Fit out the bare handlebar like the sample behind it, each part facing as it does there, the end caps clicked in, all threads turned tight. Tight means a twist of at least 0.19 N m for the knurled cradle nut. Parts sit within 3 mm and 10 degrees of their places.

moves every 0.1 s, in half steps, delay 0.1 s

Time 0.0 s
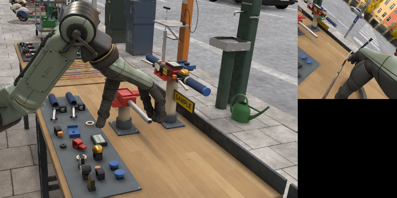C521 R494586437500600500588500548115t519487648i527625649m505626650r484626645e413588441

hold
Rm500498500
Ri497500500m500477498r500488501
Ri495500500m501448482r500451492
Ri493500499m502436455r502430465
Rm502455450r503442438
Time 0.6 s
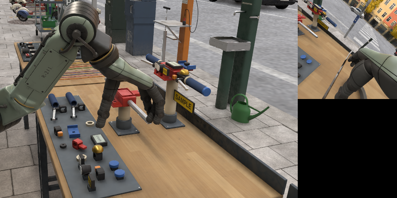C521 R494586437500600500588500548105t519487648i524625649m505597646r484606646e413588441

Rm502481466r503474446
Rm501496487
Rm500499493r500500492
Rm500500494r500500498
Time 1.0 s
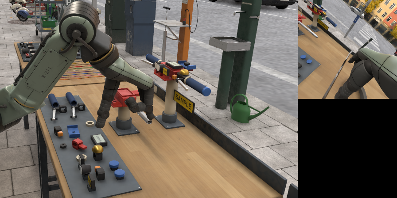C521 R494586437500600500588500548081t520487647i520621650m508553596r486548582e413589441

R500496500
R500482500e500484500
R500466500e500466500
R498454501e500456500
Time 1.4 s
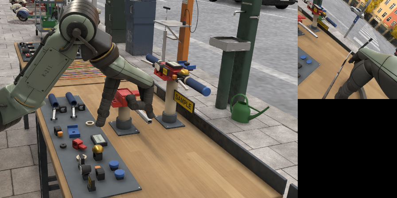C521 R494584437500600500588500548081t520487647i520621650m508553590r486548580e413587441

R498448501e503452498
R500454500e502456499
R500460500e500460500
R500460500e500460500
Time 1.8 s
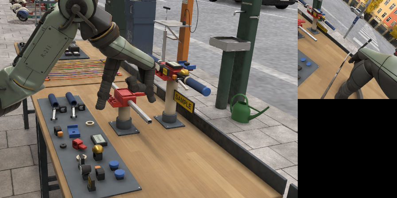C521 R494573437500600500588500548081t520487647i520621650m508553590r486548580e414577441

R500460500e500460500
R500462500e500462500
R498466501e498466501
R500478500e495472503
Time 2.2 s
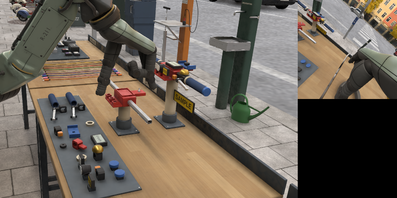C521 R494564437500600500588500548081t520487647i520621650m508553590r486548580e414568441

hold
hold
hold
hold
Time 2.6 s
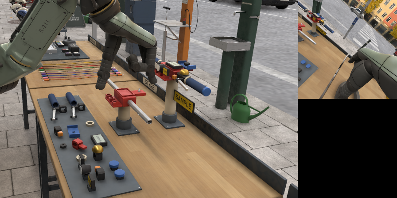C521 R494562437500600500588500548081t520487647i520621650m508553590r486548580e413565441

hold
R498498501 B500500501
B500500505
B500500512
B500500520
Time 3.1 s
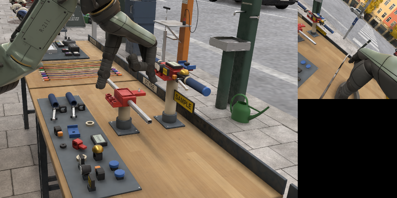C521 R494562438500600500588500548081t520487647i520621650m508553590r486548580e413564442

B500500526
R501500504 B500500532
B500500538
R499498503 B500500544
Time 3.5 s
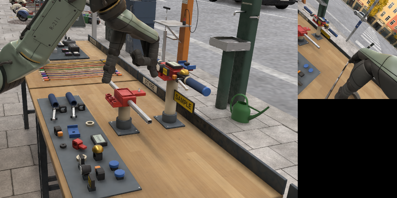C521 R496562452500600500584500555081t520487647i520621650m508553590r486548580e414564449

B500500549
B500500554
B500500557
R499500503 B500500560
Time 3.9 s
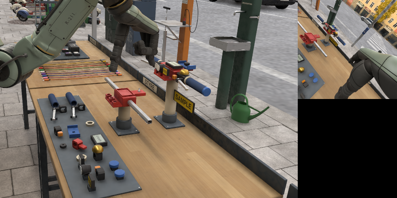C521 R495562479500600500574500567081t520487647i520621650m508553590r486548580e415564464

B500500563
B500500565
B500500566
B500500567
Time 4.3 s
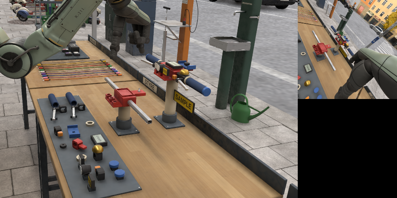C521 R489562514500600500560500580081t520487647i520621650m508553590r486548580e413564483

B500500567
B500500565
B500500563
B500500561
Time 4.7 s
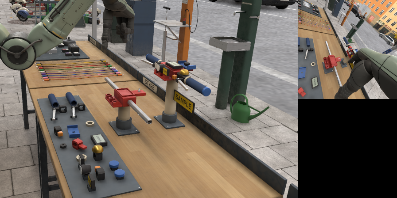C521 R474562548500600500542500591081t520487647i520621650m508553590r486548580e407564503

B500500557
B500500553
B500500549
R501500497 B500500545
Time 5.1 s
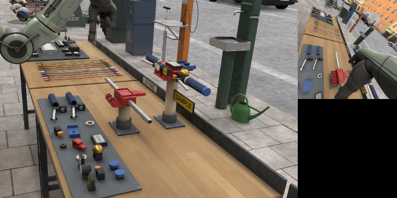C521 R456562575500600500525500597081t520487647i520621650m508553590r486548580e398564518

B500500539
B500500533
B500500526
B500500520
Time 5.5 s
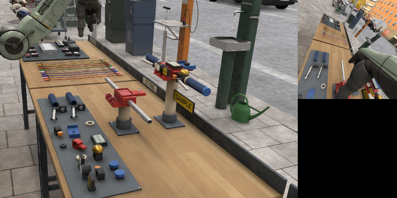C521 R442562591500600500513500599081t520487647i520621650m508553590r486548580e391565528

R502498499 B500500513
R503498498 B500500506
B504500501
B513500499
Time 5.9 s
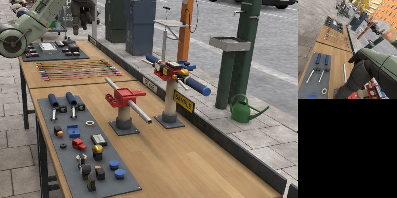C521 R436561597500600500509500600081t520487647i520621650m508553590r486548580e388564531

R499502503 B524500499
B535500499
B544500499
B550500499
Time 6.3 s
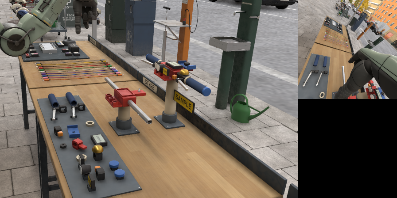C521 R437561605500600501509499600081t520487647i520621650m508553590r486548580e389564540

B554500499
B555500499
B553500499
B550500499
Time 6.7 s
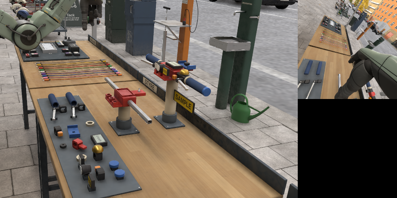C521 R440562629500600500509500600081t520487647i520621650m508553590r486548580e391564564

B544500499
B535500500
B525500500
B514500500
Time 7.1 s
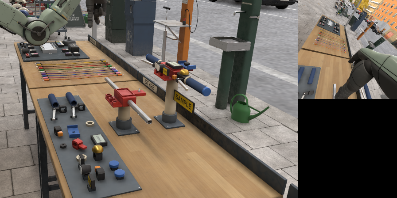C521 R442562650500600500509500600081t520487647i520621650m508553590r486548580e393564583

B504500499
B499500495
B499500488
B500500480
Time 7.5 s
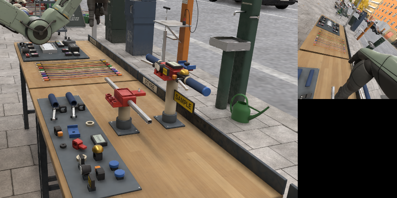C521 R443562652500600500510500600081t520487647i520621650m508553590r486548580e394564586

B500500474
R503502501 B500500469
B500500463
B500500457
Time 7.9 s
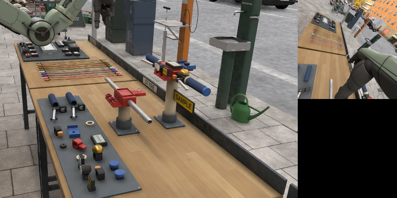C521 R453562642500600500517500598081t520487647i520621650m508553590r486548580e399564581

B500500452
B500500448
B500500444
R500500500 B500500440
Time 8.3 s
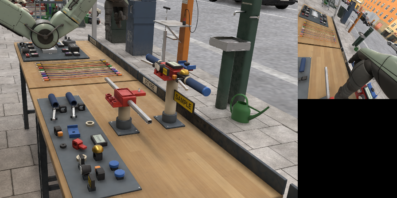C521 R469562621500600500532500595081t520487647i520621650m508553590r486548580e407564569

B500500438
B500500436
B500500434
B500500433
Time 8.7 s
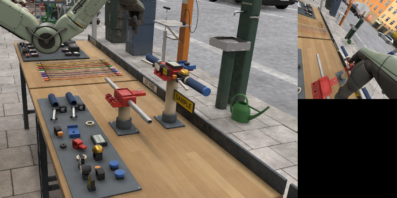C521 R486562591500600500549500587081t520487647i520621650m508553590r486548580e415564551

R500500500 B500500433
B500500434
B500500435
B500500436
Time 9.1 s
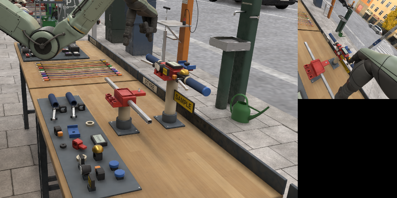C521 R498562555500600500566500575081t520487647i520621650m508553590r486548580e420564531

B500500439
B500500442
B500500446
B500500450
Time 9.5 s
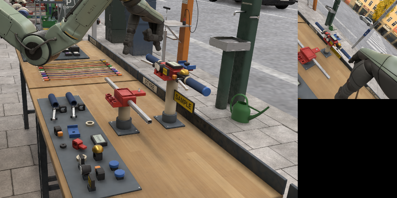C521 R501562521500600500579500561081t520487647i520621650m508553590r486548580e420564512

B500500455
B500500460
R499498503 B500500466
B500500472
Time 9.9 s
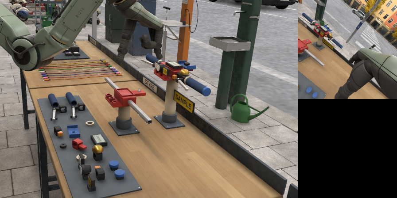C521 R500562495500600500587500549081t520487647i520621650m508553590r486548580e418564498

R499500503 B500500478
B500500484
R501500504 B500500490
hold
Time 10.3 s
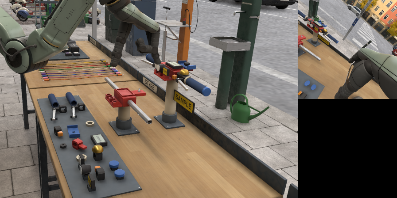C521 R497562483500600500591500543081t520487647i520621650m508553590r486548580e416564492

hold
R494510509500496500500t500501500i499500500 B500500500
R487524516499490498500t500504501i500497500
R474542529499484498500t500506501
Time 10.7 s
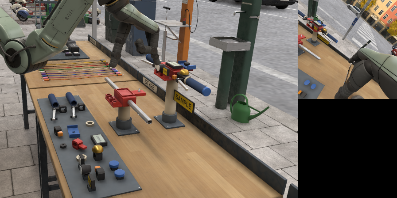C521 R497562483500600500590500543080t520487648i519620650m508553590r486548580e416565491

R464560543499478498500t500509502i500496501r500500499
R457570552498472497500t500519503i500486503m500500497r500500497
R453572557499470496500t500501500i500498500m500500499r501500500
R453572560501470497500t500506501i500493501m500500498r500500499
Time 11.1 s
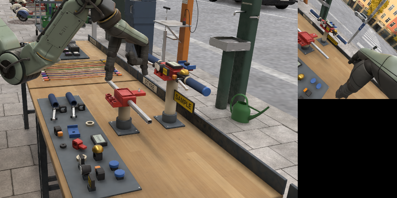C521 R489575491503600499582499557065t520499650i519613651m508553589r486548579e409576496

R454572561499470498500t500511501i501488501m500500496r500500497
R452570562499470498500t500495499i500507499m500500502r500500501
R452568565499470498500t500490498
R451566568498470497500
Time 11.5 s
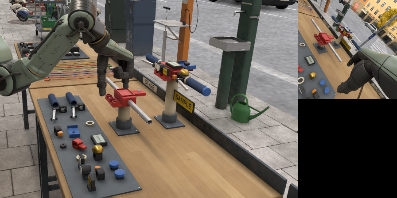C521 R479591505506600499566497575053t520507651i520605653m508552586r487548577e397588505

R451564568499470496500
R452562569501470497500
R452560569499470498500
R453560571499470498500
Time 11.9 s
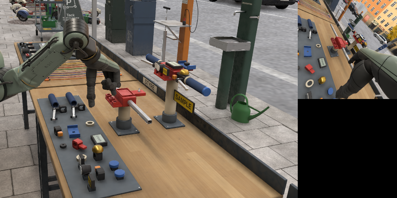C521 R468605520509600499547497588071t520495649i519618650m508553590r487548580e385597513

R452560572501470497500
R451560571501470497500
R451560571499470498500
R452562569498470497500
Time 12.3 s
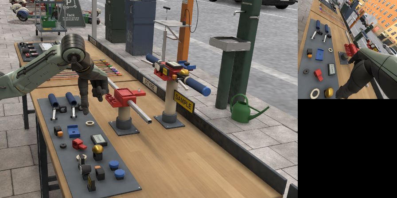C521 R457619536512599500525497597071t520495649i519618650m508553590r487548580e374603521

R453562567499470496500
R453564567501470497500
R453564567501470497500
R452564565499470496500
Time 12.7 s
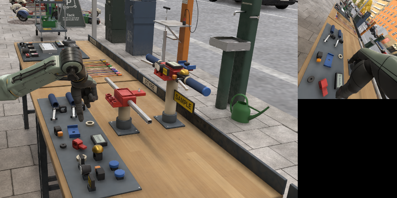C521 R446633552514599502502498600071t520495649i519618650m508553590r487548580e363606526

R452564565498470497500
R454562561499472498500
R461556554501476497500
R473540539501482497500
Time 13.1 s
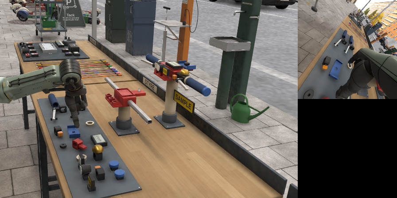C521 R436648566516599503479500598071t520495649i519618650m508553590r487548580e355608529

R482524524502488499500
R490512511
hold
hold
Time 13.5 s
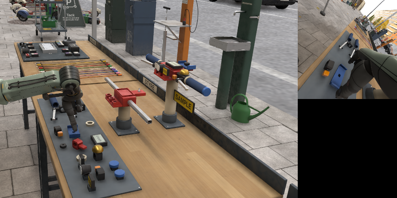C521 R431654573517598505469500595071t520495649i519618650m508553590r487548580e352608529

hold
hold
R500508500
R500518500
R500530500
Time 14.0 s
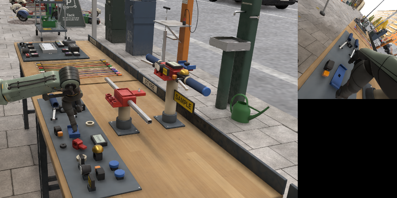C521 R431655573517598506469500595071t520495649i519618650m508553590r487548580e352608529

R501536502
R501532502499500498500
R502522499
R500510500
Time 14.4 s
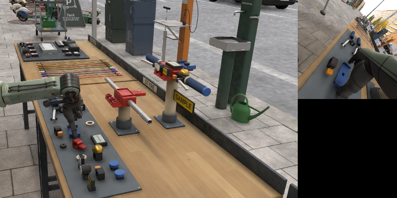C521 R432662573517598505469500595071t520495649i519618650m508553590r487548580e351608529

R500502500
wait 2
Rt500501500
Rt500504500i500497500
Rt500504500
Rt500504500
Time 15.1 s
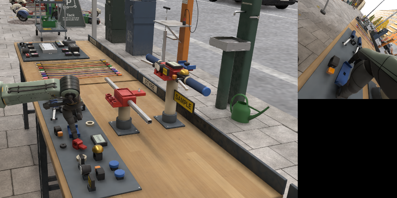C521 R432663573517598505469500595069t520496649i519617651m508553590r487548580e351608529

Rt500504500i500498500
Rt500504500i500497500
Rt500504500
Rt500504500i500498500
Ri500498500
Rt500499500i500502500
Rt500505500i500495500m500500498r500500499
Rt500513500i501488501m500499496r500500496
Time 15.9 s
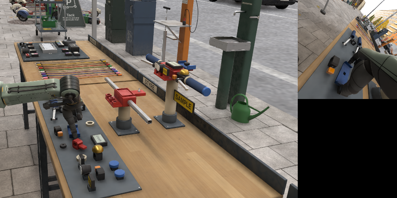C521 R432663573517598505469500595059t520504649i520613650m508553590r487548580e351608529

Rt500518500i501483501
Rm500500496r500500496
R500498500t501518499i501482500m500500496r500500497
R500486500m500500496r500500497
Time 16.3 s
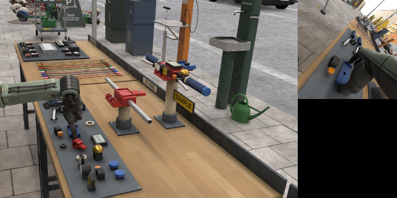C521 R432663573517598505469500595055t520507649i520610650m508552585r487548575e351608529

R500472500m500500496r500500497
R504456502501500497500m500500496r500501497
R510440505503498493500
R522424507507498488500m500500497r500501497
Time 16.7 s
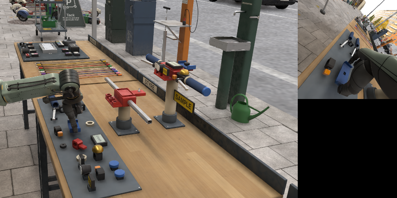C521 R432655573519598506469500595055t520506649i520610650m508552579r487549571e351608529

R534416511510498482500
R548418519508496483500m500501498r500501498
R559424524506496487500
R572432529505496492500m500502499r499502499
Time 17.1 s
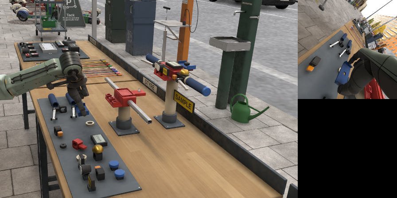C521 R442637577531594512467499594056t520506649i520610650m508553577r487550568e356608530

R576440532502496496500
R581444533
R582446535501498497500
R582450535499496498500
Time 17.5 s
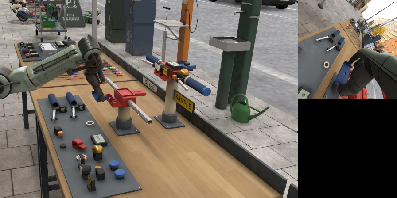C521 R459624584533593514465499594056t520506649i520610650m508554576r486552568e375603534

R585454535498496501500
R589458537498498504500
R589464537495498508500
R576476532495498510500
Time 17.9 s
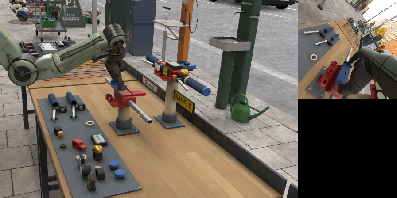C521 R478614592530594513462499593056t520506649i520610650m508554576r486552568e396591540

R561488524495498510500
R556492523495498510500
R552496521495498508500
R544504516495500508500
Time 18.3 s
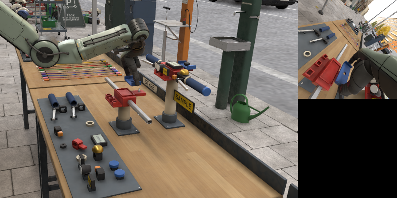C521 R492611598521597509460500592056t520506649i520610650m508554576r486552568e414575546

R536510515495500508500
R523516509
R507522503500500500500
R499516498
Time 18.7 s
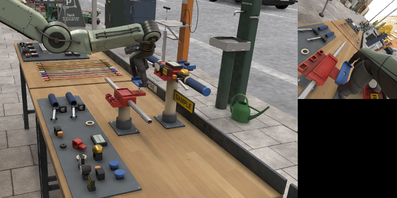C521 R499614601516599507460500592056t520506649i520610650m508554576r486552568e423562549

R499506498
hold
hold
hold
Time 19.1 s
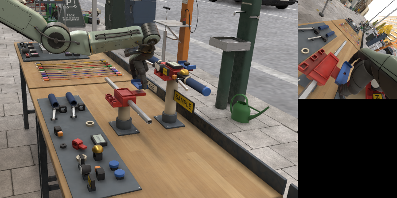C521 R499616601516598507460500592056t520506649i520610650m508554576r486552568e423563549

R498502501
R499508503t502518500i500483501
R499510503
R499510503
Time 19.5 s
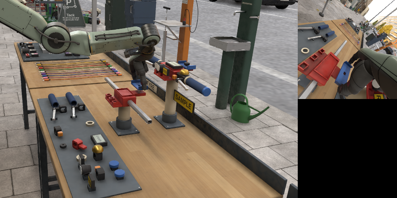C521 R498617601516598507460500592056t520507649i519610650m508554576r486552568e423563549

R500510500
R500510500
R500510500
R500510500
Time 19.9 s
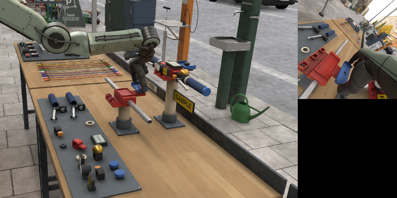C521 R498619601516598507460500592056t521507649i519610650m508554576r486552568e423563549

R500510500
R500510500
R500510500t500517500i502481501
R500508500
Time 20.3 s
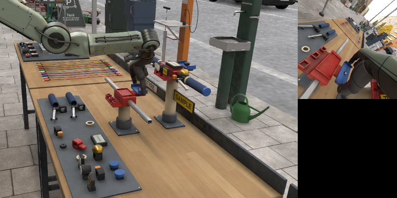C521 R499622601516598507460500592056t521507649i519610650m508554576r486552568e423563549

R500506500
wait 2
R500504500t500510500i501490501
Rt500501500i500499500
Rt500499500i500501500
hold
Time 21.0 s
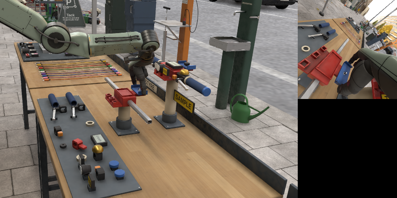C521 R499622601517598507460500592057t521506649i520611650m508554576r486552568e423563549

R500504500t500499500i500501500
hold
Rt500496500i500504500
Rt500491500i500507500m500499506r500498505
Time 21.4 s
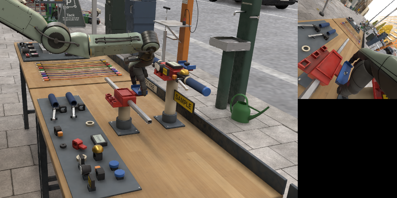C521 R499623601516598507460500592060t520504649i520612650m508554576r486552568e423563549

Rt499492500i500505500m500500507r500499506
R500498500i500501500m500500507r500499506
R500490500i500498500m500500507r501499506
R497478499m500499506r501498505
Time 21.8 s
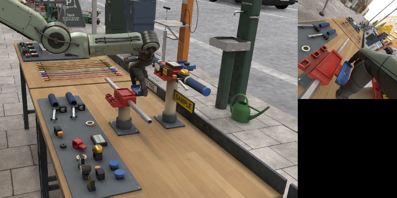C521 R499623601516598507460500592072t520495649i519618650m508554583r486550573e423563549

R496462498r500499504
R496454498m500499502
R497460499
R497474499
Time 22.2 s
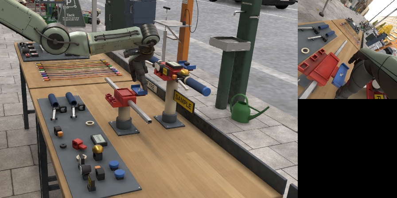C521 R498615601517598507460500592070t520495649i519617650m508553589r486549579e423564549

R498488501
hold
hold
hold
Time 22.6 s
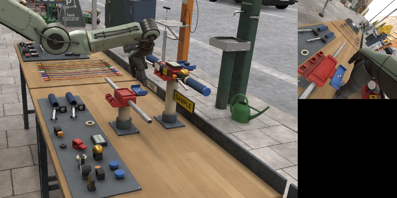C521 R498612601516598507460500592070t520495649i519617650m508552589r486549579e423563549

R492500491500502500500t500501500i500499500
R481502482500506500500t500505500i500495500
R463508469499510503500t500508500i500492500
R448510457501514504500t500510500i500491500
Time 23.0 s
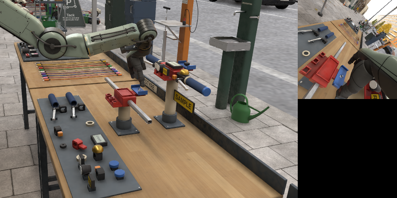C521 R495612598516598506463500593065t520499649i520613650m508552589r486549579e420567548

R436514446501516504500t500510500i500490500
R430520441499518506500t500502500i500501500
R428526437499520506500t500505500i500495500m500500499
R428528437500520507500t499500500i500498500m500500501
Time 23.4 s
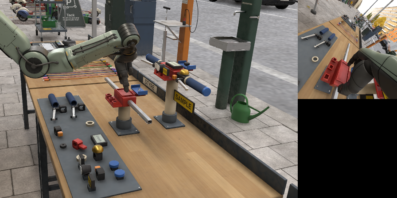C521 R480616586514599504475499597053t520507649i519606650m508552589r486549579e407583541

R429534439500520507500t500503500m500500501
R431538442500520507500t500503500i500497500
R432544444500520507500
R434548443499520506500m500500499
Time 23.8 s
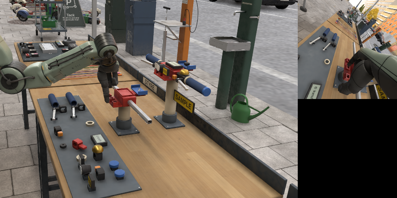C521 R464623572511599503491498600047t520511649i520601650m508552590r486549579e389596533

R437550443497520507500t500509499i500491499m500500497r500500498
R435550445498520508500t500501500i500499500m500500499r500499501
R436552446499518506500m500500501
R438554445499518506500i500504500
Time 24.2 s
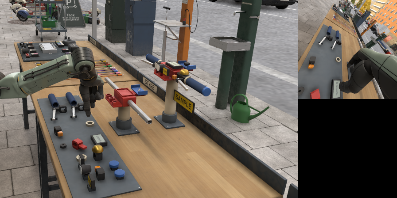C521 R450635559506600501507498600040t520515649i520597650m508552588r486548579e370604528

R439554447499520506500
R440556448499520506500
R442554452499518506500
R447550456499516506500
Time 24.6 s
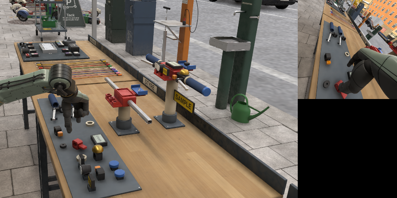C521 R436647547503600501522499598044t520513649i520599650m508552590r486548580e351608526

R461536466498512504500
R477522479498508501500
R489512490498504501500
hold
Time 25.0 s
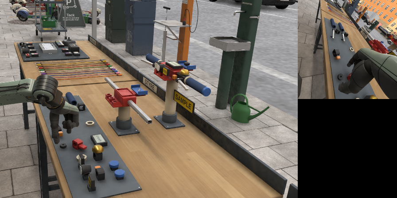C521 R428654541501600500530499595044t520513649i520599650m508552590r486548580e341609528

hold
hold
R500508500t500503500i500497500
R500520500t500507500i500494500
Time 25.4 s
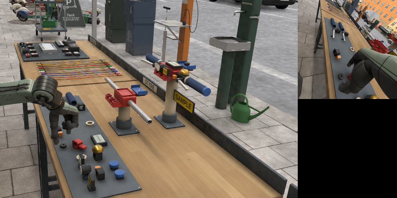C521 R428655541501600500530500595044t520513649i520599650m508552590r486548580e340609528

R500530500t500510500i500491500
R500536500t500511500i500489500
R500532500t500511500i500489500
R500524500t500510499i501489500
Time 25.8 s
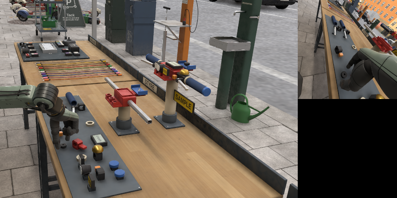C521 R428661541500600500530500595027t519524649i520588650m508552590r486548580e340609528

R500512500500500500500t500510499i501489500
Rt500510500i501489500
Rt500509500
Rt500499500i500499500
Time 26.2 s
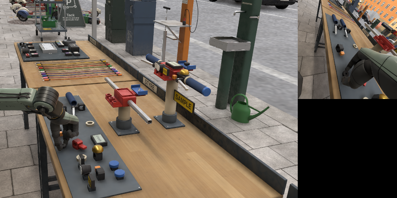C521 R428664541500600500530500595010t519535649i521576650m508552590r486548580e340609528

Rt501501498i501495498m500500499r500501499
Rt501506498i501491497m500500496r500500496
Rt501510497i501490497
Rm500500496r500500496
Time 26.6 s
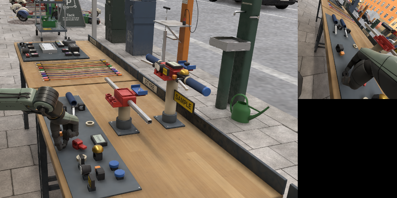C521 R428664541500600500530500595009t519535648i521574650m508552587r486548577e340609528

R500498500t501511498i501491498m500500496r500500497
R500486500m500500496r500500497
R501472502i502490497m500500496r500501497
R509460506m500500496r500501497
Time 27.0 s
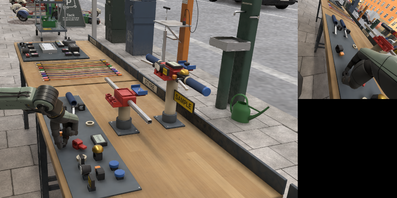C521 R428662541500600500530500595008t519536648i521574650m508553582r486548573e340609528

R521452517m500500496r500501497
R539448534
R558448548501502502500m500501497r500501497
R568446556
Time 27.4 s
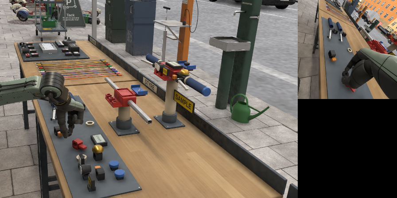C521 R435651546500600499531500595009t519535649i522574650m508553578r486550570e345609527

R570444559500502500500
R568442560t502510497r500502499
R566444557502502499500
R566444557
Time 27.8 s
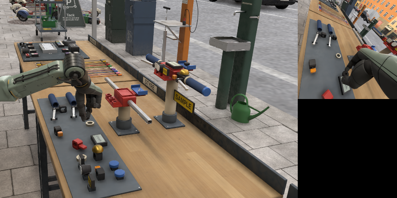C521 R450638560500600499532501595009t519535648i522574650m508554576r486551567e361607528

R569442558502502499500
R569442558
R567444559502502499500
R567446559
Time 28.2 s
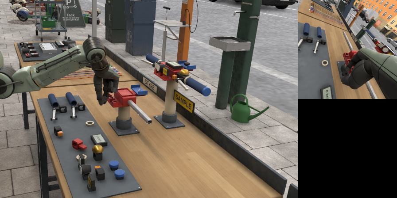C521 R465626573499600499533501594009t520535648i522574650m508554576r486552567e379601532

R571450561502502499500
R574458562
R575466563501502497500
R579476566
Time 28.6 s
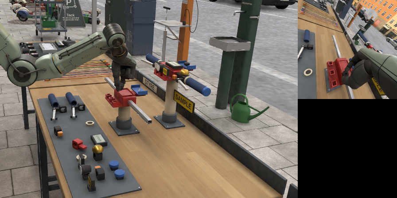C521 R481615587499600500534501594009t520535648i522574650m508554576r486552567e396591539

R576484565501502497500
R561494553
R544506538501502497500
R524518518
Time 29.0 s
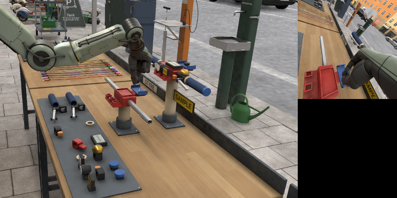C521 R496613600499600499535501594009t520535648i522574650m508554576r486552567e410579547

R508524505
R501518497
R499508498
R499502498
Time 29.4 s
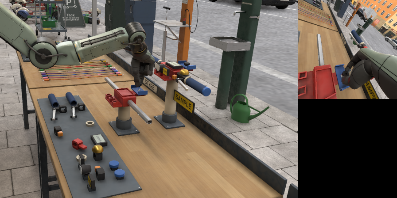C521 R498616601500600499536500593009t520535648i522574650m508554576r486552567e412577548

Rt503511497i501491497
hold
R501504502
R502508503
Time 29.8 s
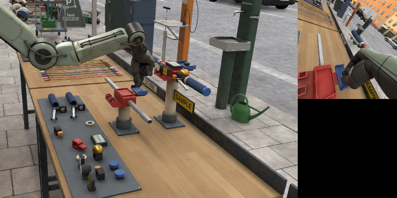C521 R498617601500600500536500593009t521536648i521574650m508554576r486552567e411577548

R502510503499500498500
R501510502t501509498
R500510500
R500510500
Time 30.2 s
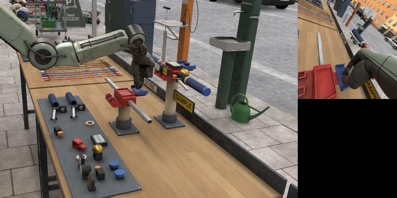C521 R499619602501600499536501593009t521536648i521574650m508554576r486552567e411577548

R500498500
hold
hold
hold
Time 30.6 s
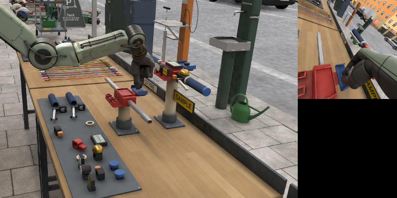C521 R499619602501600499536500593009t521536648i521574650m508554576r486552567e411577548

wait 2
R500494500
R500490500
R500488500t500510498
R499490498
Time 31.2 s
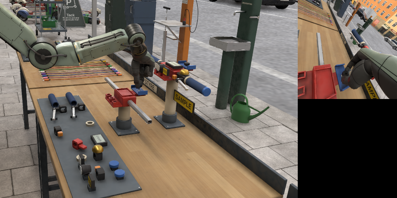C521 R499618602501600499536500593009t521536648i521574650m508554576r486552567e411577548

R499494498
hold
hold
hold
R500504500498496501500
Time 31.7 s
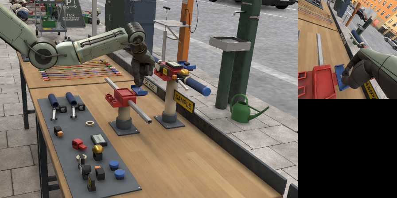C521 R499617602501600499536500593009t520536648i521574650m508554576r486552567e411577548

R501508502
R501508502498496501500
R500510500
R500510500
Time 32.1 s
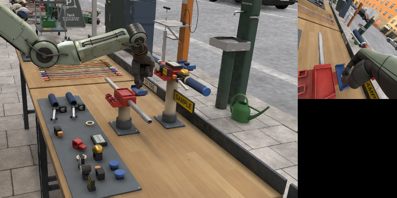C521 R499618602500600498533502594009t520536648i521574650m508554576r486552567e412576549

R500510500
R498510501
R497510499
R500508500
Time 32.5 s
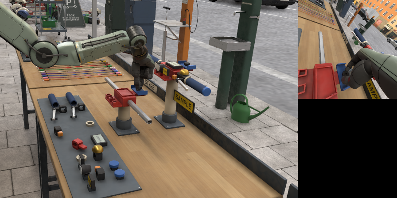C521 R499621602500600498533502594009t520536648i521574650m508554576r486552567e412576549

R500508500
hold
hold
R500508500500504500500
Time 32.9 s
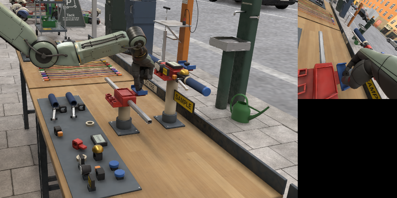C521 R499621602500600498533502594009t520536648i521574649m508554576r486552567e412576549

R500506500500510500500
R499506498498518501500
R502506499498526501500
R502506499500530500500
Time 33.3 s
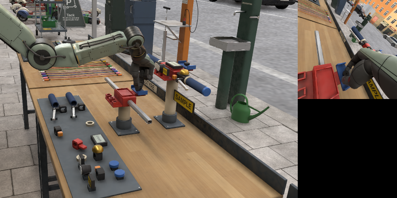C521 R499621602500600498542502591009t519536648i521574649m508554576r486552567e410578549

R499506498500532500500
R499506498500534500500
R502508499500534500500
R501506497500534500500t503510497i501491498
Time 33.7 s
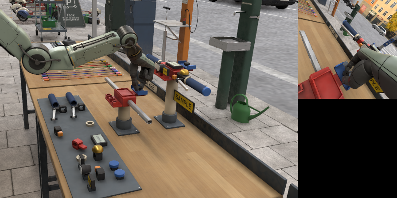C521 R499621602499600498563502577009t519536648i521574649m508554576r486552567e405583549

R499506498498536501500
R502506499498536501500
R502508499500534500500
R499506498499532498500
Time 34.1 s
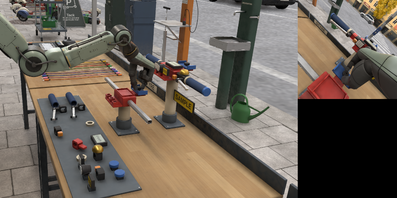C521 R499621602499600499581502558009t520536648i521574650m508554576r486552567e401586551

R499506498497528499500
R499506498498520501500
R499506498498512501500
R501508497498506501500
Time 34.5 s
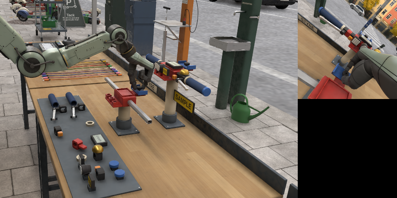C521 R499621601499600499591502543009t520536648i521574650m508554576r486552567e398587552

hold
R500506500
hold
Rt501508498i501493498
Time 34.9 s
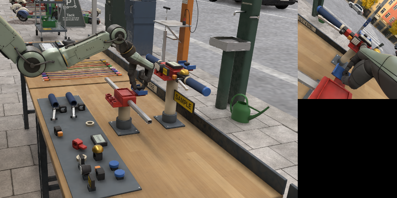C521 R499621601499600498591502541009t521536648i521574650m508554576r486552567e398587553

R499508498t500503499i500498499
Rt500499500i500501500
hold
Rt500499500i500501500
Rt500499500
Rt500497500i499503500
Rt500497500i499504500
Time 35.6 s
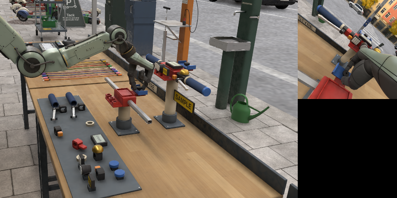C521 R499622601499600498591502541012t520534648i521576650m508554576r486552567e398587553

Ri499505500
Rt501500500
R499500498t500501500i500503500m500499505r500498504
R488496496503500498500t500500501i500501500m500499506r500498505
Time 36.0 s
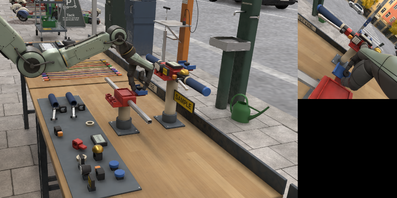C521 R499622601498600498591502541017t520531648i520580649m508554576r486552567e398587553

R477494491505500497500m500499507r500498506
R484494479t499499500m500500503r500499506
R494498473m500500503
R493500471i500492500m500500503
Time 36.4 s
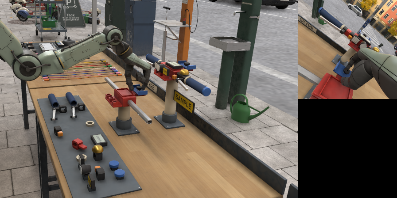C521 R496621599500600500591500541020t520531649i520588650m508552583r486549574e395590550

R486500475i501491499
R478500488i501490499
R475498502i501492499
R475500516
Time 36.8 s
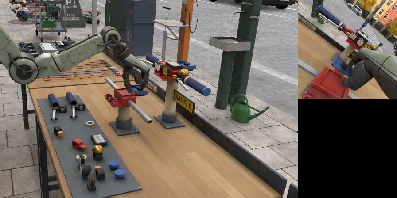C521 R494621594500600500591500541017t520531648i520583650m508552586r486549577e392592548

R479502526
R486502533i500501500
R495502537i499504500
R506502532i499507501
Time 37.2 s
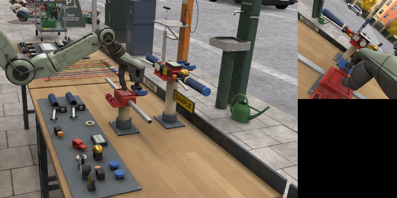C521 R489621598500600500591500541013t520531648i521573649m508552586r486549577e389594549

R514500522i499507501
R520500508i499507501
R525500498i499506501
R525500486
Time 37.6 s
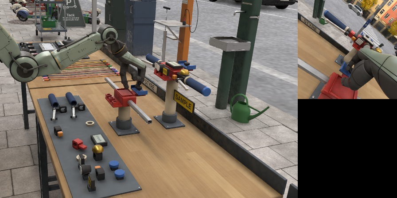C521 R491621603500600500591500541016t520531648i521579650m508552586r486549577e392591552

R522500476i498506501
R517500465
R509500458i499499499
R496500464i500495499
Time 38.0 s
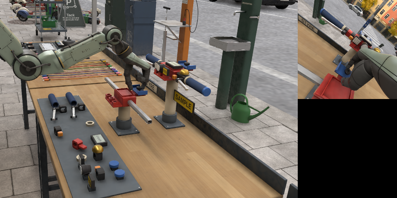C521 R496621600500600500591500542020t520531648i520588651m508552586r486549577e395590551

R484498479i500494499
R478500493
R476502504i500496500
R477502515i500495499
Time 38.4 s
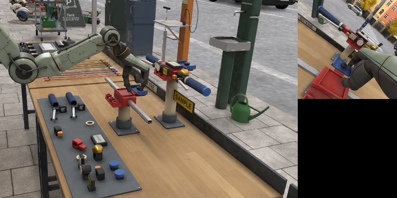C521 R494621594500600500591500541019t520531648i519585650m508552586r486549577e392592548

R476502525i501493499
R479500538
R488502548
R504504538i499504501
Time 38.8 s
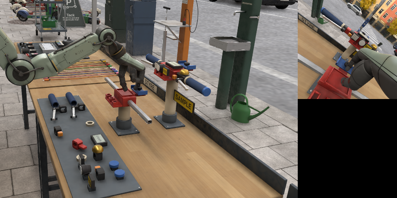C521 R489621597500600500592500540014t520531648i521576649m508552586r486549577e389594549

R517502522i499505501
R522500505m500500501r500499501
R523498495m500500502r500499502
R522498486
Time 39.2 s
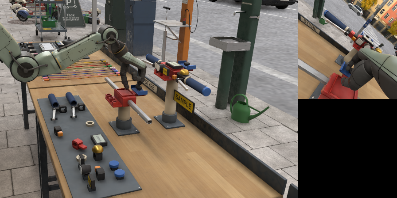C521 R491621603500600500591500541016t520531648i520580650m508552587r486549577e392591552

R522498476i499504501
R521498462
R513500454i498500500
R497500459i499495499
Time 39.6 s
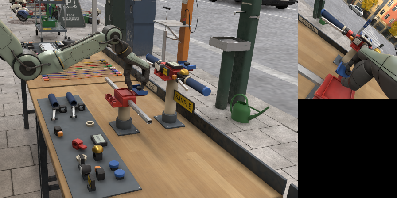C521 R496621601500600500591500542020t520531648i521587651m508552588r486548578e395590551

R483498478i499494499
R476500496i500497499
R476502506m500500501r500500501
R477502515
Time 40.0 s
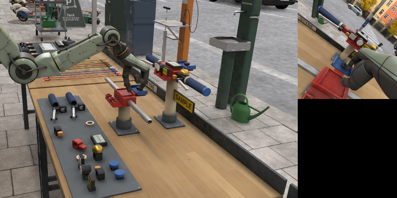C521 R493621594500600500591500541018t520531648i520584650m508552588r486548578e392592548

R475502528
R479502540i500497500
R487502549
R505504540i499505501
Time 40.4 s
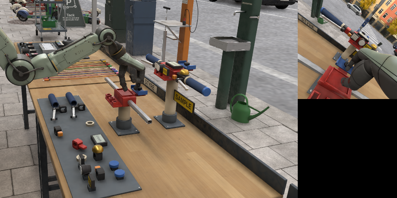C521 R489621597500600501592500540014t520531648i521576649m508552589r486548579e389594549

R518504524i499504501
R524500504
R523496492i500501500
R521498484
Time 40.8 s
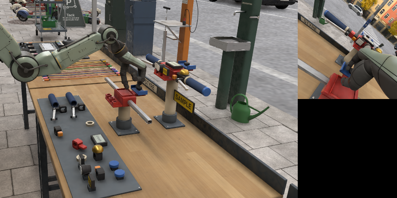C521 R492621604500600500591500541017t520531648i520581650m508552589r486548579e392591552

R522500479
R518498476i498502500
hold
Ri499497499
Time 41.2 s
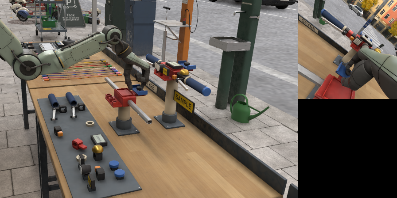C521 R495621602500600500591500542019t520531648i521585651m508552589r486548579e395590551

Ri499495499
R495500503i500493499
Ri500492499
R498500489i500491499
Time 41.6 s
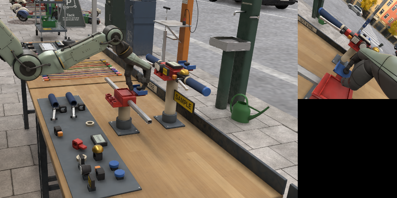C521 R496621600500600500591500541020t520531648i519587650m508552589r486548579e395590551

R500500474i500490499
R495500470
R486500475i501489498
R478500485
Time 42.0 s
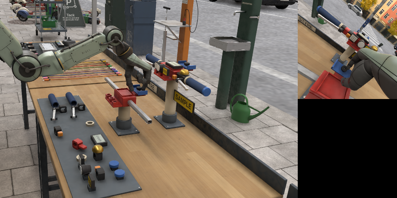C521 R496621596500600500591500541019t520531648i520584651m508552589r486548579e394591549

R472500497
R472500511
R475500524
R482502531i499501500
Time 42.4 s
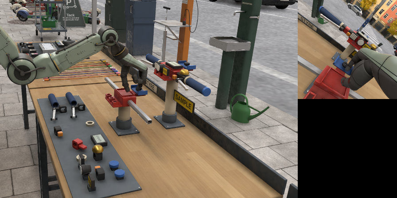C521 R492621595500600500591500540014t520531648i521575649m508552589r486548579e391593548

R491502534i499504501
R501502531i498506501
R510502522i498507501
R518500512i498507501
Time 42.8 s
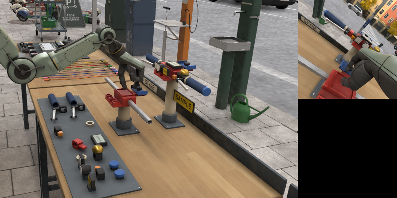C521 R489621602500600500591500541014t520531648i521575649m508552589r486548579e390593551

R523498502i498506501
R524500489i498505501
R523500477i498506501
R520500465
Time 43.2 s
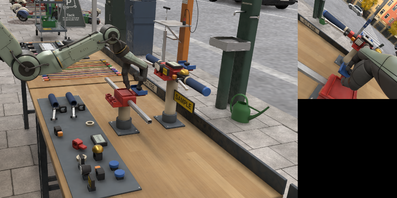C521 R493621603500600500591500542016t520531648i520580650m508552589r486548579e394590552

R513500458
R499500462i500496499
R486500475i500495499
R479500490i500495499
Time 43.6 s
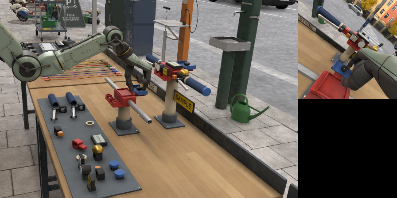C521 R496621596500600500591500541020t520531648i519586651m508552589r486548579e394591549

R476500499
R475500509i500494499
R475500524
R478502536i500493499
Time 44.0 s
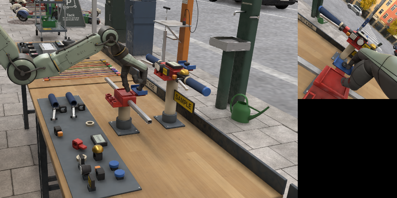C521 R492621594500600500592500540019t520531648i519586650m508552589r486548579e391593548

R483502547
R498502544
R513504530i499504501
R523500509i499503501
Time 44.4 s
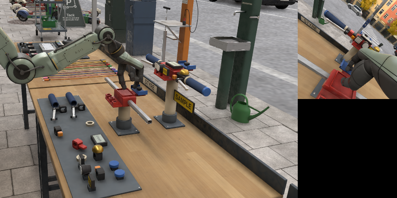C521 R489621602500600500591500541015t520531648i521578649m508552589r486548579e390593551

R523498495
R522498486i500502500
R522498479
R518500469i499503500
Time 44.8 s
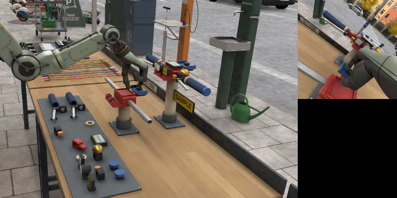C521 R493621603499600500591500542016t520531648i521580650m508552589r486548579e394590552

R512500463i498500500
R514500470i498495499
R525500486i499493499
R531498511i500495499
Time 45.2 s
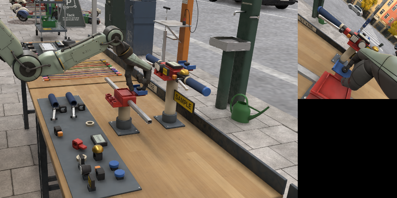C521 R497621597500600500591500541019t520531648i519585650m508552589r486548579e395590550

R529500529i500499500
R516500535
R496500534
R477500527t504506500
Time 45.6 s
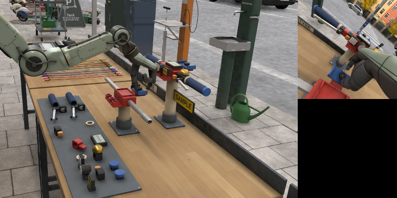C521 R502621601499600500591501541023t516525649i520582650m508552589r486548579e400585553

R463500520t507509500
R462502501t505508500
R469502478t501502500
R488500463t499499500
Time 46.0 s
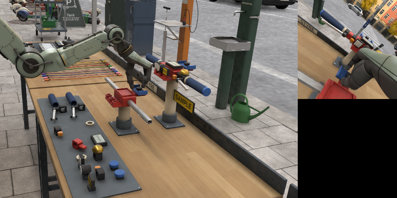C521 R496621605500600500591500541016t520532649i520582650m508552589r486548579e395589553

R505500461
R521502467i499494499
R533502478i500489498
R534498501i501491499
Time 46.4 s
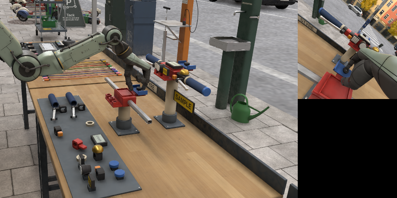C521 R496621599500600500591500541020t520531649i519587651m508552589r486548579e395590550

R530498524i500498500
R514500536i500501500
R495500537
R478500529
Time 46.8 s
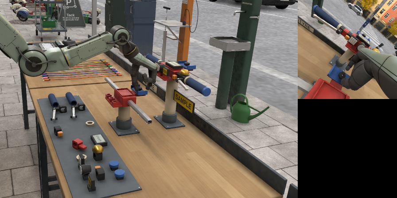C521 R502621601499600500591501541020t516527649i520580650m508552589r486548579e400586552

R466500517t506508499
R476502496t505507499i500501500
R499502477t501502500
R508500476t500499500
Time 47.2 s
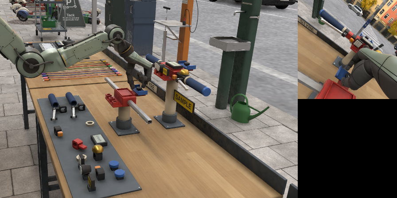C521 R497621605500600500591500541016t520531648i520581650m508552589r486548579e396588553

R507498488t499499500
Rt499499500
hold
R498500501
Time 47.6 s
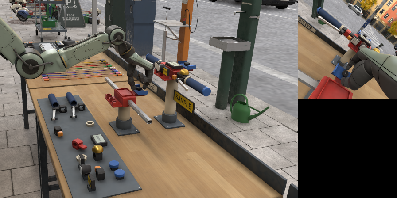C521 R498621601500600500591500541017t520531648i520582650m508552589r486548579e397588552

hold
hold
R499500498
R499500498
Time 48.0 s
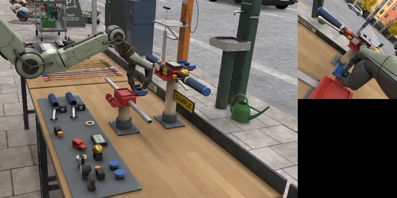C521 R498621601500600500591500541017t520531648i520582650m508552589r486548579e397588552

hold
hold
R494500516
R486500526
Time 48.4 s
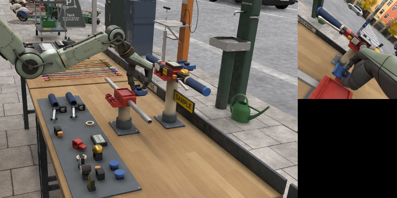C521 R498621601500600500591500541017t520531648i520582650m508552589r486548579e397588552

R479500509
R476500482
R490500466
R509500463
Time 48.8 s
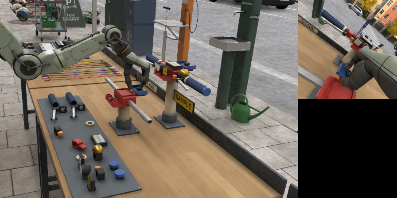C521 R494621603500600500591500541019t520531648i520585650m508552589r486548579e394590552

R527502468498502501500i499492499
R537502483i499488499
R534498509i500491499
R525500527i500499500
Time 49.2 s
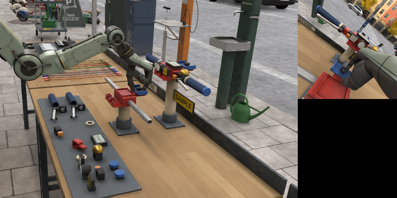C521 R499621597500600500591500541017t520531649i520582650m508552589r486548579e397589550

R509500535i500502500
R491500534
R474500526t505505500
R464500511t506508499
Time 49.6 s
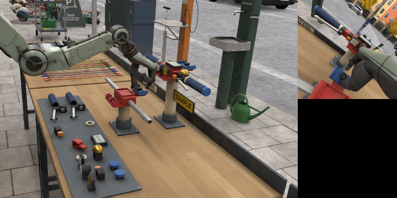C521 R501621603500600500591501541023t515524649i520581650m508552589r486548579e400586553

R466500491
R474500474t500501500
R491500465
R509502463t499499501
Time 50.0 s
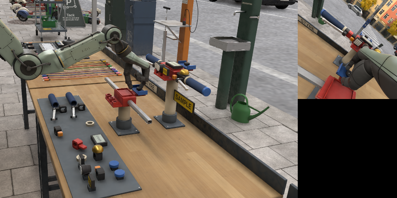C521 R494621603500600500591500541017t520532648i520584650m508552589r486548579e394590552

R525502469i499492499
R534502483i500489499
R534498509i500492499
R526500529i500499500
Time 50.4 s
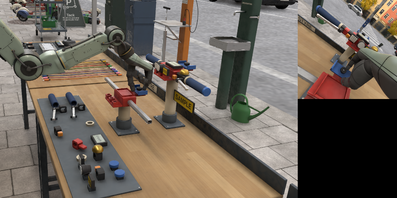C521 R499621597500600500591500541017t519531649i520581650m508552589r486548579e397589550

R510500537i500502500
R491500534t501501499
R473500525t506505499
R466500510t507508499
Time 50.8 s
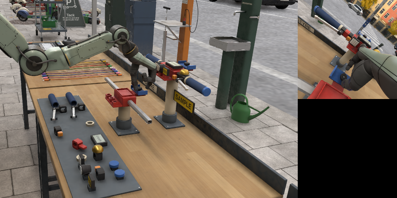C521 R501621603500600499591501541023t514524649i520581650m508552589r486548579e400586554

R483500492
R504502476t500501500
R507500478
R503500491t499499500
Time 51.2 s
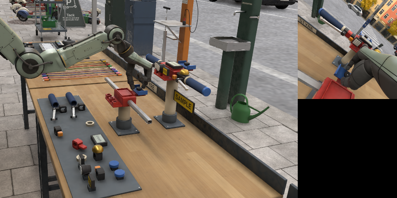C521 R498621602500600500591500541016t521531648i520581650m508552589r486548579e397588552

hold
hold
hold
hold
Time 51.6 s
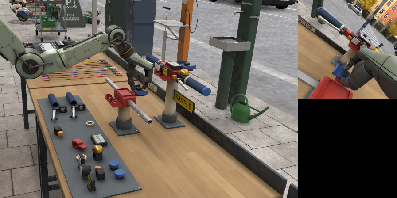C521 R498621601500600500591500541017t520531648i520581650m508552589r486548579e397588552

Rt499499501i500503501m499500502
Rt499490502i500514503m499501514
Rt499475502i503527502m498515539
Rt500464499i507534499m497551554
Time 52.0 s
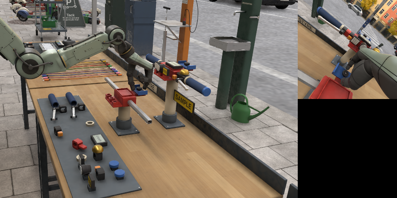C521 R498621601500600500591500541023t519528650i520587652m508552594r486548579e397588552

Rt501467497i509529497m499567543
Ri507516497m502553519
Rm503528502
hold
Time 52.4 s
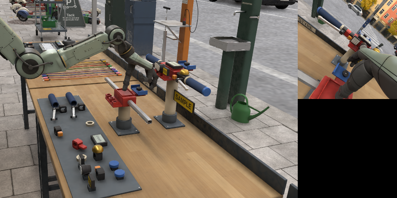C521 R498621601500600500591500541112t520489648i529624650m506616651r486548579e397588552

hold
Rt500508501i500497500m500497499
R500500500500498500500t500511502i500493501m500492500
R500500500500496500500t500513501i500491500m500490500
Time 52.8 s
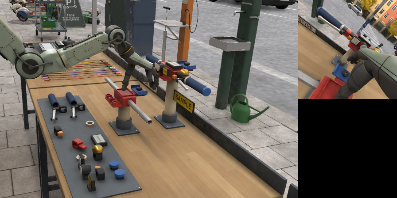C521 R498621601500600500591500541115t520489648i530624650m508625650r486548579e397588552

R500498500502496499500t499511500i500490500m500489500
R500498500502494499500t499510500i500490500m500489500
R500500500500492500500t500509500i500490500m500489500
R500500500500490500500t500510500i500490500m500490500
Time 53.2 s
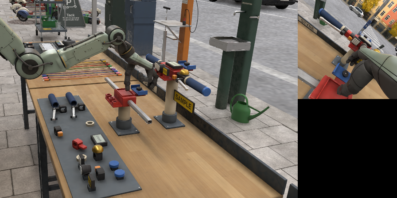C521 R498621601500600501590499544087t519505649i530611650m508611650r486548579e397588551

R500498500502488499500t500510500i500490500m500490500
R500498500502486499500t500509500i501490500m500489500
R499498498501486497500t500508500i501489500m500489500
R499498498501486497500t500508500i500489500m500489500
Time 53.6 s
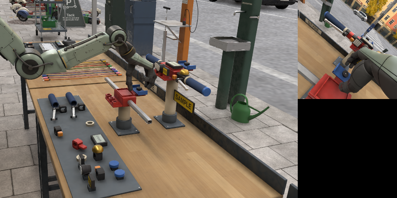C521 R498621601501600501585499552062t519516649i530597650m508597650r486548579e398588550

R500498500502486499500t500509500i500489500m500489500
R500500500500486500500t500509500i500495500m500495500
R500500500500486500500t500503500i500495500m500495500
R500498500502486499500t500504500
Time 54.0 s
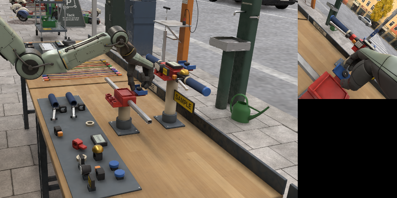C521 R498621601502600501579498561038t519527649i531585650m508584650r486548579e399588549

R500498500502488499500t500503499i500497499m500497499
R499500498500490500500t500502500i500499500m500499500
R499500498500492500500
R500500500502494499500
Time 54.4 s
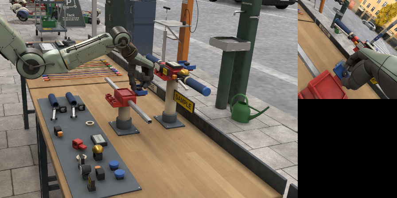C521 R498620601503600502573497568031t519531649i531581650m508581649r486548579e400587548

R498500501502494499500
R498500501500496500500
hold
R500500500
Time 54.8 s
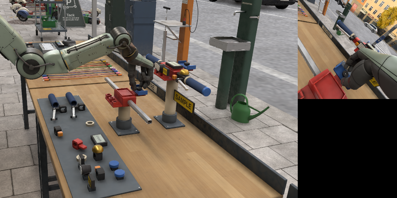C521 R498620601503600503570496571032t519530649i531582650m508581650r486548579e400587548

R500502500
R500504500
R500504500
hold
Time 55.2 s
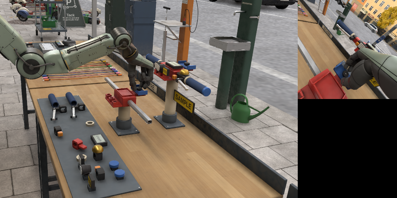C521 R498621601503600503570496571032t519530649i531582650m508581650r486548579e400587548

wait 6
Rt500505500i500496500m500496500
Rt500506500i500494500m500495500
Rt500506500i500494500m500495500
Rt500506500i500494500m500495500
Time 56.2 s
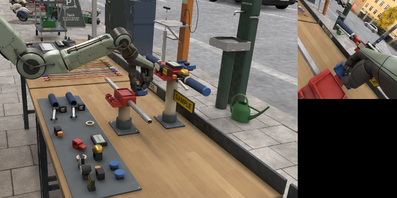C521 R498621601503600503570496571023t519535649i531577650m508577650r486548579e400587548

Rt500506500i500494500m500495500
Rt500501500i500496500m500499500
Rt501514495i499494497m500494497r500500499
Rt503527490i498488495m500488494r500500496
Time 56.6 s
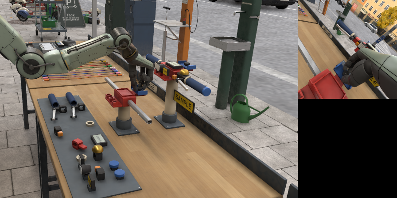C521 R498621601503600503570496571018t519537650i531573651m508575650r486548579e400587548

Rt503531487i497486494m499486493
R501498502t502524491i498489496m500489495r500500496
Rr500500497
R501498502t502527490i497488496m500488495r500501497
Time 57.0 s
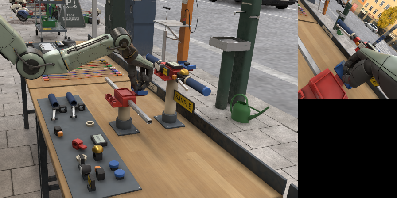C521 R498621601503600503570496571014t520539648i531572649m508574649r486548575e400587548

R501498502500510500500t503531488i497486495m499486494r500501497
R501498502501530502500t503534486i497485494m499485493r500501497
R501498502503546501500r500501497
R501498502502550499500r500501497
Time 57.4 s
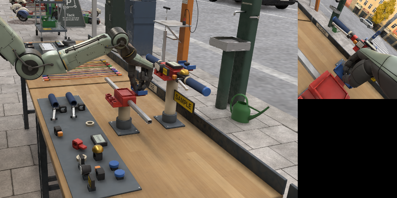C521 R498621602502600503580497560014t519540648i531571649m508574649r486550571e398588549

R502498499500550500500m499484493
R502498499501550502500t506533486i497486495r500501498
R502498499501550502500
R502498499500550500500
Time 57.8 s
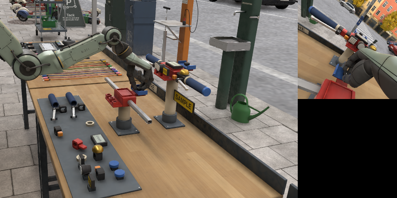C521 R498621602502600503597497525013t519540648i531571649m507574649r486551568e394590552

R502498499500538500500
R502498499500518500500
hold
hold
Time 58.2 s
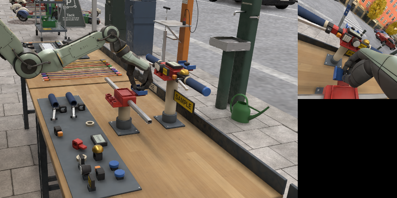C521 R498621602503600503600497503013t519540648i531571649m507574649r486551567e393589556

Rt503525491i498488496m500488495
Rt501509498i499496499m500496499
Rt500499500i500501500m500501500
hold
Ri500501500
Rt500501500i500501500m500501500
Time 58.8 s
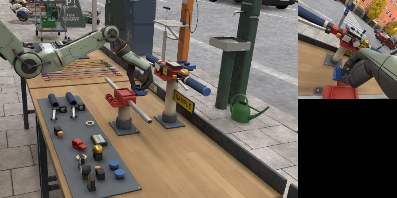C521 R498621602503600503600497503018t519537649i532573650m507575650r486551567e393589556

Rt500499500i500503500m500503500
Rt500494499i499507500m500507500r500499503
Rt500492499i499509500r500498507
Rt500494500i499505500m501504500r500498509
Rt500498500m501501500r500498507
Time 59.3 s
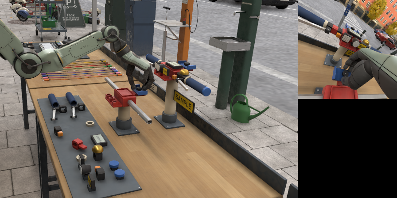C521 R498621601503600503600497503030t519532648i531580650m507581649r486550571e393589556

Rr500499505
Rt500501500
R500500500500494500500r500500502
R500500500500488500500
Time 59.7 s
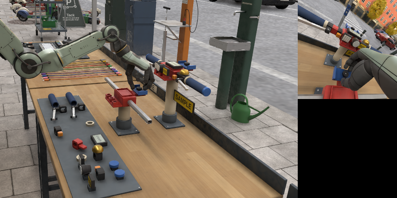C521 R498621602503600503600497503033t519530648i531582650m508582649r486548579e393589556

R500500500500480500500
R499500498499472498500
R499500498499466498500
R500500500500464500500
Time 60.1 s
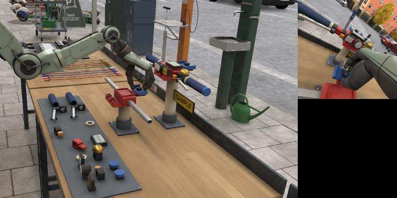C521 R498621602503600503598497518033t519530648i530582650m508582649r486548580e393590554

R502500499500464500500
R500500500500464500500
R500500500500464500500
R500498500499464498500
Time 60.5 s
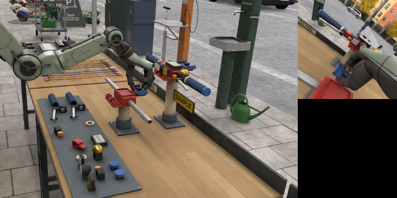C521 R498621602503600503589497545033t519530648i530582650m508582649r486548580e395590550

R500500500499466498500
R500500500500468500500
R502500499500476500500
R502500499500486500500
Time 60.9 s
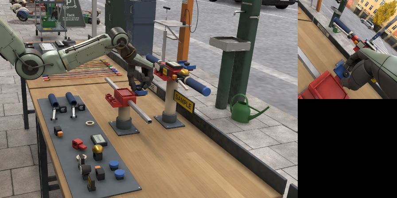C521 R498621602503600502574496567033t519530648i530582650m508582649r486548580e399588548

hold
hold
hold
Rt500502500i500497500m500497500
Rt500504500i500496500m500496500
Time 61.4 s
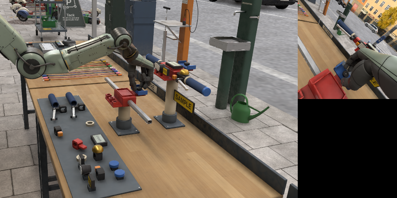C521 R498621602503600503569496572032t519530648i530582650m508582649r486548580e400587548

Ri500496500m500496500
Rt500504500i500495500m500496500
Rt500503500i500496500m500496500
Rt500503500i500495500m500496500
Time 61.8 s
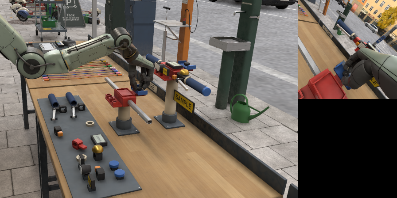C521 R498621602503600503569496572022t519535648i531576650m508577650r486548580e400587548

Rt500503500i500495500m500496500
Rt500499500i500495500m500501500
Rt501506499i500497499m500497499
Rt502520494i498492497m500491496r500501497
Rt503525492i498490496m499489496r500500496
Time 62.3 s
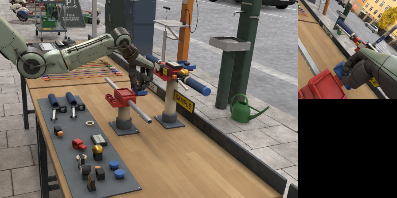C521 R498621602503600503570496572018t519536649i531572650m508575650r486548580e400587548

Ri498490496m499490496
Rt503524492i498488496m499488496r500500497
Rt503525491m500488495r500500497
R500500500501510502500t503528490i498486495m500487494r500501497
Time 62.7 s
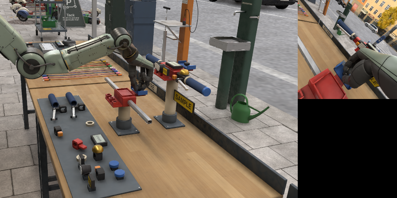C521 R498621601503600503569496572015t519538648i531572650m507573649r486548575e400587548

R500500500501532502500t504531488i497484494m500485493r500501497
R498500501501546502500t504533487m499484493r500501497
R498500501500550500500r500501497
R500500500500550500500r500501497
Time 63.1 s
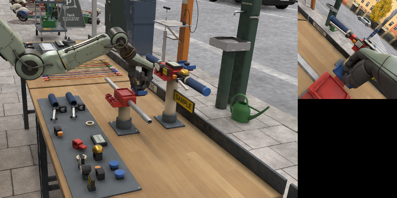C521 R498621602502600503583496556014t519538648i530571650m509573650r486549571e397589549

R499500498501550502500t506533486
R499500498501550502500r500501498
R500500500500550500500
R500500500500538500500
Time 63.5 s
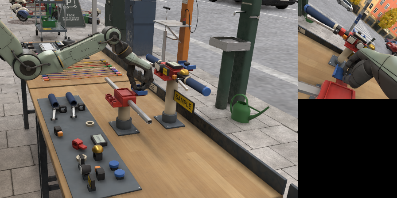C521 R498621602502600503598497521014t517539648i530571650m508573650r486551568e394590553

hold
R501500497498504501500
hold
Rt509532487i497483493m499483491r500501500
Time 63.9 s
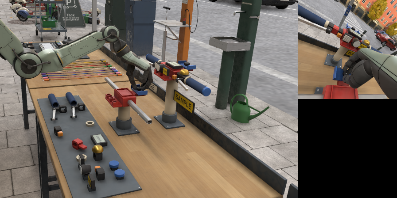C521 R498621602503600503600497504014t516539648i531571650m508573650r486551567e393589556

Rt505517495i499491497m500491496
Rt499500500i499500500m501500500r500499500
Rt499500500i499501500m500501500r500499500
Rt500500499i499501500
Rt501500500i500501500m500501500
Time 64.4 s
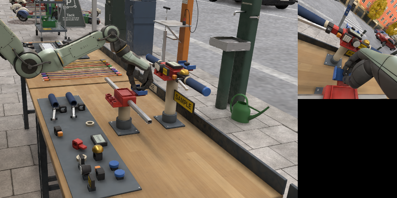C521 R498621602503600502600497504018t516537648i531573650m508575650r486551567e393589556

hold
Rt501496500i500505500m500505500r500500501
Rt502493500i499509499m500507500r500498506
Rt502493500i499509499m500505500r500497507
Rt502497501i500504500r500498508
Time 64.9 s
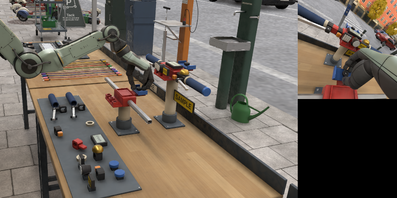C521 R498621601503600502600497503027t517533648i531578650m508580650r486550569e393589556

Rr500500506
Rt501501500i500498500r500500504
R500500500500498500500i500499500r500500503
R500500500500492500500
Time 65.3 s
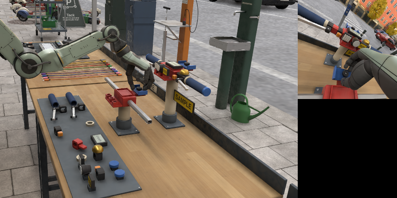C521 R498621601503600502600497504033t519530649i531582650m508582650r486548578e393589556

R500500500500484500500
R500498500500476500500
R500498500500470500500
R500500500500464500500
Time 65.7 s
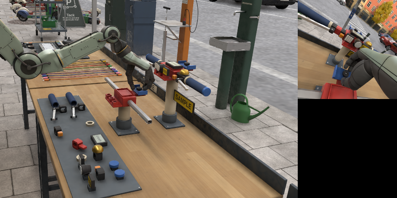C521 R498621601502600502599497515032t519531648i531582650m508582650r486548580e394590554

R500500500500464500500
R499500498500464500500
R500500500501464497500
R502500499501464497500
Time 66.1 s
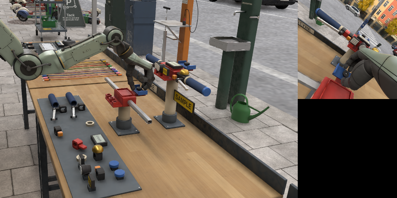C521 R498621602502600502591497542032t519531648i531582650m508582650r486548580e395589551

R500500500500464500500
R499500498500466500500
R500498500500472500500
R500500500500482500500
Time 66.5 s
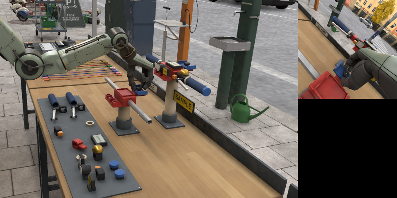C521 R498621602503600503576496565032t519531648i531582650m508582650r486548580e399588548

R500500500500492500500
hold
hold
R500500500500500500500
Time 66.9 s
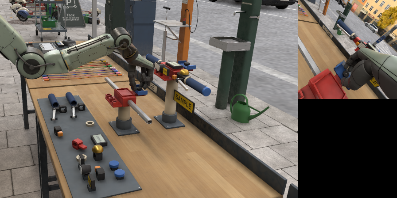C521 R498621601503600503570496572032t519531648i531582650m508582650r486548580e400587548

hold
Rt500503500i500497500m500496500
Rt500504500i500495500m500494500
Rt500504500i500495500
Rt500504500i500495500m500494499
Rt500503500i500495500m500494500
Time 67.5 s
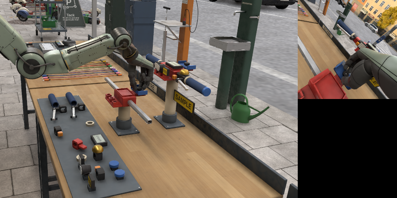C521 R498621601503600503570496572023t520535648i531577650m508576650r486548580e400587548

Rt500503500i500495500m500499500
Rt500499500i500495500
Rt500501500i500499500m500498499
Rt501513497i499494498m500491497r500500498
Rt502524493i498489496m500487495r500500496
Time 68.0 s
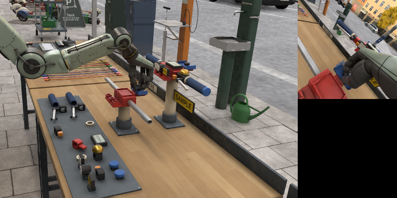C521 R498621602503600503570496572019t520535649i531573650m508575650r486548580e400587548

Rt502521493i498490496
Rt502523492i498489496m499487495r500500496
R499500498501510502500t503525491i498488496m499486494r500500497
R499500498501532502500t503528490i498486495m499484493r500500497
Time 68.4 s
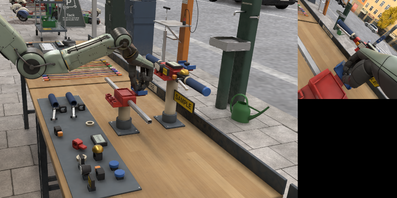C521 R498621602503600503570496572015t519538648i531571650m508573650r486548575e400587548

R500500500500546500500t504529488i497485494m499483492r500501497
R500500500500550500500t505532487i497485494m499482491r500501497
R500500500501550502500r500501497
R501500497501550502500t507531487m499481491r500501497
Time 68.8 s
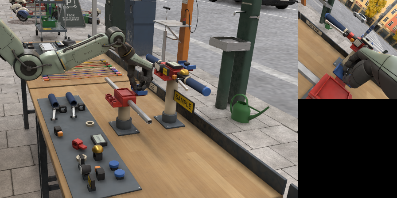C521 R498621602502600503588497548013t517539648i531570649m508574650r486549571e396589550

R501498497501550502500
R501498497500550500500
R501498497498538501500t511530488m499479490r500502499
R501498497498518501500
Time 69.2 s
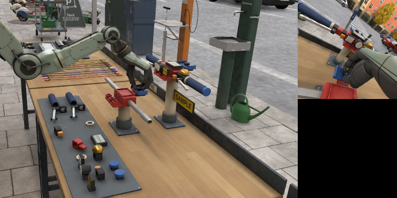C521 R498621602503600503599497511012t515540647i532569649m508574650r486550568e393590554

hold
Rt512531488
hold
R499500498500500500500t513531488
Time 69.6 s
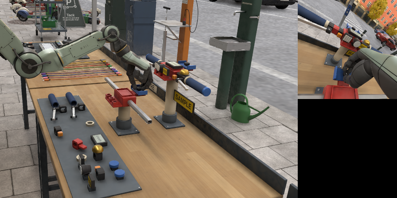C521 R498621602503600502600497504012t515540647i532569649m508574650r486552568e393589556

hold
hold
hold
Rt508519493i497492497m499487494
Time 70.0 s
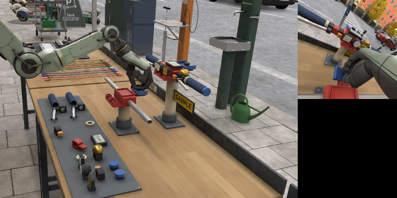C521 R498621602503600502600497504013t517540648i532569649m508574650r486552568e393589556

Rt501503499i499499499m500498499
Rt499500500i500501500m500501500
Rt500499500
Ri500501500
R501500497t501499500i500501500m500500499
Rt500496500i500504500m500503500
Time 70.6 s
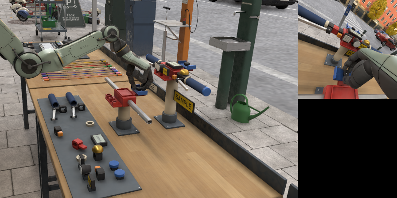C521 R498621602503600503600497504018t516537648i532572649m508577651r486552568e393589556

Rt502492500i500509500m500507499r500498505
Ri499511500m500505500r500497508
Rt502497501i498507501r500497508
R500500500500498500500i499502501r500499506
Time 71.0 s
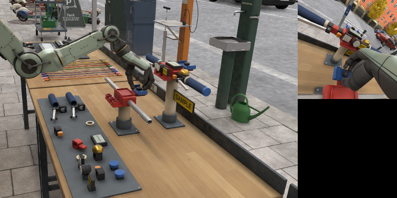C521 R498621602503600502600497504033t518530648i532582649m508582650r486549574e393589556

R500500500500494500500t501501500i499499500r500500504
R501500497500488500500t501500500
R501500497500478500500t501500500r500500502
R499500498500470500500
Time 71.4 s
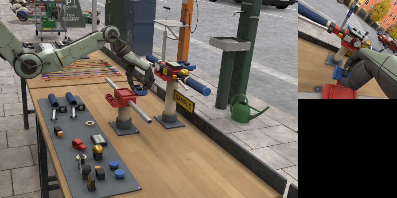C521 R498621601502600502599497511032t519531648i531582650m508582650r486549579e393589555

R500498500500464500500
R500498500499462498500
R502500499499464498500
R500500500500464500500
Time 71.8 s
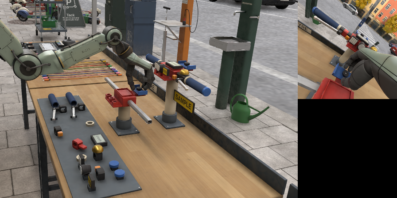C521 R498621601503600502593497538032t519531649i531582650m508582650r486549580e395590552

R500498500500464500500
R500500500500464500500
R501502497500466500500
R500500500502472499500
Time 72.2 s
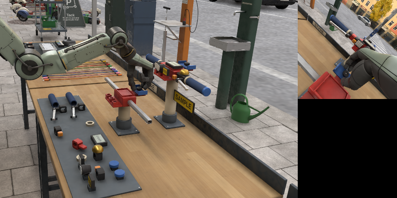C521 R498621601502600502578497562032t519531649i531582650m508582650r486549580e398588549

R500498500502480499500
R500500500500488500500
R500500500
hold
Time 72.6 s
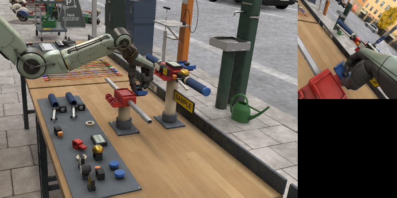C521 R498621601503600503569496572032t519531649i531582650m508582650r486549580e400587548

hold
Rt500502500i500498500m500496499
Rt500505500i500496500m500494499
Ri500496500
Rt500504500i500496500m500495500
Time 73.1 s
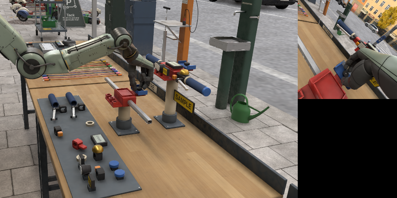C521 R498621601502600503569496572026t519534649i531579650m508578649r486549580e400587548

Rt500504500i500496500m500496500
Rt500504500i500496500m500496500
Rt500501500i500496500m500501500
Rt500503499i500499499m500498499
Rt501517495i499493498m499492497r500500497
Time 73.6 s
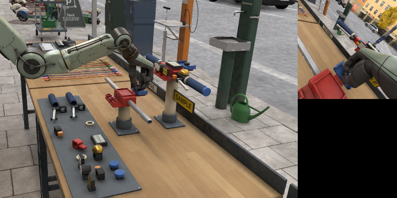C521 R498621601503600503569496572019t520537649i531574650m508576650r486549580e400587548

Rt502525491i498489496m499487495r500500496
hold
Rt502523492i498489496r500500497
R500498500500508500500r500500497
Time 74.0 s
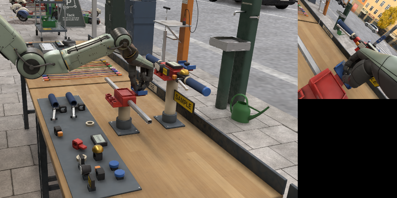C521 R498621601502600503569496572015t520540648i531573649m508574649r486549576e400587548

R500500500501528502500r500500497
R500500500501542502500r500501497
R500498500500548500500r500501497
R502498499500550500500
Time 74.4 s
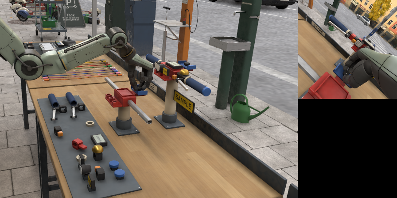C521 R498621601502600503584497554015t517540648i531573649m508574650r486549572e397589549

R502500499501550502500t507526491i498489497m499486494r500501497
R501500497501550502500t509529489i498488496m499483493r500501497
R501500497500550500500t512532487i498487495m499482491
R502500499500542500500r500501499
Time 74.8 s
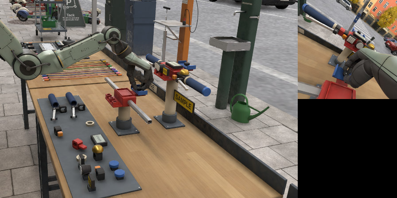C521 R498621602502600503598497519013t513541647i531572649m508574650r486551568e394590553

R502498499500524500500t514531488i496486495r500501499
Rt515531487
hold
hold
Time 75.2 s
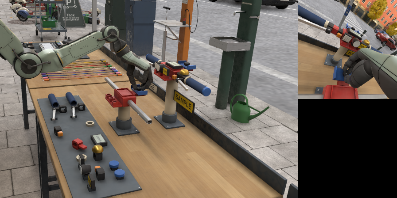C521 R498621602503600503600497504012t512541647i531571649m508574649r486552567e393589555

R502500499500500500500t517531487
hold
hold
Rt518531487i496485494
Rt513523492i497490496m500488495
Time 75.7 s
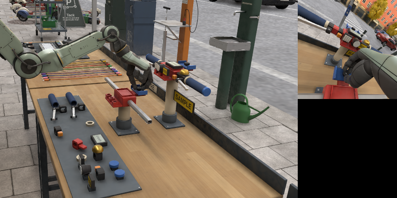C521 R498621602503600503600497504012t513541647i531571649m508574649r486552567e393589555

Rt504507499i499497499m500496499
Rt500499500i500501500m500501500
hold
R499500498i500501500m500501499
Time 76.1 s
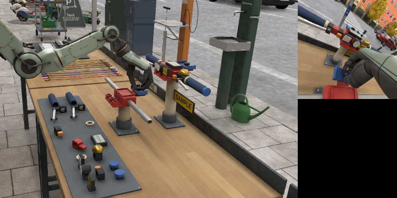C521 R498621602503600503600497504016t512539648i532573649m508575650r486552567e393589556

Rt501500500i500501500m500501500
Rt501498500i500503500m500503500
Rt503492500i499507500m500507500r500498504
Rt506491500i499509500m500506500r500497507
Rt505495501i499505500m500503500r500497508
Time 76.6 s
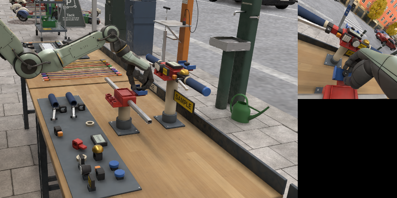C521 R498621601503600503600497504023t513536648i531577650m508578649r486551568e393589555

R500500500t504499501i500501500r500499507
R500500500500494500500r500500505
R502500499498488501500
R501500497498480501500r500500502
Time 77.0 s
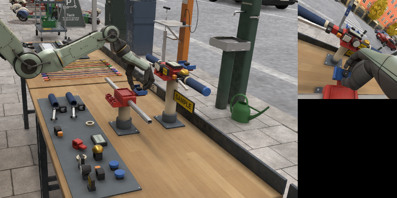C521 R498621602503600503600497506032t519531649i531582650m508582649r486548578e393590555

R501500497499472498500
R499500498499466498500
R500500500500464500500
R500500500500464500500
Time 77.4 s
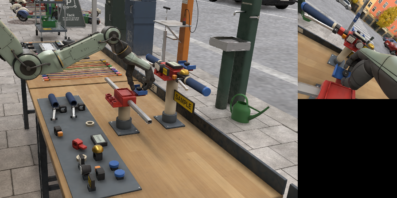C521 R498621601503600502597497526032t519531649i531582650m508582649r486548580e394590553

R500500500500462500500
R502500499500464500500
R500500500502464499500
R500500500502466499500
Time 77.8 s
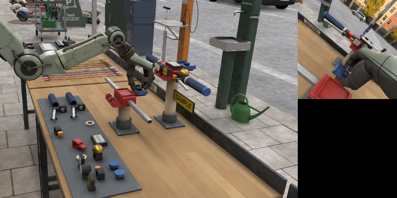C521 R498621601502600502585497552032t519531649i531582650m508582649r486548580e397589550

R500498500500470500500
R500498500500478500500
R500500500500488500500
R500500500500494500500
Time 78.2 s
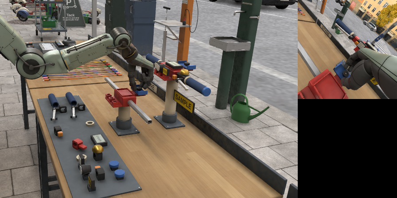C521 R498621601502600503571496570032t519531649i531582650m508582649r486548580e400587548

hold
hold
Rt500502500i500499500m500499500
Rt500505500i500496500m500496500
hold
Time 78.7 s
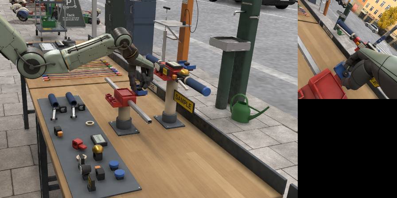C521 R498621601502600503569496572031t519531649i531581650m508581649r486548580e401587548

Rt500504500i500496500m500496500
Rt500504500i500496500m500496500
Rt500504500i500496500m500496500
Rt500499500i500496500m501496500
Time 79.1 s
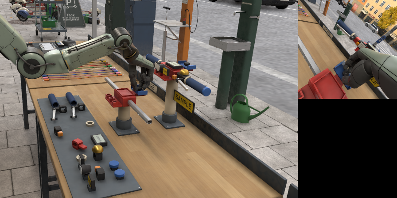C521 R498621601502600503569496572021t519536649i531576650m508576649r486548580e401587548

Ri500496500m500501500
Rt501510497i499497499m500496498r500500499
Rt503527491i498490496m499489495r500500497
Rt503531489i497487495m499486494r500500496
hold
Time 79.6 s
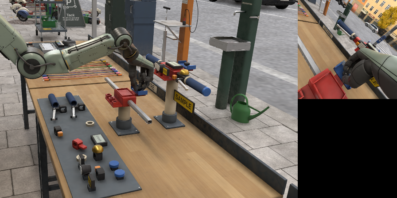C521 R498621601502600503569497572016t519538648i531573649m508574649r486548578e401587548

Rr500500497
Rr500500497
R500500500500506500500t504530489i498486495r500501497
R500500500500524500500t505534486i498484494m500485493r500501497
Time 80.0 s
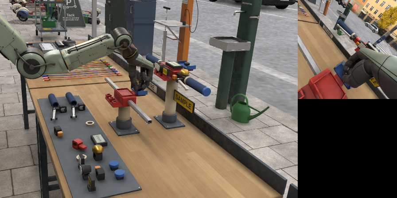C521 R498621601502600503569496572015t519539648i530573649m507573649r486548574e400587548

R500500500500542500500t505537483i497482493m500483492r500501497
R501500502501548502500t505533486i497484494m500485493r500501497
R502500499501550502500t505527490i498488496m500487495r500501497
R503502498500550500500t507529489m499485494
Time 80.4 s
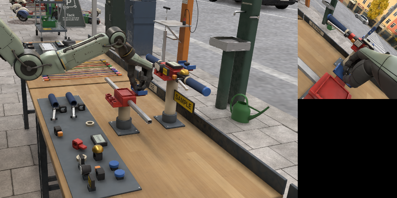C521 R498621602502600503586497551013t516540648i531571649m508574649r486550570e396589550

R503502498500550500500t510532487i497486495m499482492r500501498
R502500496501550502500t512536484i496485494m499480490r500501499
R501502497501546502500t514538483i496484494m499479490
R500504500498526501500t514536483i496485493m499481490r500501500
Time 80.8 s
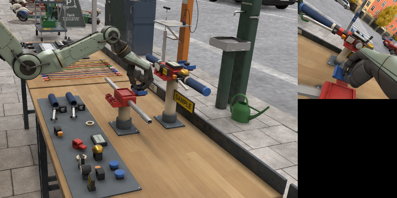C521 R498621602503600503599497515011t513542647i531570649m508573649r486551567e394590554

R500510500498508501500t509529486i497488495m499484492
Rt510530485
hold
R502500499500500500500
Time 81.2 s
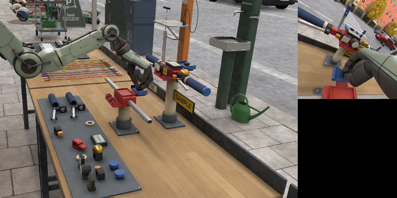C521 R498620601503600503600496504002t514548646i530567648m509572649r486552567e394589555

hold
hold
hold
R500500500
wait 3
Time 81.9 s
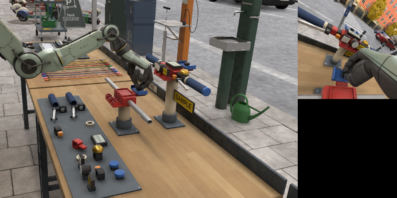C521 R498620601504600503600496504002t514548646i530567648m509571649r486552567e393589555

hold
Rt509524489i498491496m499488493r500499501
Rt506505498i500502500m499498498r500498506
Rt505487503i501512502m499508501r501495509
Rt505482503i501514502m500510501r500497509
Rt504479503i501513502m500510502r500499507
Rt502485502i500505501
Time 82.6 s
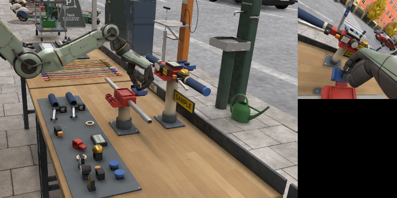C521 R498619601504600503600496504018t519540647i531577649m508578649r487547576e394589555

Rt500496500i500501500m500501500
Rt499502500i500499500
R499502498500496500500
R498508501498492501500
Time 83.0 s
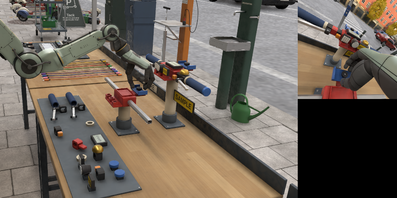C521 R498620601503600503600496504035t520528649i531582650m508582650r486548580e393589555

R498510501498484501500t500501500
R500504500498474501500
R501500497500468500500
R500498500500464500500
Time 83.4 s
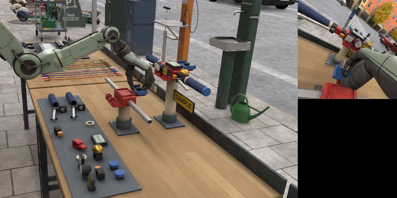C521 R498621601502600502599497516032t519530649i531582650m508582650r486548580e394590554

R500500500499464498500
R500500500499464498500
R500502500500464500500
R502500499500464500500
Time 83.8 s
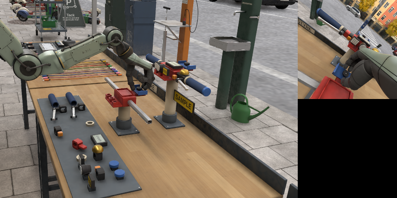C521 R498621601503600502590497543032t519530649i531582650m508582650r486548580e395590551

R499500498500464500500
R499500498500468500500
R500500500502474499500
R500500500500484500500
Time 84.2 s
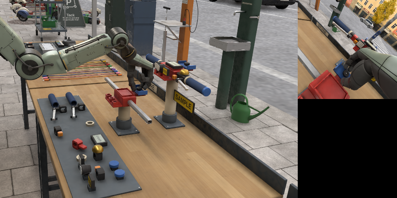C521 R498621601503600502575497566032t519530649i531582650m508582650r486548580e399588549

R500500500500492500500
hold
hold
Rt500501500i500499500m500499500
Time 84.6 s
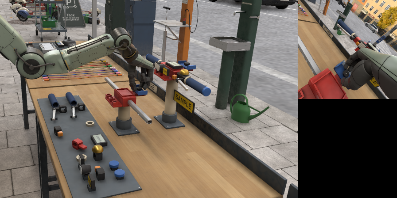C521 R498621601503600503569496572032t519530649i531582650m508582650r486548580e400587548

Rt500504500i500495500m500496500
Rt500505500i500494500m500495500
Rt500505500i500494500m500495500
Rt500504500i500494500m500495500
Rt500504500i500494500m500495500
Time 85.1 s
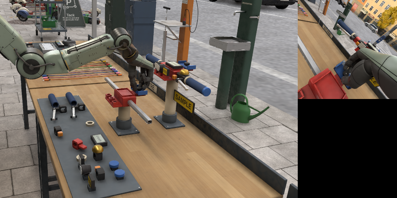C521 R498621601503600503570496572021t520535649i531575650m508576650r486548580e400587548

Rt500504500i500499500m500500499
Rt501510497i499494498m500495498r500501499
Rt502525491i497487495m499488495r500500497
Rt504538483i496480492m499480491r500500496
Rt504538482i496479491m499480490
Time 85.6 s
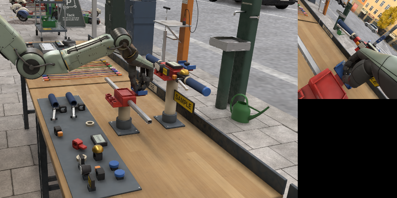C521 R498622601503600503570496572015t520539648i531572650m508574650r486548578e400587548

Rt504539482i496478491r500500496
hold
R500498500500514500500r500500497
R502498499501536502500r500501497
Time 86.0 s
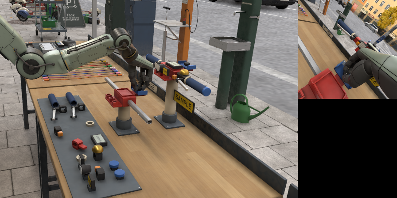C521 R498622601503600503571496571014t520540648i530572650m508574649r486548574e400587548

R502498499501548502500t504537483r500501497
R502498499500550500500t505536484i498481492m499481491r500501497
R502498496500550500500t508538482i497480492m499479490r500501497
R502498496500550500500i497482493m499478490
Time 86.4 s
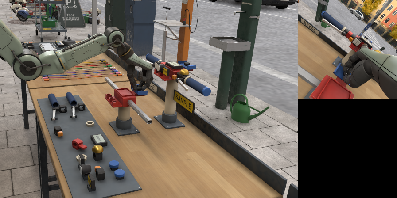C521 R498622602502600503591497542012t514540648i531569649m508575650r486549570e396590550

R502498496500550500500t512538482i496483493r500502498
R503498493501550502500t514538483m498477489
R503498493501536502500t517538483i495485494m497476488
R502498492498516501500
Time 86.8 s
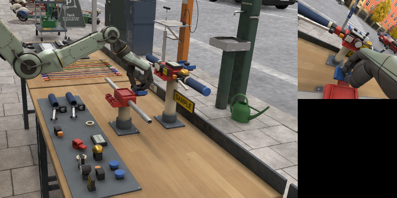C521 R498622602503600503600497507011t509541647i532567649m510576650r486552567e393590555

Rt520538483m496475488
hold
R501498497500500500500t521538482i496483492m500478489
Rt521538482m503482491
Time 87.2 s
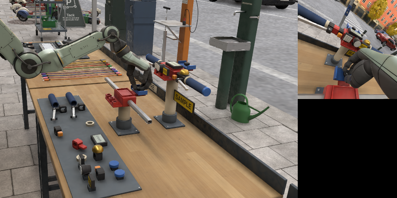C521 R498622602503600503600497504010t510541647i531568650m503572649r486552567e393589556

hold
hold
Rt521539481i496480491m500481490
R500500500500500500500
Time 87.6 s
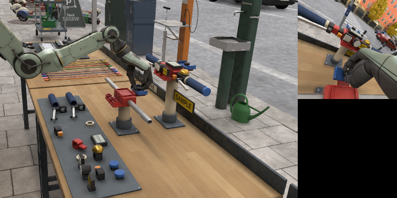C521 R498622602503600503600497505011t512541647i531570650m506572649r486552567e393590555

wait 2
Rt521538481i494479490
Rt514524491i496487495m501488495
Rt502504499i499498499m500498499
Rt500499500i500501500m499500500
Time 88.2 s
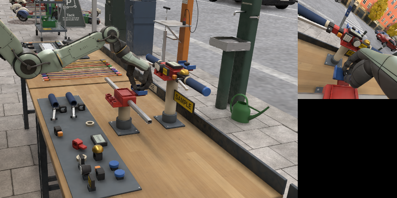C521 R498622602503600503600497505010t513541647i533569649m506572649r486552567e393590555

Ri500501500m499500500
Rt502500500i500502500m500501500
Rt502500500
Rt502497500i500505500m500504500
Rt505493500i500510500m501509499r500498505
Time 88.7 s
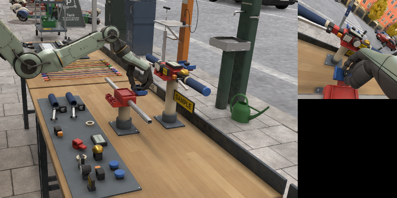C521 R498622602503600503600497505016t512538647i534571649m506575650r486552567e393590556

Rt507489501i498512501m502512500r500497508
Rt505493501i498508500m502507500r500498509
Ri498503500m501501501r500499507
Rt501500500i499500500m500498500
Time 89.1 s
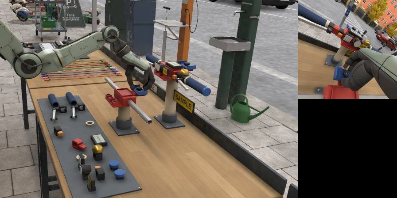C521 R498622602503600503600497505037t518529648i532583650m508586649r486549575e393590556

R499496498m500498500r500500502
R497490495498498501500r500500501
R493480493497494502500
R488468493497488502500
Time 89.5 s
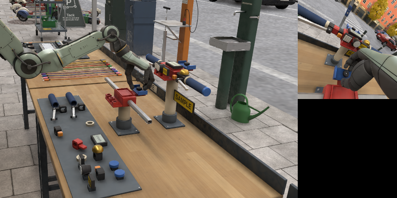C521 R497621602503600502600497505036t519529648i531583650m508584650r486549579e393590555

R487466494498486504500
R490474495498490504500
R495482496497494502500
R499492498498496501500
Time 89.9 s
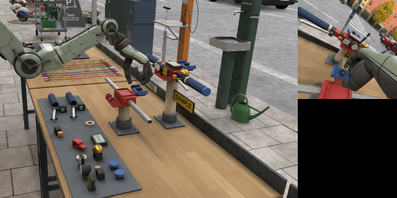C521 R495614600501600501599499514036t519529648i531583650m508583650r486548579e394589555

R500498500
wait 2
Rt500500501i499501501
Rt500493502i498510502m500492496
Rt500479502i495524502m499478479
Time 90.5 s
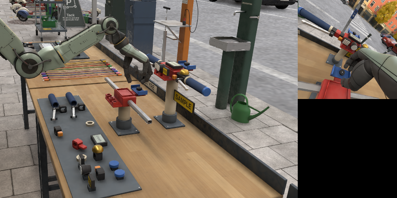C521 R495613600500600500599500516036t519528648i531584650m508583650r486548579e394589555

Rt500467500i495532499m499470455
Rt500467497i493530496m500479453
Ri493518496m501495469
Rm501499487
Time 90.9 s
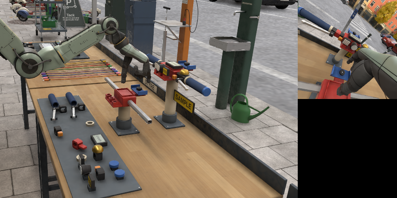C521 R495613600500600500599500516069t519497650i525618651m507552606r486548579e394589555

Rm501500494
Rm500499495
R499500498t501506502i500493502m500500497
R494502487502504499500t501510502i500490502
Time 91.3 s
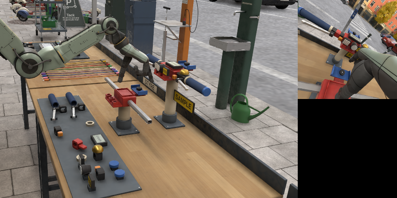C521 R495613600500600500599500516082t519487647i520625648m508552591r486548579e394589555

R489506472503510498500t500513501i500488501
R481510445505518497500t500511500i500489500
R474514424508524497500t500509500i500490500
R467520409509530496500t500509500i500490500
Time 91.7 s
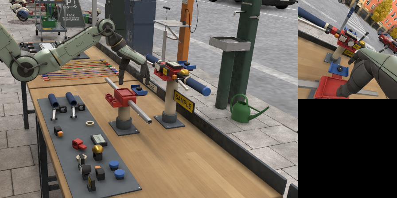C521 R492614594502600502600498508061t520501649i520611650m508552590r486548579e390593551

R465522406510532493500t500510500i500490500
R465524403510532493500t500509500i500490500
R465524403509532496500t500509500i500489500
R464526404509532496500t500509500i500489500
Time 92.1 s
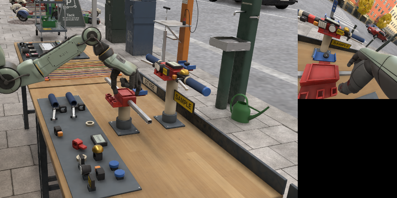C521 R485619573508599510598494484043t520512649i520598650m508552590r486548579e377601541

R465530406508532495500t500509500i500495500
R465532406508532495500t500508500i500495500
R465532406508532495500t500503499i500493499m500500499
R466534408508534495500t501515497i502480496m500500497r500500498
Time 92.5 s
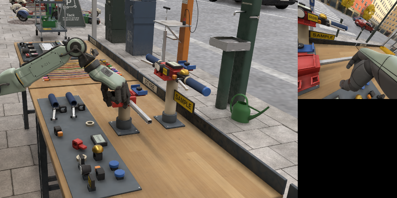C521 R477625552515598515591493460028t520523649i520589650m508552590r486548579e363606533

R466536408508534495500t500501500i499500500m500501500r500500501
R466536408508532495500t500499501i499506501r500500501
R466536408509532496500m500500502
R466534408509532496500
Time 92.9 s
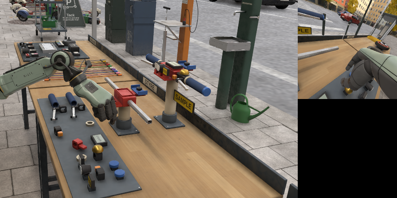C521 R470633531523596518578493437020t520528649i520583650m508553589r486548580e349608528

R466532408508532495500t500499500
R466532408508534495500
R464532409508534495500
R466530412507530496500
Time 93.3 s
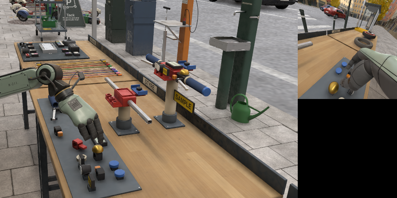C521 R463640510531593519559497420023t520526649i520586650m508552590r486548580e340609528

R470526422505528497500
R479520442503522498500
R487512465502512499500
R496504486500506500500
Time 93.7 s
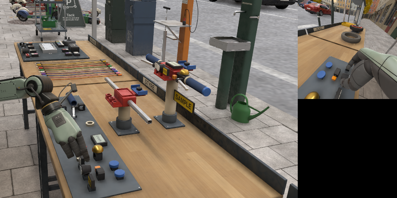C521 R456646493538591517542500409024t520526649i520586650m508552590r486548580e336609529

R499502496
hold
hold
R504512502
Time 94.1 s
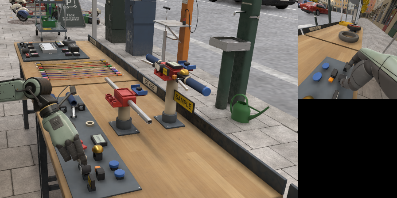C521 R456646491538591517539500408024t520526649i520586650m508552590r486548580e336609529

R507526503500498500500
R507536503
R507542503
R505538504
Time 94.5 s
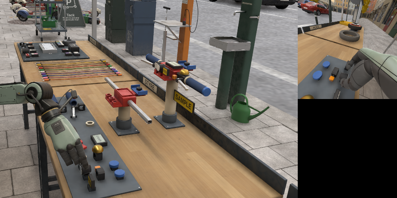C521 R457651491538591517540500408024t520526649i520586650m508552590r486548580e336609529

R504528502
R501514502
hold
R500500500
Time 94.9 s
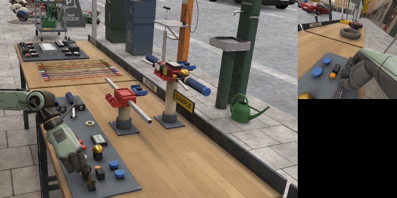C521 R458658492538591517540500408024t520526649i520586650m508552590r486548580e336609529

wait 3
Rt500505500i500497500
Rt500506500i501495500
Rt500506500
Rt499505500i500495500
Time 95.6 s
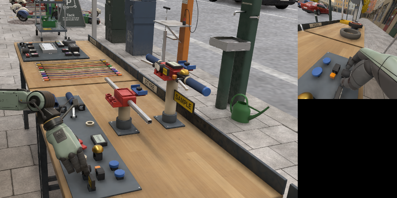C521 R458658492538591517540500408019t520530649i520584650m508552590r486548580e336609529

Rt500505500i500496500
Rt500501500i500495500
Rt501505498i501494498m500500499r500500499
Rt501512496i502488496m500500496r500500496
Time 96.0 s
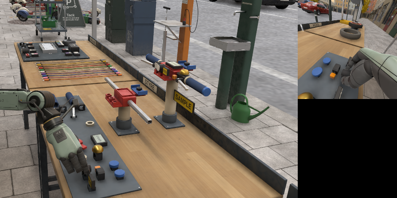C521 R458658492538591517540500408014t519533649i520580650m508552590r486548580e336609529

Rt501519494i502484495
Rm500500496r500500496
Rt502517495m500500496r500500497
Rm500500496r500500497
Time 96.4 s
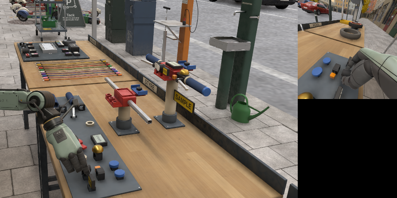C521 R458658492538591517540500408011t519535648i520578649m508552585r486549575e336609529

R500492500m500500496r500501497
R500478500
R499464503m500500496r500501497
R499454510
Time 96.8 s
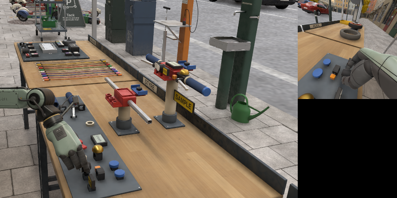C521 R458655492538591517540500408011t519535648i520579649m508552580r486549572e336609529

R504454531t502516496m500501497r500501497
R507462562
R510468584
R510466596m500501499r500501499
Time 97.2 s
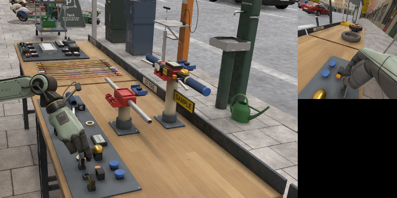C521 R459645502538591516540500408012t519535648i520578649m508553577r486551568e336609528

R514464601
R512464602502498499500
R512464602
R512464602
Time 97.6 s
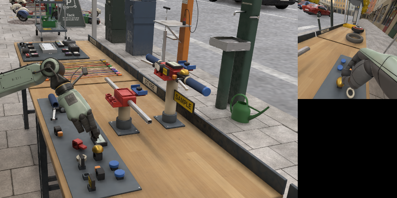C521 R461637524539591516540499408012t519535648i520578649m508554576r486551568e340609528

R515464603
R515464603
R512464602
R512464602
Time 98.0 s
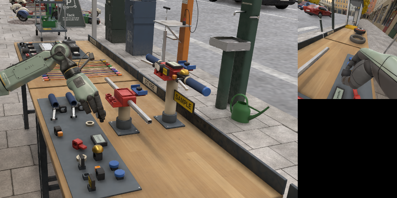C521 R464629547539591516540499408012t519535648i520578649m508554576r486551568e349608531

R512464602
R514464601
R514464601
R512464599
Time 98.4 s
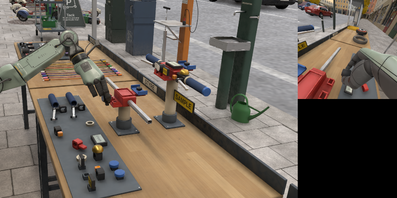C521 R466621570539591516540499408012t519535648i520578649m508554576r486551568e361606541

R510472589
R509486568
R506502542
R501516516
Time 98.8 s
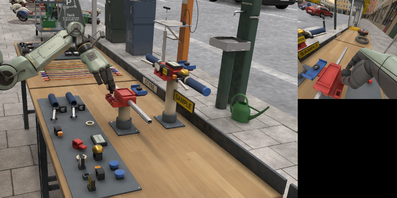C521 R468616587539591517540499408012t519535648i520578649m508554576r486551568e370601552

R499518503
R501510497
hold
R500500500
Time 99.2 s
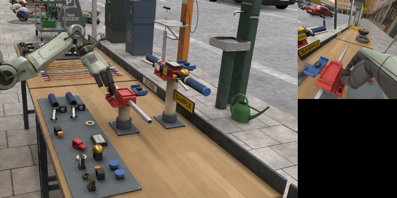C521 R468619588539591517540500409012t519535648i520578649m508554576r486551568e370601553

hold
R500502500503502501500
R500504500506502501500
R502506499507502503500
R501510497507504503500
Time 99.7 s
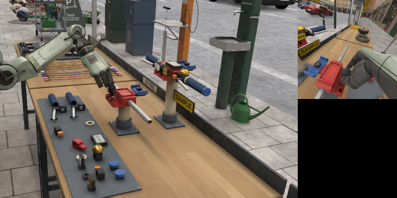C521 R468620588538590519540502408012t519535648i520578649m508554576r486551568e370601553

R502510499504504502500
R500510500t503517496
R500510500
R499510498
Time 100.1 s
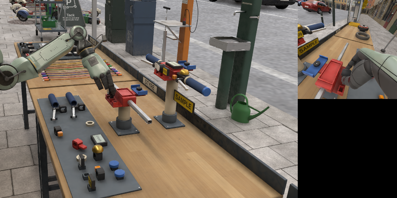C521 R469622588537590521538505408012t519535648i520578649m508554576r486551568e370601552

R499510498
R500510500
R500510500
R500508500
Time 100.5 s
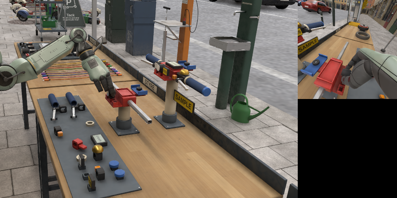C521 R468624588537590521538505408012t520535649i520579649m508554576r486551568e369602552

R500504500
hold
hold
R500504500t501508498i501492498
Rt500501500i500500501
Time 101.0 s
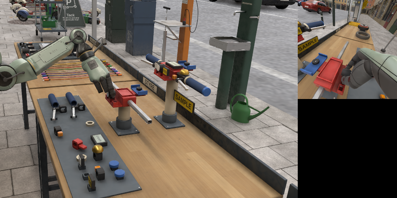C521 R468625588537590521538505408012t520535649i520578649m508554576r486551568e369602552

Rt500499500i500501500
R502504499
Rt500499500i500501499
R500500500t500499500
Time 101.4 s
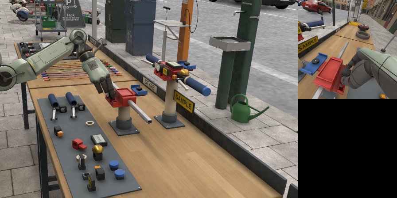C521 R468626588537591520538505408015t520533649i520580650m508554576r486551568e369602551

Rt500495500i499505500m500500501r500500501
Rt500490500i499509501m500499506r500498505
Rt500488500i500512501m500500507r500499506
R500498500t500488500i500512500m500500507r500499506
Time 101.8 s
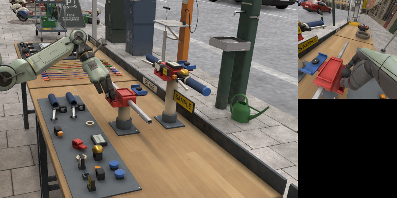C521 R468626588537590520538505408025t520526649i519587650m508553580r486550571e369602551

R499488498t500489500i500512500m500500506r500499506
R496476498t500489500i500511500m500499506r500499505
R491466494t500489500i500511500r500499504
R487462487498500501500t500489500i500511500
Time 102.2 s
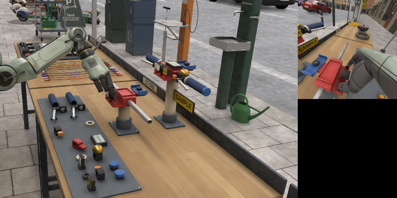C521 R468622588537590521538505408047t520512649i520603650m508553588r486549578e369602552

R487484477498500504500t500489500i500511500
R490516466496498505500t500489500i500510500m500500501
R490544456494498509500t500489500i500510499
R489562450492498510500t500489499i500509498
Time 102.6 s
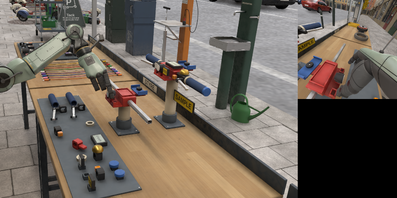C521 R465621582534592519538504408069t520497649i519617650m508553589r486548579e368602550

R485574448490498511500
R483576449492498513500i500502499
R485574445492498513500
R489572443492498510500
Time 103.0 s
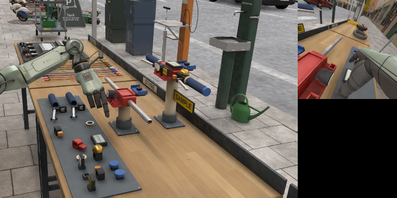C521 R461638570525596513540502408080t519489648i519624648m508553590r486548579e363605543

R492566443492498510500
R497554447492498510500i500500501
R498538461494498506500
R500522478498500504500
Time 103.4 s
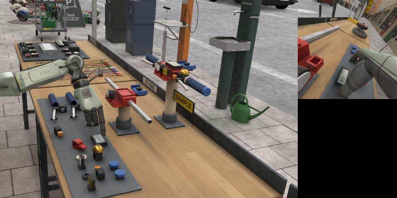C521 R460652557518598508541500409081t519489648i519624648m508553590r486548579e359607538

R499510491
hold
hold
hold
hold
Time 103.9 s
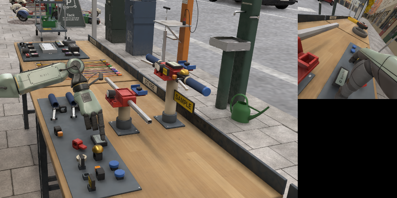C521 R460654555516598507541500409081t519489648i519624649m508553590r486548579e358607537

hold
R500508500t500505501i500493501
R502520499t500509501i500489501
R502530499498498501500t500511501i500488501
R501536502t500511500i500490500
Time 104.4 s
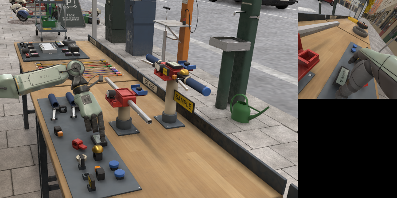C521 R460657555516598507541500409069t520496649i520614650m508553590r486548579e358607537

R501532502t500509499i500490500
R501522502t500509499i500490500
R500512500t500509500i500495500
Rt500502500
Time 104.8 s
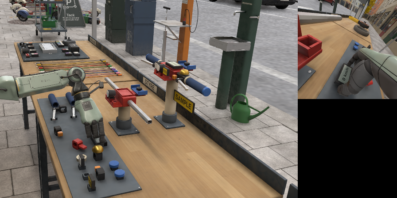C521 R460663556516599507542500409052t520507648i519603650m508553590r486548579e358607537

Rt500508500i501491500m500500497r500500498
Rt500515500i501484500m500499496r500500496
Rt500518499i501482499
Rt500520499i501480499m500500496r500500496
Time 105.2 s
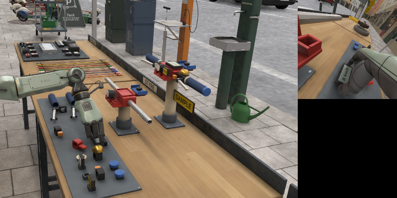C521 R460663556516598507542500409050t520508649i520602650m508552587r487549577e358607537

R500498500m500500496r500500497
R500488500m500500496r500500497
R500474500m500500496r500501497
R501462502500494500500
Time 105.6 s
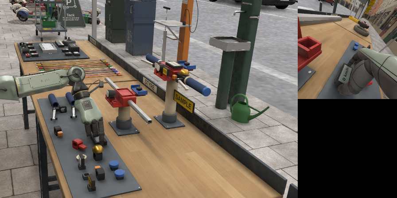C521 R460661556516598507542500409049t519508649i519602650m508552582r487549573e358607537

R502456503500486500500m500500496r500501497
R502460503500478500500
R503466505498470501500m500501497r500501497
R504470507497466499500
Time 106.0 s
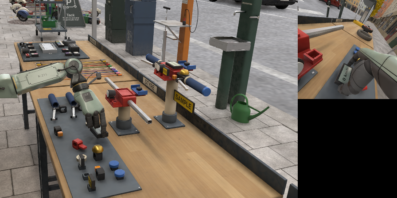C521 R460652556515599509553500416049t519508649i519602650m508552577r486550569e357607536

R504470507499464498500
R504470507500464500500
R504470507498464501500
R504470507498464501500
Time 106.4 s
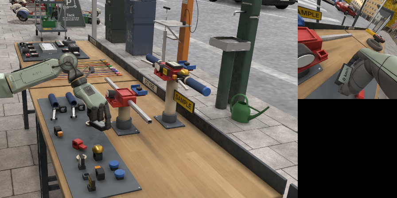C521 R461646558512599511575499434050t519508649i519602650m508553576r486551568e353608533

R503470508500464500500
R503470508500464500500
R504470507500464500500
R505470508500464500500
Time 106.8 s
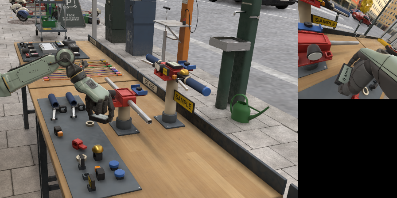C521 R462639560507599513590499457050t519508649i519602650m508553576r486551568e351608532

R505470508500464500500
R505470508500464500500
R505472508498464501500
R505472508498464501500
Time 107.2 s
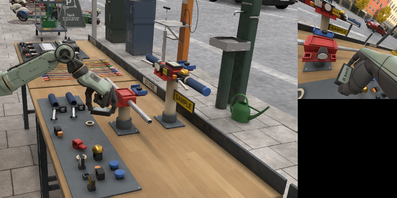C521 R463632562504599514599499484050t519508649i519602650m508553576r486551568e353608531

R505472508500464500500
R505472508500464500500
R505474508501464502500
R508474509501464502500
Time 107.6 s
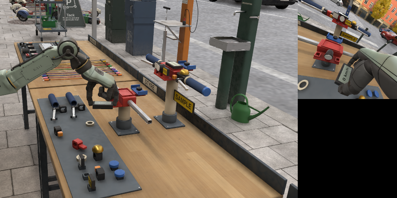C521 R464626564499599513599499513050t519508649i519601650m508553576r486551568e358607531

R508476512498464501500
R509476513498464501500
R510478512501464502500
R510478512501464502500
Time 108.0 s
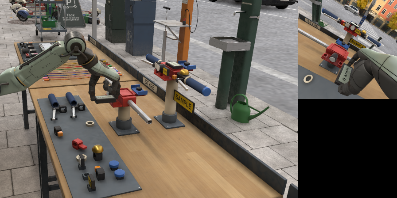C521 R466621566495599512592500540050t519508649i519602650m508553576r486551568e366605532

R510480512501464502500
R512482514500464500500
R513484516500464500500
R515486519501464502500
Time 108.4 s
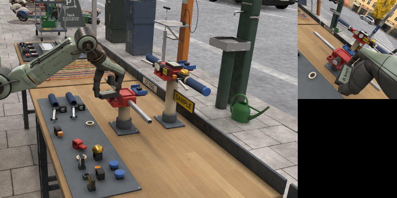C521 R468617569492599510577500564050t519508649i519602650m508553576r486551568e376602532

R518488520501464502500
R520492520501464502500
R520496520501464502500
R520496523500464500500
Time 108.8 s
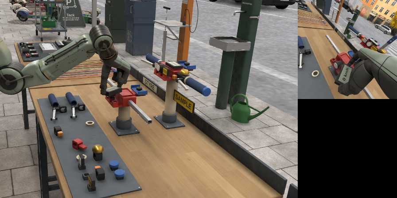C521 R472615574488599507555501583050t519508649i519602650m508553576r486551568e388597533

R519496526500466500500
R519498526501466502500
R518498524499464503500
R516496525500464500500
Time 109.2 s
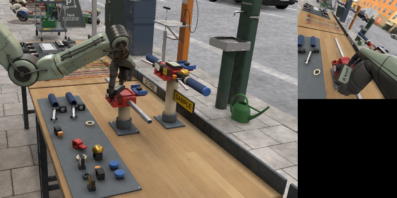C521 R476615579485599503530501595050t519508649i519602650m508553576r486551568e399590535

R515496526500464500500
R516498528501464502500t502520499m500501500r500501500
R514498529501464502500
R511496528500464500500
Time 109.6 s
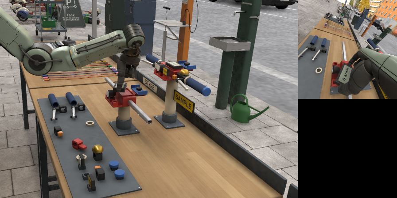C521 R480614585484599499502501600050t519508649i519602650m508554576r486551568e410580540

R510496529500464500500
R510498529501466502500
R510500529501466502500
R511504524500470500500
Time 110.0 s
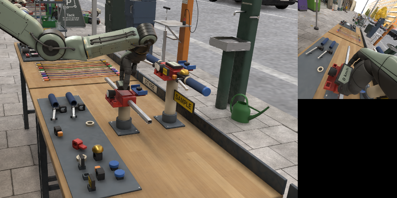C521 R482614591483598495474501596050t520508649i519601650m508554576r486552568e420568546

R509510521500476500500
R503518512500486500500
R501522504
R500514500
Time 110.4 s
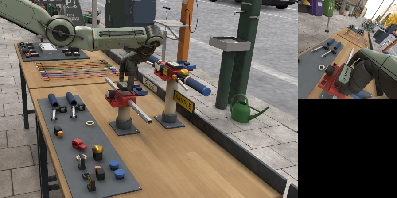C521 R483617595484598492459501591050t520508649i519601650m508554576r486552568e427556551

hold
R500500500
hold
R500500500
R503504501503498501500
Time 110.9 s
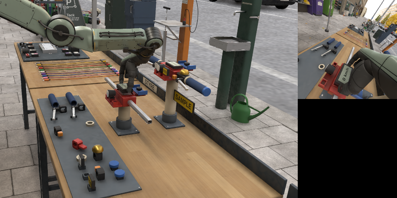C521 R483619595484598492460501591050t520508649i519601650m508554576r486552568e427556551

R504508502
R503508501
R502508499502500499500
R500508500
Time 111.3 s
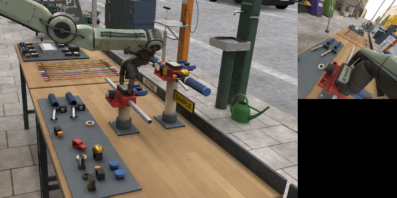C521 R484620595484598493459499591050t520508649i519601650m508554576r486552568e428554551

R500508500500500500500
R500506500
R500504500
R500504500
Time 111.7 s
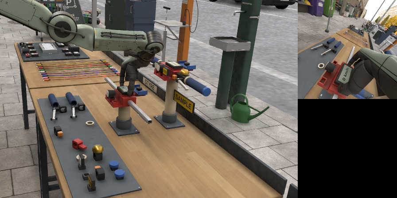C521 R484622595484599494459499591050t520508649i519601650m508554576r486552568e428553551

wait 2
R500504500t500515499i502485499
Rt500505500i501495500
Rt500499500i500501500
hold
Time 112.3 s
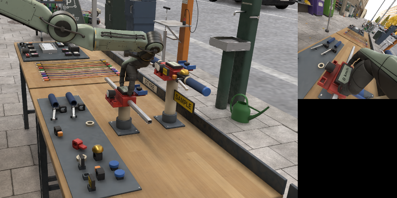C521 R484622595484599494459499591052t520508648i519602650m508554576r486552568e429553551

Rt500499500
Ri500501500
Rt500497500i500503500
Rt500494500i500507500m500499504r500499503
Rt499491500i500510500m500500507r500497507
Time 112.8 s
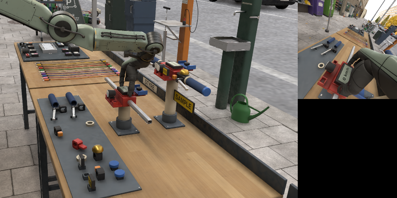C521 R484622595484599494459499591056t520505648i519606650m508554576r486551568e428553551

R500498500t499495500i500506500m500500507r500497508
R501486502t500499500m500500507r500499507
R503470501m500499506r500500505
R501458494500506500500m500499505
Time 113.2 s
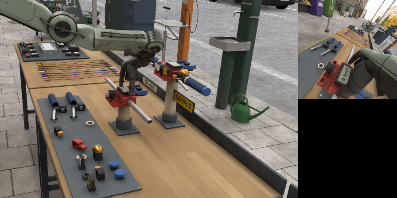C521 R484620596484599494459499591066t519498648i519613650m508553586r487549577e428553551

R500454486499514498500r500500502
R497468473499522498500
R496484464497528499500
R494496458497532499500
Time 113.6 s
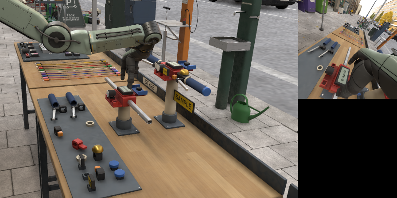C521 R484612591485599495471500596065t520499648i519613650m508553589r486549579e424562548

R492500455497536499500
R491504453497538499500
R491504453497538499500
R492506455497536499500
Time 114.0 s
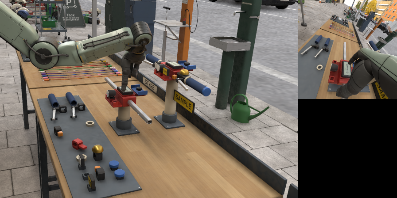C521 R482612582485599497498502600065t520499648i519613650m508553589r486549580e415575540

R492506455499536498500
R493508457499536498500
R493510457496538498500
R493512457496538498500
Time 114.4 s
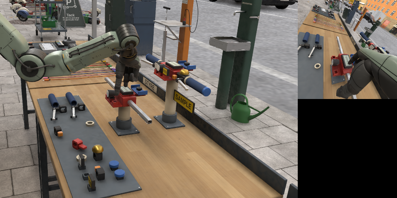C521 R481614572486599501527503596065t520499648i519613650m508553589r486549580e406585534

R491514458497536499500
R491514458497536499500
R494514458496536498500
R494516458496536498500
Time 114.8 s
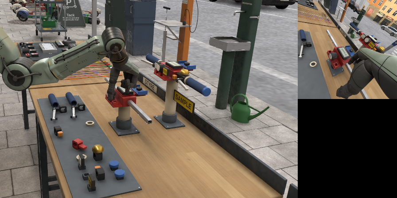C521 R479617562488599502554505584065t520499648i519613650m508553589r486549580e397592530

R493518459497536499500
R491520461497536499500
R493520459496536498500
R494520458496538498500
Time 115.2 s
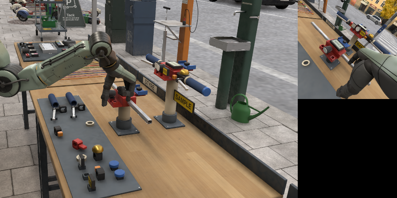C521 R478621553490599504575505566065t520499648i519613650m508553589r486549580e387597528

R494520461497538499500
R492522462497536499500
R494522461496536498500
R494522461496536498500
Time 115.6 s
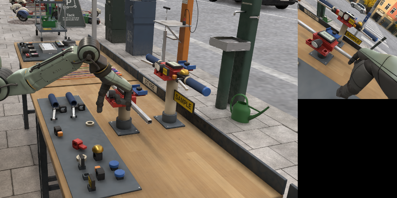C521 R477625544492600505591506541065t520499648i519613650m508553589r486549580e378601527

R493522459497538499500
R493522459497538499500
R494520461496536498500
R492522462494536499500
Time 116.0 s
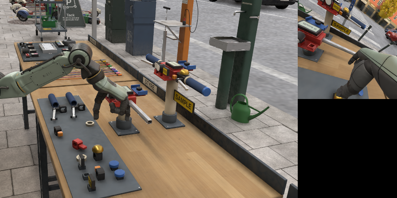C521 R475630535494600505599505513065t520499648i519613650m508553589r486549580e371604526

R492522462497536499500
R494522461497536499500
R494520461497538499500
R494522461496538498500
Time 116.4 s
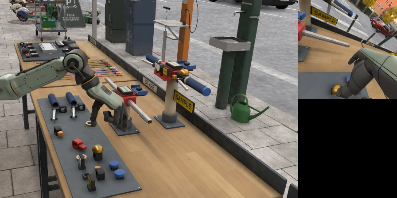C521 R474635526496600505599505484065t520499648i519613650m508553589r486549580e365606527

R494522461494536499500
R494520461497536499500
R494522461497536499500
R494522461497536499500
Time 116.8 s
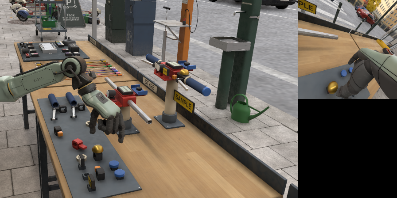C521 R473640517498600504590504456065t520499648i519613650m508553589r486549580e362606527

R492520462497538499500
R491522461496538501500
R494520461496536501500
R495520460497536499500
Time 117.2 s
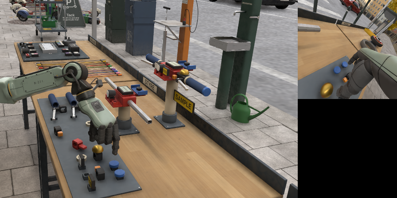C521 R471645508499600503573502432065t520499648i519613650m508553589r486549580e362606527

R494520461497538499500
R493520464497536499500
R494518466497532499500
R497514473497526499500
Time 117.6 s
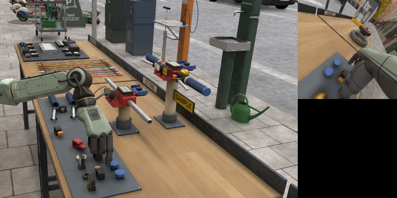C521 R470649499501600502552501414065t520499648i519613650m508553589r486549580e365606526

R498508482498516501500
R499504491498508501500
hold
hold
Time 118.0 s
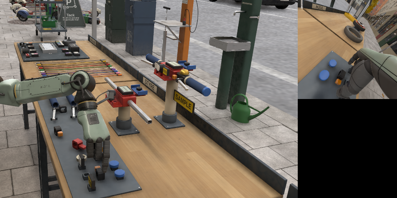C521 R469651496501600500542500409065t520499648i519613650m508553589r486549580e367605526

R498512501500500500500t500502500
R498526501500502500500t500506500i501496500
R498536501t500509500i501493500
R500542500t500510500i500490500
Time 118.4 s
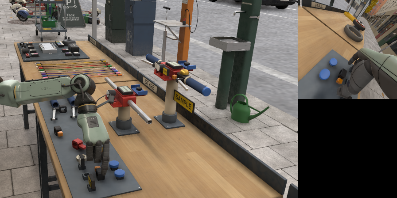C521 R469655496501600500541500409060t520503648i520610650m508553589r486549580e367605526

R500538500t500511500i500490500
R500528500t500511500i500489500
R498514501t500511500i500490500
R498504501t500510500i500489500
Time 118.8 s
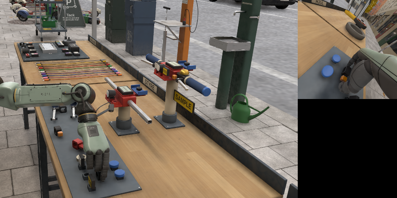C521 R469662496500600500541500409039t520516649i520597650m508553589r486549580e367605526

Rt500504500i500494500
Rm500500499r500500499
Rt501510498i502489498m500500496r500500497
Rt501517497i502482497r500500496
R500498500t501517497m500500496
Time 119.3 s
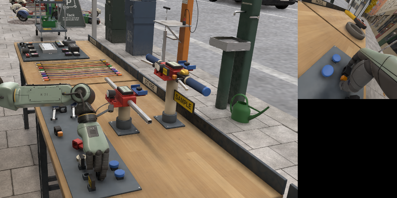C521 R469662496501600500541500409033t520520649i520592650m508553588r486549578e366605526

R500486500t501520497i502480497m500500496r500500497
R503472501m500500496r500500497
R505464504500496500500m500500496r500500497
R510462508500488500500m500500496r500501497
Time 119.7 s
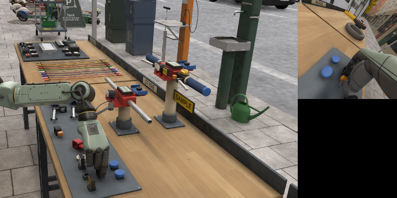C521 R469659496501600500541500409032t520521648i520591650m508553582r487549574e367605526

R520468513500478500500
R528476517500470500500m500500497r500501497
R533480521500466500500
R536480522500464500500m500501498r500501497
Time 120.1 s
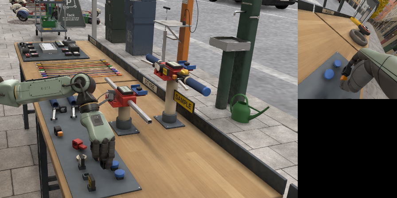C521 R473652499501600500555500416032t520521649i520591650m508553578r486550571e367605526

R536480522500462500500
R533480521500462500500
R533480521502464499500
R535478520502464499500
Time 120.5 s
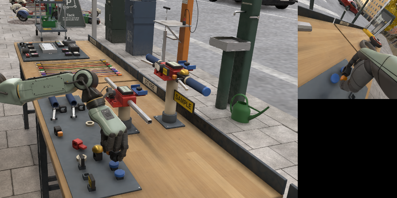C521 R481648504500600500577500436033t520521649i520591650m508554576r486551568e370604526

R533480521502464499500
R534480523502464499500
R534480523500464500500
R533480521499464498500
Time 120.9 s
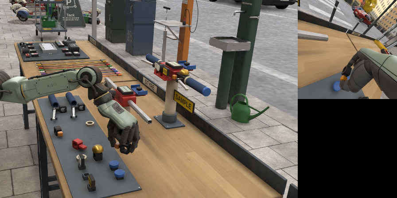C521 R489643509500600500591500460033t520521649i520591650m508554576r486551568e375603524

R535480520501464497500
R534480523502464499500
R534480523500464500500
R533480521500464500500
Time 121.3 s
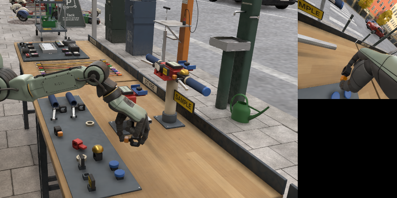C521 R497639514500600500599500487033t520521649i520591650m508554576r486551568e382600523

R533480521502464499500
R535478520502464499500
R536478522500464500500
R534480523500464500500
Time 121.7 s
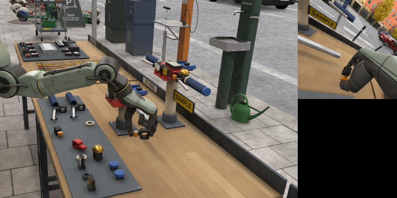C521 R504635519500600500599500515033t520521649i520591650m508554576r486551568e392595521

R526484526502468499500
R518486527502476499500
R504490528500486500500
R493496526
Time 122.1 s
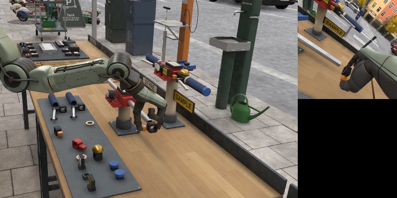C521 R511631524500600500592500539033t520521649i520591650m508554576r486551568e400589519

R492500517
R496500505
hold
hold
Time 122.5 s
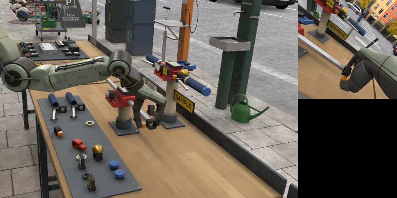C521 R510630528500600500591500541033t520521649i520591650m508554576r486551568e400590521

R500500500
hold
R499500503503500501500
R500500507504498502500
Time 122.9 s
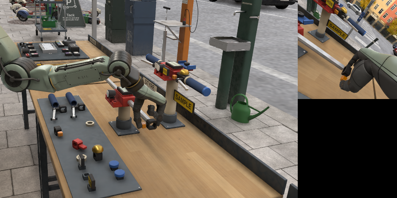C521 R510631528500600500591500541033t520521649i520591650m508554576r486551568e400589521

R499500510
R496500512
R493500514502500499500
R492500517
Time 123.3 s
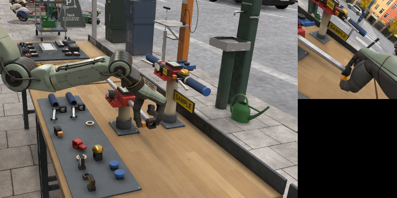C521 R509631530499600502591500541033t520521649i520591650m508554576r486551568e400589521

R489500527
R482498543
R473500558
R469500570
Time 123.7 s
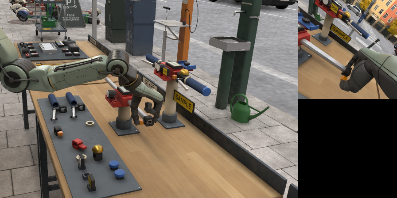C521 R506631536500600502591499541033t520521649i520591650m508554576r486551568e397592524

R467498574
R466500575
R467500574
R467500574
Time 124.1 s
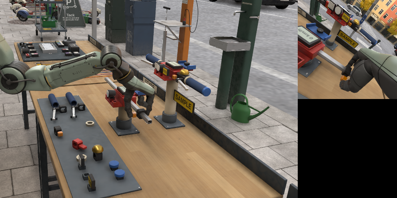C521 R499631553500600502591499541033t520521649i520591650m508554576r486551568e390596530

R467500574
R469500573
R471500562
R481500544
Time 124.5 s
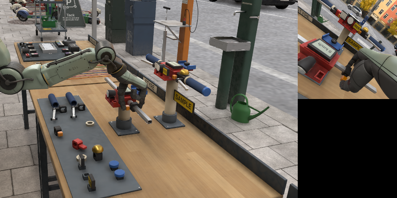C521 R492631569500600502591499541033t520521649i520591650m508554576r486551568e385598536

R488500529
R492500517
R495500510
hold
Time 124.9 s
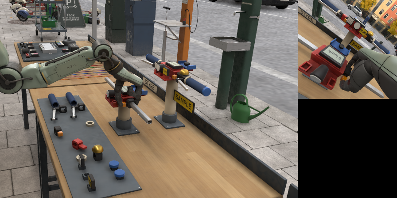C521 R488631577500600502591499541033t520521649i520591650m508554576r486551568e383599538

R498498501
hold
R500500500
Rt501510499i501490499
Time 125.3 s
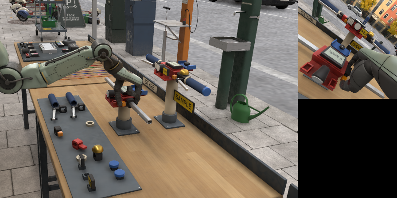C521 R488630577500600502591499541033t520521649i519591650m508554576r486551568e383599539

R499500503t499500500i500499500
Rt500499500i500501500
hold
Rt501500500i501501500
Rt500499500i500501500
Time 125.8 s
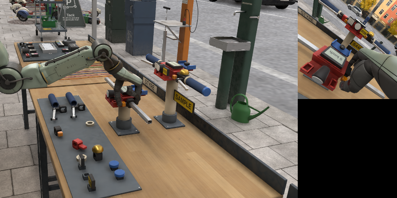C521 R488631577500600502591499541036t519518649i519593650m508554576r486551568e383599539

Rt501495500i500505500m500500501r500500501
Rt501492500i500509500m500499506r500498506
Rt500491500i500510500m500500507r500499506
Rt500490500i500509500m500500507r500499507
R500492500t500490500i500509500m500500507r500499506
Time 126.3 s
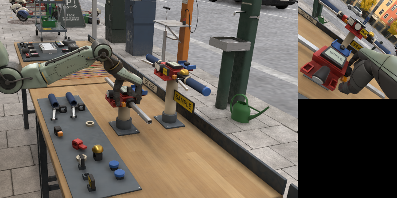C521 R488631578500600502591499541047t520511649i519602650m508553581r487549573e383599539

R500480500t500491500i500508500m500499506r500499505
R493460497500498500500
R485440495499492498500
R472434494498482494500r500500501
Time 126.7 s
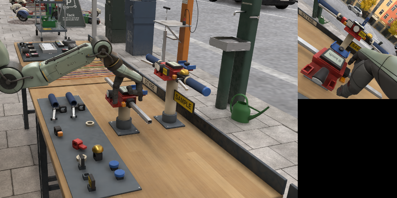C521 R487626577500600502591499542063t520500649i519612650m508552589r487548579e384598539

R457444492497474492500
R444456491497468492500
R441464491497464492500
R444474491496464491500
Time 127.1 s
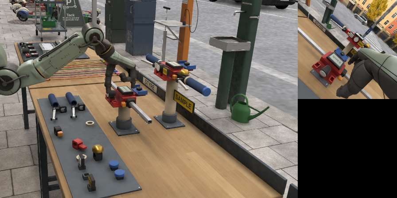C521 R479613576506600501581495558064t520499649i519612650m508552589r487548580e381600537

R446490490496466491500
R447504492497466492500
R448516491497464492500
R450524492496464491500
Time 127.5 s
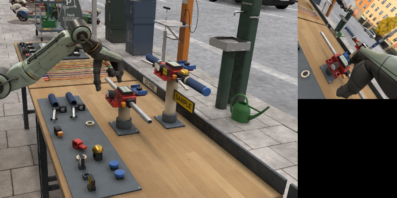C521 R467610574514599501563490577064t520499649i519612650m508552589r487548580e373603533

R451532491496466491500
R454540492496466493500
R454546492497466492500
R454550492497466492500
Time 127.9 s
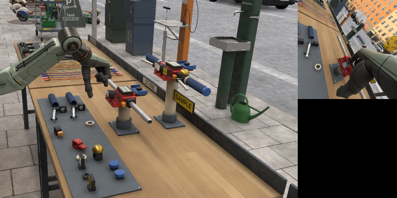C521 R456617572521598503539489592064t520499649i519612650m508552589r487548580e363606531

R454552492496466491500
R454552492496466491500
R454554492496466491500
R453552490496466491500
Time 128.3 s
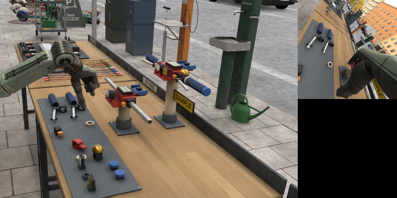C521 R446628570528596507512489599064t520499649i519612650m508552589r487548580e353608529

R450548490496466491500
R448546491496466491500
R447544492496466491500
R446538490497466492500
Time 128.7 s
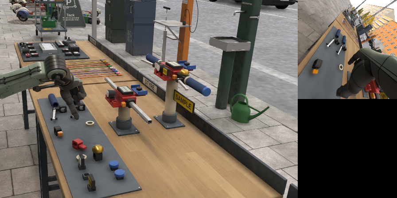C521 R435639568533594512485492599064t520499649i519612650m508552589r487548580e343609528

R442534488496466493500
R442532488495466492500
R445528488496468491500
R454522492498476494500
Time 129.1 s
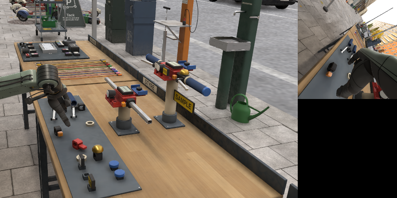C521 R423647566535592519459497591064t520499649i519612650m508552589r487548580e335609528

R468516495498484497500
R485508495499490498500
hold
R500500500498500501500
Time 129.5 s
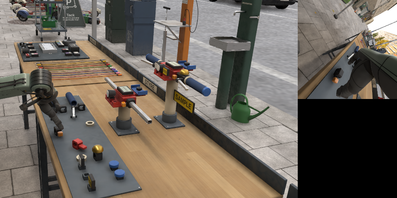C521 R415651564536590523446500584064t520499649i519612650m508552589r487548580e330608528

hold
hold
R501514502t500503500i500499500
R504528502500502500500t500507500i500495500
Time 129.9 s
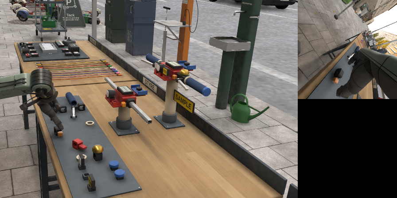C521 R415651564536591523446500584064t520499649i519612650m508552589r487548580e330608528

R507538503t500510500i500492500
R507542503t500511500i500491500
R505538504t500511500i500491500
R502528503t500510500i500491500
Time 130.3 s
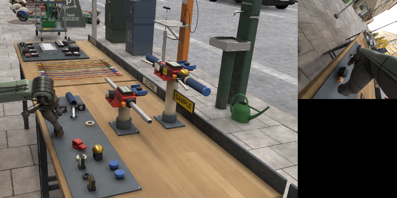C521 R416659565536591522447500585050t520509649i519604650m508552589r487548580e330608527

R500516500t500510500i500491500
Rt500509500i500490500
R500500500t500503500i500498499
Rt500503499i501493499m500500499r500500499
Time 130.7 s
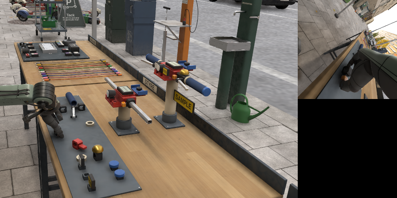C521 R417663565536591522447500585033t520520649i519594651m508552589r487548580e330608527

Rt501511498i502486498m500500496r500500496
Rt501517497i502481497
R500498500i502483497m500500496r500500496
R500486500t501520497i502480497m500500496r500500497
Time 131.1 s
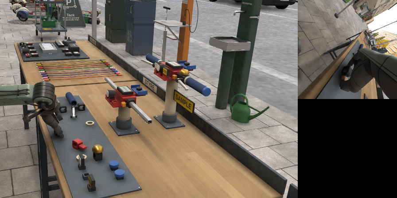C521 R417663565536591522447500585032t520521648i520591650m508552586r487548577e331608527

R501472502m500500496r500500497
R502464511500506500500m500500496r500501497
R505462523500512500500m500500496r500501497
R514470543501520502500
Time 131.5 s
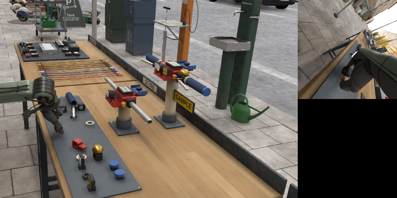C521 R417657566537591522449500586032t520521649i519591650m508553581r487549573e330608527

R522480562501528502500m500501497r500501497
R524484573501534502500
R524484577501538502500
R523484578503538501500m500501499r500501498
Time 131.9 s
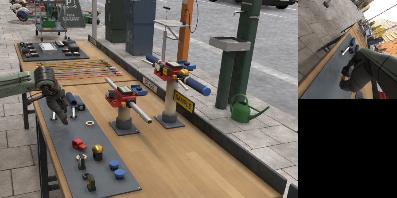C521 R421652579539591513467500594032t520521649i519591650m508553577r486550569e330608525

R523482578502536499500
R521482580502536499500
R520482582504538499500
R520484582504538499500
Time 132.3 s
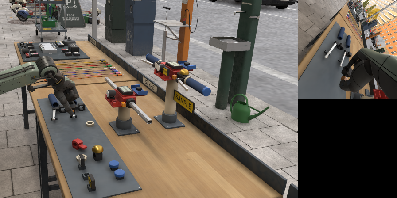C521 R426649596540592501496500600033t520521649i519591650m508554576r486551567e335609525

R519484581502536499500
R518482582500536500500
R516482583502538499500
R518484582502538499500
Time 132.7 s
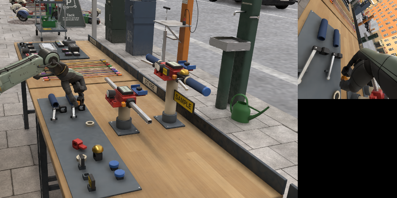C521 R430645613538592490525500597033t520521649i519591650m508554576r486551567e344609531

R518484582500536500500
R519482581499536498500
R521482580499538498500
R523480578502538499500
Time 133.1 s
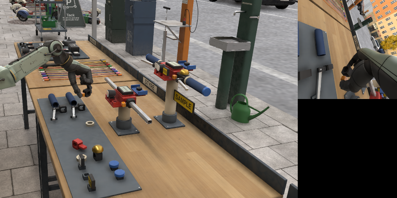C521 R434641631534592479552500586033t520521649i519591650m508554576r486551567e354606547

R524478577502536499500
R529478574499536498500
R533478572499536498500
R533478565500532500500
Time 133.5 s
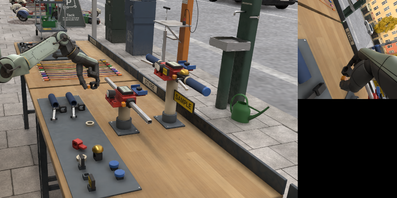C521 R440637648527591469574500567033t520521649i519591650m508554576r486551567e363598568

R534478556500530500500
R532480546499526498500
R531482532499522498500
R525488512501516497500
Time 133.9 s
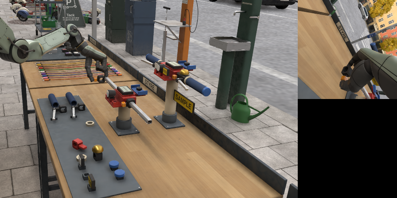C521 R447632661519591463588501547033t520521649i519591650m508554576r486551567e371583588

R518494491
R511498481
hold
R501500497500500500500
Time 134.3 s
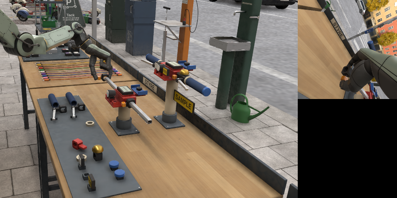C521 R451631660518591461591500541033t520521649i519591650m508554576r486551567e374580591

hold
hold
R503500493
R503498486499500503500
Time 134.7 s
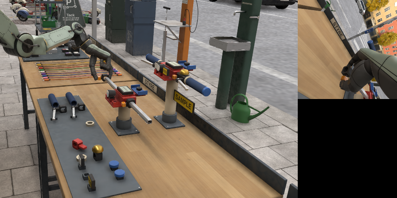C521 R451631660518591461591500541033t520521649i519591650m508554576r486551567e374580590

R505498485
R507500486
R507502486
R508500480
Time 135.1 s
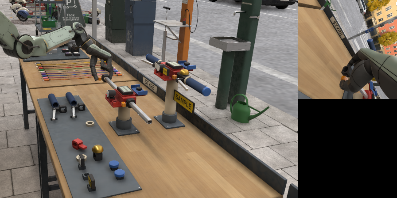C521 R452631657516591461591501541033t520521649i519591650m508554576r486551567e375581588

R514500462
R523498444
R530500433
R531500427
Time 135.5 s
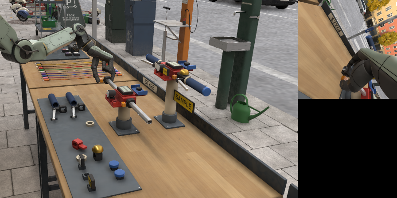C521 R456631649517591461591501541033t520521649i519591650m508554576r486551567e375585583

R533500426
R533500426
R531500427
R531500427
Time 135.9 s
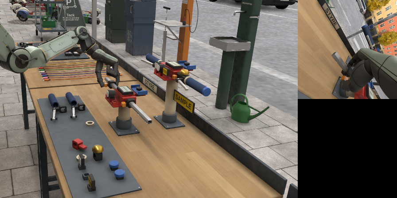C521 R463631633516591461591501541033t520521649i519591650m508554576r486551567e375592572

R531500427
R530498433500500500500
R523500447
R516500466
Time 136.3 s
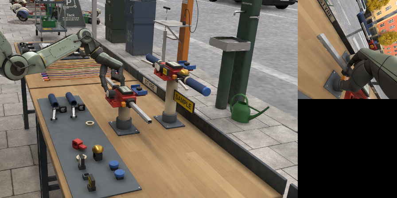C521 R470631617516591462591501541033t520521649i519591650m508554576r486551567e376596563

R509500477
R505498485
R503500493
R501500497
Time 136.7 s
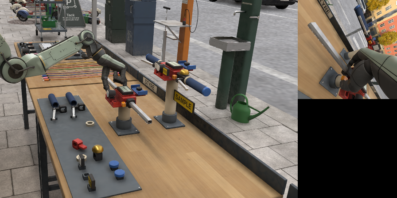C521 R473631611516591462591501541033t520521649i519591650m508554576r486551567e376597560

hold
hold
R500500500t501515498i502485498
Rt500505499i500495499
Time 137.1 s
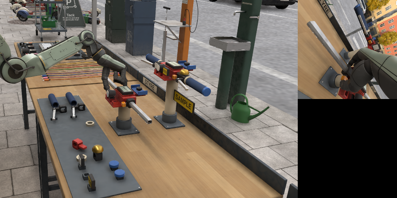C521 R473631611516591461591501541033t519521649i519591650m508554576r486551567e376597560

Rt500499500i500501500
hold
Rt500499500
Ri500501500
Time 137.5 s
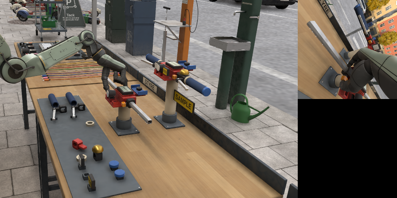C521 R473631611516591461591501541035t519519649i519593650m508554576r486551567e376597560

Rt500497500i500503500
Rt500493500i500507500m500499504r500499504
Rt500492500i500507500m500498508r500498507
R502498499t500495500i500504500m500498509r500498509
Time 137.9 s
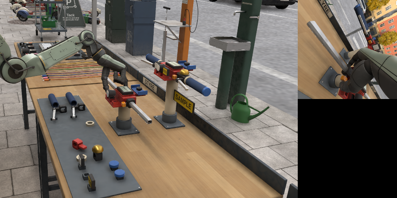C521 R473631611516591461591501541040t519516649i519597650m508554577r486551568e376597560

R500490500m500500507r500499507
R498480504m500500505r500500505
R495466508m500500504r500500503
R495458510
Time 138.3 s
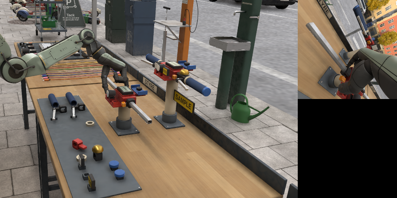C521 R473629611517591461591501541046t519511649i519601650m508553587r487549578e376596561

R497464509
R499476506
R499488503
R500496500
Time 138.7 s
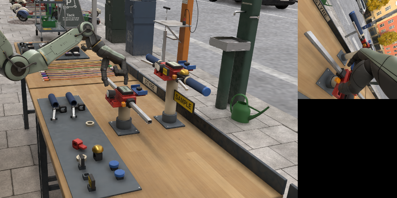C521 R472621613517591461591501541046t519511649i519601650m508552589r487549579e378595563

hold
hold
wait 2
R498494489501500502500t500504500i500498500
R494486473503500501500t500507500i500495500
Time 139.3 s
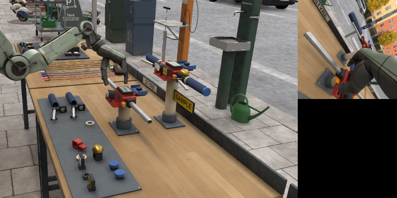C521 R472621613516591461591501541046t519511649i519601650m508552589r487549579e378595563

R490474449506500501500t500510500i500492500
R486466428508500502500t500511500i500490500
R484466413509502503500t500511500i501489500
R483472404509502503500t500503500i500494500
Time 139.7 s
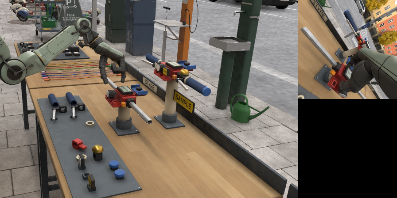C521 R470615603516592465591500541032t519521649i519593650m508552589r487549579e375598557

R482484399509502503500t500502500i500494500
R482498399510502505500t500498500i500497500
R482514399510502505500t500505499i501492498m500500499r500500499
R483526401511502502500t500501500i500499500m499500500r500500501
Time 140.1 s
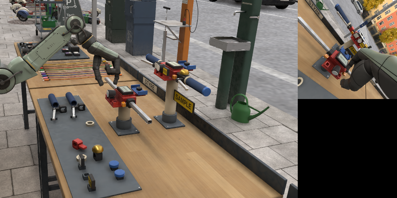C521 R466612581513595473592498540024t519526649i520585650m508552589r487549579e370603544

R484540406511502502500t500501500i500499500
R484552413509502503500t501506499i501494499m500500499r500500499
R484558417509502503500t500501500i500501500m500500501r500499500
R485560419508502502500r500499500
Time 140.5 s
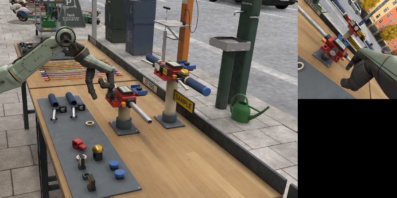C521 R462620560511598482592497539019t520529648i520581650m508552589r487549580e359607533

R484560417508502502500r500500501
R484556413509502503500
R484550410509502503500
R484546410508502502500
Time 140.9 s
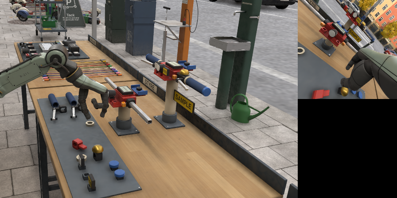C521 R458634542508599490593496538020t520528649i520583650m508552590r487548580e347608528

R482542407508500502500
R481534405508500502500
R484528410507502503500
R485524419507502503500
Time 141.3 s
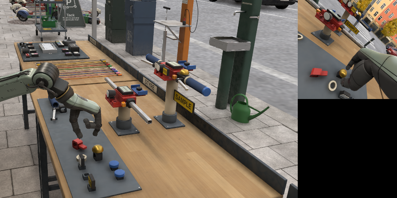C521 R455643521507600497593494537020t520528649i520583650m508552590r487548580e344609527

R489518440504502502500
R493510464501500502500
R497504485501500502500
hold
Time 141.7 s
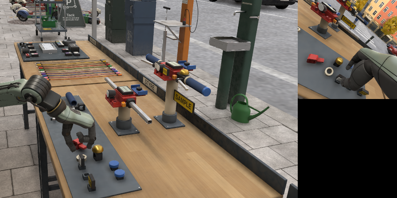C521 R452647508506600502593494536020t520528649i520583650m508552590r487548580e345609525

hold
R500508500t500502500i500498500
R500522500t500505500i500495500
R501532502t500505500i500495500
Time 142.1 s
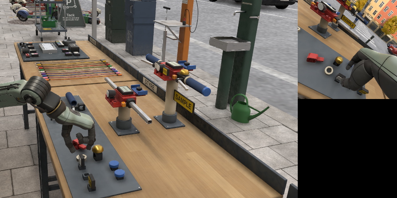C521 R452648507505600502593494536020t520529649i520583650m508552590r487548580e346609525

R501538502499502498500t500505500i501495500
R500534500t500504500i501495500
R498524501t500504500i501495500
R500512500t500504500i500495500
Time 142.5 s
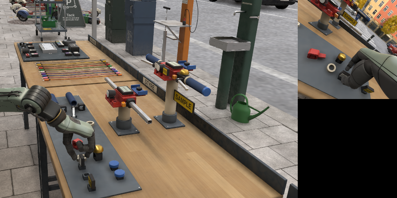C521 R452655507506600502594494535010t520535649i521577650m508552590r487548580e344609526

R500504500t500504500i500495500
Rt499504500i500495500
Rt500504500i501494500
Rt500504500i501494500
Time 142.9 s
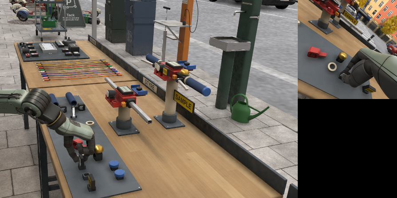C521 R452657507506600502594494535002t520540649i521570650m508552590r487548580e344609526

Rt500502499i500497499m500500499
Rt501506498i501494497m500500498r500500498
Rt501510497i502490496m500499496r500500496
R500498500t501511497i502489496m500500496
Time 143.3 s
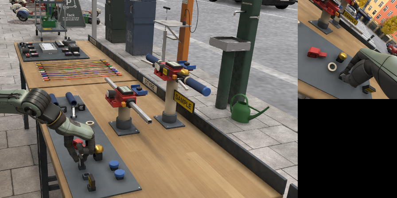C521 R452657507506600502594494535000t519541649i522568650m508552589r487548580e344609526

R500486500t501511497m500500496r500500496
R500474500m500500496r500500497
R501460504m500500496r500500497
R502452513m500500496r500501497
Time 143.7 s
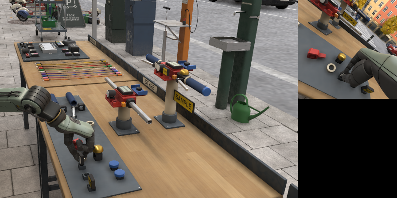C521 R452654507506600501594494535000t519542648i522568650m508552584r487548574e344609526

R505456537
R510464563m500500496r500501497
R512464581
R512460588501500502500m500501497r500501497
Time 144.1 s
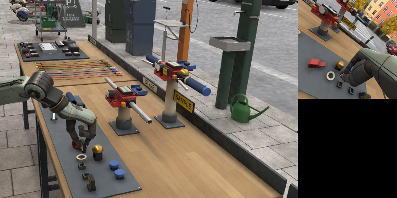C521 R453645515506600501594494535000t519542648i522568650m508552579r487549571e344609526

R510454589
R509448587
R509442583m500501499r500501499
R508440581
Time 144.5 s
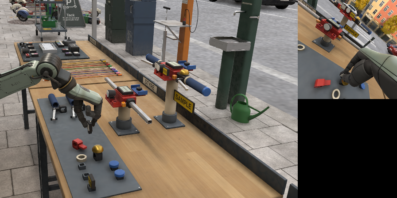C521 R456634535505600501594495535000t519542648i522568650m508553577r487550568e346609527

R507438579
R507436577
R505436578
R507436579
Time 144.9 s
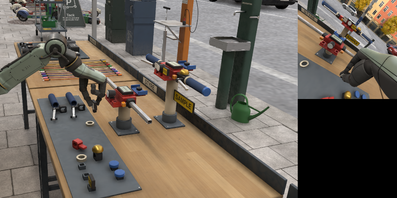C521 R457620553505600501594495535000t519542648i522568650m508554576r486551568e354608529

R509440583
R511448586
R513464592
R515484593
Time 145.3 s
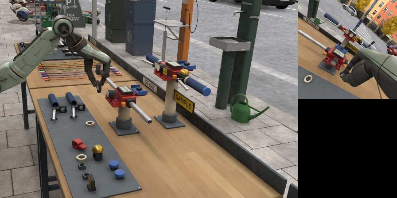C521 R459607571505600501594495535000t519542648i522568650m508554576r486551568e365605535

R519514591500500500500
R521538584
R519548569
R516548550
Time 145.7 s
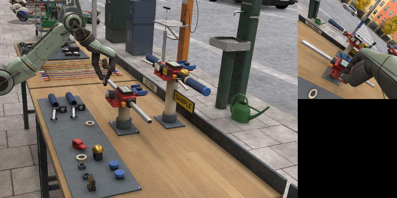C521 R463609592505600501594495535000t519542648i522568650m508554576r486551568e371603544

R509540525
R502532506t502511497
R499518498
hold
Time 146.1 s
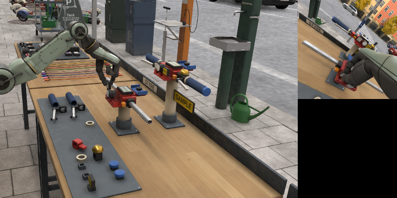C521 R465618599505600501594495535000t519542648i522568650m508554576r486551568e370603545

R501500497
hold
hold
R500500500
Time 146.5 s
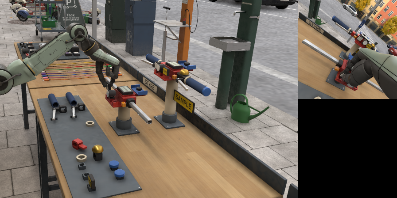C521 R465619599505600501594495535000t520542648i522568650m508554576r486551568e370603545

R500502500499502503500
R503504501499504506500
R506504501497506507500
R504508499498508508500
R504510499499506506500
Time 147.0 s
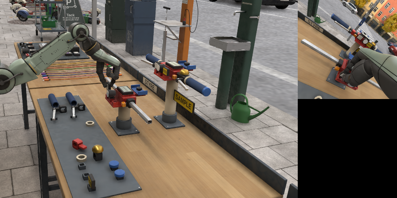C521 R465620599502600500595498532000t520542648i522568650m508554576r486551568e371602546

R502510499
R500510500498500501500
R500510500
R500510500
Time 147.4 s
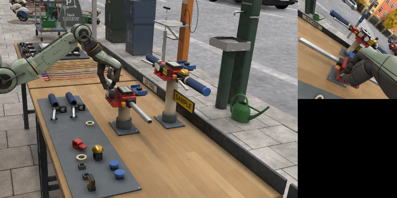C521 R466622599499600499596502529000t520542648i522568650m508554576r486551568e372602546

R500510500
R500508500
R500508500
R500506500
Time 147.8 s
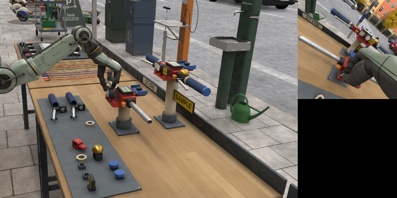C521 R466624599499600499596502529000t520542648i522568650m508554576r486551568e372602546

hold
R502500499
hold
hold
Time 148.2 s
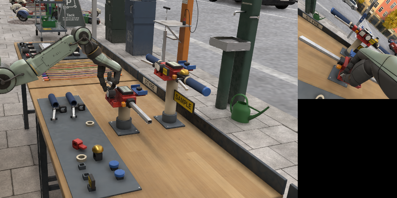C521 R466624599499600499596501529000t520542648i522568650m508554576r486551568e372602546

hold
hold
hold
R499502498t501506498i500495498
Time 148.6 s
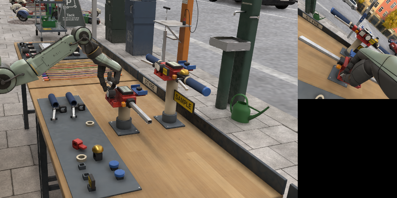C521 R466624599499600499596502529000t520542648i522568650m508554576r486551568e372602546

Rt499500500i500500501
Rt500499500i500501500
R502502499t500499500
Rt500499500i500500499
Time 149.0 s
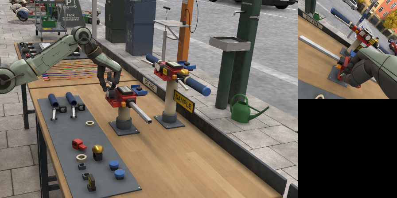C521 R466624599499600499596501529002t520541649i522569651m508554576r486551568e371602546

Rt500499500i500501500
Rt500495500i499506500m500500501r500500501
Rt500494500i499508500m500500502r500498506
Rt500496500i499506500m500499508r500499506
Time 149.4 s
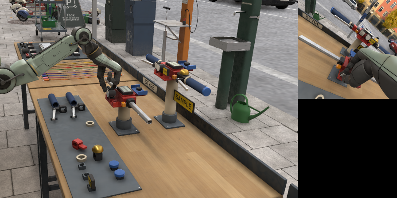C521 R466625598499600499596502529005t519538649i522571650m508554576r486551568e372602546

Rt501500500i499506501m500499505r500499507
R501492502t500501500i499506501m500499508r500499506
R503480501t500501500i499506501m500500506r500499505
R503464501i499505501m500500506r500499503
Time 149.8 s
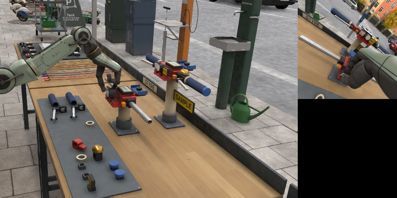C521 R465624598499600499596502529009t520535649i521574650m508553583r487549576e371602546

R503454501
R500460500i500499500
R500472500m500500501
Ri500498499
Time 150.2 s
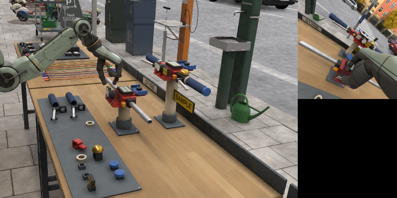C521 R466616598499600499596501529011t520535649i520579651m508553589r487548579e375601548

hold
R500500500i500499500
hold
R499500498t500498500i500502500
R500500488t500494500i499506500
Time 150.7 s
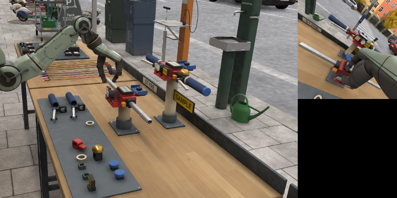C521 R466614598499600499596502529010t520535649i521577650m508553590r487548579e376600548

R501502473t500494500
R499506448503500501500
R498508425
R499510407502498499500
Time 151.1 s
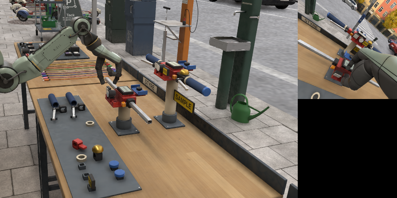C521 R466615592499600500596501529019t519530649i520582650m508553590r487548579e374602545

R499512400503498498500
R499518400
R499520403502500499500
R500522405
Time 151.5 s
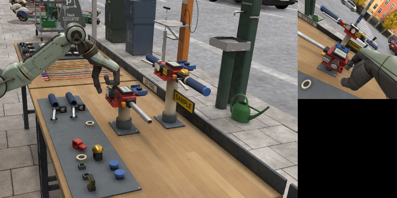C521 R466617571500600502595500530019t519529649i520583650m508553590r487548579e368605535

R499524403502498499500
R499530403
R500532405502500499500
R499534407
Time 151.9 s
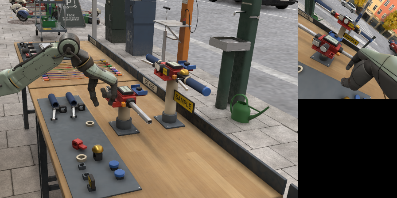C521 R466623549500600504595498532019t519529649i520583650m508553590r487548579e362606529

R499536407500498500500
R499538407502498499500
R498536406
R500534405502500499500
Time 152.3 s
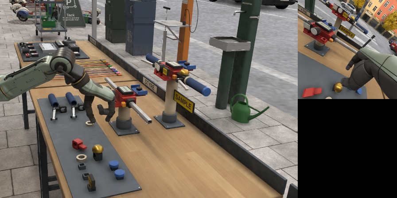C521 R466631528501600506594497533019t519529649i520583650m508553590r487548579e359607524

R501534406
R498534406500500500500
R500532405502498499500
R500530405
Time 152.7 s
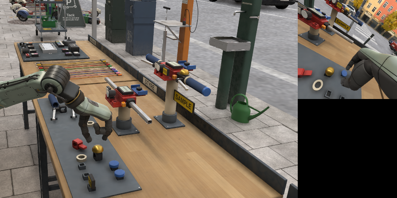C521 R465639507502600508594496533019t519529649i520583650m508553590r487548579e361606519

R500528405500500500500
R500526412500500500500
R499522422502500499500
R499516443
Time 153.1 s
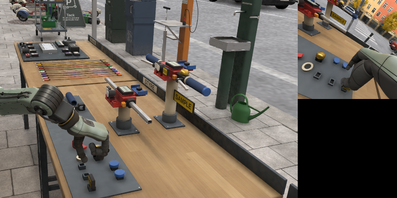C521 R466645486502599510594495534019t519529649i520583650m508553590r487548579e366604511

R499510465
R499504484
R501500497
hold
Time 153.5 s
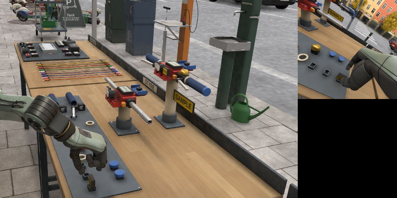C521 R465648477502599511594494534019t519529649i520583650m508553590r487548579e369603507

hold
R501510502t500503500i500497500
R501520502500498500500t500506500i501494500
R501532502i501494500
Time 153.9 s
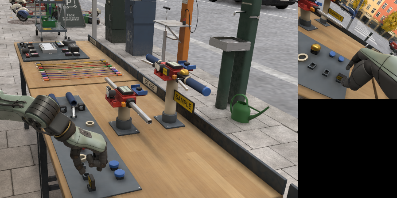C521 R466649477502599510594494534018t519530649i520582650m508553590r487548579e369603507

R501536502t500505500i501494500
R499532503t500504500i500494500
R498524501t500504500i500494500
R500512500t500504500i501494500
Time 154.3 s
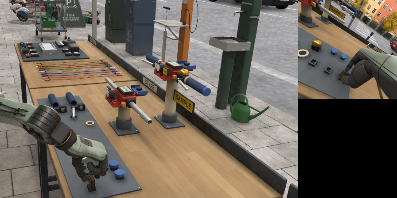C521 R466656477502599510594495535008t520537649i521574650m508553590r487548579e369603507

Rt500504500i501494500
Rt500504500i501494500
Rt500501500i500498499
Rt500505499i501494498m500500499r500500499
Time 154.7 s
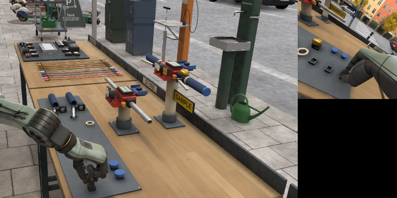C521 R466657477502599510594494535001t520540649i522569651m508553590r487548579e369603507

Rt501509497i502490496m500499496r500500497
Rt501512496i502488496r500500496
Rm500500496
R500498500t501512496i502488496m500500496r500500497
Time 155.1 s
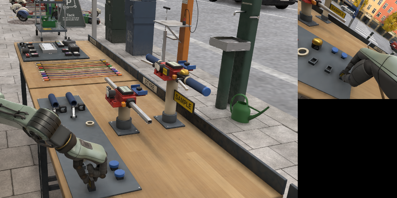C521 R466658477502599510594494535000t520541649i522567650m508552586r487548577e369603507

R500486500t501512497m500500496r500500497
R500472500m500500496r500500497
R499460506i501488496m500500496r500501497
R500454514
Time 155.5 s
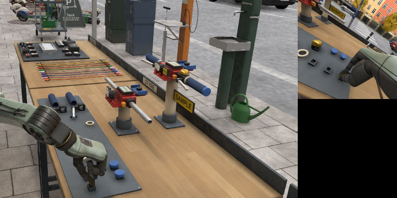C521 R466654477502599510594494535000t520541649i523567650m508552582r487548573e369603507

R502460539m500500497r500501497
R505468566
R508470585m500501498r500501498
R509468594
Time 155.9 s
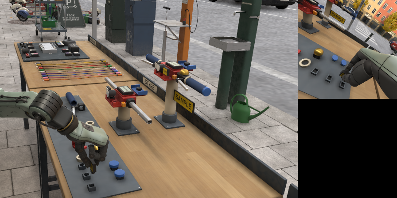C521 R466646486502599510594494535000t519542649i522567650m508552578r487550569e367604511

R509466597m500502498r500502499
R506466597
R508466595
R509468597
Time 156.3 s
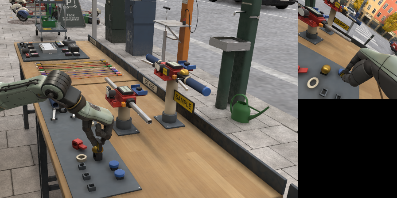C521 R468638507502600510594495534000t519542649i522567650m508554576r487552568e363606518

R509468597
R509466597
R507466598
R506466597
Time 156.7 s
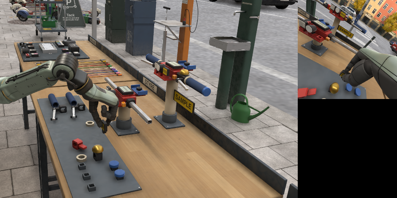C521 R470631529502600510594495534000t519542649i522567650m508555575r487552568e363606523

R508466595
R509466597
R509468597
R508468595
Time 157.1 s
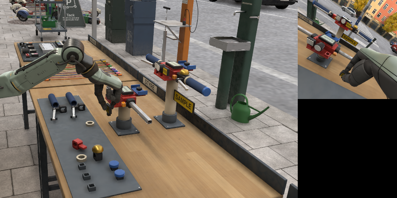C521 R471623551502600510594495534000t519542649i522567650m508555575r487552568e366605528

R509466594
R508470588
R505482570
R504498550
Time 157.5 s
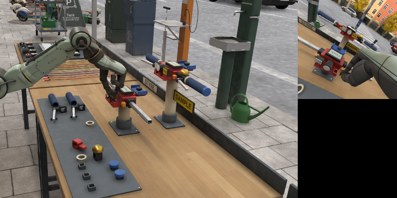C521 R473616572502600510594495534000t519542649i522567650m508555575r487552568e372603535

R502512525t503512496
R500520507
R499516498
hold
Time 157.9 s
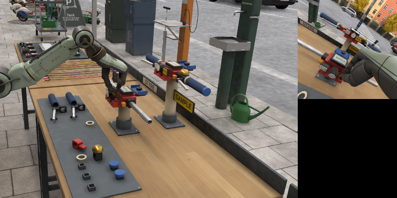C521 R473618579502599510594495535000t520542648i522567650m508555575r487552568e373603537

hold
hold
R500502500501502502500
R503504501501506504500
R506506498501508504500
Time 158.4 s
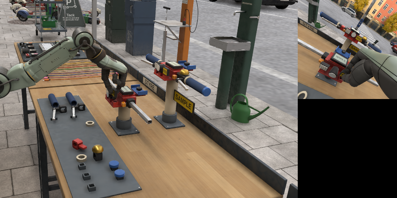C521 R473619579502599511594495534000t520542648i522567650m508555575r487552568e372603537

R506510498502506503500
R504512499502504503500
R500510500
R500508500
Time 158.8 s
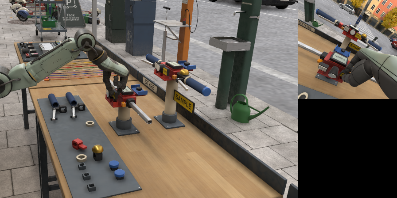C521 R475621579499599512596498530000t520542648i522567650m508555575r487552568e373603537

R500510500
R500510500
R500510500
R500510500
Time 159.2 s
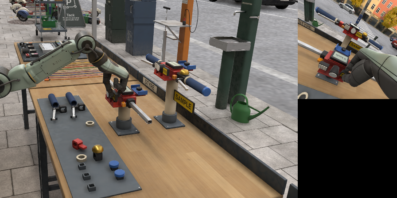C521 R475623579499599512596498529000t520542648i522567650m508555575r487552568e373603537

R500508500
R500506500
hold
Rt501511497
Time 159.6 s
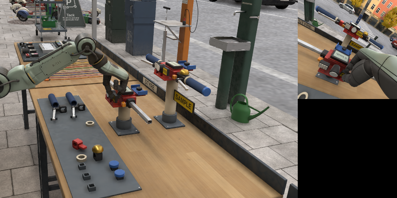C521 R475625579499599512596498529000t520542648i522567650m508555575r487552568e372603537

hold
hold
R499504498t500507498i501494498
Rt500501500i500499500
Rt500499500i500501500
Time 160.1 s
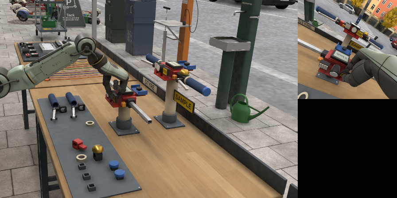C521 R474625579499599512596497529001t520541648i522567650m508555575r487552568e372603537

hold
Rt500499500i500501500
R500502500t500499500i500501500
Rt500496500i499505500
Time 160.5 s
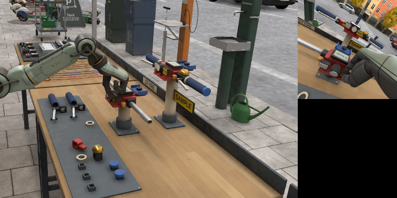C521 R474625579499599512596498529003t520539649i522569651m508555575r487552568e372603537

Rt500494500i499509499m500499506r500498505
Rt500496500i499507500m500498508r500499506
R500498500t500499500i500503500m500497507r500499506
R502490499t500502500m500499506r500499506
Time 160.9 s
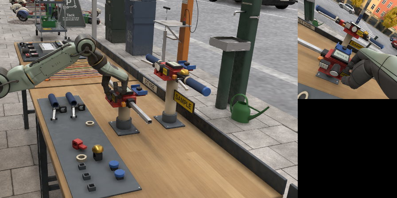C521 R474625579499599512596498529010t520534649i521575650m508553582r487550573e371603537

R503480501i500502500m500500506r500498505
R500464500m500502504r500499504
R499452498i499500500m500500503
R499458498m500500502r500500501
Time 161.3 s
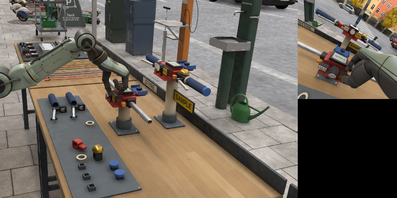C521 R474619579499599512596497529009t520536649i521577650m508553588r487549579e373603537

R499474498i500499500
R500488500
R501496502
hold
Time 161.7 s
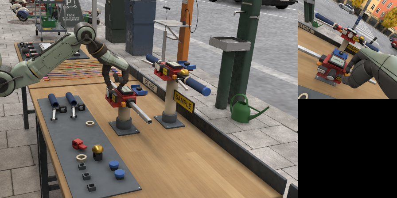C521 R474614578499599512596498529009t520536649i521576650m508552590r487549579e376602538

R500500500
R499502498t500498500i500501500
R499504491500504500500t499495500i499505500
R496508483498510501500t500492500i499508500
R493516471498518501500t500490500i499510500
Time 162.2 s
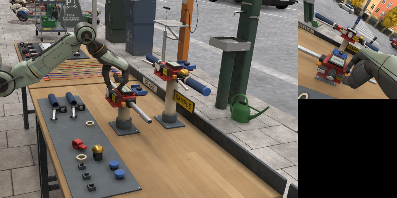C521 R474615578499599512596498528012t520534649i521578650m508552590r487549579e376602538

R491524458498524501500t500489500i499511500
R489530447497528502500t500489500i500511500
R488532441496532501500t500489500i500511500
R488534441496534501500t500489500i500511500
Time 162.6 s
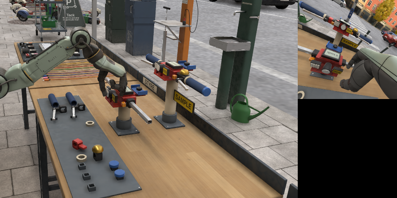C521 R473620569500599510599499511031t519522649i520591650m508552590r487549579e370604535

R488534441497534502500t500489500i500510500
R488534441495534503500
R488534441495534503500
R491532442496534501500
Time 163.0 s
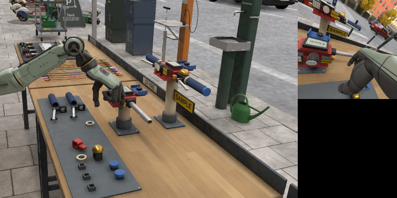C521 R470627555500600508599501485050t519509649i520604650m508552590r487549579e363606533

R488532441496532501500
R488532441495532503500
R489534443495534503500
R489534443496534501500
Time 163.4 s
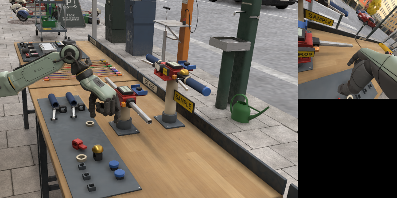C521 R467635542501600505592502460052t519507649i520605650m508552590r487549579e358607531

R489532443496532501500
R490530444497530502500
R490526452497528502500
R493520467497520502500
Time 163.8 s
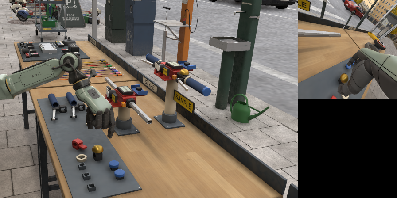C521 R465642529500600503579501438052t519507649i520605650m508552590r487549579e356607530

R497512481497512502500
R499506491
hold
hold
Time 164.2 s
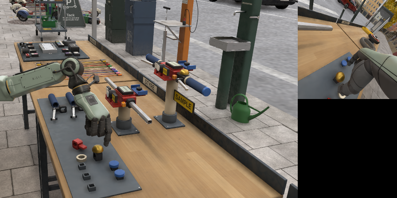C521 R464645523499600501571501430052t519507649i520605650m508552590r487549579e357607530

R498512501t500502500
R498526501499500498500t500505500i500496500
R500538500t500509500i500493500
R501544502t500510500i500490500
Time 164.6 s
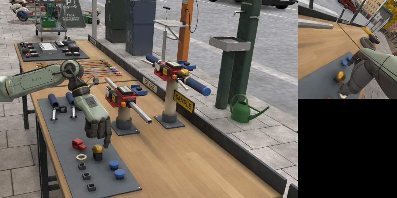C521 R464648523500600501571501430050t519509649i520604650m508552590r487549579e356608530

R501540502502502499500t500511500i500490500
R500530500t500510500i500489500
R500516500500500500500t500509500i500489500
Rt500509500i500489500
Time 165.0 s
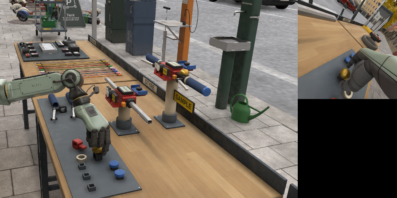C521 R464656523500600501571501429030t519522649i520591650m508552590r487549579e354608530

Rt500509500i500494500
Rt500501499i500495499
Rt501507498i502488497m500500497r500500498
Rt502515496i503481495m500499496r500500496
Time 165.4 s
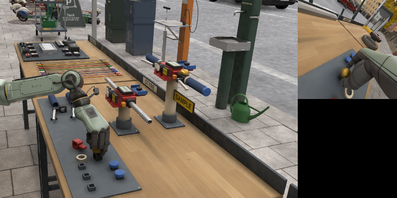C521 R464657524500600501571501430022t519527649i520585651m508552590r487549579e354608530

R500496500t502519495i503481495
R500486500t502521495m500500496r500500497
R500474500i503482495m500500496r500500497
R504464499500496500500m500500496r500500497
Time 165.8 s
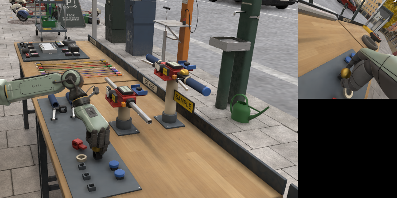C521 R464656524500600501571501430020t519527648i520582650m508552585r487549575e355608530

R512460500500490500500m500500496r500501497
R523466499500480500500m500500496r500501497
R533476500500472500500
R539480501500468500500m500501497r500501497
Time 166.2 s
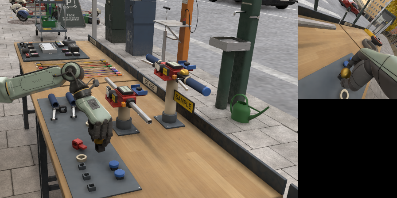C521 R467648524500600501577500436020t519527648i521582650m508552580r487550571e357607529

R540478500500466500500
R540476500499466498500
R540476500499466498500m500501498r500501498
R539476501502466499500
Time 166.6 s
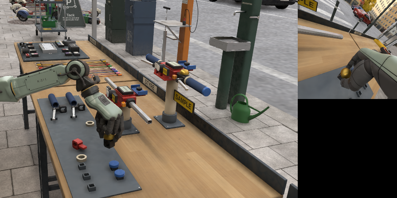C521 R476643524500600500591500458021t519527648i521582650m508553577r487551568e363606529

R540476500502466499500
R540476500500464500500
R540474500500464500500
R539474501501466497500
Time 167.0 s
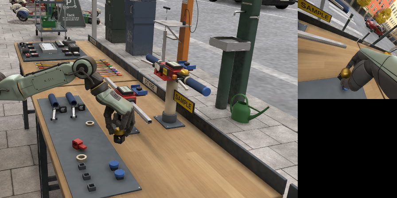C521 R485638524500600500599500484021t519527648i521582650m508554575r487551567e372604527

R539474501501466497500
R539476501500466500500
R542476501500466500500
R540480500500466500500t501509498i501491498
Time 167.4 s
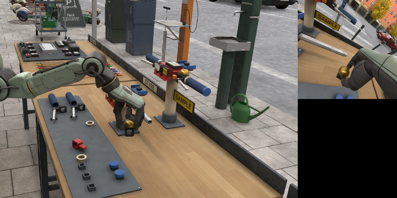C521 R494632524500600500599500511004t520539646i522570647m508554575r487551567e382600524

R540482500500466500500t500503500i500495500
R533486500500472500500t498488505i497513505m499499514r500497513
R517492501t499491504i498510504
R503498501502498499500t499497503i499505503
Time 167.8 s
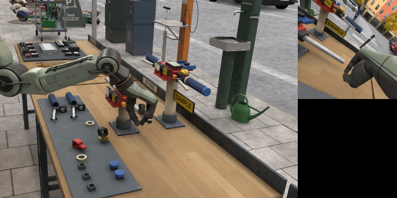C521 R503628524500600499594500535000t520544646i522566647m508553579r487550570e394593520

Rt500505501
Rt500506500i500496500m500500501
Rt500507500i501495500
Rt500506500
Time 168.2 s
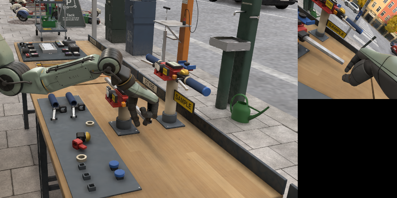C521 R503628524500600500593500536000t520542649i521570650m508552589r487548580e394593520

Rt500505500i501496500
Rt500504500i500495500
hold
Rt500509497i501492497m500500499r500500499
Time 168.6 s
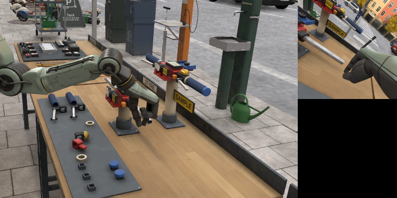C521 R503628524500600500593500536000t520548649i522566651m508552589r487548580e394593520

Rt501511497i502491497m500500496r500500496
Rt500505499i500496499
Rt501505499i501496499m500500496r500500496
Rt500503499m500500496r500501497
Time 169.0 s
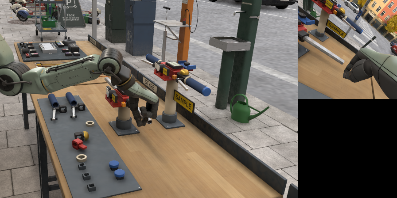C521 R503628524500600500593500536000t519550649i522565651m508552586r487548576e394593520

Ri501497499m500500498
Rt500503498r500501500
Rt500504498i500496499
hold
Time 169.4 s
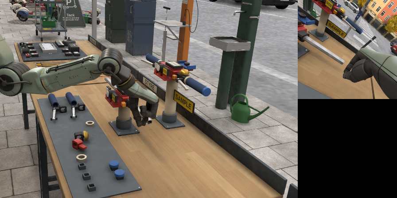C521 R503628524500600500593500536000t519549649i523565651m508552583r487549574e394593520

hold
R493492504497500499500t500494501i499507501m500500501r500499500
R482482509493500497500t500468503i498531503m500500504r500499503
R464468519487502494500t500449501i497547501m500500506r500499505
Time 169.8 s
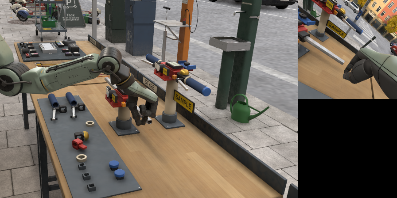C521 R502627525501600499593500536000t519546649i522568651m508552584r487549575e394593520

R446458531482504490500t500453498i498545497m500500503
R430462543475504488500i500526496m500500503
R419476551470506486500r500500501
R415502556468506488500i500502500m500500501
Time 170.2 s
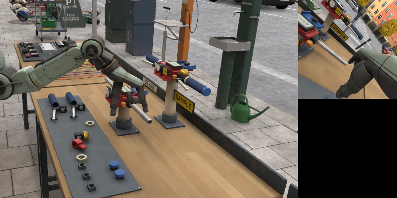C521 R489619531509598483594497534072t519495649i519619650m508552589r487549579e383600526

R416530555468506488500
R424554552471506488500t501501500
R432568549473506489500
R435572547475504488500
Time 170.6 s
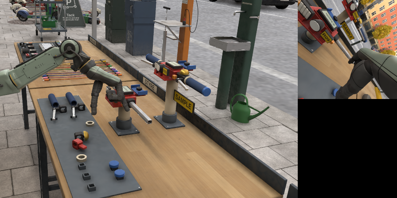C521 R472626542518590460595495530072t519494648i519618651m508552590r487549580e360607532

R434572548475504488500
R431566548476504489500
R429560549476504489500
R429550549476504489500
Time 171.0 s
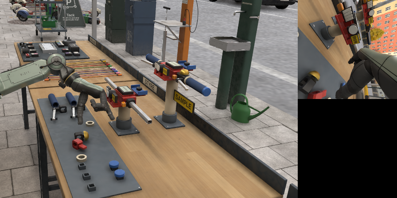C521 R457641552524579443596491528071t520494648i519617651m508552590r487549580e343609529

R428540547477504491500
R440530537484504494500
R462518525491502497500
R482508512494502499500
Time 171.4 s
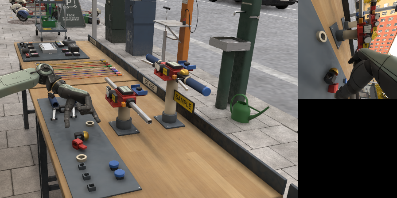C521 R443648561528567432595487527071t520494648i519617651m508552590r487549580e339609526

R495504503
hold
R500500500
Rt500501500i500502499
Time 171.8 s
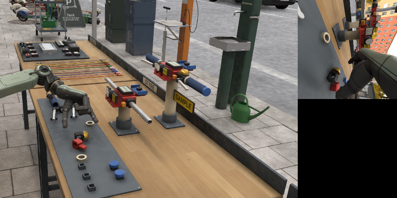C521 R441649562528566430596488527071t520494648i519617651m508552590r487549580e340609527

R499504498t500505500i500500499
R501514497t500508500i500497499
R503526493t500510500i500496499
R503534491500498500500t499511500i500495498
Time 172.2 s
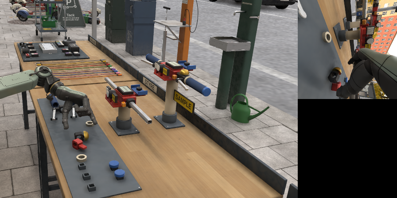C521 R441651561528566430596488526063t520501649i519613651m508552590r487549580e340609527

R503538491t499511500i500494499
R503538491t500511500i500492500
R502532492t500511500i500491500
R503526493t500510500i500490500
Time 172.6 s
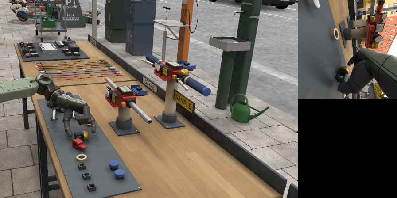C521 R442660559528566430596488527045t519514649i519604650m508552590r487549580e339609526

R502516496t500509500i500489500
Rt500507500i500489500
Rt500497500i500498500
Rt501504499i501494499m500500499r500500499
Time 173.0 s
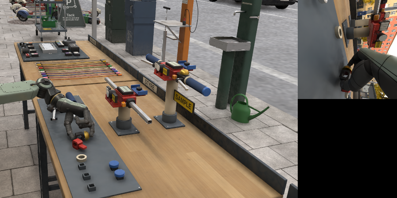C521 R443663559528566431595488527032t519522649i519594650m508552590r487549580e339609526

Rt502513498i502487499m500500496r500500496
Rt502519497i502483498
Rm500500496r500500496
R500492500t501521496i502481497m500500496r500500497
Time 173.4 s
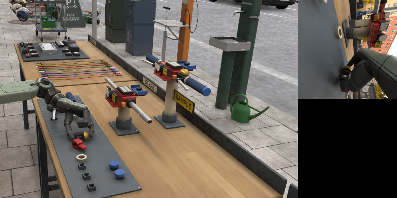C521 R443662559528566431595488527031t520522648i520593650m508552586r487549576e339609526

R500478500m500500496r500500497
R500470500504502499500m500500496r500501497
R500470500508504497500m500500496r500501497
R500476500516508495500
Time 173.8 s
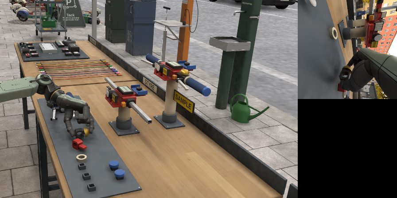C521 R443658559528568432596487526031t519523648i520593650m508552581r487549572e339609526

R500486500522512490500m501500497r500501497
R500492500527514487500
R501496502530516487500m500501498r500501498
R501498502530516487500
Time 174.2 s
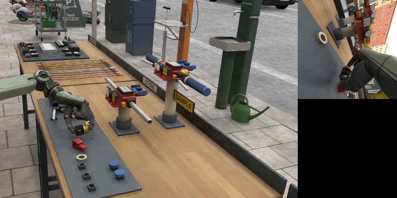C521 R443655560528577443596476514031t519523648i520593650m509552577r487550569e337609524

R500498500527516487500m500501499r500501499
R500498500527516487500
R500500500529516486500
R498500501529516486500
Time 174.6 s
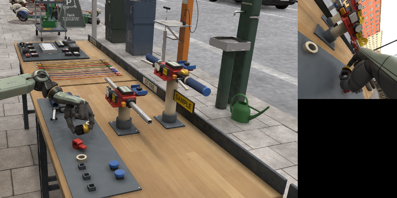C521 R443655560529586458594465495031t519523648i520593650m508554576r487551568e335608523

R499500503529516486500
R499500503529516486500
R498500501527516487500
R498500501527518487500
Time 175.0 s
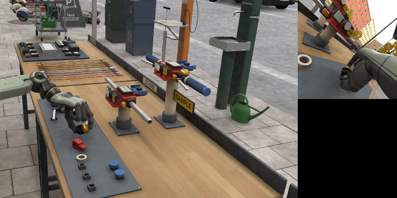C521 R443656561535590474588459474031t519523648i520593650m508554576r487552568e333608521

R498500501529518486500
R498502501528518484500
R498502501526518485500
R498502501526518485500
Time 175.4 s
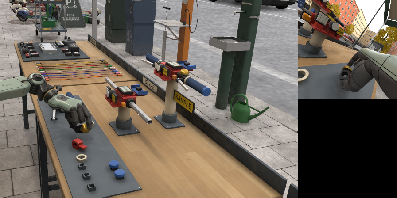C521 R443656562542590489578457454031t519523648i520593650m508554576r487552568e332608519

R498502501526518485500
R498502501527518487500
R499502503527520487500
R499502503526520485500
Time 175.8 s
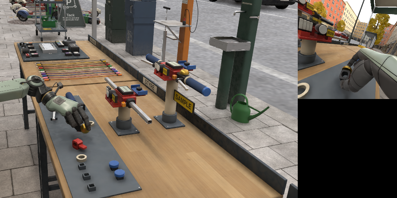C521 R443656563551586501565462434031t519523648i520593650m508554576r487552568e332608519

R498502504526520485500
R498504504526520485500
R499504503526520485500
R498508501523518487500
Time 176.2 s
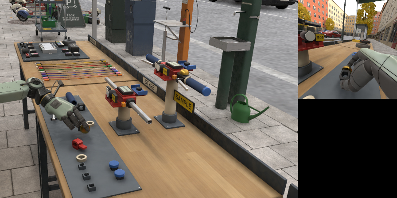C521 R443657564562578509549470418031t519523648i520593650m508554576r487552568e333608519

R498512504518514491500
R499516503511508495500
R500518500
R499516498502502499500
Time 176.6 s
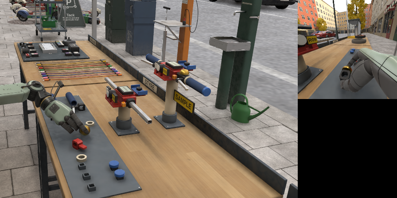C521 R443659565567573512540478411031t519523648i520593650m508554576r487552568e334608520

hold
Rt503520497
hold
R500500500
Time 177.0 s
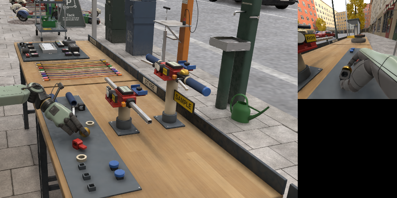C521 R443661565568572512539478411031t520523649i520593650m508554576r487552568e334608521

R500502500
R500506500
R500508500
R501510502
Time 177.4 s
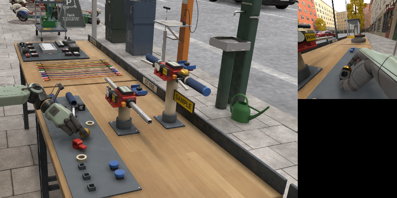C521 R443662565568572512539478411031t520523649i520593650m508554576r487552568e335608521

R501510502
R500510500t500519496
R500500500
hold
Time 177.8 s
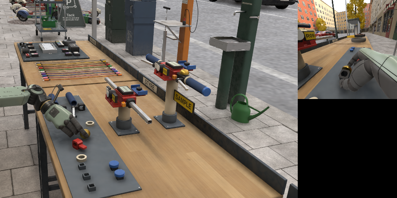C521 R443663565568572513540478411031t522523649i520593650m508554576r487552568e335608521

hold
hold
hold
hold
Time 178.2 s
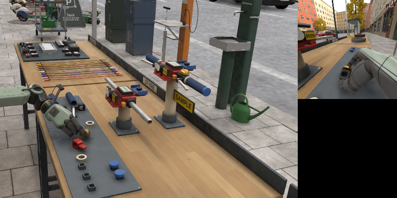C521 R443663565568572512540478411031t521523649i520593650m508554576r487552568e335608521

Rt498518497
R500502500t499508499i501491499
Rt501500500i500500501
Rt500499500i500501500
hold
Rt499498500i500500499
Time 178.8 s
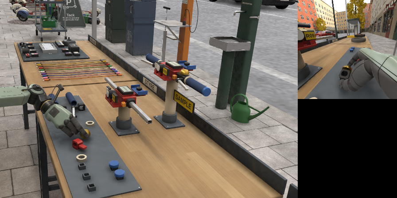C521 R443663565568572512539478411033t522523649i519596651m508554576r487552568e335608521

Rt499497500
Rt499492500i501504500m500500501r500499501
R500502500t498486500i501508500m500499506r500498506
Rt497485500i500507500m500498509r500497508
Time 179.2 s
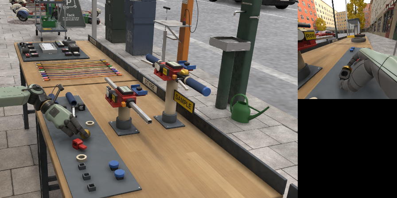C521 R443663565568572512539478411037t523520649i520599650m508554577r487551568e335608521

R500502500t495486500i499502500m500499509r500498508
R497496499t494489499i499498500m499500507r500499506
R493486500t493491499
R487470499i500498500r500500502
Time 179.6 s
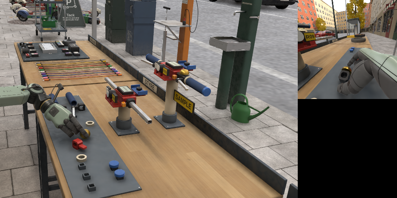C521 R442662565568572512539479411051t520507648i519602650m508552588r487548578e334608521

R483456497t499502500m500500501
R486462497t502506501
R492476498t503506501
R497490499t502504500
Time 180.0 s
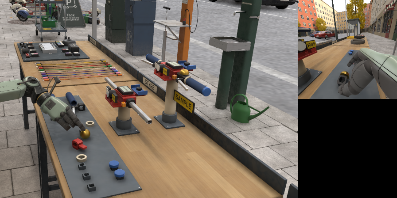C521 R439654564568573512540478411049t518508649i519601650m508552589r487548579e332608518

Rt501502500
R500500500
hold
R500498500500498500500t500498500i500502500
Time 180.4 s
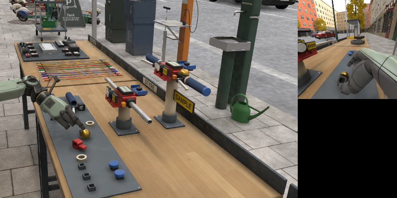C521 R439653564568573512540478411046t520511649i519601650m508552589r487548579e332608517

R502496506498494501500t500495500i500505500
R505490511498490501500t500492500i500509500
R509482521498482504500t500492500i500508500
R511476531497474507500
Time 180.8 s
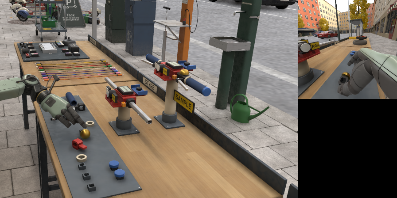C521 R440651566566573515545477414056t520505649i519608650m508552589r487548579e331608516

R512472537497468507500
R514470539499466506500
R514468539499464506500
R515468538498464508500
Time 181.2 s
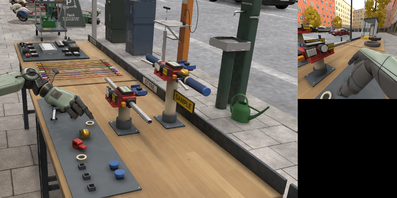C521 R442645575557577529566479428061t520501649i519611650m508552589r487548579e329607515

R517468534500466507500
R518470527499466506500
R518476505499466506500
R519482485499468506500
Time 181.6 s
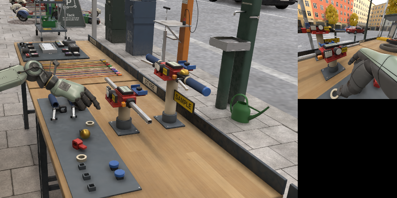C521 R446639583542581541584482449061t520501649i519611650m508552589r487548579e328607517

R520484472501472504500
R521486467501474504500
R523488466501476504500
R523488466501476504500
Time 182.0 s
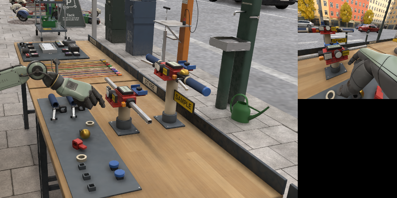C521 R450635577529582549594486468061t520501649i519611650m508552589r487548579e325607520

R522488464499474506500
R522490464499472506500
R517498465500468507500
R509508466500466507500
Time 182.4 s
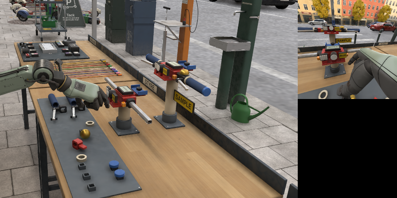C521 R454633569515583554599490488061t520501649i519611650m508552589r487548579e331608526

R499522472502464506500
R489536479502464506500
R481544482500464507500
R480544484500466507500
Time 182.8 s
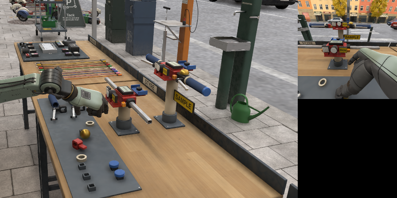C521 R452639563495583556599495516061t520501649i519611650m508552589r487548579e340609528

R483542485500468507500
R484536487502472506500
R489526490501480504500
R494516494499488503500
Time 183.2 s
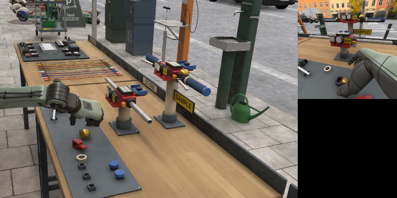C521 R448648560479581554593499538061t520501649i519611650m508552589r487548579e348608527

hold
hold
R498508501t500501500
R497518502501502502500t500504500i500496500
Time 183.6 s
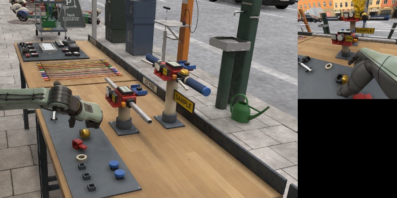C521 R447649559476581553591500541061t520501649i519611650m508552589r487548579e350608526

R498530504501504502500t500508500i500493500
R497536507500504500500t500510500i500490500
R497538507t500511500i500490500
R497536507500502500500t500511500i500490500
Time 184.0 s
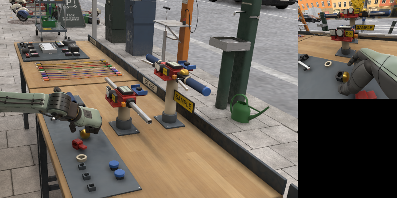C521 R446656560477581554592500539048t520510649i519602650m508552589r487548579e349608526

R499528506t500510500i500490500
R498520504t500509500i500489500
R498510501t500509500i501489500
Rt500509500i501489500
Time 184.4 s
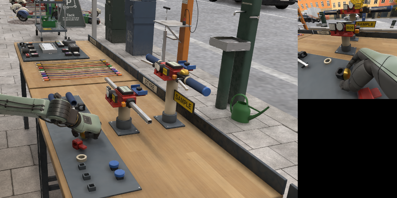C521 R446662561477581554592500539029t520523649i519589650m508552589r487548579e348608527

R500500500t500510500i501494500
Rt500501499i500497499
Rt501507498i501490497m500500498r500501498
Rt501514496i502482495m500500496r500500496
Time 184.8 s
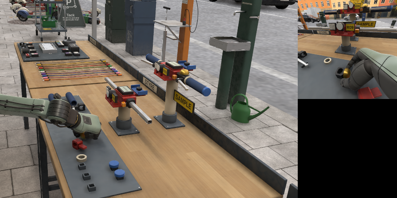C521 R446662561477581554592500539022t519527649i520584650m508552589r487548579e348608527

R500498500t502518496i503482496
R500486500t502519496i503482496m500500496r500500497
R502472499i502483496m500500496r500500497
R509462496496500498500t501516497i501486497m500500496r500500497
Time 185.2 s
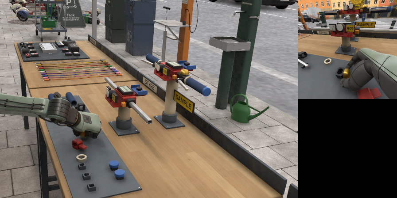C521 R446660561477581554592500538021t520527648i521581650m508552584r487548575e348608527

R518458491491500497500t501510498i501492498m500500496r500501497
R537460480483500492500t501512498i501489498m500500496r500501497
R555466471476498489500t502514497i502487497m500500496r500501497
R562468464471498488500t502516497i502485497m500501497r500501497
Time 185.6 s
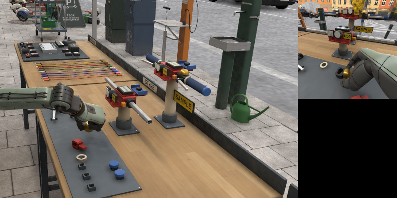C521 R452652558481587546592500538021t519527649i520582650m508552579r487549571e350608526

R564466456467500486500t502518496i503483496
R557466448467500486500t501519496m500502499r500501498
R548468442467498486500i502483495r500502499
R540470438467498486500t501513497i501488497
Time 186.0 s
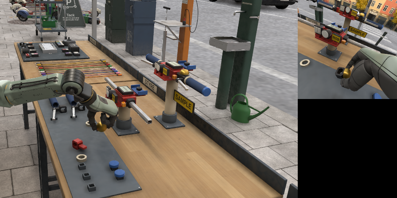C521 R466645546490597523592500539021t520527649i521582650m508554576r487551568e361607526

R538470434467500486500t501515497i501486497
R538472434467500486500t501517496i502485496
R538472437466500484500t502519496i503483496
R542474447466500484500
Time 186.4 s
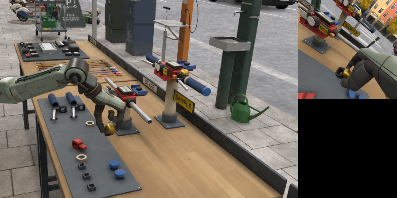C521 R476639530501600498592500540022t520527649i520582650m508554576r487552568e366605525

R549474458467500486500
R556476473465500487500
R562478488465498487500
R569480503466498484500
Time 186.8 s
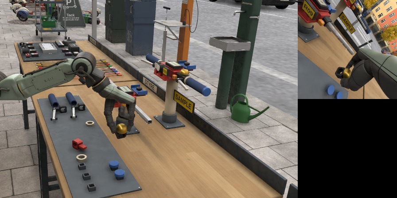C521 R488633521512595472592500540022t520527649i521582650m508554576r487552568e372604525

R576480515467500483500
R579480522469500485500
R578482528469498485500
R563486530472498487500
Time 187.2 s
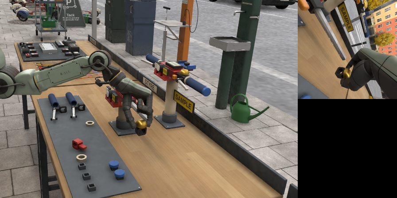C521 R505628523522584450592500540022t520528649i521582650m508554576r487552568e382600530

R541490530480500492500
R514496529490500495500
R496498527t501515496i501485496
R492500517t500509498i500491498
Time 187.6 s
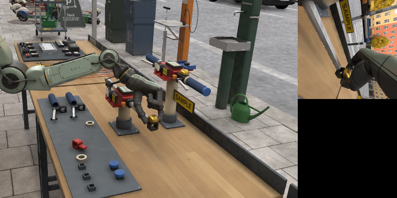C521 R512626529526575439592501540022t520527649i521582650m508554576r487552568e388597535

Rt500507499i500493499
hold
hold
R502502503498502501500
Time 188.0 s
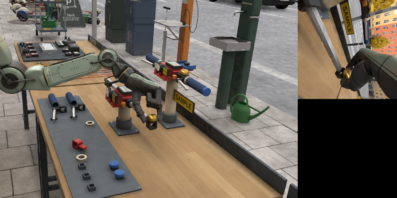C521 R512626530526575440591500541023t520527649i520582650m508554576r487552568e387597535

R500502507497506502500
R499500513495508503500
R497500514495506503500
R495500515
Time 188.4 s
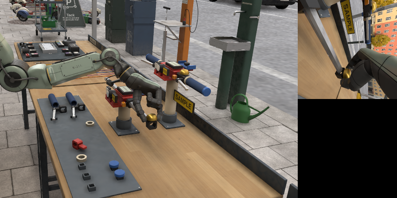C521 R512626532522574437593503537023t520527649i520582650m508554576r487552568e389596537

R494500516
R490500518
R488500525
R479500545
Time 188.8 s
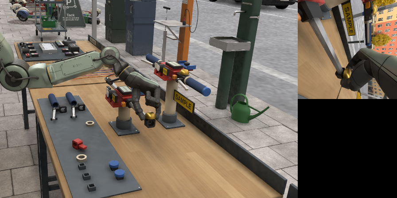C521 R510626536522574436593504536023t519527649i520583650m508554576r487552568e389596539

R472500564
R468500571
R466500575i501492498
R466500575t501510498i501490498
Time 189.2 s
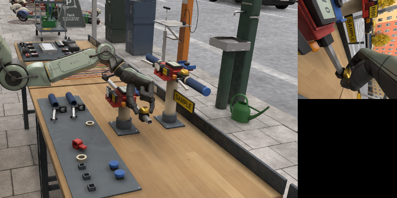C521 R504626550522574436593504536023t520527649i520583650m508554576r487552568e386597543

R467500574t501512497i502488497
R467500574t501514497i502487497
R469500570t501516497i502485496
R477498556t501513497i502488497
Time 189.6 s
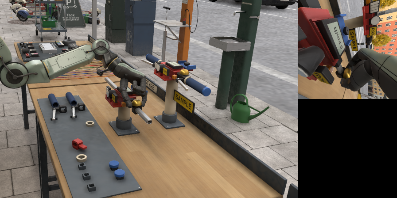C521 R496626566522574436593504536021t520528648i520581650m508554576r487552568e382597549

R485498539t501515497i502486497
R490498525t501517496i502485496
R494498516t501518496i502484496
R497498509
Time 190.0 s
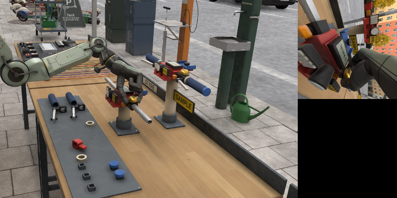C521 R493626574522574436593504536021t520528648i520580650m508554576r487552568e381597553

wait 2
Rt501509498i501492498
R499498506t501500500i500500501
Rt500499500i500501500
hold
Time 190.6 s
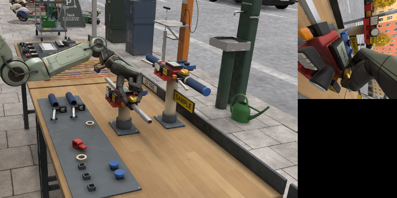C521 R492626574521574436593504536022t519527648i520581650m508554576r487552568e382597553

Rt500499500i500500499
Ri500501500
Rt500496500i499505500m500500501r500500501
Rt500494500i499509500m500499506r500498505
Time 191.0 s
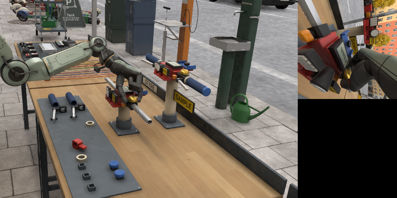C521 R492626575522574436593504536025t519525649i520583650m508554576r487552568e381597553

Rt500496500m500500507r500499506
R500498500t500499500i500503500m500500507r500499506
R498492501m500500506r500499506
R498482504m500499505r500498505
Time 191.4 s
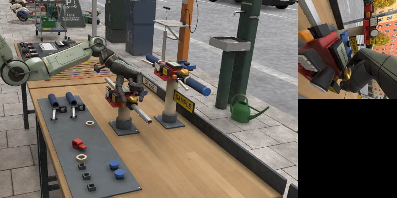C521 R492626575522574436593504536033t519520649i519591650m508554583r487551574e382597553

R497470509m500500502r500498504
R496460512m500500502
R495466510m500500502
R497478507
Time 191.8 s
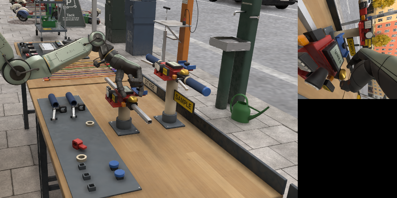C521 R492620577522574436593504536032t519521649i519591650m508553587r487548579e382596555

R499488503m500499501
hold
hold
R494498494502504499500t500498500i500502500
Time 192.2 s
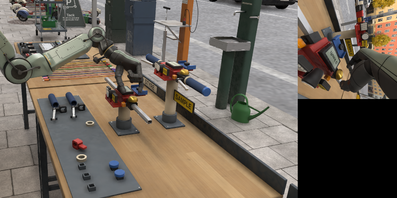C521 R491617578522574436593504536032t519521649i519591650m508552589r487548579e383595555

R484494487506508498500t500495500i500506500
R472492475513514498500t500492500i500509500
R461492466518520498500t500490500i500510500
R455498460519524497500t500489500i500511500
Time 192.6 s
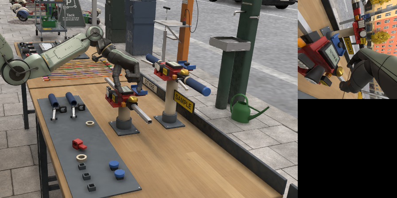C521 R488616575519577439595501530039t519516649i519596650m508552589r487548579e381597554

R454504459521528496500t501488500i500511500
R455512460521528496500t501489500i500511500
R458520461521528496500t500491500i500508500
R459530462521528499500i500505500
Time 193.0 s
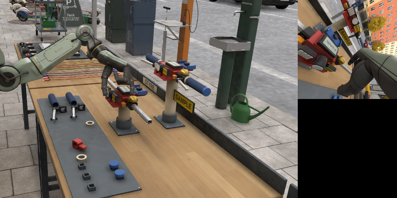C521 R477617567511586450599494511060t520502649i519611650m508552589r487548579e374601547

R460538464521528499500
R461546466519528497500
R463550465521528496500
R463552465521528496500
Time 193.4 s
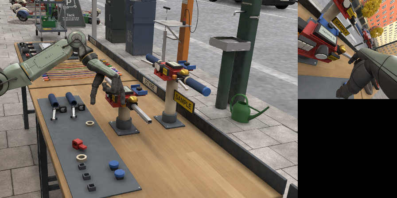C521 R468626559503593463599492488068t519497649i519616650m508552589r487548579e365605541

R461552466519528497500
R460550464518528495500
R459548462520528494500
R456546462521528496500
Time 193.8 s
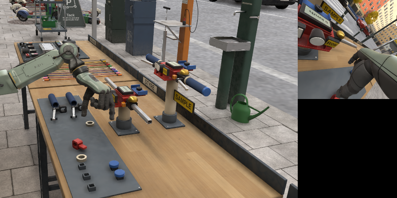C521 R459637552500598479593492465068t519497649i519616650m508552589r487548579e355608534

R453542461519528497500
R454538463517528496500
R460534464515524497500
R471524474511518498500
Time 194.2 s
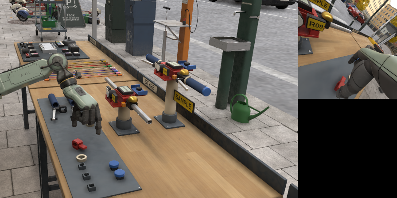C521 R449647544501600494583496445068t519497649i519616650m508552589r487548579e343609529

R483514485506510498500
R492506495502504499500
R497502499500502500500
hold
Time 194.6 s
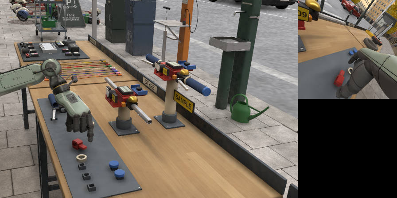C521 R444651540502600500578498437068t519497649i519616650m508552589r487548579e337609526

hold
R502514499t500504500i500497500
R502528499t500507500i500493500
R500538500t500510500i500491500
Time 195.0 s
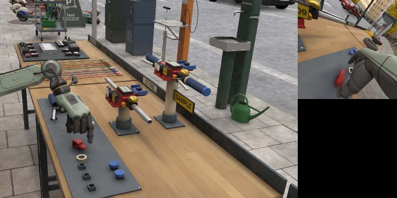C521 R445653540502600500578499437065t519499649i519614650m508552589r487548579e337609526

R500542500t500510500i500490500
R499538498t500511500i500490500
R499528498t500511500i500489500
R500516500t500510500i500489500
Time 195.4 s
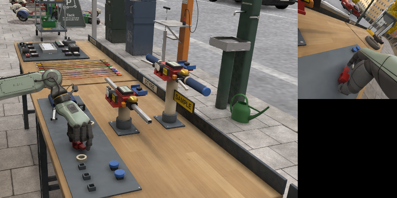C521 R444661540502600500578499437045t519512649i519601650m508552589r487548579e336609526

Rt500510500i500490500
Rt500501500i500497500
Rt501507499i501492499m500500497r500501497
Rt501514498i502485498m500500496r500500496
Rt501515498m500500496
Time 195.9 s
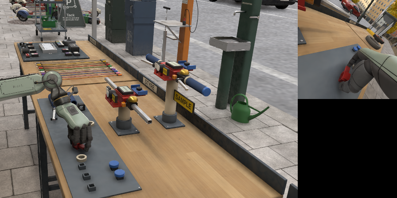C521 R445663540502600500578499437038t519517649i519594650m508552588r487549578e336609526

R500498500t501518498i502483498m500500496r500500497
R500486500i502482498m500500496r500500497
R499472503m500500496r500500497
R500460512501498502500m500500496r500501497
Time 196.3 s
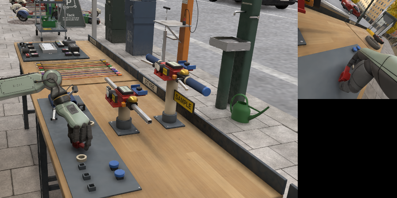C521 R444661540502600500578499437037t519517649i519594650m508552582r487549573e336609526

R503452522501494502500m500500496r500501497
R506446546500488500500
R507446569500482500500m500501497r500501497
R508444581498480501500
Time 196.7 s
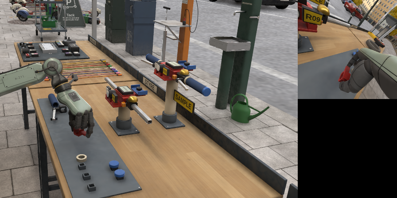C521 R445650548502600500582499443037t519517649i519594650m508553578r487549570e339609527

R507442584500478500500
R506442587501478502500m500501499r500502499
R504446586501478502500
R505448588501478502500
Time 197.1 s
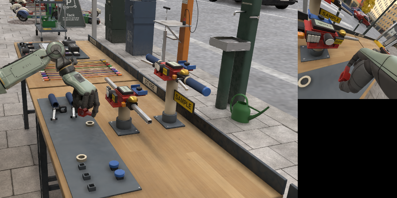C521 R446637567502600500590499457037t519517649i519594650m508554576r487551568e347608531

R504452590501478502500
R501454593501478502500
R499456594501478502500
R498458595500478500500
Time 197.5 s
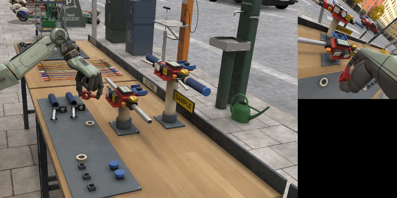C521 R447626587501600500596499473038t519517649i519593650m508554575r487552567e355607540

R496460593500478500500
R496462596503476501500
R496466596503478501500
R496470596501478502500
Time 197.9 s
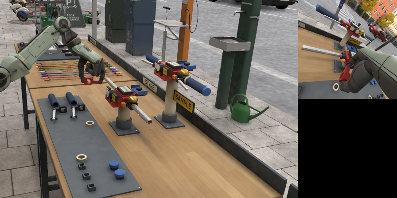C521 R446617609501600500599499490038t519517649i519593650m508554575r487552567e363603551

R498472599501476502500
R501480600501476502500
R505492599502476499500
R511506600502474499500
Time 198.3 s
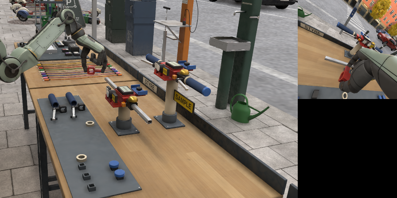C521 R445612631500600499600500508038t519517649i519593650m508554575r487552567e369598564

R516520597503474501500
R522538588503476501500
R526552581502478499500
R529558574502478499500
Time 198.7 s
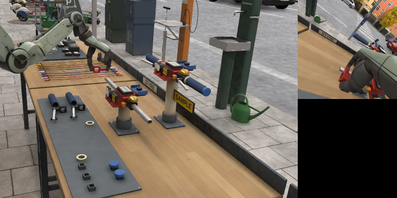C521 R449619652499600499596501527038t519517649i519593650m508554575r487552567e374591574

R527558563504480499500
R525548541504486499500
R522534519503490498500
R518516495
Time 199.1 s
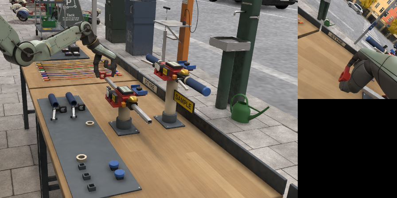C521 R455630665499600499592501539038t519517649i519593650m508554575r487552567e378586580

R513506480502498499500
R508502483
hold
hold
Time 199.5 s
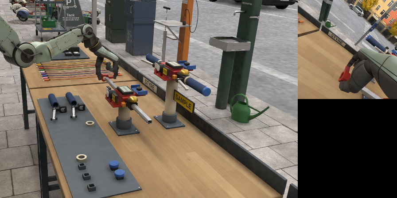C521 R457631662500600500591500541038t519517649i519593650m508554575r487552567e379586578

hold
R504498495503502501500
R507498488504502499500
R507498486504500499500
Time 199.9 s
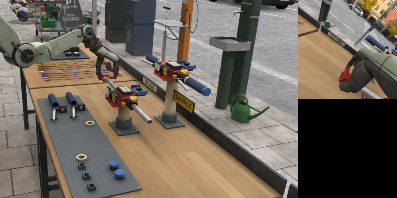C521 R458631662500600501591500540038t519517649i519593650m508554575r487552567e379587578

R506500484
R506500487
R506500487
R511500476
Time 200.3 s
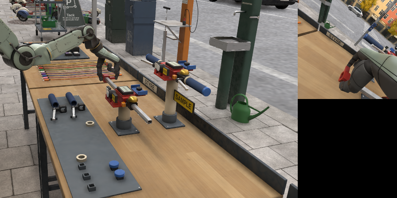C521 R459631658500600503591499541038t519517649i519593650m508554575r487552567e379588575

R515500461
R524500446
R530500433
R529500428
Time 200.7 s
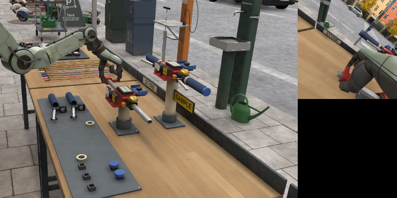C521 R463631649500600503591499541037t519517649i519594650m508554575r487552567e380591570

R529500428
R532500429
R532500429
R531500430
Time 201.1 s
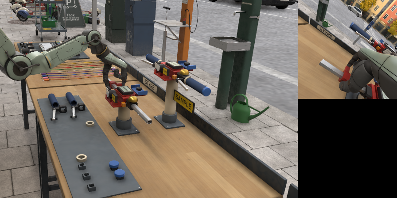C521 R470631633500600503591499541037t519517649i519594650m508554575r487552567e380594562

R528500436
R521500452
R514500470
R508500480
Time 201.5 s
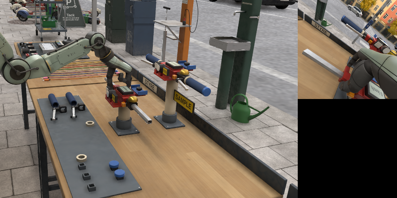C521 R476631620500600503591499541037t519517649i519594650m508554575r487552567e381596556

R506500487
R503500493
hold
hold
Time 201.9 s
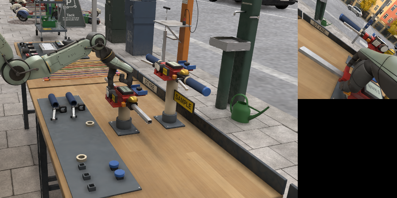C521 R477631618500600503591499541037t519517649i519594650m508554575r487552567e382596554

hold
R501500497t501509499i501491499
Rt501500500i500499500
Rt500499500i500501500
hold
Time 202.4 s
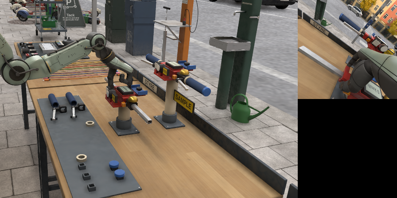C521 R477631617500600503591499541039t520517649i519595650m508554575r487552567e382596554

Rt499499500i500501500
hold
Rt499495500i500505500m500500501r500500501
Rt500493500i500509500m500499506r500498505
Ri500507500m500499507r500499506
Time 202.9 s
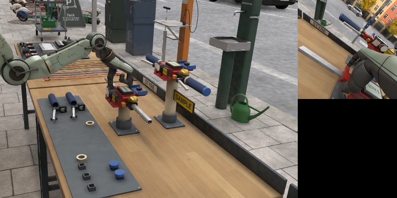C521 R477631617500600503591499541045t519513649i519599650m508554576r487552568e382596554

R500496500m500500507r500499506
R500486500m500500507r500499506
R498472501m500499506r500498505
R488458503497500499500m500499505r500498504
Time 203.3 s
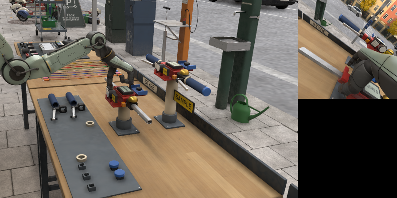C521 R477629617500600503591499541051t519508649i519604650m508553586r487550577e382596554

R473452506493500497500
R444464513485500495500
R418486518477500491500
R403506520473500489500
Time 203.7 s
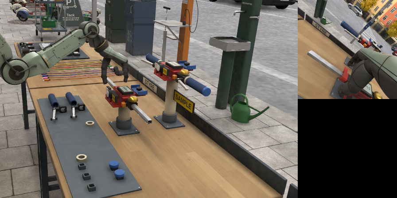C521 R468620619504600495591499541051t519508649i519604650m508552590r487548579e379597556

R399520521471500488500
R402536521469500489500
R406548521469500489500
R409556519470500491500
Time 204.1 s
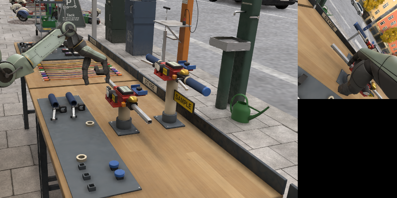C521 R447626622513595473591499541051t519508649i519604650m508552590r487548579e366601558

R412558519472500490500
R413560516472500490500
R411558518472500490500
R409554519472500490500
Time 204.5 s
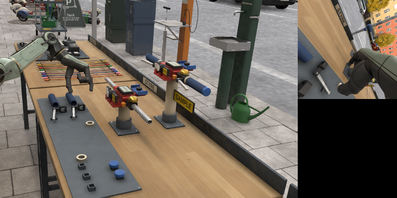C521 R427638625521586453591500541051t519508649i519604650m508552590r487548579e356603559

R409550519473500489500
R414544518475500490500
R422538515476500492500
R443526511484500494500
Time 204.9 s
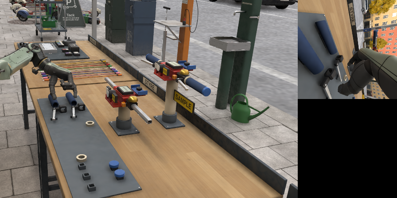C521 R408648629529572437591499541051t519508649i519604650m508552590r487548579e349602564

R466516506492500498500
R485508503496500501500
hold
hold
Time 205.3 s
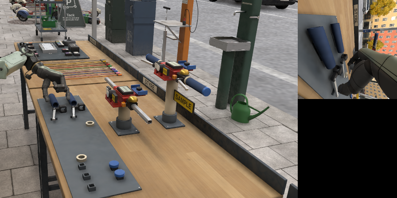C521 R401651629531566432591500541051t519508649i519604650m508552590r487548579e346600569

R502512496501502502500
R505528492
R505538490
R506542487
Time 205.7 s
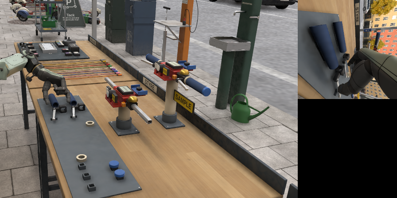C521 R402655628530567432592500540051t519508649i519604650m508552590r487548579e346600569

R505538490
R502530492
R502516496
hold
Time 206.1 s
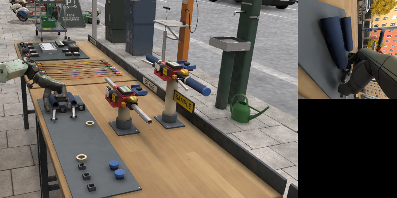C521 R403663626530567432592500540051t519508649i519604650m508552590r487548579e346600568

R500500500
hold
Rt500501500
Rt500504500i500497500
hold
Rt500504500i500497500
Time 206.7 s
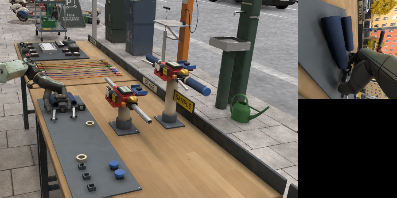C521 R403663626530567432592500540048t519510649i519603650m508552590r487548579e346600568

Rt500504500i500496500
Rt500504500
Rt500504500i500496500
Rt500504500i500496500
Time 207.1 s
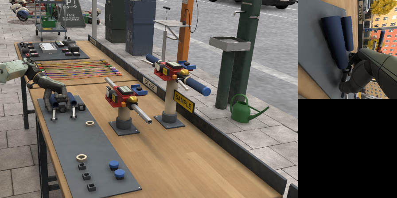C521 R403663626530567432592500540041t519515649i519599650m508552590r487548579e346600568

Rt500504500i500495500
Rt500502500i500497500
Rt501506499i501494499m500500497r500501498
Rt501510499i502491499m500499496r500500496
Ri501491499
Rt500511499i501489499m500500496r500500497
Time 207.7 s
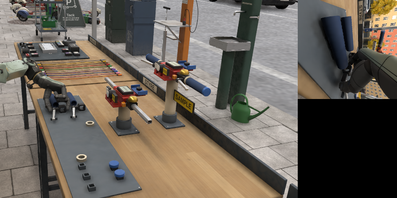C521 R403663626530567432592500540038t520517649i520596650m508552586r487549576e346600568

R500498500m500500496r500500497
R500486500501500502500m500500496r500500497
R500470500504500502500m500500496r500501497
R500460500514500507500m500500496r500501497
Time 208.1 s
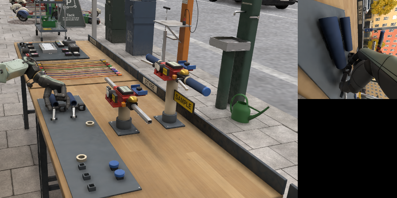C521 R403661627529568433591500540038t519517649i520596650m508552582r487549573e346600567

R500456500524500511500
R500458500529500512500m500501497r500501497
R500462500533500514500
R501468502533500514500
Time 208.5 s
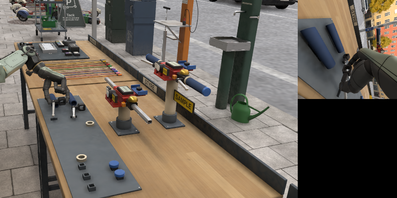C521 R402653627523582447591500541038t519517649i520596650m508553577r487550569e346604559

R499472503533502514500t501511499m500501499r500502499
R500472500533502514500
R500472500533500514500
R501474502533500514500
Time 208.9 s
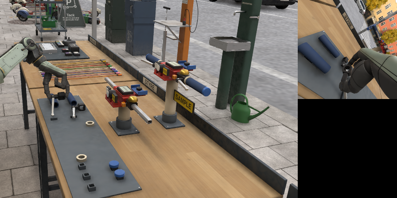C521 R402646629513595471591500540039t520517649i520596650m508554576r487552568e346606549

R499478503534500516500
R497480502534500516500
R498482504533500514500
R499484506533502514500
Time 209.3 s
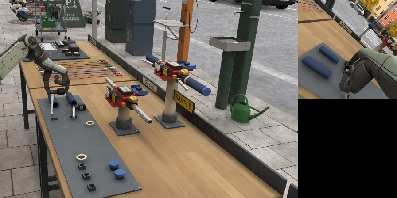C521 R401642630501600497591501541039t520517649i520596650m508554576r487552568e345608540

R499486506533502514500
R497490507535500513500
R495492508536500515500
R495494508534500516500
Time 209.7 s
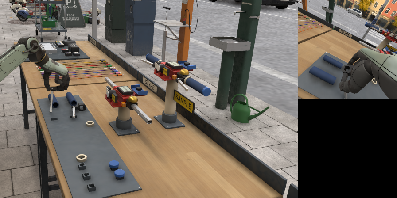C521 R400639633490597523591500541039t520517649i520596650m508554576r487552568e342609532

R495496510533500514500
R494498513535500513500
R494502513536500515500
R493504514534500516500
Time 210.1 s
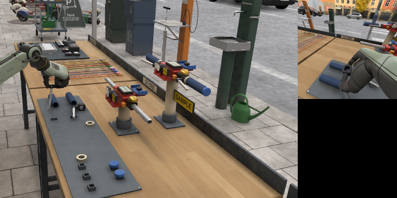C521 R398638637479586547591500541039t520517649i520596650m508554576r487552568e338609525

R493506514534500516500
R493506514534500516500
R493506514533502514500
R495508510528502510500
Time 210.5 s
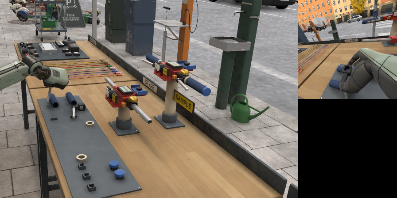C521 R396638641469567567591501541039t520517649i520596650m508554576r487552568e335608520

R497512507523500509500
R501516497513500506500
R506520487
R511518476
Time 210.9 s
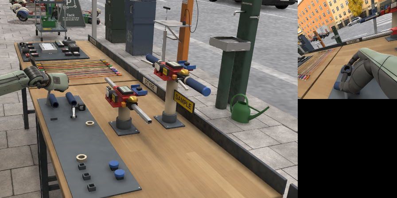C521 R396640642466556576591500540039t520517649i520596650m508554576r487552568e333608519

R514520467
R515524464497500499500
R513524465494500499500
R514524470491500497500
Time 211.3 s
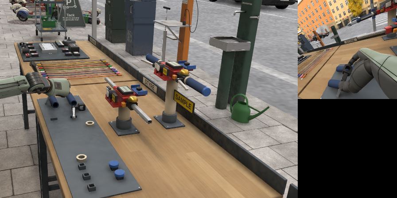C521 R399645635466556575591501540039t521517649i520596650m508554576r487552568e330608518

R511524473486500493500
R508522480478500488500
R506518487471500488500
R503516491467500486500
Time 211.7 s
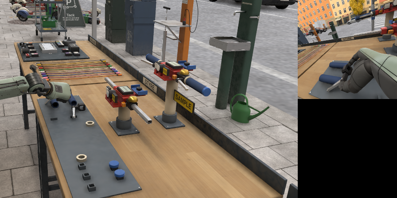C521 R401650629470568567591500541039t521517649i520596650m508554576r487552568e329608517

R503516493466500484500
R502514496466500484500
R502514496466500484500
R501514497466500484500
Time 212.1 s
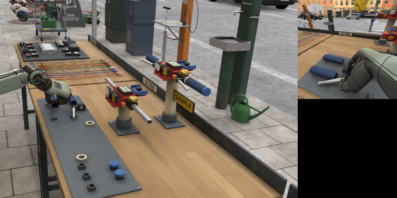C521 R402655627479586547591500540039t520517649i520596650m508554576r487552568e332608518

R502516499464500485500
R501516502464500485500t499511499
R499516503466500484500
R499516503467498486500
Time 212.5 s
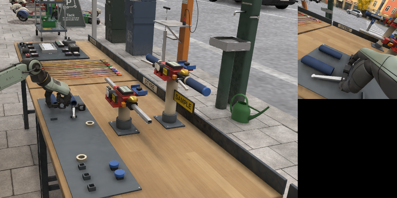C521 R403659626490597523592500540039t520517649i520596650m508554576r487552568e337609522

R498514501471498488500
R498510501477500491500
R498506501487500494500
R500502500493500497500
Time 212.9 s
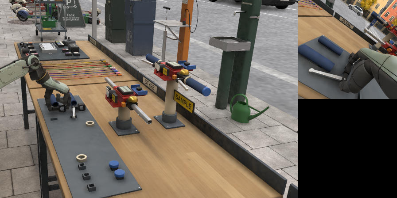C521 R403662625498600503592500540039t519517649i520596650m508554576r487552568e341609529

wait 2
Rt500513499i501487499r500499500
R500498500t501522497i502479497m500500501r500499501
R500488500t502526496i503474496r500499500
R501474502t502527495i503473495
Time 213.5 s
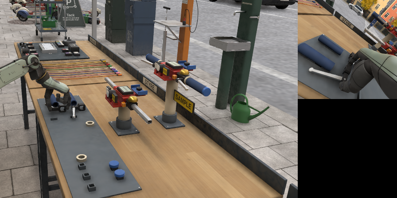C521 R403662625499600502592500540038t519517649i520596650m508554576r487551568e342609530

R509462506m500500499r500501499
R519456514503500501500
R540458531507500503500
R560460547508500505500
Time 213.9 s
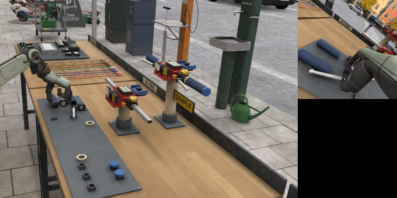C521 R405654627499600503592500540038t519518649i520595650m508554576r487552567e343609532

R568458553508500505500
R569452555510500505500
R569446555512500504500
R568446553511500502500
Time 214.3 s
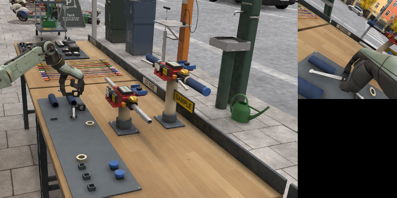C521 R419644638495599509591501540038t519518649i520595650m508554576r487552567e352607545

R569450555511500502500
R573456557510500505500
R576470558510500505500
R572484556511500502500
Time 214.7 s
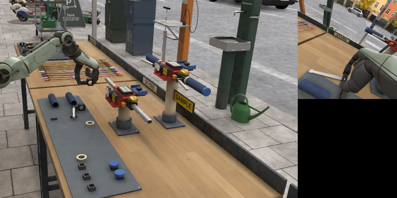C521 R435633651491598517591501541038t519518649i520595650m508554576r487552567e364601559

R561492539510502501500
R545496518507502500500
R528500496
R514502481
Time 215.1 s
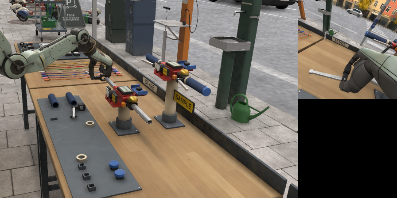C521 R449631661489597523591501540038t519518649i520595650m508554576r487552567e374595567

R506502484
R501500494
hold
hold
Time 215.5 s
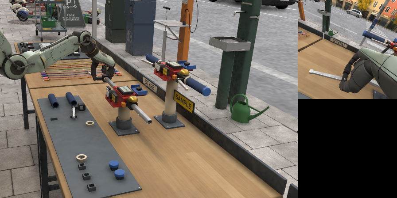C521 R451631658490597524592500540038t519518649i520595650m508554576r487552567e375595566

hold
R498498494502500499500
R501496490502500496500
R504496488
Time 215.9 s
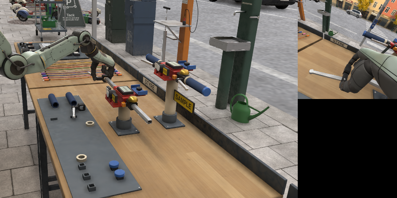C521 R451631658490597524592499540038t519518649i520595650m508554576r487552567e374595565

R506498487
R507500486
R508500483
R512500471
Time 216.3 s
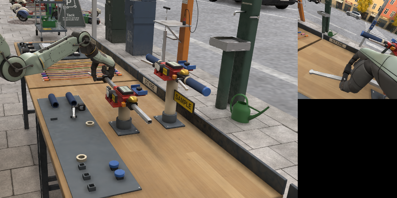C521 R452631655491597525592498540038t519518649i520595650m508554576r487552567e374596563

R519500456
R525500440
R531500430
R533500426
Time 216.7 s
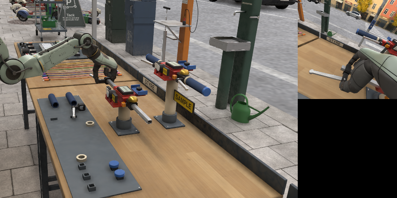C521 R456631646492597525592498540038t519518649i520595650m508554576r487552567e374598558

R533500426
R532500429
R530500433
R524500449
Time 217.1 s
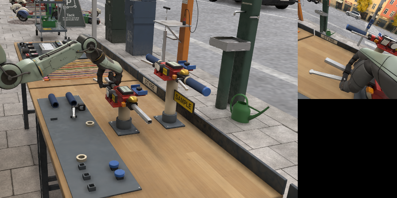C521 R463631629491596525592498540038t519518649i520595650m508554576r487552567e374600551

R516500466
R509500477
R506500484
hold
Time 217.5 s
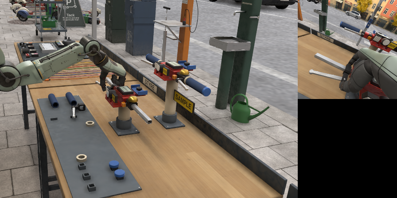C521 R467631620491596525591498540038t519518649i520595650m508554576r487552567e375601548

hold
Rt503527495
R500500500
Rt502521497i502480498
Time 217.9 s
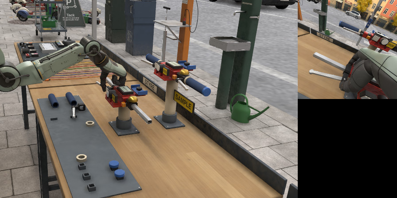C521 R468631619491597525592498540038t519518649i520595650m508554576r487552567e375601548

Rt500507500i500493500
R502500499t499500500i500501500
Rt499499500
hold
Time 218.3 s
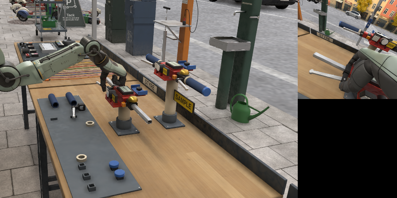C521 R468631619491597525592498540040t519516649i519597650m508554576r487552567e375601548

Rt500499500i500501500
Rt500498500i500503500
Rt500493500i500507500m500499504r500498503
Rt500490500i500509500m500499507r500497507
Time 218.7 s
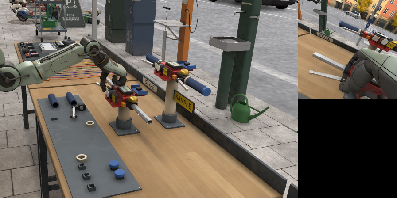C521 R468631619491597525592498540043t519514649i519600650m508554576r487552567e375601548

Rt500489500i500510500m500500507r500497508
R500498500t500490500i500510500m500500507r500498507
R499488498t500490500i500510500m500500507r500499505
R498476497i500506500r500500504
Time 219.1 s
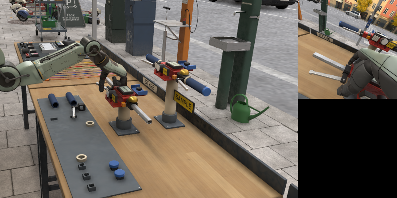C521 R468630619491597525592498540063t519501649i519613650m508553585r487548577e375600548

R493460497i500502500
R483452504498500501500m500500501
R458466513494498499500
R433488522492498498500
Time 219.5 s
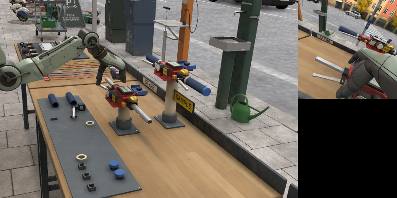C521 R465622619492597524592498540070t519495649i519617650m508553589r487548580e376600548

R413504521492500498500
R404510515491500497500
R403516509489498498500
R405520508489498498500
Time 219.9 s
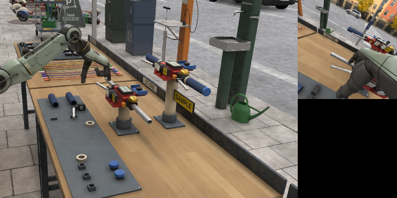C521 R446623623494598517591498541070t519495649i519617650m508553589r487548580e365604547

R411532510489500498500
R420546517489500498500
R442564528489498498500
R466578536489498498500
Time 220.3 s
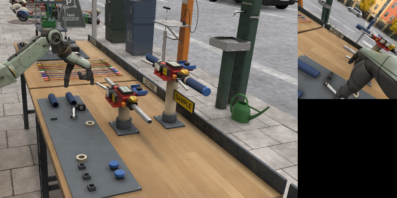C521 R427631626497600508591499541070t519495649i519617650m508553589r487548580e353607543

R486582538490498499500
R499574534492498498500
R501552523494500499500
R500530514499500498500
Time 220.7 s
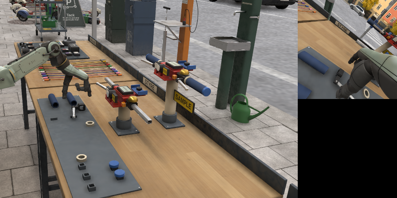C521 R424648633498600500591501542070t519495649i519617650m508553589r487548580e352607545

R500512507
R500502500500500500500
R500500500
hold
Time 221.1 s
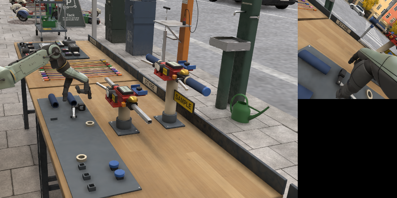C521 R424651634499600500591501542070t519495649i519617650m508553589r487548580e353606546

hold
hold
R502512499t500502500i500497500
R503526498499502498500t500506500i500493500
R502538499t500509500i500491500
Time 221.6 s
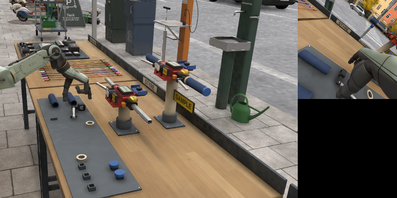C521 R424652634499600500591501542069t519496649i519616650m508553589r487548580e353606546

R501542502502502499500t500510500i500490500
R500538500t500510500i500490500
R499528498t500510500i500490500
R500514500t500509500i500489500
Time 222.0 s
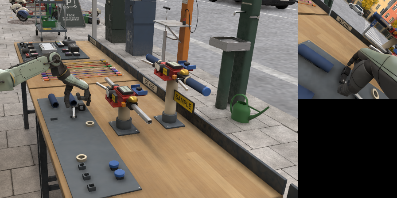C521 R425661634500600500591500541051t519508649i519603650m508553589r487548580e352606546

R500504500t500509500i500490500
Rt500509500i500495500
Rt501506499i501492499m500500499r500500499
Rt501515498i502483497m500500496r500500496
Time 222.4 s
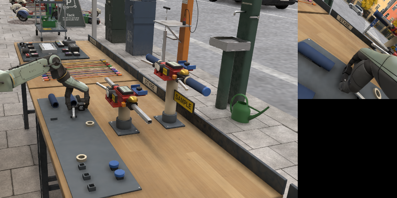C521 R424663634500600500591500540039t519515649i519596650m508553589r487548580e352606545

Rt502523496i504474495
R500498500i503476496m500500496r500500496
R500484500t502528495i503474495m500500496r500500497
R502470499m500500496r500500497
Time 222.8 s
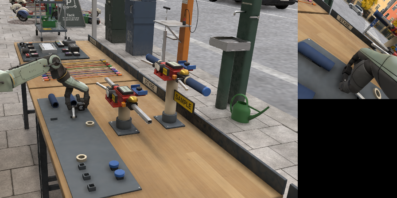C521 R424662634500600500591500540038t520516649i520593650m508553585r487548575e352607545

R505464490i503473495m500500496r500501497
R511464473
R523470447t501526496m500500496r500501497
R534478425
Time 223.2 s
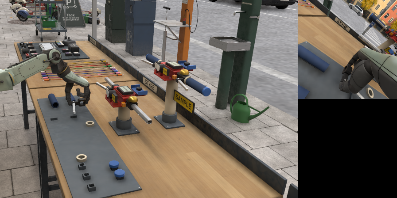C521 R426654630500600500591500541038t520516649i520594650m508553580r487549572e352607544

R541484409m500501497r500501497
R542482403
R541480402
R538478401r500501499
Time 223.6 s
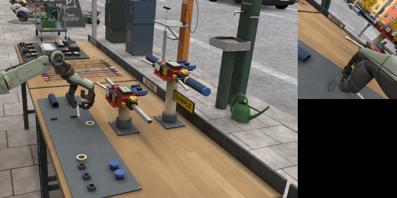C521 R435650610500600501591500541039t519516649i520594650m508554576r487550568e349608536

R536476402
R535476403
R534476402
R531474401
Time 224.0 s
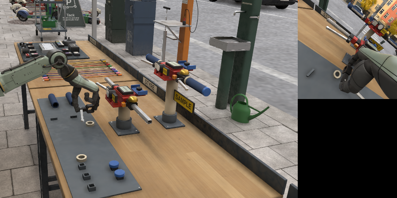C521 R444645588500600501591500541039t519516649i520594650m508554576r487551568e345609530

R531472401
R528472400
R528472400
R529472402
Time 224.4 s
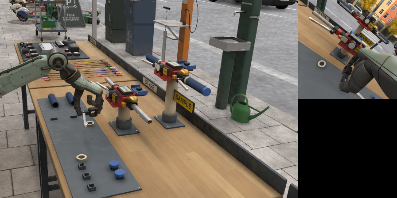C521 R450639565500600501591500541039t519516649i520594650m508554576r487551568e345609529

R531472401
R530472399
R536472402
R544476407
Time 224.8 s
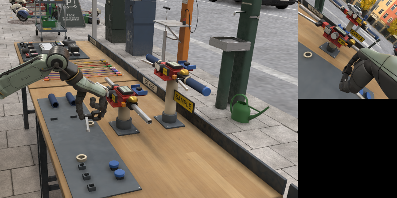C521 R457632543500600501591500541039t519516649i520594650m508554576r487551568e351608528

R557478415
R573482426
R588490445
R597496463
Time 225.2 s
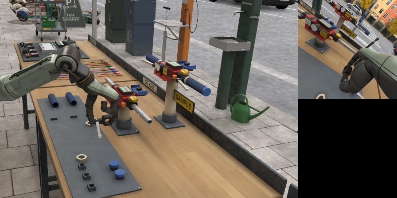C521 R471628525500600501591500541039t519516649i520594650m508554576r487551568e366605523

R603502483
R605508500
R606510509
R600510511
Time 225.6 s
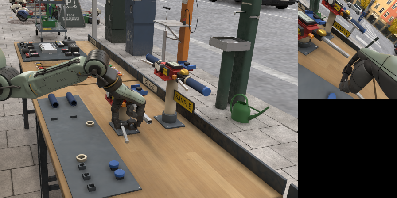C521 R494629521499600501591501541039t519516649i520594650m508554576r487551568e386598519

R578508516
R552504521
R522502526499500496500
R500500529
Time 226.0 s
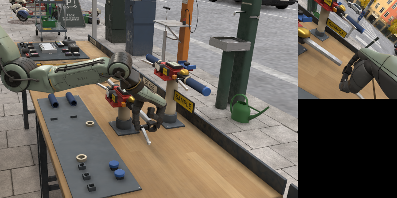C521 R510631524499600500591501541039t519516649i520594650m508554576r487551568e400589519

R493500519t503526496m500500499
hold
R498502501
hold
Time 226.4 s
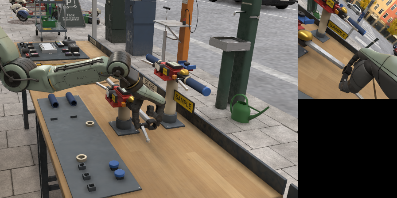C521 R509631528500600500591500541039t520516649i520593650m508554576r487551568e399590520

hold
R498498508497502499500
R495498515496502501500
R494498516496502501500
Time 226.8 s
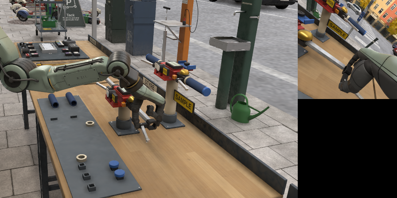C521 R509631529500600499592500540039t520516649i520593650m508554575r487551568e399590521

R494498513
R494500513
R492500517
R487500528t500527496
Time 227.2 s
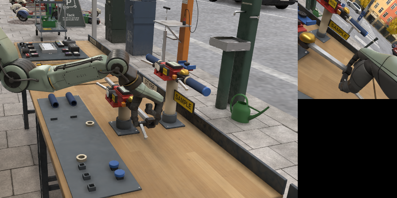C521 R507631532500600498592501539039t520516649i519594650m508554575r487551568e398591523

R481500541
R472498556
R467498570
R466500575
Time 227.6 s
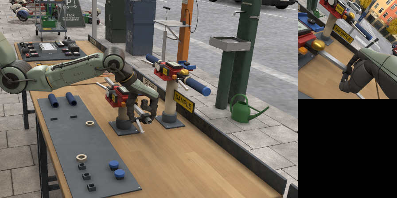C521 R503631542500600498592501539038t519516649i519594650m508554575r487551568e394594527

R466500575
R466498572
R468500569
R476498554t503526496
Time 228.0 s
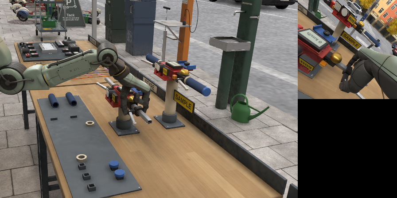C521 R495631559500600497592501539038t519517649i519594650m508554575r487551568e388597533

R483498535
R489500524
R493500514
R495498508
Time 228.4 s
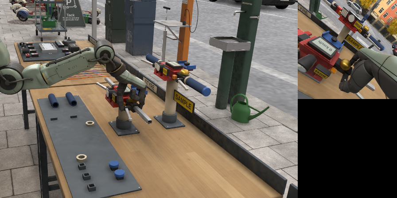C521 R492631567500600497592501539038t520516649i519594650m508554575r487551568e385598536

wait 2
Rt502520498i502479497
Rt501507500i501493500
Rt500499500i501500500
R498500501i501500500
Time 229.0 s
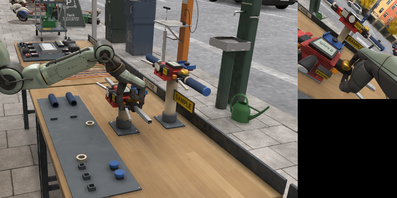C521 R492631567500600497592501539040t518516649i519595650m508554575r487551568e385598536

Rt500499500i500500499
Ri500500499
Rt501497500i500502500
Rt501495500i501506501m500499504r500499503
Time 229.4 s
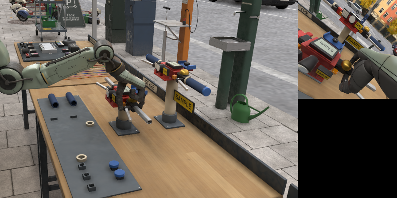C521 R491631567500600498592501539042t518514649i519597649m508554575r487551568e385598536

Rt501495500i501507501m500499507r500498507
R500496500i500504500m500500507r500497508
R500486500m500500507r500498507
R499472498m500500507r500499505
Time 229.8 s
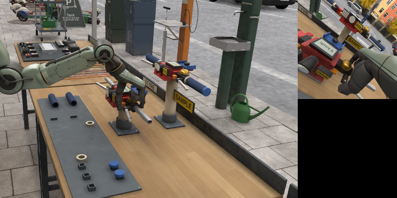C521 R491630567500600498592501539050t519509649i520604650m508553583r487548575e385598536

R493454490498500497500
R481442479494502494500m500500503r500500502
R458450458488502486500
R437466443482502480500
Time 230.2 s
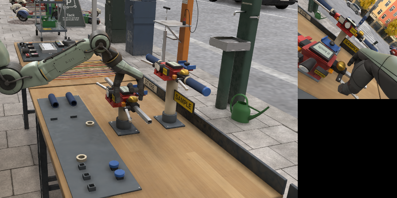C521 R489620564504600494592498539050t520509649i519604650m508553589r487548579e384598536

R423488448479504478500
R422506465474506479500
R424534493471506481500
R427558519469506482500
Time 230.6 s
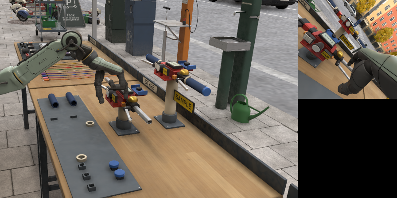C521 R473618553521595477592488536050t519509649i519604650m508553589r487548579e364606533

R431572538469504485500
R437576550471504488500
R446572557475504490500
R454568561476504492500
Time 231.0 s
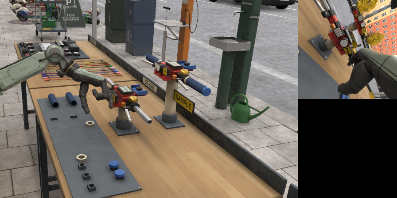C521 R459633561530585456592486536050t520509649i519604650m508553589r487548580e344609530

R459566570472504494500
R463560579471504495500
R467552584472504497500
R474544584473504499500
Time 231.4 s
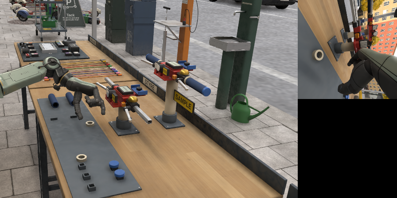C521 R450646577532571438593489535050t520509649i519604650m508553589r487548580e345608533

R479536581476504499500
R482530574479502501500
R483528566482502502500
R488522548486502500500
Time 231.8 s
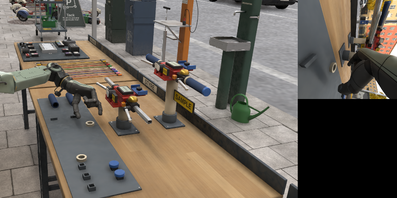C521 R445654594531558425594494535050t520509649i519604650m508553589r487548580e354606549

R492514532491500501500
R495508515497500502500
hold
R500500500
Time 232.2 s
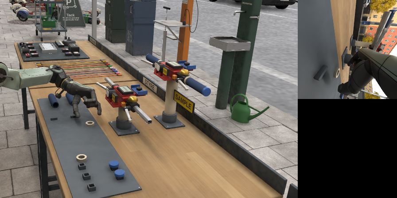C521 R443656599531553421594496534050t520509649i519604650m508553589r487548580e358602559

hold
hold
hold
R502510496t500502500i500497500
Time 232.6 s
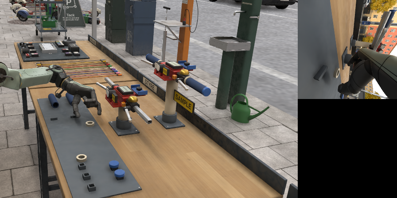C521 R443656600531553421594497534050t520509649i519604650m508553589r487548580e358602559

R505522492t500506500i500493500
R505530490t500509500i500490500
R505536490t500510500i500490500
R503532491t500510500i500490500
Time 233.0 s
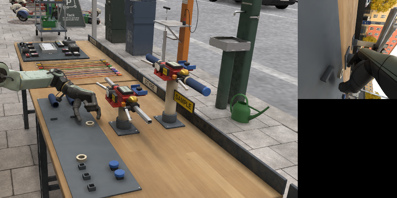C521 R444661598531553421594497534039t520516649i519595650m508553589r487548580e358602559

R502524492t500510500i501489500
R502512496502500499500t500510500i501489500
Rt502510500i501489500
Rt503511500i500494500
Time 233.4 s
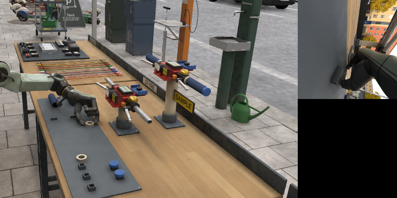C521 R445665597531553421594496534022t517527649i520583650m508553589r487548580e359602560

Rt503502499i500497499
Rt503506498i501493498m500500499r500501499
Rt504511497i502488497m500500496r500500496
R499500498t504513497i502486496
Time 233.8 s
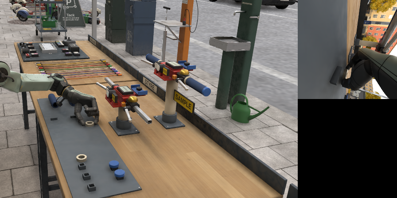C521 R445666597531553421594496534020t517528649i520581650m508553589r487549579e359602560

R499490498t503513498i502486497m500500496r500500496
R499476498m500500496r500500497
R503464491503500501500t501510498i501491498m500500496r500500497
R507458478507500503500t501507499i501494499m500500496r500501497
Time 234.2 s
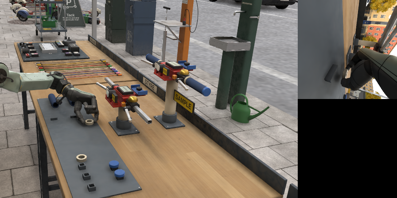C521 R445662596531554421594496534019t518528649i520580650m508553583r487548574e358602558

R512464456513498506500m500500496r500501497
R520472439520498506500t500509498i501492498m500500496r500501497
R523476425526498507500t500510498i501490498m500501497r500501497
R525474417527496509500t501511498i502489498m500501498
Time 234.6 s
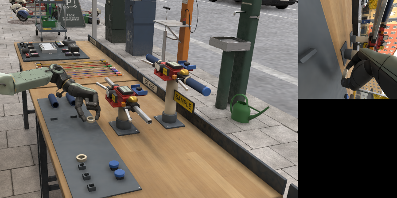C521 R448655586529565430594496535019t518528649i520581650m508553578r487550570e354606547

R526474411527496509500t501513497i502487497r500501498
R525478414529496507500t501514497i502486496r500502499
R523480418528496506500m500500499
R521482422525498505500
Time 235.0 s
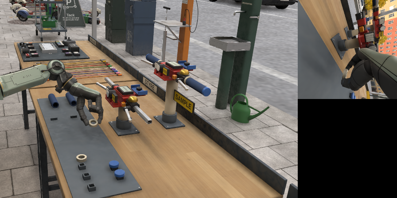C521 R454651568526581447593495537019t517529649i521580650m508554576r487551568e345609532

R520484425523498506500
R521486426523496506500
R519486427523498506500
R518486429523498506500
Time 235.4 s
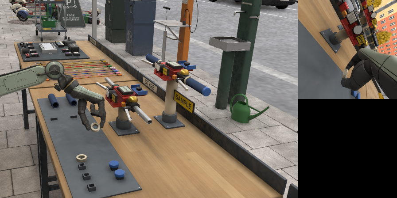C521 R458647551522591464592492538019t517529649i520580650m508554576r487552568e340609527

R522488431523498506500
R526488433523498506500
R529488435524496508500
R539486436528496510500
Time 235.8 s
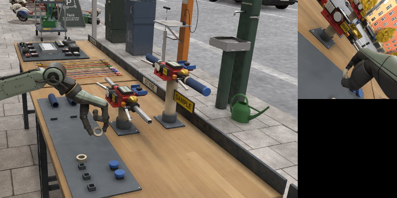C521 R463645537517597483592490538019t517529649i520580650m508554576r487552568e342609528

R550482438531498511500
R560480446533496510500
R567480456535496510500
R576478470534496511500
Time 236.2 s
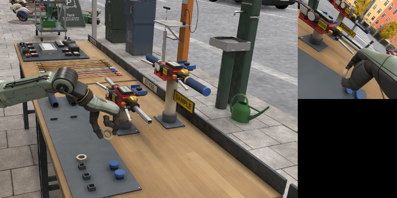C521 R475641525510599508591488539019t517529649i520580650m508554576r487552568e358607524

R583478481533496510500
R583480491529496507500
R577482497526498507500
R572484503525498505500
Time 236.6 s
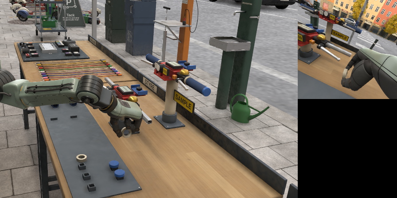C521 R492636522501595532591486539019t517529649i520580650m508554576r487552568e382599515

R563488504522498505500
R557490503518498505500
R554490503518500505500
R549490509518500505500
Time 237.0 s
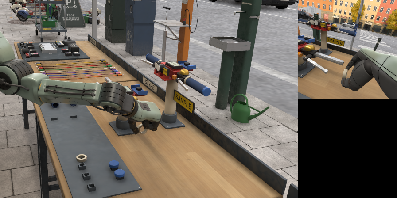C521 R506633524496588547591484538019t517529649i520580650m508554576r487552568e399588508

R539492515515500505500
R519494521508500502500
R499498524
R492500517t501509498i501491498
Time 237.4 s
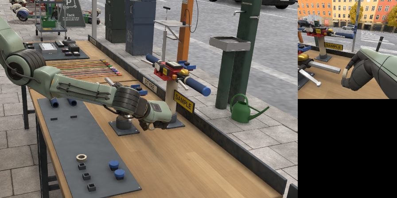C521 R513631527493583555591483537019t517529649i520580650m508554576r487552568e410578506

Rt501506499i501494499
Rm500500501r500499501
Rm500500502
Rr500499502
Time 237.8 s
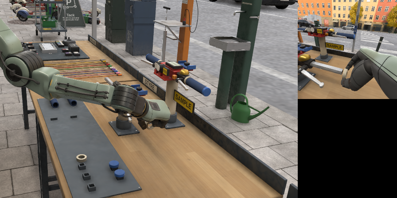C521 R512631529494583555591483537020t517528649i521581650m508554576r487551568e408580507

hold
R499498503
R502496506501502502500
R502496511
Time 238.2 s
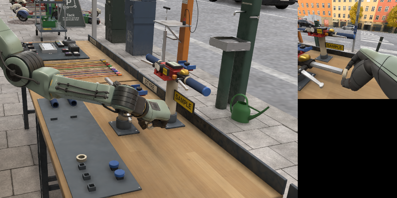C521 R512631529494583555591483537020t517528649i521581650m508554577r487551570e408580507

R499498513500502500500
R496500512
R493500512
R493498514m500499501
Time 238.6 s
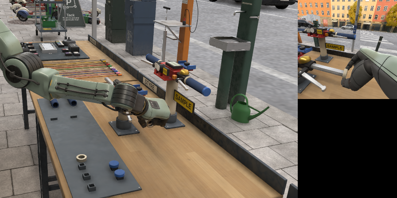C521 R512631532494583555592483535020t517528649i521581650m508554577r487551570e407582509

R490500518
R490500521
R491500523
R492500517
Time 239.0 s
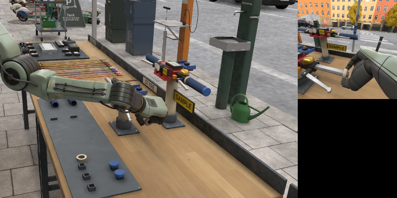C521 R510631536494583555592483535019t517528649i521581650m508553578r487551570e404585511

R495500508
hold
hold
Rt500505499i500495499
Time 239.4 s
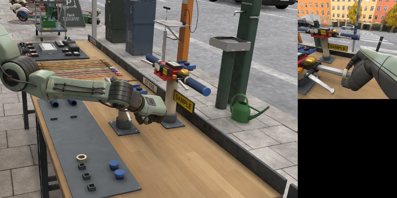C521 R509631538494583555592483535019t517528649i521581650m508553578r487551570e403586512

Rt500502500i500498500
R499500503t500499500i500501500
hold
R500500500t500499500i500501500
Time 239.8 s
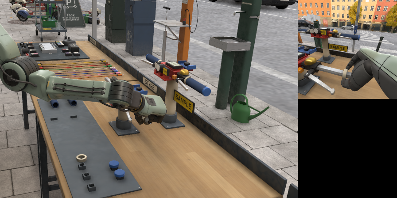C521 R509631538494583555592483535021t517527649i520582651m508553578r487551570e403586512

Rt500499500i500501500
Rt500497500i500503500
Rt501494500i500507500m500500503r500499502
Rt501492500i499510500m500499507r500498506
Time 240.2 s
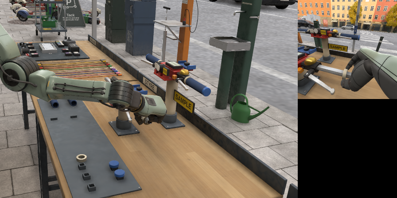C521 R509631538494583555592483535025t517525649i520584650m508553578r487551570e403586512

R500498500t502491500i499511500m500500507r500499506
R499488496t501490500i499510500m500500507r500499506
R499472491t501489500i500510500r500499504
R490454488494502499500t501493500
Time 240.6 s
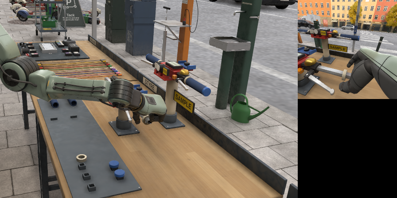C521 R509629537494583555592483535043t519513649i519598651m508552587r487549577e403586512

R480444484488502496500t501498500i500504499m499500501r500500502
R466452489481502496500
R455464494476504496500m500500501
R450476497471504495500
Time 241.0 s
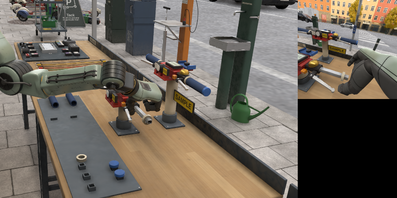C521 R504618534498589546592484535049t520509649i519603650m508552589r487548580e398590513

R447484499468504495500
R446496502467506493500
R448508501465506494500
R450518500465504494500
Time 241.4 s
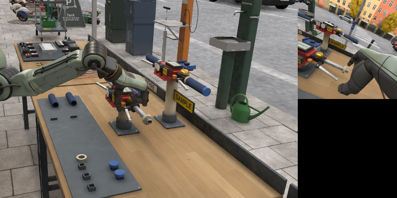C521 R492616532505597522593488534049t520509649i519603650m508552590r487548580e387597518

R452526500465504494500
R453534502465506494500
R453540502464506492500
R453544502464506492500
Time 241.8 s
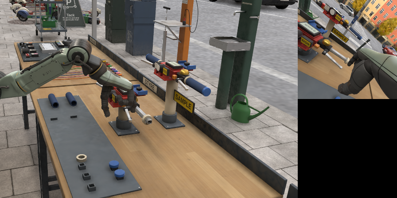C521 R482622531511599495594491532049t520509649i519603650m508552590r487548580e373603524

R455546501465506494500
R457548500465506494500
R457548500466506491500
R454548499466506491500
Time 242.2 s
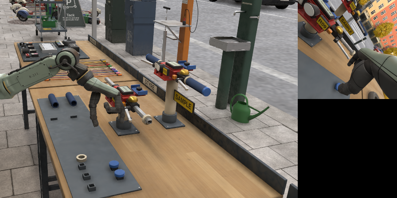C521 R472632529515594468595494529049t520509649i519603650m508552590r487548580e357607528

R454548499464508492500
R457548500464508492500
R457548500467506493500
R456550498467506493500
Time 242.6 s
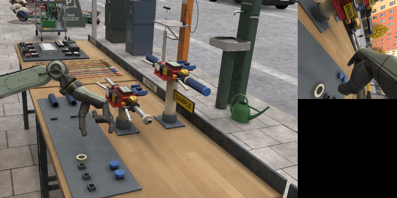C521 R462643528518581444597496525049t520509649i519603650m508552590r487548580e343609528

R455550496464506492500
R457546497466506491500
R460544497470506494500
R470536498475506495500
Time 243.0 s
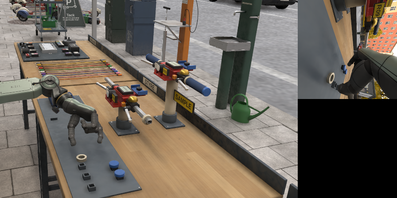C521 R452652527520562424598495522049t520509649i519603650m508552590r487548580e335609525

R482522498483504497500
R490512499492502498500
hold
R499500498
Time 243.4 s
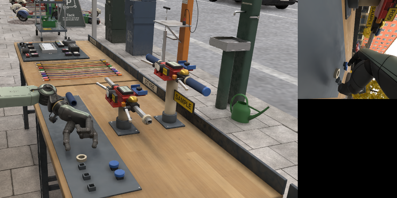C521 R448657526519553417598495520049t520509649i519603650m508552590r487548580e334608524

hold
Ri500498500
R501506497t500504500i500495500
R501514494498500501500t500507500i500492500
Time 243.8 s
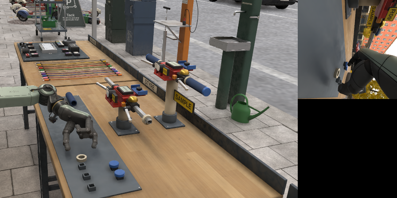C521 R448657526519553418598495520049t520509649i519602650m508552590r487548580e334608524

R502526492t500510500i500490500
R502534489t500511500i500489500
R501534487t500510500i501489500
R501528490t500510500i501489501
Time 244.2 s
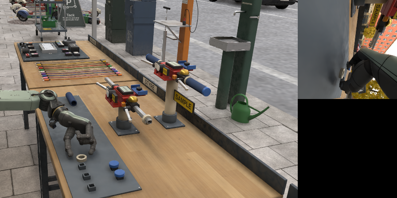C521 R449663524519553417598496520031t520521649i519590650m508552590r487548580e335609525

R501516494t500509500i501489501
Rt501510500i500496500
R500504500t502500500i500497499
Rt503504499i501492498m500500499r500500499
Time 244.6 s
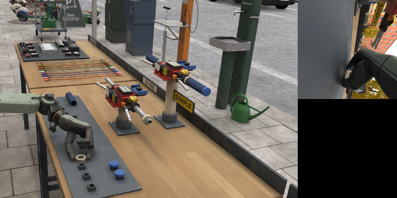C521 R449665523519552417598496520020t517528649i520582651m508552590r487548580e335609525

Rt504508498i502487497m500499496r500500496
Rt504512497i502485496
Rt504513497i502487497m500500496r500500496
R500494500t504514497i502486497m500500496r500500497
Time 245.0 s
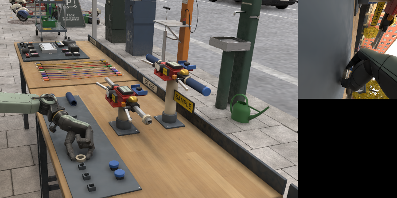C521 R449666523519552417598496520019t517528648i520579650m508552586r487548576e335609525

R500480500501500502500m500500496r500500497
R500466507503500501500t502512498i502488497m500500496r500500497
R499458517506498501500t500508499i501492498m500500496r500501497
R500458540512498504500t500507499i501493499m500500497r500501497
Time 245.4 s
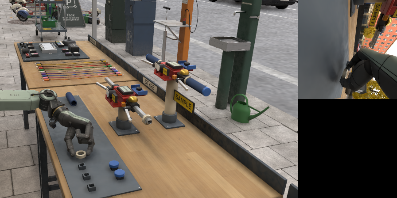C521 R449660524519554418598496520019t519528649i521579650m508552581r487549572e334609524

R503460567518498505500m500501498r500501498
R504462586523496506500t501509498i501492498r500501498
R504462593527496509500t501510498i501491497m500501498r500501498
R503460596527496509500t501511498i501489497m500501498r500501498
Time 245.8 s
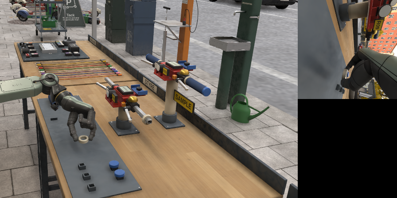C521 R449652540519566428597497522020t518527649i520579650m508553578r487550569e336609525

R502460594527496509500t501513498i502488497r500501499
R502458594530496509500t501514497i502487497
R499456594530496509500
R496454593529496507500t501514497
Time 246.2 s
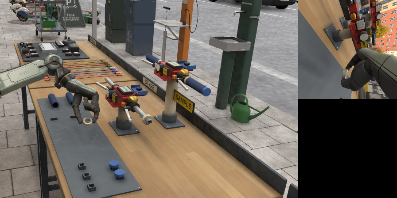C521 R449644562516581444597498525020t518528648i521579650m508554576r487551568e344609530

R498452592529496507500
R496452593530496509500i502486496
R495452591530496509500
R494452590529496507500
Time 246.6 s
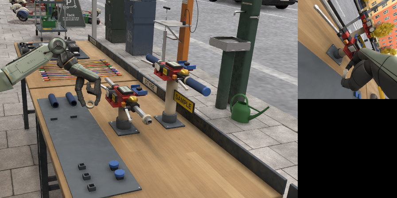C521 R448634583513592463596498528019t518528648i521579650m508554576r487551568e351608537

R493452588527496509500
R493450588528494510500
R493450588530496509500
R493452588529496507500
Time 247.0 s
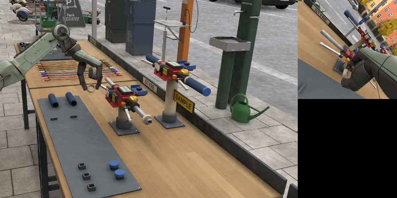C521 R446623604507598484595498531019t518528648i521579650m508554576r487551568e359606545

R493454588529496507500
R496458589532496508500
R498466592532494508500
R502480594533494510500
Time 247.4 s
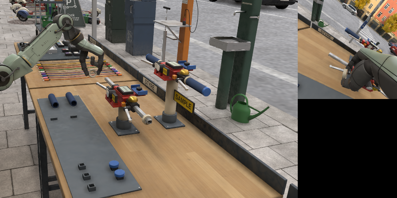C521 R445613625502600507594496533019t518528648i521579650m508554576r487551568e365602553

R508496595535496510500
R515520588536496508500
R521546580534496509500
R527564571533496507500
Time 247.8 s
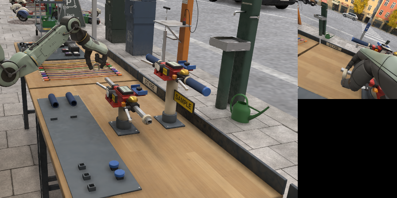C521 R446615647494595531593495536019t518528648i521579650m508554576r487551568e369600558

R529574560530496506500
R529568541525498505500
R527552523521500503500
R518534502513500501500
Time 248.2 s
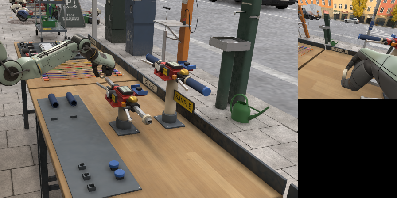C521 R452628660487586549592493538019t518528648i521579650m508554576r487551568e372599558

R515516483
R510504479502500499500t501512498i501489498
Rt501508499i501493499
Rt501507499i501494499
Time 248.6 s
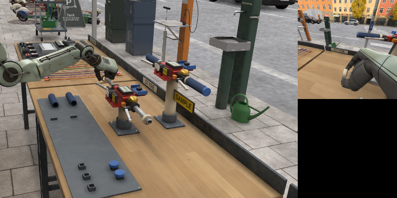C521 R455631658486584552592492538020t518528648i520580650m508554576r487551568e373599556

Rm500500501r500500501
Ri501493498m500500502r500500502
R502500496499502498500
R507498493501502497500
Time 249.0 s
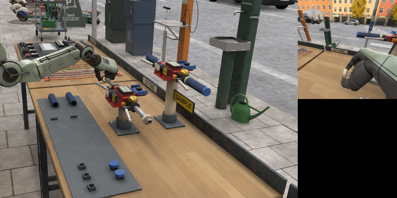C521 R455631658487584552592491537020t518527649i521580650m508554578r487551569e372599556

R508496490501502497500
R508498487
R506500487
R506500487
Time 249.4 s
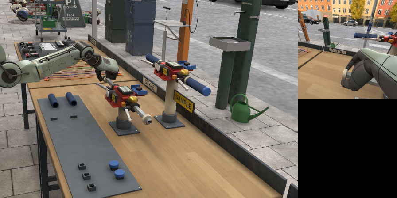C521 R457631655489585552593490536020t518527649i521580650m508554578r487551570e372600555

R506500484
R508500480
R509500477
R509500477
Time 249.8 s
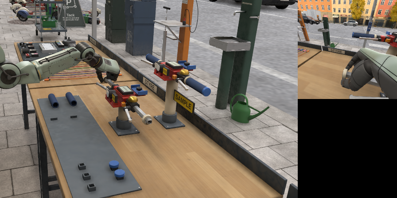C521 R458631651489585552593490536020t518527649i521580650m508554578r487551570e372600554

R506500484
R503500493
hold
hold
Rt500505499i500495499
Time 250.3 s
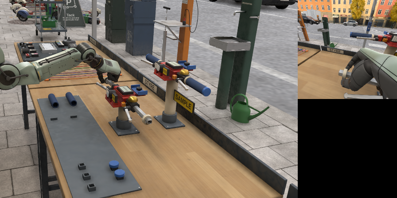C521 R459631649489585552593490536020t518527649i521580650m508554578r487551570e372601552

R501500497t500501500i500499500
Rt500499500i500501500
hold
Rt500499500i500501500
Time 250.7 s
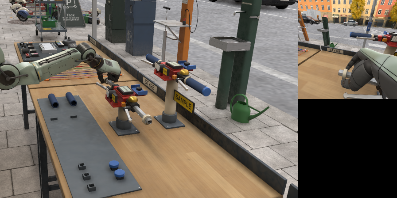C521 R459631648489585552593490536022t517526649i520581650m508554578r487551570e372601552

Rt500499500
Rt500497500i499503500
Rt501494500i500508500m500499504r500499503
Rt502491500i500511500m500499507r500498506
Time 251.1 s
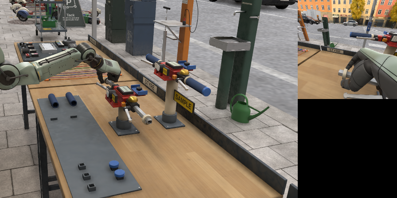C521 R459631649489585552593490536025t517524649i520584650m508554578r487551570e372601552

R500498500t502490500i500512500m500500507r500499506
R501486497t501489500i500511500m499500506r500499506
R500472493t500493500m499500504r500499504
R490458492497500499500t500497500i500504500m500500503r500499503
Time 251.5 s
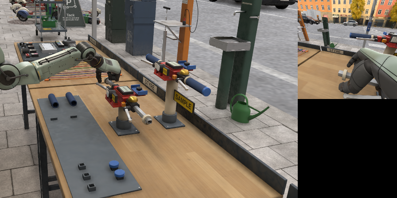C521 R459629648489585552593490536045t519512649i520599650m508553587r487549578e372601552

R476452496493500500500
R447468511486500497500
R423494524478498495500
R413524531474498493500
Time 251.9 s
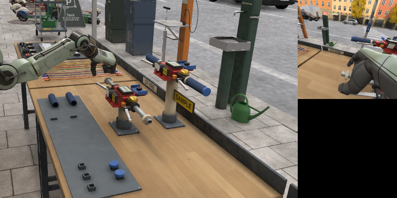C521 R451621648490589545593491537047t519510649i520601650m508553589r487548580e370601553

R413548531472498494500
R419564529473498496500
R427568527473498496500
R425570525472498494500
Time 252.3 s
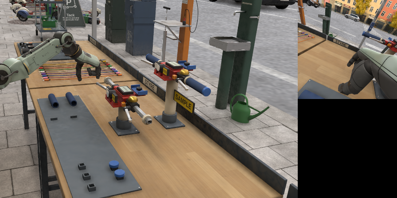C521 R433633654494596526592495539047t519510649i520601650m508553589r487548580e362602556

R422566527474498493500
R422558527475498495500
R428548525478500495500
R448534520484500498500
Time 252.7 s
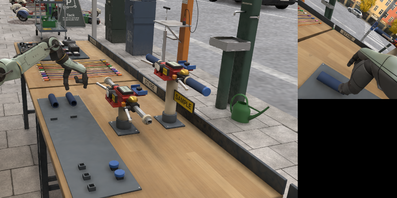C521 R416647659499600506591498541047t519510649i520601650m508553589r487548580e356602560

R469520511490498499500
R486510504
hold
hold
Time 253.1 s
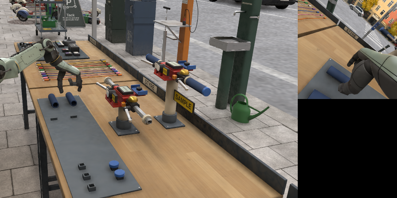C521 R410651661500600500591500541047t519510649i520601650m508553589r487548580e354601564

hold
R500512500t500504500i500498500
R502526499t500508500i500495500
R502536499500502500500t500511500i500491500
R500540500t500511500i500490500
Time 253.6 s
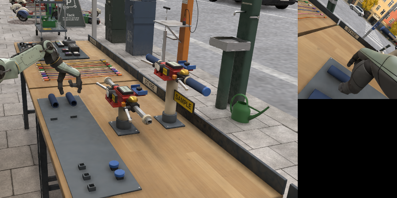C521 R410654661500600500591500541043t519514649i520599650m508553589r487548580e354601564

R500538500t500510500i500489500
R499530498t500510500i500489500
R499516498t500509500i501489500
Rt500510500
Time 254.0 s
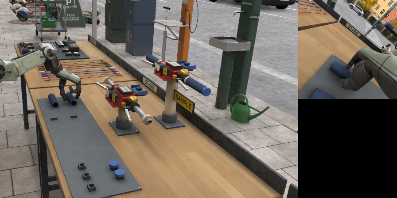C521 R410662661500600500591500540023t519527649i520585651m508553589r487548580e354601564

Rt500503500i500493500
Rt501502499i501493498
Rt501510497i502485496m500500497r500500497
Rt502519494i503480493m500500496r500500496
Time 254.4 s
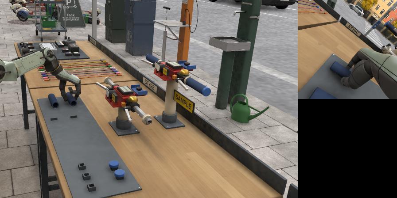C521 R410663661500600500591500540016t519531649i520580651m508553589r487548580e354601564

R500498500t502521494i503481494
R500484500t502522494i503480494m500500496r500500497
R501470502m500500496r500500497
R512458507m500500496r500500497
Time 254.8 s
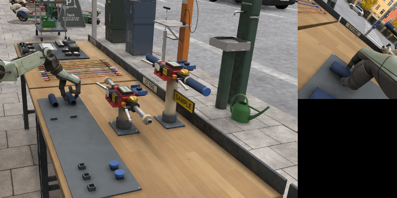C521 R410661661500600500591500540015t519531648i521578650m508553585r487549575e354601564

R527450511m500500496r500501497
R552446521m500500496r500501497
R573446531
R583444536m500501497r500501497
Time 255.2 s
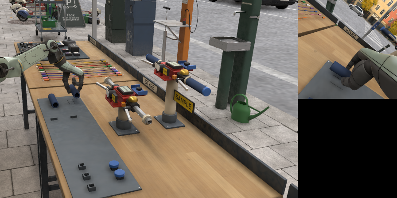C521 R416651663500600500591500540015t519532648i520578650m508553579r487549571e357599568

R585444535
R585442535
R581444533m500500499r499502499
R570452523
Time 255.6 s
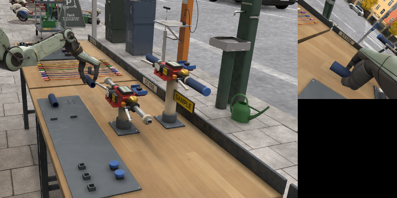C521 R435639672500600500591500541015t519532648i520578650m508554576r487550568e369590580

R556464509
R535480491
R518492481
R508500483
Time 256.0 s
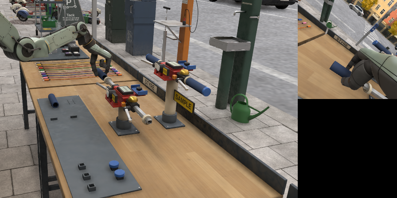C521 R448631674500600500591501541015t519532648i520578650m508554576r486552568e376583585

hold
hold
R499498503
hold
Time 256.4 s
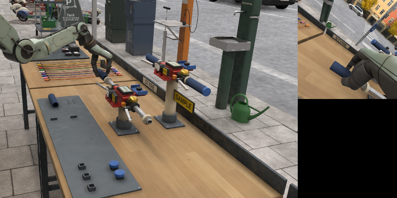C521 R449631672500600500591500540015t519532648i520578650m508554576r486552568e377584584

hold
R504500495498502501500
R509500492
R511500488498502501500
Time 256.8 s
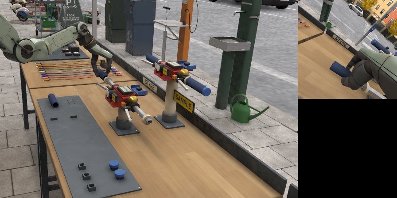C521 R449631672500600500592500540015t519532648i520578650m508554576r486552568e377584584

R507500486
R505500485
R507500481
R514498470
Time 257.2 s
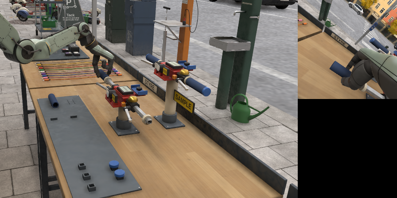C521 R451631669499600499592501539015t519532648i520578650m508554576r486552568e377584583

R520500454
R526500438
R532498429
R531500427
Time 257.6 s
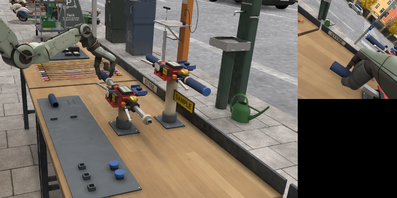C521 R455631659499600499592501539015t519532648i520578650m508554576r486552568e378588576

R530500433
R522500450
R516500466
R510500479
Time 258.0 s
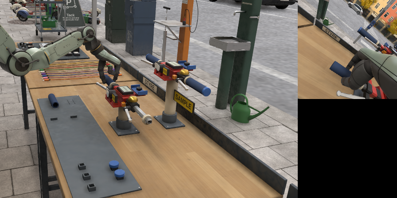C521 R461631645499600499592501539015t519532648i520578650m508554576r486552568e378592568

R507500486
hold
R501498497
hold
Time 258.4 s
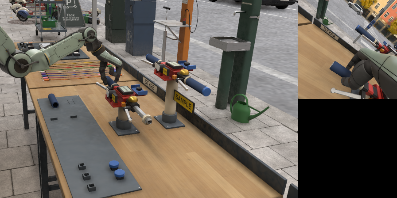C521 R463631641499600499592501539015t519532648i520578650m508554576r486552568e379593566

hold
Rt502519495i503481495
R501500497t501509498i501492498
Rt500499500i500500499
Ri500501500
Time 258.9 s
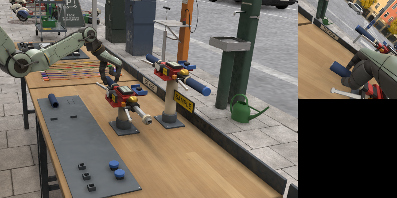C521 R463631641499600499592501539016t519531649i520578650m508554576r486552568e379593566

Rt500499500
Ri500501500
Rt500498500i500501500
Rt500494500i499506500m500499502r500499502
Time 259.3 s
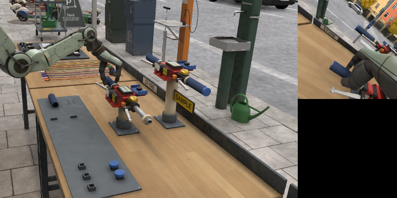C521 R463631641499600499592501539019t519530649i520581650m508554576r486552568e379593566

Rt500492500i499509500m500499507r500498506
R500498500t500495500m500498509r500499506
R500490500i500503500m500499509r501499506
R500480500m499500506r501499505
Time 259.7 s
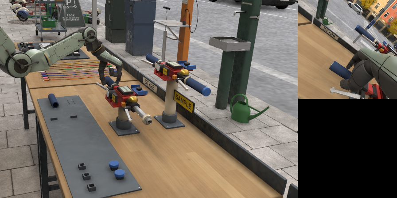C521 R463631641499600499592501539029t519523649i519589650m508552582r486550573e379593566

R498466501m499501504r500498505
R499456503
R501460502r500499502
R500474500m500500501
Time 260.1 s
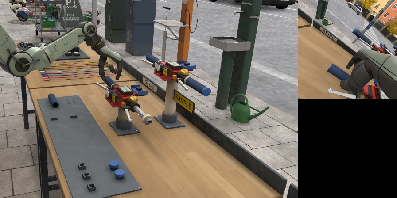C521 R463624641499600499592501539029t519522649i520589650m508552588r486549579e380592567

R500488500
hold
R500500500
hold
R497500499t500499500i500501499
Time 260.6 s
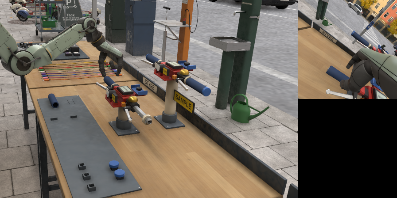C521 R463620641499600499592501539029t519522649i520589650m508552589r487548580e380591568

R487500502t500496500i500505499
R472500504t500492500i500508500
R448500508t500490500i500510500
R423502510
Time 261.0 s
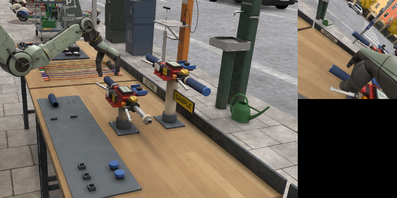C521 R459620642499600499592501539038t519517649i520596650m508552589r487548580e379592568

R407506511500498500500
R402512511
R401520510
R403528509
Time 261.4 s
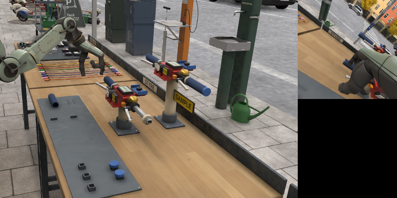C521 R438622644500600499592500540046t519512649i520601650m508552589r487548580e368598564

R405536508
R409542507
R413548509501498502500
R414552511
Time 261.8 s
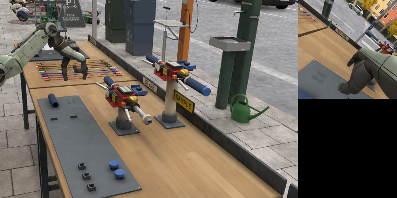C521 R417631646500600499592500540046t519512649i520601650m508552589r487548580e356603558

R416558514
R421560518
R428558518
R436552516502498499500
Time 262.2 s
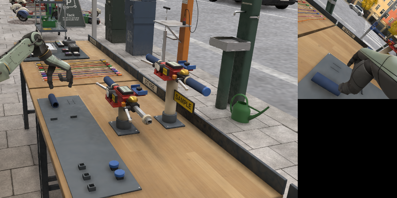C521 R398643649500600499591500540046t519512649i520601650m508552589r487548580e349605553

R454538511
R471524507
R488510503
hold
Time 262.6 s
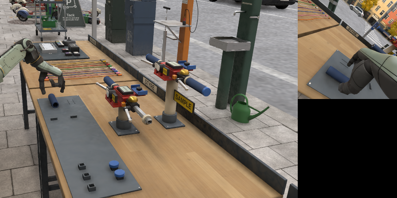C521 R389651651501600500591499541046t519512649i520601650m508552589r487548580e346606552

hold
R500498500
hold
R500506500t500506500i500496500
R500518500t500509500i500492500
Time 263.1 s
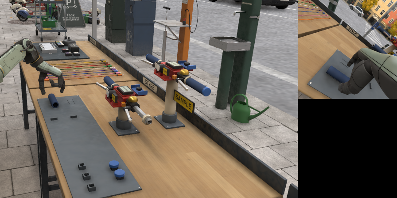C521 R389651651500600500591500541046t519512649i520601650m508552589r487548580e346606551

R500532500t500511500i500490500
R500542500t500511500i500489500
R500542500t500510500i500489500
R500534500t500509500i500489500
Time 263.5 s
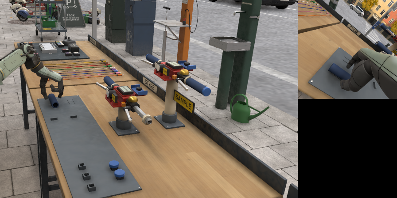C521 R389659651500600500591500541027t519525649i520589650m508552589r487548580e345606551

R500522500t501509500i501489500
Ri501493500
Rt501504499i501496499m500500499r500500499
Rt501511497i501489497m500500497r500500497
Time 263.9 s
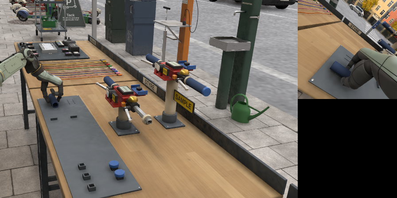C521 R389662652500600500591500541016t519531649i520580650m508552589r487548580e345606551

Rt502518494i503481494m500500496r500500496
Rm500500496r500500496
Rt501520495i503480494m500500496r500500497
R500492500m500500496r500500497
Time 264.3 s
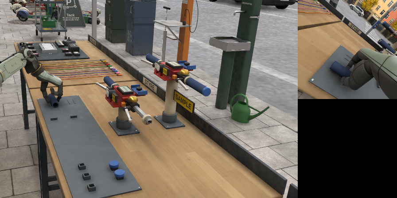C521 R389663652500600500591500541014t520533648i521579650m508552585r487548575e345606551

R500480500m500500496r500501497
R505470497m500500496r500501497
R511462491m500500496r500501497
R524466475
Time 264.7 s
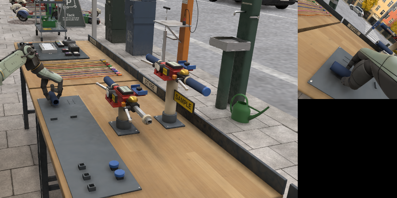C521 R390658651500600500591500541014t519533648i521579650m508553579r487549571e345606551

R544478454t503519494m500501497r500501497
R558488436498502501500
R567490427
R571490425500500500500t502519495r500502499
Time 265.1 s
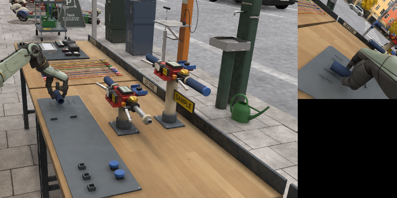C521 R401653640500600500591500541014t520533648i520579650m508554576r487550568e346607544

R571488425
R569486426
R568484425
R566482421
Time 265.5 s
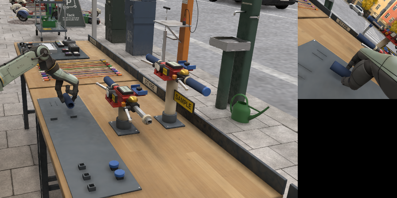C521 R416650623499600500591500541014t520533648i520579650m508554576r487552567e345608536

R563482421
R561480422
R560478420
R557474420
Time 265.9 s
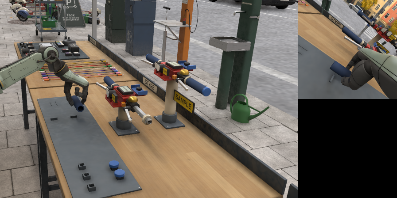C521 R431646605499600501591500541014t520533648i520579650m508554576r487552567e344609531

R556472418
R553472417
R552470416
R551468417
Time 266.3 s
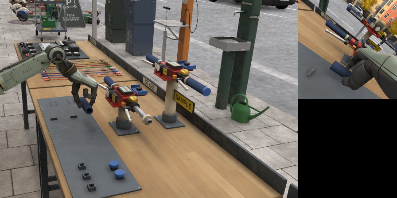C521 R443640587500600501591500541014t520533648i520579650m508554576r487552567e345609530

R551470417
R551470417
R551468417
R551468417
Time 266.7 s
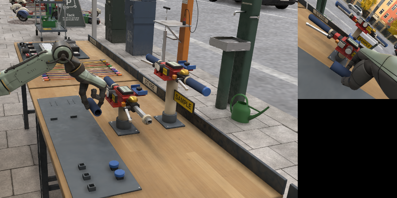C521 R454633568500600501591500541014t520533648i520579650m508554576r487552567e351608531

R550470415
R551470414
R552470416
R555472419
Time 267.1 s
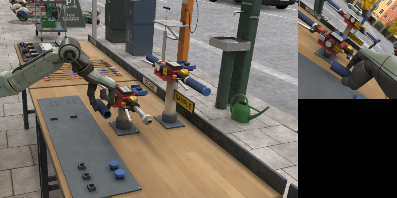C521 R466626549500600501591500541014t520533648i520579650m508554576r487552567e361607529

R558476421
R564480422
R569486426
R578496432
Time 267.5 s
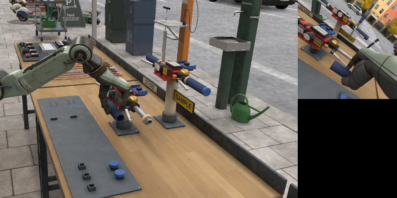C521 R480621531500600500591500541014t520533648i520579650m508554576r487552567e376602524

R584506442
R586514453
R587522465
R587528472
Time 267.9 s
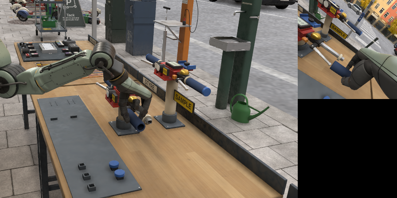C521 R499623519499600500591501541014t520533648i520579650m508554576r487552567e392594518

R581528478
R570526483
R553520494
R532514508
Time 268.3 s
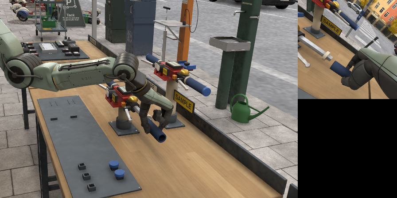C521 R516630514499600500591501541014t520533648i520579650m508554576r487552567e406584514

R509506521
R494502523
R493500514
hold
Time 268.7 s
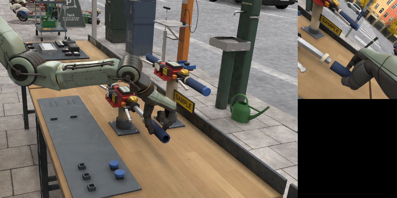C521 R517631517500600500591500541014t520533648i520579650m508554576r487552567e408582515

hold
hold
hold
R500500507499500503500
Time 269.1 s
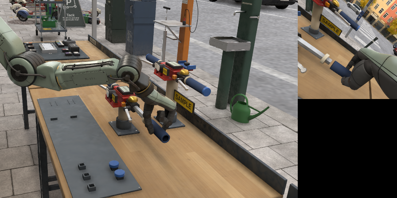C521 R517631517500600500591500541014t520533648i520579650m508554576r487552567e408583516

R500500512498502504500
R499500513498502504500
R495500515
R493498514
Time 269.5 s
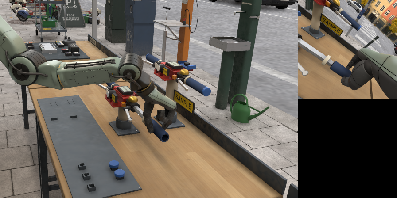C521 R517631520497600499592503540014t520533648i520579650m508554576r487552567e408582517

R489498517
R486500530
R480502546
R474498562
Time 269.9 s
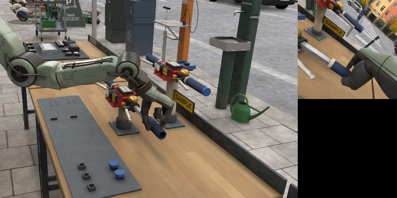C521 R514631525497600499592503540014t519533648i520579650m508554576r487552567e406584519

R468498571
R466500572
R470500567
R478500550
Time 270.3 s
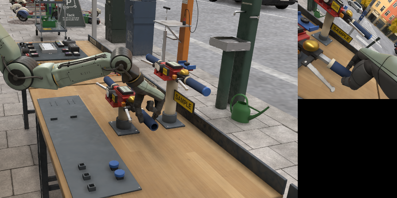C521 R507631541498600499592503540014t519533648i520579650m508554576r487552567e400590526

R486500533
R490500521
R494500516
R497500509
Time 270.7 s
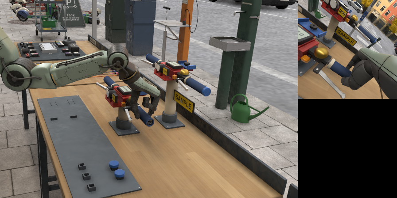C521 R504631548497600499592503540014t519533648i520579650m508554576r487552567e396592529

hold
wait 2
Rt501510498i501490498
R498500501t500499500i500499500
Ri500501500
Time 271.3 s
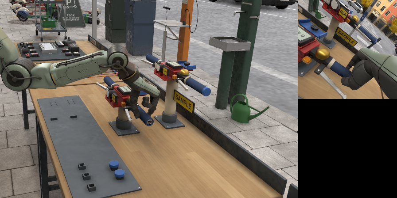C521 R504631549497600499592503540015t519532648i520580650m508554576r487552567e396592530

hold
Rt500499500i500500499
Ri500501500
Rt501495500i500504500m500500501r500500501
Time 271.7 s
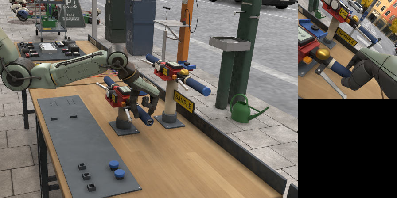C521 R504631549497600499592503540018t519530648i520582650m508554576r487552567e396592530

Rt500493500i499508500m500499506r500498505
Rt500494500m500500507r500499506
R500498500i500503500m500500507r500499506
R500490500m500500507r500499506
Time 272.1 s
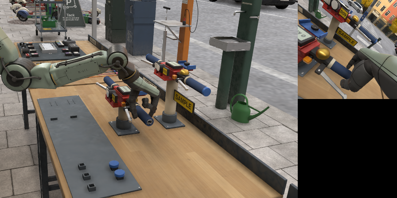C521 R504631549497600499592503540028t519524648i519589650m508553582r487551572e396592530

R500480500m500499506r500498505
R500466500r500498504
R503454501m500500502
R503460501
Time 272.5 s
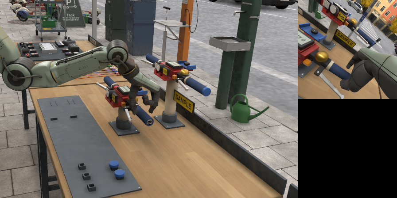C521 R504625549498600499592503540028t519523648i520589650m508552589r487548579e397592530

R500476500r500500501
R500490500
R500496500
hold
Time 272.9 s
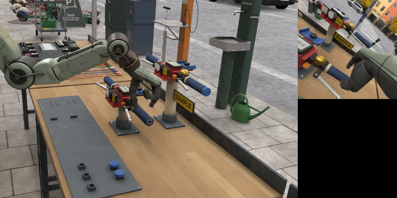C521 R504621549497600499592503540028t519523648i520589650m508552589r487548580e399591530

hold
R496498491503502501500t500497500i499502500
R493498478507506500500t500494500i499506500
R489498462515512497500t500491500i499509500
R482498447522518497500t500490500i500511500
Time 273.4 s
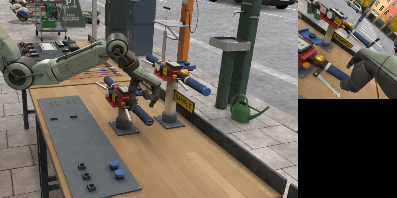C521 R504620547497600501592502538032t519521648i519591650m508552589r487548580e398591528

R477502436526522500500t500492500
R478508433528522499500
R479512435528522499500
R478520438528522499500
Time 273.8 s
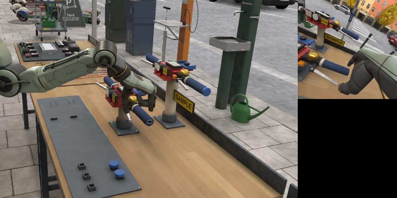C521 R499621534501598521597494523047t519511648i519602650m508552589r487548580e390596521

R479528439528522499500
R478534440528522499500
R478538440526522500500
R479544442526522500500
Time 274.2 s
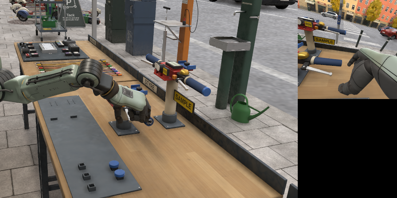C521 R495626521507591541599490504048t519510648i519602650m508552589r487548580e381600516

R480546444528524499500
R481548445528524499500
R479550447527522497500
R479550447527522497500
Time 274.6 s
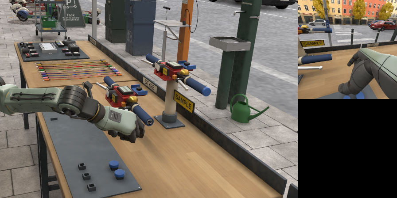C521 R491636509516580558598491484048t519510648i519602650m508552589r487548580e373602513

R480550448526524500500
R480552451526522500500
R480550455525520498500
R484544458523520499500
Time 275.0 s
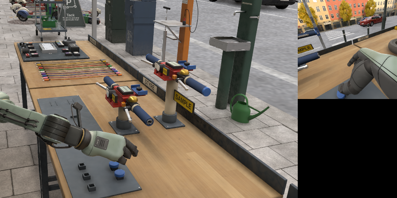C521 R487646498528566569594495466048t519510648i519602650m508552589r487548580e369603510

R489530469516516499500
R492518481509510499500
R496510493
hold
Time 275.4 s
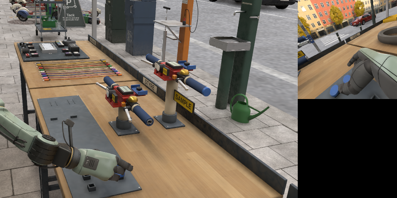C521 R485653491537556574589499455048t519510648i519602650m508552589r487548580e367603508

hold
hold
R502510503t500506500i500496500
R503520508501500502500t500509500i500492500
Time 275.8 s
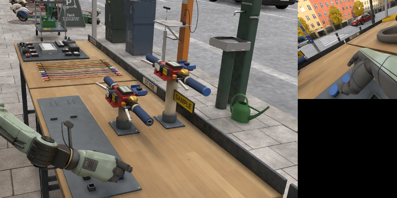C521 R485654491537556574589500455048t519510648i519602650m508552589r487548580e367603508

R504530509t500512500i500490500
R505536511t500511500i500489500
R505532511t500510500i500489500
R504522507t501509500i501489500
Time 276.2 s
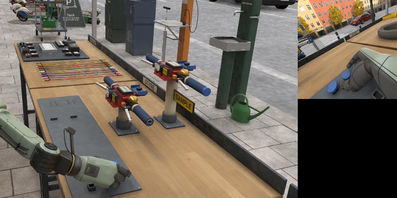C521 R485661493537556574589501455028t519524648i519590650m508552589r487548580e369602507

R502512503t500509500i501489500
Rt500509500i500495500
Rt500498500i500499500
Rt501503499i501494499m500500499r500500499
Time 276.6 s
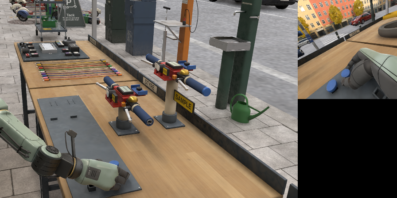C521 R486663494537556574589500455017t519531649i520582650m508552589r487548580e371602507

Rt501508497i502488497m500500496r500500496
Rt501512497i502486496
R498498501m500500496r500500496
R498486501t501514497i502487497m500500496r500500497
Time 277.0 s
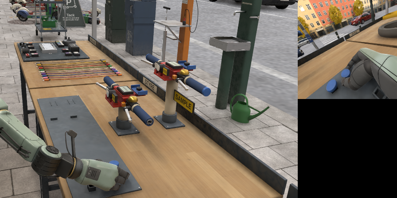C521 R486663494537556574589500455016t520531648i521579650m508552586r487548576e371602507

R498472501m500500496r500500497
R499456506497498499500m500500496r500501497
R497448517496498501500m500500496r500501497
R490448540490496499500
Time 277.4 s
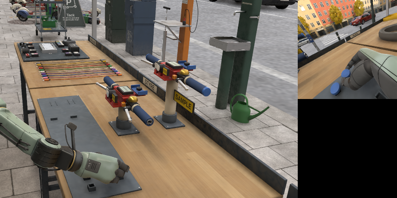C521 R486656495537557574590500456016t519531648i521579650m508553580r487549572e368603509

R485450565484492498500m500500497r500501497
R482448581479492497500
R480444590476492496500m500501498r500501498
R478444591479490497500
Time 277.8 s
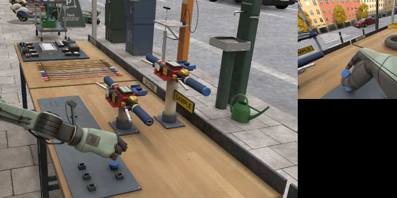C521 R482644509534567566591493460016t519531648i521579650m508553577r487550569e359607518

R478444591479490497500m500501499r500502499
R479446592477490498500
R478450594477490498500
R473454594479490497500
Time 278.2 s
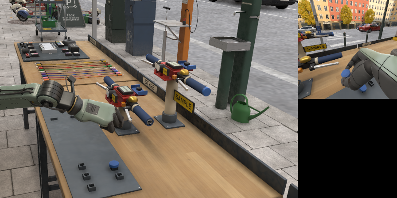C521 R477633529531578555594485469016t519531648i521579650m508554576r487552568e349608525

R471458595479490497500
R471462598477490498500
R469468599477490498500
R467472596477490498500
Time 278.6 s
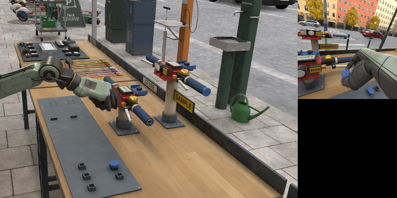C521 R470624550529586542595478478016t519531648i521579650m508554576r487552568e342609528

R466476591479490497500
R466480591479492497500
R466486591479492497500
R466488591480492499500
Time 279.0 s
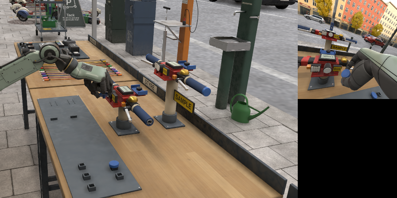C521 R462619571530591528595473488016t519531648i521579650m508554576r487552568e341609528

R464488591480492499500
R465486592480492499500
R463488593477492498500
R463488596477490498500
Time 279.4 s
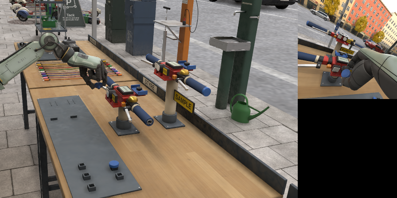C521 R454616590530594514595470498016t519531648i521579650m508554576r487552568e345609531

R462488599477490498500t503514497
R461488602477492498500
R464490602477492498500
R468496605476492499500
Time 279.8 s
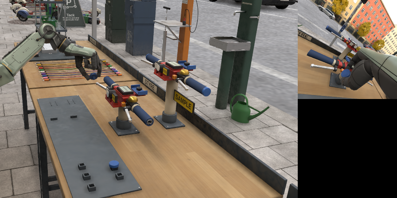C521 R446614612532595498594468510016t521531648i521579650m508554576r487552568e352607542

R474502606475492498500
R482510605475490498500
R494518600475490498500
R504526593477492498500
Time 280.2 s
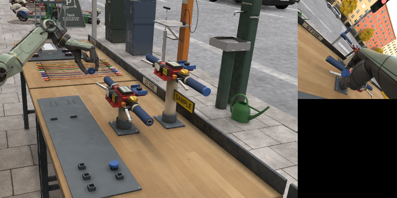C521 R441615635535592481592469522016t521531648i521580650m508554576r487552568e357602560

R513532582480494499500
R520534571482494498500
R523534561486494497500
R522534552489494498500
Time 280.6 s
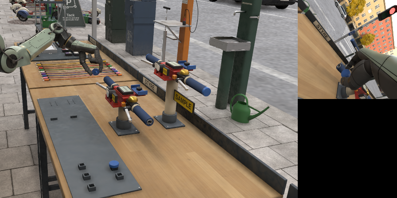C521 R444622652538586467591472531016t521531648i521580650m508554576r487552568e361593577

R522532548489494498500
R522532545489494498500
R522530538490496499500t500513497
R525528527490496499500
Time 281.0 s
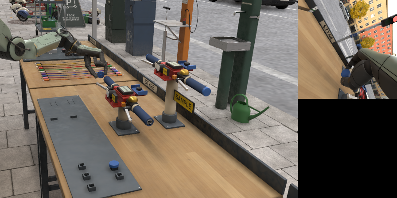C521 R448628663541582460589473537016t521531648i521580650m508554576r487552568e366584589

R522518505
R515506483500498500500
R507500481
R503500491
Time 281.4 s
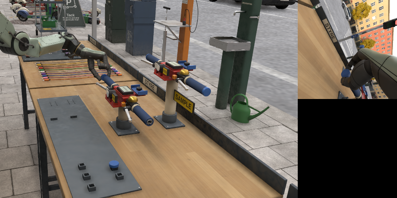C521 R452631663542580457588475540016t520531648i521580650m508554576r487552568e368579594

hold
hold
hold
hold
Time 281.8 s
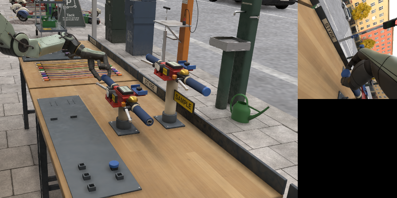C521 R452632663542580458588475540016t520531648i521580650m508554576r487552568e368580592

hold
R501498497
hold
R500500500
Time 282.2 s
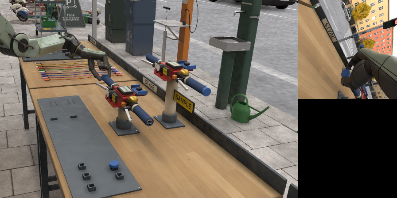C521 R452631662542580458588474539016t520531648i521580650m508554576r487552568e368581592

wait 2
R502500499
R504500495
R506498491501498497500
R506498491
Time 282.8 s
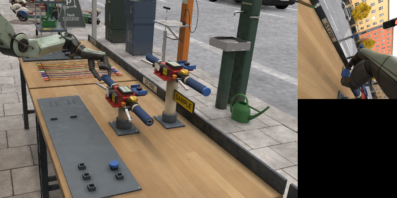C521 R453631662542580458588474539016t520531648i521580650m508554576r487552568e369581592

R505500492
R505498492
R503500491
R503500491
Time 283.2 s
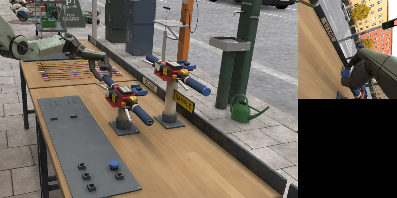C521 R454631660543580458588473540016t520531648i521580650m508554576r487552568e368583590

R503500491
R505500492
R503500493
hold
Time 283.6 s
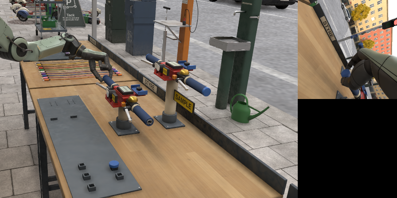C521 R455631658543580458588473540016t520531648i521579650m508554576r487552568e368584588

hold
R502500499t501510498i501490498
Rt500503499i500496499
R502500496t500499500i500501500
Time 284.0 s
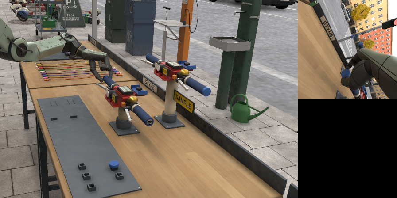C521 R455631658543580458588473540016t520531648i521580650m508554576r487552568e368584588

hold
Ri500501500
Rt500499500i500501500
Rt500497500i500503500
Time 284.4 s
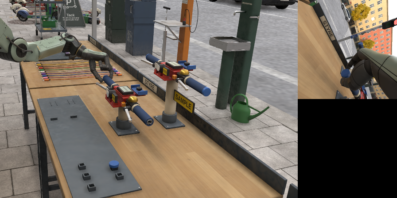C521 R455631657543580458588473540019t521529649i521582650m508554576r487552568e368584588

R500500500t499493500i499508500m500499504r500498503
Rt499490500i499510500m500499507r500497507
R498498501t499489500i499511500m500500507r500497508
R496488505t500489500i500510500m500500507r500499507
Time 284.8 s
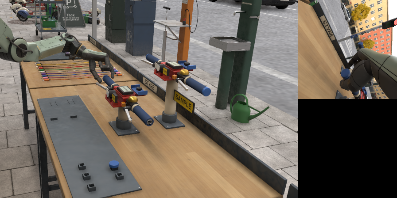C521 R455631657543580458588473540032t520521649i520591650m508553581r487549573e368584588

R493474504t500490500i500510500m500500506r500499505
R487460502t500494500m500499505
R480458492498500501500r500500502
R473474465496500501500
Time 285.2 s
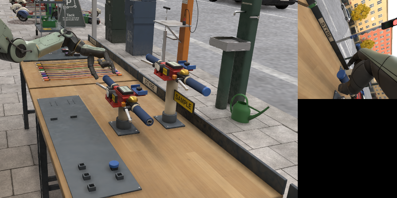C521 R453625658543580458588473540048t520510649i520602650m508552588r487548579e367585587

R469496439493502500500
R468510418491502501500
R467516409489502502500
R466518405489504502500
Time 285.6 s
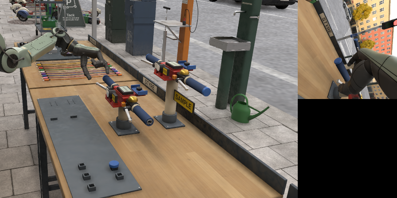C521 R446624643543578455588476541048t520510649i520602650m508552589r487549580e362593577

R466518405489504502500
R470520403489502502500
R476520401489502502500
R485520400489504502500
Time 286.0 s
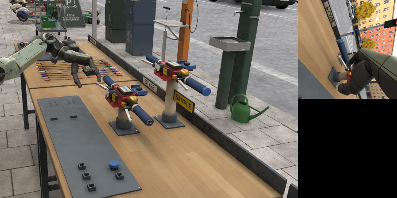C521 R439628622541576449589480542048t520510649i520602650m508552589r487549580e355602560

R492522400488504500500
R503522402488504500500
R513522403489502502500
R524522405489502502500
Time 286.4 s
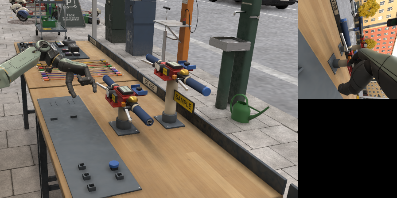C521 R438632599539572443590484541048t520510649i520602650m508552589r487549580e349607544

R532524407490502499500
R539524410491502501500
R546522413491502501500
R551522417490502499500
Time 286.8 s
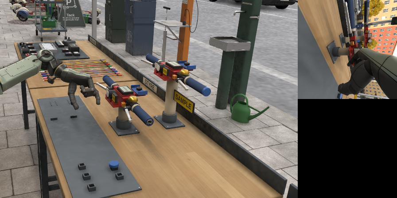C521 R446637578537568437591489541048t520510649i520602650m508552589r487549580e345608534

R551524417490502499500
R550524415491502501500
R547522414491502501500
R546522413490502499500
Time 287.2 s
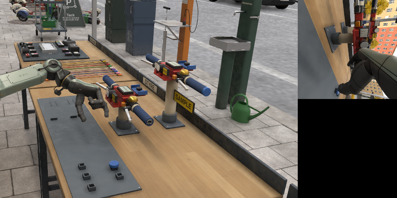C521 R457642559535564432591493540048t520510649i520602650m508552589r487549580e343609530

R546524413490500499500
R544524414491500501500
R543524412491502501500
R542524410490502499500
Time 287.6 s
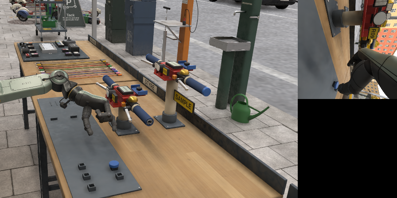C521 R467647539533560427592496539048t520510649i520602650m508552589r487549580e343609529

R540522412492500498500
R538520415493500500500
R534518425493500500500
R524514446493500500500
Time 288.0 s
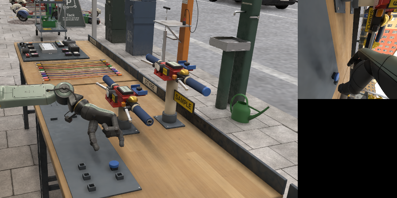C521 R476652519532555423592499538048t520510649i520602650m508552589r487549580e346609529

R514508467
R507502486
R503500498
hold
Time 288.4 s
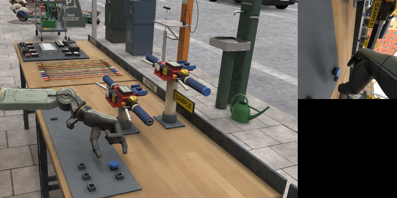C521 R478653513532553422592500538048t520510649i520602650m508552589r487549580e349608529

hold
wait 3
R499500503
hold
hold
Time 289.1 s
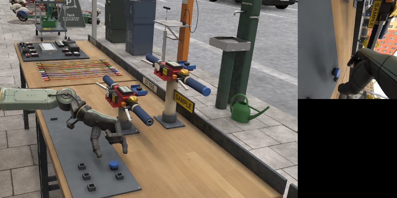C521 R478653513533553422592500538048t520510649i520602650m508552589r487549580e349608529

hold
R502510496t500505500i500497500
R505522492t500508500i500494500
R505532490t500511500i500491500
R504536488t500511500i500490500
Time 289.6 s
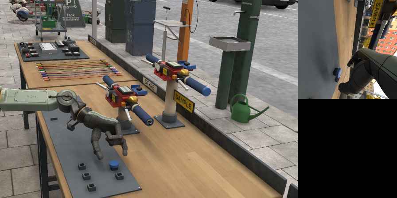C521 R479656513532553422592500538043t519514649i520599650m508552589r487549580e350608529

R503532491t500510500i500489500
R503524493t500509500i500489500
R501512497t500509500i501489500
Rt500509500i501494500
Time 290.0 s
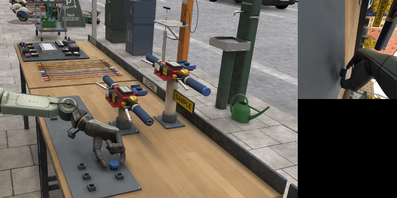C521 R480663510532553422592500538023t519527649i520586650m508552589r487549580e352608529

Rt500508500i501493500
R500500500t501502499i501494498r500500499
Rt501506498i501488497m500500497r500500497
Rt502511496i502484495m500500496r500500496
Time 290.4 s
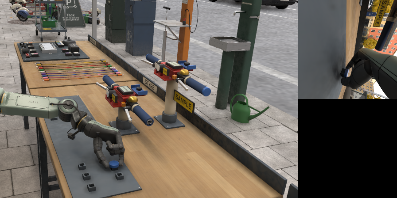C521 R480663510533553422592500538017t519531649i520581651m508552589r487549579e352608529

R500498500t501513497i501486497
R500486500t501514497i502485497m500500496r500500497
R500474500m500500496r500500497
R500462500503500501500m500500496r500500497
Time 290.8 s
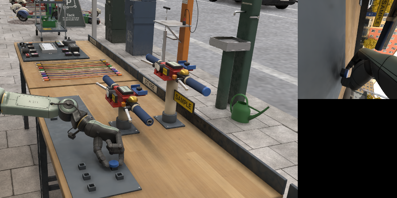C521 R480662510533553422592500538016t519530648i520579650m508552584r487549575e351608529

R503454501507500503500i502486496m500500496r500501497
R510458501515498505500
R518468502525496505500m500500496r500501497
R523472502532496508500
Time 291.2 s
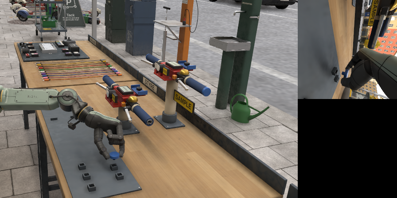C521 R481653511532559426592499539016t519530649i520579650m508552579r487550571e351608529

R524472504533496510500m500501498r500501497
R524472504534494509500
R525474505533494507500
R527476504533494507500
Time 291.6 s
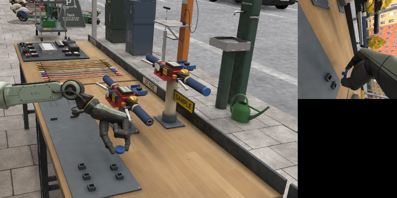C521 R486648512530577444591495542017t519530649i520578650m508553576r487551568e357607528

R527478504536494508500
R527480504536494508500
R527480504534494509500
R529482505534494509500
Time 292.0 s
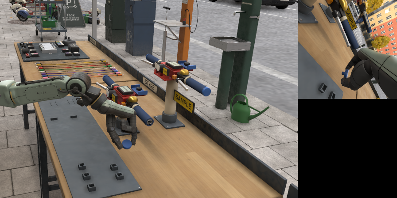C521 R492644514528590467589489544017t519530649i520579650m508553576r487551568e366605525

R529484505534494509500
R529486505533494507500
R531486504535494506500
R531486504536494508500
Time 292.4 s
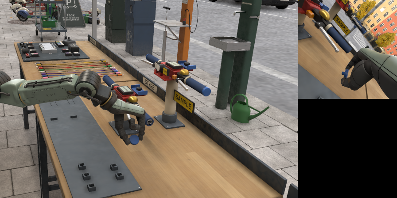C521 R498640517522597493588483545017t519530649i520579650m508553576r487551568e377602520

R531486504534494509500
R529486505533494507500
R529486505535494506500
R528486503535494506500
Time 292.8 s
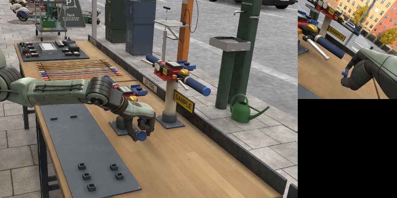C521 R505637519516597520587476544017t519530649i520579650m508553576r487551568e389595514

R528486503533494507500
R528488503533494507500t502515497m500501499r500501499
R528488506532494505500
R521488510528496506500
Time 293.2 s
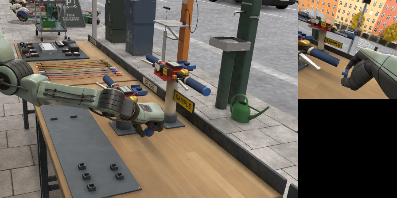C521 R511634521509589546586470541017t519530649i520579650m508553576r487551568e401586506

R513490516522496505500
R501494521513498501500
R494498523
R492500517500500500500
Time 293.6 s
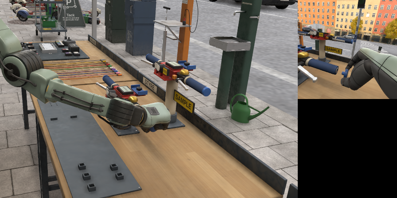C521 R514631525505580560586466538017t519530649i520578650m508554575r487552567e408579503

hold
hold
hold
hold
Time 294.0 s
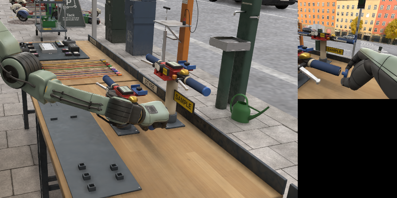C521 R513631527505580560586466538017t519530649i520578650m508554575r487552567e407581505

hold
R499498503
R500498507498502501500
R499498510498504501500
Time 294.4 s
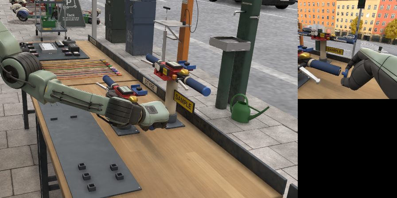C521 R513631527505580560586466538017t519530649i520578650m508554575r487552567e407581505

R497498509
R497498509
R497500509
R495500508
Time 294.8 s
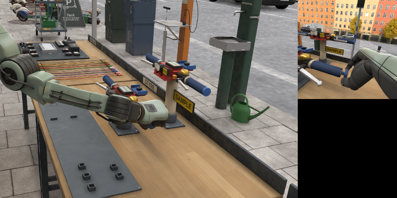C521 R513631529506580559587466537017t519530649i520578650m508554575r487552567e405583507

R495500508
R495500508
R495500508
R497500507
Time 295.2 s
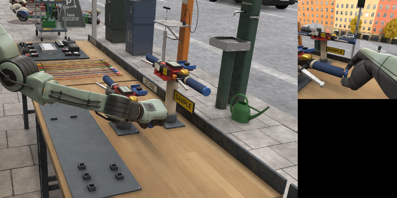C521 R512631531506580559587466537017t519530649i520579650m508554575r487552567e403584508

hold
hold
R498500501t502514497i501488497
Rt501506499i501495499
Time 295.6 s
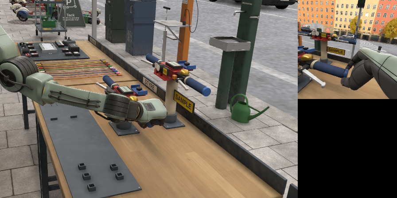C521 R511631532506580559587466537017t520530649i520579650m508554575r487552567e403585508

R499500503t500499500i500501500
hold
Rt500499500
Rt500499500i500501500
Rt501498500
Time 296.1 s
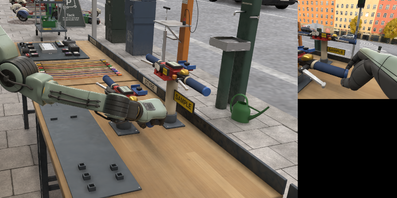C521 R511631532506580559587466537020t519528649i520581650m508554575r487552567e403585508

Rt500495500i499506500m500499502r500499502
Rt500492500i499509500m500499507r500498506
R499498498t500494500
R500494488t500498500m500500507r500499507
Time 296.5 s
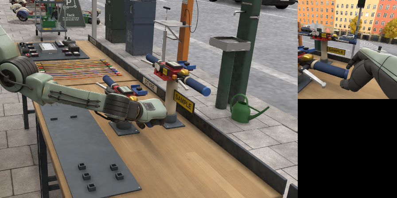C521 R511631532506580559587466537029t519522649i519588650m508553580r487550571e403585508

R499488477m499500507r500499506
R501478461m499499506r500499506
R500472450
R500476457m500500502
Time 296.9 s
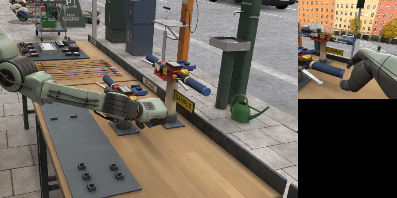C521 R511627526506580559587466537031t519521649i519591650m508552588r487549579e403584506

R499484469
R498492487
R501498497
hold
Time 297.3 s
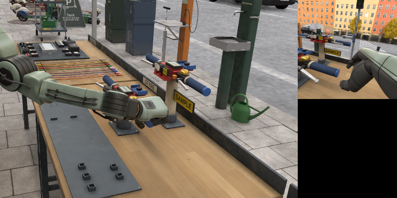C521 R511625520506580559587466537031t519521649i519591650m508552589r487548579e404582502

hold
Rt501500500i500501500
Rt519508501i500513500m500500506r500500502
Rt550533491i502537494m498513538r500499519
Rt561558472i508558482m496565560r496530556
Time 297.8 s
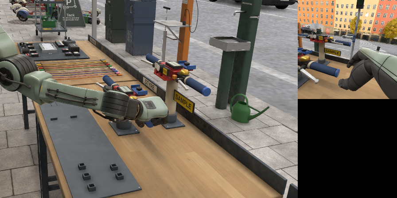C521 R511625520506580559587466537031t532526650i519599651m508552594r487548581e404582502

Rt542574453i510562469m498617533r492592555
Rt499574446i510537477m500614490r492616518
Rt483548464i508515488r496587483
Rt487518487i505507493m501513490r499535479
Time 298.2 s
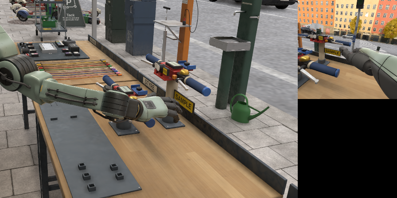C521 R511625520506580559587466537037t583613595i530665622m505673633r478650636e404582502

Rt499497504i498493507m500492507r499510491
R500500500t498482513i490457528m499442525r500477514
Rt486467516i489417533m500393501r504416516
Rt471454509i495409518m502395460r508387476
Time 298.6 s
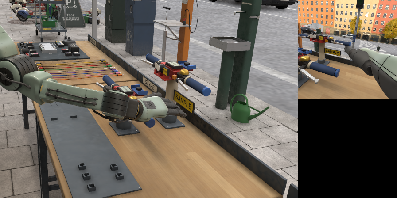C521 R511625520506580559587466537010t571611600i526641641m505640648r478652634e404582502

Rt461452495i500433500m504438444r508415444
Rt472467491i501469495r504467446
Rt484481495i500490497
Rt494496496m500499493r500500491
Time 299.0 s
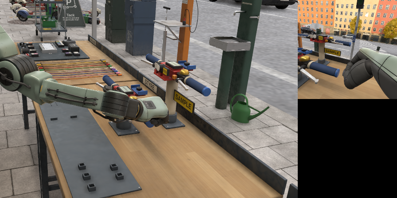C521 R511625520506580559587466537000t533558600i523561650m508553595r486548585e404582502

Rt498498499i500496499
R500500500502502503500t498497498i501496499
R502502499505506508500t498498499i501496499
R503504501507510514500t498499499i500498499
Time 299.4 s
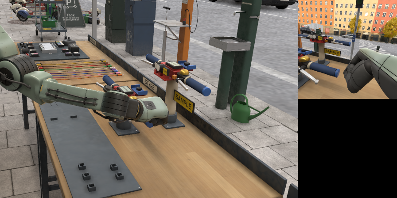C521 R511625520505580560588468535000t528554597i523557649m508553590r486548580e405582502

R504506499510514520500i500501500
R504508499514518525500
R502508499516520525500i500502501
R503508501516518525500
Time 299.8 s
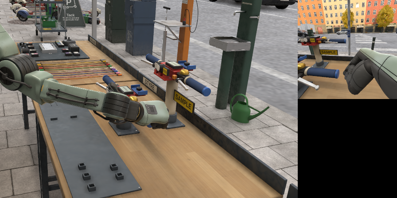C521 R512626520500574567596480522000t527552597i524556649m508552590r486548580e405581502

R503510498516518525500
R504508499516518525500i499500500
R502510499515518526500
R503510501515520526500
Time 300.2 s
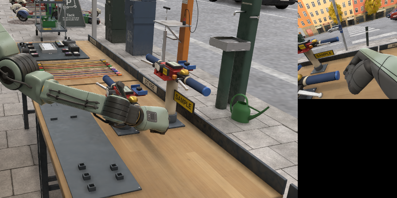C521 R512628520496564577600498507000t527553596i523558649m508552590r486548580e406581502

R503510501516520525500
R502510499517518522500
R502508499517518522500
R502510499516518525500
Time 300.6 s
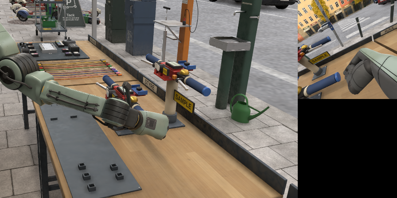C521 R513629521497553585598517493000t527553596i523558649m508552590r486548580e406581502

R502510499516518525500
R503508501518520524500
R501510502518520524500
R499510503518518524500
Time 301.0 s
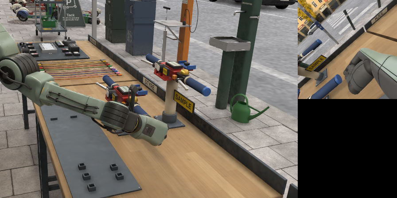C521 R514631521501540592591538483000t527553596i523558649m508552590r486548580e406581502

R499510503518518524500
R495508508516516521500
R493506514513512516500
R489502524507506507500
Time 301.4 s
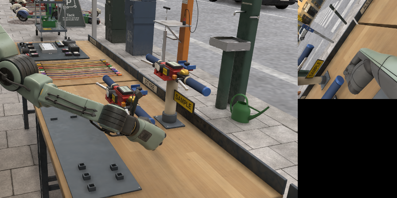C521 R513632522507528596581555478000t527553596i523558649m508552590r486548580e405582503

R488500529
R490500528500500500500
R491500523
R492500517
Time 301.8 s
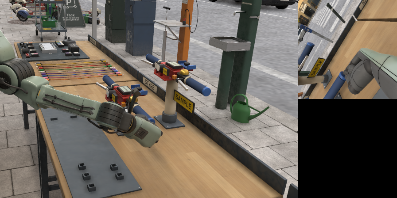C521 R511632528508527596579557477000t527553596i523558649m508552590r486548580e400587506

R490502521i500499500
R489502527i500498499
R489502531
R489504531
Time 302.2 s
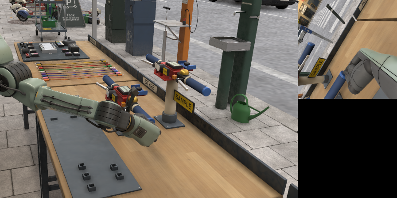C521 R511632528510527596579557476000t527553596i523560650m508552590r486548580e398589508

hold
R489506531
hold
R491504530i501496499
R493504519
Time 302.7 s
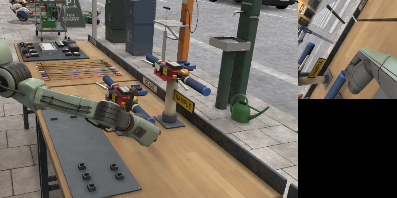C521 R510632528510527596579557476000t527553596i523560650m508552590r486548580e397589508

R496502505i501495498
R502498489497498499500i501493498
R504488476495498496500
R498472487488494493500i500496499
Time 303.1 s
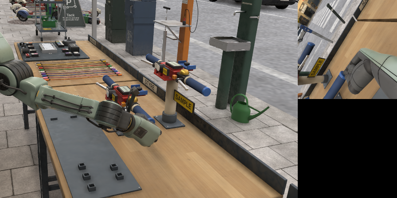C521 R511632527509528596579556477000t527553596i523557649m508552590r486548580e399588507

R494460509483488492500
R487450535479482490500i500502501
R484442549475478488500
R483442554475476488500
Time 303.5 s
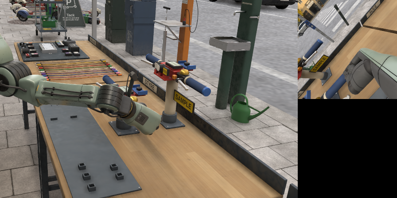C521 R509623530502541591586547477000t527553596i523557649m508552590r486548580e398589509

R483442554475478488500
R483442554475478488500
R481444558475476488500
R482448560475476488500
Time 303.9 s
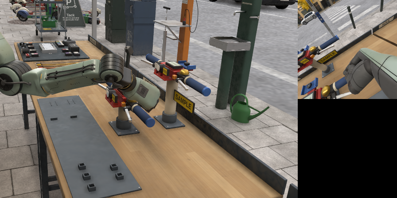C521 R504610542492559581593534484000t527553596i524558649m508552590r486548580e397591514

R482452560475476488500
R483458561473476489500
R484462563475478490500
R483466566476478489500
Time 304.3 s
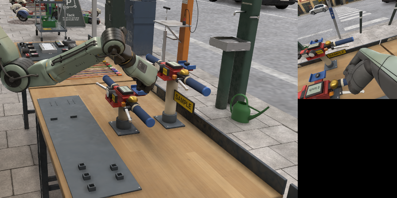C521 R500601554486575565597523495000t527553596i524558649m508552590r486548580e399590521

R483472569475478488500
R484478570475478488500
R483482573475478488500
R484486575473478489500
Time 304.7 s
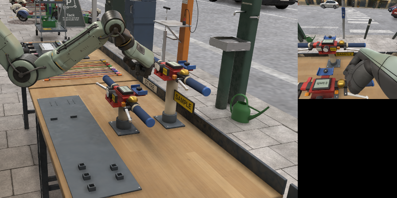C521 R496596569484587546599513508000t527553596i524558649m508552590r486548580e401589530

R484488575473478489500
R484492578475476488500
R485498579475476488500
R485500579475478488500
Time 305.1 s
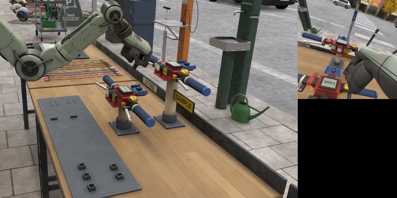C521 R492594585487596525597507524000t527553596i524558649m508552590r486548580e402587541

R483500580475480488500
R483502580475478488500
R484504582473478489500
R484502582474478486500
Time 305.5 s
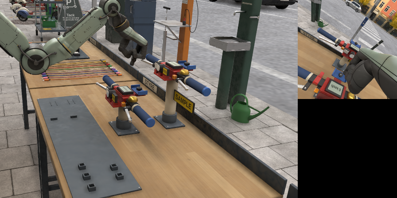C521 R489595602494600503592505538000t527553596i524558649m508552590r486548580e401584553

R483502580474478486500
R482504579475478488500
R481506577475478488500
R477510575475478488500
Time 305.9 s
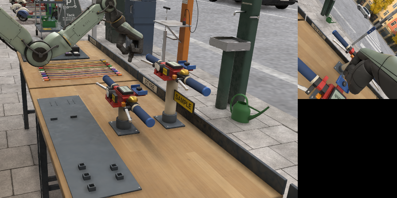C521 R486595619505598483585505553000t527553596i524558649m508552590r486548580e399581566

R475512571475478488500
R474516570475478488500
R472522566474478486500
R471524562474478486500
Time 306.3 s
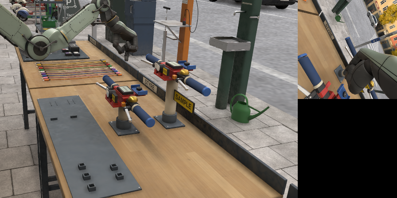C521 R481598635518592465575510565000t527553596i524558649m508552590r486548580e395578577

R468528557475478488500
R464532555475478488500
R460538552475478488500
R458542549475478488500
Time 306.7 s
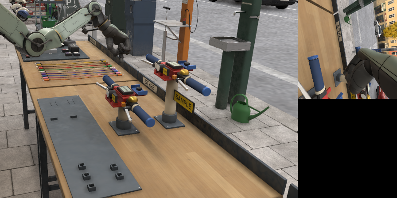C521 R474605647534581452565517574000t527553596i524558649m508552590r486548580e388577585

R457546545475478488500
R455550541475478488500
R453552538475478488500
R452554536475478488500
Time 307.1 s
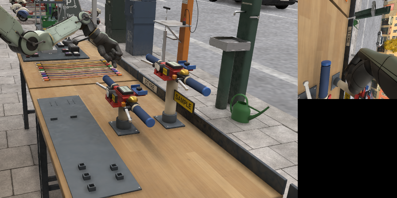C521 R465615656550566444554527580000t527553596i524558649m508552590r486548580e380577590

R452554536476478489500
R452554536476478489500
R454550532476478489500
R467540519480482492500
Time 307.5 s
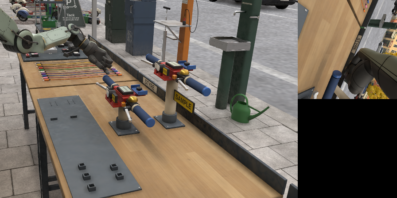C521 R455626664565549442543539581000t527553596i524558649m508552590r486548580e372577594

R481530503487488494500
R497516485
R510506472500498500500
R513500472
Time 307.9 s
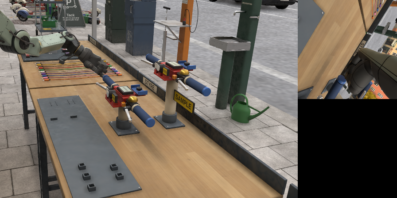C521 R452631664571542443539544581000t527553596i524558649m508552590r486548580e369578595

R509500477
R508498483
R508500480
R512500475i500498499
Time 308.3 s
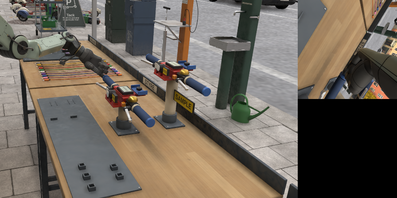C521 R453631660571542444538543582000t527553596i523560650m508552590r486548580e369582590

R516502473
R517502472497502499500i500497499
Ri500497499
Ri500495499
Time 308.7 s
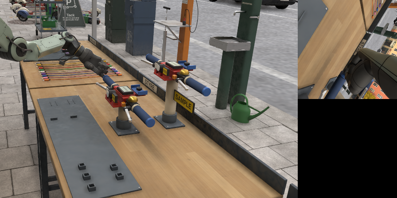C521 R453631660572542445537543582000t527553596i522563651m508552590r486548580e368584588

R518504476
R517504479i500494498
R513504487i501491497
R502502496i501491497
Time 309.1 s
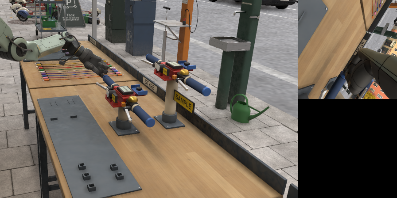C521 R453631660572542445538543582000t527553596i523561650m508552590r486548580e368584588

R483498507501506502500
R459490515507508503500i501492497
R441480505515512505500
R429474489520516508500i500501500
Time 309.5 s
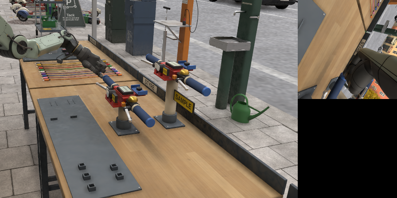C521 R448630661568545443541541581000t527552597i524555648m508552590r486548580e367582591

R423470477524520511500
R425468470525522512500i500502501
R428468466525522512500
R429468468524522511500i499502501
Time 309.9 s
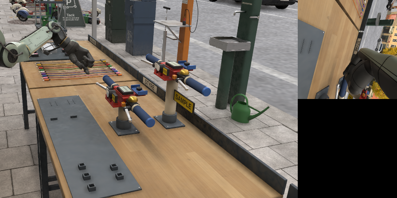C521 R430624656556562444549529582000t527552597i524556648m508552590r486548580e360590584

R431470471523522509500
R439474473520520508500
R455482479514514507500
R472490487509510506500
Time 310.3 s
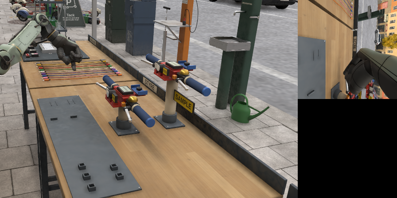C521 R415618650544574450559519579000t527553596i523558649m508552590r486548580e354595576

R487496494
R497498499
hold
hold
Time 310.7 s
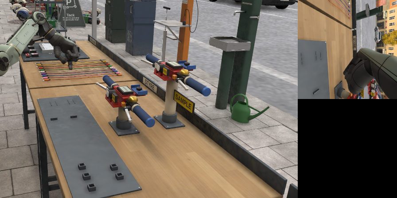C521 R413617649541577450561518577000t527553596i523558649m508552590r486548580e353596575

hold
Rt500500509i499510503m500500505r500500501
Rt498490535i499532506m499502524r500498515
Rt495462550i500546504m498526549r499509544
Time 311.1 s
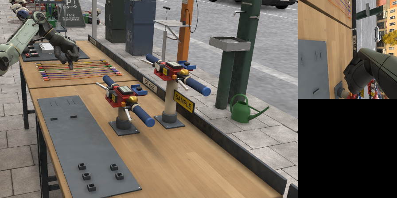C521 R413617649541576450561518577000t527553603i522564651m508552593r486548581e353596575

Rt494441539i503552497m497564551r497554562
Rt495448516i505537495m499561532r498572546
Rt498469500m500543510
R500500500t499487497m500519500r500526500
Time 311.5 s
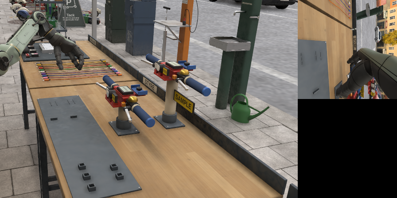C521 R413617649541576450561518577102t520495649i526619651m505613650r484606647e353596575

Rr500514499
Rr500509499
hold
hold
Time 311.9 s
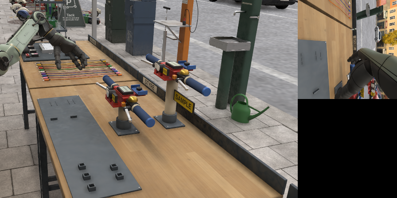C521 R413617649541576450561518577115t520487647i527623650m505625650r484626646e353596575

hold
hold
hold
hold
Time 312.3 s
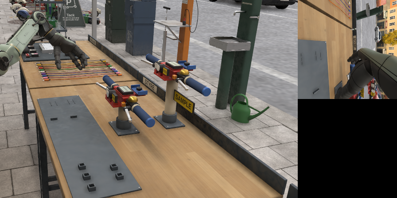C521 R413617649541576450561518577115t519487647i527623650m505625650r484626645e353596575

hold
hold
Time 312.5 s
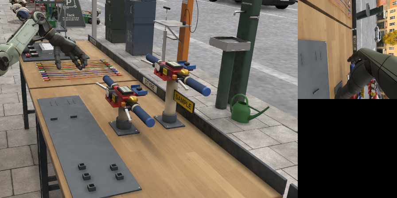C521 R413617649541576450561518577115t519487647i527623650m505625650r484626645e353596575

hold
hold
hold
hold
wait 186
done
